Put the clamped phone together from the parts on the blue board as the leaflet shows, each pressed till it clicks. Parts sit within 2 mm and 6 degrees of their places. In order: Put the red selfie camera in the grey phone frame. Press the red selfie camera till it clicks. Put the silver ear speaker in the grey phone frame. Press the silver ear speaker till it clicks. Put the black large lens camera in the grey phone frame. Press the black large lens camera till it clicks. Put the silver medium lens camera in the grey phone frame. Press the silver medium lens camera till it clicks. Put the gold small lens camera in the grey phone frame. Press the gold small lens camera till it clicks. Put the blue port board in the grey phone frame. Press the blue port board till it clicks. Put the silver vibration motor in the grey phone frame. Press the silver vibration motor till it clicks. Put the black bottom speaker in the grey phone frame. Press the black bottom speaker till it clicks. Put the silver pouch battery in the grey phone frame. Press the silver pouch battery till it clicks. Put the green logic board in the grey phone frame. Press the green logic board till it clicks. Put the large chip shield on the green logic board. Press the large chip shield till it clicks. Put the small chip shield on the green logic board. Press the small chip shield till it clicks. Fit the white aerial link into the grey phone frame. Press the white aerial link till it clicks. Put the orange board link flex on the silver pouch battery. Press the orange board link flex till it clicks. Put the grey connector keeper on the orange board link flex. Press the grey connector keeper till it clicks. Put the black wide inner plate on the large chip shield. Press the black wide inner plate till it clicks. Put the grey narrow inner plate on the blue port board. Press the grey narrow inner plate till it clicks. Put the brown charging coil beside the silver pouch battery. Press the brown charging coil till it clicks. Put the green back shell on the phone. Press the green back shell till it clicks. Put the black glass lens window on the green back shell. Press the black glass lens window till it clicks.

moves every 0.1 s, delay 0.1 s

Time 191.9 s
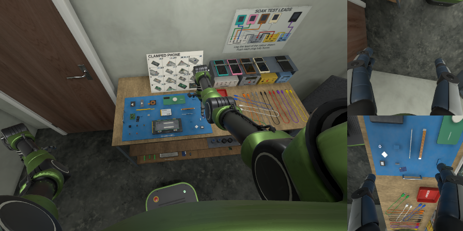C561 R541717392500600500476500597126t500425646i512574647m488574647e545631328 L332717297500600500525500403126t500575645i512426647m488426647e397641265 E486560

R501499498 L501499499
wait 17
Rt500501500i500499500m500499500 Lt500499500i500501500m500501500
R502499499501499500500t500509500i500491500m500491500 L503499501501501500500t500491500i500509500m500509500
R504500500502498501500t500512500i500488500m500488500 L506500505501504500500t500488500i500512500m500512500
R509502501504495502500t500511500i500489500m500489500 L515502515503510501500t500489500i500511500m500511500
R515503503506491503500t500510499i500490499m500490499 L525504526504518501500t500489500i500511500m500511500
R523504505509484504500t500511500i500489500m500489500 L541505540506529502500t500489500i500511500m500511500
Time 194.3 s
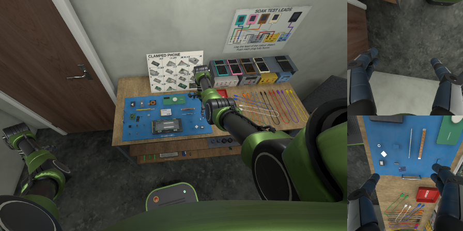C561 R542717392499600502472498596107t500437646i512561647m488561647e546633326 L334717300500600502519502402108t500563646i512438647m488438647e401643266 E486560

R530504505511479504500t500511500i500489500m500489500 L556506550507538502500t500489500i500511500m500511500
R536503502513475504500t500512500i500488500m500488500 L570505555508546503500t500489500i500511500m500511500
R540500498513473502500t500511498i500489497m500489497 L579503553508550503500t500489498i500511497m500511497
R543497492512471499500t500511493i500489492m500489492 L585499546507553504500t500489494i500511493m500511493
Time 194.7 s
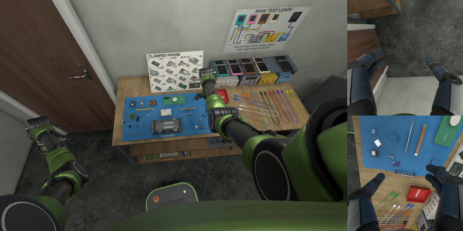C561 R551719394492599513452485586080t500451646i512548647m488548647e551642316 L352720316500600509476509403082t500550646i512451647m488451647e417651264 E486560

R544493487510470497500t500512487i500488486m500488486 L587495537506554504500t500488489i500512488m500512488
R544490481508470494500t500512486i500488487m500488487 L588491528505554505500t500488485i500512486m500512486
R545487476506470492500t500511490i500489491m500489491 L587488519504554506500t500489489i500511490m500511490
R545483470504471489500t500511495i500489496m500489496 L585483511503554508500t500489494i500511495m500511495
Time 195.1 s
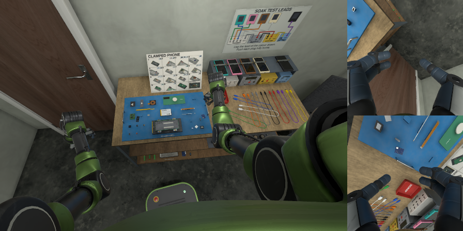C561 R565717391489597521426478563049t500466633i512532633m488532633e554651302 L379718330502599514425511435050t500535633i512467634m488467634e433658254 E486560

R546480465502472487500t500510498i500490498m500490498 L583480503502554509500t500490498i500510499m500510499
R546478461499473486500t500512499i500487499m500487499 L578475496501552511500t500488499i500513499m500513499
R544476460498475485500t500513500i500488500m500488500 L571473491501549511500t500487500i500512500m500512500
R539477463497479486500t500503498i500498499m500498499 L558474489501542510500t500496499i500502499m500502499
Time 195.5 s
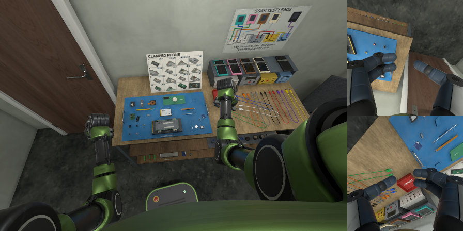C561 R580710381495598520407488536024t500478630i512520630m488520630e555657288 L406711332500599515401502490025t500522630i512480631m488480631e443661238 E486560

R530480468497484488500t500511494i500492497m500492497 L544478489502534509500t500490495i500507497m500507497
R520486478497490491500t500502499i500499499m500499499 L528485491501522506500t500497499i500502499m500502499
R511492486498494494500t500510495i500492497m500492497 L516491494501513503500t500490495i500508497m500508497
R505496494t500499504i500499502m500499502 Lt500500503i500501502m500501502
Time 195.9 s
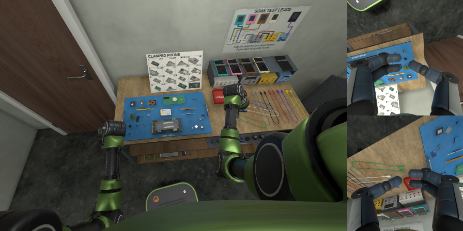C560 R590704372504598517402501519010t500487627i512514629m488514629e555659281 L420704329496599516404491526010t500513627i512486629m488486629e444661229 E486560

Rt500503499i500497499m500497499 Lt500497499i500503500m500503500
Rt500508496i500493497m500493497 Lt500491495i500508497m500508497
Rt500498502i500501501m500501501 Lt500499500i500501500m500501500
L500499498t500504503i500498501m500498501
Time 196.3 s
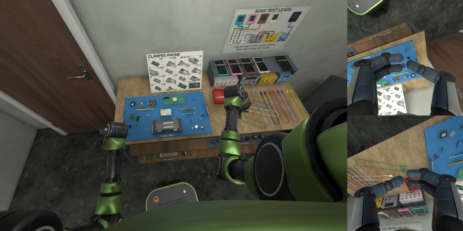C560 R591704370506598517401503517002t500490626i512510628m488510628e555659279 L422704329496599517405491529003t500509626i512490629m488490629e444661228 E486560

Li500496503m500496503
hold
Li500499501m500499501
R499499498 L499499498
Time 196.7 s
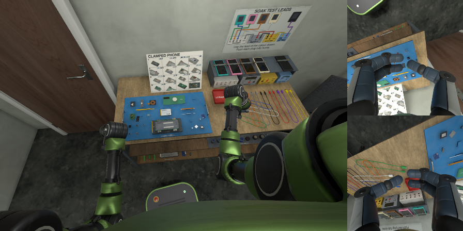C560 R591704370506598517402503517009t500486629i512512630m488512630e555659280 L422704329496599517405491529008t500513629i512488631m488488631e444661228 E486560

R499498498
hold
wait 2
B500501500
B503507497
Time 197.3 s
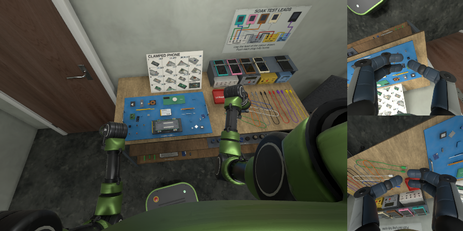C560 R591704370506598517402503517009t500486630i512512630m488512630e555659279 L421704328496599517405491529008t500513629i512488631m488488631e444661228 E486560

B510519491
B517533484
B522544479
B526551477
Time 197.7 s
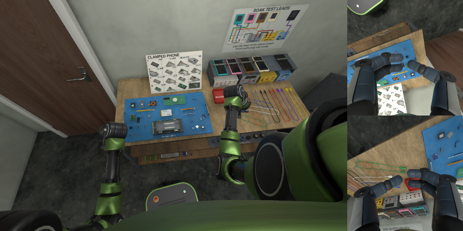C560 R589704371505598517401502517009t500486630i512512630m488512630e551659280 L419703329495598517405490529008t500513629i512488631m488488631e440661229 E486560

B528555475
B527554475
B524548477
B519538482
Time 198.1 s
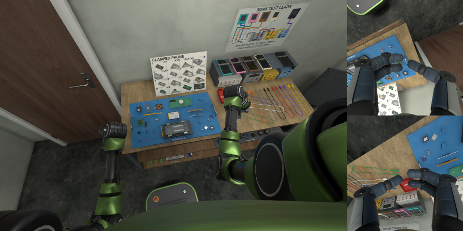C560 R592703370506598517402503517009t500486630i512512630m488512630e555659279 L422704328497599517405492529008t500513629i512488631m488488631e444661229 E486560

B513526488
B506512494
hold
hold
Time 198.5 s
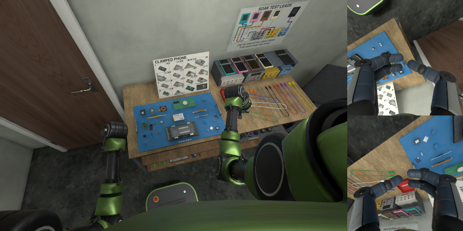C561 R593703370506598517402503517009t500486630i512512630m488512630e557659278 L423704328497599517405492529008t500513629i512488631m488488631e447661227 E486560

hold
hold
hold
hold
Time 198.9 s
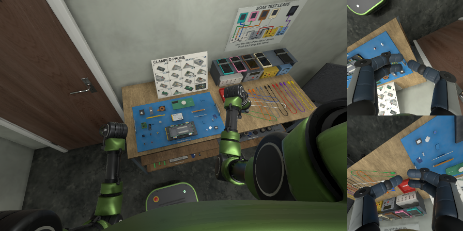C560 R591704370506598517401503517009t500486630i512512630m488512630e553659280 L421703328496598517405491529008t500513629i512488631m488488631e443661228 E486560

hold
hold
hold
hold
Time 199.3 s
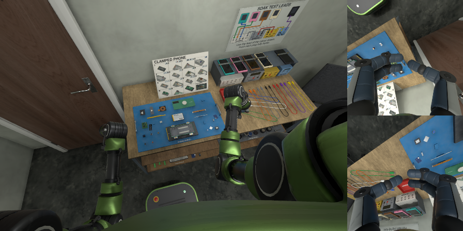C560 R591704370506598517402503517009t500486630i512512630m488512630e555659279 L422704328496599517405491529008t500513629i512488631m488488631e445661228 E486560

hold
hold
hold
R499502499 L499502499
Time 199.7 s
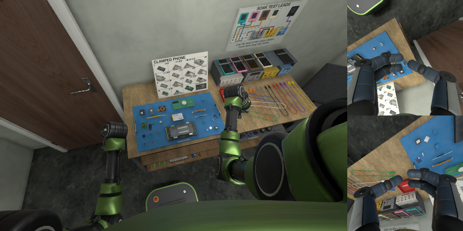C560 R591704370506598517402503517009t500486630i512512630m488512630e555659279 L421704328496599517405491529008t500513629i512488631m488488631e444661228 E486560

R500507498e500508500 L500508499e500508501
R500515498e500517500 L500516498e500517501
R500524498e500525501 L500524498e500525500
R500530499e500528501 L500530499e500528500
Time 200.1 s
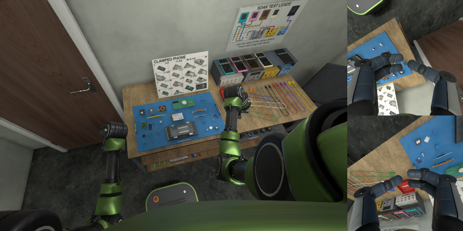C560 R591704370506598517402503517009t500486630i512512630m488512630e555660279 L421704328496599517405491529008t500513629i512488631m488488631e444662228 E486560

R500533500e500528501 L500533499e500528500
R500531500e500528501 L500532499e500528500
R500528499e500528500 L500529499e500528500
R500527499e500528500 L500527499e500528501
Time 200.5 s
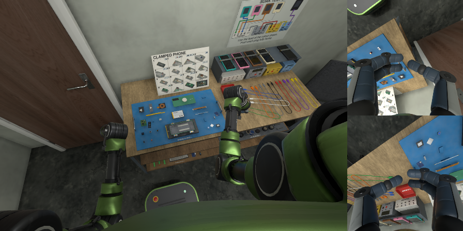C560 R591705370506598517402503517009t500486630i512512630m488512630e555660279 L421705328496599517405491529008t500513629i512488631m488488631e444662228 E486560

R500526498e500528500 L500526499e500528501
R500527499e500528501 L499527499e500528501
R499527499e500528501 L499528499e500528501
R499527499e500528501 L499528499e500528501
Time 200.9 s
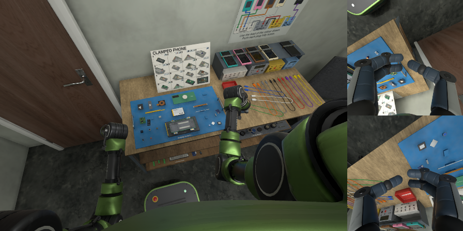C560 R591705370506598517402503517009t500486630i512512630m488512630e555660279 L421705328496598517405491529008t500513629i512488631m488488631e444662228 E486560

R499527499e500528501 L500528499e500528501
R500526499e500528501 L500526499e500528501
R500522499e500528501 L500522499e500528501
R500515499e500523501 L500515499e500523501
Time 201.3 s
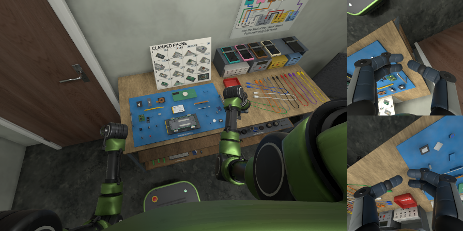C560 R591705370506598517402503517009t500486630i512512630m488512630e555660279 L421705328496599517405491529008t500513629i512488631m488488631e444662228 E486560

L500508499
hold
hold
hold
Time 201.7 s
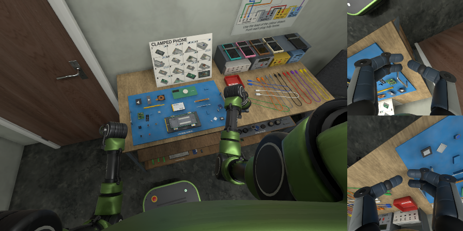C560 R591703370506598517402503517009t500486630i512512630m488512630e555659279 L421703328496598517405491529008t500513629i512488631m488488631e444661228 E486560

E505497
E522488
R500500499 E541477
E550472
E538479
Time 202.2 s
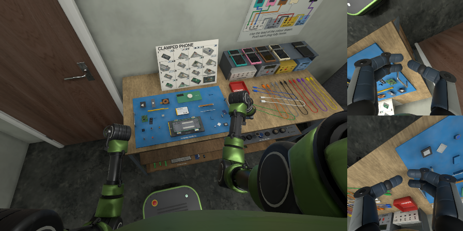C557 R604704360507598516404503526009t500486630i512512630m488512630e559660273 L431704335498599517408491538008t500513629i512488631m488488631e444662233 E492557

hold
hold
hold
hold
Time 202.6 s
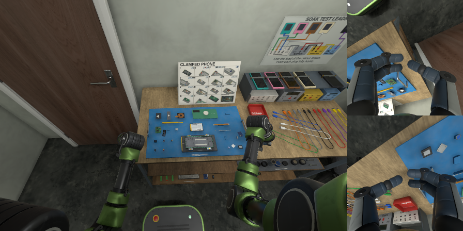C554 R616705348509598515407503536009t500486630i512512630m488512630e562661267 L442705341500599517412491548008t500513629i512488631m488488631e444663238 E498554

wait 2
L502500499500501500500
L507500499500503500500
L518499498499507501500
L532499498497512501500
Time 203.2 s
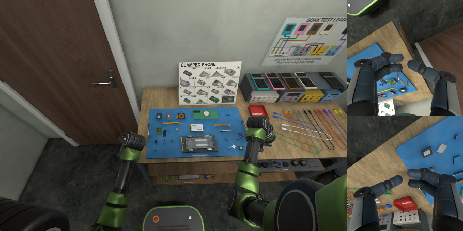C554 R616705348509598515407503536009t500486630i512512630m488512630e563661267 L444705341500599517414491550008t500513629i512488631m488488631e444663238 E498554

L547499498496518502500
L558500498495523503500
L565500498495525503500
L568500497495526503500
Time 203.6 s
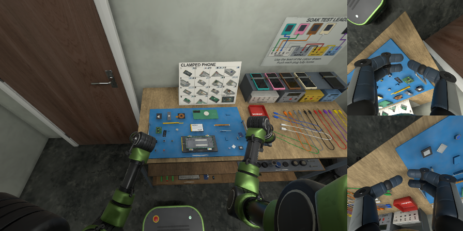C554 R616705348509598515407503536009t500486630i512512630m488512630e562661267 L461705341500599512428491569008t500513629i512488631m488488631e444663242 E498554

L567500497496526504500
L564501497496525504500
L554505497497521503500
L541509498497516502500
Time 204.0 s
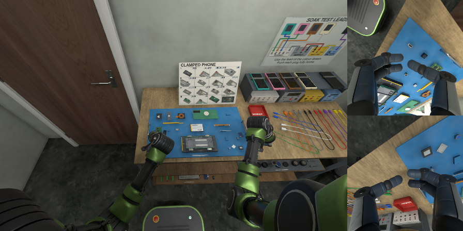C554 R616705348509598515407503536009t500486630i512512630m488512630e562661267 L482706340497600507450492586008t500513629i512488631m488488631e447663247 E498554

L526513498499510501500
L513514499499506500500
L504512499
L501507499
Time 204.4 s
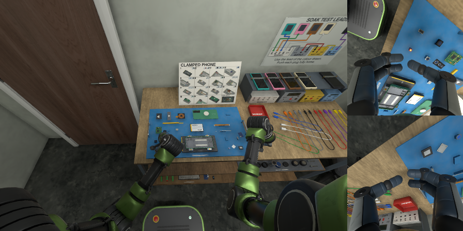C554 R616705348509598515407503536009t500486630i512512630m488512630e562661266 L488710340497600506458493591008t500513629i512488631m488488631e449663249 E498554

hold
L499501499
hold
hold
hold
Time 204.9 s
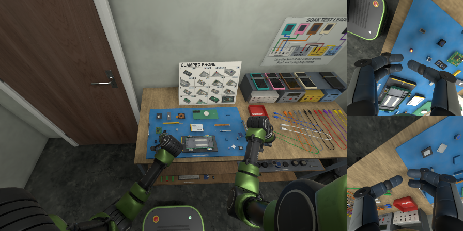C554 R616705348509598515407503536009t500486630i512512630m488512630e562661266 L488711340497600506458493591008t500513629i512488631m488488631e449663249 E498554

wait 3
L499501501
L497503503
L494507507
L492512509
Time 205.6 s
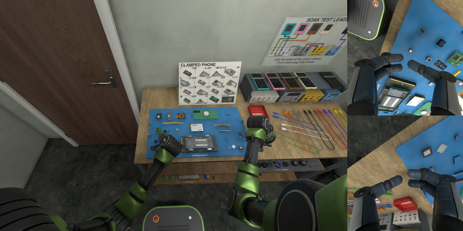C554 R616705348509598515407503536009t500486630i512512630m488512630e562661267 L488712341497600506458493591008t500513629i512488631m488488631e449663250 E498554

L493515508
L496516505
L498513502
L499508500
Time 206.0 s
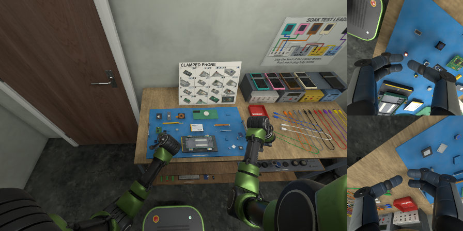C554 R616705348509598515407503536009t500486630i512512630m488512630e562661266 L486717343497600506458493591008t500513629i512488631m488488631e449662251 E498554

L499504499
hold
hold
hold
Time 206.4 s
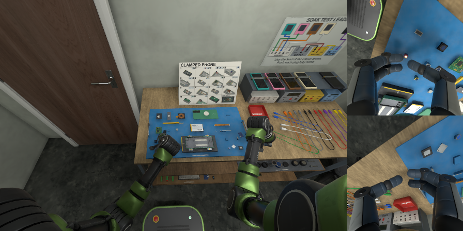C554 R616705348509598515407503536009t500486630i512512630m488512630e562661266 L486719343497600506458493591008t500513629i512488631m488488631e449662251 E498554

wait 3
L499501499
L499502499500499500500
L499504499
L500505499
L500505499
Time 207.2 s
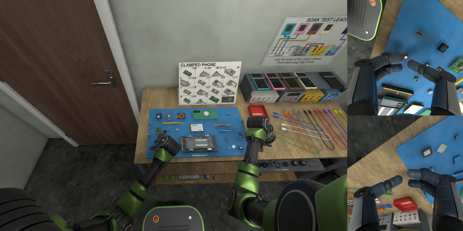C554 R616705348509598515407503536009t500486630i512512630m488512630e562661266 L486719343497600506458493590008t500513629i512488631m488488631e450662251 E498554

L500504499
L499503499
hold
hold
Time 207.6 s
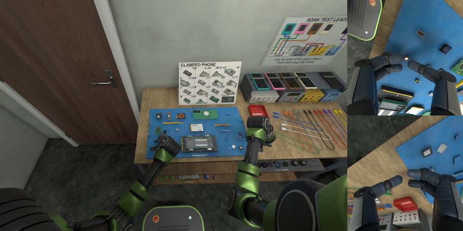C554 R616705348509598515407503536009t500486630i512512630m488512630e562661266 L486721343497600506458493590008t500513629i512488631m488488631e450662251 E498554

hold
hold
Lt500495500i500505500m500505500
hold
Li500505500m500505500
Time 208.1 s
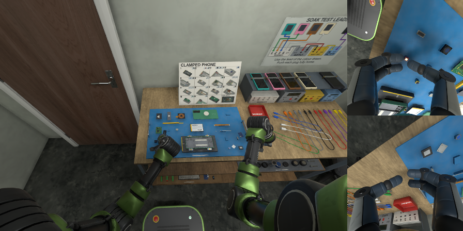C554 R616705348509598515407503536009t500486630i512512630m488512630e562661266 L486721343497600506458493590002t500510629i512491631m488491631e450662251 E498554

Lt500495500i500505500m500505500
Lt500499499i500501499m500501499
Lt500498499i500502499m500501499
Lt500498498i500502498
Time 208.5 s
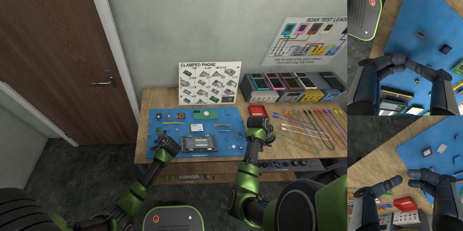C554 R616705348509598515407503536009t500486630i512512630m488512630e562661267 L486721343497600506458493590000t500508629i512492631m488494630e450662251 E498554

Lt500497498i500504498m500502499
hold
Lt500497499
hold
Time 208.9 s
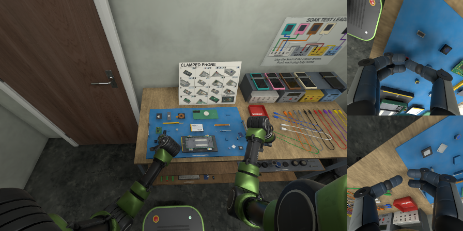C554 R616705348509598515407503536009t500486630i512512630m488512630e562661266 L486721343497600506458493590000t500508629i512492631m488496629e450662251 E498554

L500497499
L500495500
L503488500
L509482501
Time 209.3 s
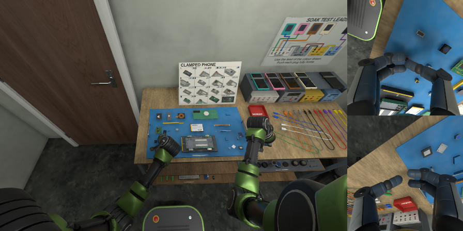C554 R616705348509598515407503536009t500486630i512512630m488512630e562661266 L486720343497600506458493590000t500508630i512492631m488496629e450662251 E498554

L522479502
L537480504
L552486506
L562492507
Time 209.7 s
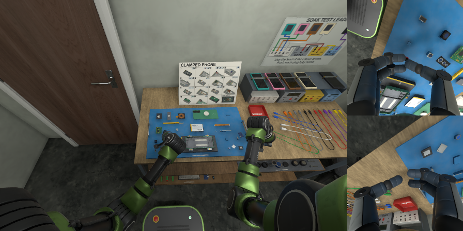C554 R616705348509598515407503536009t500486630i512512630m488512630e562661267 L497714345497600506458493590000t500508630i512492631m488496629e454661256 E498554

L564496507500501500500
L560498506
L546499504
L531499502
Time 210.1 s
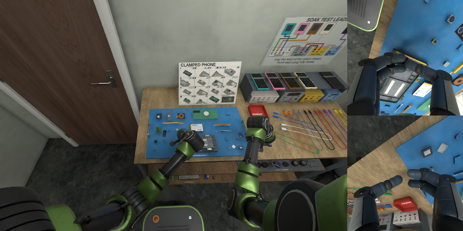C554 R616705348509598515407503536009t500486630i512512630m488512630e562661266 L516713347496600506458493591000t500508630i512492631m488496629e466658265 E498554

L516500501
hold
hold
hold
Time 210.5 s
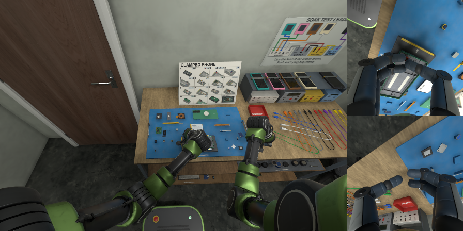C554 R616705348509598515407503536009t500486630i512512630m488512630e562661266 L520713348497600506458493591000t500508630i512492631m488496629e469656267 E498554

hold
hold
L499500499
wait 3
L499500499
L499501499
L498503499
L498504499
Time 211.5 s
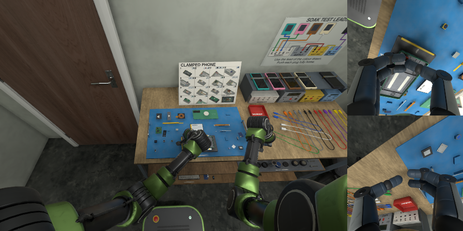C554 R616705348509598515407503536009t500486630i512512630m488512630e562661266 L520714348497600506458493591000t500508630i512492631m488496629e468656267 E498554

L498504499
L499503499
hold
hold
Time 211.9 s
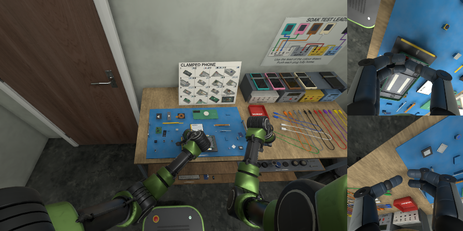C554 R616705348509598515407503536009t500486630i512512630m488512630e562661266 L520715348497600506458493591000t500508630i512492631m488496629e468656267 E498554

hold
Li500503498
Lt500499500i500501500
Lt500501500i500499500m500499500
Lt500503500i500498500m500498500
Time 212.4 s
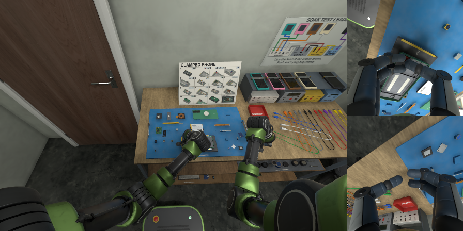C554 R616705348509598515407503536009t500486630i512512630m488512630e562661266 L520715348497600506458493591000t500508630i512492631m488496629e468656267 E498554

Lt500504500i500496500m500496500
Lt500504500m500494501
hold
Li500499500
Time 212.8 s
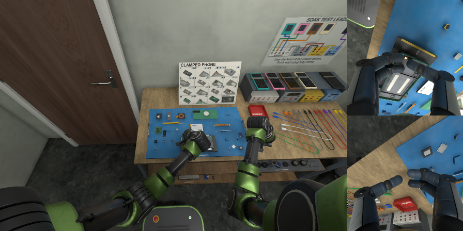C554 R616705348509598515407503536009t500486630i512512630m488512630e562661266 L520715348497600506458493591005t500512630i512489631m488491630e468656267 E498554

hold
L499498499
L499496499
L499494499
L499493499
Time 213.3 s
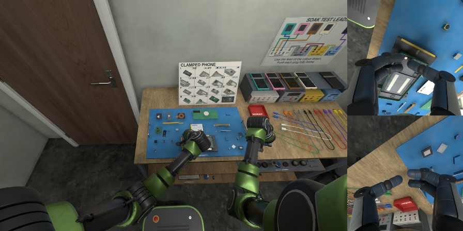C554 R616705348509598515407503536009t500486630i512512630m488512630e562661266 L520715348497600506458493591006t500512630i512489631m488489630e468656267 E498554

L499494499
hold
hold
hold
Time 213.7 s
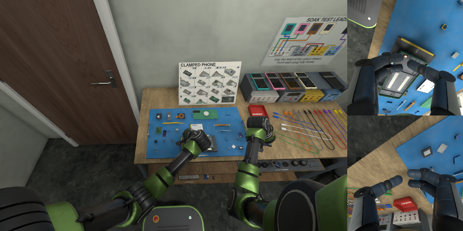C554 R616705348509598515407503536009t500486630i512512630m488512630e562661266 L520713348497600506458493591006t500512630i512489631m488489630e468657267 E498554

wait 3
L499500497496499491500
L499500496492498481500
L498500495488498473500
L498500494488499472500
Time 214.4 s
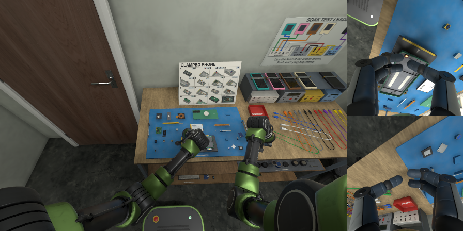C554 R616705348509598515407503536009t500486630i512512630m488512630e562661266 L520713348505600503457499590006t500513630i512489631m488489630e466657266 E498554

L498501495491499479500
L499503497
L500504498
L500505499
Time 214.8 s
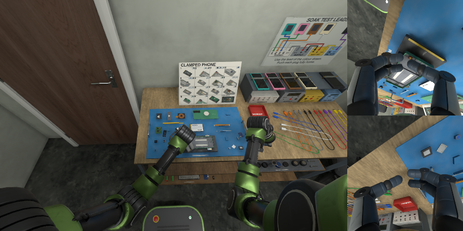C554 R616705348509598515407503536009t500486630i512512630m488512630e563661266 L521714346530595492459521589006t500513630i512489631m488489630e461659265 E498554

L499505499
L499505499
Lm500499500
hold
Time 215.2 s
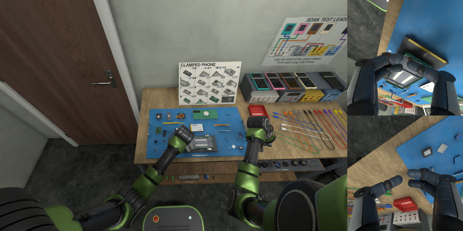C554 R616705348509598515407503536009t500486630i512512630m488512630e562661266 L521715346530595492459521589006t500512629i512489631m488489630e460659265 E498554

hold
L499504498t500502502
L499505498
Lt500503502i500500499
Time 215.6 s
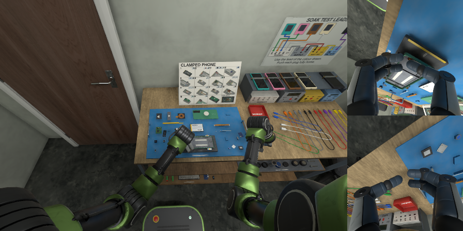C554 R616705348509598515407503536009t500486630i512512630m488512630e562661266 L521716346530595492459520589005t500511628i512488631m488489630e460659265 E498554

hold
Lt500504503
hold
Lt500505504
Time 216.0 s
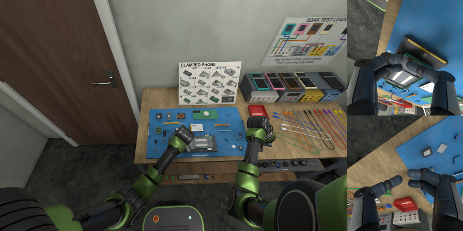C554 R616705348509598515407503536009t500486630i512512630m488512630e562661267 L521716347530595492459520589005t500511627i512488630m488489630e461659265 E498554

Li500501500
L498502498t500506505
L498498498
L498491498t500507505
L499484498t500506505
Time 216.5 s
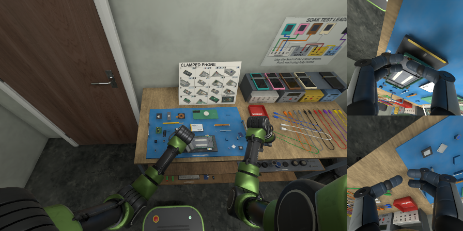C554 R616705348509598515407503536009t500486630i512512630m488512630e562661267 L521715346530595492459521589006t500512629i512489630m488489630e460659265 E498554

L499479498t500505503
L499479499t500498499
L499485498t500496497
L499491499
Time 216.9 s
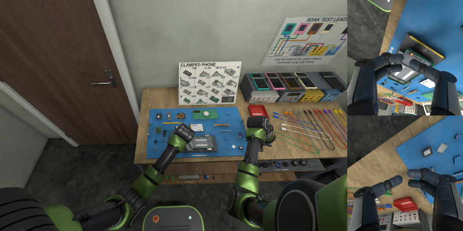C554 R616705348509598515407503536009t500486630i512512630m488512630e562661266 L521709346530595492459521589010t500516632i512489630m488488630e460659265 E498554

hold
Lt500499499
hold
hold
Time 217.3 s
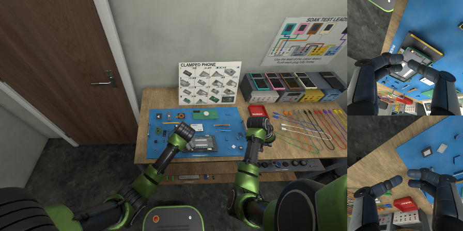C554 R616705348509598515407503536009t500486630i512512630m488512630e562661266 L521708346530595492459521589007t500513630i512489630m488488630e460659265 E498554

B500499500
B499491500
B496478500
B494464500
B493456499
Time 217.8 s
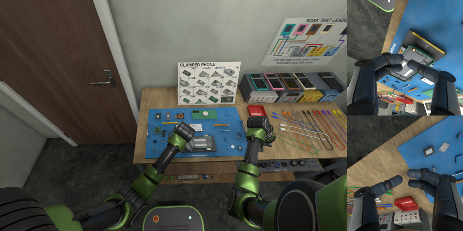C554 R618705348510598515407504536009t500486630i512512630m488512630e568661265 L522708346531595492459521589007t500513630i512489630m488488630e466659264 E498554

B493456499
B494465500
B497479500
hold
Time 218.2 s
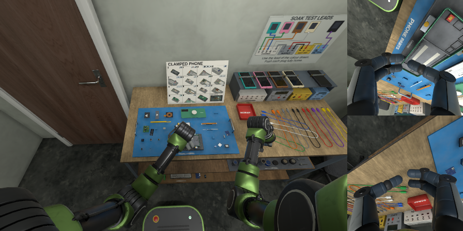C554 R614706348508598515407502536009t500486630i512512630m488512630e559661267 L519708346529595492458520589007t500513630i512489630m488488630e457659265 E498554

hold
hold
hold
hold
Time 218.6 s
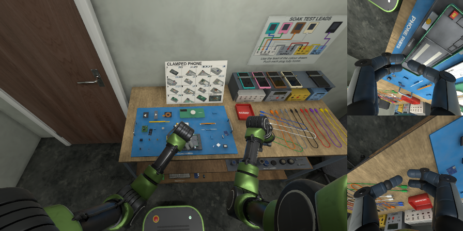C554 R617705348510598515407503536009t500486630i512512630m488512630e564661266 L521708346531595492459521589007t500513630i512489630m488488630e462659264 E498554

hold
hold
hold
hold
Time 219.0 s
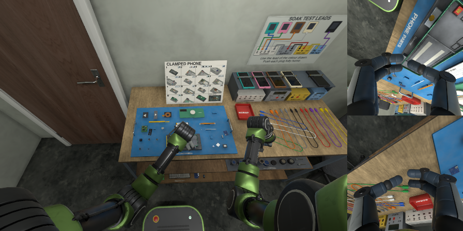C554 R616706348509598515407503536009t500486630i512512630m488512630e561661266 L520708346530595492458521589007t500513630i512489630m488488630e460659265 E498554

hold
hold
hold
L498499499500499500500
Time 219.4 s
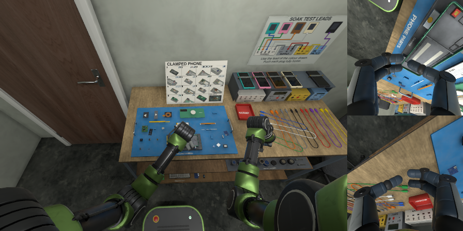C554 R616705348509598515407503536009t500486630i512512630m488512630e562661266 L521708346530595492459521589007t500513630i512489630m488488630e461659265 E498554

L493499499500498501500
L482499498501495502500
L470499498502491504500
L456500497502487506500
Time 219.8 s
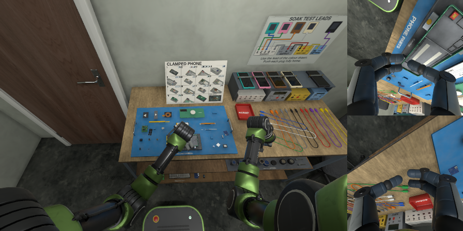C554 R616705348509598515407503536009t500486630i512512630m488512630e562661266 L518708346529595493456520587007t500513630i512489630m488488630e459659263 E498554

L446499497503483508500
L439500496502481509500
L436499496502480510500
L435499497501479510500
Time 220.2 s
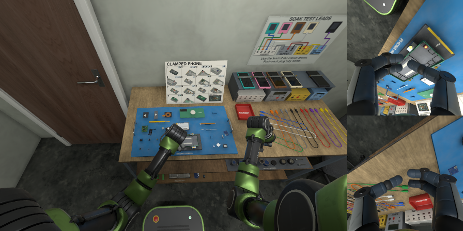C554 R616705348509598515407503536009t500486630i512512630m488512630e562661266 L500708345522598501439513578007t500513630i512489630m488488630e453661257 E498554

L434500497501479510500
L434500497500479510500
L434500497500480510500
L435500497499480511500
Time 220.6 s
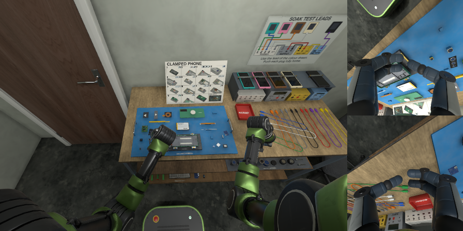C554 R616705348509598515407503536009t500486630i512512630m488512630e562661266 L479708344511599505421505561007t500513630i512489630m488488630e449662253 E498554

L436501497498480511500
L440505497498481510500
L446511498498483508500
L459517498498487506500
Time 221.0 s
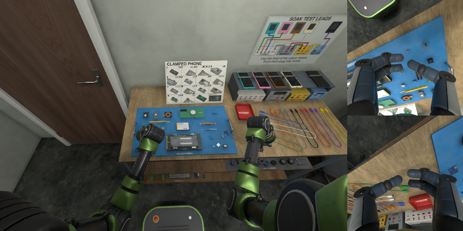C554 R616705348509598515407503536009t500486630i512512630m488512630e562661266 L458709344499600504409497542007t500513630i512489630m488488630e448662252 E498554

L473521498499491505500
L485521499
L493519499
L497513499
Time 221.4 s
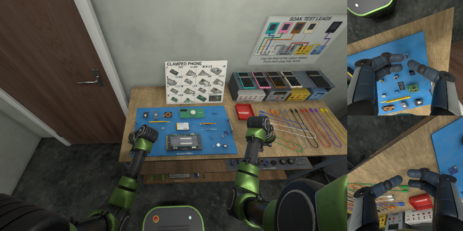C554 R616705348509598515407503536009t500486630i512512630m488512630e562661266 L449715343494600502406493533007t500513630i512489630m488488630e447662252 E498554

L499508499
L500504499
hold
hold
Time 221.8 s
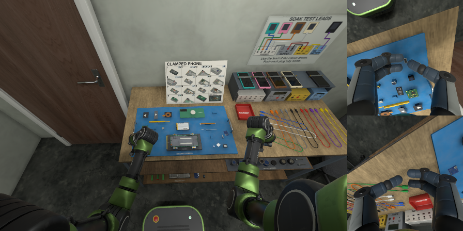C554 R616705348509598515407503536009t500486630i512512630m488512630e562661266 L449718343493600502406493533007t500513630i512489630m488488630e447662252 E498554

hold
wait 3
L499501499
L499502500
L499504500
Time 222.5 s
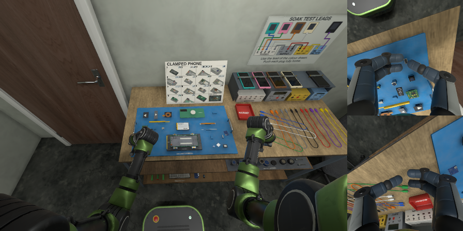C554 R616705348509598515407503536009t500486630i512512630m488512630e562661266 L449719343493600502406493533007t500513630i512489630m488488630e447662252 E498554

L499505500
L499505499
L499505499
hold
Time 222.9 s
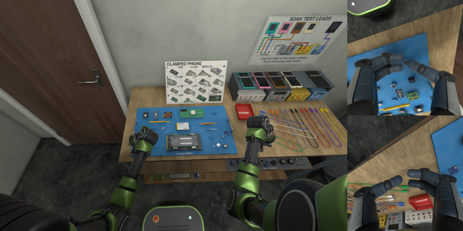C554 R616705348509598515407503536009t500486630i512512630m488512630e562661266 L449721343493600502406493533007t500513630i512489630m488488630e447662252 E498554

hold
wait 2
Lt500495499i500505500m500505500
Lt500495499
Lt500495500
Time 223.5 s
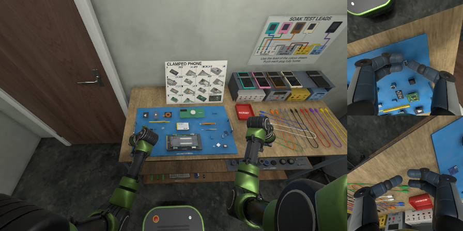C554 R616705348509598515407503536009t500486630i512512630m488512630e562661266 L449721343493600502406493533006t500512630i512489630m488489630e447662252 E498554

Lt500496500i500504500m500505500
Lt500499500i500501500m500501500
Lt500498498i500501499m500502499
hold
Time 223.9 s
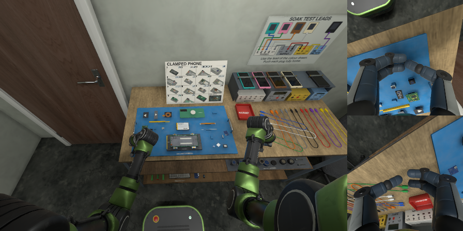C554 R616705348509598515407503536009t500486630i512512630m488512630e562661266 L449721343493600502406493533000t500508630i512494630m488493631e447662253 E498554

Lt500497498i500502499m500503498
hold
hold
L500498499
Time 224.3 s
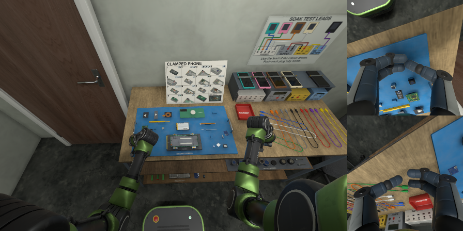C554 R616705348509598515407503536009t500486630i512512630m488512630e562661266 L449721343493600502406493533000t500508629i512496629m488493631e447662252 E498554

L500496499
L502490500
L506485501
L517480503
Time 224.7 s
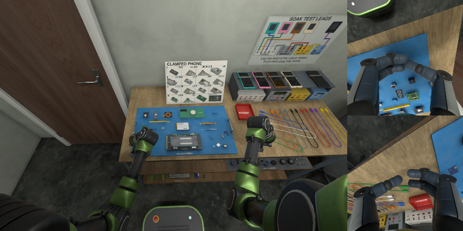C554 R616705348509598515407503536009t500486630i512512630m488512630e562661266 L449720343493600502406493533000t500508629i512496629m488493631e447662253 E498554

L529480506
L543484509
L554490511
L561495512
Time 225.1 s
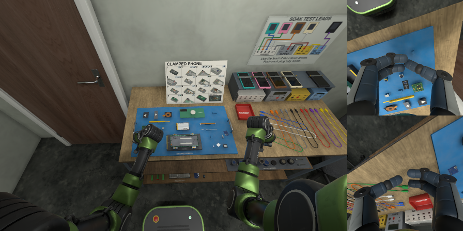C554 R616705348509598515407503536009t500486630i512512630m488512630e562661267 L459714346493600503406492533000t500508629i512496629m488493631e451661258 E498554

L564498513
L564499513
L562499512
L555499511
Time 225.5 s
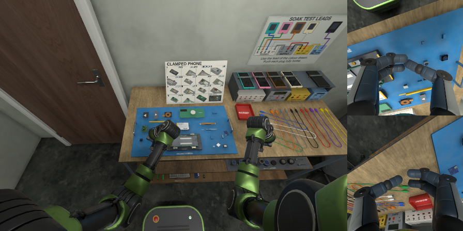C554 R616705348509598515407503536009t500486630i512512630m488512630e562661266 L480713350492600502406492533000t500508629i512496629m488493631e460658269 E498554

L546499509
L532499506
L519499503500500499500
L508499501
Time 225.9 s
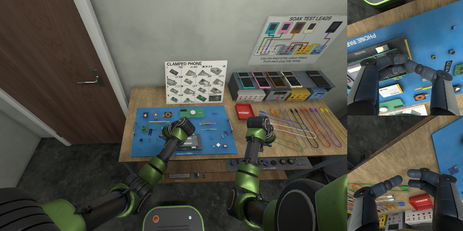C554 R616705348509598515407503536009t500486630i512512630m488512630e562661266 L494713354493600502406492533000t500508629i512496629m488493631e466654275 E498554

hold
hold
hold
hold
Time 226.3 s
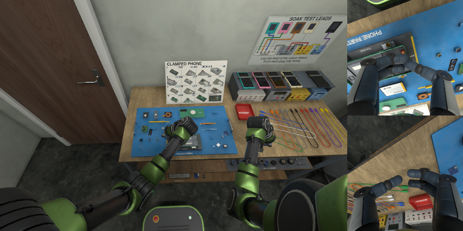C554 R616705348509598515407503536009t500486630i512512630m488512630e562661266 L496713354493600502406493533000t500508629i512496629m488493631e467654275 E498554

hold
L499499499
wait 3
L498500499
L498502498500499500500
L498503498
L498504498
L499504499
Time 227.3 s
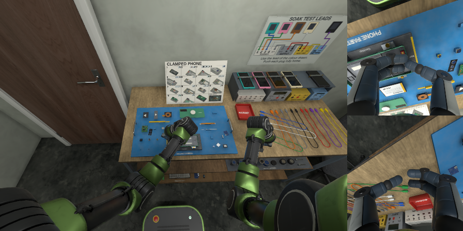C554 R616705348509598515407503536009t500486630i512512630m488512630e562661266 L495714354493600502406493532000t500508629i512496629m488493631e467654275 E498554

L499504499
hold
hold
hold
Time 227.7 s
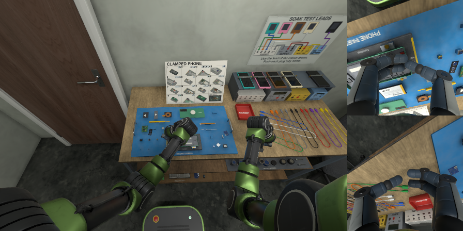C554 R616705348509598515407503536009t500486630i512512630m488512630e562661266 L495715354493600502406493532000t500508629i512496629m488493631e467654275 E498554

Lt500498499
Lt500499500m500501500
Lt500501500i500499500m500499500
Lt500502500i500498500m500497500
Lt500504500i500496500m500496500
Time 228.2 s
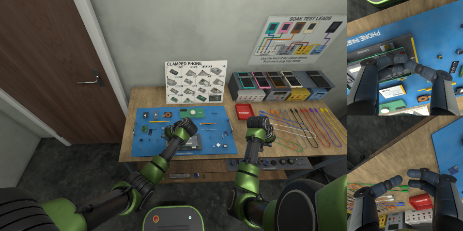C554 R616705348509598515407503536009t500486630i512512630m488512630e562661266 L495715354493600502406493532000t500508629i512496629m488493631e467654275 E498554

Li500495501
Li500495501
hold
hold
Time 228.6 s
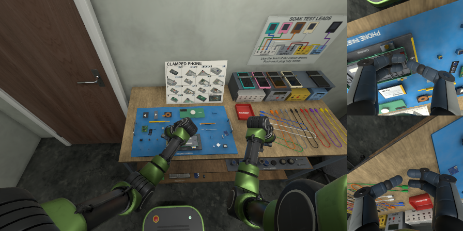C554 R616705348509598515407503536009t500486630i512512630m488512630e562661266 L495715354493600502406493532005t500512629i512491630m488489631e467654275 E498554

L499497499
L499495499i500499500
L499493499
L499493499
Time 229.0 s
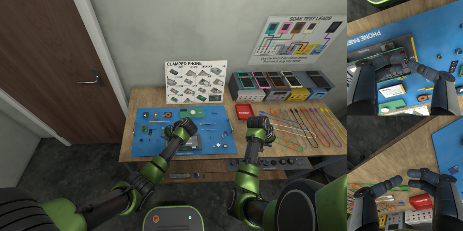C554 R616705348509598515407503536009t500486630i512512630m488512630e562661266 L495714354493600502406493532006t500512629i512489630m488489631e467654275 E498554

hold
hold
hold
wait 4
L500499499501506496500
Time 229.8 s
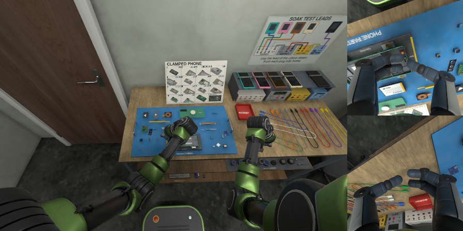C554 R616705348509598515407503536009t500486630i512512630m488512630e562661266 L495713354493600502406493532006t500512629i512489630m488489631e467654275 E498554

L501500498503514491500
L503501497505527484500
L503502496507536479500
L503500497507536479500
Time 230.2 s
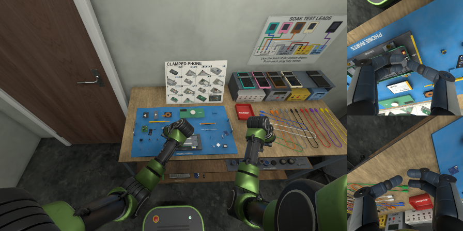C554 R616705348509598515407503536009t500486630i512512630m488512630e562661266 L496714353508599506416504554006t500512629i512489630m488489631e460658267 E498554

L502500498507529482500
L502501499505518489500
L501504499
L500505499501503498500
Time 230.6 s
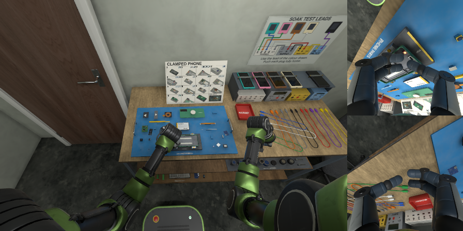C554 R616705348509598515407503536009t500486630i512512630m488512630e563661267 L498714353525597507434512574006t500512629i512489630m488489631e454661260 E498554

L500506499
L499506499
L499505499
hold
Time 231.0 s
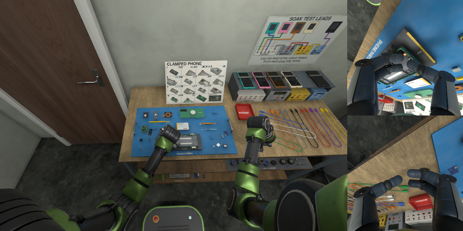C554 R616705348509598515407503536009t500486630i512512630m488512630e562661266 L498716353526596507434512574006t500512629i512489630m488489631e454661260 E498554

Li500500501
Lt500501501
hold
hold
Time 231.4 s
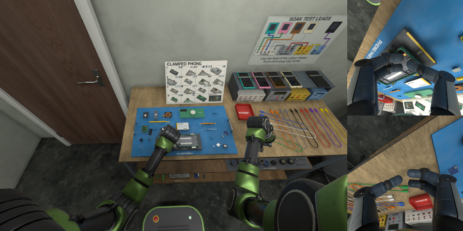C554 R616705348509598515407503536009t500486630i512512630m488512630e562661267 L498716354526596507434512574006t500511629i512489630m488489631e454661260 E498554

L499504499
L499505499i500501502
Lt500502502
hold
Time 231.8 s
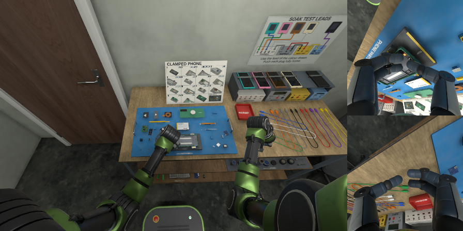C554 R616705348509598515407503536009t500486630i512512630m488512630e562661267 L498716354526596507434512574005t500511629i512489630m488489631e454661261 E498554

hold
Li500500503
L499506498
hold
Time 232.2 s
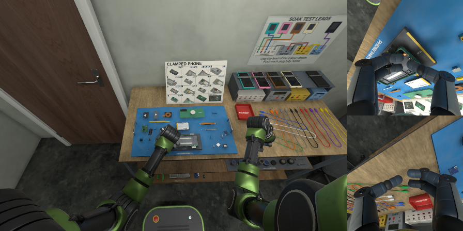C554 R616705349509598515407503536009t500486630i512512630m488512630e562661267 L498716354526596507434512574006t500512629i512489630m488489631e454661261 E498554

hold
L499507499
L498508499t500502503
hold
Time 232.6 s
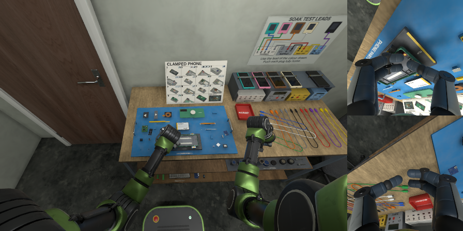C554 R616705349509598515407503536009t500486630i512512630m488512630e562661267 L498716354526596508434512574005t500511629i512489630m488489631e454661261 E498554

Lt500503503
hold
Li500500504
hold
Lt500504502
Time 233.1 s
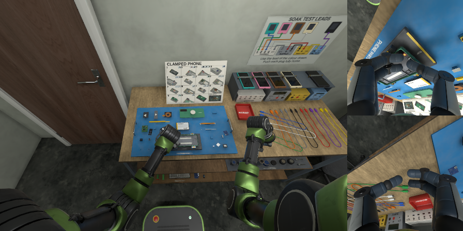C554 R616705349509598515407503536009t500486630i512512630m488512630e562661267 L498716354526596507434512574005t500511629i512489630m488489631e454661261 E498554

L499507498t500510502i500494504m500495500
L499506499t500511502i500493504
L498502499t500511502i500492504
L498495499t500511503i500490505
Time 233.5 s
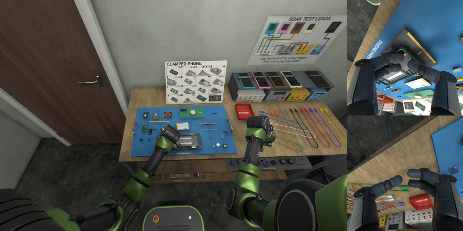C554 R616705349509598515407503536009t500486630i512512630m488512630e562661267 L498716354526596507434512574010t500514628i512489629m488485631e454661261 E498554

L494491499500501500500t500511504i500490505
L487488500500503501500i500494502
L476490501500506503500t500506502i500498499
L464493504500510506500t500499500i500503497
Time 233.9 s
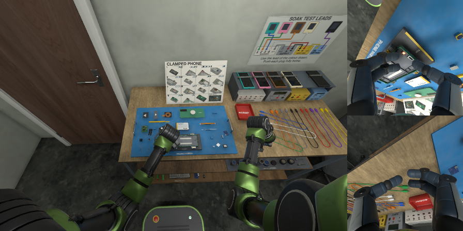C554 R616705348509598515407503536009t500486630i512512630m488512630e562661266 L496714353525597506436512576024t500523631i512480634m488484631e453661260 E498554

L453496506501514509500t500494498i500504497
L443498508501516511500t500493498
L437499508502518512500
L434499509502519512500
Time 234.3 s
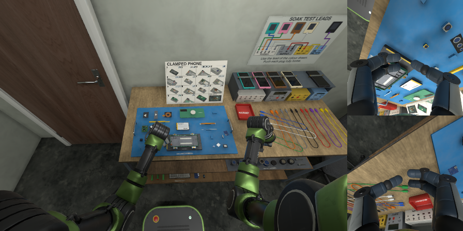C554 R616705348509598515407503536009t500486630i512512630m488512630e562661266 L478712356515599504449505586017t500518630i512483631m488484631e450662257 E498554

L435500508503519512500
L437501508504518512500
L445504507504516511500
L456508505503512508500
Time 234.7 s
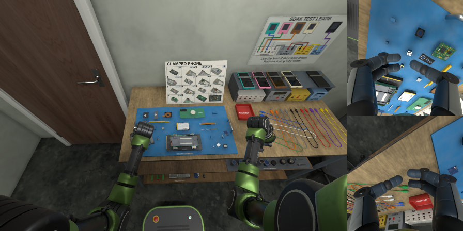C554 R616705348509598515407503536009t500486630i512512630m488512630e562661266 L458713359503600505468496595016t500517630i512484631m488484631e447662254 E498554

L470511503502508506500
L483513501502505503500
L492512500
L497509499
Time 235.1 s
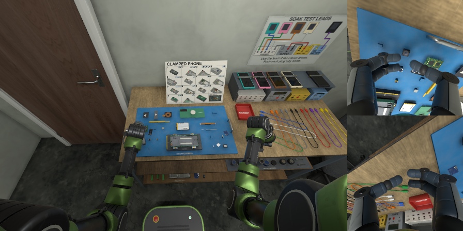C554 R616705348509598515407503536009t500486630i512512630m488512630e562661266 L450717360499600506476493597016t500517630i512484631m488484631e446662253 E498554

L499505499
hold
hold
hold
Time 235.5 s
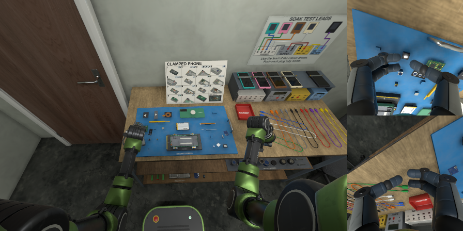C554 R616705348509598515407503536009t500486630i512512630m488512630e562661266 L450718360499600507476493597016t500517630i512484631m488484631e446662253 E498554

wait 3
L500501499
L500503499
L500505499
L499505499
L499505499
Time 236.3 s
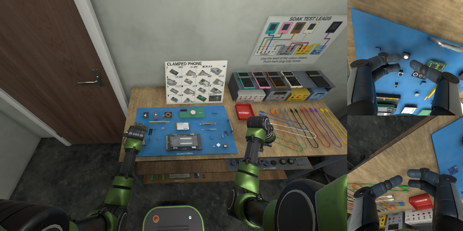C554 R616705348509598515407503536009t500486630i512512630m488512630e562661266 L450719360499600507476493597016t500517630i512484631m488484631e446662253 E498554

L499505499
hold
hold
hold
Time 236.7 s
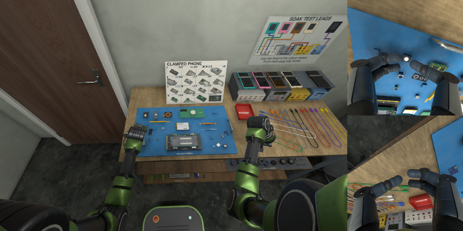C554 R616705348509598515407503536009t500486630i512512630m488512630e562661266 L450721360499600507476493597016t500517630i512484631m488484631e446662253 E498554

hold
Lt500495500i500505500m500505500
hold
Lt500495500i500505500m500505500
Lt500495500i500505500m500506500
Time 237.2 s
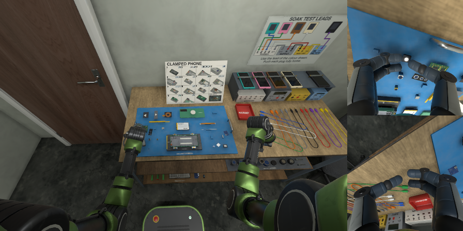C554 R616705348509598515407503536009t500486630i512512630m488512630e562661266 L450721360499600507476493597008t500513630i512488631m488488631e446662253 E498554

Lt500495500i500505500m500505500
Lt500499500i500500499m500505500
Lt500498498i500502498m500501499
Lt500496497i500504498m500501499
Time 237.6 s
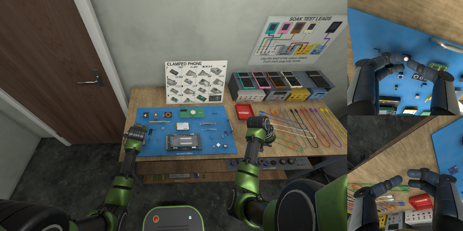C554 R616705348509598515407503536009t500486630i512512630m488512630e562661266 L450721360498600507476493597004t500512630i512488631m488493631e446662253 E498554

hold
hold
L500498499i500504498
L500496499m500500499
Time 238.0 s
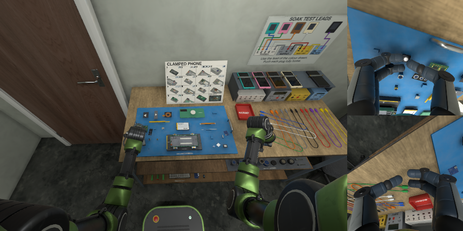C554 R616705348509598515407503536009t500486630i512512630m488512630e562661266 L450721360499600507476493597004t500511630i512488631m488493630e446662253 E498554

L502490500
L506484500
L516480500
L528479500
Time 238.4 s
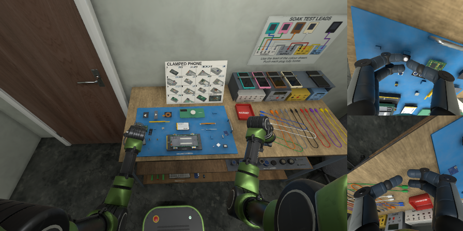C554 R616705348509598515407503536009t500486630i512512630m488512630e563661266 L452717360498600507476493597003t500511630i512488631m488493629e446662253 E498554

L543483501
L554489502
L562494502
L565497502
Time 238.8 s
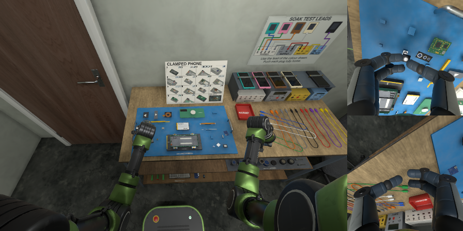C554 R616705348509598515407503536009t500486630i512512630m488512630e562661266 L467713361498600507476493597003t500511630i512488632m488493629e449662257 E498554

L565498502
L564499501
L558499501
L549499501
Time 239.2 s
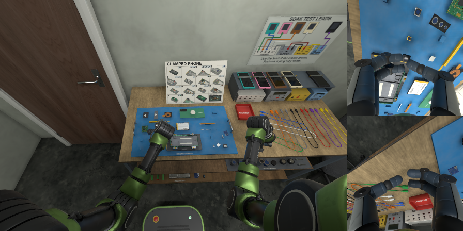C554 R616705348509598515407503536009t500486630i512512630m488512630e562661266 L488712362498600507476493597003t500511630i512488632m488493629e455660263 E498554

L535501500
L521502500
L510502499
L503502499
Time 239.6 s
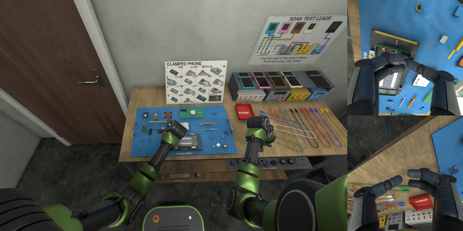C554 R616705348509598515407503536009t500486630i512512630m488512630e562661266 L498713362498600507476493597003t500511630i512488632m488493629e459659267 E498554

hold
hold
hold
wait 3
L498500499t500498499i500505497
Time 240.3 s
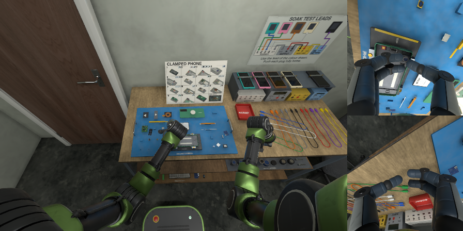C554 R616705348509598515407503536009t500486630i512512630m488512630e562661266 L498713362498600507476493597003t500511630i512488632m488493629e459659267 E498554

L498502500500499500500
L498503500
L499504500
L499504499
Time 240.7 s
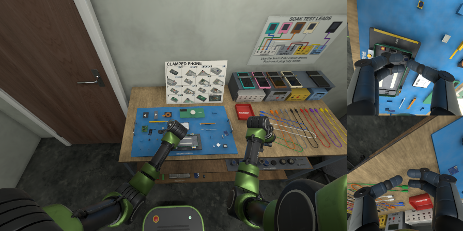C554 R616705348509598515407503536009t500486630i512512630m488512630e562661266 L498714362498600507475493597004t500511630i512488631m488493629e459659267 E498554

L499503499
L499502499
hold
hold
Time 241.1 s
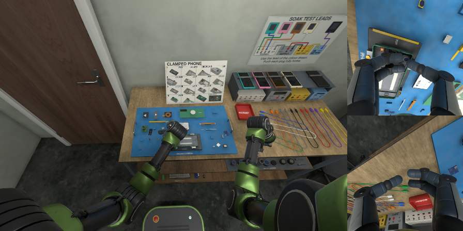C554 R616705348509598515407503536009t500486630i512512630m488512630e562661266 L498715362498600507475493597004t500511630i512488631m488493629e459658267 E498554

hold
Li500503498
Lt500499500i500501500
Lt500501500i500499500m500499500
Lt500503500i500498500m500497500
Lt500504500i500496500m500496500
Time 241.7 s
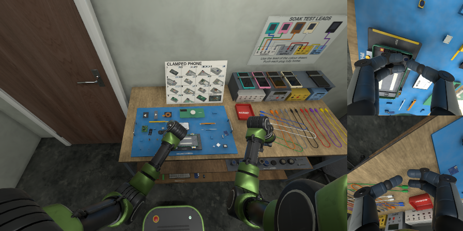C554 R616705348509598515407503536009t500486630i512512630m488512630e562661266 L498715362498600507475493597005t500512630i512487631m488493629e459658267 E498554

Lt500505500i500495500m500495500
Lt500504500i500498500
Lt500503500
Lt500501500m500497501
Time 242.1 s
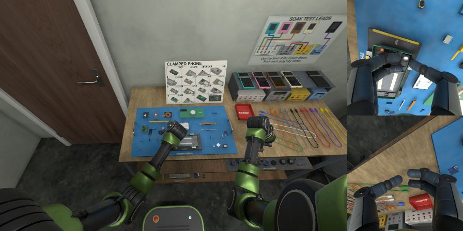C554 R616705348509598515407503536009t500486630i512512630m488512630e562661266 L498715362498600507475493597014t500517630i512484631m488488629e459659267 E498554

L499497499m500497501
L499495499
L499493499
L499493499
hold
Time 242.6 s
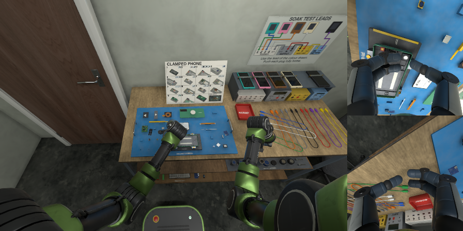C554 R616705348509598515407503536009t500486630i512512630m488512630e562661266 L498714362498600507475493597015t500517630i512484631m488485630e459659267 E498554

L499497499
hold
hold
hold
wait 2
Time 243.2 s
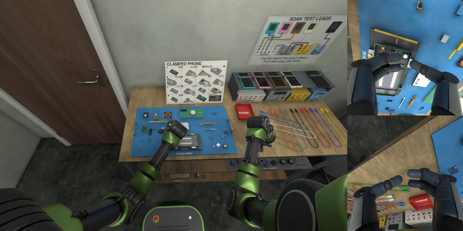C554 R616705348509598515407503536009t500486630i512512630m488512630e562661266 L498713362498600507475493597015t500517630i512484631m488485630e459659267 E498554

hold
L499499496492500498500
L498499494485500496500
L497498492479500495500
L496499491478500495500
L498500493484500496500
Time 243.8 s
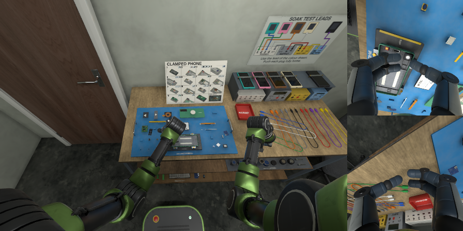C554 R616705348509598515407503536009t500486630i512512630m488512630e562661266 L497713360502600491475509596015t500517630i512484631m488485630e460656273 E498554

L499503495
L499504497
L499504498
L499504499
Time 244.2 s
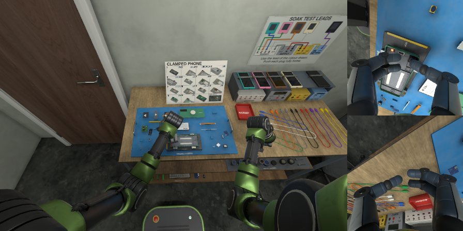C554 R616705348509598515407503536009t500486630i512512630m488512630e562661266 L497714358505598480475520595015t500517630i512484631m488485630e461656275 E498554

L499505499
hold
hold
Lt500501501
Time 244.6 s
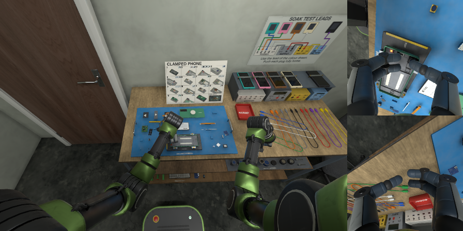C554 R616705348509598515407503536009t500486630i512512630m488512630e562661266 L497715359505598481475520595014t500516629i512484631m488485630e461656275 E498554

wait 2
L499504498t500502502
L499505498
L499505498499500500500
Lt500503503
hold
Lt500504504
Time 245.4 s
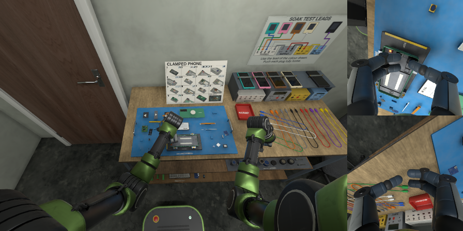C554 R616705348509598515407503536009t500486630i512512630m488512630e562661267 L497715359505598480475520595013t500514628i512484631m488485630e461655276 E498554

Lt500505504
hold
Lt500506504
L499503497
L499499497t500507505
L499495497
L496492498500500500500t500501501i500502499m500501500
L490491499502500500500t500497498i500503498m500502499
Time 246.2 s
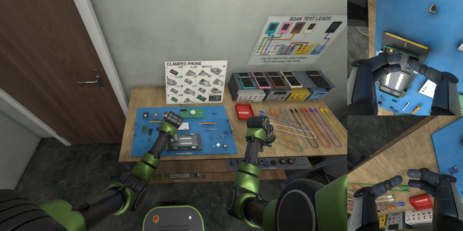C554 R616705348509598515407503536009t500486630i512512630m488512630e562661266 L497714359505598480475521595016t500517631i512484631m488485630e460656275 E498554

L479492500504499501500t500497498i500502499m500501500
L467494500507499502500i500501500
L454497501510498503500i500500501
L444498501513498503500
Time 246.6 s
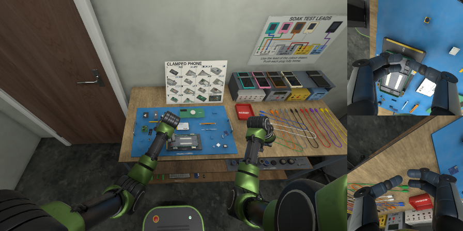C554 R616705348509598515407503536009t500486630i512512630m488512630e562661266 L490712359504599485474515595012t500515629i512486630m488486630e456658270 E498554

L440500502514498503500
L441502501514498504500
L449505501512498504500
L461509500509498503500
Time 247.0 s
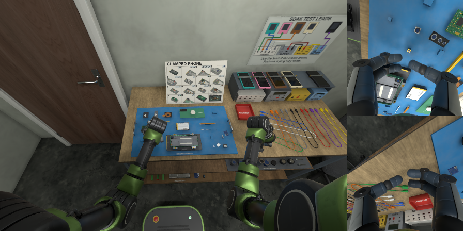C554 R616705348509598515407503536009t500486630i512512630m488512630e562661266 L472712360500600500472500596012t500515629i512486631m488486630e450661260 E498554

L474513500506499502500
L486514500
L494513500
L498508500
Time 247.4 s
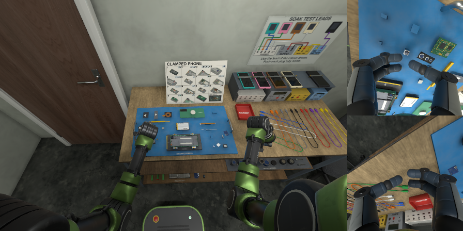C554 R616705348509598515407503536009t500486630i512512630m488512630e562661266 L463716360498600506471493595012t500515629i512486631m488486630e448662256 E498554

L499505499
hold
hold
hold
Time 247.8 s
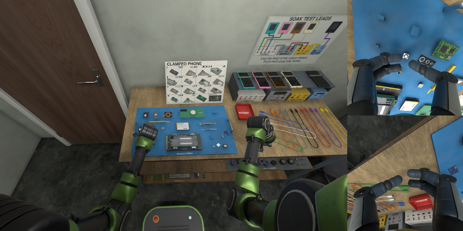C554 R616705348509598515407503536009t500486630i512512630m488512630e562661266 L463718360498600507471493595012t500515629i512486631m488486630e448662256 E498554

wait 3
L500501500500501500500
L499502500
L499504500
L499505499500501500500
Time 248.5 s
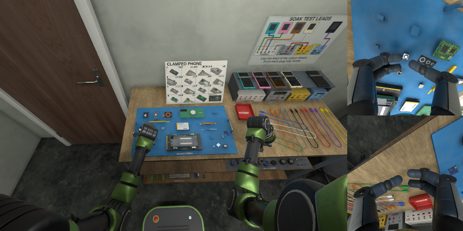C554 R616705348509598515407503536009t500486630i512512630m488512630e562661266 L463719361498600506472493596012t500515629i512486631m488486630e448662256 E498554

L500506499
L500505499
hold
hold
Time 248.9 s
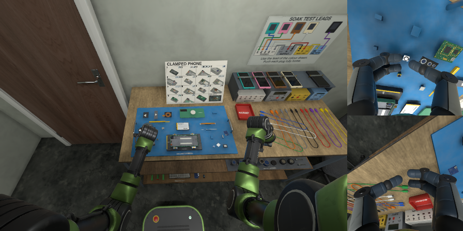C554 R616705348509598515407503536009t500486630i512512630m488512630e562661266 L463721361498600506472493596012t500515629i512486631m488486630e448662256 E498554

L499500499
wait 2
Lt500495500i500505500m500504500
hold
Li500505500m500504500
Lt500495500i500505500m500504500
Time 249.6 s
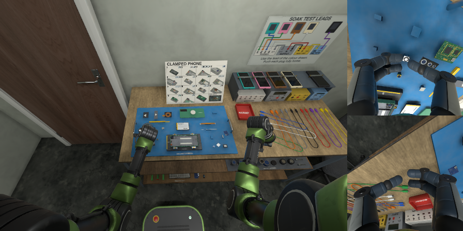C554 R616705348509598515407503536009t500486630i512512630m488512630e562661266 L463721361498600506472493596005t500511629i512490631m488489630e448662256 E498554

Lt500495500i500505500m500504500
Lt500501500i500500499m500504500
Lt500499499i500502499m500502500
Lt500497498i500503498
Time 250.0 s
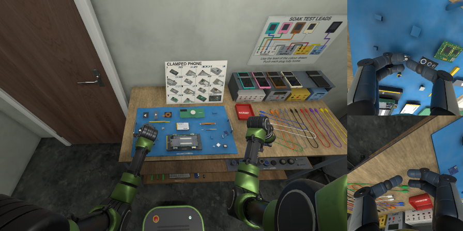C554 R616705348509598515407503536009t500486630i512512630m488512630e562661266 L463721361498600506472493596001t500510630i512491631m488493630e448662256 E498554

Lt500496498m500500499
Li500504498
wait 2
L500498499
L500496499
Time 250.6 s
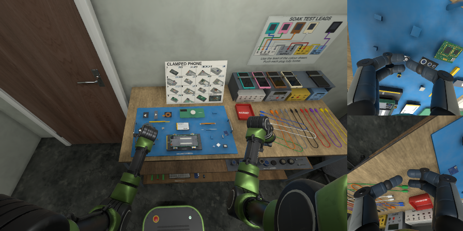C554 R616705348509598515407503536009t500486630i512512630m488512630e562661266 L463721361498600506472493596001t500510630i512491631m488494629e448662256 E498554

L502490499
L506483500
L518479500
L531478501
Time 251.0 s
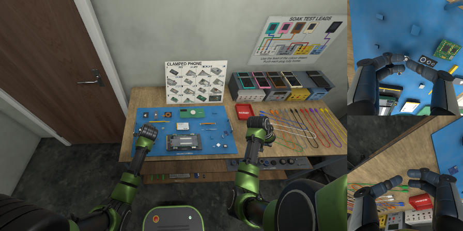C554 R616705348509598515407503536009t500486630i512512630m488512630e562661266 L464718361498600506472493596001t500510630i512490631m488494629e448662257 E498554

L546483500
L556489500
L563494501
L565497501500499499500
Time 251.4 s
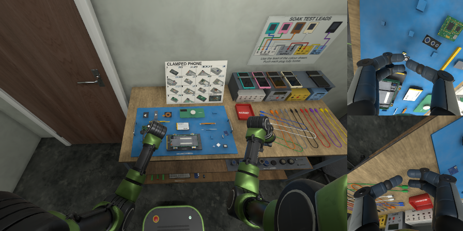C554 R616705348509598515407503536009t500486630i512512630m488512630e562661266 L479713361497600507472493596001t500510630i512490631m488494629e453661262 E498554

L560499501
L552500500
L538501500
L524501499500500500500
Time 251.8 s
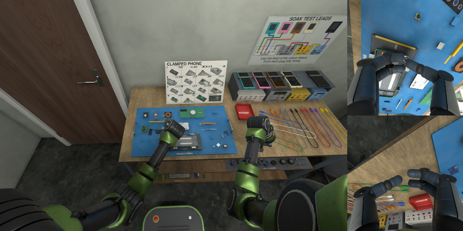C554 R616705348509598515407503536009t500486630i512512630m488512630e562661266 L498713362498600507471493596001t500510630i512490631m488494629e460658268 E498554

L511502499
hold
hold
hold
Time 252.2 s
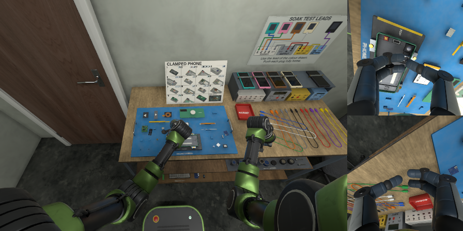C554 R616705348509598515407503536009t500486630i512512630m488512630e562661266 L502713362498600506471493596001t500510630i512490631m488494629e462657269 E498554

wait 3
L499501499
L499502499
L499504499
L499504499
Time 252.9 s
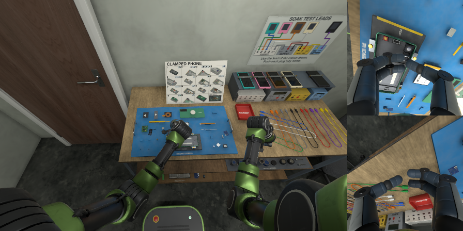C554 R616705348509598515407503536009t500486630i512512630m488512630e562661266 L502714362498600506471493596001t500510630i512490631m488494629e462657269 E498554

L499504500
L499503500
L499502499
hold
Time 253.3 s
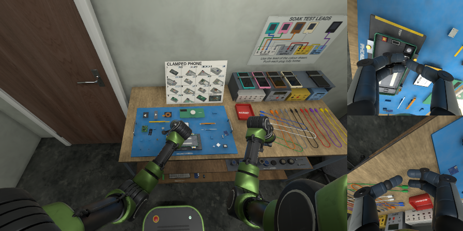C554 R616705348509598515407503536009t500486630i512512630m488512630e562661266 L502715362498600506471493596001t500510630i512490631m488494629e462657269 E498554

hold
hold
Lt500497499i500503498
Lt500499499i500501499
Lt500501500i500499500m500499500
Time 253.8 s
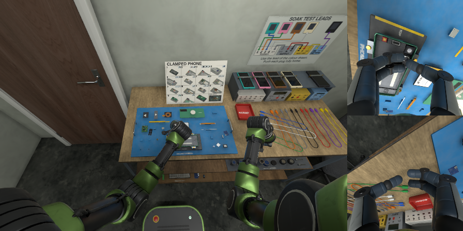C554 R616705348509598515407503536009t500486630i512512630m488512630e562661266 L502715362498600506471493596001t500510630i512490631m488494629e462657269 E498554

Lt500503500i500498500m500497500
Lt500504500i500496500m500496500
Lt500504500i500496500m500495501
Lm500495501
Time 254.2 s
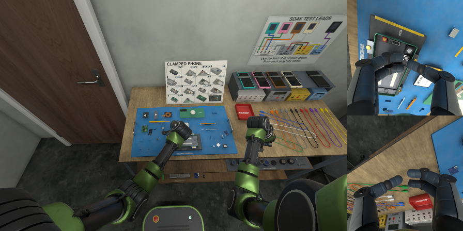C554 R616705348509598515407503536009t500486630i512512630m488512630e562661266 L502715362498600506471493596007t500513629i512487631m488490629e462657269 E498554

Lt500502500m500497501
hold
L499497499
L499495499
L499493499
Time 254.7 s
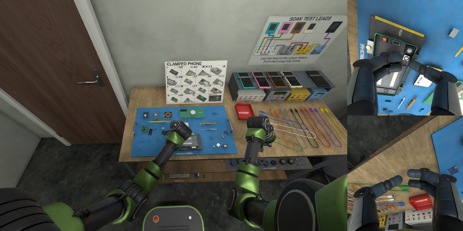C554 R616705348509598515407503536009t500486630i512512630m488512630e562661266 L502715362498600506471493596011t500515630i512486631m488488630e461657269 E498554

L499493499i500500499m500499500
hold
hold
hold
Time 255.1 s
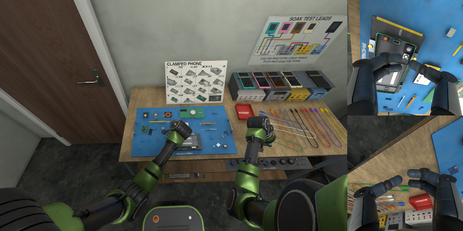C554 R616705348509598515407503536009t500486630i512512630m488512630e562661266 L502713362498600506471493596011t500515630i512486631m488487630e461657269 E498554

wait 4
L499499497493500498500
L498499495485500496500
L497498494479500494500
L496499493478500493500
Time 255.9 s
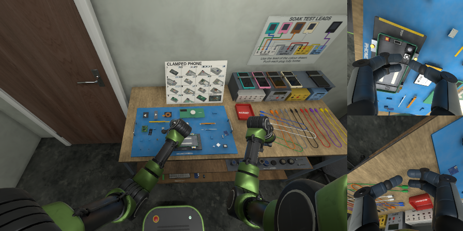C554 R616705348509598515407503536009t500486630i512512630m488512630e562661266 L502713361500600497471503596012t500515630i512486631m488487630e462656273 E498554

L497500495484500495500
L498502496
L499504497
L499505498
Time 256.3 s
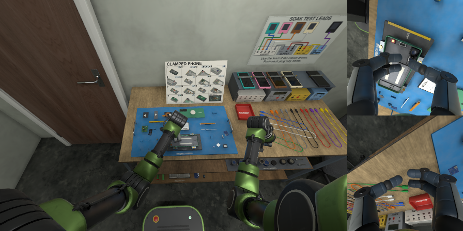C554 R616705348509598515407503536009t500486630i512512630m488512630e562661266 L502714359505598481472520594012t500515630i512486630m488487630e463654277 E498554

L499505499
L499505500
hold
hold
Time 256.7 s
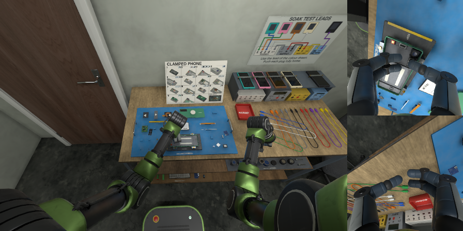C554 R616705348509598515407503536009t500486630i512512630m488512630e562661266 L502715359506598480472520594011t500514629i512486631m488487630e463654277 E498554

hold
Lt500502502
hold
Lt500503503
L500502498
L500504498
L500505498t500504503
hold
Lt500505504
hold
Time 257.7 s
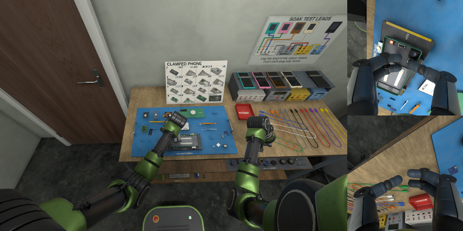C554 R616705348509598515407503536009t500486630i512512630m488512630e562661267 L502716360506598481472520594009t500513628i512486631m488487630e463654278 E498554

Lt500506504
hold
Lt500504503
L500503497t500500501i500502499m500501499
L499501497t500499500m500502499
L499497497
L496492497500500500500
L488489499503499501500t500502502i500500501m500500501
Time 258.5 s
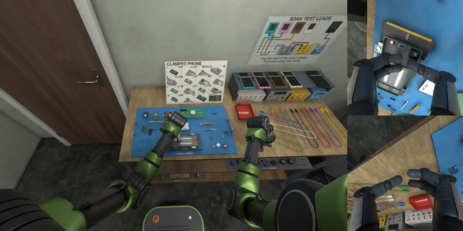C554 R616705348509598515407503536009t500486630i512512630m488512630e562661266 L501715359506598480472520594007t500512628i512488630m488488629e463654277 E498554

L478488500506498501500
L464493500510497503500
L454496501513496504500
L448500501515496505500
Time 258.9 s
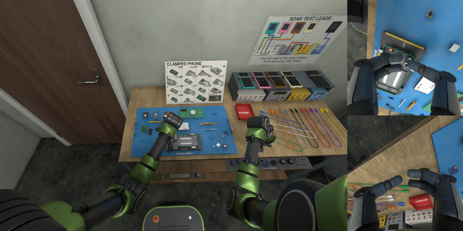C554 R616705348509598515407503536009t500486630i512512630m488512630e562661266 L494712360504599488469513594009t500513630i512487631m488488630e460656273 E498554

L449503502515496505500
L457508501512496504500
L469511501509497503500
L481513500
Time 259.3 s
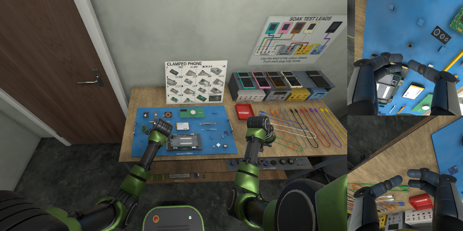C554 R616705348509598515407503536009t500486630i512512630m488512630e562661266 L477714361499600504464496593009t500514630i512487631m488488630e452661262 E498554

L490513499503499502500
L496510499
L499507499
hold
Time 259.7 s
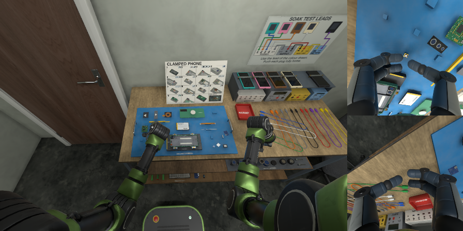C554 R616705348509598515407503536009t500486630i512512630m488512630e562661266 L475718361497600506463493593009t500514630i512487631m488488630e451661260 E498554

hold
hold
R499499499
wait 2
L499501500
L499503500
L498505500
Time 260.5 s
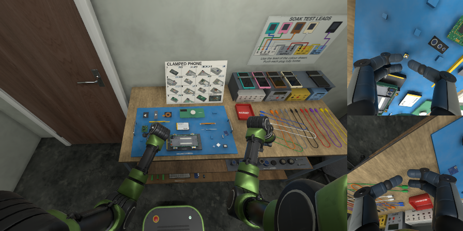C554 R616705348509598515407503536009t500486630i512512630m488512630e562661266 L475719361497600506463493593009t500514630i512487631m488488630e452661261 E498554

L499506500
L499506499
L499505499
hold
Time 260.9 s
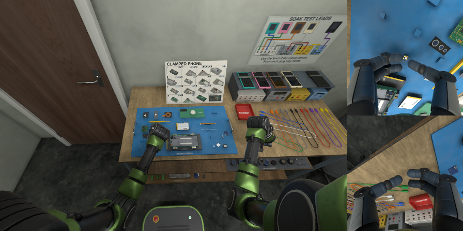C554 R616705348509598515407503536009t500486630i512512630m488512630e562661266 L475721361497600506463493593009t500514630i512487631m488488630e452661261 E498554

hold
hold
hold
Lt500495500i500505500m500505500
hold
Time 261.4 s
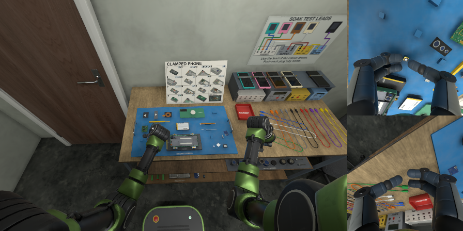C554 R616705348509598515407503536009t500486630i512512630m488512630e562661266 L475721361497600506463493593009t500514630i512487631m488488630e452661261 E498554

Lt500495500i500505500m500505500
Lt500495500i500505500m500505500
Lt500499499i500501499m500501499
Lt500498498i500502498m500501499
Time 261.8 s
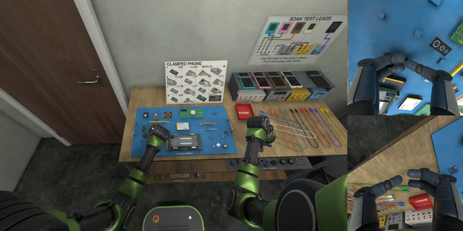C554 R616705348509598515407503536009t500486630i512512630m488512630e562661266 L475721361497600506463493593000t500508630i512492632m488494631e452661261 E498554

hold
Lt500496498i500504498m500502499
hold
Lm500501500
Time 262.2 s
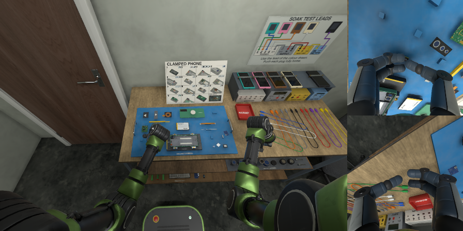C554 R616705348509598515407503536009t500486630i512512630m488512630e562661266 L475721361497600506463493593000t500508629i512491631m488495629e452661261 E498554

hold
L500498499
L500495499
L503489499
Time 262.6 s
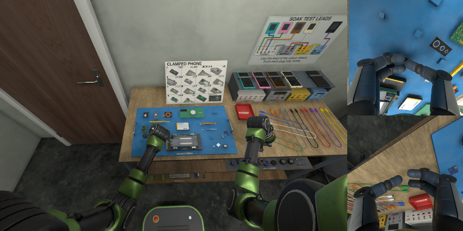C554 R616705348509598515407503536009t500486630i512512630m488512630e562661266 L475721361497600506463493593000t500508629i512491631m488495630e452661261 E498554

L507482499
L520478500
L533478500
L549483501
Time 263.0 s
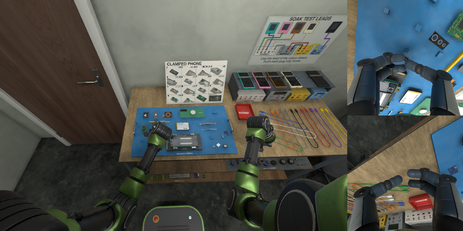C554 R616705348509598515407503536009t500486630i512512630m488512630e562661266 L480715362497600507463493593000t500508629i512491631m488495630e453660262 E498554

L558489501
L560494501
L555498500
L540500499
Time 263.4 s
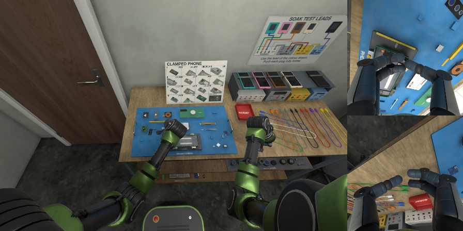C554 R616705348509598515407503536009t500486630i512512630m488512630e562661266 L499712362497600506463493593000t500508629i512491631m488495630e461658269 E498554

L526502499
L512502499
L505502499500500499500
hold
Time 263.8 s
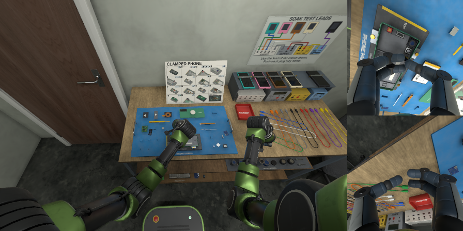C554 R616705348509598515407503536009t500486630i512512630m488512630e562661266 L506713363497600506463493593000t500508629i512491631m488495630e464656271 E498554

hold
hold
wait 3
L498500500500498500500
L498502500500497500500t500498499i500505497
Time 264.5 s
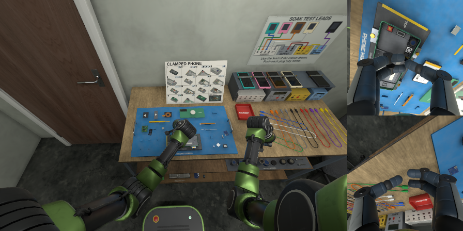C554 R616705348509598515407503536009t500486630i512512630m488512630e562661266 L506713362497600506463493593000t500508629i512491631m488495630e464656271 E498554

L498503501500497500500
L498504500
L498503500
L498503499
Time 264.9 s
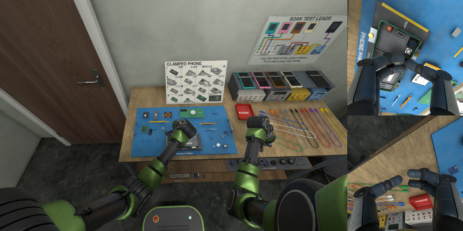C554 R616705348509598515407503536009t500486630i512512630m488512630e562661266 L505715363497600506461493592000t500508630i512491631m488495630e465656272 E498554

L499502499
hold
hold
hold
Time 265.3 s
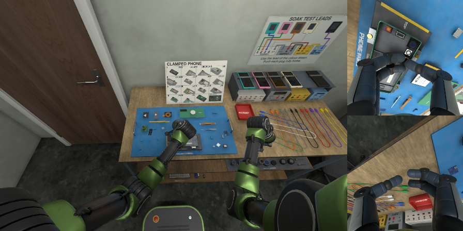C554 R616705348509598515407503536009t500486630i512512630m488512630e562661266 L505715363497600506461493592000t500508630i512491631m488495630e465656272 E498554

Lt500498499i500504498
Lt500499500i500501500
Lt500501500i500499500m500499500
Lt500502500i500498500m500497500
Lt500504500i500496500m500496500
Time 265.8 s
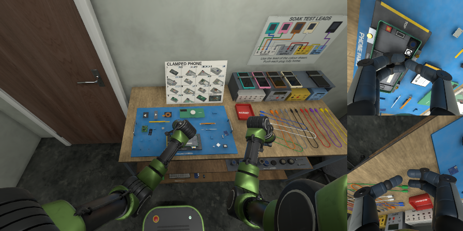C554 R616705348509598515407503536009t500486630i512512630m488512630e562661266 L505715363497600506461493592000t500508630i512491631m488495630e465656272 E498554

Lt500505500i500497500m500494501
hold
hold
hold
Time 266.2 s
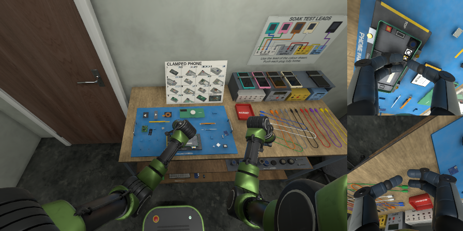C554 R616705348509598515407503536009t500486630i512512630m488512630e562661266 L505715363497600506461493592007t500513630i512488631m488490630e465656272 E498554

L499498499
L499496499
L499493499
L499493499
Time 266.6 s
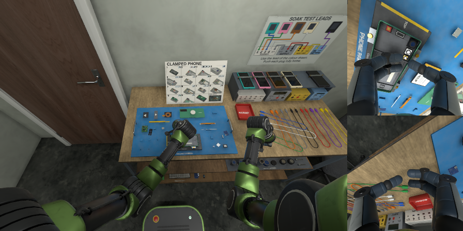C554 R616705348509598515407503536009t500486630i512512630m488512630e562661266 L505715363497600506461493592008t500514630i512488631m488489630e465656272 E498554

L499494499
hold
hold
hold
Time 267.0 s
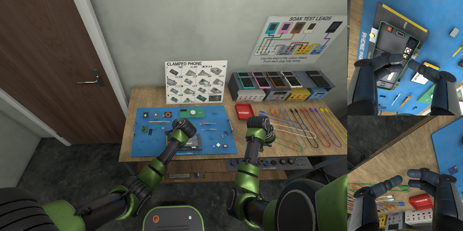C554 R616705348509598515407503536009t500486630i512512630m488512630e562661266 L505713363497600506461493592008t500514630i512488631m488489630e465656272 E498554

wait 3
L499499497493499497500
L498500494486499494500
L498500493480500491500
L497500493479500491500
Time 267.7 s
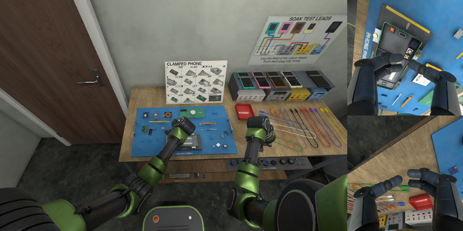C554 R616705348509598515407503536009t500486630i512512630m488512630e562661266 L505713362501600497460503591008t500514630i512488631m488489630e465655274 E498554

L498501494485500493500t500499500
L499502497492500496500
L499504497
L499505498
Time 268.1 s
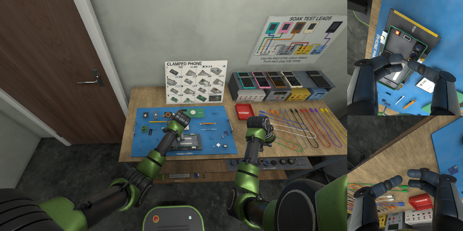C554 R616705348509598515407503536009t500486630i512512630m488512630e562661266 L505714360508598481461520590008t500513630i512488631m488489630e465653279 E498554

L499505499
L499505499
L499504499t500501500
hold
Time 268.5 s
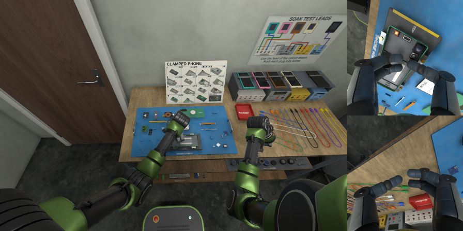C554 R616705348509598515407503536009t500486630i512512630m488512630e562661266 L505716360508598481461520590006t500511629i512488631m488489630e465653279 E498554

Lt500502501
Lt500503502
hold
Lt500504503
L499502498
L499504499t500504503
L499505499t500505503
L499505498499500500500t500505504
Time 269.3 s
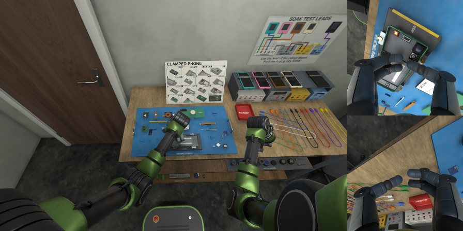C554 R616705348509598515407503536009t500486630i512512630m488512630e562661267 L505716360508598482461520590006t500511628i512488631m488489630e465653279 E498554

hold
Lt500507505
hold
Lt500508506
Rt500496500i500505500m500505500 L500504498t500513506i500496500m500495500
R497499501501501499500t500487500i500513500m500513500 L500503498t500524505i500488500m500487500
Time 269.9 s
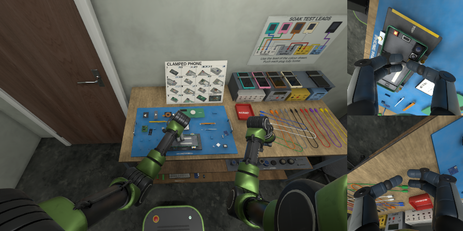C554 R616705348509598515407503536009t500486630i512512630m488512630e562661267 L505716361508598481461520590006t500511627i512488631m488489630e465653280 E498554

R494499504503504498500t500485500i500515500m500515500 L499500498t500534503i500481499m500480500
R484500511506511498500 L498494499t500537502
R474500520509518498500 L496488500500500500500t500534501i500489500
R462500530514525499500 L490482499500500500500t500527501
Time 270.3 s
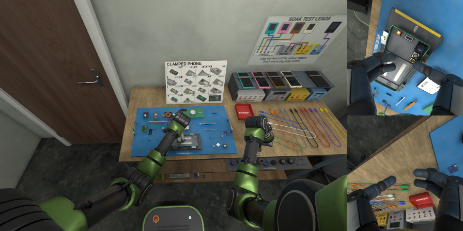C554 R613705351512598519410503543037t500472630i512526630m488526630e561661268 L505714361508598482461520590048t500536629i512471630m488471631e465653280 E498554

R453499536517530502500 L482476496501499500500t500509500
R448501539515533507500 L468475490503498501500t500497499
R448503540510533513500 L455480486505497502500t500494498
R452510539503528516500 L445487484507496502500t500493499
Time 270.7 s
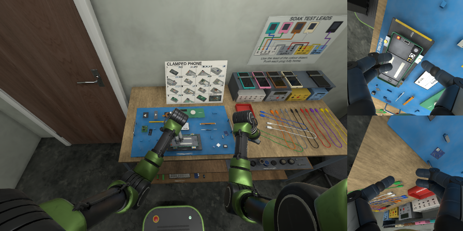C554 R599706362517594530429491569040t500471630i512528630m488528630e560659274 L499707358508598484460518590054t500539631i512468631m488468631e460656273 E498554

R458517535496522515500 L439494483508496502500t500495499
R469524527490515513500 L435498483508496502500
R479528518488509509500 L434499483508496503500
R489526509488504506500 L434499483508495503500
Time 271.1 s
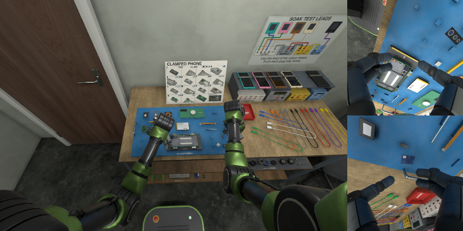C554 R586712373509597522450485585040t500471630i512528630m488528630e561652291 L479705353506600493455509589049t500534629i512468631m488468631e451661260 E498554

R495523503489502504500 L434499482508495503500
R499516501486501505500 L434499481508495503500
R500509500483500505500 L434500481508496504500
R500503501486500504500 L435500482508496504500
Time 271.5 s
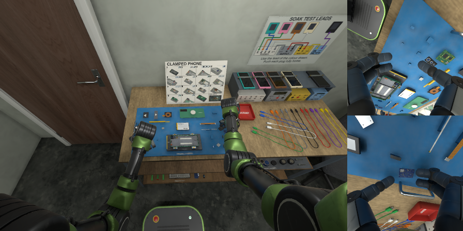C554 R584720374504600508453495588040t500471630i512528630m488528630e563644304 L458705348504600502450500587048t500533629i512468631m488468631e445663246 E498554

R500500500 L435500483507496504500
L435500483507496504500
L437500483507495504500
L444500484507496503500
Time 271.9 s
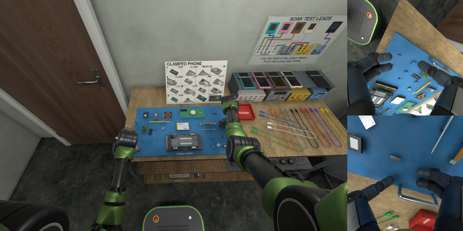C554 R584720374501600498453503588040t500471630i512528630m488528630e564639309 L437705342500600510447491584048t500533629i512468631m488468631e445663235 E498554

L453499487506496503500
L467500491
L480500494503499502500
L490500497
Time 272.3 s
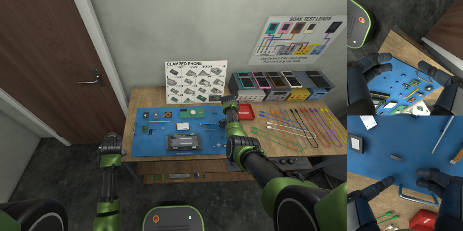C554 R584720375501600498453503588040t500471630i512528630m488528630e564639310 L422705339497599516444485581048t500533629i512468631m488468631e447662230 E498554

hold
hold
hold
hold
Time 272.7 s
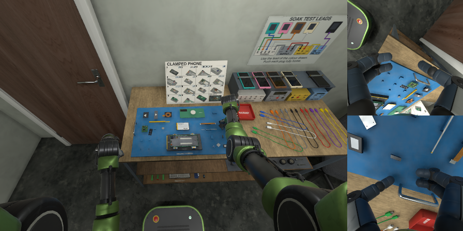C554 R584720375501600498453503588040t500471630i512528630m488528630e564639309 L420705338496598517444484581048t500533629i512468631m488468631e447662230 E498554

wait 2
R500494499500498500500
R500488501500497500500 L500499499
R500480506500495500500
R500475512500494500500
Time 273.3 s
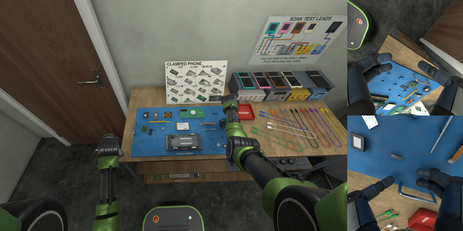C554 R584718375501600498451503587040t500471630i512528630m488528630e563640309 L420705338496598517444484581048t500533629i512468631m488468631e447662230 E498554

R501472521500493500500
R501473526500494500500
R501479525
R500486519500497500500
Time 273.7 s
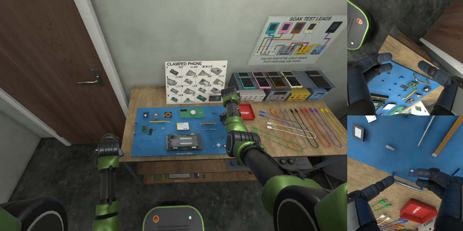C554 R584710382501600498445503584040t500471630i512528630m488528630e563636313 L421705338496598517444484581048t500533629i512468631m488468631e447662230 E498554

R500492511
hold
hold
hold
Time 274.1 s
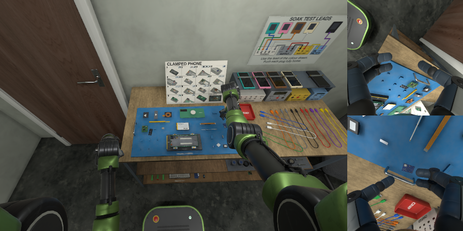C554 R585708386501600498444503582040t500471630i512528630m488528630e564630318 L421705338496598517444484581048t500533629i512468631m488468631e447662229 E498554

hold
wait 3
B503503500
B510513500
B519526500
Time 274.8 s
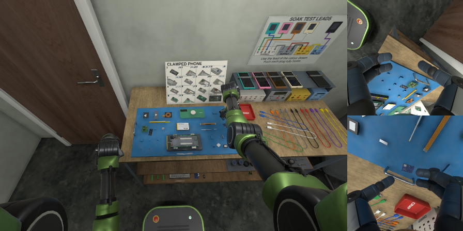C554 R584708387501600498444502582040t500471630i512528630m488528630e562630320 L420705339495598517444483581048t500533629i512468631m488468631e445662231 E498554

B527536499
B530539500
B527536500
B519526500
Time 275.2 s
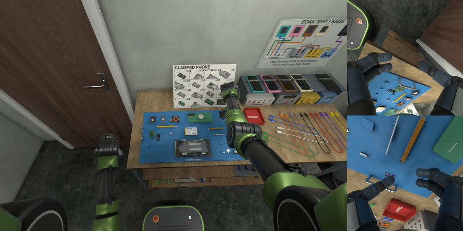C554 R585708385502600497443503582040t500471630i512528630m488528630e565630317 L421706338496599516444484581048t500533629i512468631m488468631e449662229 E498554

hold
hold
hold
hold
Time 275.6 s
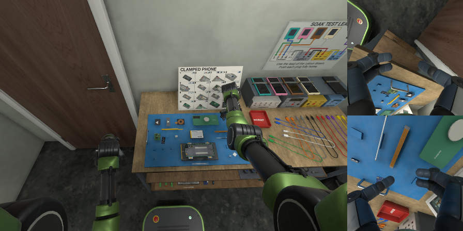C554 R585708386501600498444502583040t500471630i512528630m488528630e563631318 L421704338496598517444483581048t500533629i512468631m488468631e446662229 E498554

hold
hold
hold
hold
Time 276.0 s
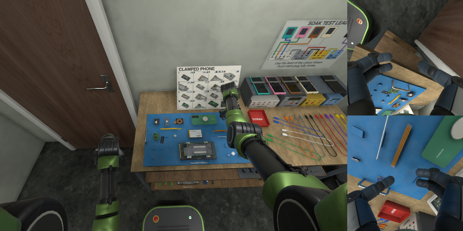C554 R585708386501600498444503582040t500471630i512528630m488528630e564630318 L421706338496599517444484581048t500533629i512468631m488468631e448662229 E498554

hold
hold
hold
hold
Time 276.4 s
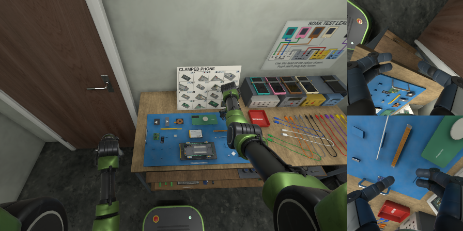C554 R584708386501600498444502582040t500471630i512528630m488528630e563630319 L420705338496598517444484581048t500533629i512468631m488468631e446662230 E498554

hold
R501499498502500499500t500504500i500496500m500496500
R504499495505500499500t500512500i500488500m500488500
R509500489511500497500t500512500
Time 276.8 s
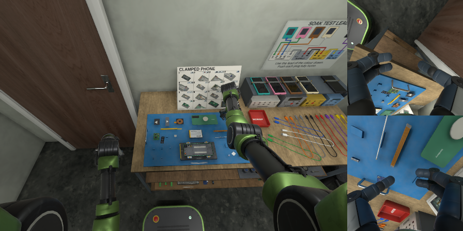C554 R585708385502600499444502583033t500475630i512525630m488525630e564632316 L421705338496598517444484581048t500533629i512468631m488468631e447662229 E498554

R514499485518500496500t500512500i500488500m500488500
R521500478519501494500t500503498i500498499m500498499
R528500472515503492500t500511494i500492497m500492497
R533504471502504494500t500502499i500499500m500499500
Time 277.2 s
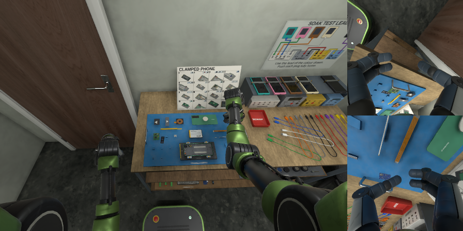C554 R591708381507598518444489582013t500485628i512515630m488515630e563647300 L420705338496598517444484581048t500533629i512468631m488468631e447662230 E498554

R534511474486504500500t500509496i500493498m500493498
R530517480478502505500t500498504i500499502m500499502
R522522486479501507500t500502499i500497499m500497499
R512523490485501505500t500496504i500501502m500501502
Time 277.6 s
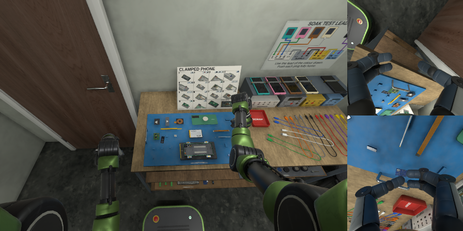C554 R601713373506600501447502585004t500489628i512511630m488511630e569642305 L420705339496598517444484581048t500533629i512468631m488468631e447662230 E498554

R505521493t500497502i500501501m500501501
R501516495t500497502
R500511497
hold
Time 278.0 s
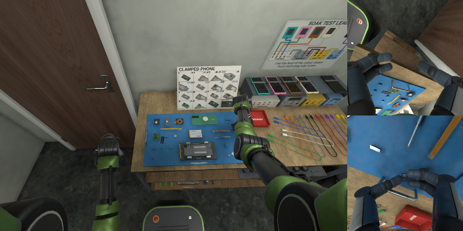C554 R603719372504600494447507585007t500487630i512512630m488512631e571637310 L420705338496598517444484581048t500533629i512468631m488468631e447662230 E498554

hold
hold
hold
hold
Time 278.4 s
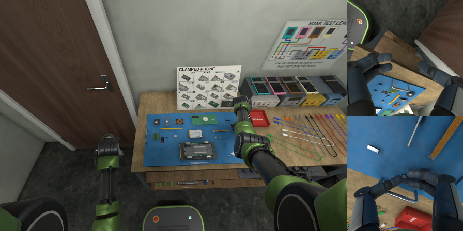C554 R603720372504600494447507585008t500487629i512512631m488512631e571637311 L420705338496598517444484581048t500533629i512468631m488468631e447662230 E498554

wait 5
R500501498500499500500
R500502498500499501500
R500504498
R500505498
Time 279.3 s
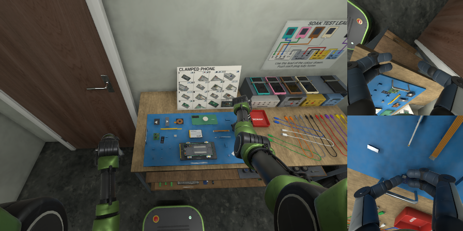C554 R603721371503600494447507584008t500487629i512512631m488512631e571637311 L420705338496598517444484581048t500533629i512468631m488468631e447662230 E498554

R500505498500499500500
R500504499
R500502499
hold
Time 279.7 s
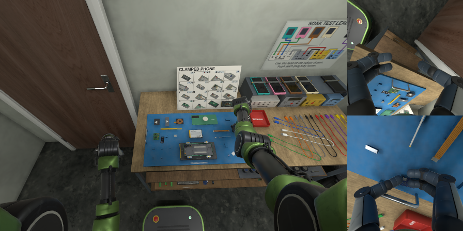C554 R603723371503600494446507584008t500487629i512512631m488512631e571636312 L420705338496598517444484581048t500533629i512468631m488468631e447662230 E498554

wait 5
R500499498
hold
hold
hold
Rt500504500i500496500m500496500
Rt500505500i500495500m500495500
Rt500505500i500495500m500495500
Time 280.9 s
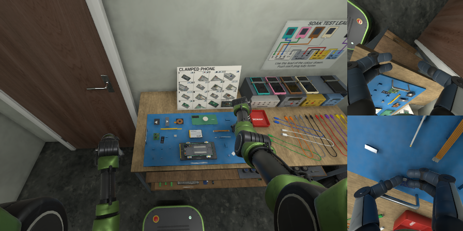C554 R603723371503600494446507584005t500488630i512510631m488510631e571636312 L420705338496598517444484581048t500533629i512468631m488468631e447662230 E498554

Rt500505500i500495500m500495500
Rt500501499i500500499m500499499
Rt500502498i500500499m500498498
hold
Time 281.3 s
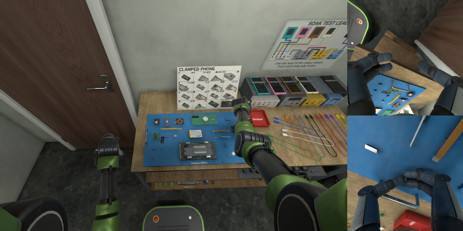C554 R603723371503600494446507584000t500491630i512506630m488508631e572636312 L420705338496598517444484581048t500533629i512468631m488468631e447662230 E498554

Rt500504498i500498499m500496498
Ri500498500
hold
hold
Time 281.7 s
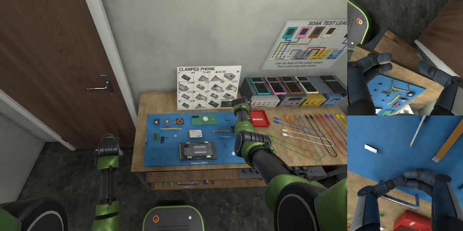C554 R603723371503600494446507584000t500491629i512505629m488508631e571636312 L420705338496598517444484581048t500533629i512468631m488468631e447662230 E498554

R499497499
R499494499
R499488499
R499481498502501499500
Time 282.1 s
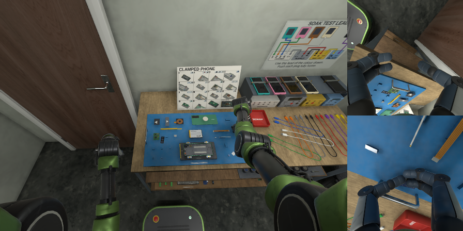C554 R603722371503600494446507584000t500492629i512505630m488509631e571636311 L420705338496598517444484581048t500533629i512468631m488468631e447662230 E498554

R496476496508505497500
R493474493516509495500
R487478489525515494500
R482483485531521494500
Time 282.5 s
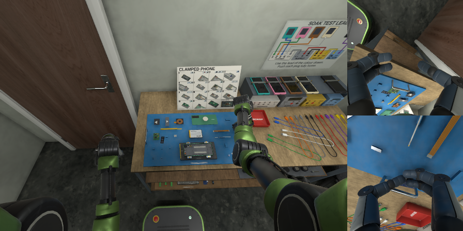C554 R602715371507600504451500587000t500492629i512505630m488509631e568647298 L420705338496598517444484581048t500533629i512468631m488468631e447662229 E498554

R478490482535526497500
R476495481537530500500
R476498481533534508500
R476499482528539516500
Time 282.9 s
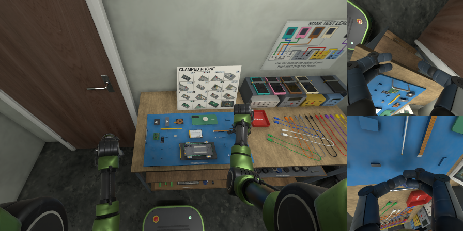C554 R595712367516591538477466591000t500492629i512505630m488509631e562659275 L421705339496598517444484581048t500533629i512468631m488468631e447662230 E498554

R477499483523541524500
R477500484518542529500
R477500484513542532500
R477499485507542534500
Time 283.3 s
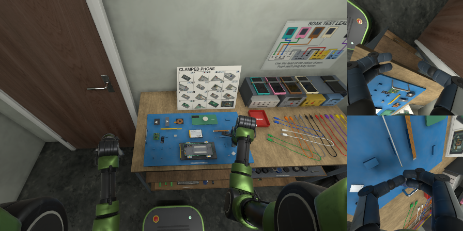C554 R588711362515583553529445578000t500492629i512505630m488509631e559662262 L420705339496598517444484581048t500533629i512468631m488468631e447662230 E498554

R477499485501542534500
R477498486496542534500
R477499486493542533500
R477499486491543531500
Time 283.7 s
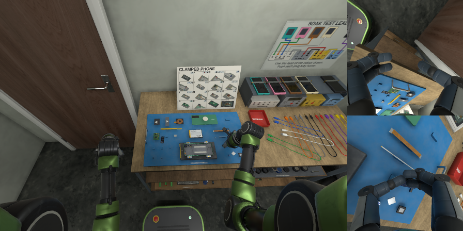C554 R580711357508587548579465550000t500492629i512505630m488509631e559662258 L421705339496598517444484581048t500533629i512468631m488468631e447662230 E498554

R477499486489545529500
R477499485488546527500
R476499485485547524500
R476499486483548521500
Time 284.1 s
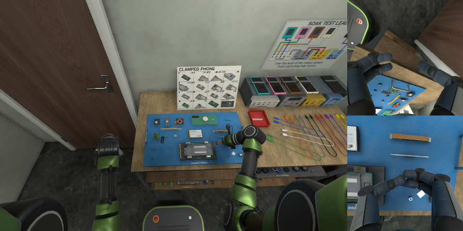C554 R573711353501593537599494512000t500492629i512505630m488509631e558663255 L420705339496598517444484581048t500533629i512468631m488468631e447662230 E498554

R476499486482549517500
R476499486483550514500t500502499m500495497
R476499486484551510500
R476499486487551507500
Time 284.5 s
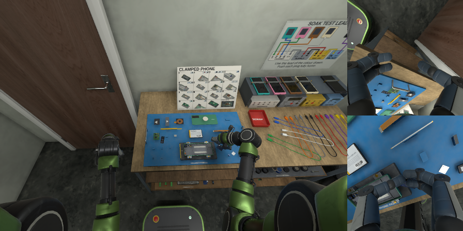C554 R565711348496599516587511451000t500492630i512505630m488509631e555663247 L420705339496598517444484581048t500533629i512468631m488468631e447662230 E498554

R478499487491547505500
R480500488495542503500
R486501492498531502500
R491503495499520501500
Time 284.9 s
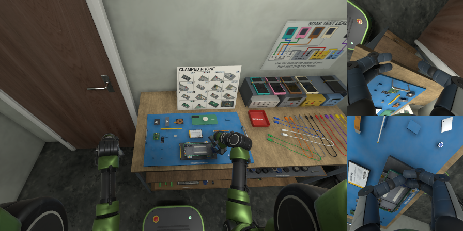C554 R558711344497600506550507414000t500492630i512505630m488509631e554662239 L421705339496598517444484581048t500533629i512468631m488468631e447662230 E498554

R496503497500510500500
R498503498
hold
hold
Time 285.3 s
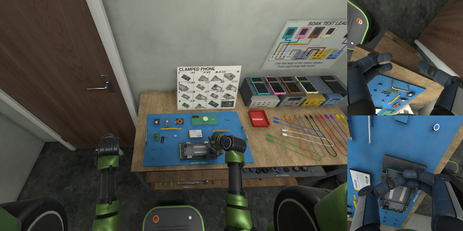C554 R556713343498600506538507408000t500492630i512505630m488509631e554662237 L421705339496598517444484581048t500533629i512468631m488468631e447662230 E498554

hold
hold
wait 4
R500500499500500499500
R500502499500500497500
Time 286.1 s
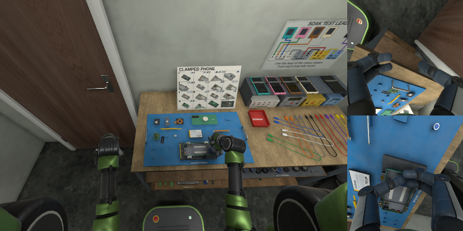C554 R556713343498600507538507408000t500492630i512505630m488509631e554662237 L421705339496598517444484581048t500533629i512468631m488468631e447662230 E498554

R500504500
R500505499
R500505499500501499500
R500504499
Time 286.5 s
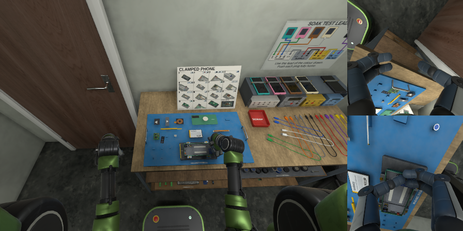C554 R557714343500600506538506408000t500492630i512505630m488509631e554662237 L421705339496598517444484581048t500533629i512468631m488468631e447662230 E498554

hold
hold
hold
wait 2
R501500499
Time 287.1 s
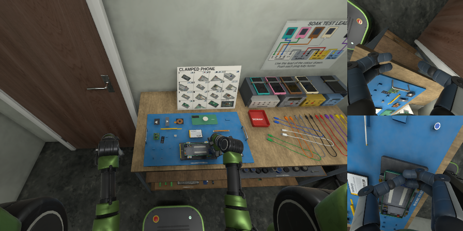C554 R557715343501600506538506408000t500492630i512505630m488509631e554662237 L421705339496598517444484581048t500533629i512468631m488468631e447662230 E498554

R501500500
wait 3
Rt500502499m500496498
Rt500501500m500499500
Rt500499500i500501500m500501500
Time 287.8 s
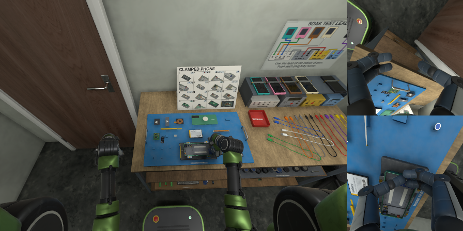C554 R557715343501600506538506408000t500492630i512505630m488508631e554662237 L421705339496598517444484581048t500533629i512468631m488468631e447662230 E498554

Rt500498500i500503500m500502500
Rt500496500i500504500m500504500
Rt500496500i500506501m500503500
hold
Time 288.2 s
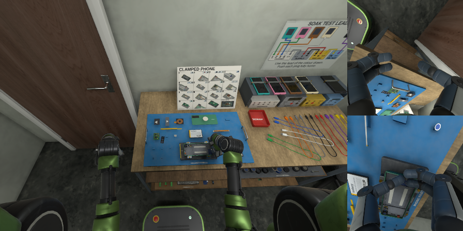C554 R557715343501600506538506408003t500489630i512507630m488511631e554662237 L421705339496598517444484581048t500533629i512468631m488468631e447662230 E498554

hold
hold
R500498499
R500496499
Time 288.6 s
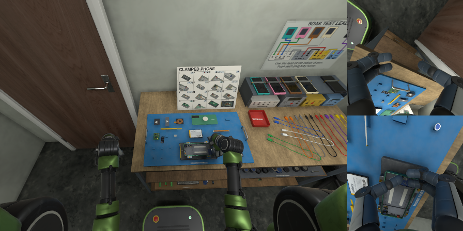C554 R557715343501600506538506408007t500487630i512511631m488512631e554662237 L421705339496598517444484581048t500533629i512468631m488468631e447662230 E498554

R500493499
R500493499
R500494499
hold
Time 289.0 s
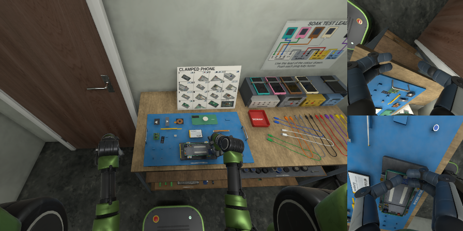C554 R557713343501600506538506408007t500487630i512511631m488512631e554662237 L421705339496598517444484581048t500533629i512468631m488468631e447662230 E498554

hold
hold
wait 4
R499501493495500499500
R497502487490500498500
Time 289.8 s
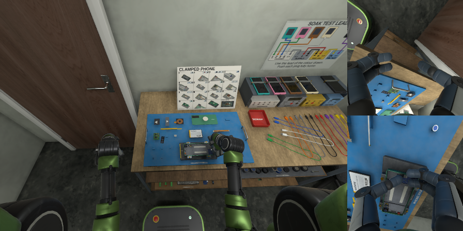C554 R557713343501600505538505407007t500487630i512511631m488512631e554662237 L421705339496598517444484581048t500533629i512468631m488468631e447662230 E498554

R495504482486500497500
R495504481486500497500
R496505486489500498500
R498505492
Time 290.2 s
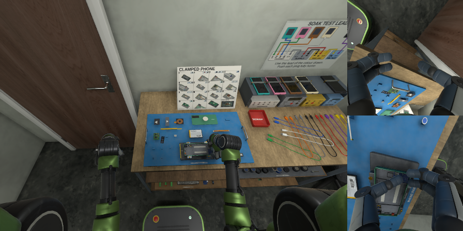C554 R555714337504599491538490408007t500487630i512511631m488512631e555663240 L421705339496598517444484581048t500533629i512468631m488468631e447662230 E498554

R499506496
R500505498
R500505499
R500505499
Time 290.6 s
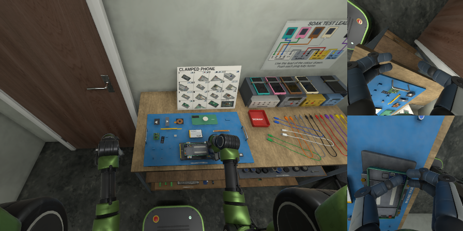C554 R555716336504599488538488408007t500487630i512511631m488512631e555663240 L421705339496598517444484581048t500533629i512468631m488468631e447662230 E498554

hold
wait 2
R500504498
R500505498
Rt500498502
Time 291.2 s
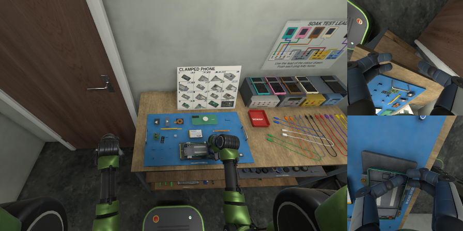C554 R555717337504599489538488408006t500489628i512511631m488512631e555663240 L421705339496598517444484581048t500533629i512468631m488468631e447662231 E498554

hold
R501504497t500497503
Rm500500499
Ri500501500
Rt500496504
hold
Rt500495504
Rt500495504
hold
Rt500495505
hold
Rt500494505
hold
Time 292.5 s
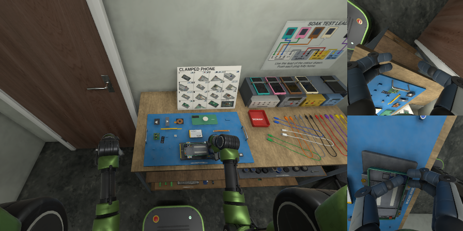C554 R555717337504599489538488408007t500488629i512512631m488512630e555663241 L421705339496598517444484581048t500533629i512468631m488468631e447662231 E498554

Rt500492505i500501500m500501501
R501504498
R501501498t500491505
R501496498500497499500m500501500
R501490498501493499500t500491504
R502486499503483500500
R504485499505473500500
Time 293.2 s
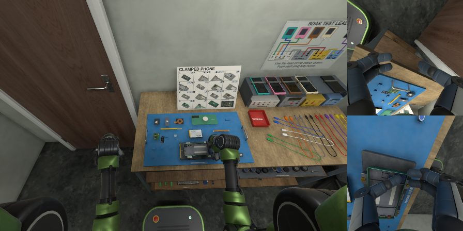C554 R555715336505599490542488410015t500481633i512513631m488513631e555663240 L421705339496598517444484581048t500533629i512468631m488468631e447662231 E498554

R506489498509463498500t500504498
R507493497513456497500t500506497
R508497497516452495500t500506497
R508499498517450493500
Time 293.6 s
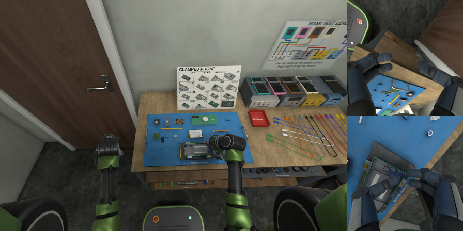C554 R557712336509600503574495433012t500483631i512513631m488513631e553662236 L421705339496598517444484581048t500533629i512468631m488468631e447662230 E498554

R508500498517449490500t500502499
R508500498516449488500t500501499
R507500498514449486500
R507500498511449484500
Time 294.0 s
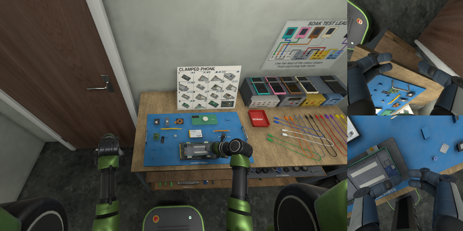C554 R560712336511596527598493483010t500486630i512513631m488513631e552662234 L421705339496598517444484581048t500533629i512468631m488468631e447662230 E498554

R508500499509450481500
R508500499508451479500
R508500498507451478500
R508500498507452476500
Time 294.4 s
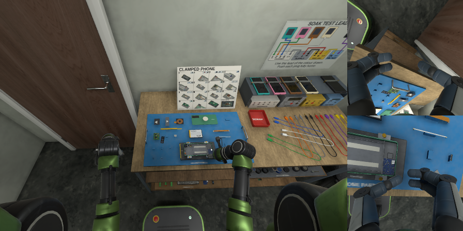C554 R563712336510589544589472536010t500486629i512513631m488513631e552662234 L421705339496598517444484581048t500533629i512468631m488468631e447662230 E498554

R508500498505453474500
R508500498504453473500
R508500499501454472500
R508500499498454471500
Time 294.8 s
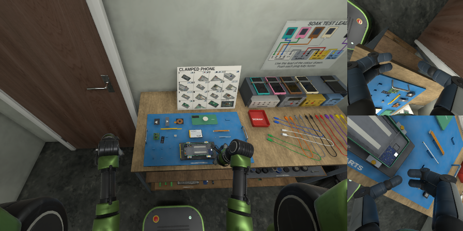C554 R565712336508583555547448571010t500486629i512513631m488513631e552662234 L421705339496598517444484581048t500533629i512468631m488468631e447662231 E498554

R508499500496455470500
R507499500494455470500
R507499499492456470500
R508499499490456471500
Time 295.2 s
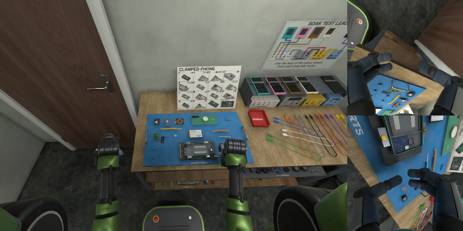C554 R568712336507583556488445583010t500486629i512513631m488513631e554662234 L421705339496598517444484581048t500533629i512468631m488468631e447662230 E498554

R508499500487456472500
R508499500485455473500
R508499501484455474500
R508499500484454476500
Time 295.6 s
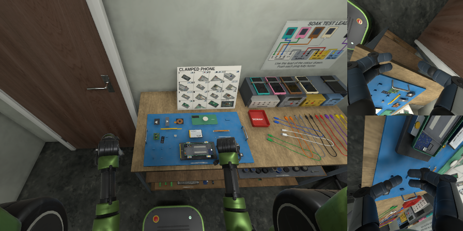C554 R571712336507588547434469568010t500486629i512513631m488513631e555662236 L421705339496598517444484581048t500533629i512468631m488468631e447662231 E498554

R508499500483454478500
R508499500483453480500
R508499500482452482500
R508499500482451484500
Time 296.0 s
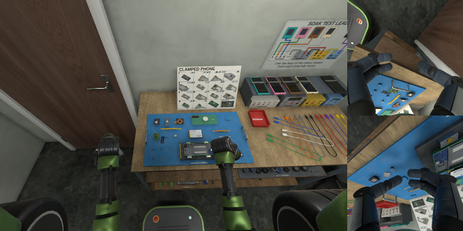C554 R573712337508594534404498527010t500486629i512513631m488513631e556662236 L421705339496598517444484581048t500533629i512468631m488468631e447662230 E498554

R509499500483451486500
R509499500484450488500
R509499500484449492500
R509499500485449494500
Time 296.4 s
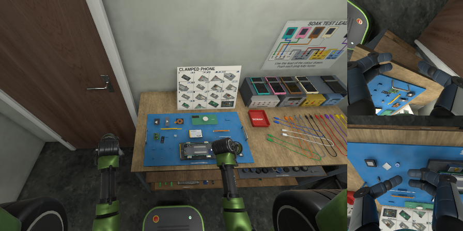C554 R576712337508598519405513471010t500486629i512513631m488513631e555662234 L421705339496598517444484581048t500533629i512468631m488468631e447662230 E498554

R509500500487450496500
R509503500490453497500
R507507500494461498500
R506511499497470499500
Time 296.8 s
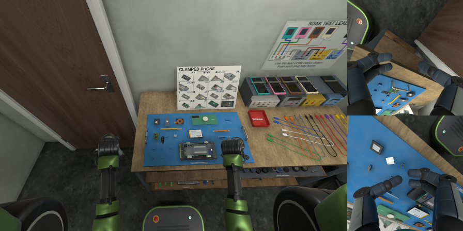C554 R578712337504600507436508424010t500486629i512513631m488513631e553662234 L421705339496598517444484581048t500533629i512468631m488468631e447662230 E498554

R503515499499482500500
R502516498500490500500
R501512499
R500508499500499500500
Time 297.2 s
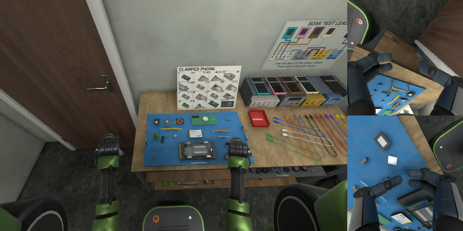C554 R579717337503600506454507412010t500486629i512513631m488513631e552662233 L421705339496598517444484581048t500533629i512468631m488468631e447662230 E498554

hold
hold
hold
hold
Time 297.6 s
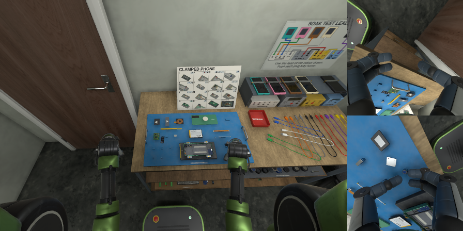C554 R579719337503600506454507412010t500486629i512513631m488513631e552662233 L421705339496598517444484581048t500533629i512468631m488468631e447662230 E498554

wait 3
R500501499
R500503498
R500505498
R500506498
R500505499
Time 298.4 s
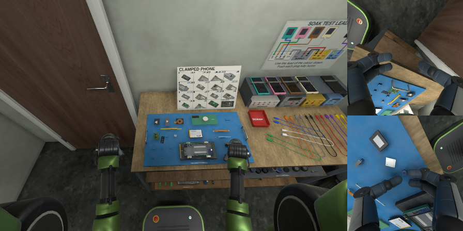C554 R579720337503600506454507411010t500486629i512513631m488513631e552662233 L421705339496598517444484581048t500533629i512468631m488468631e447662230 E498554

R500505499
hold
hold
hold
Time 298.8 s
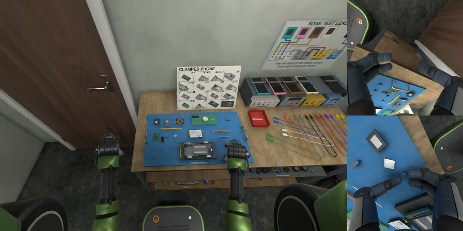C554 R579721337503600506454507411010t500486629i512513631m488513631e552662233 L421705339496598517444484581048t500533629i512468631m488468631e447662230 E498554

hold
Rt500505500i500495500m500495500
hold
Rt500505500i500495500m500495500
Rt500505500i500495500m500495500
Rt500501500i500499500m500499500
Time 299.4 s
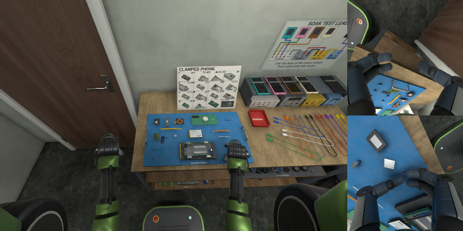C554 R579722337503600506454507412001t500491629i512509631m488509631e552662233 L421705339496598517444484581048t500533629i512468631m488468631e447662230 E498554

Rt500502498i500498498m500499498
Rm500500499
Rt500503498i500496498m500498499
hold
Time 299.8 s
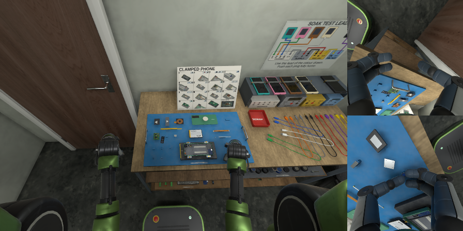C554 R579722337503600506454507412000t500492629i512509631m488507630e552662233 L421705339496598517444484581048t500533629i512468631m488468631e447662230 E498554

hold
R500498499
R500495499
R498489500
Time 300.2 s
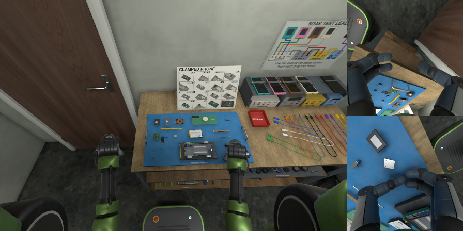C554 R579721337503600506454507412000t500492629i512509631m488505629e552662233 L421705339496598517444484581048t500533629i512468631m488468631e447662231 E498554

R493483502
R482479505
R470478510
R456483514
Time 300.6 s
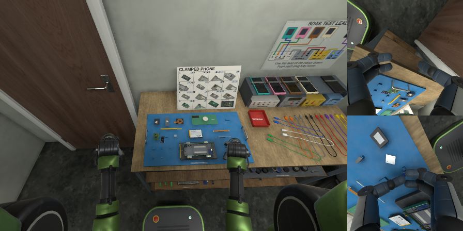C554 R576716338503600506454507412000t500492629i512509631m488505629e553662234 L420705339496598517444484581048t500533629i512468631m488468631e447662230 E498554

R446489518
R444495518
R449497517
R463500511
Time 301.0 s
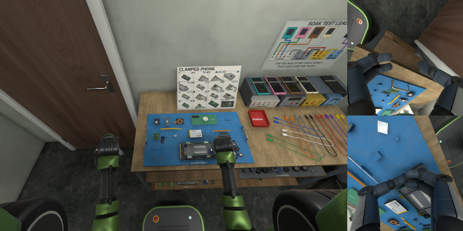C554 R560713343504600506454507412000t500492629i512508631m488505629e556662239 L421705339496598517444484581048t500533629i512468631m488468631e447662230 E498554

R476501507
R488502503
R495502501
hold
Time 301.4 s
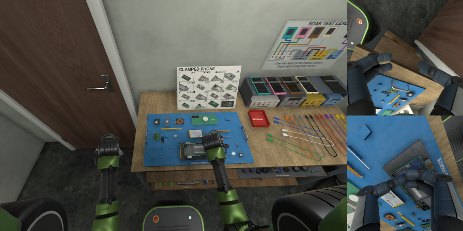C554 R552713346504600506454507412000t500492629i512508631m488505629e556663242 L421705339496598517444484581048t500533629i512468631m488468631e447662230 E498554

hold
hold
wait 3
R500501499
R501502499
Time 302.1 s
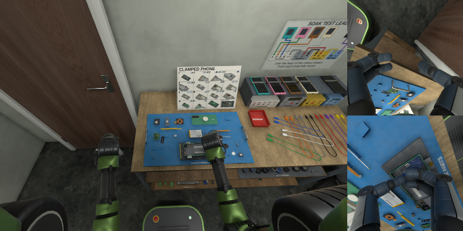C554 R551714346503600506454507412000t500492629i512508631m488505629e556663242 L421705339496598517444484581048t500533629i512468631m488468631e447662230 E498554

R501504499
R501504499
R500505499
R500504499
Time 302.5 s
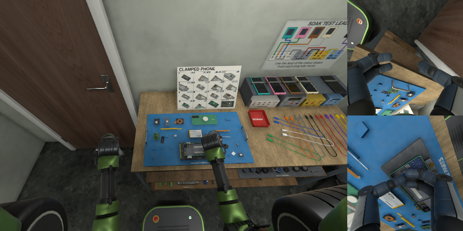C554 R552715346503600506454507412000t500492629i512508631m488505629e556663242 L421705339496598517444484581048t500533629i512468631m488468631e447662230 E498554

hold
R500501499
hold
hold
Ri500497498m500501500
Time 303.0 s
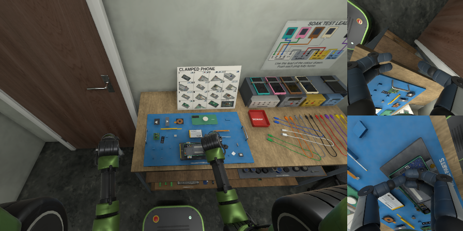C554 R552716346503600506454507411000t500492629i512508631m488505629e556663242 L421705339496598517444484581048t500533629i512468631m488468631e447662230 E498554

Rt500499500i500500499m500503501
Rt500495501i500503499m500506501
Rt500494501i500504499m500506501
hold
Rm500503500
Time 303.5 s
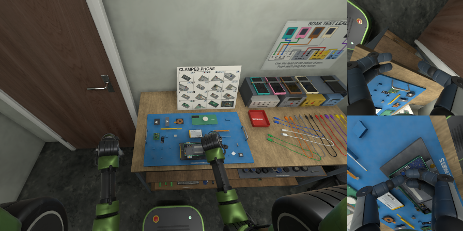C554 R552716346503600506454507412006t500488630i512511630m488510630e556663242 L421705339496598517444484581048t500533629i512468631m488468631e447662230 E498554

hold
hold
R500498499
R500497499
R500495499
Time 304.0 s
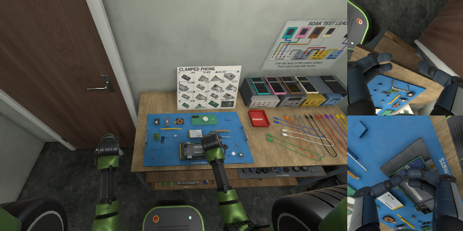C554 R552716346503600506454507412009t500486630i512512630m488513630e556663242 L421705339496598517444484581048t500533629i512468631m488468631e447662230 E498554

R500493499
R500493499
hold
hold
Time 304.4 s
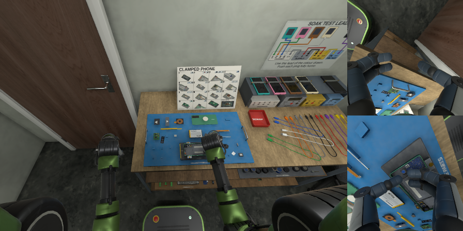C554 R551714346503600506454507412009t500486630i512512630m488513630e556663242 L421705339496598517444484581048t500533629i512468631m488468631e447662230 E498554

hold
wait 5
R500499499499500501500
R500498497496500503500
R501498495491500505500
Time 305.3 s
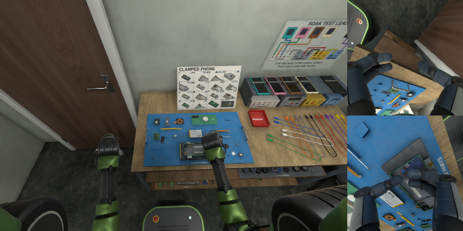C554 R551714346503600505454506411009t500486630i512512630m488513630e556663242 L421705339496598517444484581048t500533629i512468631m488468631e447662230 E498554

R501498493486500507500
R502499492482500509500
R501499493484500509500
R501500494488500507500
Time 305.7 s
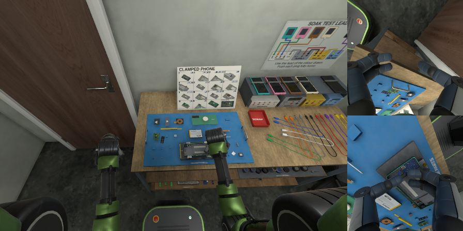C554 R552713343494599488454486412009t500486630i512512630m488513630e555663249 L421705339496598517444484581048t500533629i512468631m488468631e447662230 E498554

R500500496493500504500
R500500497
R500501498
R500503498
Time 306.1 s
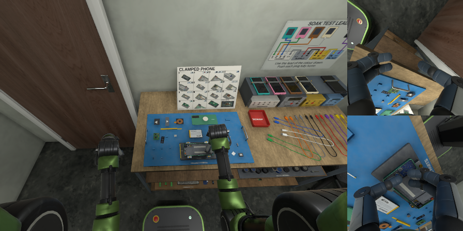C554 R552713342490598482455479413009t500486630i512512630m488513630e555663251 L421705339496598517444484581048t500533629i512468631m488468631e447662230 E498554

R500504499
R500504499
hold
hold
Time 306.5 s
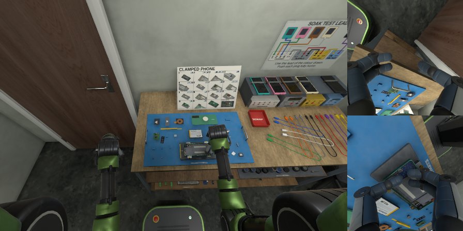C554 R552715342490598482455479413009t500486630i512512630m488513630e555663251 L421705339496598517444484581048t500533629i512468631m488468631e447662230 E498554

hold
R500500499
hold
hold
R500500500
R500501500
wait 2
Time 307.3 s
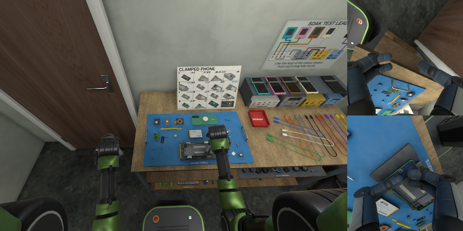C554 R552715342490598482455479413009t500486630i512512630m488513630e555663251 L421705339496598517444484581048t500533629i512468631m488468631e447662230 E498554

hold
hold
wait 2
R500500498
R499500498
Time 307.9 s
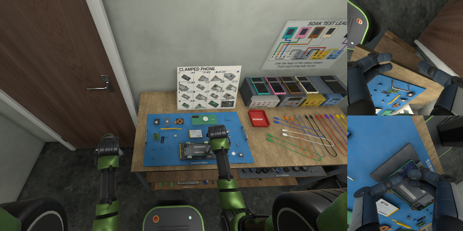C554 R552715342491598482455479413009t500486630i512512630m488513630e555663251 L421705339496598517444484581048t500533629i512468631m488468631e447662230 E498554

R497500498
hold
R497500499
R497500499
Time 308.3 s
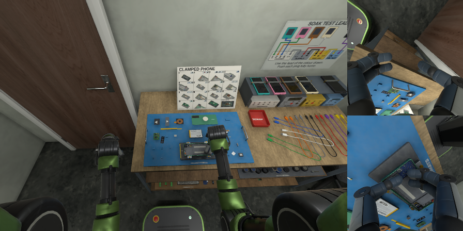C554 R551715342491598482455479413009t500486630i512512630m488513630e555663251 L421705339496598517444484581048t500533629i512468631m488468631e447662230 E498554

hold
hold
hold
hold
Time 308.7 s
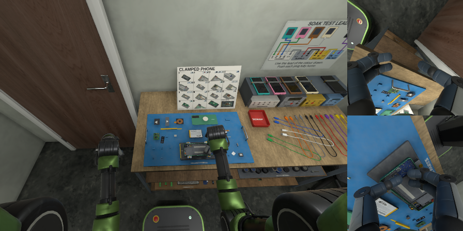C554 R550716342491598482455479413009t500486630i512512630m488513630e555663251 L421705339496598517444484581048t500533629i512468631m488468631e447662230 E498554

hold
hold
hold
R501500499
R501501499
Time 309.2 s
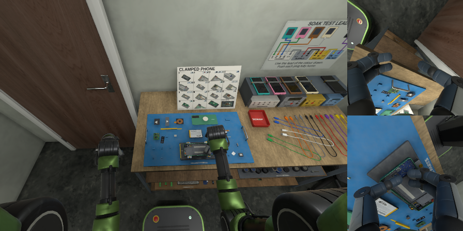C554 R550716342491598482455479413009t500486630i512512630m488513630e555663251 L421705339496598517444484581048t500533629i512468631m488468631e447662230 E498554

R502502499
R501503499
hold
R501502499
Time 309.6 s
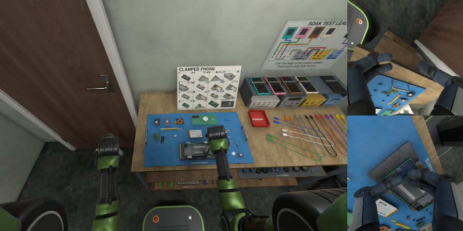C554 R551716342491598482455480413008t500487629i512512630m488513630e555663251 L421705339496598517444484581048t500533629i512468631m488468631e447662230 E498554

hold
hold
R500502499t500498501
R500503499
Rt500497502
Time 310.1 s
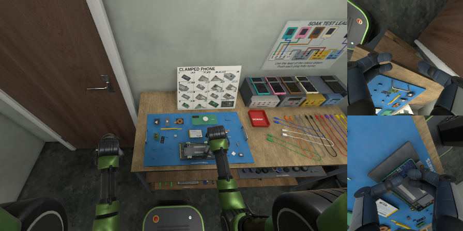C554 R551716342491598482455480413007t500488628i512512630m488513630e555663251 L421705339496598517444484581048t500533629i512468631m488468631e447662230 E498554

hold
hold
R500503498t500496503
R500504498
Rt500495504
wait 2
Rt500494505
hold
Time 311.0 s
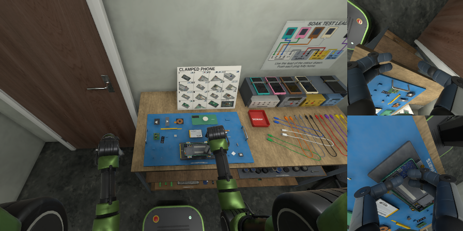C554 R551716343491598483455480413007t500488628i512512630m488513630e555663251 L421705339496598517444484581048t500533629i512468631m488468631e447662231 E498554

Rt500493505
hold
R500505498t500492505
hold
Rt500492506
Rt500491506
Rt500490506i500501500m500501500
R500502499t500486505i500503500m500503500
R500498499t500485505
R500494501t500485505i500503500
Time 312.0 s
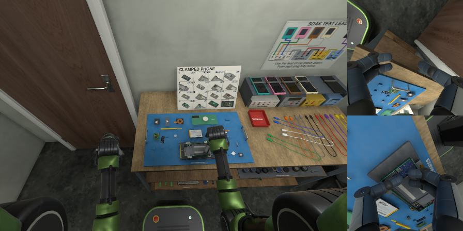C554 R551716343491598482455480413010t500486629i512514630m488514630e555663251 L421705339496598517444484581048t500533629i512468631m488468631e447662231 E498554

R501492503t500486505
R501491506m500501500
R500492507
R499494506t500503499
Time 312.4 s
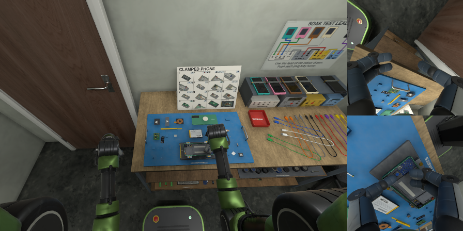C554 R550713343491598482455479413026t500472634i512516631m488516630e555663252 L421705339496598517444484581048t500533629i512468631m488468631e447662230 E498554

Rt500509496
Rt500510496
hold
R500499500
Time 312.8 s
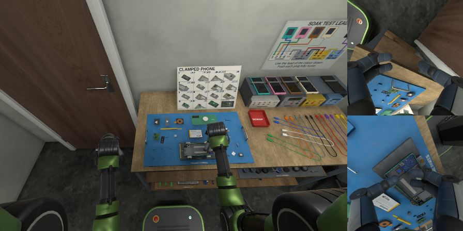C554 R550713344491598482455479413017t500481630i512516631m488516631e555663254 L421705339496598517444484581048t500533629i512468631m488468631e447662230 E498554

hold
hold
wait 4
R501500496
R502501494
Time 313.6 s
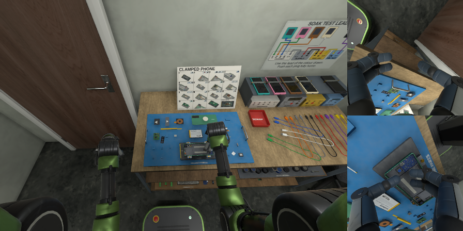C554 R550712345490598482455479413016t500482630i512516631m488516631e555663254 L421705339496598517444484581048t500533629i512468631m488468631e447662230 E498554

R503502492
R504503493
R503504494
R502505497
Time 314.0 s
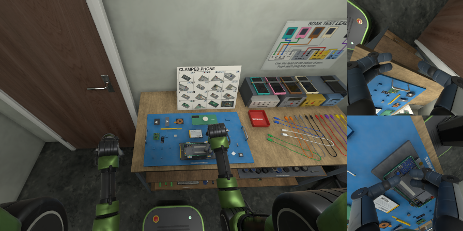C554 R551713343491598482455479413016t500482630i512516631m488516631e555663252 L421705339496598517444484581048t500533629i512468631m488468631e447662230 E498554

R500506498
R500505499
R500505499
R500505499
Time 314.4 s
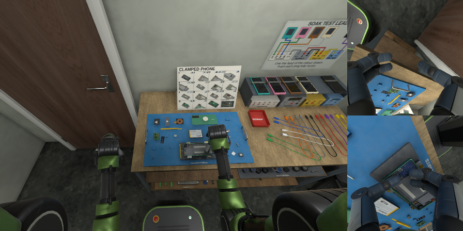C554 R551715342490598482455479413016t500483630i512516631m488516631e555663251 L421705339496598517444484581048t500533629i512468631m488468631e447662230 E498554

hold
hold
hold
R500504498
R500505498
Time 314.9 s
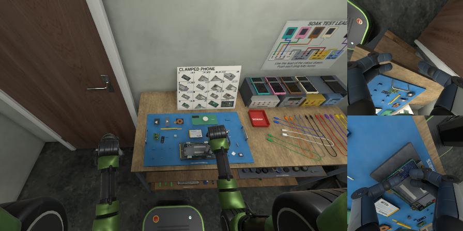C554 R551716343491598482455480413015t500484629i512516631m488516631e555663251 L421705339496598517444484581048t500533629i512468631m488468631e447662230 E498554

hold
Rt500498502
R499504497
Rt500497503
hold
Rt500496504
R499503497t500491504i500504500m500504500
R499502497t500489504
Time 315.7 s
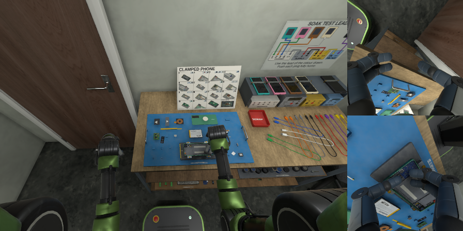C554 R551716343491598483454480413014t500485628i512516631m488516631e555663251 L421705339496598517444484581048t500533629i512468631m488468631e447662231 E498554

R499498497t500488504m500504500
R500493498t500488504i500502500
R504490499500502500500t500489504
R510488499500505500500
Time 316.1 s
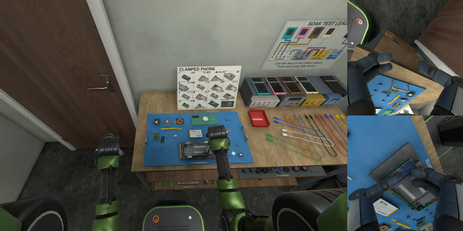C554 R551715342491598482455480413027t500475631i512520631m488520631e555663251 L421705339496598517444484581048t500533629i512468631m488468631e447662231 E498554

R521489497502513498500t500501500
R534493494504521497500t500503499
R547496492506530495500t500506498
R556498491506536494500
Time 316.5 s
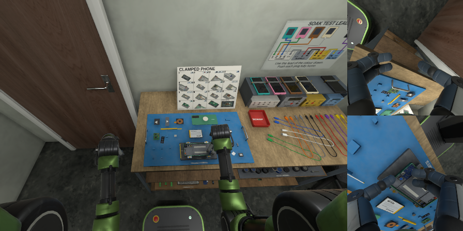C554 R558712341490599486441483421029t500474631i512520631m488520631e555663249 L421705339496598517444484581048t500533629i512468631m488468631e447662230 E498554

R562499491506540492500t500503499
R564499491505542491500t500502499
R564500491505542490500
R561501492504540490500
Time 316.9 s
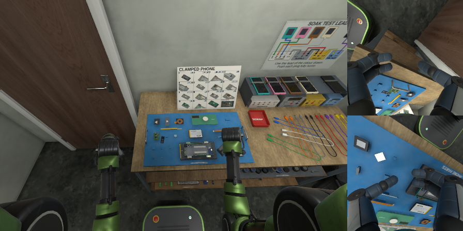C554 R578712339494600496412493453025t500478630i512520631m488520631e555663248 L421705339496598517444484581048t500533629i512468631m488468631e447662230 E498554

R553505493502535491500
R541509494501527493500
R528513496500518495500
R515515497500510497500
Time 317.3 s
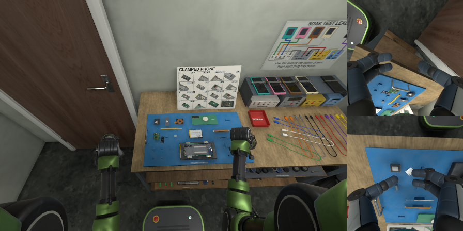C554 R595713337502600500401502489025t500478629i512520631m488520631e556663252 L420705339496598517444484581048t500533629i512468631m488468631e447662230 E498554

R507513499
R502509499
hold
hold
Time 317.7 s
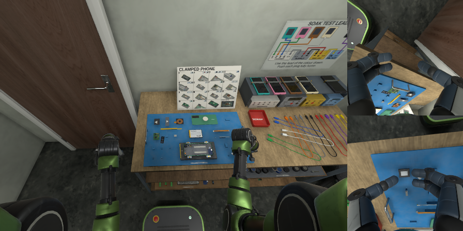C554 R598718337503600500400503495025t500478629i512520631m488520631e556663253 L420705339496598517444484581048t500533629i512468631m488468631e447662230 E498554

hold
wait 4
R500501500
R500503500
R500505500
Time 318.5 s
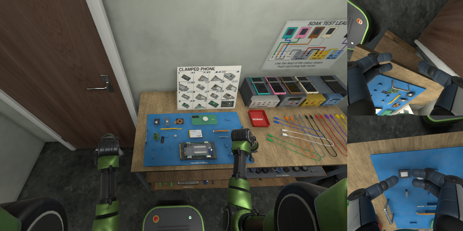C554 R598718337504600500400504495025t500478629i512520631m488520631e556663253 L421705339496598517444484581048t500533629i512468631m488468631e447662230 E498554

R500506499
R500506499
R500505499
R500503499
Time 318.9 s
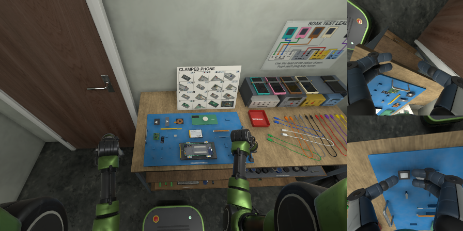C554 R598720337504600500400504495025t500478629i512520631m488520631e556663253 L420705339496598517444484581048t500533629i512468631m488468631e447662230 E498554

hold
hold
R500500499
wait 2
Rt500505500i500495500m500495500
hold
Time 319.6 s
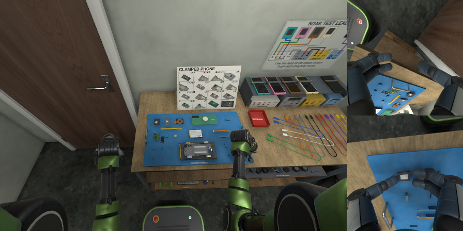C554 R598721337504600500400504495025t500478629i512520631m488520631e556663253 L420705339496598517444484581048t500533629i512468631m488468631e447662230 E498554

Rt500505500i500495500m500495500
Rt500505500i500495500m500495500
Rt500501500i500499500m500499500
Rt500502499i500499499m500499499
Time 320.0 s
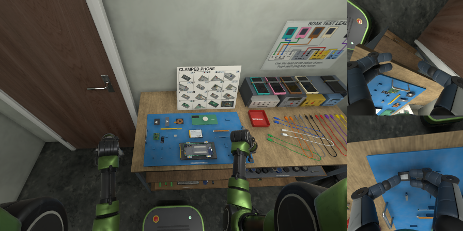C554 R598721337504600500400504495015t500484629i512516631m488516631e556663253 L421705339496598517444484581048t500533629i512468631m488468631e447662230 E498554

Rt500503498i500498498m500498498
hold
Ri500497499m500497499
hold
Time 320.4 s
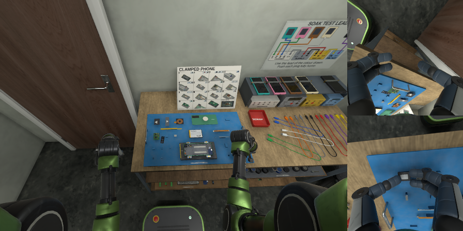C554 R598721337504600500400504495014t500484629i512516630m488516631e556663253 L421705339496598517444484581048t500533629i512468631m488468631e447662230 E498554

hold
R500498499
R499496499
R498490500
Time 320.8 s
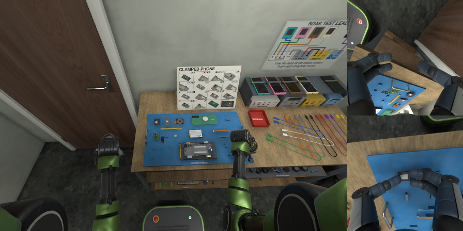C554 R598721337504600500400504495014t500484629i512516631m488516631e556663253 L421705339496598517444484581048t500533629i512468631m488468631e447662230 E498554

R494484501
R485479504
R473478507
R459482511
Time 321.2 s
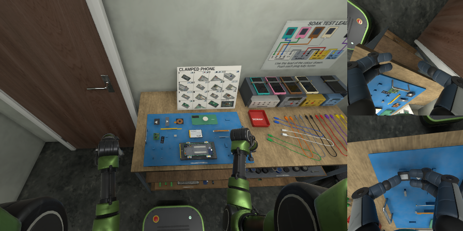C554 R595716338504600500400504495014t500484629i512516631m488516631e556663253 L420705339496598517444484581048t500533629i512468631m488468631e447662230 E498554

R449487514
R442493516500500500500
R438497517
R437499517
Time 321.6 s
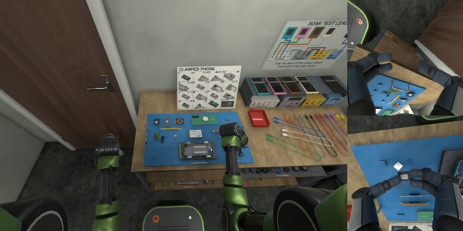C554 R579712343504600500400504495014t500484629i512516631m488516631e555663256 L421705339496598517444484581048t500533629i512468631m488468631e447662230 E498554

R438499517
R444500515
R453500513
R467501508
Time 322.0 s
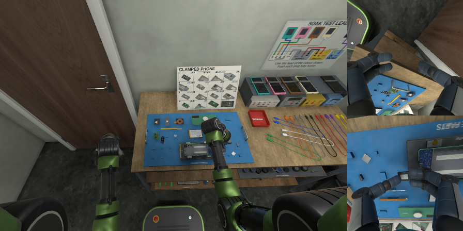C554 R559712348505600500400505495014t500484629i512516631m488516631e553662263 L421705339496598517444484581048t500533629i512468631m488468631e447662230 E498554

R479502505
R490502502
R496502501
hold
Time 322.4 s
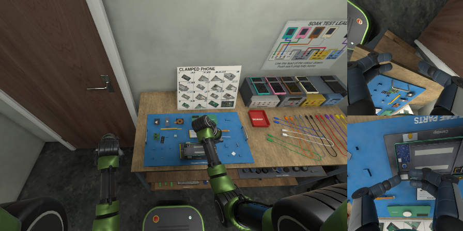C554 R552713350504600500400504495014t500484629i512516631m488516631e551661265 L421705339496598517444484581048t500533629i512468631m488468631e447662230 E498554

hold
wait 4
R501501499500501499500
R501502499500501498500
R501503499
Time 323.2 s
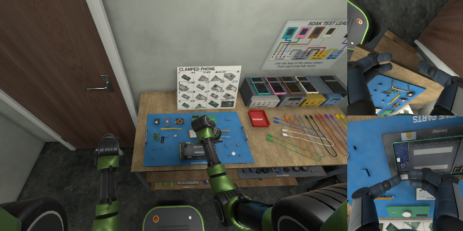C554 R552713350504600500400504496014t500484629i512516631m488516631e551661265 L421705339496598517444484581048t500533629i512468631m488468631e447662230 E498554

R501504499
R501504499
R500504499
hold
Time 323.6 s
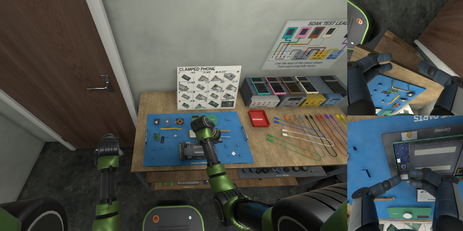C554 R552714350506600500400506496014t500484629i512516631m488516631e551661265 L421705339496598517444484581048t500533629i512468631m488468631e447662230 E498554

R500501499
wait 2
Rt500502499i500498499m500498499
Rt500501500i500499500m500499500
Rt500498500i500502500m500502500
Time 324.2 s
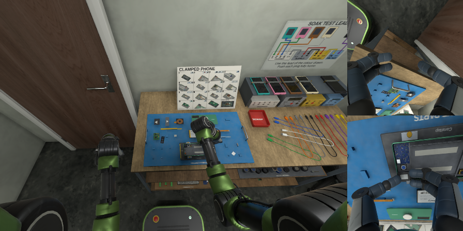C554 R552715350506600500400506496014t500484629i512516631m488516631e551661265 L421705339496598517444484581048t500533629i512468631m488468631e447662230 E498554

Rt500497500i500503500m500503500
Rt500496500i500505500m500505500
Rt500496500i500503500m500503500
Ri500502500
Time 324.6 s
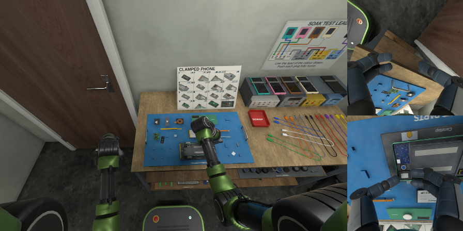C554 R552715350506600500400506496022t500480629i512519631m488519631e551661265 L421705339496598517444484581048t500533629i512468631m488468631e447662230 E498554

hold
R500499499
R500497499
R500495499
R500493499
R500493499
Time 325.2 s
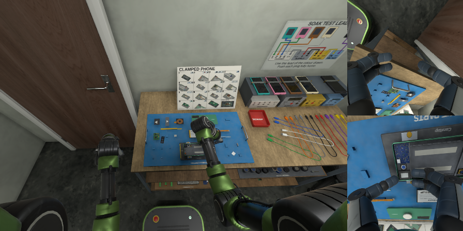C554 R552714350506600500400506496024t500479629i512520631m488520631e551661265 L421705339496598517444484581048t500533629i512468631m488468631e447662230 E498554

hold
hold
hold
hold
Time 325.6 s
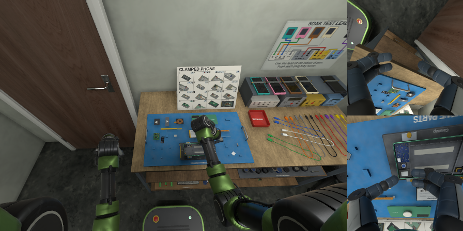C554 R552713350506600500400506496024t500479629i512520631m488520631e551661265 L421705339496598517444484581048t500533629i512468631m488468631e447662230 E498554

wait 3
R497500499500500507500
R493500499500500514500
R491500499500500521500
R490500499500500522500
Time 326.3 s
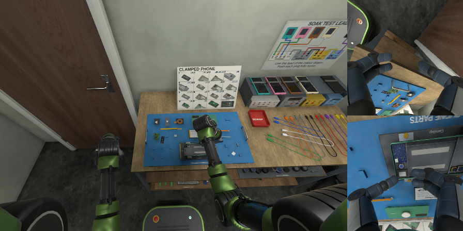C554 R550713350494600500400494496024t500479629i512520631m488520631e552661265 L421705339496598517444484581048t500533629i512468631m488468631e447662230 E498554

R493501499500500516500
R496503499500500509500
R499505499
R500505499
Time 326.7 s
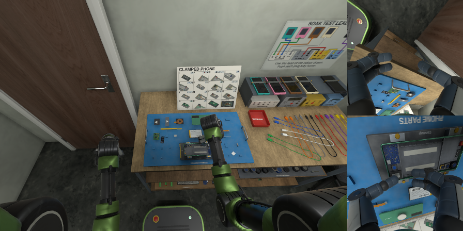C554 R548714350480598499402480496024t500479629i512520631m488520631e553661264 L421705339496598517444484581048t500533629i512468631m488468631e447662230 E498554

R500505499
R500505499
hold
hold
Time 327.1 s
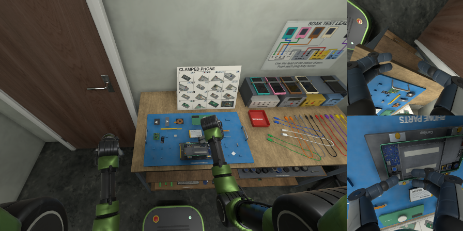C554 R548715350480598500402480496023t500480628i512520631m488520631e553662264 L421705339496598517444484581048t500533629i512468631m488468631e447662230 E498554

Rt500499502
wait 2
R499501499t500500501i500498499m500498499 L502499500t500501501i500499501m500499501
R499498499t500500502i500499500m500499500 L506499501500501500500
R501492499 L517499504499502500500
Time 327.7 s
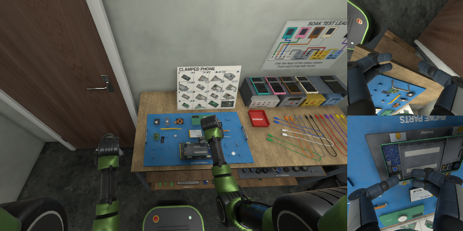C554 R548715350480598499402480496021t500480629i512519630m488519630e553661264 L421705339496598517444484581050t500534630i512467632m488467631e447662230 E498554

R505484499500501500500t500499502 L529499507499504500500t500500501
R516477498501503498500 L544499511498506500500
R528474497502505497500t500500499 L554499514498508499500
R543478497504507495500 L561500516498509499500
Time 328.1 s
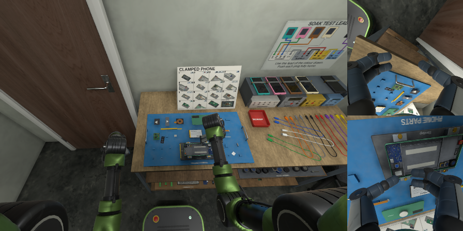C554 R551710350481598500402481498022t500480630i512519631m488519631e553661264 L431705342496599516448485584050t500534631i512467632m488467632e446662232 E498554

R554484496504509494500 L564500517498509499500
R562491496505511492500 L566499517498509500500
R565495496505512491500 L566499517497509499500
R566498496505512491500 L566499517497509499500
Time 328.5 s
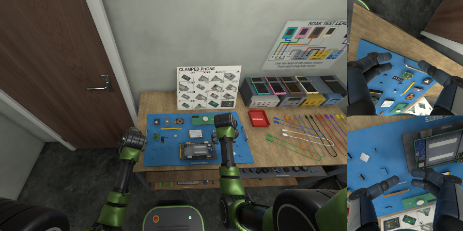C554 R571705349489599508401488509022t500480629i512519631m488519631e556662261 L454705348498599513458487590050t500534631i512467632m488467632e444663241 E498554

R566499496504512491500 L565499517497509499500
R566500496504511491500 L565499517497510500500
R564499496504511491500 L565499517497510499500
R558499496503510491500 L565499517498509499500
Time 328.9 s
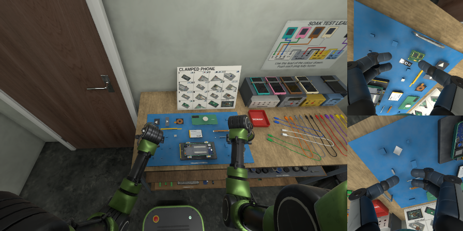C554 R593705349499599513402496521022t500480629i512519631m488519631e558662261 L475705354499600509468491594050t500534631i512467632m488467632e449662253 E498554

R548499497503509492500 L565499517498509499500
R533499498502506494500 L565499517498509500500
R520499498 L565499518497509500500
L565499518497509500500
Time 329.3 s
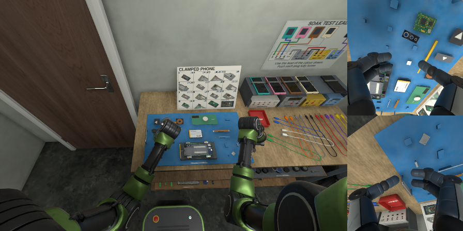C554 R606705348507599515404502529022t500480629i512519631m488519631e559662263 L496705361500600507477493597050t500534631i512467632m488467632e457659265 E498554

L565499517497509500500
L565500517498509500500
L563502516498509500500
L559507515498509500500
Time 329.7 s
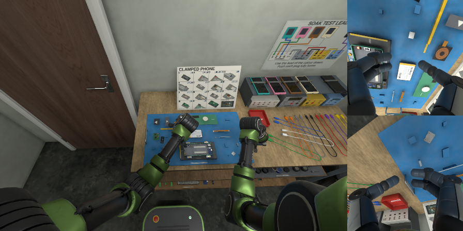C554 R607705348508599515404503529022t500480629i512519631m488519631e559662263 L515706366500600504486496599050t500534631i512467632m488467632e466655274 E498554

L551513513498508500500
L538520510499506499500
L525524506
L512524503500502499500
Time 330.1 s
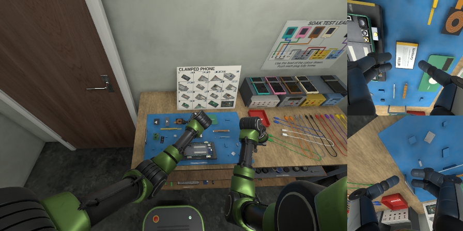C554 R607705348508599515404503529022t500480629i512519631m488519631e559662262 L532712371499600501495499600050t500534631i512467632m488467632e479645285 E498554

L505520500
R499499499 L500514499
L499508499
L499504499
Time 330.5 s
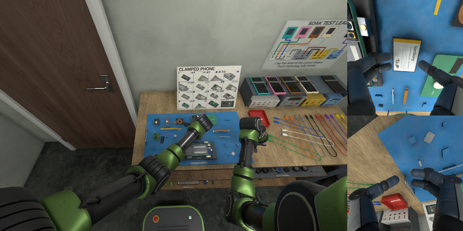C554 R607705348508599515404503529022t500480629i512519631m488519631e559662263 L534717371500600501496499600050t500534631i512467632m488467632e481643287 E498554

hold
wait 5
R498498499
hold
hold
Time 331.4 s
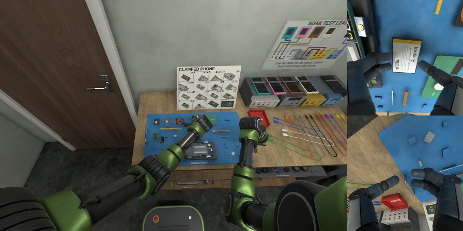C554 R607705348508599515404503529022t500480629i512519631m488519631e559662263 L534718371500600501496499600050t500534631i512467632m488467632e481643287 E498554

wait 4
L499500499
L499502499
L499504499
L499505499
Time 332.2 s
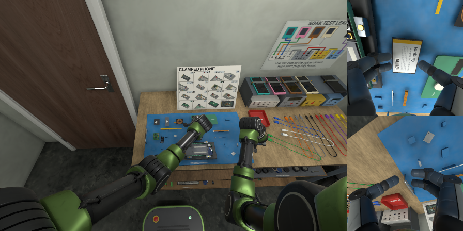C554 R606705348508599515404503529022t500480629i512519631m488519631e559662263 L534718371500600501496499600050t500534631i512467632m488467632e481643287 E498554

L499505499
L499504498
hold
hold
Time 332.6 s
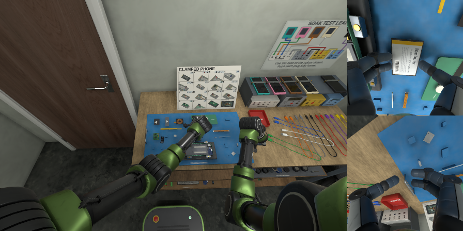C554 R606705348508599515404503529022t500480629i512519631m488519631e559662263 L534720371500600501496499600050t500534631i512467632m488467632e481643288 E498554

L499500499
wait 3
Lt500495499i500505499m500505499
hold
hold
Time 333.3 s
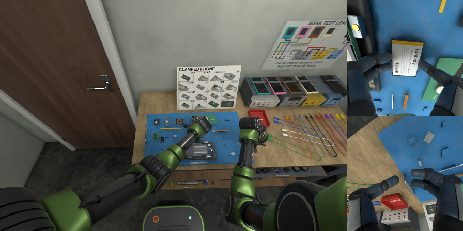C554 R606705348508599515404503529022t500480629i512519631m488519631e559662263 L534721371500600501496499600047t500533631i512468632m488469631e481642288 E498554

Lt500497499i500498500m500498500
Lt500497498i500502499m500502499
Lt500494497i500504498m500504498
L499499499t500493497i500507498m500507498
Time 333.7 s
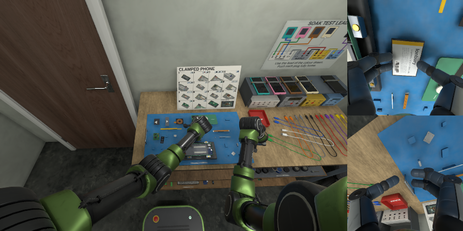C554 R606705348508599515404503529022t500480629i512519631m488519631e559662263 L534721371500600501496499600045t500531630i512469631m488469631e481642288 E498554

hold
hold
hold
Lm500506498
hold
L499498499
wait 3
L499497499
L499494499
L499488496
L500483491
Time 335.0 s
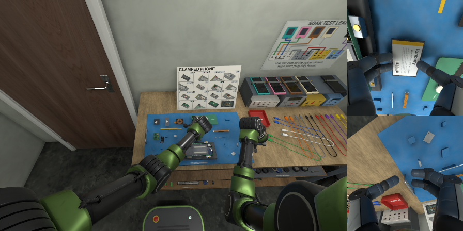C554 R606705348508599515404503529022t500480629i512519631m488519631e559662262 L533720371500600501496499600045t500531630i512469631m488469631e481643287 E498554

L502479479
L504478467
L506483452
L507489443
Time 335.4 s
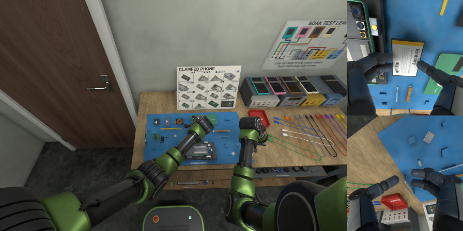C554 R606705348508599515404503529022t500480629i512519631m488519631e559662262 L535713364500600502496498600045t500531630i512469631m488469631e478649279 E498554

L507495442
L506498448
L504501463
L502503477
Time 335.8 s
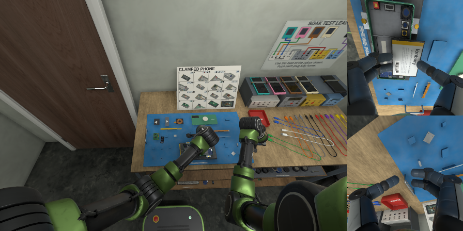C554 R606705348508599515404503529022t500480629i512519631m488519631e559662263 L537712347500600502496498600045t500531630i512469631m488469631e474654269 E498554

L500504489
L500503495
hold
hold
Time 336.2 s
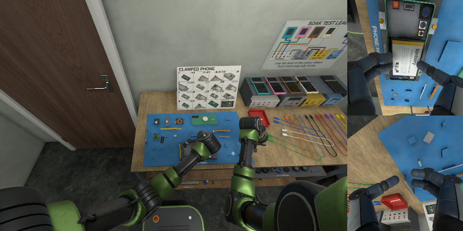C554 R606705348508599515404503529022t500480629i512519631m488519631e559662263 L538713343500600501496499600045t500531630i512469631m488469631e473655268 E498554

hold
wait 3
L499501498
L499502498
L499504498
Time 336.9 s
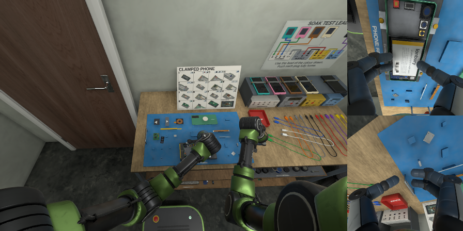C554 R606705348508599515404503529022t500480629i512519631m488519631e559662263 L538713343500600501496499600045t500531630i512469631m488469631e473655267 E498554

L500504498
L500504499
L500503499
L499502499
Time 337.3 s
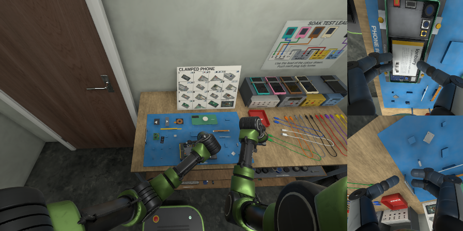C554 R606705348508599515404503529022t500480629i512519631m488519631e559662263 L538715342500600501496499600045t500531630i512469631m488469631e473655268 E498554

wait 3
Lt500495499i500505499m500505499
Lt500498500i500502500m500502500
Lt500501500i500499500m500499500
Lt500502500i500497501m500497501
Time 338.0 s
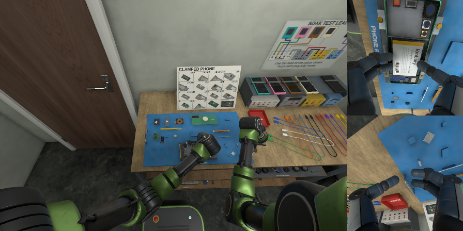C554 R606705348508599515404503529022t500480629i512519631m488519631e559662263 L538715342500600501496499600045t500531630i512469631m488469631e473655267 E498554

hold
Li500499500m500499500
Lt500503503i500498503m500498503
L499498499
L499495499t500504505i500496505m500496505
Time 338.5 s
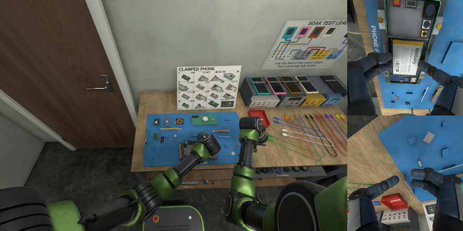C554 R607705348508599515404503529022t500480629i512519631m488519631e559662263 L538715343500600501496499600051t500535632i512467633m488467633e473655268 E498554

L499493499i500495505m500496505
L499490499m500496504
Li500497502
L499494499i500499500m500499500
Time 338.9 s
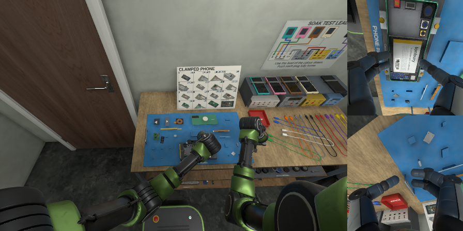C554 R606705348508599515404503529022t500480629i512519631m488519631e559662263 L538713342500600501496499600058t500537635i512462638m488462638e473655267 E498554

Li500501499m500501499
hold
Lm500501499
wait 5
L499499493494500500500t500495494i500505494m500505494
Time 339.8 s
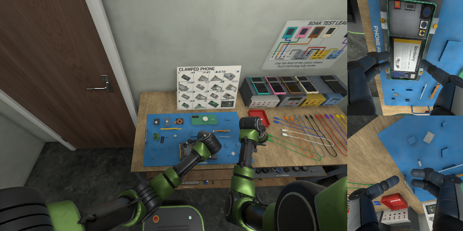C554 R606705348508599515404503529022t500480629i512519631m488519631e559662263 L538712342500600501496499600057t500537635i512463637m488464637e473655267 E498554

L500500487488500500500
L500500482483500499500i500505495
L500501481482500499500t500498500i500501500m500501500
L500502486486500499500t500501500i500499500m500499500
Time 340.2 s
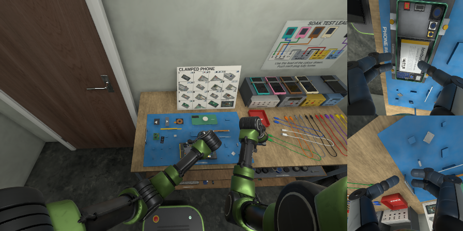C554 R606705348508599515404503529022t500480629i512519631m488519631e559662263 L538713338501599486496514599047t500532630i512469631m488469631e474654270 E498554

L499503492t500500499i500500499m500500499
L499505496t500500499m500501499
L499505499i500501499
L500505499
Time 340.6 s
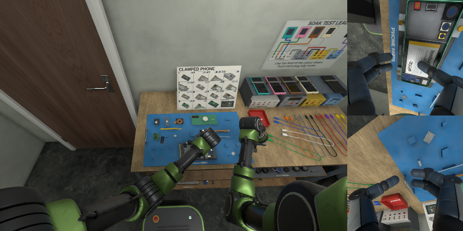C554 R606705348508599515404503529022t500480629i512519631m488519631e559662263 L538714336501598479496521598046t500532629i512469631m488469631e475653271 E498554

L499506499
L499508498
L499509498
L499509497t500502502
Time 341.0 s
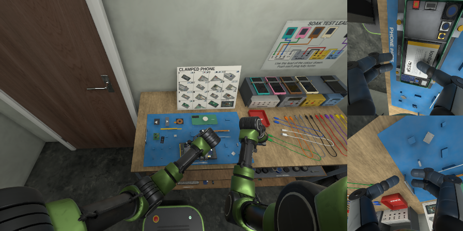C554 R607705348508599515404503529022t500480629i512519631m488519631e560662263 L538715336501598480496520598044t500530627i512469631m488469631e475653271 E498554

Lt500503503
Lt500504504
Lt500505504
Lt500505505
Lt500506505
L499508496
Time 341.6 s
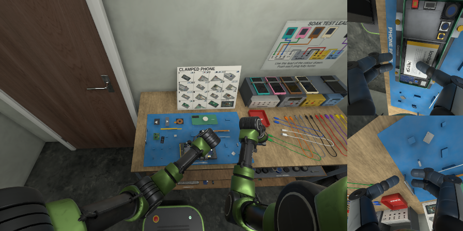C554 R607705348508599515404503529022t500480629i512519631m488519631e560662263 L539715337501598481495519598043t500529628i512469631m488469631e475653271 E498554

L499510496t500507505
L499511496t500508505
hold
Lt500509505
R500500500 Lt500510505
Lt500511506
Lt500512506
Lt500513506i500499500m500499500
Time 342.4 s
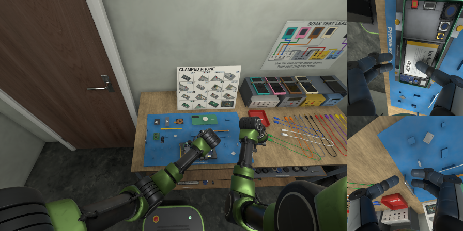C554 R607705349508599515404503529022t500480629i512519631m488519631e560662264 L539715337501598482495518598043t500529628i512469631m488469631e476653272 E498554

L499509496t500514506
L499507496t500515506
L499501496t500516505
L498495497t500516505
L493491501t500515504
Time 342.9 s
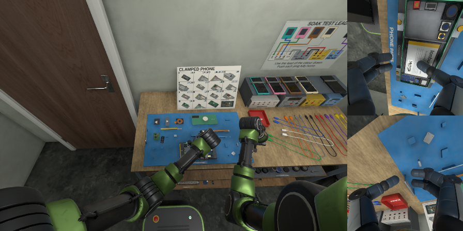C554 R607705349508599515404503529022t500480629i512519631m488519631e560662264 L538714336501598481495519598049t500534631i512468631m488468631e475653271 E498554

L485489506499500500500
L470491512501500500500t500506501
L457493517504500500500t500495498
L446496522505500500500t500490496
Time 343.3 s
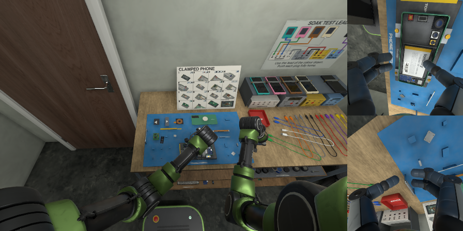C554 R606705348508599515404503529022t500480629i512519631m488519631e559662263 L531711339501598481496519598059t500544633i512468631m488468631e470655269 E498554

L440498525506500500500t500489496
L437499527506500500500
L436500528507500501500
L436500528507500501500
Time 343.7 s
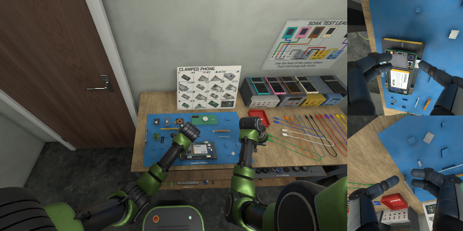C554 R607705348508599515404503529022t500480629i512519631m488519631e559662263 L511711348501599488496512599048t500534630i512468631m488468631e461658267 E498554

L436500528507500501500
L436499528507500500500
L436500527506500501500
L438502527506500501500
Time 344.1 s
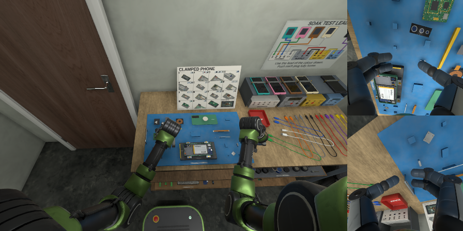C554 R607705348508599515404503529022t500480629i512519631m488519631e560662263 L490711357501600495496505600048t500533630i512468631m488468631e454660264 E498554

L442505525506500501500
L453510520505500500500
L465515514504500500500
L479518508
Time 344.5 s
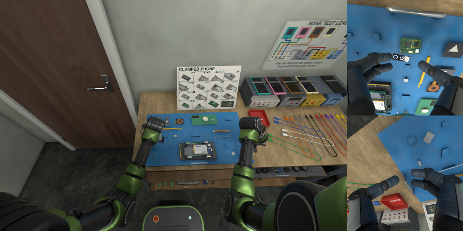C554 R607705348508599515404503529022t500480629i512519631m488519631e560662263 L474714365501600500496500600048t500533630i512468631m488468631e451660264 E498554

L489517503
L496513501
L499508500
hold
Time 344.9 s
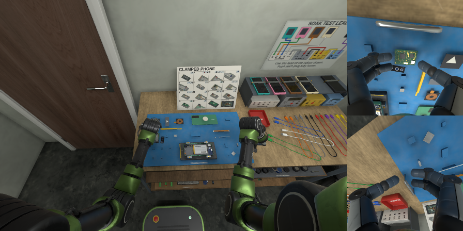C554 R607705348508599515404503529022t500480629i512519631m488519631e560662263 L471718366500600501496499600048t500533630i512468631m488468631e450660264 E498554

L500501499501500500500
hold
hold
L499500499
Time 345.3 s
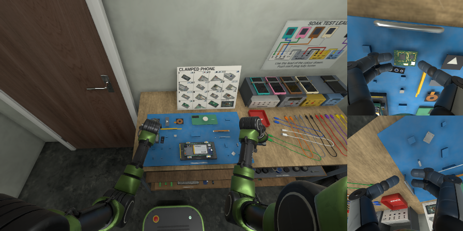C554 R607705348508599515404503529022t500480629i512519631m488519631e560662263 L472719366500600502496498600048t500533630i512468631m488468631e450660263 E498554

hold
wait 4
L500501498
L500503498
L501505498
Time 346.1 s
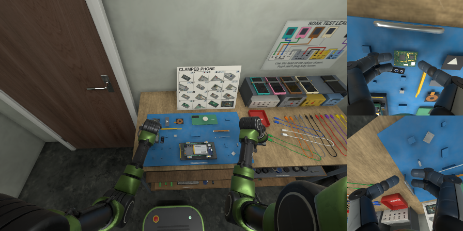C554 R607705348508599515404503529022t500480629i512519631m488519631e560662263 L471719366500600502496498600048t500533630i512468631m488468631e450660263 E498554

L500506498
L500506499
L500505499
hold
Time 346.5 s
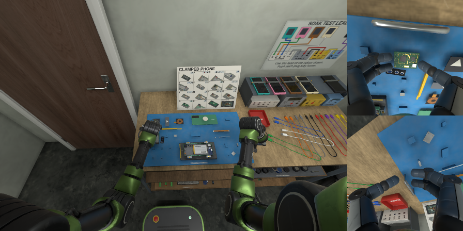C554 R607705348508599515404503529022t500480629i512519631m488519631e560662263 L472722366500600502496498600048t500533630i512468631m488468631e450660263 E498554

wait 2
Lt500496500i500504500m500504500
Lt500495500i500505500m500505500
L499500499t500495500i500505500
Lt500498499i500501499m500501499
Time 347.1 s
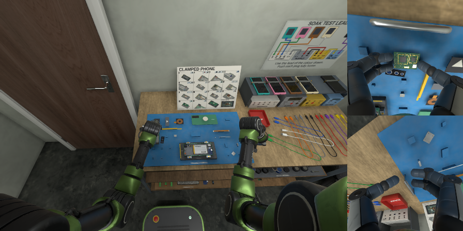C554 R607705348508599515404503529022t500480629i512519631m488519631e560662263 L472722366500600502496498600042t500530630i512471631m488471631e450660263 E498554

Lt500497498i500502499m500502499
hold
Lt500497499i500503500m500503500
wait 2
L500498499t500497500
L500495499
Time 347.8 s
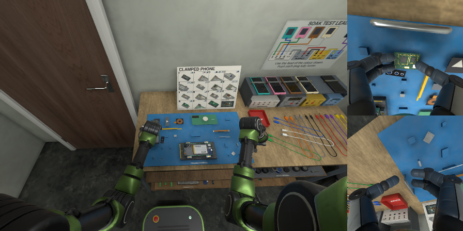C554 R607705348508599515404503529022t500480629i512519631m488519631e560662263 L472722366500600502496498600037t500528628i512473630m488473630e450660263 E498554

L502488498
L507482495
L518478489
L531478482t500498500
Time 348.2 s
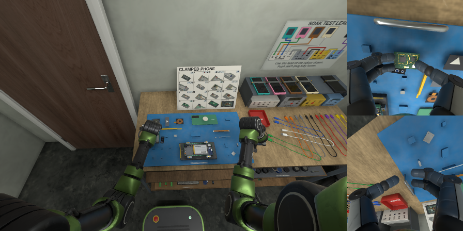C554 R607705348508599515404503529022t500480629i512519631m488519631e560662263 L473718365500600502496498600036t500527629i512473631m488474631e450661262 E498554

L544483476t500499500
L554489471i500501500
L559494468m500501500
L562497466t500499500
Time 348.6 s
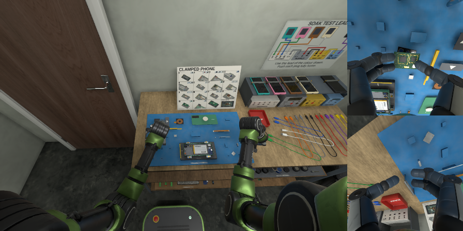C554 R607705348508599515404503529022t500480629i512519631m488519631e560662263 L487713358500600502496498600036t500527629i512474631m488474631e453661260 E498554

L562499466
L561499466
L558499468
L552499471
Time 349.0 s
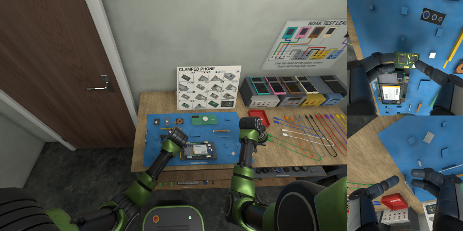C554 R607705348508599515404503529022t500480629i512519631m488519631e560662263 L505713348500600502496498600036t500527630i512474631m488474631e456661259 E498554

L539500478
L526501484
L514500491
L506501495
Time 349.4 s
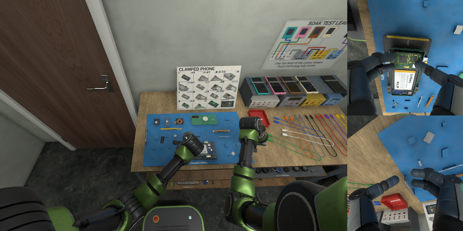C554 R607705348508599515404503529022t500480629i512519631m488519631e559662263 L520713340500600502496498600036t500527630i512474631m488474631e461660260 E498554

hold
Lt500500499
hold
hold
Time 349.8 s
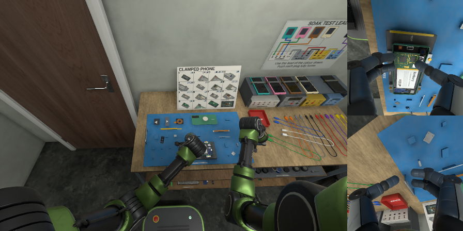C554 R607705348508599515404503529022t500480629i512519631m488519631e559662263 L522713340500600502496498600037t500527629i512474631m488474631e461660260 E498554

hold
Lt500499500
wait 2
L499500499
L499502499
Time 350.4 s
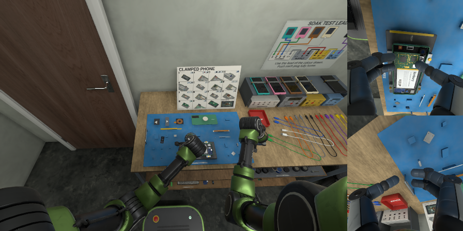C554 R607705348508599515404503529022t500480629i512519631m488519631e559662263 L522713340500600502496498600037t500528629i512474631m488474631e461660260 E498554

L499503499499500499500
L499504499
L499504500
L500504499
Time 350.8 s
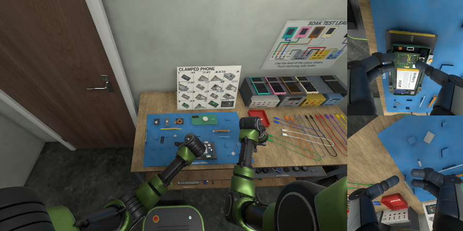C554 R607705348508599515404503529022t500480629i512519631m488519631e559662263 L522715340501600501496499600037t500528629i512474631m488474631e461660260 E498554

hold
hold
L499500499
hold
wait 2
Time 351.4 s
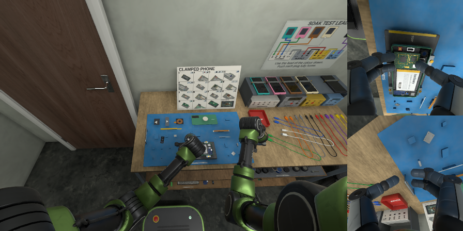C554 R607705348508599515404503529022t500480629i512519631m488519631e559662263 L522716340501600501496499600037t500528629i512474631m488474631e461660260 E498554

Li500499500
Lt500499500i500499500
Lt500501500m500499500
Lt500503500i500498500m500498500
Lt500504500i500496500m500496500
Lm500496500
Li500497500
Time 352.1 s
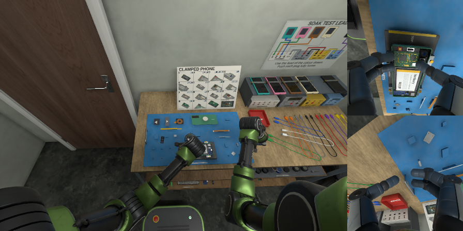C554 R607705348508599515404503529022t500480629i512519631m488519631e559662263 L522716340501600501496499600042t500530629i512471631m488472631e461660260 E498554

Lm500498500
Li500498500
hold
L499499499t500501500i500497500m500498500
L499498499
L499495499t500502502i500498502m500496502
L499492499m500498502
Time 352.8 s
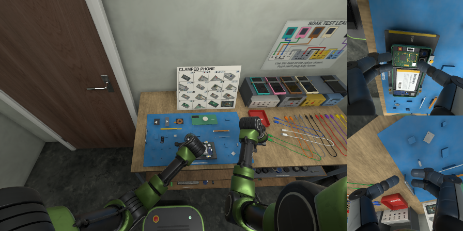C554 R607705348508599515404503529022t500480629i512519631m488519631e559662263 L522715340501600501496499600047t500532629i512468630m488468631e461660260 E498554

L499489499t500502501m500499501
L499491499
hold
hold
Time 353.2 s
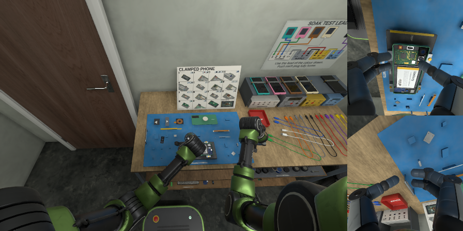C554 R607705348508599515404503529022t500480629i512519631m488519631e559662263 L522712340501600501496499600051t500534631i512466632m488466632e461660260 E498554

hold
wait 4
L499499498499500500500t500495499i500509498m500509498
L499499496498500500500i500511498m500510498
L499499492493500500500t500495499m500504499
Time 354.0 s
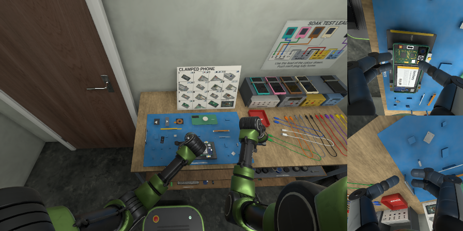C554 R607705348508599515404503529022t500480629i512519631m488519631e559662263 L522712340501600500496500600045t500532630i512470632m488470631e461660260 E498554

L498499488489500500500t500494500m500505500
L497500485486500500500t500495500
L497500484485500500500t500499500m500501500
L498501487488500500500t500497498i500502499m500503499
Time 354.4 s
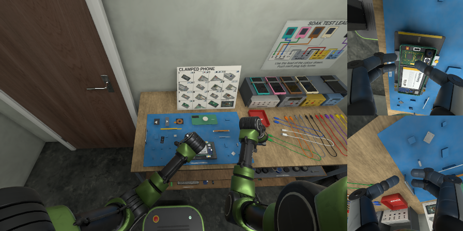C554 R607705348508599515404503529022t500480629i512519631m488519631e559662263 L521712336501599489496511599032t500526630i512477630m488476631e462659261 E498554

L499501491491500500500t500498500i500500501m500501500
L499502495i500499500
L499502497i500499500
L499503498
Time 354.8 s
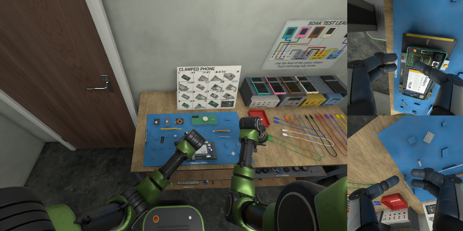C554 R607705348508599515404503529022t500480629i512519631m488519631e559662263 L521713333501598479496521598030t500524629i512477631m488477631e463659263 E498554

L499504499
L499505499
L499505499
hold
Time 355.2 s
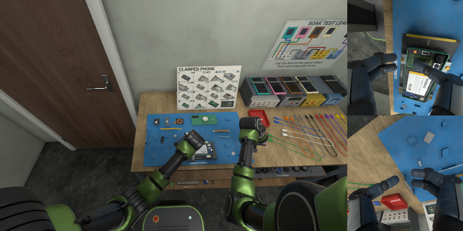C554 R607705348508599515404503529022t500480629i512519631m488519631e559662263 L521715333501598479496521598030t500524630i512477630m488477631e463659263 E498554

hold
L499500499
hold
hold
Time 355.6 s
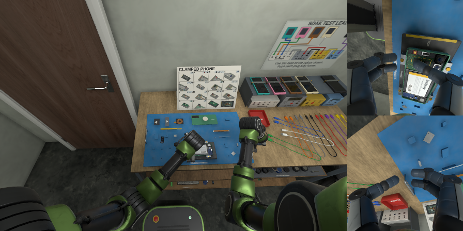C554 R607705348508599515404503529022t500480629i512519631m488519631e559662263 L521715333501598479496521598030t500524630i512477630m488477631e463659263 E498554

hold
L499500499
L499501499t500501500
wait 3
L499500498
L499500497
L499500496
L499500496t500501501
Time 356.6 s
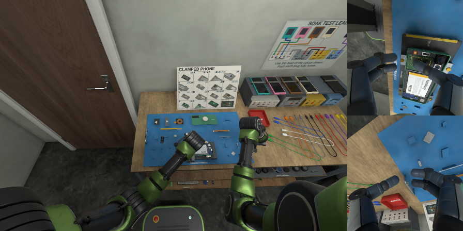C554 R607705348508599515404503529022t500480629i512519631m488519631e559662263 L521715332501598479496521598030t500524629i512477630m488477631e463659263 E498554

L500500496
L500500496
hold
hold
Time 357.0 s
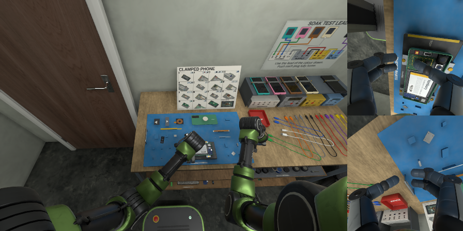C554 R607705348508599515404503529022t500480629i512519631m488519631e559662263 L521715332501598479496521598030t500525629i512477630m488477631e463659262 E498554

L499499498
L499496498
L499493498
L499490499
Lt500499500
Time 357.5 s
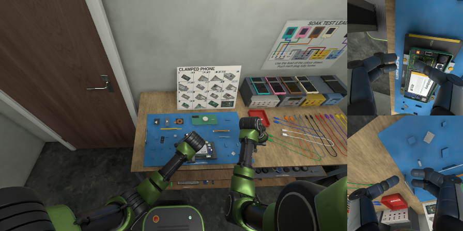C554 R607705348508599515404503529022t500480629i512519631m488519631e559662263 L521714331501598479496521598031t500525630i512477630m488477631e463659262 E498554

hold
hold
hold
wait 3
L500500502503500500500
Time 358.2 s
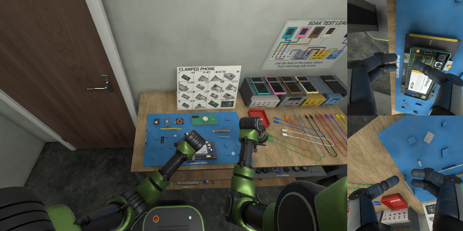C554 R607705348508599515404503529022t500480629i512519631m488519631e559662263 L521713331501598479496521598030t500524630i512477630m488477631e463659262 E498554

L501502504505500500500
L502503506507500500500
L502504506507500500500
L501504504506500500500
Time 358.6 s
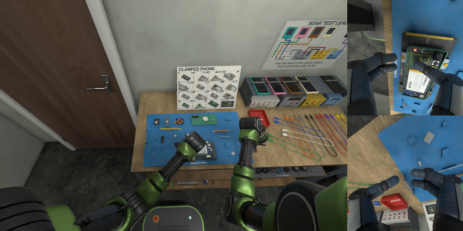C554 R607705348508599515404503529022t500480629i512519631m488519631e559662263 L522714333501599485495515599030t500524630i512477630m488477631e463659262 E498554

L500505502
L499505500
L499506500
L499506499
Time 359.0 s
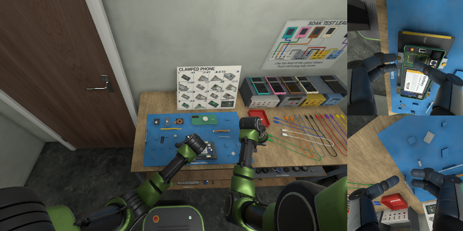C554 R607705348508599515404503529022t500480629i512519631m488519631e559662263 L522715334501599488496512599030t500524630i512477630m488477631e462659261 E498554

L499506499
L499506499
hold
Lt500502501
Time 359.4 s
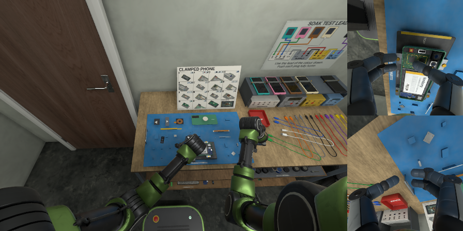C554 R607705348508599515404503529022t500480629i512519631m488519631e560662263 L522716335501599489495511599028t500523628i512477630m488477631e463659261 E498554

hold
Lt500503502
hold
R498499498500501500500 L499502497t500504503
R495499497499502500500 L499500497
R487500494497507500500 L498496498t500504503
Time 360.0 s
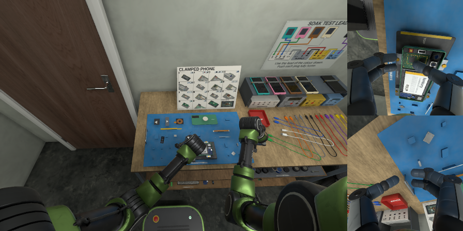C554 R606705348508599515405503530022t500480629i512519631m488519631e559662263 L522716335501599489495511599029t500523628i512477630m488477631e462659261 E498554

R475502490495513501500 L497489498t500504503
R464506485493518502500 L490481499500498500500t500496501i500505500m500505500
R456513482491520503500 L479473500501496499500
R458520482490518504500 L464473501502492499500t500493499m500505500
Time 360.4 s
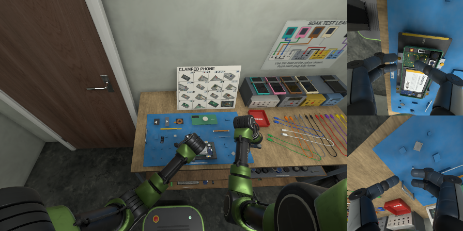C554 R596707344508599507411504545022t500480629i512519631m488519631e558661263 L520711334501599489494511599025t500522631i512480630m488480631e461660260 E498554

R467527486491513504500 L450477501503490499500t500494499i500505500m500505500
R479529491493508503500 L440484502504487499500t500497499i500501500m500501500
R489528495 L435491502505487500500t500496498i500503500m500503499
R495521497 L433496503505486500500t500499499i500501500m500501500
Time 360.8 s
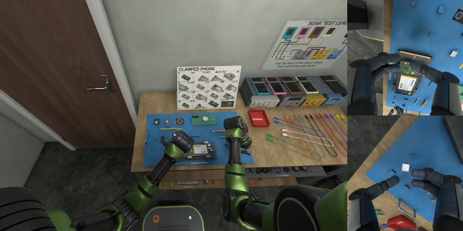C554 R588716340505600498417506555022t500480629i512519631m488519631e558661266 L502705335504600493481507598017t500517629i512483630m488484631e453662253 E498554

R498514498499500501500 L432499503506486500500t500497498i500502499m500502499
R499507499 L432500503506485500500t500499500i500501500m500501500
L432500502506485501500t500498499i500502499m500502499
L432500502505486501500t500498499
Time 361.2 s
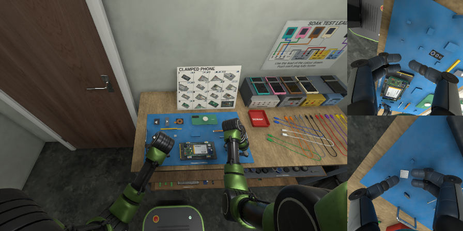C554 R588720340504600497417505555022t500480629i512519631m488519631e558661266 L483705336505600499467502595013t500515628i512485630m488485630e446663246 E498554

L432499502505486501500t500501502i500500501m500500501
L432500503506486501500t500502502m500499501
L432500502506485502500
L433500502506485502500t500501500
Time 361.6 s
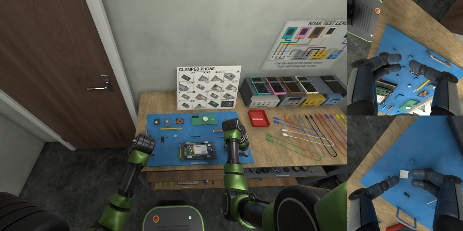C554 R588720340504600497417505555022t500480629i512519631m488519631e558661266 L458705337504600507451496587014t500516630i512485631m488485631e443663236 E498554

L433499503505485503500
L433500503505486503500
L433499503505486503500
L438500503505487503500
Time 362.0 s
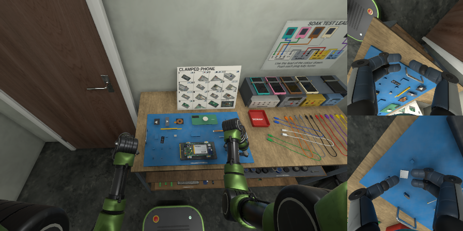C554 R588720340504600497417505555022t500480629i512519631m488519631e558661266 L436705339500599512438491578014t500516629i512485631m488485631e444662232 E498554

L446500502505488502500
L458500501504491502500
L473499501502494502500
L485499500
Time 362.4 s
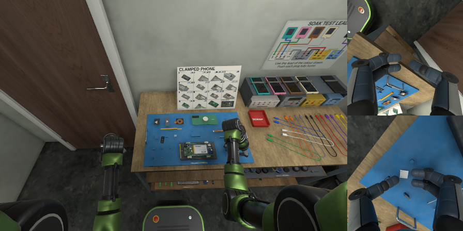C554 R588720340504600497417505555022t500480629i512519631m488519631e558661266 L421705339497599516429486569014t500516629i512485631m488485631e446662233 E498554

hold
hold
hold
hold
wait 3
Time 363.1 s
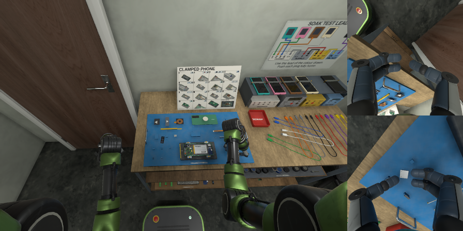C554 R588720340504600497417505555022t500480629i512519631m488519631e558661266 L420705339496599516429486569014t500516629i512485631m488485631e446662233 E498554

R501500499 L501499500
hold
hold
L500500499
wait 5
R500501500
R500503500
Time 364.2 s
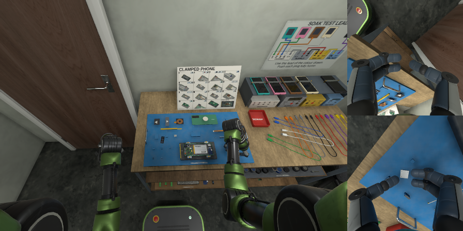C554 R588720340504600497417505555022t500480629i512519631m488519631e558661266 L420705339496599516429486569014t500516629i512485631m488485631e446662233 E498554

R500505499
R500506499
R500505499
R500505499
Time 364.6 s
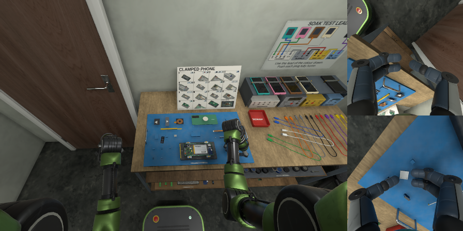C554 R588722340504600497417505555022t500480629i512519631m488519631e558661266 L420705339496599516429486569014t500516629i512485631m488485631e446662233 E498554

hold
hold
hold
hold
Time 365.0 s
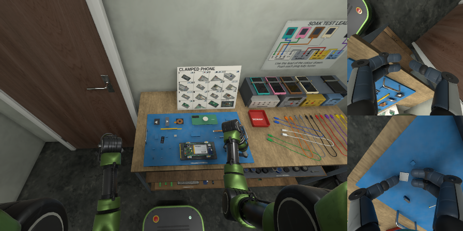C554 R588723340504600497417505555021t500480629i512519631m488519631e558661266 L420705340496599516429486569014t500516629i512485631m488485631e446662233 E498554

hold
R500500499
hold
hold
R500501499
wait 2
Rt500504500i500496500m500496500
R500501499t500505500i500495500m500495500
hold
Rt500505500i500495500m500495500
Rt500505500i500495500m500495500
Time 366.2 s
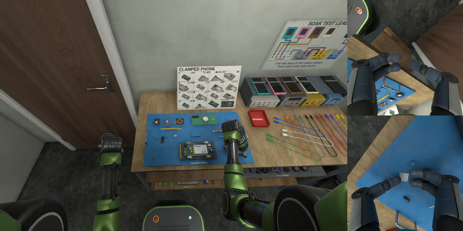C554 R588723340504600497417505555014t500484629i512515630m488515630e558661266 L420705340496599516429486569014t500516629i512485631m488485631e446662233 E498554

Rt500505500i500500501m500495500
Rt500505500m500495500
Rt500501499i500498499m500499499
Rt500503498i500496498m500497498
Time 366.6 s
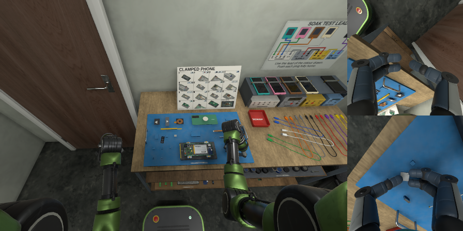C554 R588723340504600497417505555009t500487630i512515631m488512631e558661267 L420705340496599516429486569014t500516629i512485631m488485631e446662233 E498554

Rt500503497
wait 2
R500499499
R500496499
R498489499500498500500
R495482499500495500500
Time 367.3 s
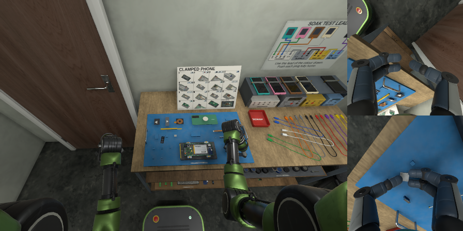C554 R588723340504600497417505555009t500487629i512514631m488512631e558661266 L420705340496599516429486569014t500516629i512485631m488485631e446662233 E498554

R486475499500486500500
R476473498500476500500
R464477498500464500500
R456484498500455500500
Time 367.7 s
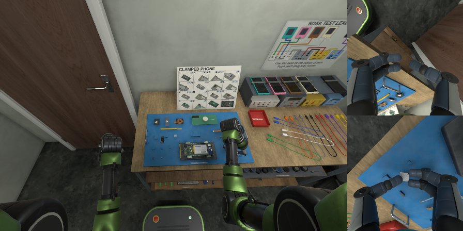C554 R583715340505600498409505540009t500487629i512514631m488512631e556662261 L420705339496599516429486569014t500516629i512485631m488485631e446662233 E498554

R450491498500449500500
R448496498500446500500
R447498498500445501500
R446499498501445501500
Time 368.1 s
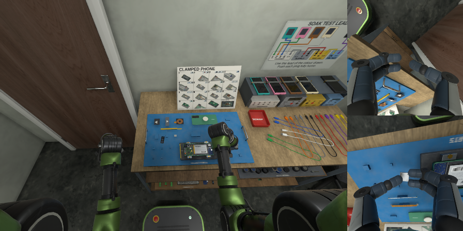C554 R567712340506600500401506484009t500487629i512514631m488512631e555663250 L420705340496599516429486569014t500516629i512485631m488485631e446662233 E498554

R446500498501444501500
R446500497501444501500
R447500497500444501500
R447500498500445501500
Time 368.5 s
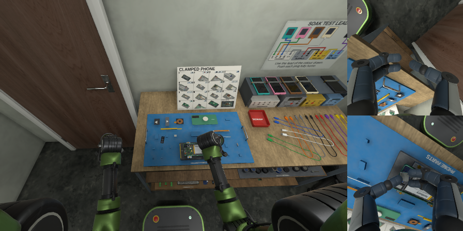C554 R550712339505600503430505429009t500487629i512514631m488512631e557663241 L420705340496599516429486569014t500516629i512485631m488485631e446662233 E498554

R447500499500445501500
R447500498500446502500
R450500499501449502500
R456499499501454502500
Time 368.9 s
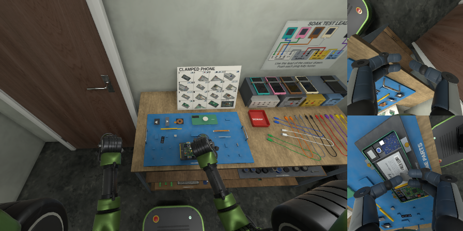C554 R533712339502600504484504401009t500487629i512514631m488512631e559662238 L420705340496599516429486569014t500516629i512485631m488485631e446662233 E498554

R467500499502465502500
R477500499502476502500
R488501499
R495501499499495501500
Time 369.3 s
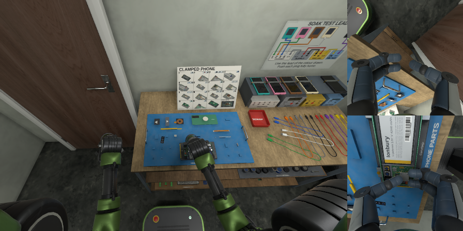C554 R522712338499600506522506403009t500487629i512514631m488512631e559662238 L420705340496599516429486569014t500516629i512485631m488485631e446662233 E498554

hold
hold
hold
hold
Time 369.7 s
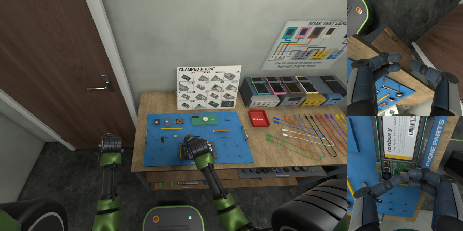C554 R521713338499600505525505403009t500487629i512514631m488512631e559662239 L420705340496599516429486569014t500516629i512485631m488485631e446662233 E498554

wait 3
R500501499500502500500
R501503498500504500500
R501504498500505500500
R501505498
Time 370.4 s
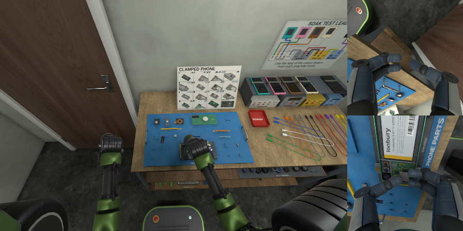C554 R521714338499600505521505402009t500487629i512514631m488512631e559662239 L420705340496599516429486569014t500516629i512485631m488485631e446662233 E498554

R500505498
R500504499
hold
hold
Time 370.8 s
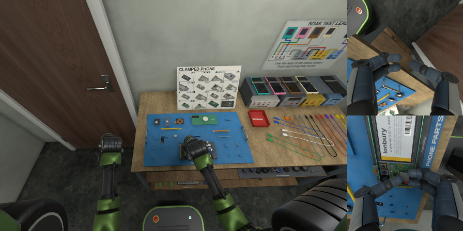C554 R521715338499600505520505402009t500487629i512514631m488512631e559662239 L420705340496599516429486569014t500516629i512485631m488485631e446662233 E498554

hold
Rt500502499i500498499
Rt500501500i500499500m500499500
Rt500499500i500501500m500501500
Rt500498500i500503500m500503500
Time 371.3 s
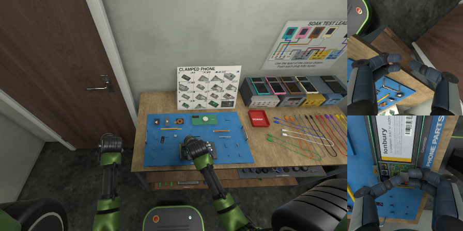C554 R521715338499600505520505402009t500486629i512514631m488512631e559662239 L420705340496599516429486569014t500516629i512485631m488485631e446662233 E498554

Rt500496500i500504500m500504500
Ri500502500m500504500
hold
hold
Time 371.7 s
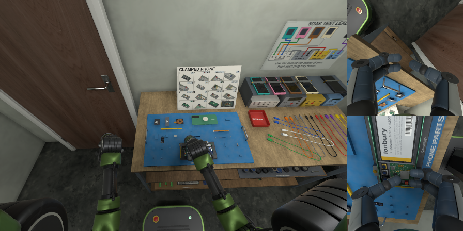C554 R521715338499600505520505402017t500483630i512517631m488516631e559662239 L420705340496599516429486569014t500516629i512485631m488485631e446662233 E498554

hold
R500498499
R500496499
R500494499
R500493499
hold
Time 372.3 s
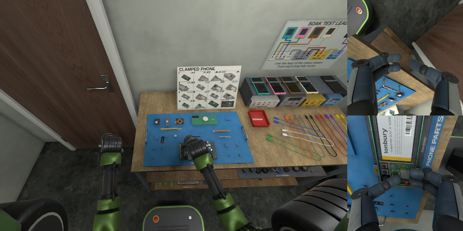C554 R521714338499600505520505402017t500482630i512517631m488516631e559662239 L420705340496599516429486569014t500516629i512485631m488485631e446662233 E498554

hold
R501498499
hold
hold
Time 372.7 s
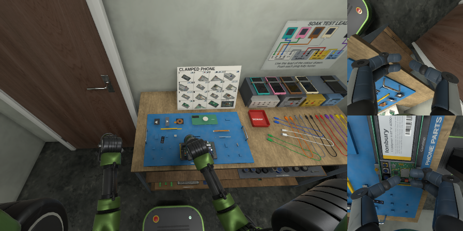C554 R521713338499600505520505402017t500482630i512517631m488516631e559662239 L420705340496599516429486569014t500516629i512485631m488485631e446662233 E498554

hold
R500500499
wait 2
R501500496493507499500
R503500494486515499500
R504500492480521499500
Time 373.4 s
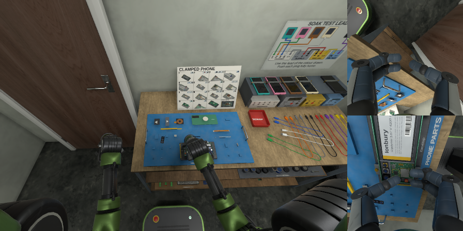C554 R521713338499600503518503402017t500482630i512517631m488516631e559662239 L420705340496599516429486569014t500516629i512485631m488485631e446662233 E498554

R504501491479521499500
R503502493484516499500
R502504496
R501504498
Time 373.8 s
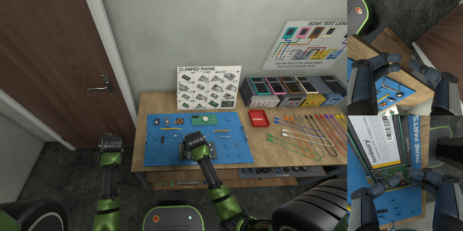C554 R523714335498598481495481402017t500482630i512517631m488517631e555663248 L420705340496599516429486569014t500516629i512485631m488485631e446662233 E498554

R500504498
R500503498
hold
hold
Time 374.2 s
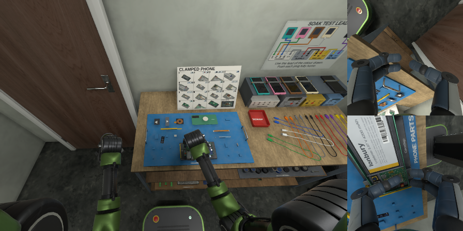C554 R523715334499598479493479402017t500483629i512517631m488517631e555663249 L420705340496599516429486569014t500516629i512485631m488485631e446662233 E498554

R500501498
hold
hold
hold
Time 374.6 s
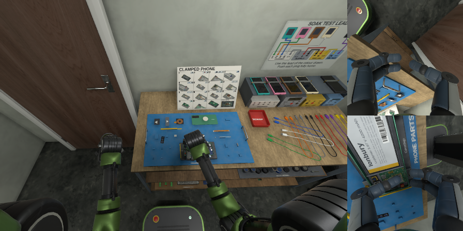C554 R522715334499598479493479402016t500483629i512517631m488517631e555663249 L420705340496599516429486569014t500516629i512485631m488485631e446662233 E498554

R499501499
Rt500499501
R499502500
hold
R500501500
hold
R499501500
R498501499t500497502
hold
R499501498
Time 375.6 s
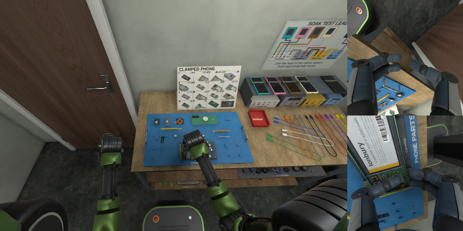C554 R522715335499598479493479402016t500484629i512517631m488517631e555663249 L420705340496599516429486569014t500516629i512485631m488485631e446662233 E498554

R500501497
R500502498
R500503499t500497503
hold
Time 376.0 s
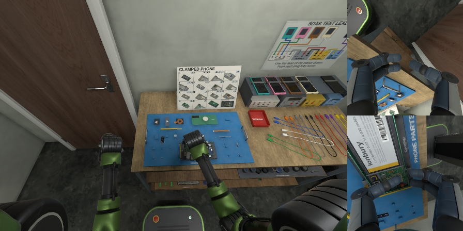C554 R522715335499598480493480402016t500483629i512517631m488517631e555663249 L420705340496599516429486569014t500516629i512485631m488485631e446662233 E498554

Rt500496503
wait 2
R500502498
R500500498t500495503
R500497498
R500495499t500495503
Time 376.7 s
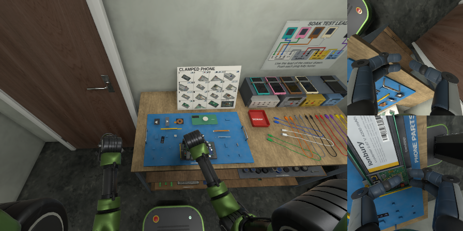C554 R522715334499598480493479402017t500483630i512517631m488517631e555663249 L420705340496599516429486569014t500516629i512485631m488485631e446662234 E498554

R500493499
R500493500
Rt500501499
Rt500503498
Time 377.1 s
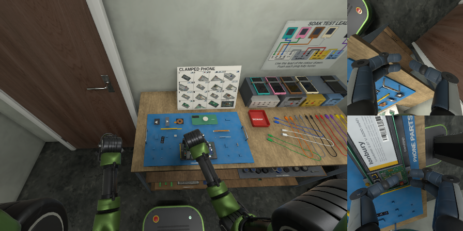C554 R522713334499598479494479402021t500479632i512517631m488517631e555663249 L420705340496599516429486569014t500516629i512485631m488485631e446662233 E498554

hold
hold
R500497499t500505499i500495500m500496500 L503499500
R501495499t500506499m500495500 L507499501500502500500
R503489500t500502499i500499500m500499500 L518499505500505500500
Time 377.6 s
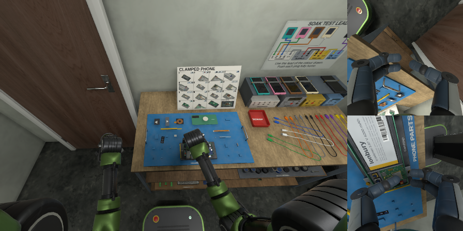C554 R522713334499598479494479402014t500483630i512515631m488515631e555663249 L420705340496599516429486569014t500516629i512485631m488485631e446662233 E498554

R508484500501502500500t500503498i500498499m500498499 L530499509499508500500
R519481503504505500500t500501499 L544500514498511500500
R532481505506508500500t500503499i500497499m500497499 L555499518498514500500
R547486507508512500500t500503499i500497499 L562499519498516500500
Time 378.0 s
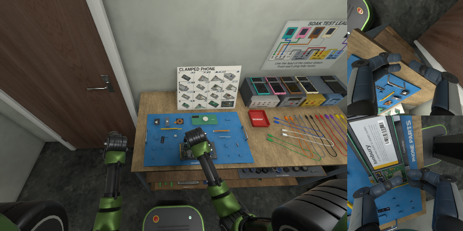C554 R525708335498598481491481402009t500487628i512512630m488513630e555663248 L430705343497599515435486575014t500516629i512485631m488485631e445663236 E498554

R558491509510515500500 L565499520497517500500
R564496511512517499500t500498502i500501501m500501501 L566499520497518500500
R567498511512518498500t500499502i500501501m500500501 L566499521497518500500
R567499511512518497500 L566499521498518500500
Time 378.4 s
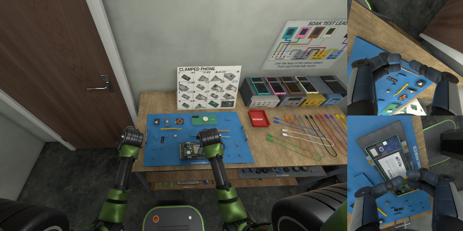C554 R543705339495600493475492404006t500488629i512511630m488511630e556663241 L451705350498599512451488586014t500516629i512485631m488485631e445663245 E498554

R567499511512518496500 L566500521498517500500
R566500511512517496500 L565500521498517500500
R564500511512517495500 L565499520497517501500
R558500510510515495500 L565500520497518501500
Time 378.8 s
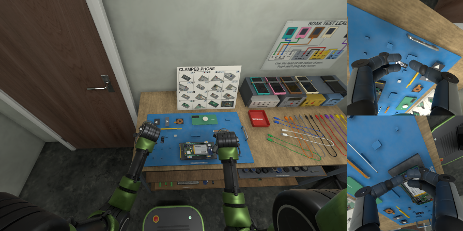C554 R565705343498600507456505410006t500488630i512511631m488511631e554662238 L472706358500600510469491595014t500516629i512485631m488485631e450662256 E498554

R549500508509513496500 L565502520498518501500
R534499506506509497500 L560508519498516500500
R521499503504506497500 L553514516499514500500
R509499501502503498500 L540521512499510500500
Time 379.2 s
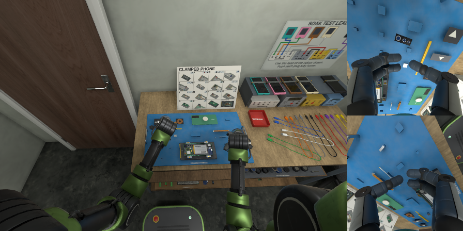C554 R580705347503599515444515418006t500488630i512511631m488511631e553662239 L493707364500600507488493599014t500516629i512485631m488485631e457659267 E498554

L526526507499507500500
L513526503500504500500
L505523501
L501516499
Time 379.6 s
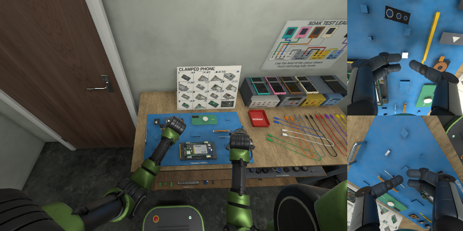C554 R582705347505599517443516419006t500488630i512511631m488511631e553662239 L501715367499600505496494600014t500516629i512485631m488485631e460657271 E498554

L500509499
hold
hold
L499500499
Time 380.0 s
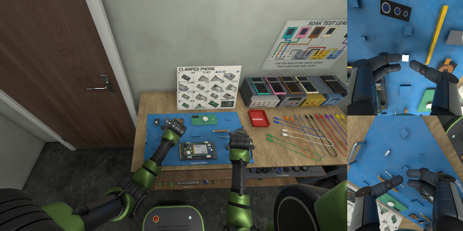C554 R582705347505599517443516419006t500488630i512511631m488511631e553662239 L502719367500600506496494600014t500516629i512485631m488485631e460657271 E498554

hold
hold
hold
hold
L499499499
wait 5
L499501499
L499502499
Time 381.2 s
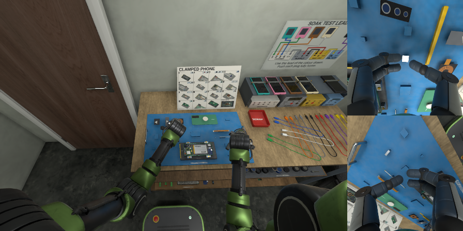C554 R582705347505599517443516419006t500488630i512511631m488511631e553662239 L502719367500600506496494600014t500516629i512485631m488485631e460657271 E498554

L499504498
L499505498
L499506498
L500505499
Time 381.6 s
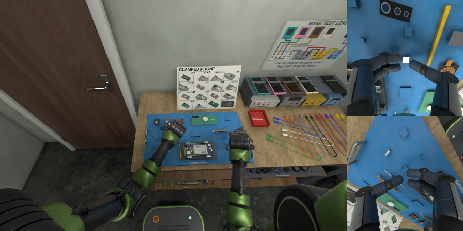C554 R582705347505599517443516419006t500488630i512511631m488511631e553662239 L501720367500600506496494600014t500516629i512485631m488485631e460657271 E498554

hold
L500501500
hold
hold
hold
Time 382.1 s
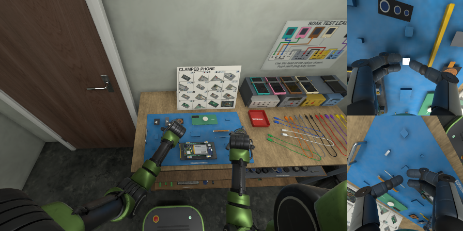C554 R582705347505599517443516419006t500488630i512511631m488511631e553662239 L501721367500600506496494600014t500516629i512485631m488485631e460657271 E498554

Lt500495500i500505500m500505500
hold
Li500505500m500505500
Lt500495500i500505500m500505500
Lt500495500i500501500m500501500
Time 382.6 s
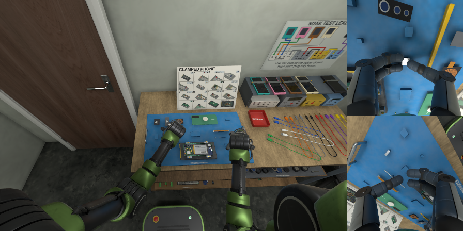C554 R582705347505599517443516419006t500488630i512511631m488511631e553662239 L501721367500600506496494600006t500512629i512489631m488489631e460657271 E498554

Lt500497500
Lt500498498i500503498m500503498
Lt500497497i500504497m500504497
hold
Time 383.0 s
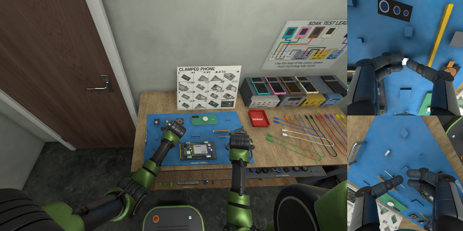C554 R582705347505599517443516419006t500488630i512511631m488511631e553662239 L501721367500600506496494600005t500511630i512489631m488489631e460657271 E498554

Li500504498m500504498
Lt500496498
hold
hold
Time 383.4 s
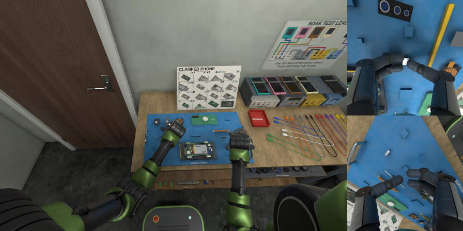C554 R582705347505599517443516419006t500488630i512511631m488511631e553662239 L501721367500600506496494600005t500511630i512490631m488490631e460657271 E498554

L499498499
L500495498
L501489497
L504482493
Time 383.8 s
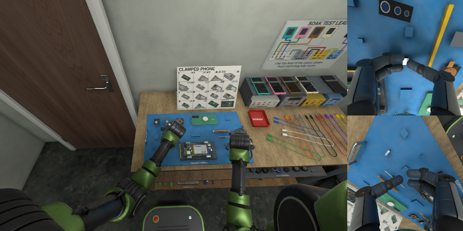C554 R582705347505599517443516419006t500488630i512511631m488511631e553662239 L502720367500600506496494600005t500511630i512490631m488490631e460657271 E498554

R500499499 L511478483
L520478472
L529483460
L534489452
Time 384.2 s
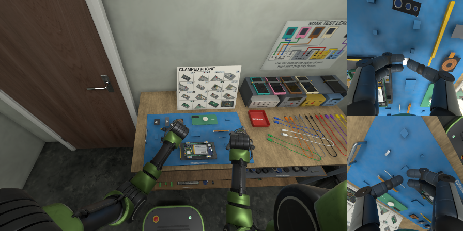C554 R582705347505599517443516419006t500488630i512511631m488511631e553662239 L507714360500600506496494600004t500512630i512490631m488490631e460658266 E498554

L535494451500499500500
L532498455
L524500467
L515502478
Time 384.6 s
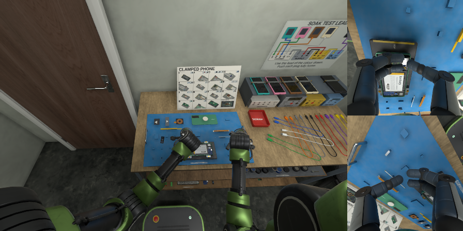C554 R582705347505599517443516419006t500488630i512511631m488511631e553662239 L518712346499600507495493600004t500512630i512490631m488490631e461660261 E498554

L507502488
L503502494
hold
hold
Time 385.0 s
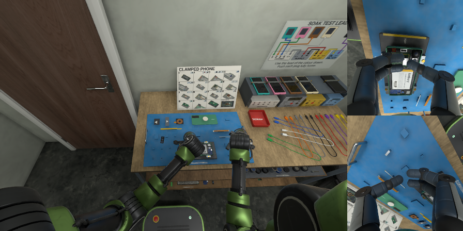C554 R582705347505599517443516419006t500488630i512511631m488511631e553662239 L520713343499600506495494600004t500512630i512490631m488490631e461660260 E498554

hold
hold
Lt500495497i500503499m500503499
hold
hold
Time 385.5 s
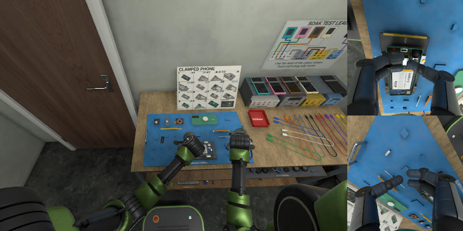C554 R582705347505599517443516419006t500488630i512511631m488511631e553662239 L520713343500600506495494600005t500511630i512490631m488490631e461660260 E498554

L499501499500502500500
L498502499500504500500
L498504499
L499504499
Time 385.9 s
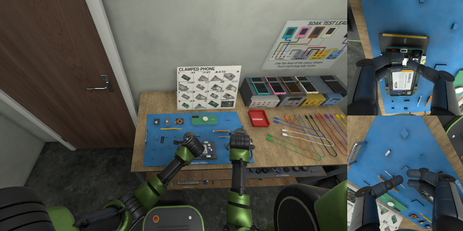C554 R582705347505599517443516419006t500488630i512511631m488511631e553662239 L520714343500600506498494600004t500511630i512490631m488490631e460660259 E498554

L499504499
L499504499
hold
hold
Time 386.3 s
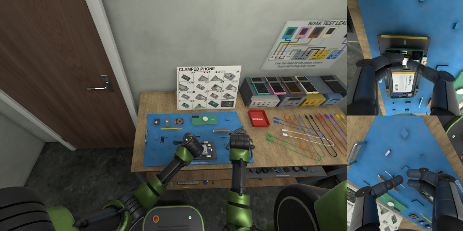C554 R582705347505599517443516419006t500488630i512511631m488511631e553662239 L520715343500600506499494600004t500511630i512490631m488490631e460660259 E498554

L500500499
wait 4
L500499498
hold
hold
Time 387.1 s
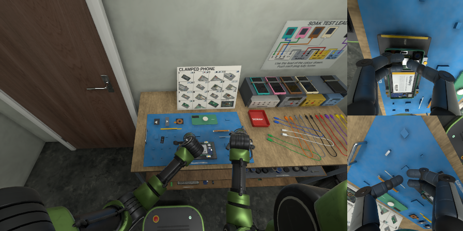C554 R582705347505599517443516419006t500488630i512511631m488511631e553662239 L520716342500600506499494600004t500511630i512490631m488490631e460660259 E498554

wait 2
Lt500498498i500502499m500502499
Lt500499500i500501500m500501500
Lt500502500i500498500m500498500
Lt500503500i500497500m500497500
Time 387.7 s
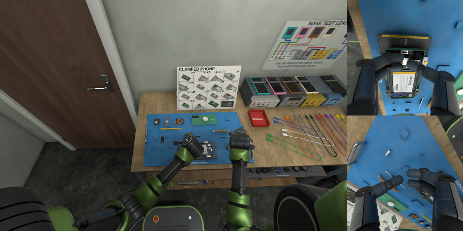C554 R582705347505599517443516419006t500488630i512511631m488511631e553662239 L520716342500600506499494600005t500511629i512490631m488490631e460660259 E498554

Lt500505500i500495500m500495500
hold
Li500497499
Li500499499
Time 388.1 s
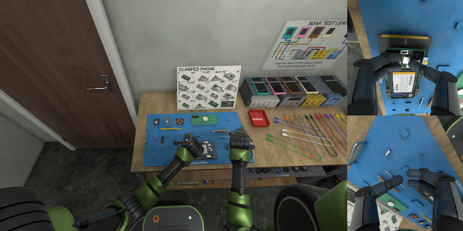C554 R582705347505599517443516419006t500488630i512511631m488511631e553662239 L520716342500600506499494600014t500516630i512485631m488485631e460660259 E498554

hold
L499497499
L499495499m500500499
L499493499
L499493499
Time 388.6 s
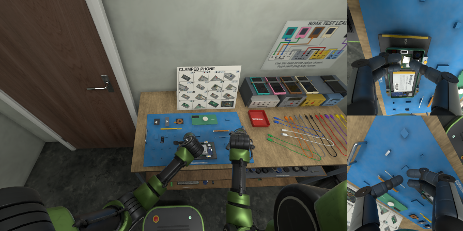C554 R582705347505599517443516419006t500488630i512511631m488511631e553662239 L520715342500600506499494600014t500516630i512485630m488485631e460660259 E498554

hold
hold
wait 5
L500498499t500498499i500501500m500501500
L500496499t500496498i500502499m500502499
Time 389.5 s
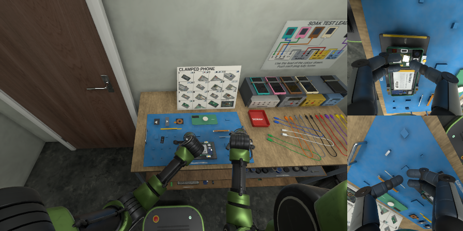C554 R582705347505599517443516419006t500488630i512511631m488511631e553662239 L520713342500600506499494600014t500516629i512485630m488485630e460660259 E498554

L500493500500495499500t500499500i500501500m500501500
L499492499501489499500
L499493499502478497500
L499496499503467494500
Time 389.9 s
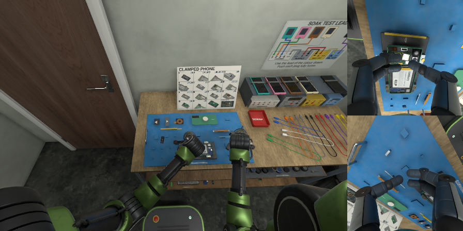C554 R582705347505599517443516419006t500488630i512511631m488511631e553662239 L520711342500600507488493599012t500515629i512486630m488486630e461660260 E498554

L499498499505458490500
L498499498507452486500
L498499498508450484500
L498499499506449482500
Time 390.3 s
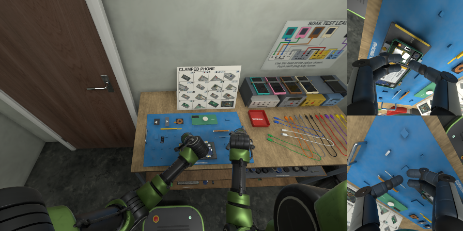C554 R582705347505599517443516419006t500488630i512511631m488511631e553662239 L520711342509598515441493581012t500515629i512486630m488486630e463659260 E498554

L498499499504449480500
L499499500502449479500
L498500499501451476500
L498500499500452474500
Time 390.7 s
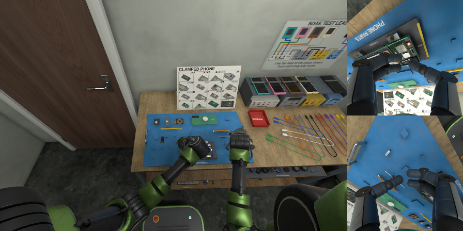C554 R582705347505599517443516419006t500488630i512511631m488511631e553662239 L520711342519594528407509536012t500515629i512486630m488486630e463659261 E498554

L497500499499452473500
L498499499496453473500
L498500499493453473500
L498500499491453473500
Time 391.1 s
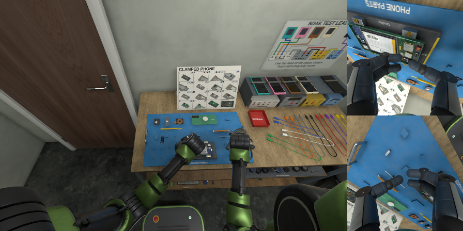C554 R582705347505599517443516419006t500488630i512511631m488511631e553662239 L520711343530587539409538484012t500515629i512486630m488486630e461660261 E498554

L499500499489453473500
L499499499487454474500
L499499499484454476500
L499499500482453478500
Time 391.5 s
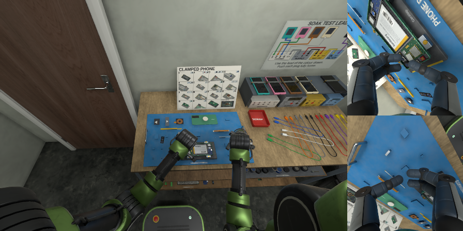C554 R582705347505599517443516419006t500488630i512511631m488511631e553662239 L520711343533583544445555437012t500515629i512486630m488486630e458660261 E498554

L500499500480453480500
L500499500480452482500
L500499500479452484500
L500499500479451486500
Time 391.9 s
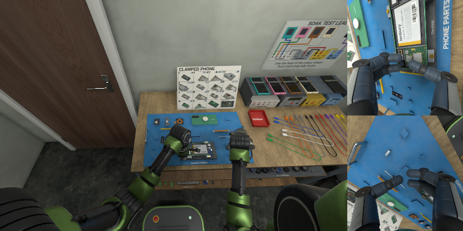C554 R582705347505599517443516419006t500488630i512511631m488511631e553662239 L520711343527586542498544410012t500515629i512486630m488486630e458660263 E498554

L499499500479451488500
L500499500479450491500
L500499500479450493500
L501499500479450496500
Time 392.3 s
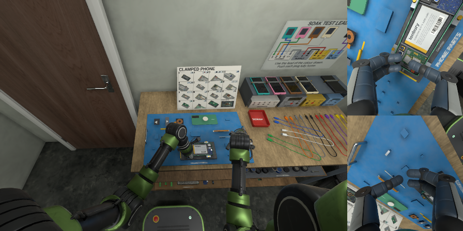C554 R582705347505599517443516419006t500488630i512511631m488511631e553662239 L520711343518592535546523415012t500515629i512486630m488486630e458659264 E498554

L501498500480449499500
L501498500481449502500
L501499500481449505500
L501499500483451507500
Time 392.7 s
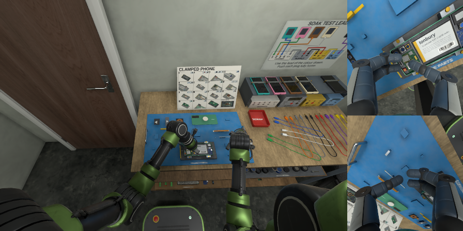C554 R582705347505599517443516419006t500488630i512511631m488511631e553662239 L520711343500599516590507457012t500515629i512486630m488486630e459658268 E498554

L501500501486456506500
L501502500491463505500
L500505500495474503500
L500507499498485502500
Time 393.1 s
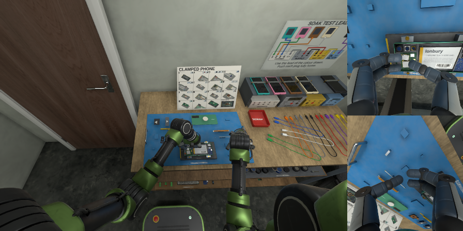C554 R582705347505599517443516419006t500488630i512511631m488511631e553662239 L520711343491600501599509496012t500515629i512486630m488486630e461657270 E498554

L499507498499493501500
L499505499
hold
hold
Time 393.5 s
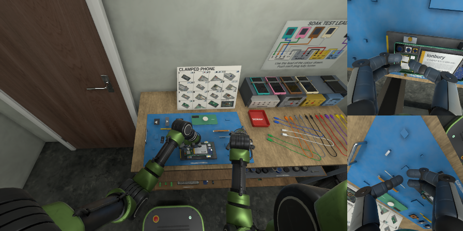C554 R582705347505599517443516419006t500488630i512511631m488511631e553662239 L520714343489599499599511505012t500515629i512486630m488486630e462657270 E498554

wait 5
L500500498
L500501497
L500503497
L499504498
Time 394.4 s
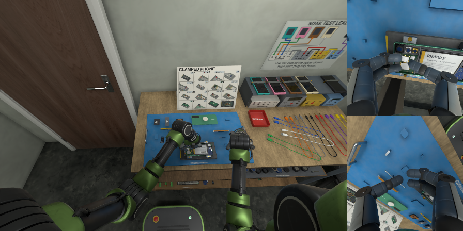C554 R582705347505599517443516419006t500488630i512511631m488511631e553662239 L520714343489599499599511505012t500515629i512486630m488486630e462657270 E498554

L499504499
L499503499
hold
hold
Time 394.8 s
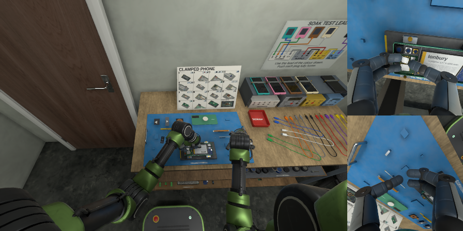C554 R582705347505599517443516419006t500488630i512511631m488511631e553662239 L520716343489599499599511505012t500515629i512486630m488486630e462657270 E498554

hold
L498499499
L497499499
L496499499
L496500499
L496500499
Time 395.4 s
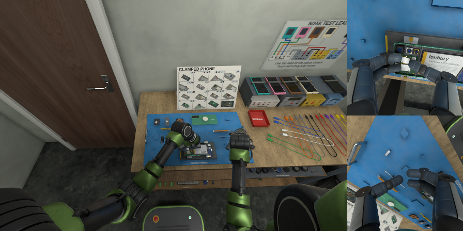C554 R582705347505599517443516419006t500488630i512511631m488511631e553662239 L520716343489599499599511505012t500515629i512486630m488486630e461657269 E498554

hold
hold
hold
L501499499
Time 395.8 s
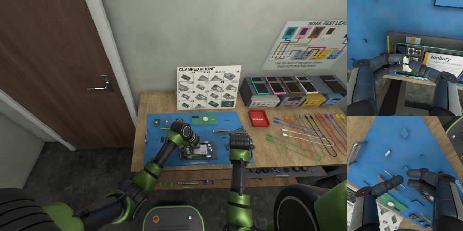C554 R582705347505599517443516419006t500488630i512511631m488511631e553662239 L519716343489599499599511505012t500515629i512486630m488486630e461658269 E498554

L502499499
L503499499
L503498500
L502497500
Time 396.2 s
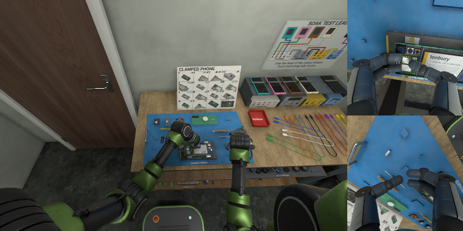C554 R582705347505599517443516419006t500488630i512511631m488511631e553662239 L520716343489599499599511505012t500515629i512486630m488486630e462657269 E498554

L501495499
L500494499
L499493499
L499495499
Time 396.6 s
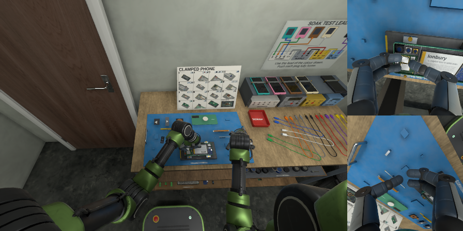C554 R582705347505599517443516419006t500488630i512511631m488511631e553662239 L520714343489599499599511505012t500515629i512486630m488486630e462657270 E498554

hold
hold
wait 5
L499501499
L499503499
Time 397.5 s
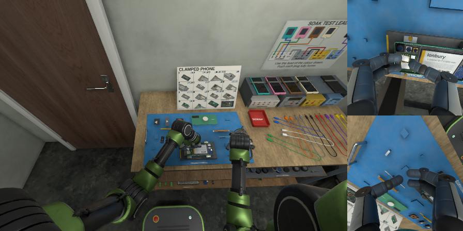C554 R582705347505599517443516419006t500488630i512511631m488511631e553662239 L520714343489599499599511505012t500515629i512486630m488486630e462657270 E498554

L499506499
L500505499
L500504499
hold
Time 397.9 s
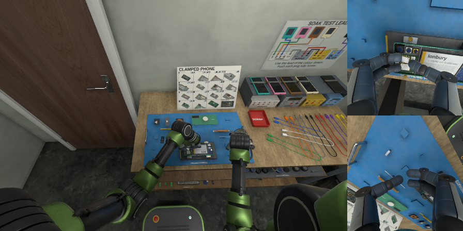C554 R582705347505599517443516419006t500488630i512511631m488511631e553662239 L520715343489599499599511505012t500515629i512486630m488486630e462657270 E498554

hold
L499500499
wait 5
L498500499
L497500499
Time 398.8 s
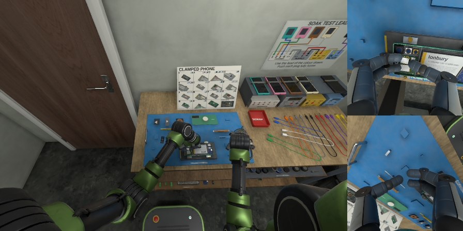C554 R582705347505599517443516419006t500488630i512511631m488511631e553662239 L520716343489599499599511505012t500515629i512486630m488486630e462657270 E498554

L496499499
L496499499
L496499499
hold
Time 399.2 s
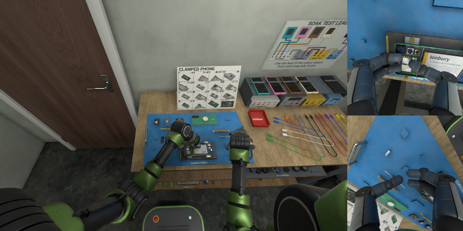C554 R582705347505599517443516419006t500488630i512511631m488511631e553662239 L519716343489599499599511505012t500515629i512486630m488486630e461657269 E498554

hold
hold
L500500499
L502500499
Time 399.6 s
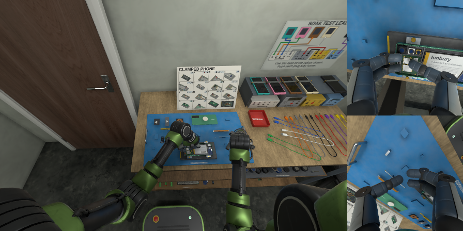C554 R582705347505599517443516419006t500488630i512511631m488511631e553662239 L519716343489599499599511505012t500515629i512486630m488486630e461658269 E498554

L503499500
L503498500
L502496500
L501495499
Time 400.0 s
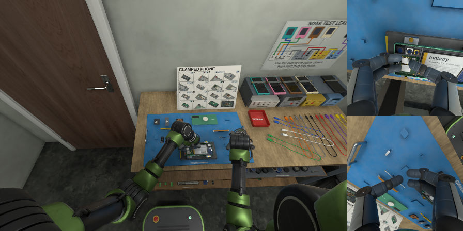C554 R582705347505599517443516419006t500488630i512511631m488511631e553662239 L520716343489599499599511505012t500515629i512486630m488486630e462657270 E498554

L500493499
L500493498
hold
hold
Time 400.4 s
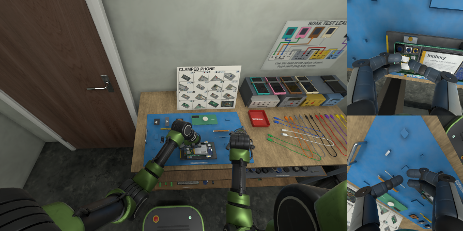C554 R582705347505599517443516419006t500488630i512511631m488511631e553662239 L520714343489599499599511505012t500515629i512486630m488486630e462657270 E498554

L499499499
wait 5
L499500500
L500501500
L500503500
L499505499
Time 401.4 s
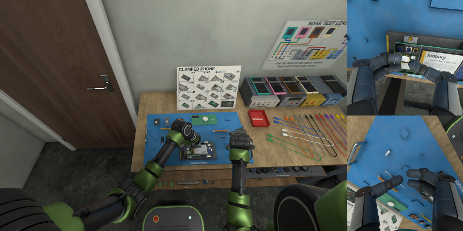C554 R582705347505599517443516419006t500488630i512511631m488511631e553662239 L520714343489599499599511505012t500515629i512486630m488486630e462657270 E498554

L499505499
L499504499
hold
hold
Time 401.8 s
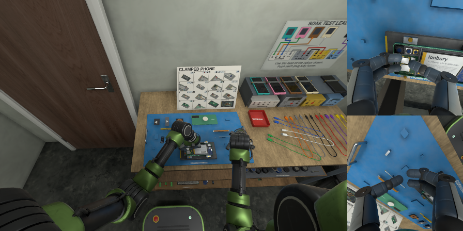C554 R582705347505599517443516419006t500488630i512511631m488511631e553662239 L520716343489599499599511505012t500515629i512486630m488486630e462657270 E498554

hold
L498499499
L497499499
L496500499
L496500499
hold
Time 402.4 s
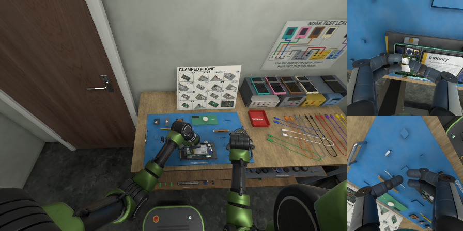C554 R582705347505599517443516419006t500488630i512511631m488511631e553662239 L519716343489599499599511505012t500515629i512486630m488486630e461657270 E498554

L497499499
hold
L499499499
L501499499
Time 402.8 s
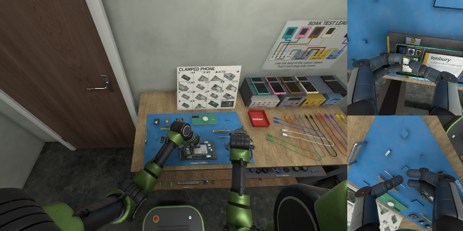C554 R582705347505599517443516419006t500488630i512511631m488511631e553662239 L519716343489599499599511505012t500515629i512486630m488486630e461657269 E498554

L503499499
L503499499
L503499499
L501497499
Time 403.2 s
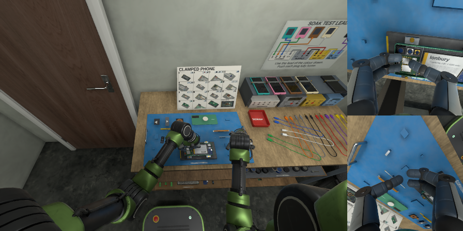C554 R582705347505599517443516419006t500488630i512511631m488511631e553662239 L520716343489599499599511505012t500515629i512486630m488486630e462657270 E498554

L501495499
L500493499
L500493499
L499495499
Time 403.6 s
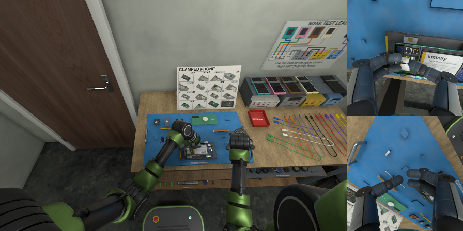C554 R582705347505599517443516419006t500488630i512511631m488511631e553662239 L520714343489599499599511505012t500515629i512486630m488486630e462657270 E498554

hold
hold
hold
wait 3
L497499499500500503500
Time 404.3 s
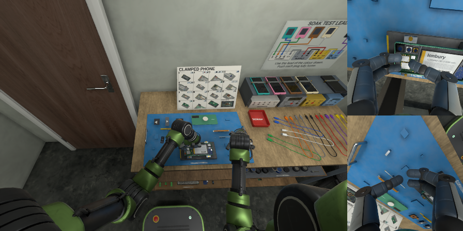C554 R582705347505599517443516419006t500488630i512511631m488511631e553662239 L520714343489599499599511505012t500515629i512486630m488486630e462657270 E498554

L494499499500500506500
L491499498500500508500
L491500498500500508500
L493502498500500506500
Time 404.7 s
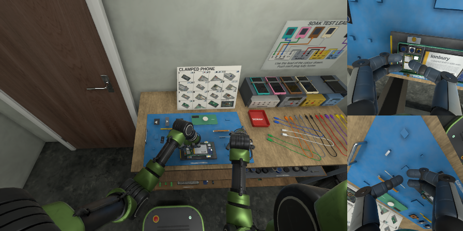C554 R582705347505599517443516419006t500488630i512511631m488511631e553662239 L518713343482598499598518505012t500515629i512486630m488486630e463657270 E498554

L496504499
L498505499
L499505499
L500503499
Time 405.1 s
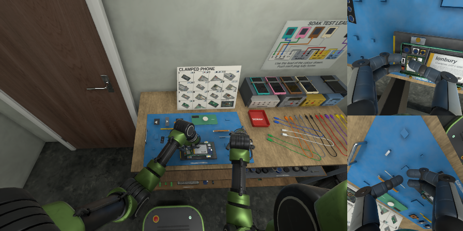C554 R582705347505599517443516419006t500488630i512511631m488511631e553662239 L517715343479598499598521505012t500515629i512486630m488486630e463657271 E498554

L500502499
L499502500
hold
L497500500t500501501
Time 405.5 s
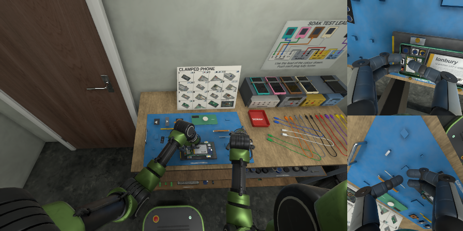C554 R582705347505599517443516419006t500488630i512511631m488511631e553662239 L517716343479598499598521505011t500514629i512486630m488486630e463657271 E498554

L497500499
L498500498
L499501497t500501501
L499502498
L499503499
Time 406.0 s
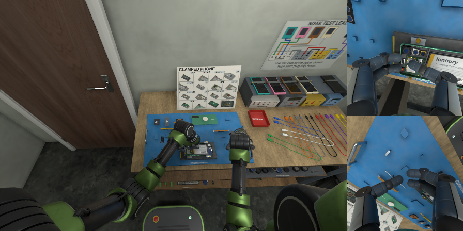C554 R582705347505599517443516419006t500488630i512511631m488511631e553662239 L517716343479598499598521505011t500514629i512486630m488486630e463657270 E498554

hold
Lt500502502
hold
hold
L498504499t500503502
L498505499t500504503
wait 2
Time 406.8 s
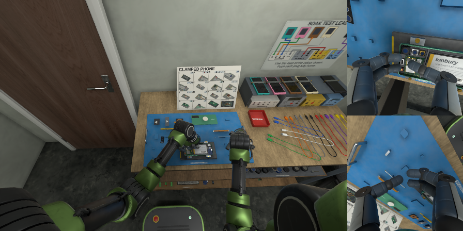C554 R582705347505598517443516419006t500488630i512511631m488511631e553662240 L517716343480598499598520505010t500513628i512486630m488486630e463657271 E498554

Lt500505504
hold
Lt500506504
hold
L498504499t500507505
L498502499
L498500499t500508505
L498497499t500508505
L498496499
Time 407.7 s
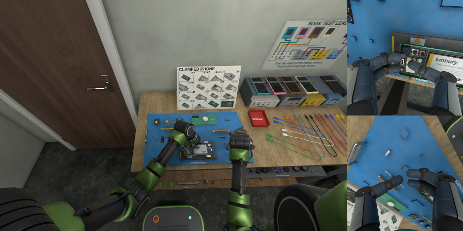C554 R582705347505599517443516419006t500488630i512511631m488511631e553662240 L517716343480598499598520505011t500514629i512486630m488486630e463657271 E498554

L499495499t500507504
L500495499
Lt500503502
hold
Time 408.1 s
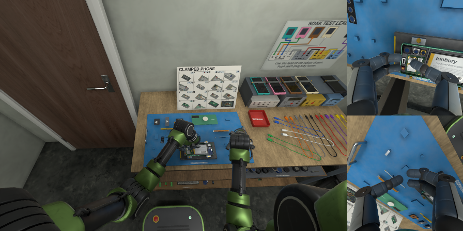C554 R582705347505599517443516419006t500488630i512511631m488511631e553662239 L517714343479598499598521505017t500520633i512486630m488486630e463657271 E498554

Lt500497498
Lt500495496
hold
L499499499t500497498
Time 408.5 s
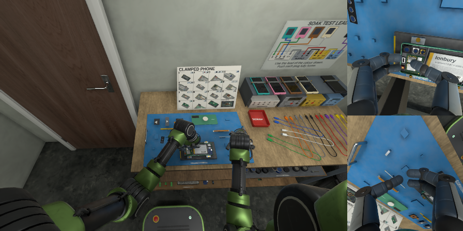C554 R582705347505599517443516419006t500488630i512511631m488511631e553662239 L517714343479598499598521505014t500517630i512486630m488486630e463657271 E498554

L499496499t500498499
L499493499
L499488499
L499485499
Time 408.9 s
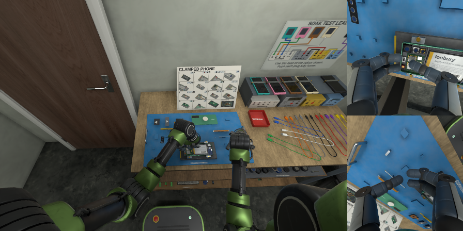C554 R582705347505599517443516419006t500488630i512511631m488511631e553662239 L517712343479598499598521505012t500515629i512486630m488486630e463657271 E498554

L499485499
L499487499
hold
L500495499
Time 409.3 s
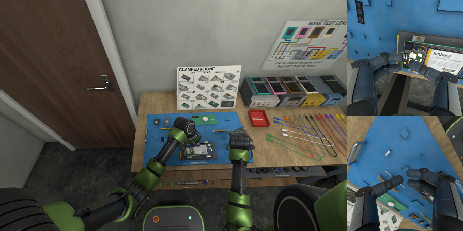C554 R582705347505599517443516419006t500488630i512511631m488511631e553662239 L517708343479598499598521505012t500515629i512486630m488486630e463657271 E498554

hold
hold
hold
B500499500
B501493500
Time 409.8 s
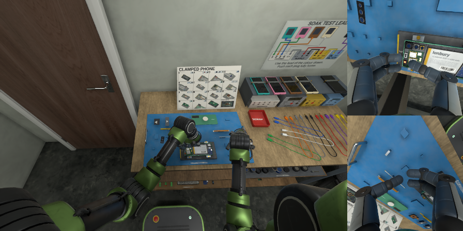C554 R582705347505599517443516419006t500488630i512511631m488511631e553662239 L517708343479598499598521505012t500515629i512486630m488486630e463657271 E498554

B504482500
B507468500
B509457500
B510448500
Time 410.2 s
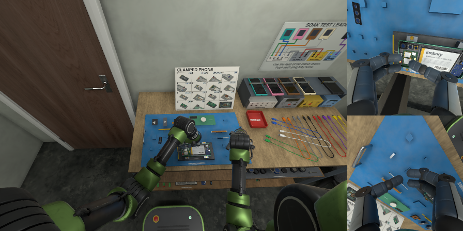C554 R583704347505598517443517420006t500488630i512511631m488511631e556662240 L518707343480598499598520505012t500515629i512486630m488486630e466657272 E498554

B512443500
B512441500
B512443500
B510449500
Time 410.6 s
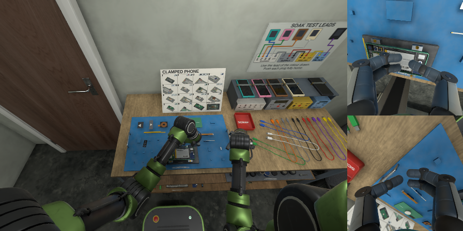C554 R582705347505599517443516419006t500488630i512511631m488511631e555662239 L516708343479598499598521505012t500515629i512486630m488486630e465657271 E498554

B509458500
B506470500
B504482500
hold
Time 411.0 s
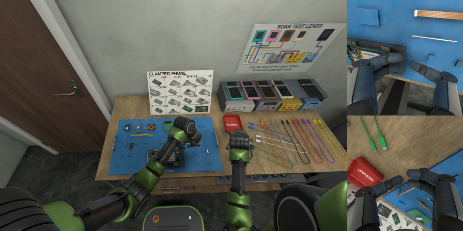C554 R580706347504599516443516419006t500488630i512511631m488511631e551662238 L515708342479598499598521505012t500515629i512486630m488486630e461657270 E498554

hold
hold
hold
hold
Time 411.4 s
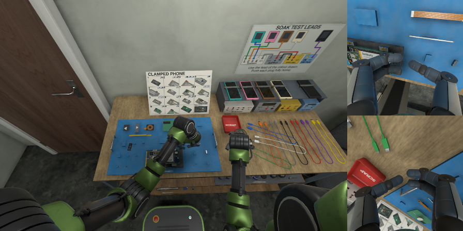C554 R582705347505598517443516419006t500488630i512511631m488511631e554662239 L517708343480598499598520505012t500515629i512486630m488486630e464657271 E498554

L502500500
hold
hold
hold
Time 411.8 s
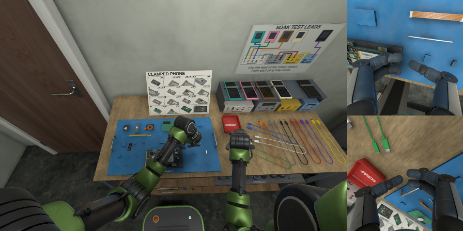C554 R582705347505599517443516419006t500488630i512511631m488511631e553662239 L517708343479598499598521505012t500515629i512486630m488486630e463657271 E498554

R496499499500499500500 L498498499t500504500i500497500m500496500
R493499500500498500500 L498496499t500512500i500488500m500488500
R482499501499495500500 L494494499t500512500
R469499503499491500500 L487492499501499499500
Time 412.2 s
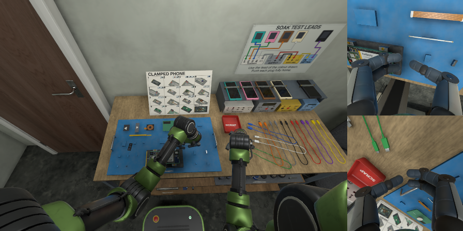C554 R581705347504599517444516419006t500488630i512511631m488511631e553662239 L517707343479598499598521505024t500522630i512480631m488480630e463657271 E498554

R454499504498486500500 L472493498502497498500
R443499505497483500500 L458495497502495497500
R436499506497481500500 L445498497503494496500
R433499506497480500500 L437499497503493496500
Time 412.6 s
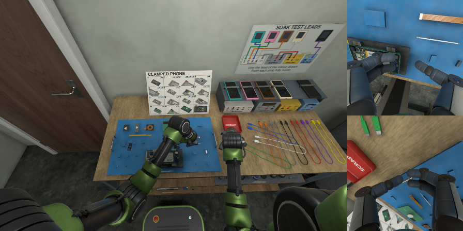C554 R566705349503599514457514411006t500488630i512511631m488511631e555662239 L507705342482598500598518509036t500527629i512474631m488474630e457659265 E498554

R432500506497479500500 L433500497504493496500
R432500506496479499500 L431500497504493496500
R432501507497479499500 L432500496504493496500
R433503507497480499500 L431499496504492497500
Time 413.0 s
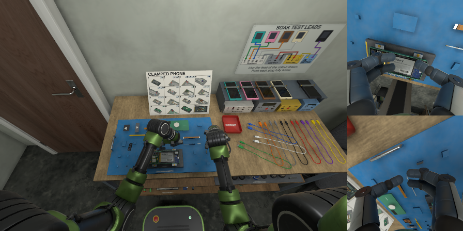C554 R547705350501599511476511404006t500488630i512511631m488511631e556663242 L489705342486599502598513516036t500528629i512474631m488474630e450662258 E498554

R438510506497481500500 L432499496505492497500
R445516505497484500500 L432499497505492497500
R459522503498488500500 L432500497505493497500
R474526501499492500500 L432500497505493497500
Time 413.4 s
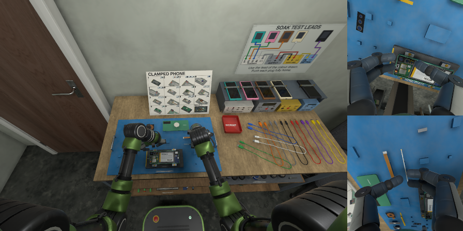C554 R525709353501600508499508400006t500488630i512511631m488511631e554663251 L464705341491599507596507526037t500528629i512474631m488474630e445663246 E498554

R487526500 L432500496504493497500
R495523500 L432500496505493498500
R498516500 L433500496505492498500
R500509499 L435500496505493498500
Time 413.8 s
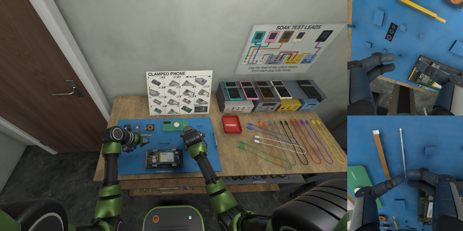C554 R520717353500600507504507400006t500488630i512511631m488511631e554663252 L442705340494599512594501534037t500528629i512474631m488474630e445663243 E498554

L442500497504493498500
L451499497503495499500
L466499498502496499500
L479499498
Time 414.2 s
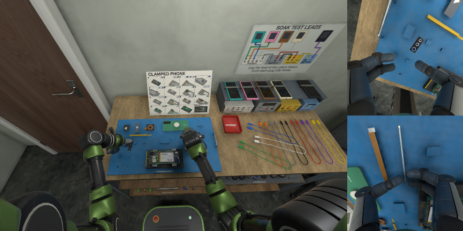C554 R520719353500600507504507400006t500488630i512511631m488511631e554663252 L424705339496599516591497540037t500528629i512474631m488474630e444663245 E498554

hold
L496499499
hold
hold
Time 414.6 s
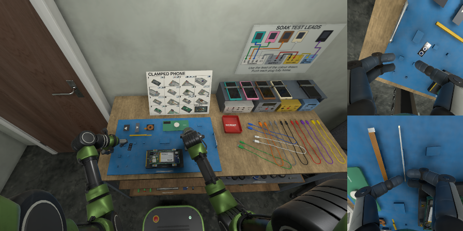C554 R520719353500600507504507400006t500488630i512511631m488511631e554663252 L420705339496599517591496542037t500528629i512474631m488474630e444663245 E498554

hold
hold
hold
L501499500
L502499500
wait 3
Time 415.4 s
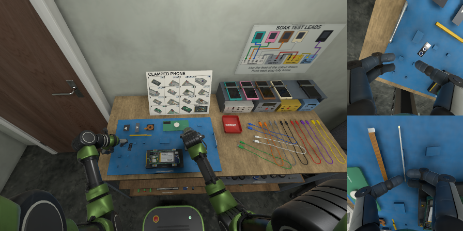C554 R520719353500600507504507400006t500488630i512511631m488511631e554663252 L420705339496599517591497542037t500528629i512474631m488474630e444663245 E498554

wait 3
R501501500
R502503500
R502505500
R501506499
R501505499
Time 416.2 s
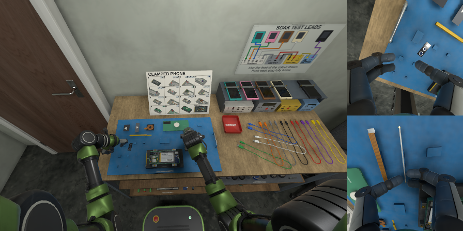C554 R520720353500600507504507400006t500488630i512511631m488511631e554663252 L420705339496599517591497542037t500528629i512474631m488474630e444663245 E498554

R500505499
hold
hold
hold
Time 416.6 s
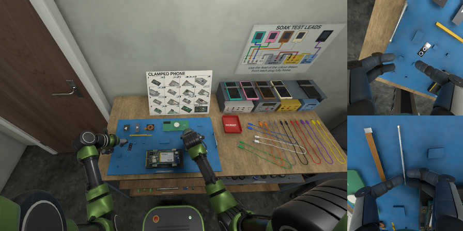C554 R520722353500600507504507400006t500488630i512511631m488511631e554663252 L420705339496599517591497542037t500528629i512474631m488474630e444663245 E498554

hold
R501499499
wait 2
R501500499
Rt500504500i500496500m500496500
Rt500505500i500495500m500495500
Rt500505500i500495500m500495500
R501499499t500505500i500495500m500495500
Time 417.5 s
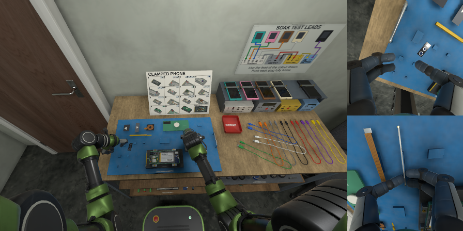C554 R520722353500600507504507400000t500491630i512508631m488508631e554663252 L420705339496599517591497542037t500528629i512474631m488474630e444663245 E498554

Rt500502499i500498499m500498499
Rt500502498
hold
Rt500503499i500497499m500498499
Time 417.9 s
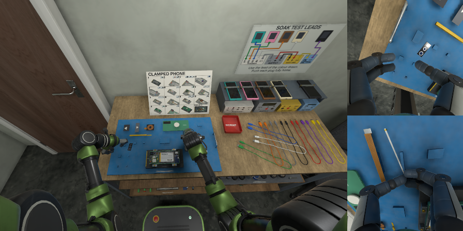C554 R521722353500600507504507400000t500494629i512506631m488505630e554663252 L420705339496599517591497542037t500528629i512474631m488474630e444663246 E498554

Rt500503499
hold
hold
hold
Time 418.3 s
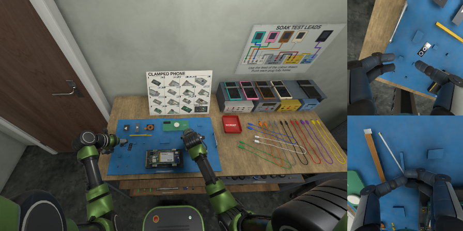C554 R521722353500600507504507400000t500496628i512506631m488505630e554663252 L420705339496599517591497542037t500528629i512474631m488474630e444663246 E498554

R500498499t500501500m500499500
R500496499
R498489498
R496483496500501501500
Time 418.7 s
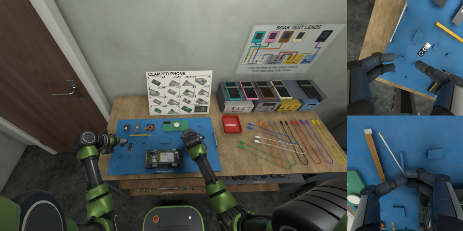C554 R521721353500600507504507400000t500496629i512506631m488505630e554663251 L420705339496599517591497542037t500528629i512474631m488474630e444663245 E498554

R487478489500504501500m500498499
R478477481500508501500
R466480472499511501500
R457485466499514502500
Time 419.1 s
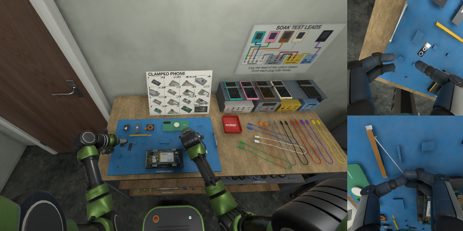C554 R516714349500600507499507400000t500495629i512505631m488505630e554663250 L420705339496599517591497542037t500528629i512474631m488474630e444663245 E498554

R450491462499516502500
R448496460499517502500
R447498459499517502500
R448500460499517502500
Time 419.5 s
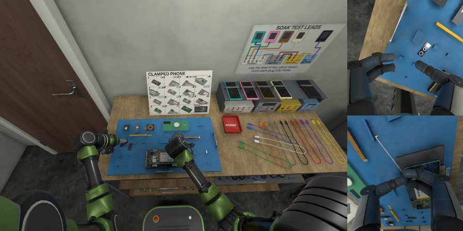C554 R500711337499600506482506402000t500495629i512505631m488505630e553663251 L420705339496599517591497542037t500528629i512474631m488474630e444663245 E498554

R453500463499515502500
R460500468500513502500
R471501476500510502500
R482502485
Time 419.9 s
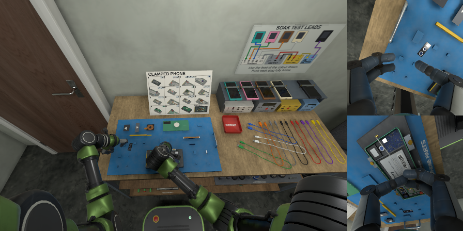C554 R485712325498600507465506406000t500495629i512505631m488505630e549663253 L420705339496599517591497542037t500528629i512474631m488474630e444663245 E498554

R491502492499503501500
R497502496
hold
hold
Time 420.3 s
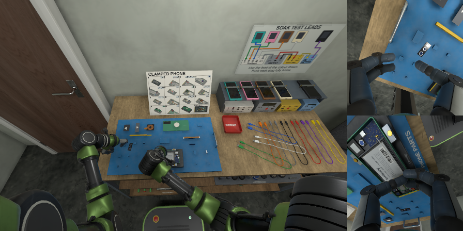C554 R482712323497600506462505408000t500495629i512505631m488505630e547662254 L420705339496599517591497542037t500528629i512474631m488474630e444663246 E498554

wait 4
R502500500
hold
hold
hold
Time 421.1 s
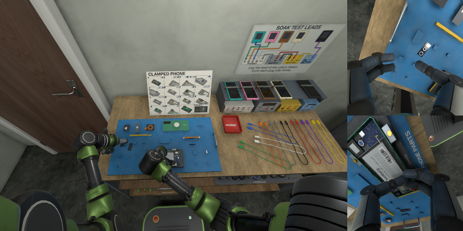C554 R482713323497600506462504408000t500495629i512505631m488505630e547662254 L420705339496599517591497542037t500528629i512474631m488474630e444663246 E498554

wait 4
R502499501t500501499i500499499
R503499505500499500500t500497500i500502500m500502500
R508499516500496499500t500493500i500505500m500505500
R513499527500493499500t500493500i500506500m500506500
R520499541501490499500
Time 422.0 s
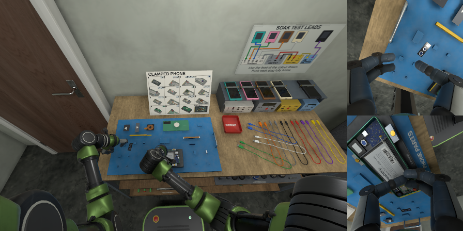C554 R483713326498600506464504407000t500492629i512507630m488507630e547662255 L420705339496599517591497542037t500528629i512474631m488474630e444663246 E498554

R525499551501488499500
R528499558501487498500
R529499560501486498500
R529499561501485498500
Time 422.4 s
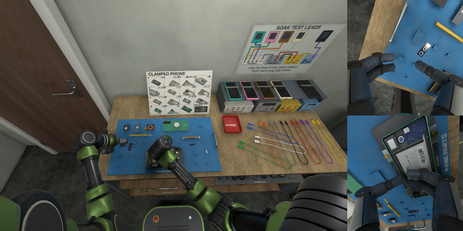C554 R490713342499600505476505403006t500488629i512511631m488511630e545662260 L420705339496599517591497542037t500528629i512474631m488474630e444663245 E498554

R529499561501485498500t500500501
R529500560502486499500
R528501556502487499500
R524505546502489499500
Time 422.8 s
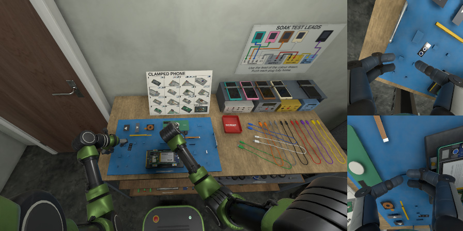C554 R499713362500600506493505400006t500488630i512511631m488511630e543660269 L420705339496599517591496542037t500528629i512474631m488474630e444663245 E498554

R518509535501491499500
R511512522
R506513511
R502510503501499500500
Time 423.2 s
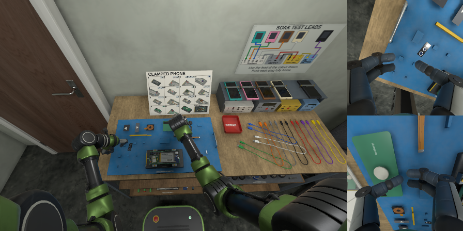C554 R505716374500600506502506400006t500488630i512511631m488511630e542658275 L420705339496599517591497542037t500528629i512474631m488474630e444663245 E498554

R501507500
hold
hold
hold
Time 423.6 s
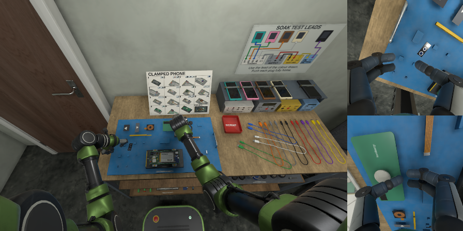C554 R505718375500600507503507400006t500488630i512511631m488511630e542658275 L420705339496599517591497542037t500528629i512474631m488474630e444663245 E498554

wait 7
R501498499
R500495498
R499489495
R498484490498500500500
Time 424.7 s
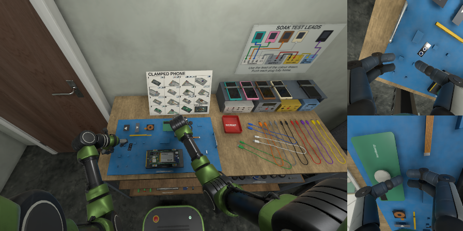C554 R505718374500600507503507400006t500488630i512511631m488511630e543658275 L420705339496599517591497542037t500528629i512474631m488474630e444663245 E498554

R494483478495500500500
R490484465491500500500
R485489451488499500500
R483493442485499499500
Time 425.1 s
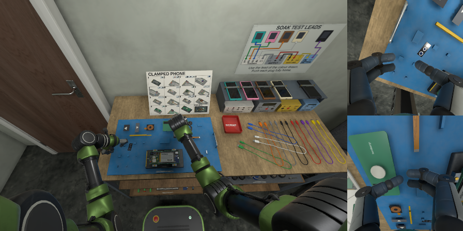C554 R503713367500600501503501400006t500488630i512511631m488511630e543659271 L420705339496599517591497542037t500528629i512474631m488474630e444663245 E498554

R481498436484499499500
R480499435483500499500
R481500434483500500500
R481500435483500500500
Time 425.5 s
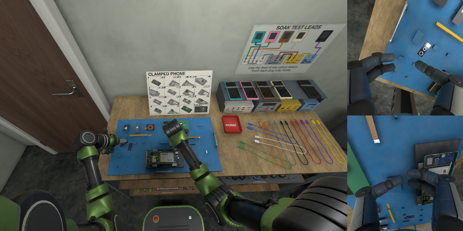C554 R497712347501599484504484401006t500488630i512511631m488511630e544661265 L420705339496599517591497542037t500528629i512474631m488474630e444663245 E498554

R482500438484499500500
R484500444485499500500
R488500457489499500500
R492501471492500500500
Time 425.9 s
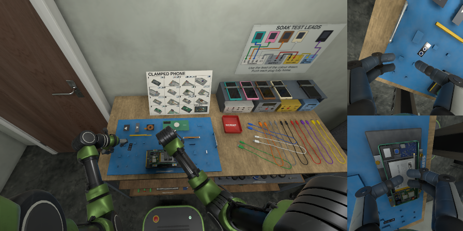C554 R491712327502595468504468405006t500488630i512511631m488511630e545661261 L420705339496599517591497542037t500528629i512474631m488474630e444663245 E498554

R495501485
hold
hold
hold
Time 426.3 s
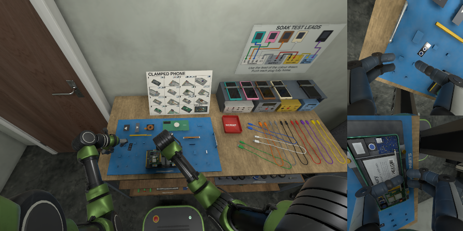C554 R489712321502593463504463407006t500488630i512511631m488511630e545662260 L420705339496599517591497542037t500528629i512474631m488474630e444663245 E498554

hold
hold
R501500499
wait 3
R502501499
R502502499
R502504499
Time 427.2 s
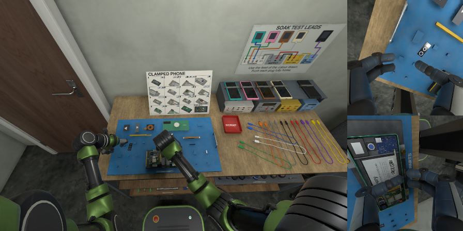C554 R490713321502593463504463407006t500488630i512511631m488511630e545662260 L420705339496599517591497542037t500528629i512474631m488474630e444663245 E498554

R502505499
R501505499
R501504499
R501503499
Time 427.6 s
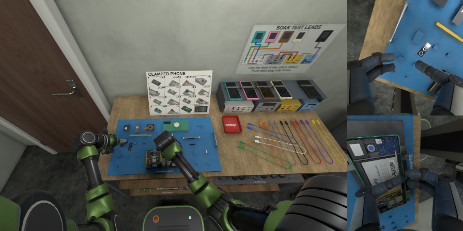C554 R490714321502593463504463407006t500488630i512511631m488511630e545662260 L420705339496599517591497542037t500528629i512474631m488474630e444663245 E498554

hold
hold
hold
R501500498
hold
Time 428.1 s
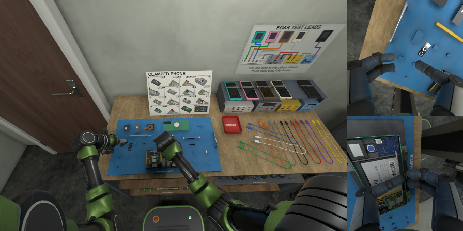C554 R490715321502593463504463407005t500488630i512511631m488511630e545662260 L420705339496599517591497542037t500528629i512474631m488474630e444663245 E498554

R501500497
R501500496t500499500
hold
R500499496
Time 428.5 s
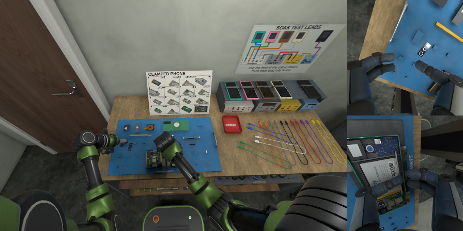C554 R490715321502593463504463407006t500488629i512511631m488511630e546662259 L420705339496599517591497542037t500528629i512474631m488474630e444663245 E498554

R500499497
hold
hold
hold
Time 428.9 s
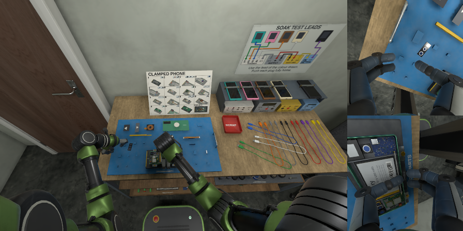C554 R490715320502593463504463407006t500488629i512511631m488511630e546662259 L420705339496599517591497542037t500528629i512474631m488474630e444663245 E498554

hold
hold
hold
hold
R501500498
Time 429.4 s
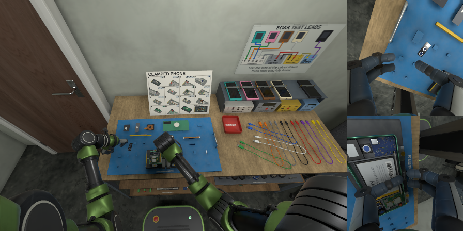C554 R490715320502593463504463407006t500488629i512511631m488511630e546662259 L420705339496599517591497542037t500528629i512474631m488474630e444663245 E498554

hold
R501499497
R501499497
Rt500501500
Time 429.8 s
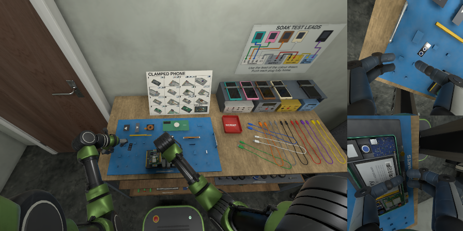C554 R490715319502593463504463407006t500487630i512511631m488511630e546662258 L420705339496599517591497542037t500528629i512474631m488474630e444663245 E498554

Rt500501500
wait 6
R501499500t500502499
R501497500
R500496500
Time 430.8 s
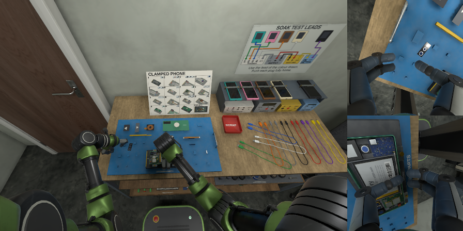C554 R490714319502593463504463407006t500487630i512511631m488511630e546662258 L420705339496599517591497542037t500528629i512474631m488474630e444663245 E498554

R500493500
R500492500t500499500
hold
hold
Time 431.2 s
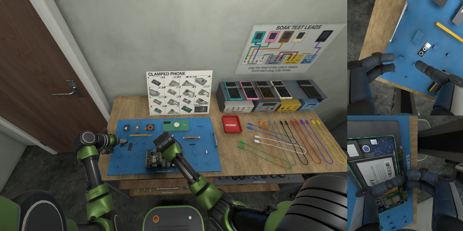C554 R490713320502593463504463407005t500489629i512511631m488511630e546662259 L420705339496599517591497542037t500528629i512474631m488474630e444663245 E498554

hold
hold
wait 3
R501500498496500500500
R501500498492500500500
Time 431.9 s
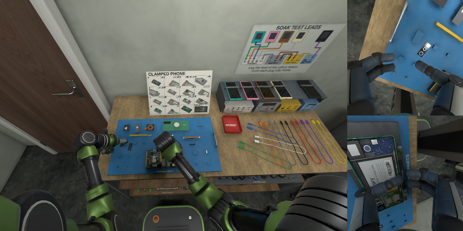C554 R490712320502593462504462408006t500488629i512511631m488511630e546662259 L420705339496599517591497542037t500528629i512474631m488474630e444663245 E498554

R501502497491500500500
R501503498492500500500
R500503498
R501503499
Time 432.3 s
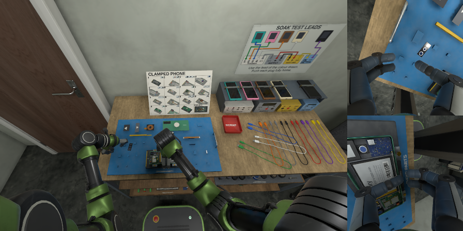C554 R490713319502589454504454412006t500488629i512511631m488511630e544661262 L420705339496599517591497542037t500528629i512474631m488474630e444663245 E498554

hold
R501502499
hold
hold
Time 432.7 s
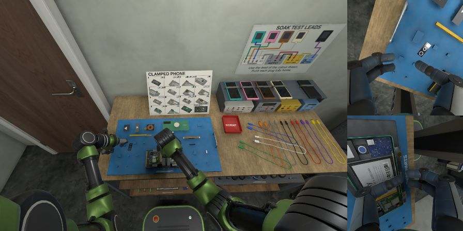C554 R490714319502588453504453412006t500488629i512511631m488511630e544661262 L420705339496599517591497542037t500528629i512474631m488474630e444663245 E498554

R500500499
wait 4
R501499500
R501499501
R501500502
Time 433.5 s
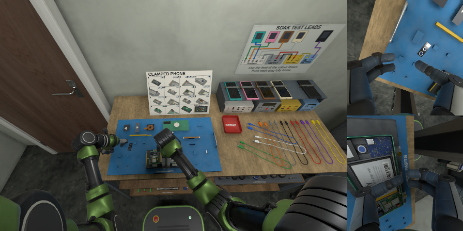C554 R490714319502588453504453412006t500488629i512511631m488511630e544661262 L420705339496599517591497542037t500528629i512474631m488474630e444663245 E498554

hold
hold
R500497500
R500495499
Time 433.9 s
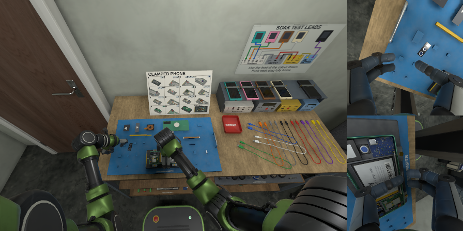C554 R490714320502588453504453412006t500488629i512511631m488511630e544661263 L420705339496599517591497542037t500528629i512474631m488474630e444663245 E498554

R500493499
R501492499
hold
R501496500
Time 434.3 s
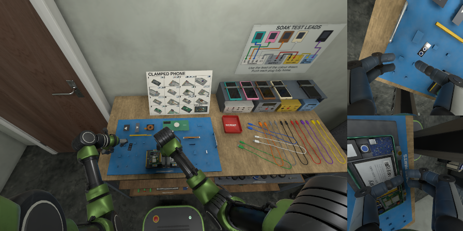C554 R490712320502588453504453412006t500488629i512511631m488511630e544661263 L420705339496599517591497542037t500528629i512474631m488474630e444663245 E498554

hold
hold
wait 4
R501499499502500500500
R501499498506500500500
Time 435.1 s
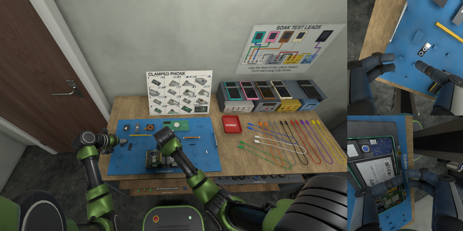C554 R490711320502588453504453412006t500488629i512511631m488511630e543661263 L420705339496599517591497542037t500528629i512474631m488474630e444663245 E498554

R501499498515500500500
R501499497525500500500
R501500497531500501500
R501501497532500501500
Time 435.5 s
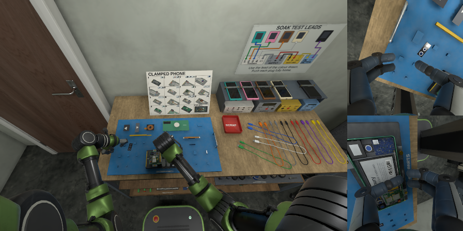C554 R490712320502597474504474403006t500488629i512511631m488511630e549662255 L420705339496599516591497542037t500528629i512474631m488474630e444663245 E498554

R501503498525500502500
R500505499517499501500
R500506499
R500505500504500500500
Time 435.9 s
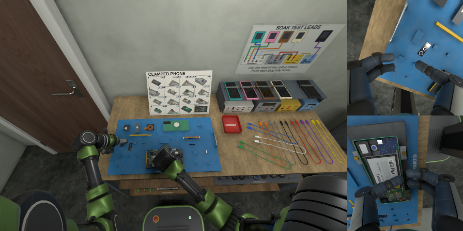C554 R490713320501600497505497400006t500488629i512511631m488511630e555663248 L420705339496599517591497542037t500528629i512474631m488474630e444663246 E498554

L500500499
hold
hold
hold
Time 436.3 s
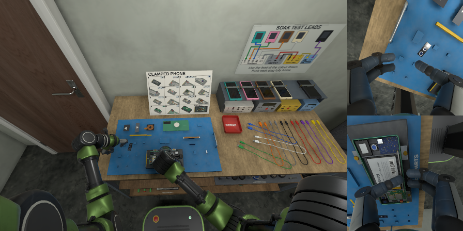C554 R490714320500600498504498400006t500488629i512511631m488511630e556663248 L420705339496599517591497542037t500528629i512474631m488474630e444663245 E498554

hold
R501502499
R501504499
R501505499
R500504499
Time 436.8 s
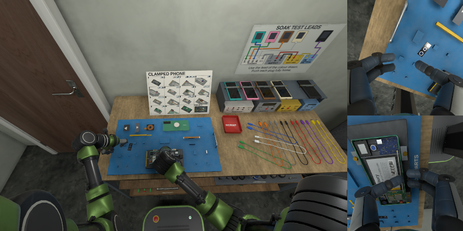C554 R490715320501600498504498400006t500488629i512511631m488511630e556663247 L420705339496599517591497542037t500528629i512474631m488474630e444663245 E498554

R500503499 L501499499
hold
hold
hold
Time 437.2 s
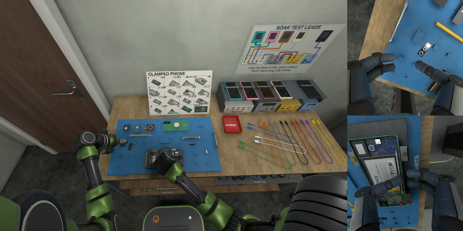C554 R490716320501600498504498400006t500488629i512511631m488511630e556663247 L420705339496599517591497542037t500528629i512474631m488474630e444663245 E498554

hold
R501500500t500500501
R501500501
hold
hold
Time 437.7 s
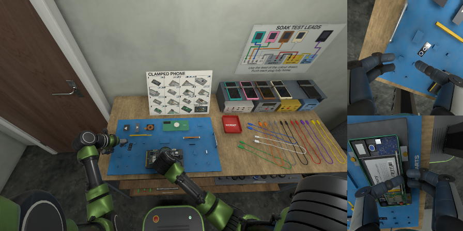C554 R490716321500600498504498400005t500489629i512511631m488511630e556663248 L420705339496599517591497542037t500528629i512474631m488474630e444663246 E498554

hold
R500500500
Rt500498501
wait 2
Rt500498501
hold
Rt500497501
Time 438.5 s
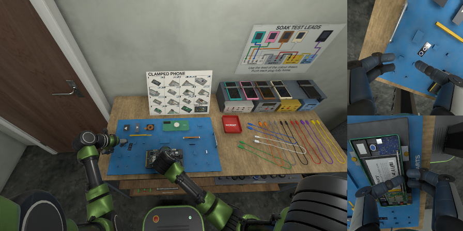C554 R490716321500600498504498400005t500488629i512511631m488511630e556663248 L420705339496599517591497542037t500528629i512474631m488474630e444663246 E498554

Rt500497502
hold
Rt500499501
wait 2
R501500499
R501500498
R501501497
hold
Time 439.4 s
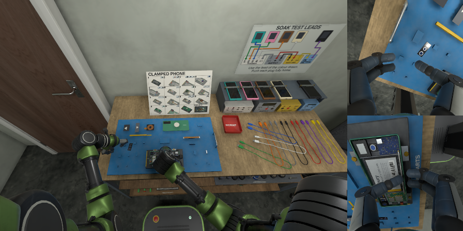C554 R490716321500600498504498400006t500487630i512511631m488511630e556663248 L420705339496599517591497542037t500528629i512474631m488474630e444663246 E498554

R501502497t500500501
Rt500500501
Rt500500501
Rt500499500
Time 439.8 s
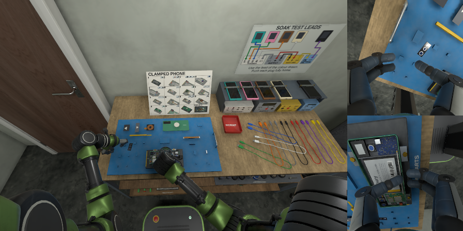C554 R490716320500600499504499400006t500487630i512511631m488511630e556663247 L420705339496599517591497542037t500528629i512474631m488474630e444663245 E498554

Rt500500499
hold
hold
hold
Rt500501501
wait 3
R501502499
R501504499
hold
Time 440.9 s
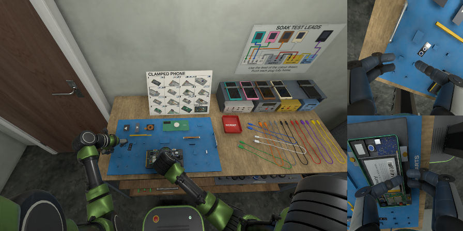C554 R490716320500600499504499400005t500488629i512511631m488511630e556663247 L420705339496599517591497542037t500528629i512474631m488474630e444663245 E498554

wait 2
R501502498t500497501i500502500m500502500
R501499498t500497502
R502494499t500496502
R504489503
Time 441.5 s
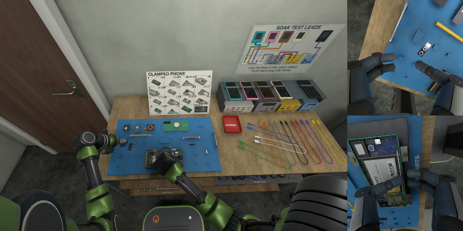C554 R490716320500600499504499400007t500488629i512513631m488512630e556663247 L420705339496599517591497542037t500528629i512474631m488474630e444663246 E498554

R511487512t500497501
R519489521501500500500t500500499
R529493533502500500500t500501499
R537496542503500500500
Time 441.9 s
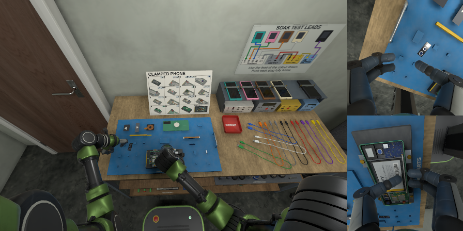C554 R493713323500600498504498400011t500485630i512513631m488513630e556663248 L420705339496599517591497542037t500528629i512474631m488474630e444663245 E498554

R543498548503500500500
R546499551504500500500
R547499551504500500500
R546500551504500500500
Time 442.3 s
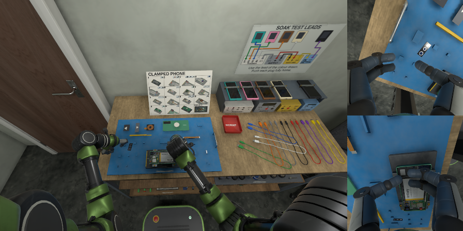C554 R507712341500600501504501400010t500486630i512513631m488513630e554663250 L420705339496599517591497542037t500528629i512474631m488474630e444663245 E498554

R545500551504500500500
R543501548504500500500
R537504541
R529509531503500500500
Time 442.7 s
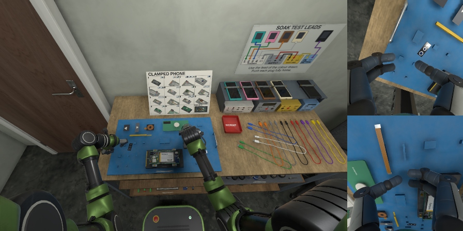C554 R521713357500600505505505400010t500486630i512513631m488513630e552662257 L420705339496599517591497542037t500528629i512474631m488474630e444663245 E498554

R519512519
R510514509
R504511503
R502507500
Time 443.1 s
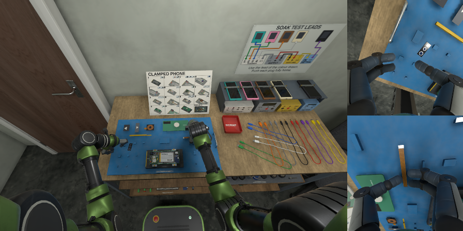C554 R527717364499600507505507400010t500486630i512513631m488513630e552662259 L420705339496599517591497542037t500528629i512474631m488474630e444663245 E498554

R501504500
hold
R500500499
R500499499
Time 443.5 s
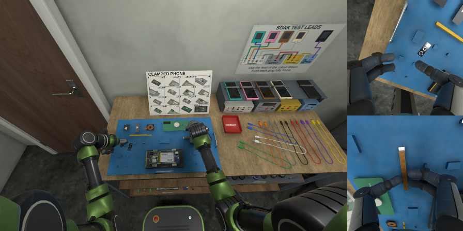C554 R527718364500600507505507400010t500486630i512513631m488513630e552662260 L420705339496599517591497542037t500528629i512474631m488474630e444663245 E498554

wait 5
R501501499500500499500
R501503499
R501505499
R501505499500500499500
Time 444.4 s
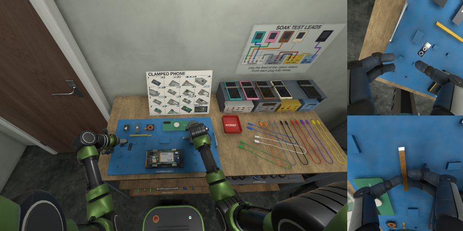C554 R527719364500600507505507400010t500486630i512513631m488513630e552662260 L420705339496599517591497542037t500528629i512474631m488474630e444663245 E498554

R501505499
R501505499
hold
hold
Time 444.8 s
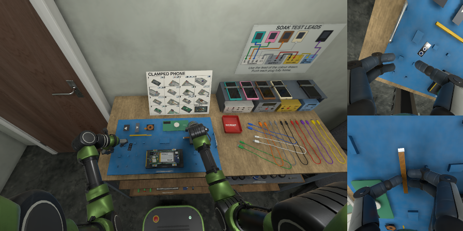C554 R528721364501600507505507400010t500486630i512513631m488513630e552662260 L420705339496599517591497542037t500528629i512474631m488474630e444663245 E498554

hold
hold
Rt500505500i500495500m500495500
hold
Rt500505500i500495500
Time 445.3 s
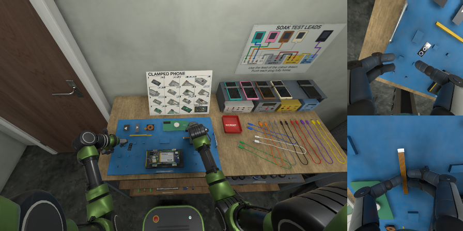C554 R528721364501600507505507400004t500489630i512510631m488510631e552662260 L420705339496599517591497542037t500528629i512474631m488474630e444663245 E498554

Rt500505500i500495500m500495500
Rt500501500i500499500m500499500
R500500499t500502499i500499499m500499499
Rt500503497i500498498m500498498
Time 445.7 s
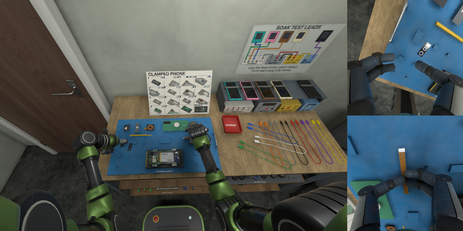C554 R528721364501600507505507400000t500491630i512508631m488508631e552662260 L420705339496599517591497542037t500528629i512474631m488474630e444663245 E498554

Rt500504497i500497498m500497498
Rt500504498m500497499
hold
hold
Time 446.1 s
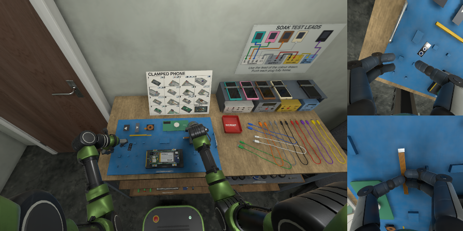C554 R528721364501600507505507400000t500491629i512507631m488508630e552662260 L420705339496599517591497542037t500528629i512474631m488474630e444663245 E498554

R500498499
R500496499
R498489497
R495482493
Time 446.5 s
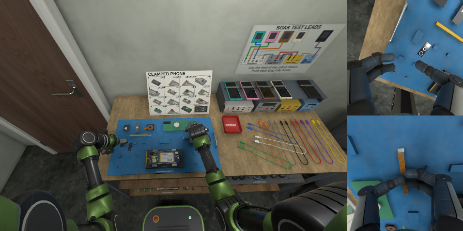C554 R527720364501600507505507400000t500492629i512507630m488507630e552662260 L420705339496599516591497542037t500528629i512474631m488474630e444663245 E498554

R486477485
R476478476
R464483467
R456489459
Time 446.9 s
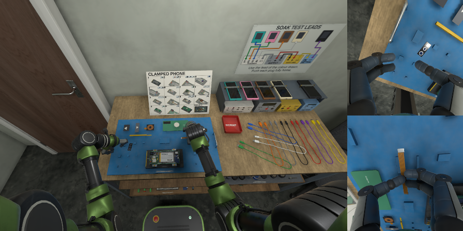C554 R521713358501600507505507400000t500492629i512507630m488507630e552662256 L420705339496599517591497542037t500528629i512474631m488474630e444663245 E498554

R452494454500500501500
R450497452
R450499452
R451500453
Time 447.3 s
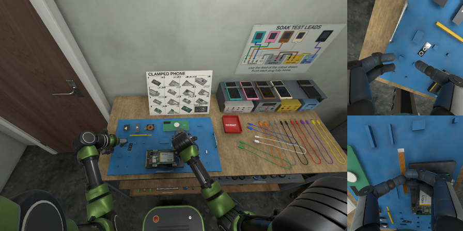C554 R505712343501600507505507400000t500492629i512507630m488507630e554663250 L420705339496599517591497542037t500528629i512474631m488474630e444663245 E498554

R455500457
R461500463
R472502473
R482504483
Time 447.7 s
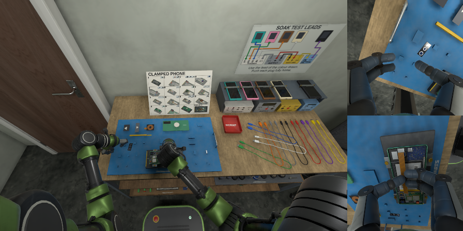C554 R492712330501600508505508400000t500492629i512507630m488507630e554663249 L420705339496599517591497542037t500528629i512474631m488474630e444663245 E498554

R492504491
R497503496
hold
hold
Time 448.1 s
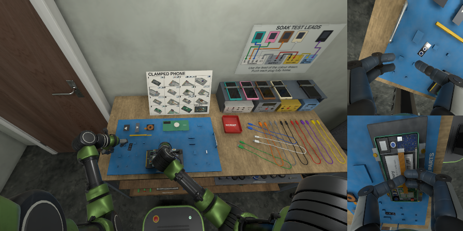C554 R489713328501600507505507400000t500492629i512507630m488507630e554663249 L420705339496599517591497542037t500528629i512474631m488474630e444663245 E498554

R501500499500500501500
hold
hold
hold
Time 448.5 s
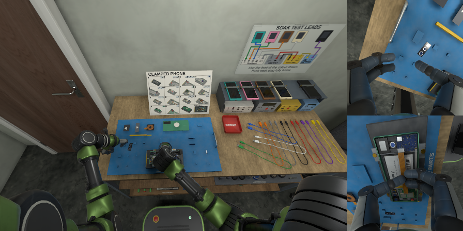C554 R489713328500600507505507400000t500492629i512507630m488507630e554663249 L420705339496599517591497542037t500528629i512474631m488474630e444663245 E498554

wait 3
R501501499
R501502499
R501504499
R501504499
R501505499
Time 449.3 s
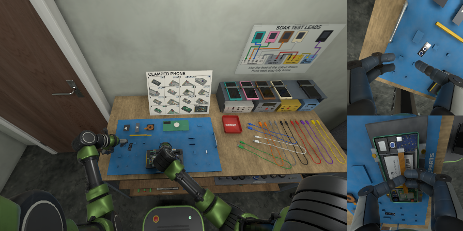C554 R490714328500600507505507400000t500492629i512507630m488507630e555663249 L420705339496599517591497542037t500528629i512474631m488474630e444663245 E498554

R501504499
hold
hold
hold
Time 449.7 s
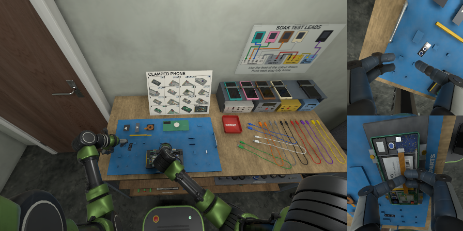C554 R490716328500600507505507400000t500492629i512507631m488507631e555663249 L420705339496599517591497542037t500528629i512474631m488474630e444663245 E498554

hold
Rt500500499i500500499m500500499
Rt500496500i500504500m500504500
Rt500493500i500507500m500507500
Rt500492501
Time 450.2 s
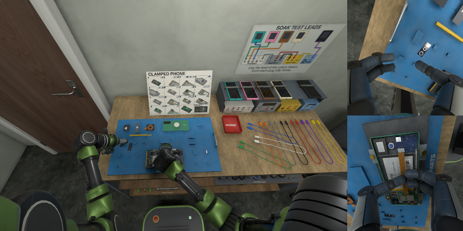C554 R490716328500600507505507400001t500491629i512509630m488508630e555663249 L420705339496599517591497542037t500528629i512474631m488474630e444663245 E498554

hold
Rt500498500
hold
hold
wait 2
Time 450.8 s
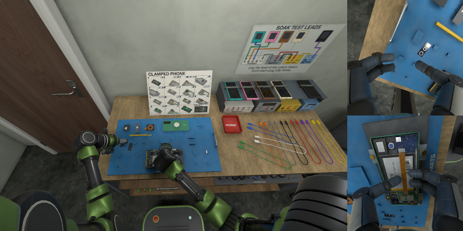C554 R490716328500600507505507400012t500485629i512514631m488514631e555663249 L420705339496599517591497542037t500528629i512474631m488474630e444663245 E498554

R500498499
R500496499
R500493499
R501493499
R501494499
R501497499
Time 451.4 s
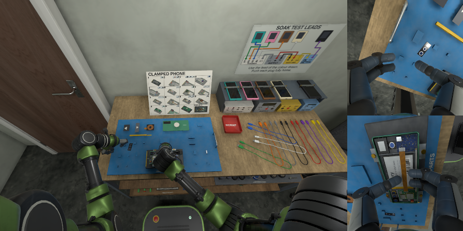C554 R490714328500600507505507400012t500485629i512514631m488514631e555663249 L420705339496599517591497542037t500528629i512474631m488474630e444663245 E498554

hold
hold
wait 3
R501499497495500500500
R501499495489500500500
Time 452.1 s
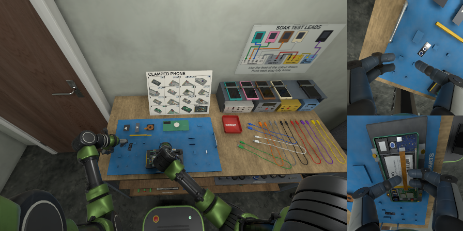C554 R490714328500600506505506400012t500485629i512514631m488514631e554663249 L420705339496599517591497542037t500528629i512474631m488474630e444663245 E498554

R500499494485500499500
R500499493484500499500
R500501495
R501503496494500500500
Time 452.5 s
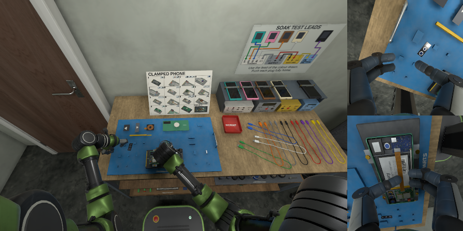C554 R490714326501600491504491400012t500485629i512514631m488514631e552663252 L420705339496599517591497542037t500528629i512474631m488474630e444663245 E498554

R501505498
R501505499499500500500
R501505499
R501505499
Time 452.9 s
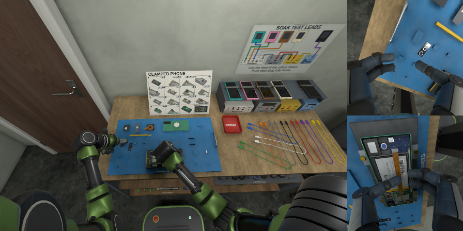C554 R490715326501599488505488401012t500485629i512514631m488514631e550663253 L420705339496599517591497542037t500528629i512474631m488474630e444663245 E498554

R501504499
hold
Rt500499502
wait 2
R501503498
R501504498t500498503
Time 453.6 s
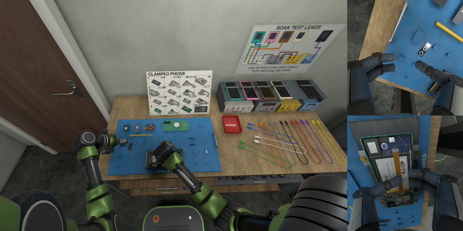C554 R490716326501599488504488401010t500486628i512514631m488514631e550663253 L420705339496599517591497542037t500528629i512474631m488474630e444663246 E498554

R501505498t500497503
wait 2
R501503497t500492503i500503500m500504500
R501500498t500491504
R503495498t500490504i500503500m500503500
R507490500500500500500t500491504
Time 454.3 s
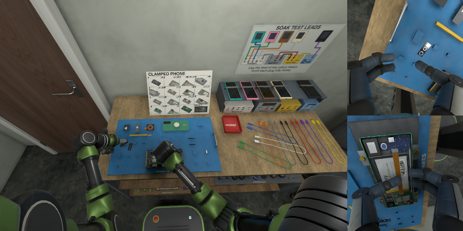C554 R490715326501599488505488401017t500483629i512517631m488517631e550663253 L420705339496599517591497542037t500528629i512474631m488474630e444663246 E498554

R517489503501501500500t500492503
R530490507502502500500t500499500
R545493510504502500500t500504498
R557496513505503500500
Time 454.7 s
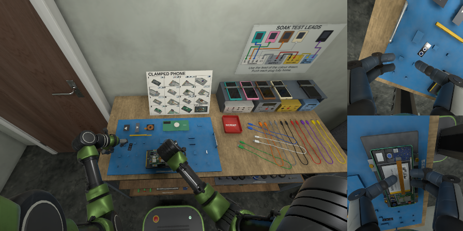C554 R498712328500599490503490401023t500477631i512517631m488517631e554663250 L420705339496599517591496542037t500528629i512474631m488474630e444663245 E498554

R565498515506503500500t500504498
R569499516507504500500
R570499517507504500500
R569499517507504499500
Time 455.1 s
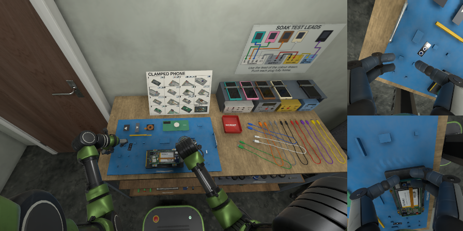C554 R519712334499600496499496400019t500481630i512517631m488517631e559663241 L420705339496599517591496542037t500528629i512474631m488474630e444663245 E498554

R568500516506504499500
R565502515506503499500
R555507513505503499500
R542511509504502499500
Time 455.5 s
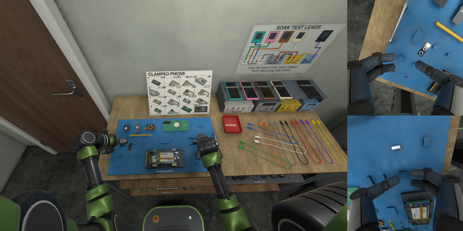C554 R540713339499600503495502400019t500481630i512517631m488517631e558662236 L420705339496599517591496542037t500528629i512474631m488474630e444663245 E498554

R526515506503502499500
R514516503502501499500
R506513501
R502508499
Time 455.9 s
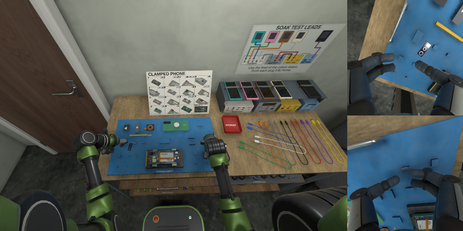C554 R547718341500600505494505400019t500481630i512517631m488517631e557662235 L420705339496599517591497542037t500528629i512474631m488474630e444663245 E498554

hold
R500501499
hold
hold
hold
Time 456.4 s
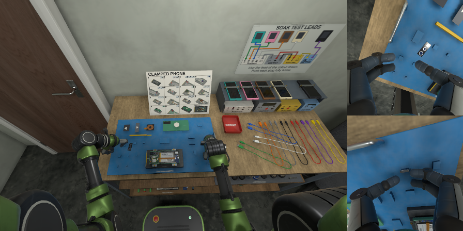C554 R547718341500600505494505400019t500481630i512517631m488517631e557662235 L420705339496599517591497542037t500528629i512474631m488474630e444663245 E498554

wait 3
R501501499
R501503499
R501505499
R501506499
R501506499
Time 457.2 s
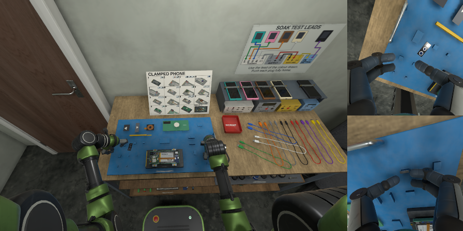C554 R547720341500600505494505400019t500481630i512517631m488517631e557662235 L420705339496599517591497542037t500528629i512474631m488474630e444663245 E498554

R501505499
hold
hold
hold
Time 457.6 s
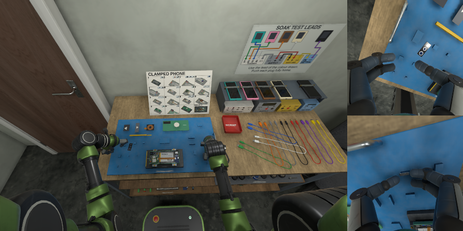C554 R547721341500600505494505400019t500481630i512517631m488517631e557662235 L420705339496599517591497542037t500528629i512474631m488474630e444663245 E498554

R500500499
hold
R500500499
hold
Rt500504500i500496500m500496500
Rt500505500i500495500m500495500
Rt500505500i500495500m500495500
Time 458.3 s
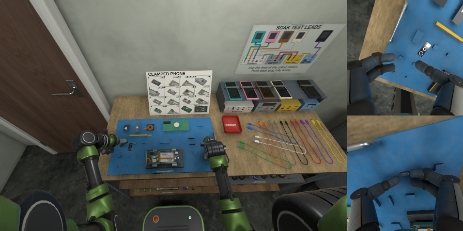C554 R547721341500600505494505400014t500484630i512515631m488515631e557662235 L420705339496599517591497542037t500528629i512474631m488474630e444663245 E498554

Rt500505500i500495500m500495500
Rt500505500i500495500m500495500
Rt500505500i500499500m500495500
Rt500500499i500500499m500495500
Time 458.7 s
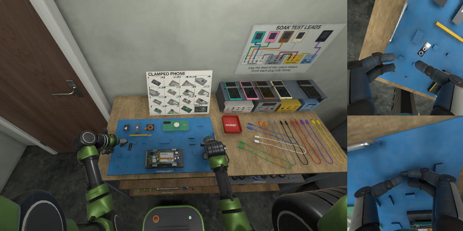C554 R547721341500600505494505400007t500487631i512513632m488509631e557662235 L420705339496599517591497542037t500528629i512474631m488474630e444663246 E498554

Rm500495500
Rt500503498i500496498m500499499
Rt500505498i500495498
hold
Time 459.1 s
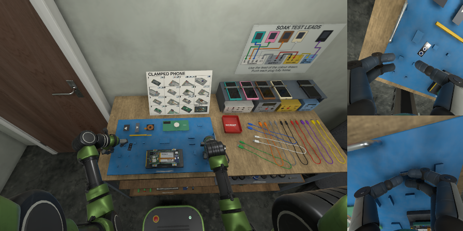C554 R547721341500600505494505400005t500487630i512514631m488506630e557662235 L420705339496599517591497542037t500528629i512474631m488474630e444663245 E498554

hold
R500498499
R500496499
R498490499
R494484498
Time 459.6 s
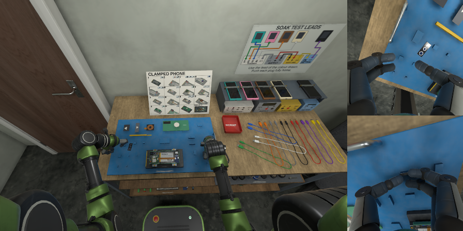C554 R547721341500600505494505400005t500488630i512514632m488507630e557662235 L420705339496599517591497542037t500528629i512474631m488474630e444663245 E498554

R483479496
R470478494
R456483492
R445489490
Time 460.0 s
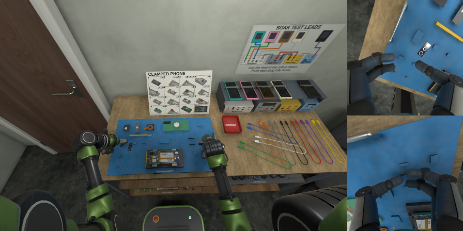C554 R541715340501600505494505400005t500488630i512514632m488507630e558662235 L420705339496599517591497542037t500528629i512474631m488474630e444663245 E498554

R438494489
R435497488
R434499487
R434500487
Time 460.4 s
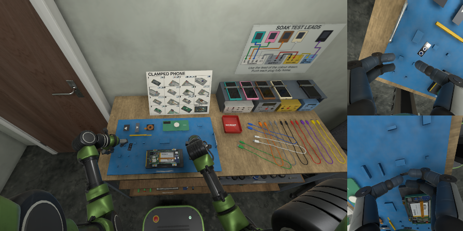C554 R524713337501600505494505400005t500488630i512514632m488507630e560662239 L420705339496599517591497542037t500528629i512474631m488474630e444663245 E498554

R433500487
R433499487
R433499487
R435499488
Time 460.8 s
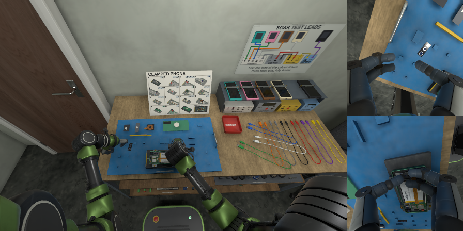C554 R499713332501600505494506400005t500488630i512514632m488507630e555663249 L420705339496599517591497542037t500528629i512474631m488474630e444663245 E498554

R440499489
R448499490
R461500492
R475501494
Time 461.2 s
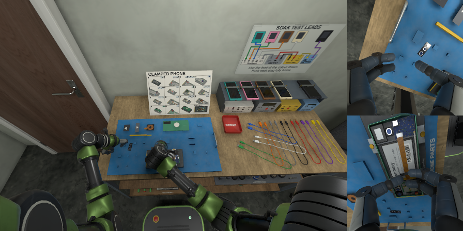C554 R480713329501600505494506400005t500488630i512514632m488507630e546662255 L420705339496599517591497542037t500528629i512474631m488474630e444663245 E498554

R487501496
hold
R499500499
hold
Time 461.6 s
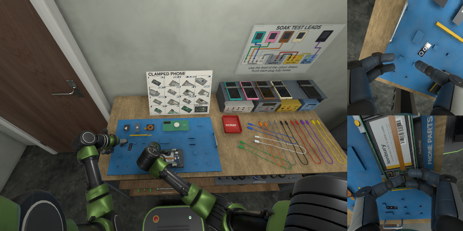C554 R475713328501600505494505400005t500488630i512514632m488507630e544662256 L420705339496599517591497542037t500528629i512474631m488474630e444663245 E498554

hold
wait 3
R501500500500502500500
R502502501500505500500
R501503501500505500500
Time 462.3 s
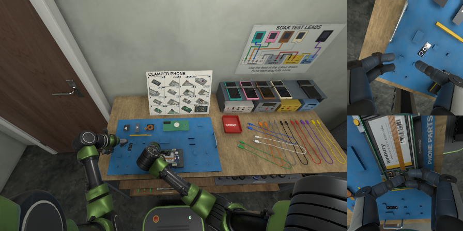C554 R475713328501600505492505400005t500488630i512514632m488507630e543662257 L420705339496599517591497542037t500528629i512474631m488474630e444663245 E498554

R501504501500504500500
R501504500
R501504499
hold
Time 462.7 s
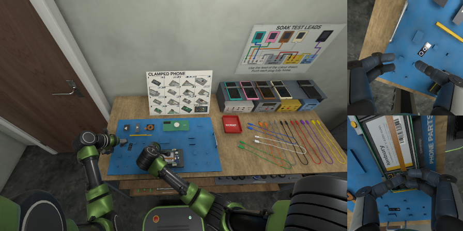C554 R475715328501600505489505401005t500488630i512514632m488507630e543662257 L420705339496599517591497542037t500528629i512474631m488474630e444663245 E498554

Rt500503499i500494497
hold
hold
Rt500502499i500497499
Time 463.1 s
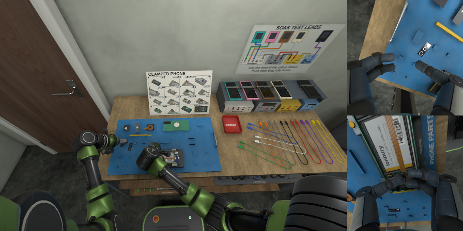C554 R475715328501600505488505401005t500488630i512514632m488507630e543662257 L420705339496599517591497542037t500528629i512474631m488474630e444663245 E498554

Rt500500499i500501500
Rt500499499i500502500m500502500
Rt500497500i500504500m500503500
Rt500494500i500506500m500509500
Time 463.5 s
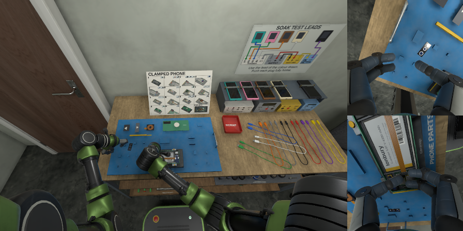C554 R475715328501600505489505401007t500487630i512515632m488508630e543662257 L420705339496599517591497542037t500528629i512474631m488474630e444663245 E498554

Ri500502499
Rm500507501
hold
R501499499
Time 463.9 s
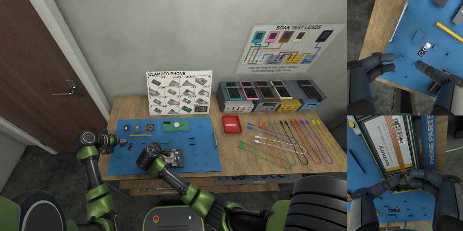C554 R475715328501600505489505401018t500482630i512518631m488516631e543662257 L420705339496599517591497542037t500528629i512474631m488474630e444663245 E498554

R501497499
R501495499
R501493499
R501493499
hold
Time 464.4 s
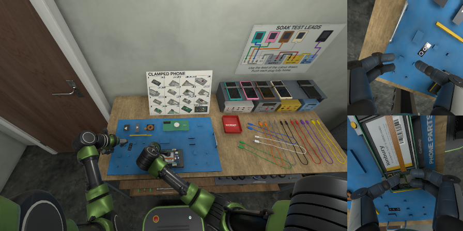C554 R475714328501600505489505401018t500482630i512518631m488517631e543662257 L420705339496599517591497542037t500528629i512474631m488474630e444663245 E498554

hold
hold
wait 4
R501499497494501508500
R502499495488501515500
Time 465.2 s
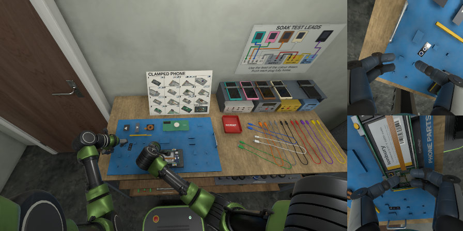C554 R475713328501600505489505401018t500482630i512518631m488517631e543662257 L420705339496599517591497542037t500528629i512474631m488474630e444663245 E498554

R503499494483502521500
R503499494482501522500
R502501495486501517500
R501503497
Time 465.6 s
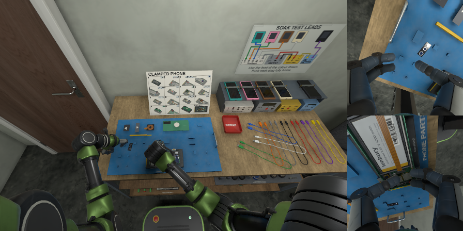C554 R475713326480597487488484402018t500482630i512518631m488517631e547662256 L420705339496599517591496542037t500528629i512474631m488474630e444663245 E498554

R500504498
R500505499
R501505499
R501505499
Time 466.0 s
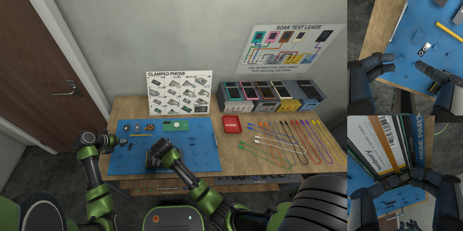C554 R475714326474595482489479403018t500482630i512518631m488517631e548662256 L420705339496599517591497542037t500528629i512474631m488474630e444663245 E498554

R501504499
hold
hold
hold
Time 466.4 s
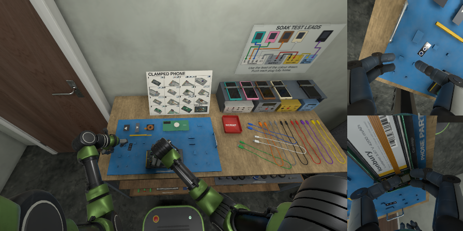C554 R475715326474595483489479403017t500483628i512518631m488517631e548662256 L420705339496599517591497542037t500528629i512474631m488474630e444663245 E498554

R501504498
Rt500498502
R501505498
hold
Rt500497503
R501504497
Rt500496504
Rt500495504
R501503497t500485504i500508500m500509500 L500499501
R501502497t500476503i500513500m500514500 L501499503500501500500
R501497498t500474503 L501499512499503500500
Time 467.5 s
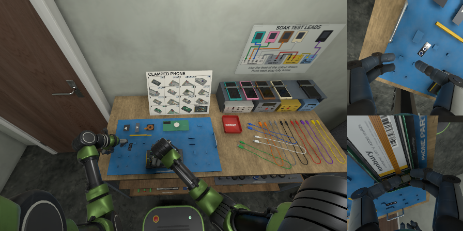C554 R475715326474595483489480403021t500482628i512520631m488520631e548662256 L420705339496599517591497542037t500528629i512474631m488474630e444663246 E498554

R502491500t500474503i500508500 L501500525498507499500
R505484501500501500500 L501500540496510499500
R511477502501502500500t500495500 L502499554494514498500
R523475504502505499500t500503499 L503499562493516498500
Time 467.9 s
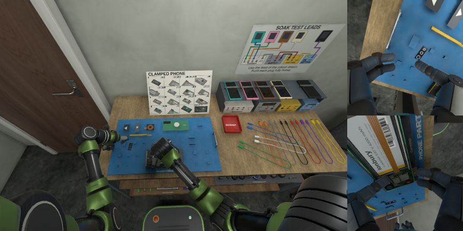C554 R476712326474595483488480403054t500460631i512530631m488530631e548662256 L420706348498599514594497535037t500528629i512474631m488474630e438661259 E498554

R537478506503508498500t500507499 L503499567493518498500
R550484508504510497500t500507499 L503503565493518499500
R559491510505512496500 L503509561493517499500
R563496511506512496500t500503499 L503516550494513499500
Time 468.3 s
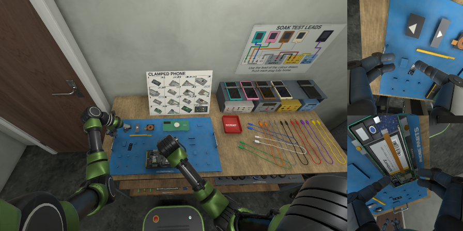C554 R488706328475596489479484404048t500466630i512531631m488531631e553663250 L421707369502600505599497516037t500528629i512474631m488474630e431652285 E498554

R565499511506513495500 L503522536496510500500
R565499511506513495500 L502524520
R565499511506513494500 L501523508500503500500
R565499511506513494500 L501518502
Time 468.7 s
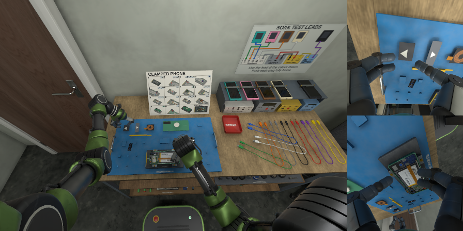C554 R506705332478598497467490406046t500468629i512531631m488531631e557663244 L421713380503600500600497505037t500528629i512474631m488474630e427643297 E498554

R565499511506513494500 L501512499
R565499512505514494500 L501506499
R565500512505514494500 L501503499
R565500513505514493500
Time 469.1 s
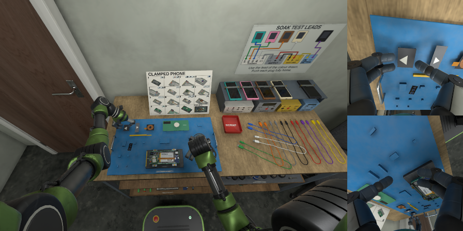C554 R530705337485599507451499413046t500468629i512531631m488531631e559662237 L421718381503600500600497504037t500528629i512474631m488474630e427641300 E498554

R565500512505513493500
R565500512504513493500 L500499499
R564499512504513493500
R559499512503512493500
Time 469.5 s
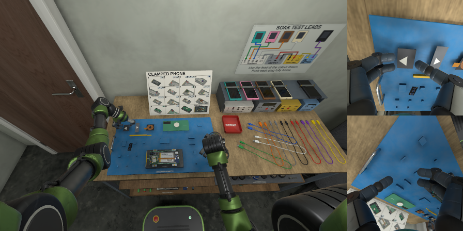C554 R551705342493599513439506421046t500468629i512531631m488531631e557662235 L421718381503600500600497505037t500528629i512474631m488474630e427641300 E498554

R552499511503511493500
R540500508502508495500
R526500505502506496500
R514499502
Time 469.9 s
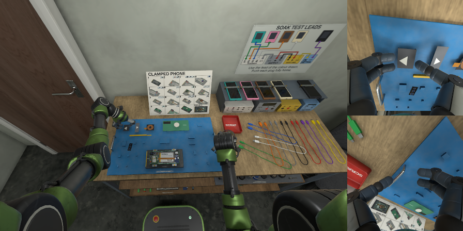C554 R567705345501599516431512429046t500468629i512531631m488531631e555662238 L421718381503600500600497505037t500528629i512474631m488474630e427641300 E498554

hold
hold
hold
hold
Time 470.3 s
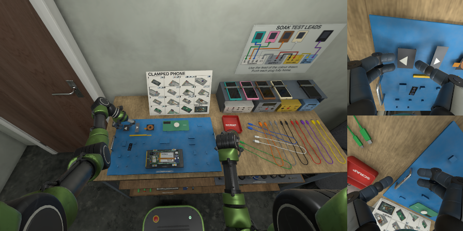C554 R570705346503598517430514431046t500468629i512531631m488531631e555662238 L421718381503600500600497505037t500528629i512474631m488474630e427641300 E498554

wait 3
L501501498
L501502498
R501500499 L501504498
L501505499
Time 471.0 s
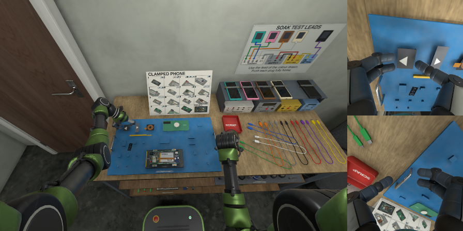C554 R570705346503598517430514431046t500468629i512531631m488531631e555662238 L421719381503600500600497505037t500528629i512474631m488474630e427641300 E498554

L501505499
L500505499
hold
hold
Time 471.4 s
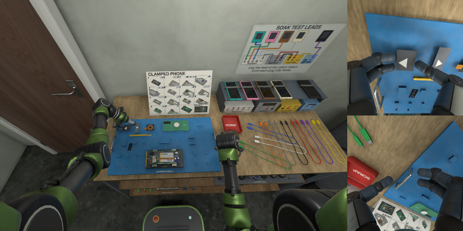C554 R570705346503598517430514431046t500468629i512531631m488531631e555662238 L421721381503600500600497504037t500528629i512474631m488474630e427640301 E498554

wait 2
Lt500495500i500505500m500505500
hold
Lt500495500i500505500
Lt500500499i500500499m500499500
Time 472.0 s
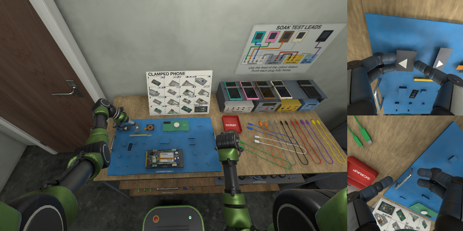C554 R570705346503598517430514431046t500468629i512531631m488531631e555662238 L421721381503600500600497505030t500524629i512477631m488477630e426640301 E498554

Lt500498498i500501499m500501499
L501500498
Lt500497499i500503499m500503499
Li500502500
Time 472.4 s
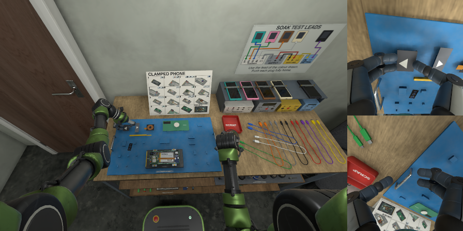C554 R570705346503598517430514431046t500468629i512531631m488531631e555662238 L421721381503600500600497505027t500522628i512478630m488478630e427640301 E498554

hold
Lt500498500
Li500502500
hold
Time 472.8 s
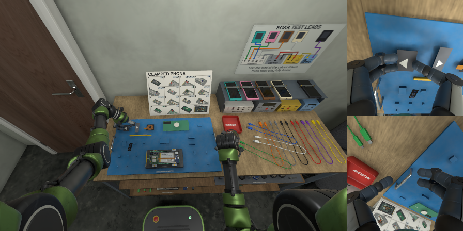C554 R570705346503598517430514431046t500468629i512531631m488531631e555662238 L421721381503600500600497505025t500521628i512479630m488479630e427640301 E498554

hold
L500498499t500498499
L501495499
L502489497
L505483494
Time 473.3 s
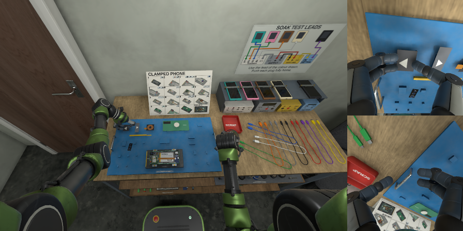C554 R570705346503598517430514431046t500468629i512531631m488531631e555662238 L421720381503600500600497505025t500521628i512479630m488479630e427641300 E498554

L513479485
L523478475
L533483463
L540489456
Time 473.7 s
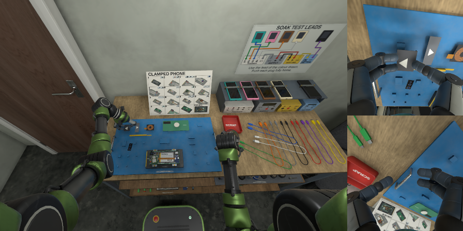C554 R570705346503598517430514431046t500468629i512531631m488531631e555662238 L427713374503600501600497505025t500521628i512479630m488479630e431649290 E498554

L545495451
L547498449
L548499448
L547499448
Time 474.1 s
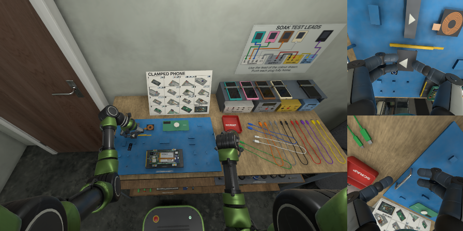C554 R570705346503598517430514431046t500468629i512531631m488531631e555662238 L442712359503600501600497505025t500521628i512479630m488479630e439658273 E498554

L547500448
L547500448
L547500448
L546499450
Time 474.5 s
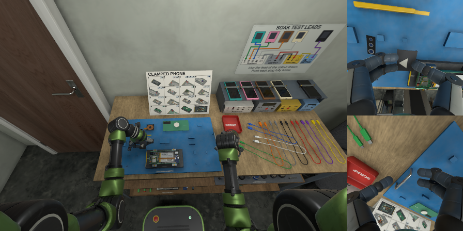C554 R570705346503598517430514431046t500468629i512531631m488531631e555662238 L458712343503600501600497505025t500521628i512479630m488479630e444662255 E498554

L542500454
L536500460
L526501470
L517502480
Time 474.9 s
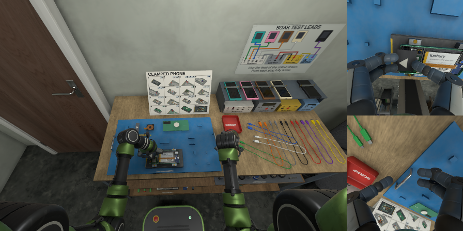C554 R570705346503598517430514431046t500468629i512531631m488531631e555662239 L470712330503600501600497505025t500521628i512479630m488479630e445663243 E498554

hold
L503502496
hold
hold
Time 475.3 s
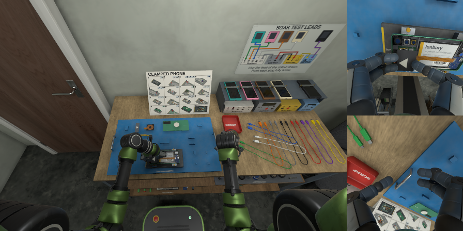C554 R570705346503598517430514431046t500468629i512531631m488531631e555662239 L473713327503600500600497505025t500521628i512479630m488479630e444663240 E498554

L500500499
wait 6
L500501499
L500502499500500501500
L500504499
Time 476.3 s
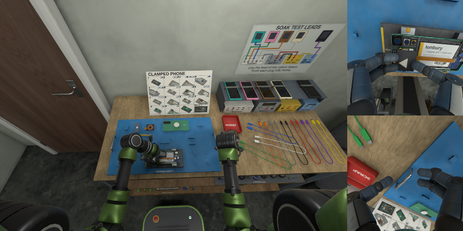C554 R570705346503598517430514431046t500468629i512531631m488531631e555662239 L473714327503600500600497505025t500521628i512479630m488479630e444663240 E498554

L500505499
L500505499
L500505499
hold
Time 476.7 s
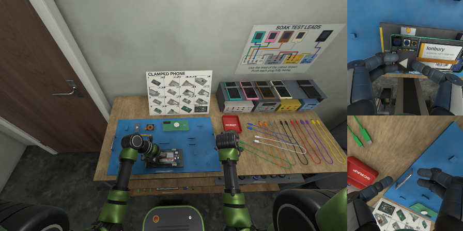C554 R570705346503598517430514431046t500468629i512531631m488531631e555662239 L473715327502600500600498505025t500521628i512479630m488479630e444663240 E498554

hold
hold
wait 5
Li500501500m500501501
Lt500500499i500501500m500499500
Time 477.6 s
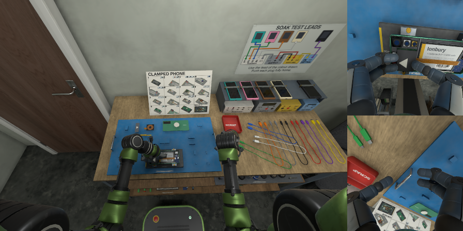C554 R570705346503598517430514431046t500468629i512531631m488531631e555662238 L473716327502600500600498505025t500521628i512479630m488479630e444663240 E498554

Lt500502500i500498500m500498500
L499500499t500503501i500497500m500497500
Lt500505501i500495500m500496500
Lt500505501i500495500m500496500
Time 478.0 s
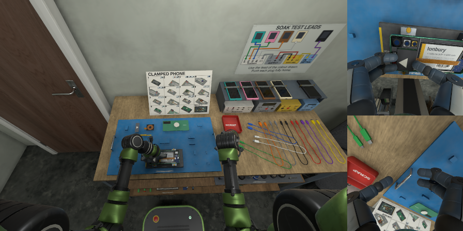C554 R570705346503598517430514431046t500468629i512531631m488531631e555662239 L472716327502600500600498505030t500524629i512477630m488477630e444663240 E498554

Lm500496500
Li500496500m500496500
hold
Li500497501m500497501
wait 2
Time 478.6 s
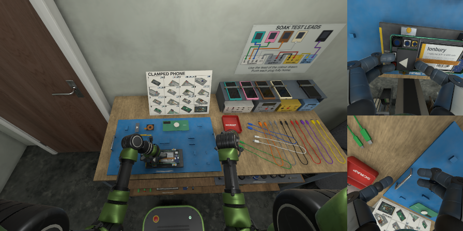C554 R570705346503598517430514431046t500468629i512531631m488531631e555662239 L472716327502600500600498505037t500527629i512473630m488473630e444663240 E498554

L500499499i500498501
L500497499
L500495499i500498501
L500493499i500500501m500500501
L500494499i500501500m500501500
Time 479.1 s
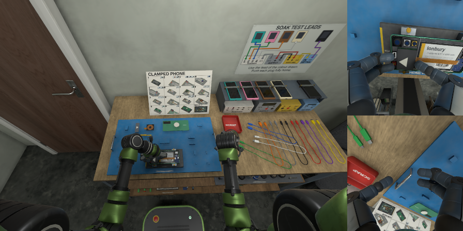C554 R570705346503598517430514431046t500468629i512531631m488531631e555662239 L473715327502600500600498505039t500527629i512471631m488472630e444663240 E498554

hold
L500498499t500501501
hold
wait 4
L494497499500500507500
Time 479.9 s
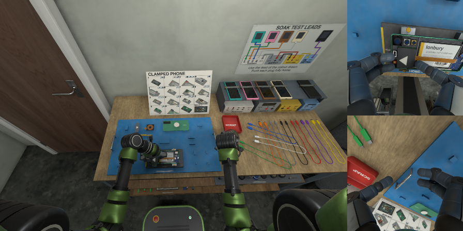C554 R570705346503598517430514431046t500468629i512531631m488531631e555662239 L473714327502600500600498505039t500528630i512472631m488473631e444663240 E498554

L489496499500500513500
L485495499500500518500
L485496499499500518500
L489498499499500514500
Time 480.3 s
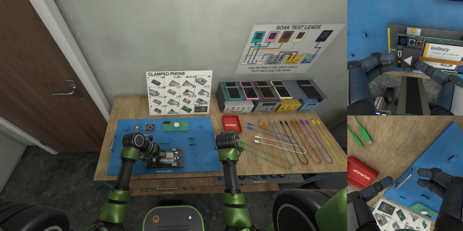C554 R570705346503598517430514431046t500468629i512531631m488531631e555662239 L469713327489599500599511504039t500528630i512472631m488473631e445663241 E498554

L494501499
L498504499
L499505499
L500506499
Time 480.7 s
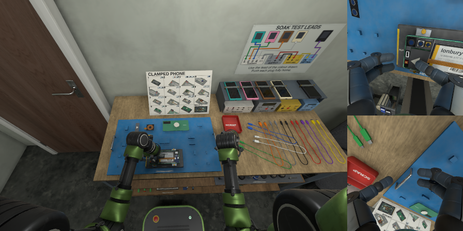C554 R570705346503598517430514431046t500468629i512531631m488531631e555662238 L466713327479598499598521504039t500528630i512472631m488473631e445663242 E498554

L500506499
L500506499
hold
Lt500503501
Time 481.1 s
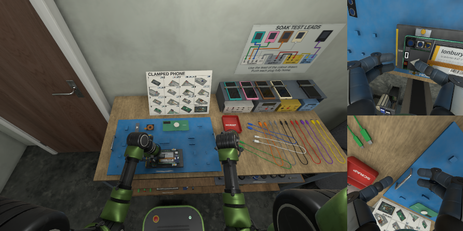C554 R570705347503598517430514431046t500468629i512531631m488531631e555662239 L467714327480598499598520504037t500526628i512472631m488473631e444663243 E498554

Lt500503502
Lt500504502
hold
L498502499t500504503
L498501499
L498498499t500505503
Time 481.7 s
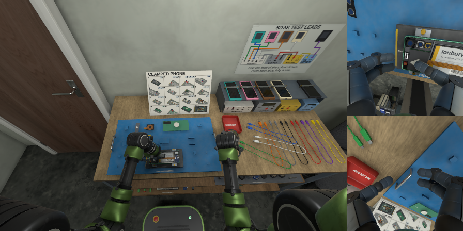C554 R570705347503598517430514431046t500468629i512531631m488531631e555662239 L467714327480598499598520504037t500527628i512472631m488473631e444663243 E498554

L498494501
L495491507500500500500t500496501i500505500m500505500
L491491516501500498500
L485493528501500496500t500494499i500505500m500505500
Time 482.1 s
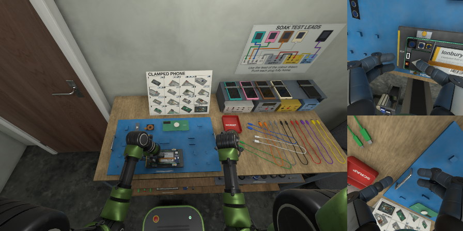C554 R570705346503598517430514431046t500468629i512531631m488531631e555662239 L465712329480598499598520504034t500526630i512475631m488476631e445663244 E498554

L479496539500500495500t500497499i500502500m500501500
L474497549500500494500t500497498i500502499m500502499
L471498555500500493500t500497500i500503500m500503500
L470499558501500492500t500498500i500501500m500501500
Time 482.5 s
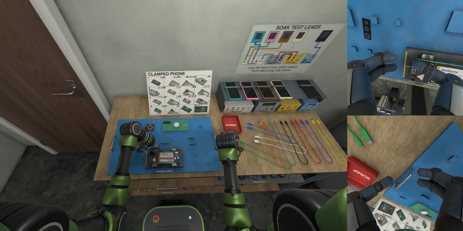C554 R570705346503598517430514431046t500468629i512531631m488531631e555662239 L458711343487599499599513504027t500522629i512478630m488478630e445662257 E498554

L470499558501500492500t500497499i500502500m500502500
L469499558501500493500t500499500
L469498558501500493500i500501500m500501500
L470499556501500493500
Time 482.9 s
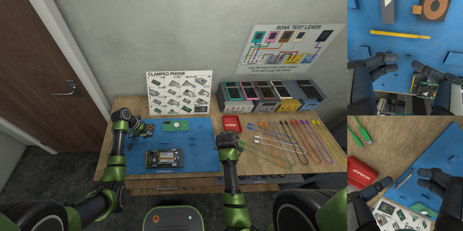C554 R570705346503598517430514431046t500468629i512531631m488531631e555662238 L448712363496600499600504504024t500521629i512480630m488480630e441657276 E498554

L472501553501500493500
L475505545501500494500
L481510535
L487513522501500497500
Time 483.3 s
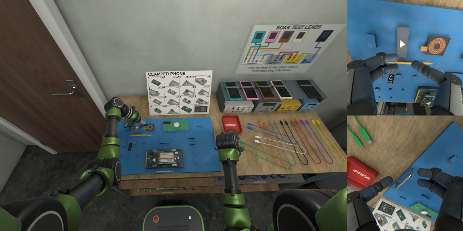C554 R570705346503598517430514431046t500468629i512531631m488531631e555662238 L440713378503600500600497504024t500521629i512480630m488480630e436648293 E498554

L494514511
L498512504
L500509501
hold
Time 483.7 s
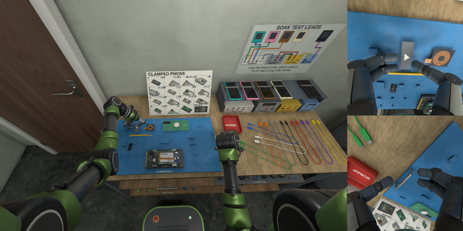C554 R570705346503598517430514431046t500468629i512531631m488531631e555662238 L438718381505600500600495504024t500521629i512480630m488480630e434644297 E498554

hold
hold
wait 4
L500501499
L501503498
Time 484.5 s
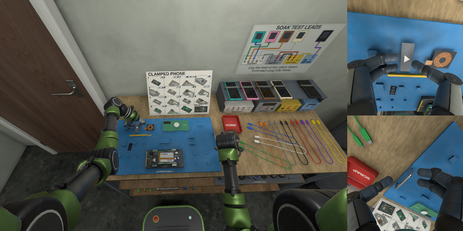C554 R570705346503598517430514431046t500468629i512531631m488531631e555662238 L438718382504600501600496504024t500521629i512480630m488480630e434644298 E498554

L501504499
L501505499
L501505499
L501504499
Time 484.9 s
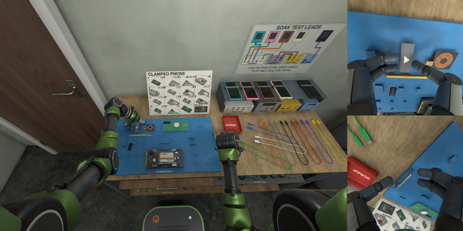C554 R570705346503598517430514431046t500468629i512531631m488531631e555662238 L438720382504600500600496504024t500521629i512480630m488480630e434644298 E498554

L500502499
hold
L500500499
hold
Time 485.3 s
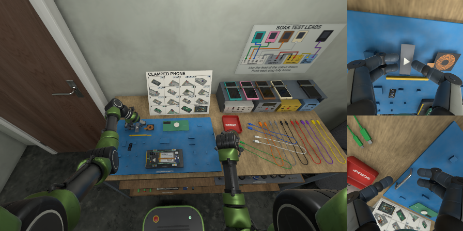C554 R570705346503598517430514431046t500468629i512531631m488531631e555662238 L438721382504600500600496504024t500521629i512480630m488480630e434644298 E498554

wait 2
Lt500495500i500505500m500505500
hold
Lt500495500
Lt500500499i500499500m500499500
Lt500499498i500500499m500500499
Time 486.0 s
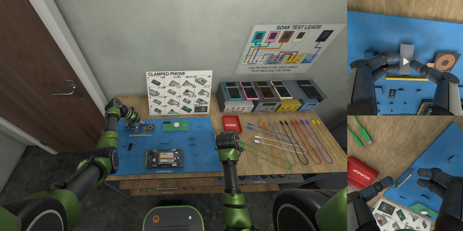C554 R570705346503598517430514431046t500468629i512531631m488531631e555662238 L438721382504600501600496504015t500516629i512484630m488484630e434644298 E498554

Lt500499498i500501499m500501499
Lt500497499i500503499m500503499
hold
hold
hold
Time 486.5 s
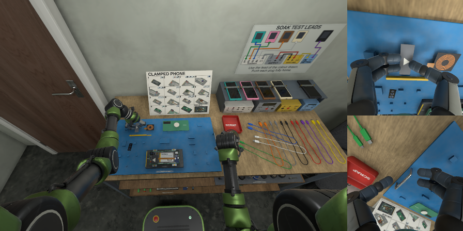C554 R570705346503598517430514431046t500468629i512531631m488531631e555662238 L438721382504600501600496504013t500515628i512485629m488485629e434644298 E498554

hold
L500498499
L500495499
L502489497
L505483495
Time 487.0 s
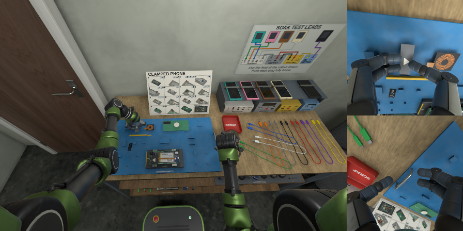C554 R570705346503598517430514431046t500468629i512531631m488531631e555662238 L438720381504600500600496504013t500515628i512485630m488485630e434644298 E498554

L514480488
L523479480t500498500
L535483471
L543488464
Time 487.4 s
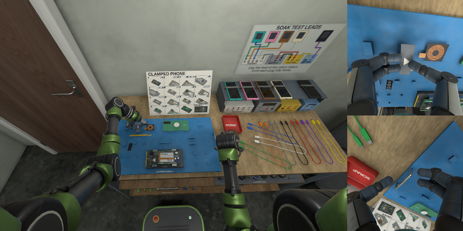C554 R570705346503598517430514431046t500468629i512531631m488531631e555662238 L443714378504600501600496504012t500514628i512485630m488485629e436648293 E498554

L549494459i500502500m500502500
L551497457t500498499
L552499457
L552499457
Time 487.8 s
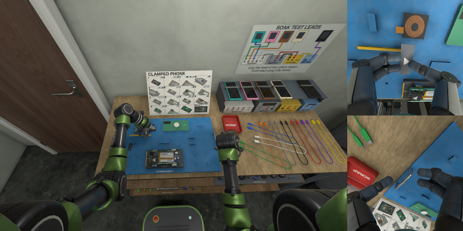C554 R570705346503598517430514431046t500468629i512531631m488531631e555662238 L461712364504600501600496504011t500514629i512486630m488486630e444657276 E498554

L552500457
L552499457
L552500457
L552499457
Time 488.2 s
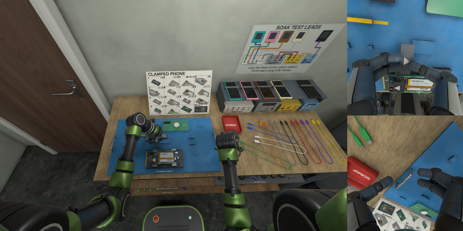C554 R570705346503598517430514431046t500468629i512531631m488531631e555662238 L478712350504600501600496504011t500514628i512486630m488486630e447661263 E498554

L552500457
L551500458
L546500461
L539500467
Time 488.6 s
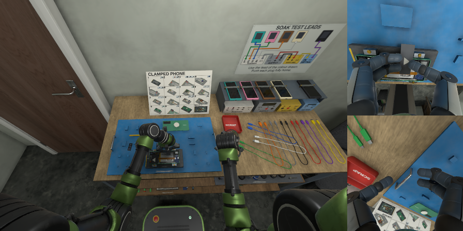C554 R570705346503598517430514431046t500468629i512531631m488531631e555662238 L495712337504600501600496504011t500514628i512486630m488486630e448662254 E498554

L527501476
L517502485
L508502492
L503502496
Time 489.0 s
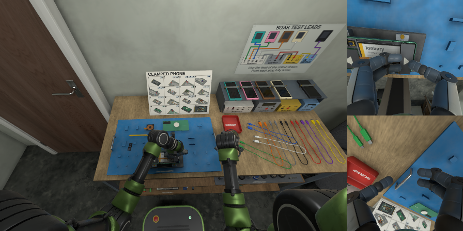C554 R570705346503598517430514431046t500468629i512531631m488531631e555662239 L503713331504600501600496504011t500514628i512486630m488486630e448662251 E498554

hold
hold
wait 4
L500501500
L500502500500500501500
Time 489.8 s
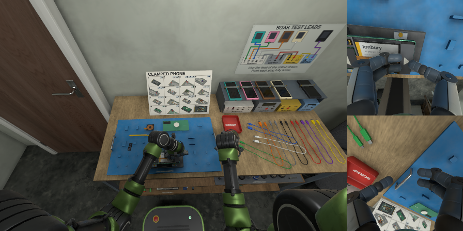C554 R570705346503598517430514431046t500468629i512531631m488531631e555662238 L503713331504600500600496504011t500514628i512486630m488486630e448662251 E498554

L501504500
L501505499
L500505499
L499505499
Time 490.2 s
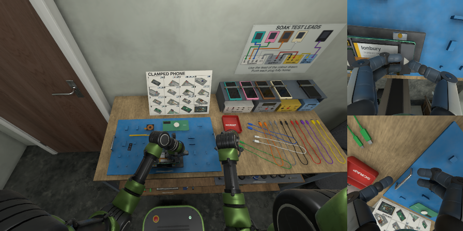C554 R570705346503598517430514431046t500468629i512531631m488531631e555662238 L503715331503600500600497504011t500514628i512486630m488486630e448662251 E498554

L499503499
hold
hold
hold
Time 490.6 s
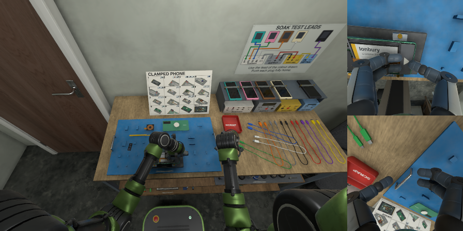C554 R570705346503598517430514431046t500468629i512531631m488531631e555662238 L503716331503600500600497504011t500514628i512486630m488486630e448662251 E498554

hold
Lt500502500i500498500m500498500
Lt500506501i500495500m500495500
Lt500508501i500494500m500494500
Lt500507501
Lt500506501
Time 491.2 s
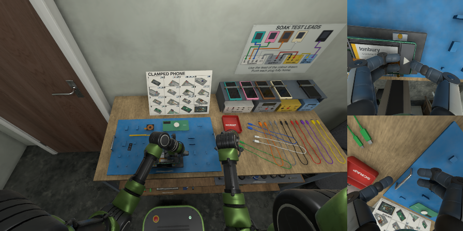C554 R570705346503598517430514431046t500468629i512531631m488531631e555662238 L503716331503600500600497504023t500520629i512481630m488481630e448662251 E498554

Lt500502500
hold
Lt500499500
hold
L500498499
L500497499
L500495499
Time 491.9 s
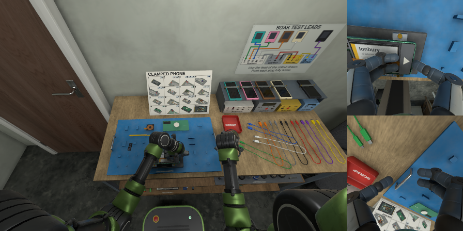C554 R570705346503598517430514431046t500468629i512531631m488531631e555662238 L503716331503600500600497504025t500522629i512480630m488480630e448662251 E498554

L499493499
L499493499
hold
hold
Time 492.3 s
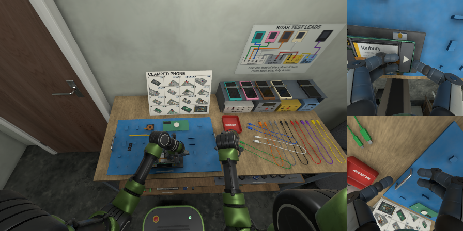C554 R570705346503598517430514431046t500468629i512531631m488531631e555662238 L503714331503600500600497504025t500522629i512480630m488480630e448662251 E498554

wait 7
L500500499
L500500500500500499500
hold
L500500500
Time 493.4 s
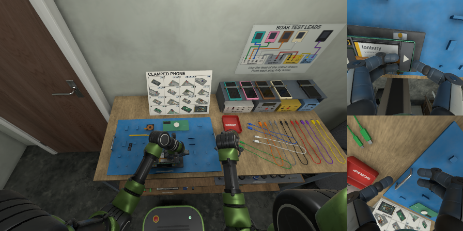C554 R570705346503598517430514431046t500468629i512531631m488531631e555662238 L503714331504600500600496504025t500522629i512480630m488480630e448662251 E498554

L500500499
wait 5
L500501499
L500502499
L501504499
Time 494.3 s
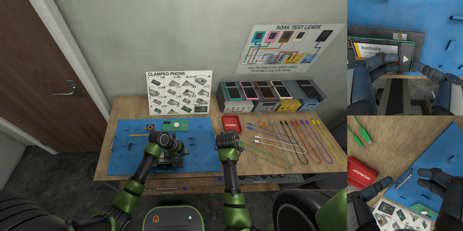C554 R570705346503598517430514431046t500468629i512531631m488531631e555662238 L503714331504600500600496504025t500522629i512480630m488480630e448662251 E498554

L500504499
L500504499
L500504499
hold
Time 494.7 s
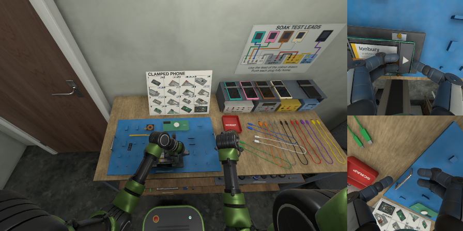C554 R570705346503598517430514431046t500468629i512531631m488531631e555662238 L503715331504600500600496504025t500522629i512480630m488480630e448662251 E498554

hold
hold
Lt500496500i500504500m500504500
Lt500495500i500505500
Lt500495500
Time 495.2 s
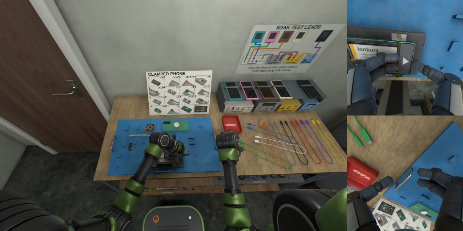C554 R570705346503598517430514431046t500468629i512531631m488531631e555662238 L504716331504600500600496504020t500519629i512482630m488482630e448662251 E498554

Lt500499500i500501500m500500501
Lt500498499i500501500m500501500
hold
hold
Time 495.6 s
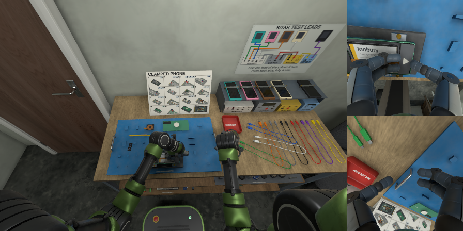C554 R570705346503598517430514431046t500468629i512531631m488531631e555662238 L504716331504600500600496504017t500517629i512484630m488483630e448662251 E498554

hold
Lt500499500
Lt500500501i500500499m500500501
Lt500502500i500498500m500498500
Lt500503500i500497500m500497500
Lt500504500i500496501m500496500
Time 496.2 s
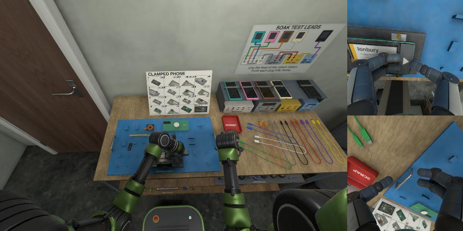C554 R570705346503598517430514431046t500468629i512531631m488531631e555662239 L504716331504600500600496504018t500518629i512483630m488483630e448662251 E498554

Lt500503500i500497500
Lm500497500
hold
Lm500497500
hold
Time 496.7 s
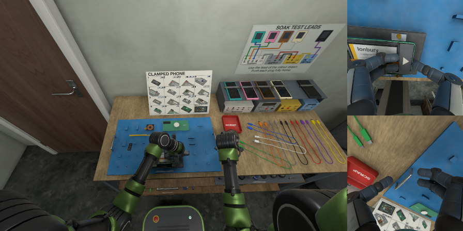C554 R570705346503598517430514431046t500468629i512531631m488531631e555662238 L504716331504600500600496504025t500521629i512480630m488478630e448662251 E498554

L499499499m500498501
L499497499
L499495499
L500493499m500501500
L500493499m500502500
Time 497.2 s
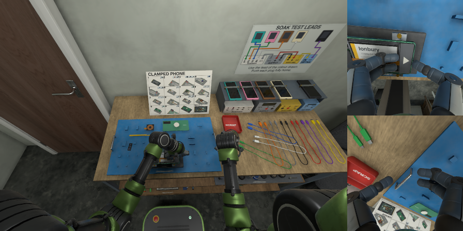C554 R570705346503598517430514431046t500468629i512531631m488531631e555662238 L503715331504600500600496504026t500521629i512480630m488477631e448662251 E498554

Li500499500
Lm500501500
Lt500501500
hold
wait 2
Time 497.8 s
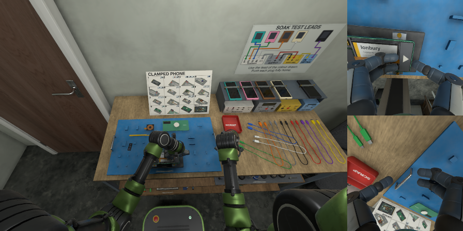C554 R570705346503598517430514431046t500468629i512531631m488531631e555662238 L503714331504600500600496504026t500522630i512479630m488479630e448662251 E498554

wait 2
L496498499500500507500
L492497499500500514500
L489496500499500519500
L488496500499499520500
L491498500500499515500
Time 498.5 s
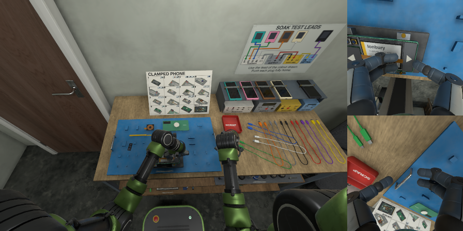C554 R570705346503598517430514431046t500468629i512531631m488531631e555662238 L501713331490599500599510504026t500522630i512479630m488479630e450662254 E498554

L494502499500500509500
L497504499
R499499499 L499505499
L500505499
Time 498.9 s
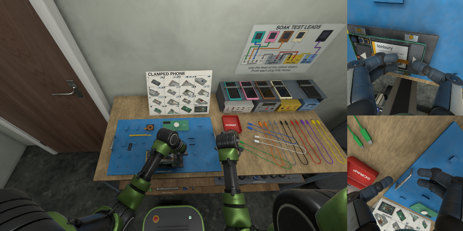C554 R570705346503598517430514431046t500468629i512531631m488531631e555662238 L498714331479598499598521505026t500522630i512479630m488479630e451662255 E498554

L500504499
L500505499
L499506499
hold
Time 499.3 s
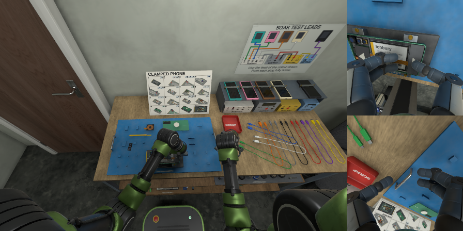C554 R569705346503598517430514431046t500468629i512531631m488531631e555662239 L499715331480598499598520504025t500521628i512479630m488479630e451662255 E498554

Lt500503502
Lt500503503
Lt500504504
hold
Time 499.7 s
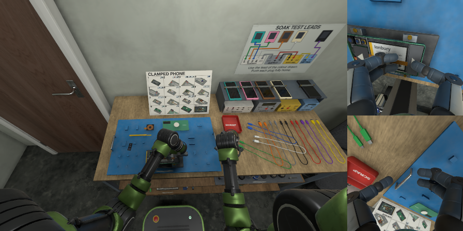C554 R569705347503598517430514431046t500468629i512531631m488531631e555662239 L499715331480598499598520504024t500520627i512479630m488479630e451662256 E498554

Lt500505504
Lt500505504
L498506499t500506504
L498507499
Lt500507504
Lt500507505
Lt500508505
Lt500508506
Lt500509506
Lt500514506i500496500m500496500
R497499501 L497505499t500524504i500489500m500489500
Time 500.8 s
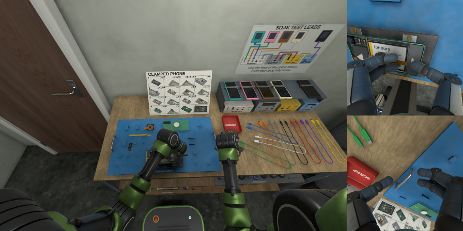C554 R570705347503598517430514431046t500468629i512531631m488531631e555662239 L499715332481598500598519504024t500520628i512479630m488479630e451662256 E498554

R493499502500499500500 L497503499t500527504
R484500506499496500500 L497497499500499501500t500528504
R473500509498494500500 L495490499500497500500t500525503i500497500
R459500514498491500500 L486483500500492499500t500521503
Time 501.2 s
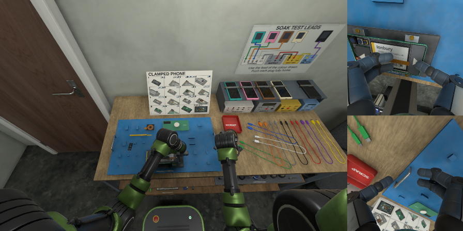C554 R567705348503598517431514429046t500468629i512531631m488531631e556663241 L499714332481598500598519505049t500535630i512469630m488469631e452662255 E498554

R448499517498489500500 L475477502501486498500t500515502
R441499519498487501500 L459476504502479496500t500497498
R437499519497486501500 L446481504503473494500t500491497
R435499520498486500500 L437488505504469493500t500490497
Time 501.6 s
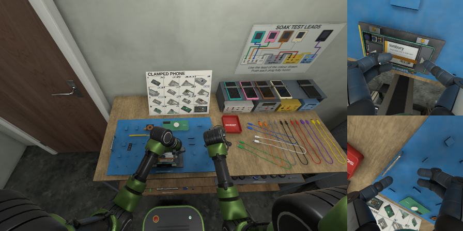C554 R550705353501599515440512421046t500468629i512531631m488531631e555663247 L489707332484599498596516521056t500542632i512468630m488468631e447663250 E498554

R435499521498486500500 L434494506504467493500t500493498
R436500521498486500500 L433498506505466493500
R437499521497486500500 L433499506506465494500
R437499521497486500500 L433500505507465495500
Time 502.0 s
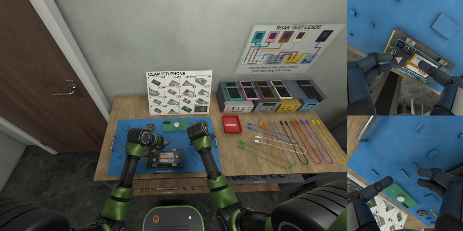C554 R529705360500599512454510412046t500468629i512531631m488531631e551662259 L469705334494600498583506555048t500534629i512468630m488468631e445663240 E498554

R437499521497486500500 L433500505508465495500
R436499521498486500500 L433500506508466496500
R436499521498486500500 L433500506509466497500
R437499521498486500500 L434500506509466498500
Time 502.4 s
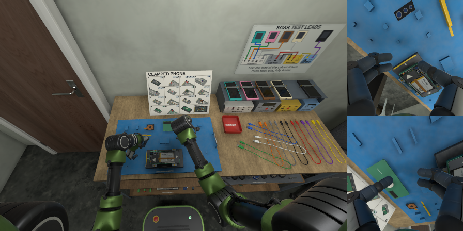C554 R508705367499600508468507405046t500468629i512531631m488531631e543659271 L447705336500600505556496583048t500533629i512468630m488468631e446662233 E498554

R437499521498486500500 L436500505509466499500
R437499520498486499500 L443500504508470500500
R437500520498486499500 L453500503507475501500
R437501520498486499500 L468500502505483501500
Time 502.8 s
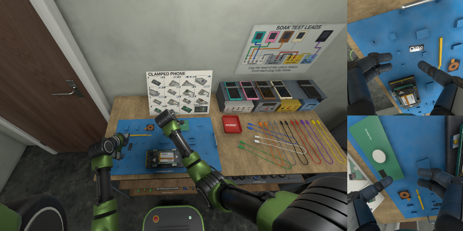C554 R488705373499600505484505401046t500468629i512531631m488531631e532653282 L427705338499599514522487597048t500533629i512468630m488468631e449662231 E498554

R439504520498487499500 L480500501503489501500
R444510519499488500500
R452517516499490500500
R465523511500492500500 L500499500
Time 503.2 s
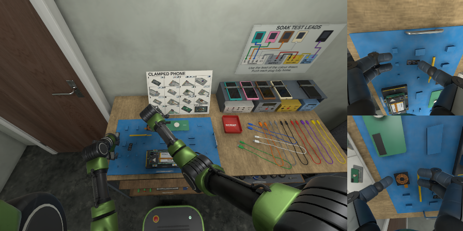C554 R468708380500600503498503400046t500468629i512531631m488531631e519642294 L420705338496599517510484598048t500533629i512468630m488468631e450662231 E498554

R478526506500495500500
R490526502
R497522500
R501515499
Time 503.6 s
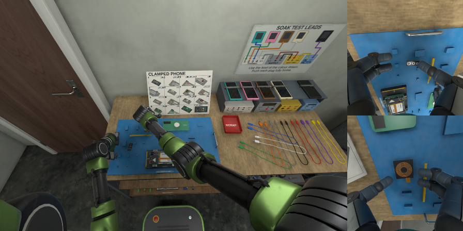C554 R460716382501600502504502400046t500468629i512531631m488531631e513635300 L420705338496599517510484598048t500533629i512468630m488468631e450662231 E498554

R501509499
hold
hold
hold
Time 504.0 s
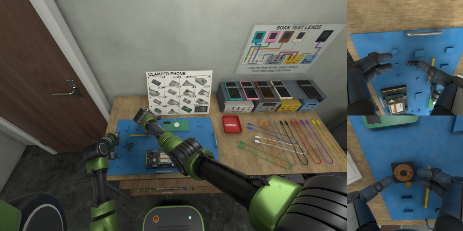C554 R460719382500600502504502400046t500468629i512531631m488531631e512633300 L420705339496599517510484598048t500533629i512468630m488468631e450662231 E498554

hold
hold
hold
R502499499
L502499499
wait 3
R501498498
hold
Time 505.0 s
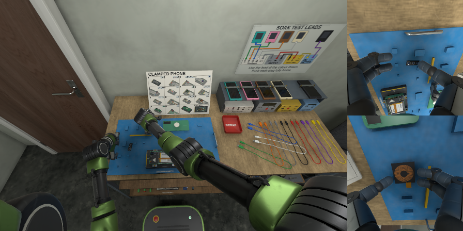C554 R460719382500600502504502400046t500468629i512531631m488531631e512634300 L420705339496599517510484598048t500533629i512468630m488468631e450662231 E498554

hold
hold
hold
R502501500
R503502500500500501500
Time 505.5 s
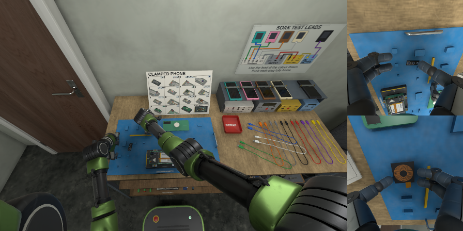C554 R460719382500600502504502400046t500468629i512531631m488531631e512634300 L420705339496599517510484598048t500533629i512468630m488468631e450662231 E498554

R504504500
R503504499
R502504499
R501503499
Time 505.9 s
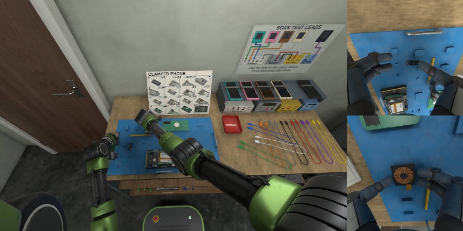C554 R461721382500600502504502400046t500468629i512531631m488531631e512634301 L420705339496599517510484598048t500533629i512468630m488468631e449662231 E498554

R501502499
hold
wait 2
Rt500504500i500495500m500496500
Rt500505500m500495500
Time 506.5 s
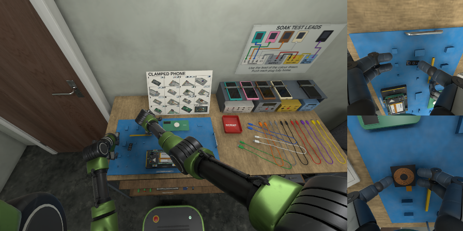C554 R461722382500600502504502400046t500468629i512531631m488531631e512633301 L420705339496599517510484598048t500533629i512468630m488468631e450662231 E498554

Rt500505500i500495500m500495500
Rt500501500i500499500m500499500
Rt500503499i500497499m500498499
Rt500503499m500498499
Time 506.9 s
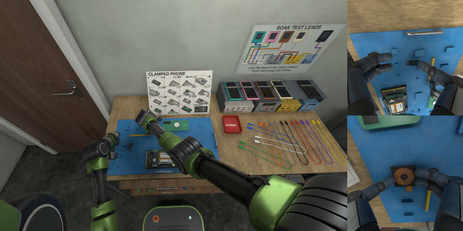C554 R461722382500600502504502400037t500472629i512526631m488526631e512633301 L420705339496599517510484598048t500533629i512468630m488468631e450662231 E498554

Rt500504499i500497499m500497499
Ri500497499
Rm500498500
Rt500503499m500498500
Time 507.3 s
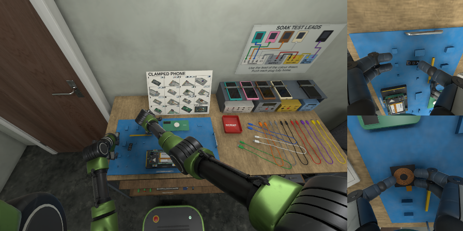C554 R461722382500600502504502400032t500475629i512524630m488524630e512633301 L420705339496599517510484598048t500533629i512468630m488468631e450662231 E498554

Ri500498500
hold
Rt500502500
hold
R501497499t500501500i500499500m500499500
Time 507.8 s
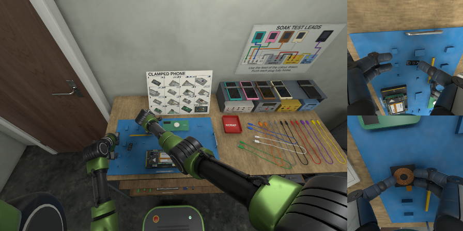C554 R461722382500600502504502400032t500475629i512524630m488524630e512633301 L420705339496599517510484598048t500533629i512468630m488468631e449662231 E498554

R502493498
R502487496
R505481490t500500499
R509478480t500500499
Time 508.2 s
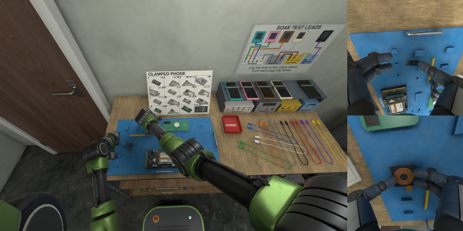C554 R461719381500600502504502400032t500475629i512524630m488524630e514636298 L420705338496599517510484598048t500533629i512468630m488468631e450662230 E498554

R515479467t500499500
R521484455
R525489447t500501500
R528495442
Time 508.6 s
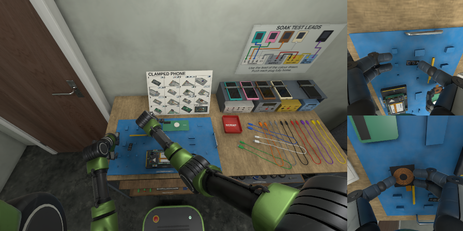C554 R467713370499600503504503400032t500474629i512523630m488523630e524649285 L420705339496599517510484598048t500533629i512468630m488468631e450662231 E498554

R528498440
R529499439t500501500
R528500439
R528500439
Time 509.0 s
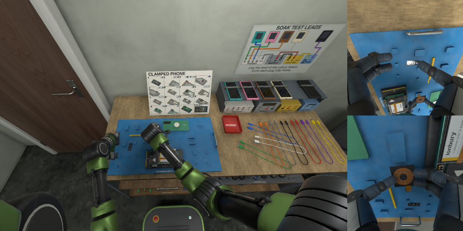C554 R476712351499600503504503400032t500474629i512523630m488524630e536659268 L420705339496599517510484598048t500533629i512468630m488468631e449662231 E498554

R527500443499500499500
R524500449
R519500460
R513501472m500501500
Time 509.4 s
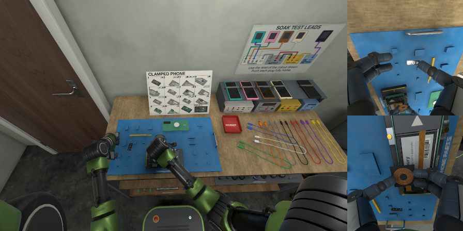C554 R484712334500600503504503400032t500474629i512523630m488524630e547662256 L420705339496598517510484598048t500533629i512468630m488468631e449662231 E498554

R508501483i500501500
hold
hold
R501500499
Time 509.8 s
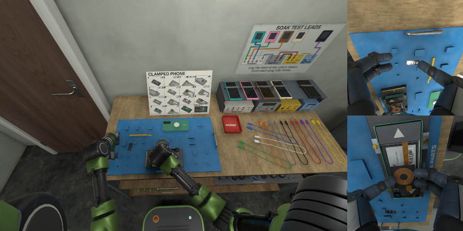C554 R486713330500600502504502400032t500475629i512524630m488524630e550663253 L420705339496599517510484598048t500533629i512468630m488468631e449662231 E498554

hold
R501500499
hold
hold
hold
hold
R500500499
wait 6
R501501500
R501502501500501499500
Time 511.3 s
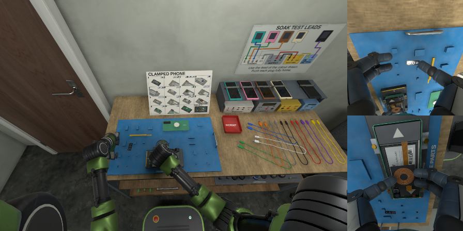C554 R486713330500600502504502400032t500475629i512524630m488524630e550663253 L420705339496599517510484598048t500533629i512468630m488468631e449662231 E498554

R501504501
R501504501
R501505500
R501504500
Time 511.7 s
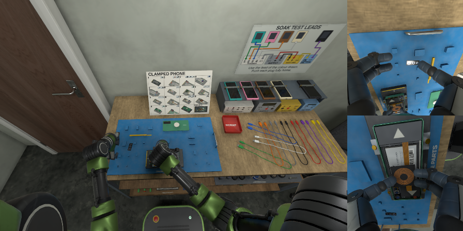C554 R486714330501600502503502400032t500475629i512524630m488524630e550663253 L420705339496599517510484598048t500533629i512468630m488468631e449662231 E498554

R501503499
hold
hold
hold
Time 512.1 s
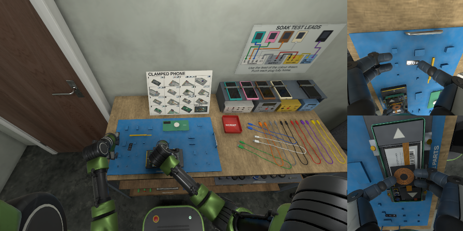C554 R486716330501600502503502400032t500475629i512524630m488525630e550663253 L420705339496599517510484598048t500533629i512468630m488468631e449662231 E498554

Rt500499500
Rt500498500i500501500m500501500
Rt500495500i500504500m500504500
Rt500494500i500507500m500506500
Rm500506500
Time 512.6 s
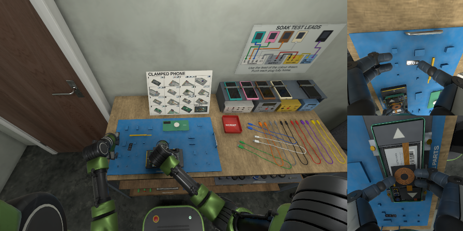C554 R486716330501600502503502400039t500471629i512527630m488527630e550663253 L420705339496599517510484598048t500533629i512468630m488468631e449662231 E498554

hold
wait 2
R500499499
R500497499
R500495499
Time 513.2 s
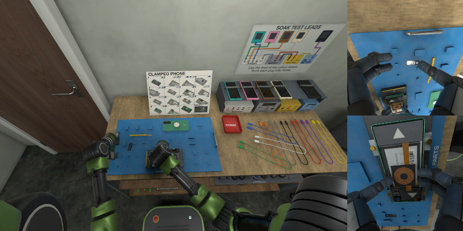C554 R486716330501600502503502400045t500468629i512531630m488531630e550663253 L420705339496599517510484598048t500533629i512468630m488468631e449662231 E498554

R500493499
R500493499
hold
R501497499
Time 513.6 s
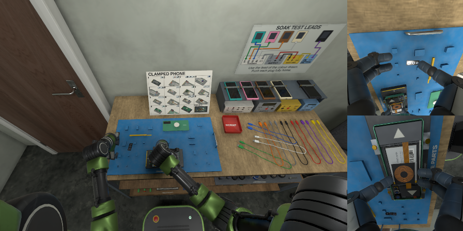C554 R486714330501600502503502400045t500468629i512531630m488531630e550663253 L420705339496599517510484598048t500533629i512468630m488468631e449662231 E498554

hold
hold
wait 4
R500498493493500500500
R499497487487500500500
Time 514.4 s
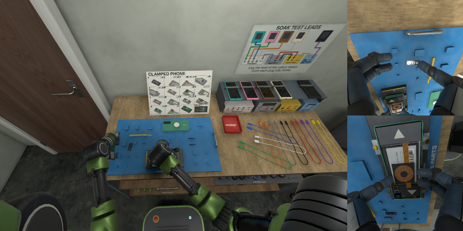C554 R486713330501600502503502400045t500468629i512531630m488531630e549663253 L420705339496599517510484598048t500533629i512468630m488468631e449662231 E498554

R498496483482501500500
R498496482482500500500
R499499486487500500500
R500502492
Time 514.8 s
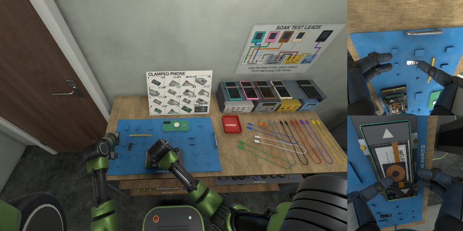C554 R485712325501599484503484401046t500468629i512531630m488531630e547662257 L420705339496599517510484598048t500533629i512468630m488468631e449662231 E498554

R501505496497500500500
R501505498
R500505499
R500505499
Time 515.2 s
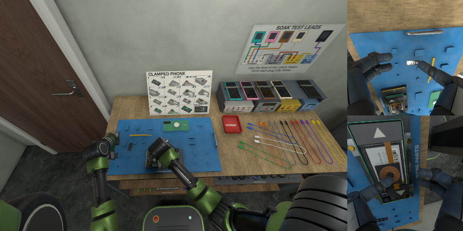C554 R485714323501598479503479402045t500468629i512531630m488531630e546662257 L420705339496598517510484598048t500533629i512468630m488468631e449662231 E498554

Rt500499501
hold
hold
R501504498
Rt500497502
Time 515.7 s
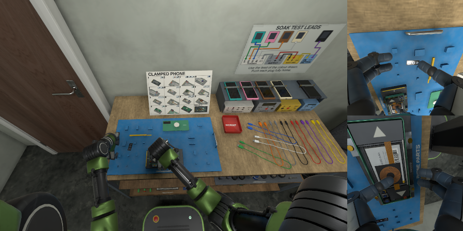C554 R485714324501598480503480402044t500470628i512531630m488531630e546662257 L420705339496598517510484598048t500533629i512468630m488468631e449662231 E498554

R501505498
hold
Rt500496503
Rt500495503
hold
Rt500494503
R501503498 L502499500t500498500i500501500m500501500
R501502498t500493503 L504499501500501500500t500497500i500502500m500502500
R502496498t500493504 L511499506500502500500t500499500i500501500m500501500
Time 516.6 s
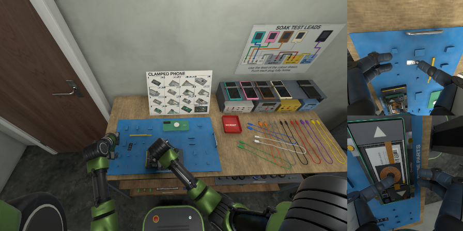C554 R485714324501598481503480402044t500470629i512531630m488531630e546662257 L420705339496598517510484598046t500532629i512469630m488469631e449662232 E498554

R505489499499501500500 L521499512499505500500t500498500i500502500m500502500
R514481502500504501500t500503501i500495500m500495500 L533499519498507500500i500501500m500501500
R526476506502508501500t500507498 L545499525498510500500t500497499m500502499
R541477509504513501500t500511498m500495500 L554499528497512499500t500499500m500501500
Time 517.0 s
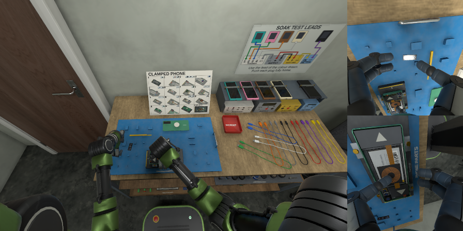C554 R489710324500598481499481402042t500469631i512528630m488528630e548662256 L429705344497599515517485598043t500530629i512470630m488470630e447663235 E498554

R555482512506516501500i500495500m500495500 L558499531497513499500t500501500
R564489514508519501500t500502499i500499500m500499500 L560499532497513499500
R568495516509520501500t500503498i500497499m500497499 L560499533497513499500
R569498516509521501500t500501499i500500501m500499500 L560499533498513499500
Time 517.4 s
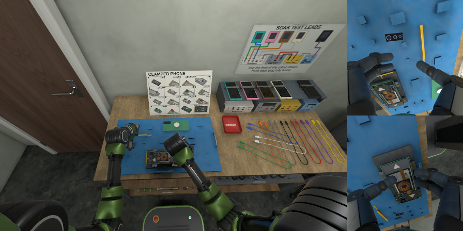C554 R507705329495599489480488403033t500475629i512525630m488525630e555663249 L448705355499599512531489595043t500531629i512470630m488471630e445663246 E498554

R569499516509521500500t500504499i500498500m500498500 L560498533498513499500
R569499516509521499500i500498500m500498500 L560498533498513499500
R569500516509521498500t500499501i500499500m500500501 L560498532497513500500
R569500516508521498500t500498501m500500501 L559499532497513500500
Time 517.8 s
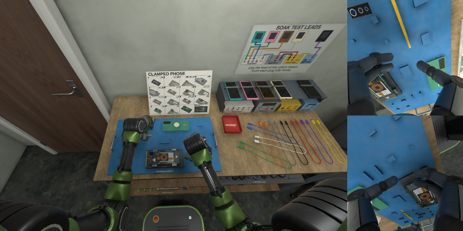C554 R529705335493600500458497409028t500478628i512523630m488523630e558663241 L467705366501600509544492589043t500531629i512470630m488471630e447661261 E498554

R569500516508521497500 L559499533497513500500
R569499516508521497500 L559499533497513500500
R568499516509521496500 L560500533497513500500
R564499515508520496500 L557503531498513500500
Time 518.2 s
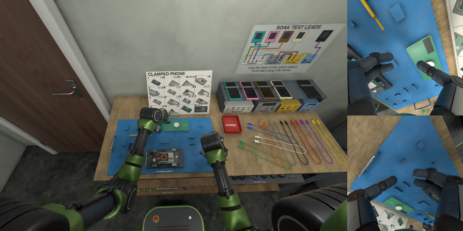C554 R552705341496599510438505422030t500476629i512523630m488523631e557662237 L486705378501600504557496582043t500531629i512470630m488471630e454656277 E498554

R557500514507518496500 L553509528498512500500
R544500511505514496500 L543515523499509500500
R529500507504509497500 L531521516499507500500
R515499504 L518523509
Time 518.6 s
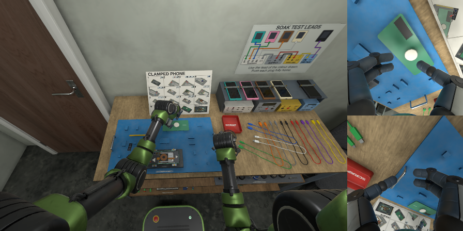C554 R568705345501599516425512434030t500476629i512523630m488523631e555662239 L502710386501600502566498575043t500531629i512470630m488471630e461648290 E498554

R506499501501502499500 L508522504
L502518501
L500512499
hold
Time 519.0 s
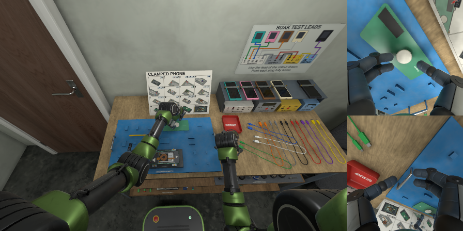C554 R569705346502599517424513436030t500476629i512523630m488523631e555662239 L504716387501600501567498574043t500531629i512470630m488471630e463646293 E498554

L499502499
hold
hold
hold
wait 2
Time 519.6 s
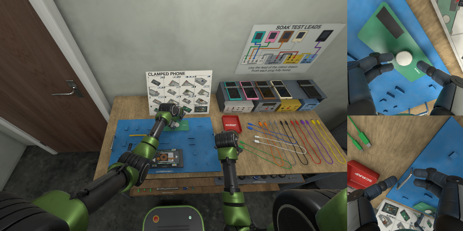C554 R569705346502599517424513436030t500476629i512523630m488523631e555662239 L504717387501600502567498574043t500531629i512470630m488471630e463646293 E498554

R499499499 L498499499
hold
hold
R499499499
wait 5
L500502498
L500504498
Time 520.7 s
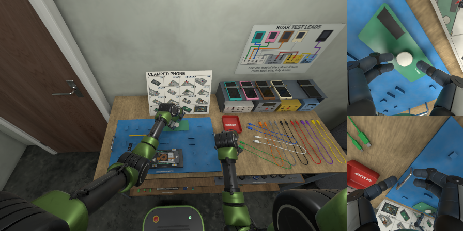C554 R569705346502599517424513436030t500476629i512523630m488523631e555662239 L504717387501600502567498574043t500531629i512470630m488471630e462646293 E498554

L500507498499500499500
L500508498
L499508499
L499507499
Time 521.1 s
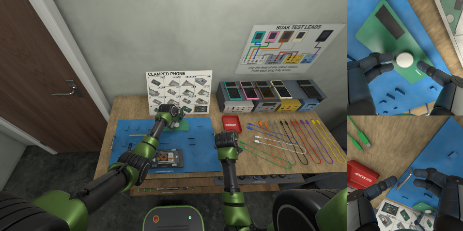C554 R569705346502599517424513436030t500476629i512523630m488523631e555662239 L504720387502600501567498574043t500531629i512470630m488471630e463646294 E498554

L499504499
hold
hold
hold
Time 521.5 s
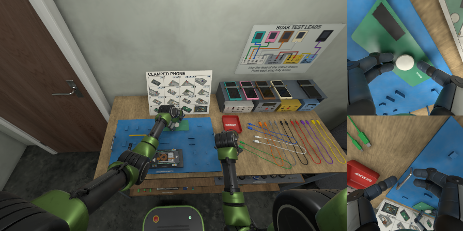C554 R569705346502599517424513436030t500476629i512523630m488523631e555662239 L504721387502600501567498574043t500531629i512470630m488471630e463645294 E498554

Lt500495500i500505500m500505500
hold
Lm500505500
Lt500495500i500505500m500505500
Lt500495500i500505500m500505500
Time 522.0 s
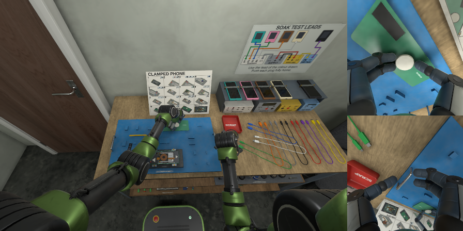C554 R569705346502599517424513436030t500476629i512523630m488523631e555662239 L504721387502600501567498574032t500525629i512476630m488477630e463646294 E498554

Lm500505500
Lt500499500i500501500m500501500
Lt500498499i500501499m500501499
Lt500497498i500502499m500502499
Lt500496498i500503499m500503499
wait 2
L500498499
L499496499
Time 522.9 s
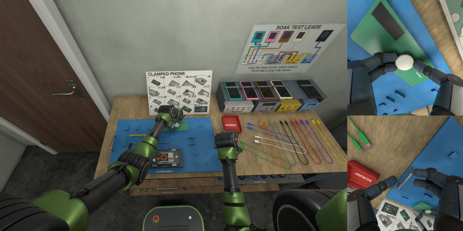C554 R569705346502599517424513436030t500476629i512523630m488523631e555662239 L504721387502600501567498574029t500524629i512477630m488478631e463646294 E498554

L499489498
L498483494
L495477484
L492476472
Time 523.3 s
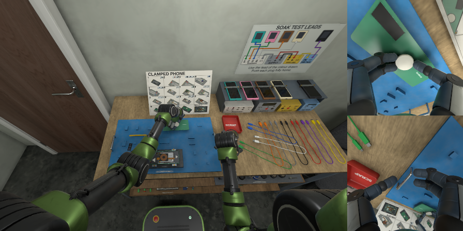C554 R569705346502599517424513436030t500476629i512523630m488523631e555662239 L503717385502600501567498574029t500524629i512477631m488478631e462648291 E498554

L488479458
L484485447
L482492440500500501500
L481496436
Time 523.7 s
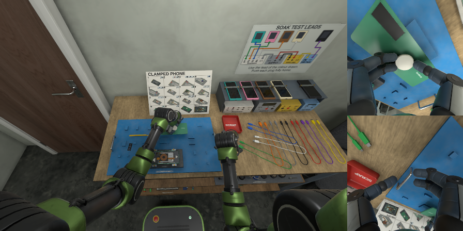C554 R569705346502599517424513436030t500476629i512523630m488523631e555662239 L499711371502600501567497574029t500524629i512477631m488478631e456656275 E498554

L481498435
L481499435500500500500
L481500435
L482500437
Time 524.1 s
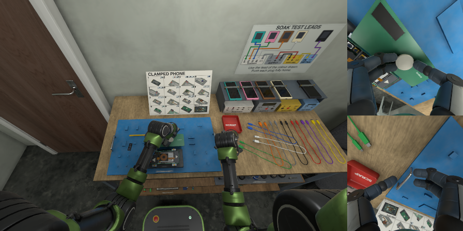C554 R569705346502599517424513436030t500476629i512523630m488523631e555662240 L493711350502600502567497574029t500524629i512477631m488478631e449662255 E498554

L483500442
L486500451
L490501465
L494503478
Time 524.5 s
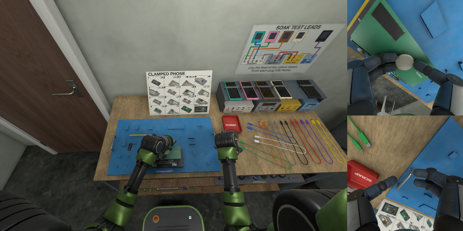C554 R569705346502599517424513436030t500476629i512523630m488523631e555663240 L489711333502600502567497574029t500524629i512477631m488478631e443663239 E498554

L497503489
hold
hold
hold
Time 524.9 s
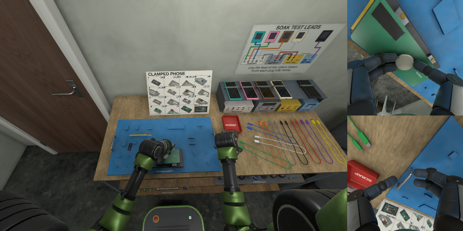C554 R569705346502599517424513436030t500476629i512523630m488523631e555663240 L488712330502600502567498574029t500524629i512477631m488478631e442663237 E498554

hold
hold
L500500499
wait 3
L500501499
L500502500501501500500
L500504500
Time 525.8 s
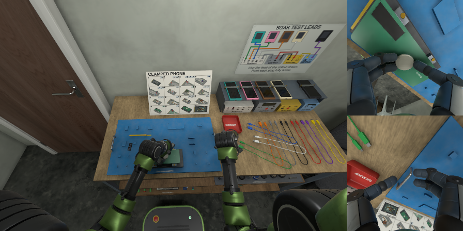C554 R569705346502599517424513436030t500476629i512523630m488523631e555663240 L488712330502600502567498574029t500524629i512477631m488478631e442663237 E498554

L500504500
L500504499
L500504499
hold
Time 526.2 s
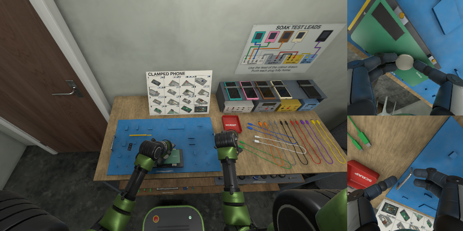C554 R569705346502599517424513436030t500476629i512523630m488523631e555663240 L488714331502600502568497573029t500524629i512477631m488478631e442663237 E498554

hold
hold
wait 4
Lt500499500i500502499m500502499
Lt500499500i500501500m500501500
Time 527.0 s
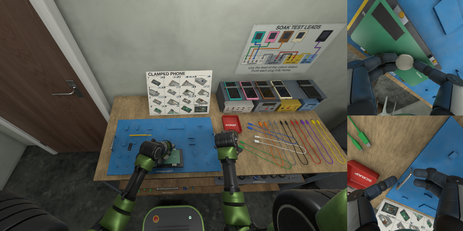C554 R569705346502599517424513436030t500476629i512523630m488523631e555663240 L488715331502600502568497573029t500524629i512477631m488478631e442663237 E498554

Lt500502500i500498500m500498500
Lt500503500i500497500m500497500
Lt500504500i500495500m500495500
Lt500505500i500494500m500493500
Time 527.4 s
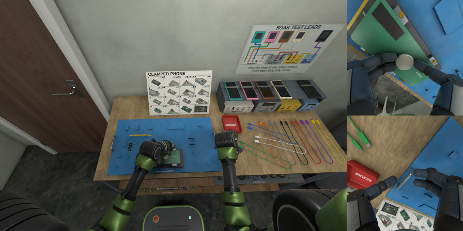C554 R569705346502599517424513436030t500476629i512523630m488523631e555663240 L488715331502600502568497573033t500526629i512475631m488476631e442663237 E498554

hold
hold
hold
Lt500501500
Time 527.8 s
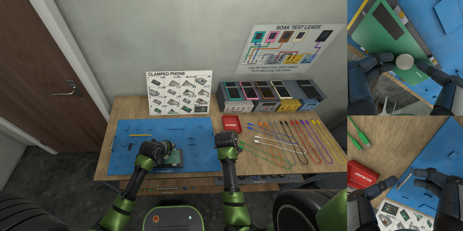C554 R569705346502599517424513436030t500476629i512523630m488523631e555663240 L488714331502600502568497573044t500531629i512470631m488470631e442663237 E498554

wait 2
L500501499
L500503499
L500505499
L500506499
L500507499
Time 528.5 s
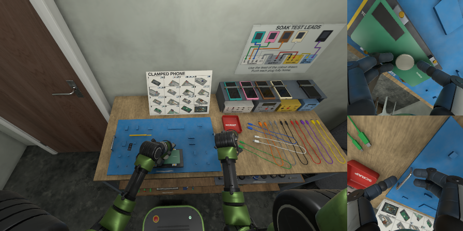C554 R569705347502599517424513436030t500476629i512523630m488523631e555663240 L488715331502600502568497573044t500531629i512470630m488470630e442663237 E498554

L499508499
L499510499
L499511499t500500501
Li500500502m500500502
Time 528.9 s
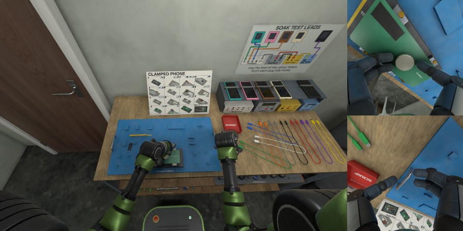C554 R569705347502599517424513436030t500476629i512523630m488523631e555663241 L488715332502600503568497573044t500531629i512470629m488470629e442663238 E498554

hold
Lt500498500i500501501m500501501
Lt500497500i500502501m500502501
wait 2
L499508498t500498500
L499505498t500500501i500500501m500500501
L499499498t500502501i500499502m500499502
L498493499t500503501i500498502m500498502
L494487500500498500500t500503501
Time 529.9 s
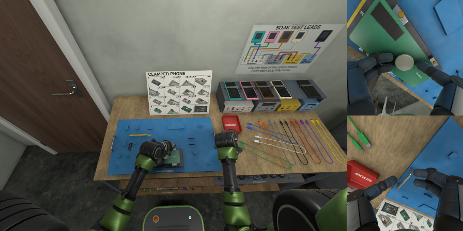C554 R569705347502599517424513436030t500476629i512523630m488523631e555663240 L488715331502600502568497573043t500531629i512470630m488470630e442663237 E498554

L487484503500495500500i500498501m500498501
L473486507500491500500i500499500m500499500
L460492511500487500500
L447496516500483500500
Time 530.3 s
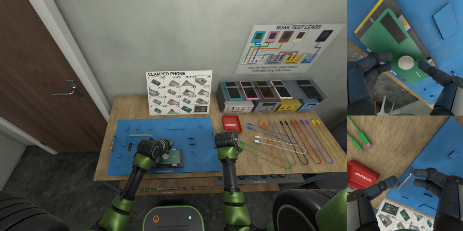C554 R569705346502599517424513436030t500476629i512523630m488523631e555663240 L483711332502600502563497577048t500533630i512468631m488468631e442663236 E498554

L440499518500480500500
L436500520500478500500
L435500520500478501500
L434500520500478501500
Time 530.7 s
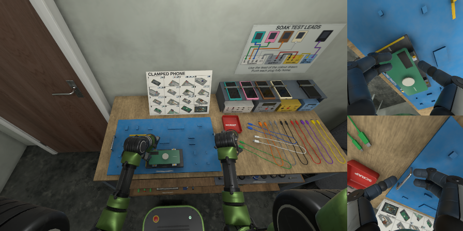C554 R569705346502599517424513436030t500476629i512523630m488523631e555663240 L464711338502600502545497589048t500533630i512468631m488468631e444663236 E498554

L434500520500478501500
L437504519500479501500
L443508517500481501500
L455514514500485501500
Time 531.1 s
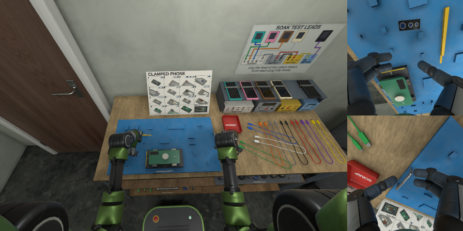C554 R569705346502599517424513436030t500476629i512523630m488523631e555663240 L443711345502600502522497598048t500533630i512468631m488468631e445663241 E498554

L468519509500489501500
L482520505
L492519502
L497514500
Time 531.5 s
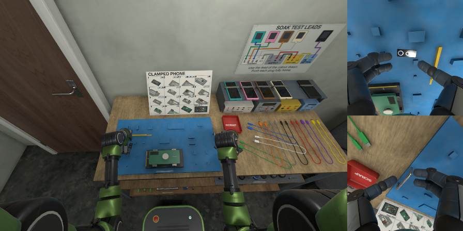C554 R569705346502599517424513436030t500476629i512523630m488523631e555663240 L433717348501600502510498599048t500533630i512468631m488468631e445663244 E498554

L499509499
hold
hold
hold
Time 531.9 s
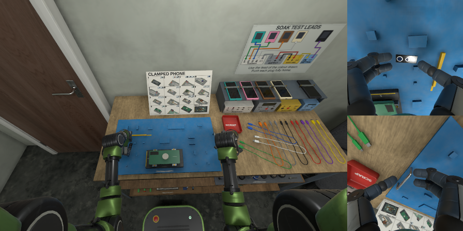C554 R569705346502599517424513436030t500476629i512523630m488523631e555663240 L432720348500600502510498600048t500533630i512468631m488468631e445663244 E498554

hold
hold
hold
L501500499
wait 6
L501501500
L502503500500500501500
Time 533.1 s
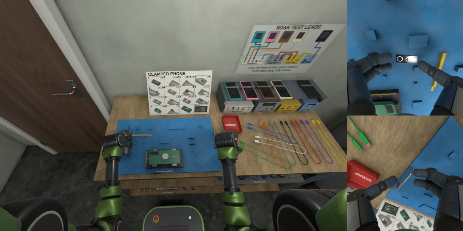C554 R569705346502599517424513436030t500476629i512523630m488523631e555663240 L432721348500600502510498599048t500533630i512468631m488468631e445663244 E498554

L502505501
L501506500
L500505500
L500505499
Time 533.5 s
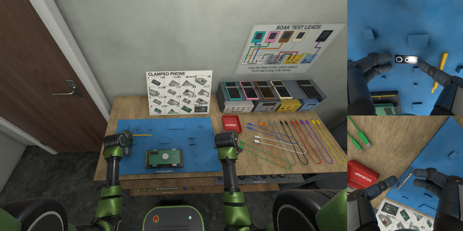C554 R569705346502599517424513436030t500476629i512523630m488523631e555663240 L433722348499600502510498600048t500533630i512468631m488468631e445663244 E498554

hold
hold
hold
Lt500495500i500505500m500505500
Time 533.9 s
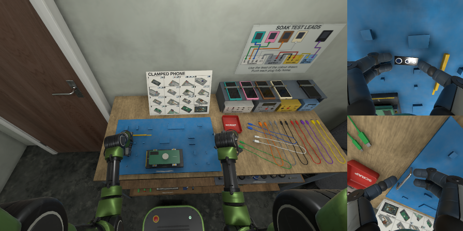C554 R569705346502599517424513436030t500476629i512523630m488523631e555663240 L433723348499600502510498599048t500533630i512468631m488468630e445663244 E498554

hold
Lt500495500
Lt500499500i500501500m500501500
Lt500496499i500502500m500502500
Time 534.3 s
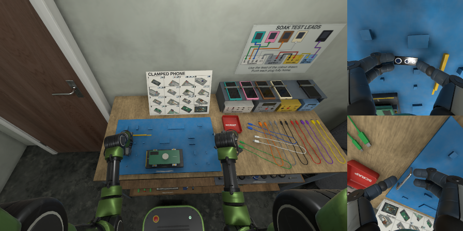C554 R569705346502599517424513436030t500476629i512523630m488523631e555663240 L433723348499600502510498599040t500530630i512472631m488472630e445663244 E498554

Lt500495498i500503499m500502499
hold
Li500503499m500503499
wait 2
L500498500m500502500
L501495500500501500500
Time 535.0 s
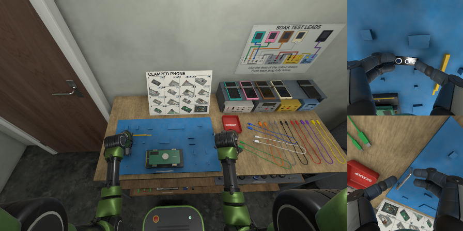C554 R569705346502599517424513436030t500476629i512523630m488523631e555663240 L433723348499600502510498599036t500527629i512474630m488474630e445663244 E498554

L502488499500503500500
L505481497500506500500
L514476494500515500500
L524474491500525500500
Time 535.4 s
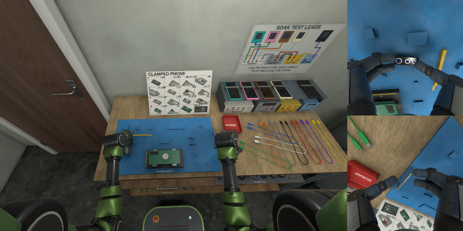C554 R569705346502599517424513436030t500476629i512523630m488523631e555663240 L434719348499600502514498599036t500527629i512474630m488474630e445663244 E498554

L535478487500537500500
L543485485500546500500
L548492483500552499500
L551496483500555499500
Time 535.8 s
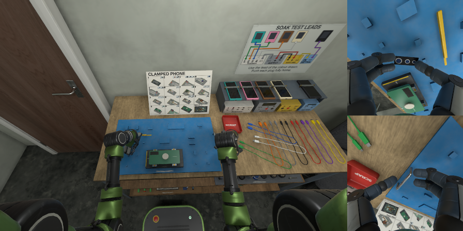C554 R569705346502599517424513436030t500476629i512523630m488523631e555663240 L447713344500600502558499581036t500527629i512474630m488474630e445663242 E498554

L552498482500556498500
L551499483499555498500
L546499484499550499500
L539499486499542499500
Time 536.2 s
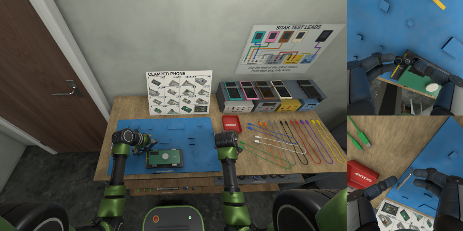C554 R569705346503599517424513436030t500476629i512523630m488523631e555663240 L463713338501600501594498533036t500527629i512474630m488474630e445663246 E498554

L528499490500530499500
L517500493499519499500
hold
L503499498
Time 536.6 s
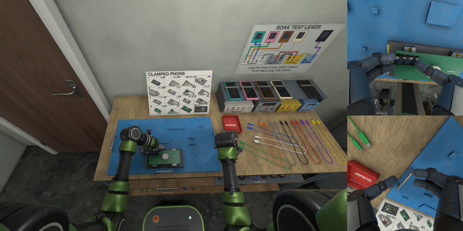C554 R569705346502599517424513436030t500476629i512523630m488523631e555663240 L471712336502600500600498506036t500527629i512474630m488474630e445663249 E498554

hold
hold
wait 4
L500501500
L500502500
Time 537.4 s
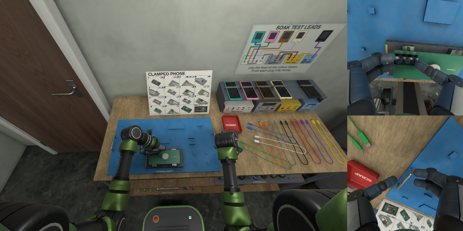C554 R569705346502599517424513436030t500476629i512523630m488523631e555663240 L471712336502600500600498505036t500527629i512474630m488474630e445663249 E498554

L500504500
L500504499
L500504499
L500503499
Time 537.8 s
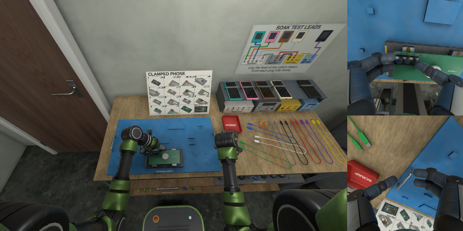C554 R569705346502599517424513436030t500476629i512523630m488523631e555663240 L471714336502600500600498505036t500527629i512474630m488474630e445663249 E498554

L500502499
hold
hold
L500500499
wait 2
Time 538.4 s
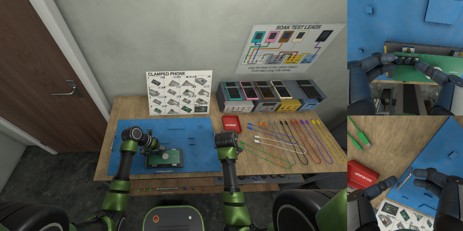C554 R569705346502599517424513436030t500476629i512523630m488523631e555663240 L471715336502600500600498505036t500527629i512474630m488474630e445663249 E498554

Lt500498500i500501500
Lt500499500i500501500m500501500
Lt500502500i500498500m500498500
Lt500503500i500497500m500497500
Lt500505500i500495500m500495500
hold
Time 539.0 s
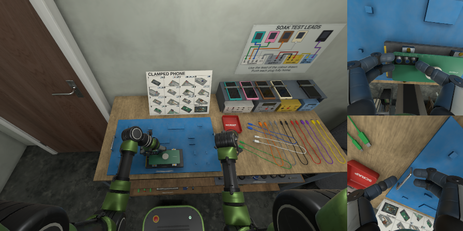C554 R569705346502599517424513436030t500476629i512523630m488523631e555663240 L471715336502600500600498505041t500529629i512471630m488471631e445663249 E498554

hold
hold
L500498499t500501501
L500496499
L500494499
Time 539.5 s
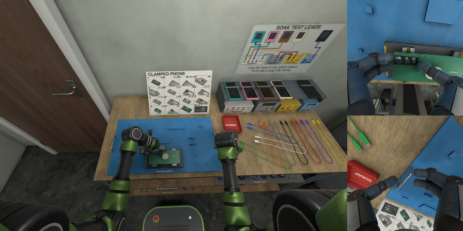C554 R569705346502599517424513436030t500476629i512523630m488523631e555663240 L471714336502600500600498505046t500532629i512469630m488469631e445663249 E498554

L500493499
L500494499
hold
hold
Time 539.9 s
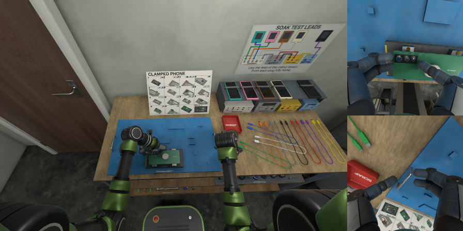C554 R569705346502599517424513436030t500476629i512523630m488523631e555663240 L471713336502600500600498505047t500533630i512469630m488469631e445663249 E498554

hold
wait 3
L494498499500500507500
L487496499500500513500
L482495499500500518500
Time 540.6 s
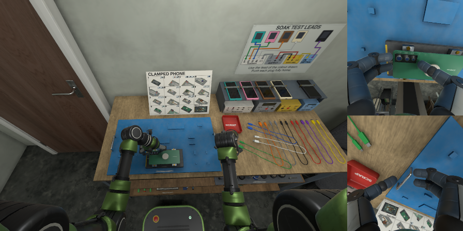C554 R569705346502599517424513436030t500476629i512523630m488523631e555663240 L471712336501600500600499505047t500533630i512469630m488469631e445663249 E498554

L482495499500500518500
L487498499499500514500
L493502499
L497504499
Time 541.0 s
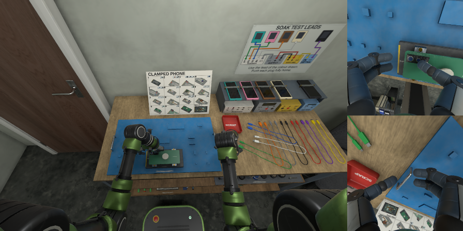C554 R569705346502599517424513436030t500476629i512523630m488523631e555663240 L464711336481598499598519505047t500533630i512469630m488469631e446663250 E498554

L499505499
L499505499
L500504499
L500505499
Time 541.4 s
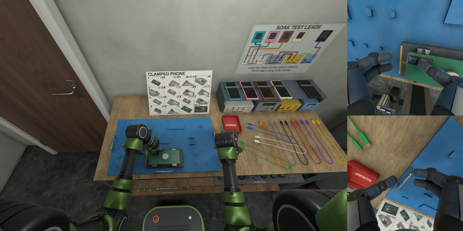C554 R569705346502599517424513436030t500476629i512523630m488523631e555663240 L464713336480598499598520505046t500532629i512469630m488469631e446663250 E498554

L499506499
Lt500501501
hold
Lt500502502
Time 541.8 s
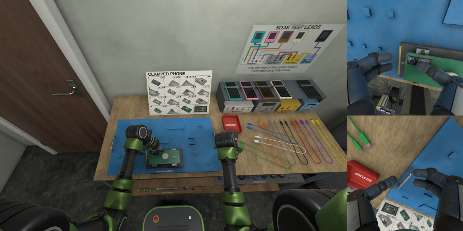C554 R569705347502599517424513436030t500476629i512523630m488523631e555663240 L464713336480598499598520505044t500530628i512469630m488469631e446663251 E498554

L498504499500500501500t500503502
Lt500503503
Lt500504503
L498505499
L498506499
L498507499t500505503
hold
Lt500505504
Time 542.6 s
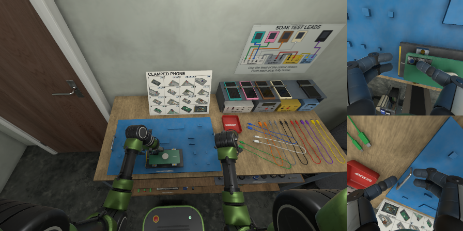C554 R569705347502599517424513436030t500476629i512523630m488523631e555663240 L464713336481598499598519505044t500530628i512469630m488469631e446663251 E498554

Lt500506504
hold
Lt500507504
Lt500512508i500496504m500496504
L498505499t500523518i500492513m500492513
L498502499t500522518i500493512m500493512
L498497499t500520515
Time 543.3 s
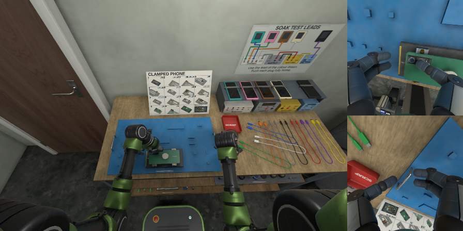C554 R569705347502598517424513436030t500476629i512523630m488523631e555663241 L464711337482598500598518505052t500531640i512461641m488461641e446663252 E498554

L498494499i500496505m500496505
L495485498499498502500t500520505
L491474498501497501500t500520502i500497502m500497502
L477468496504493497500t500513499
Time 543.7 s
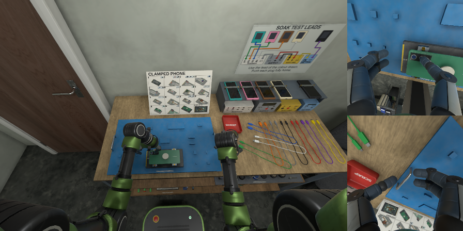C554 R569705346502599517424513436030t500476629i512523630m488523631e555662239 L463706335481598499598519506075t500549648i512457645m488457645e446663250 E498554

L462468493507489493500t500498497
L445478490510485490500t500493497
L437488491512482489500t500492498
R499500499 L437495492512482489500
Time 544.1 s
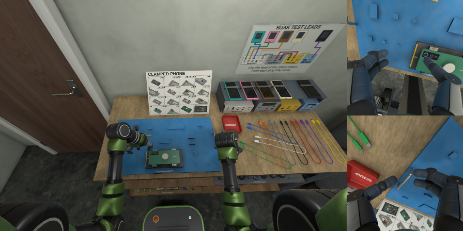C554 R569705346502599517424513436030t500476629i512523630m488523631e555663240 L448698334491599507597507522072t500546645i512457645m488457646e445663243 E498554

L445498493511484491500t500498499
L461499495508489494500
L477500496506493497500
L489500498
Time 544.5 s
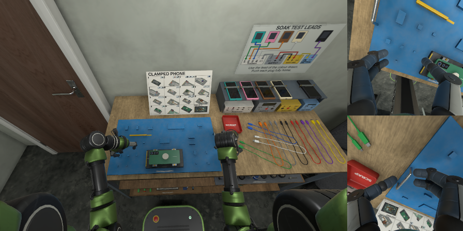C554 R569705346502599517424513436030t500476629i512523630m488523631e555663240 L434698332498599516593496536070t500544644i512457645m488457645e447663238 E498554

hold
hold
hold
hold
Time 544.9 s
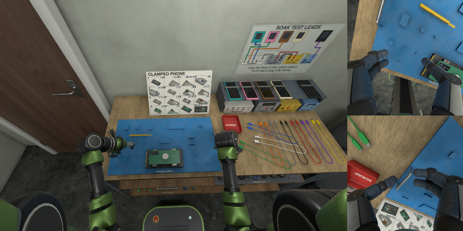C554 R569705346502599517424513436030t500476629i512523630m488523631e555663240 L433698332498598518593495537070t500544644i512457645m488457646e447663237 E498554

hold
hold
hold
hold
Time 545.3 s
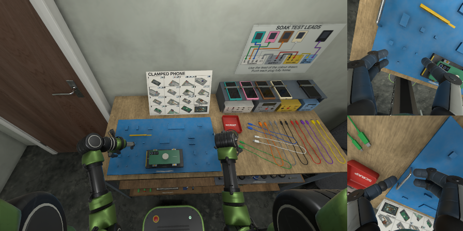C554 R569705346502599517424513436030t500476629i512523630m488523631e555663240 L433698332498598518593495537070t500544644i512457645m488457645e447663237 E498554

hold
hold
hold
hold
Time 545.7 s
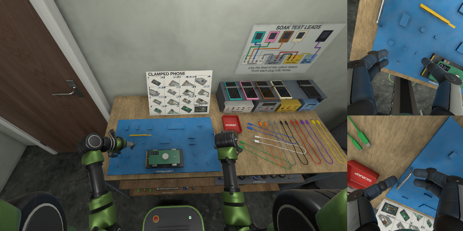C554 R569705346502599517424513436030t500476629i512523630m488523631e555663240 L433698332498598518593495537070t500544644i512457645m488457645e447663237 E498554

done
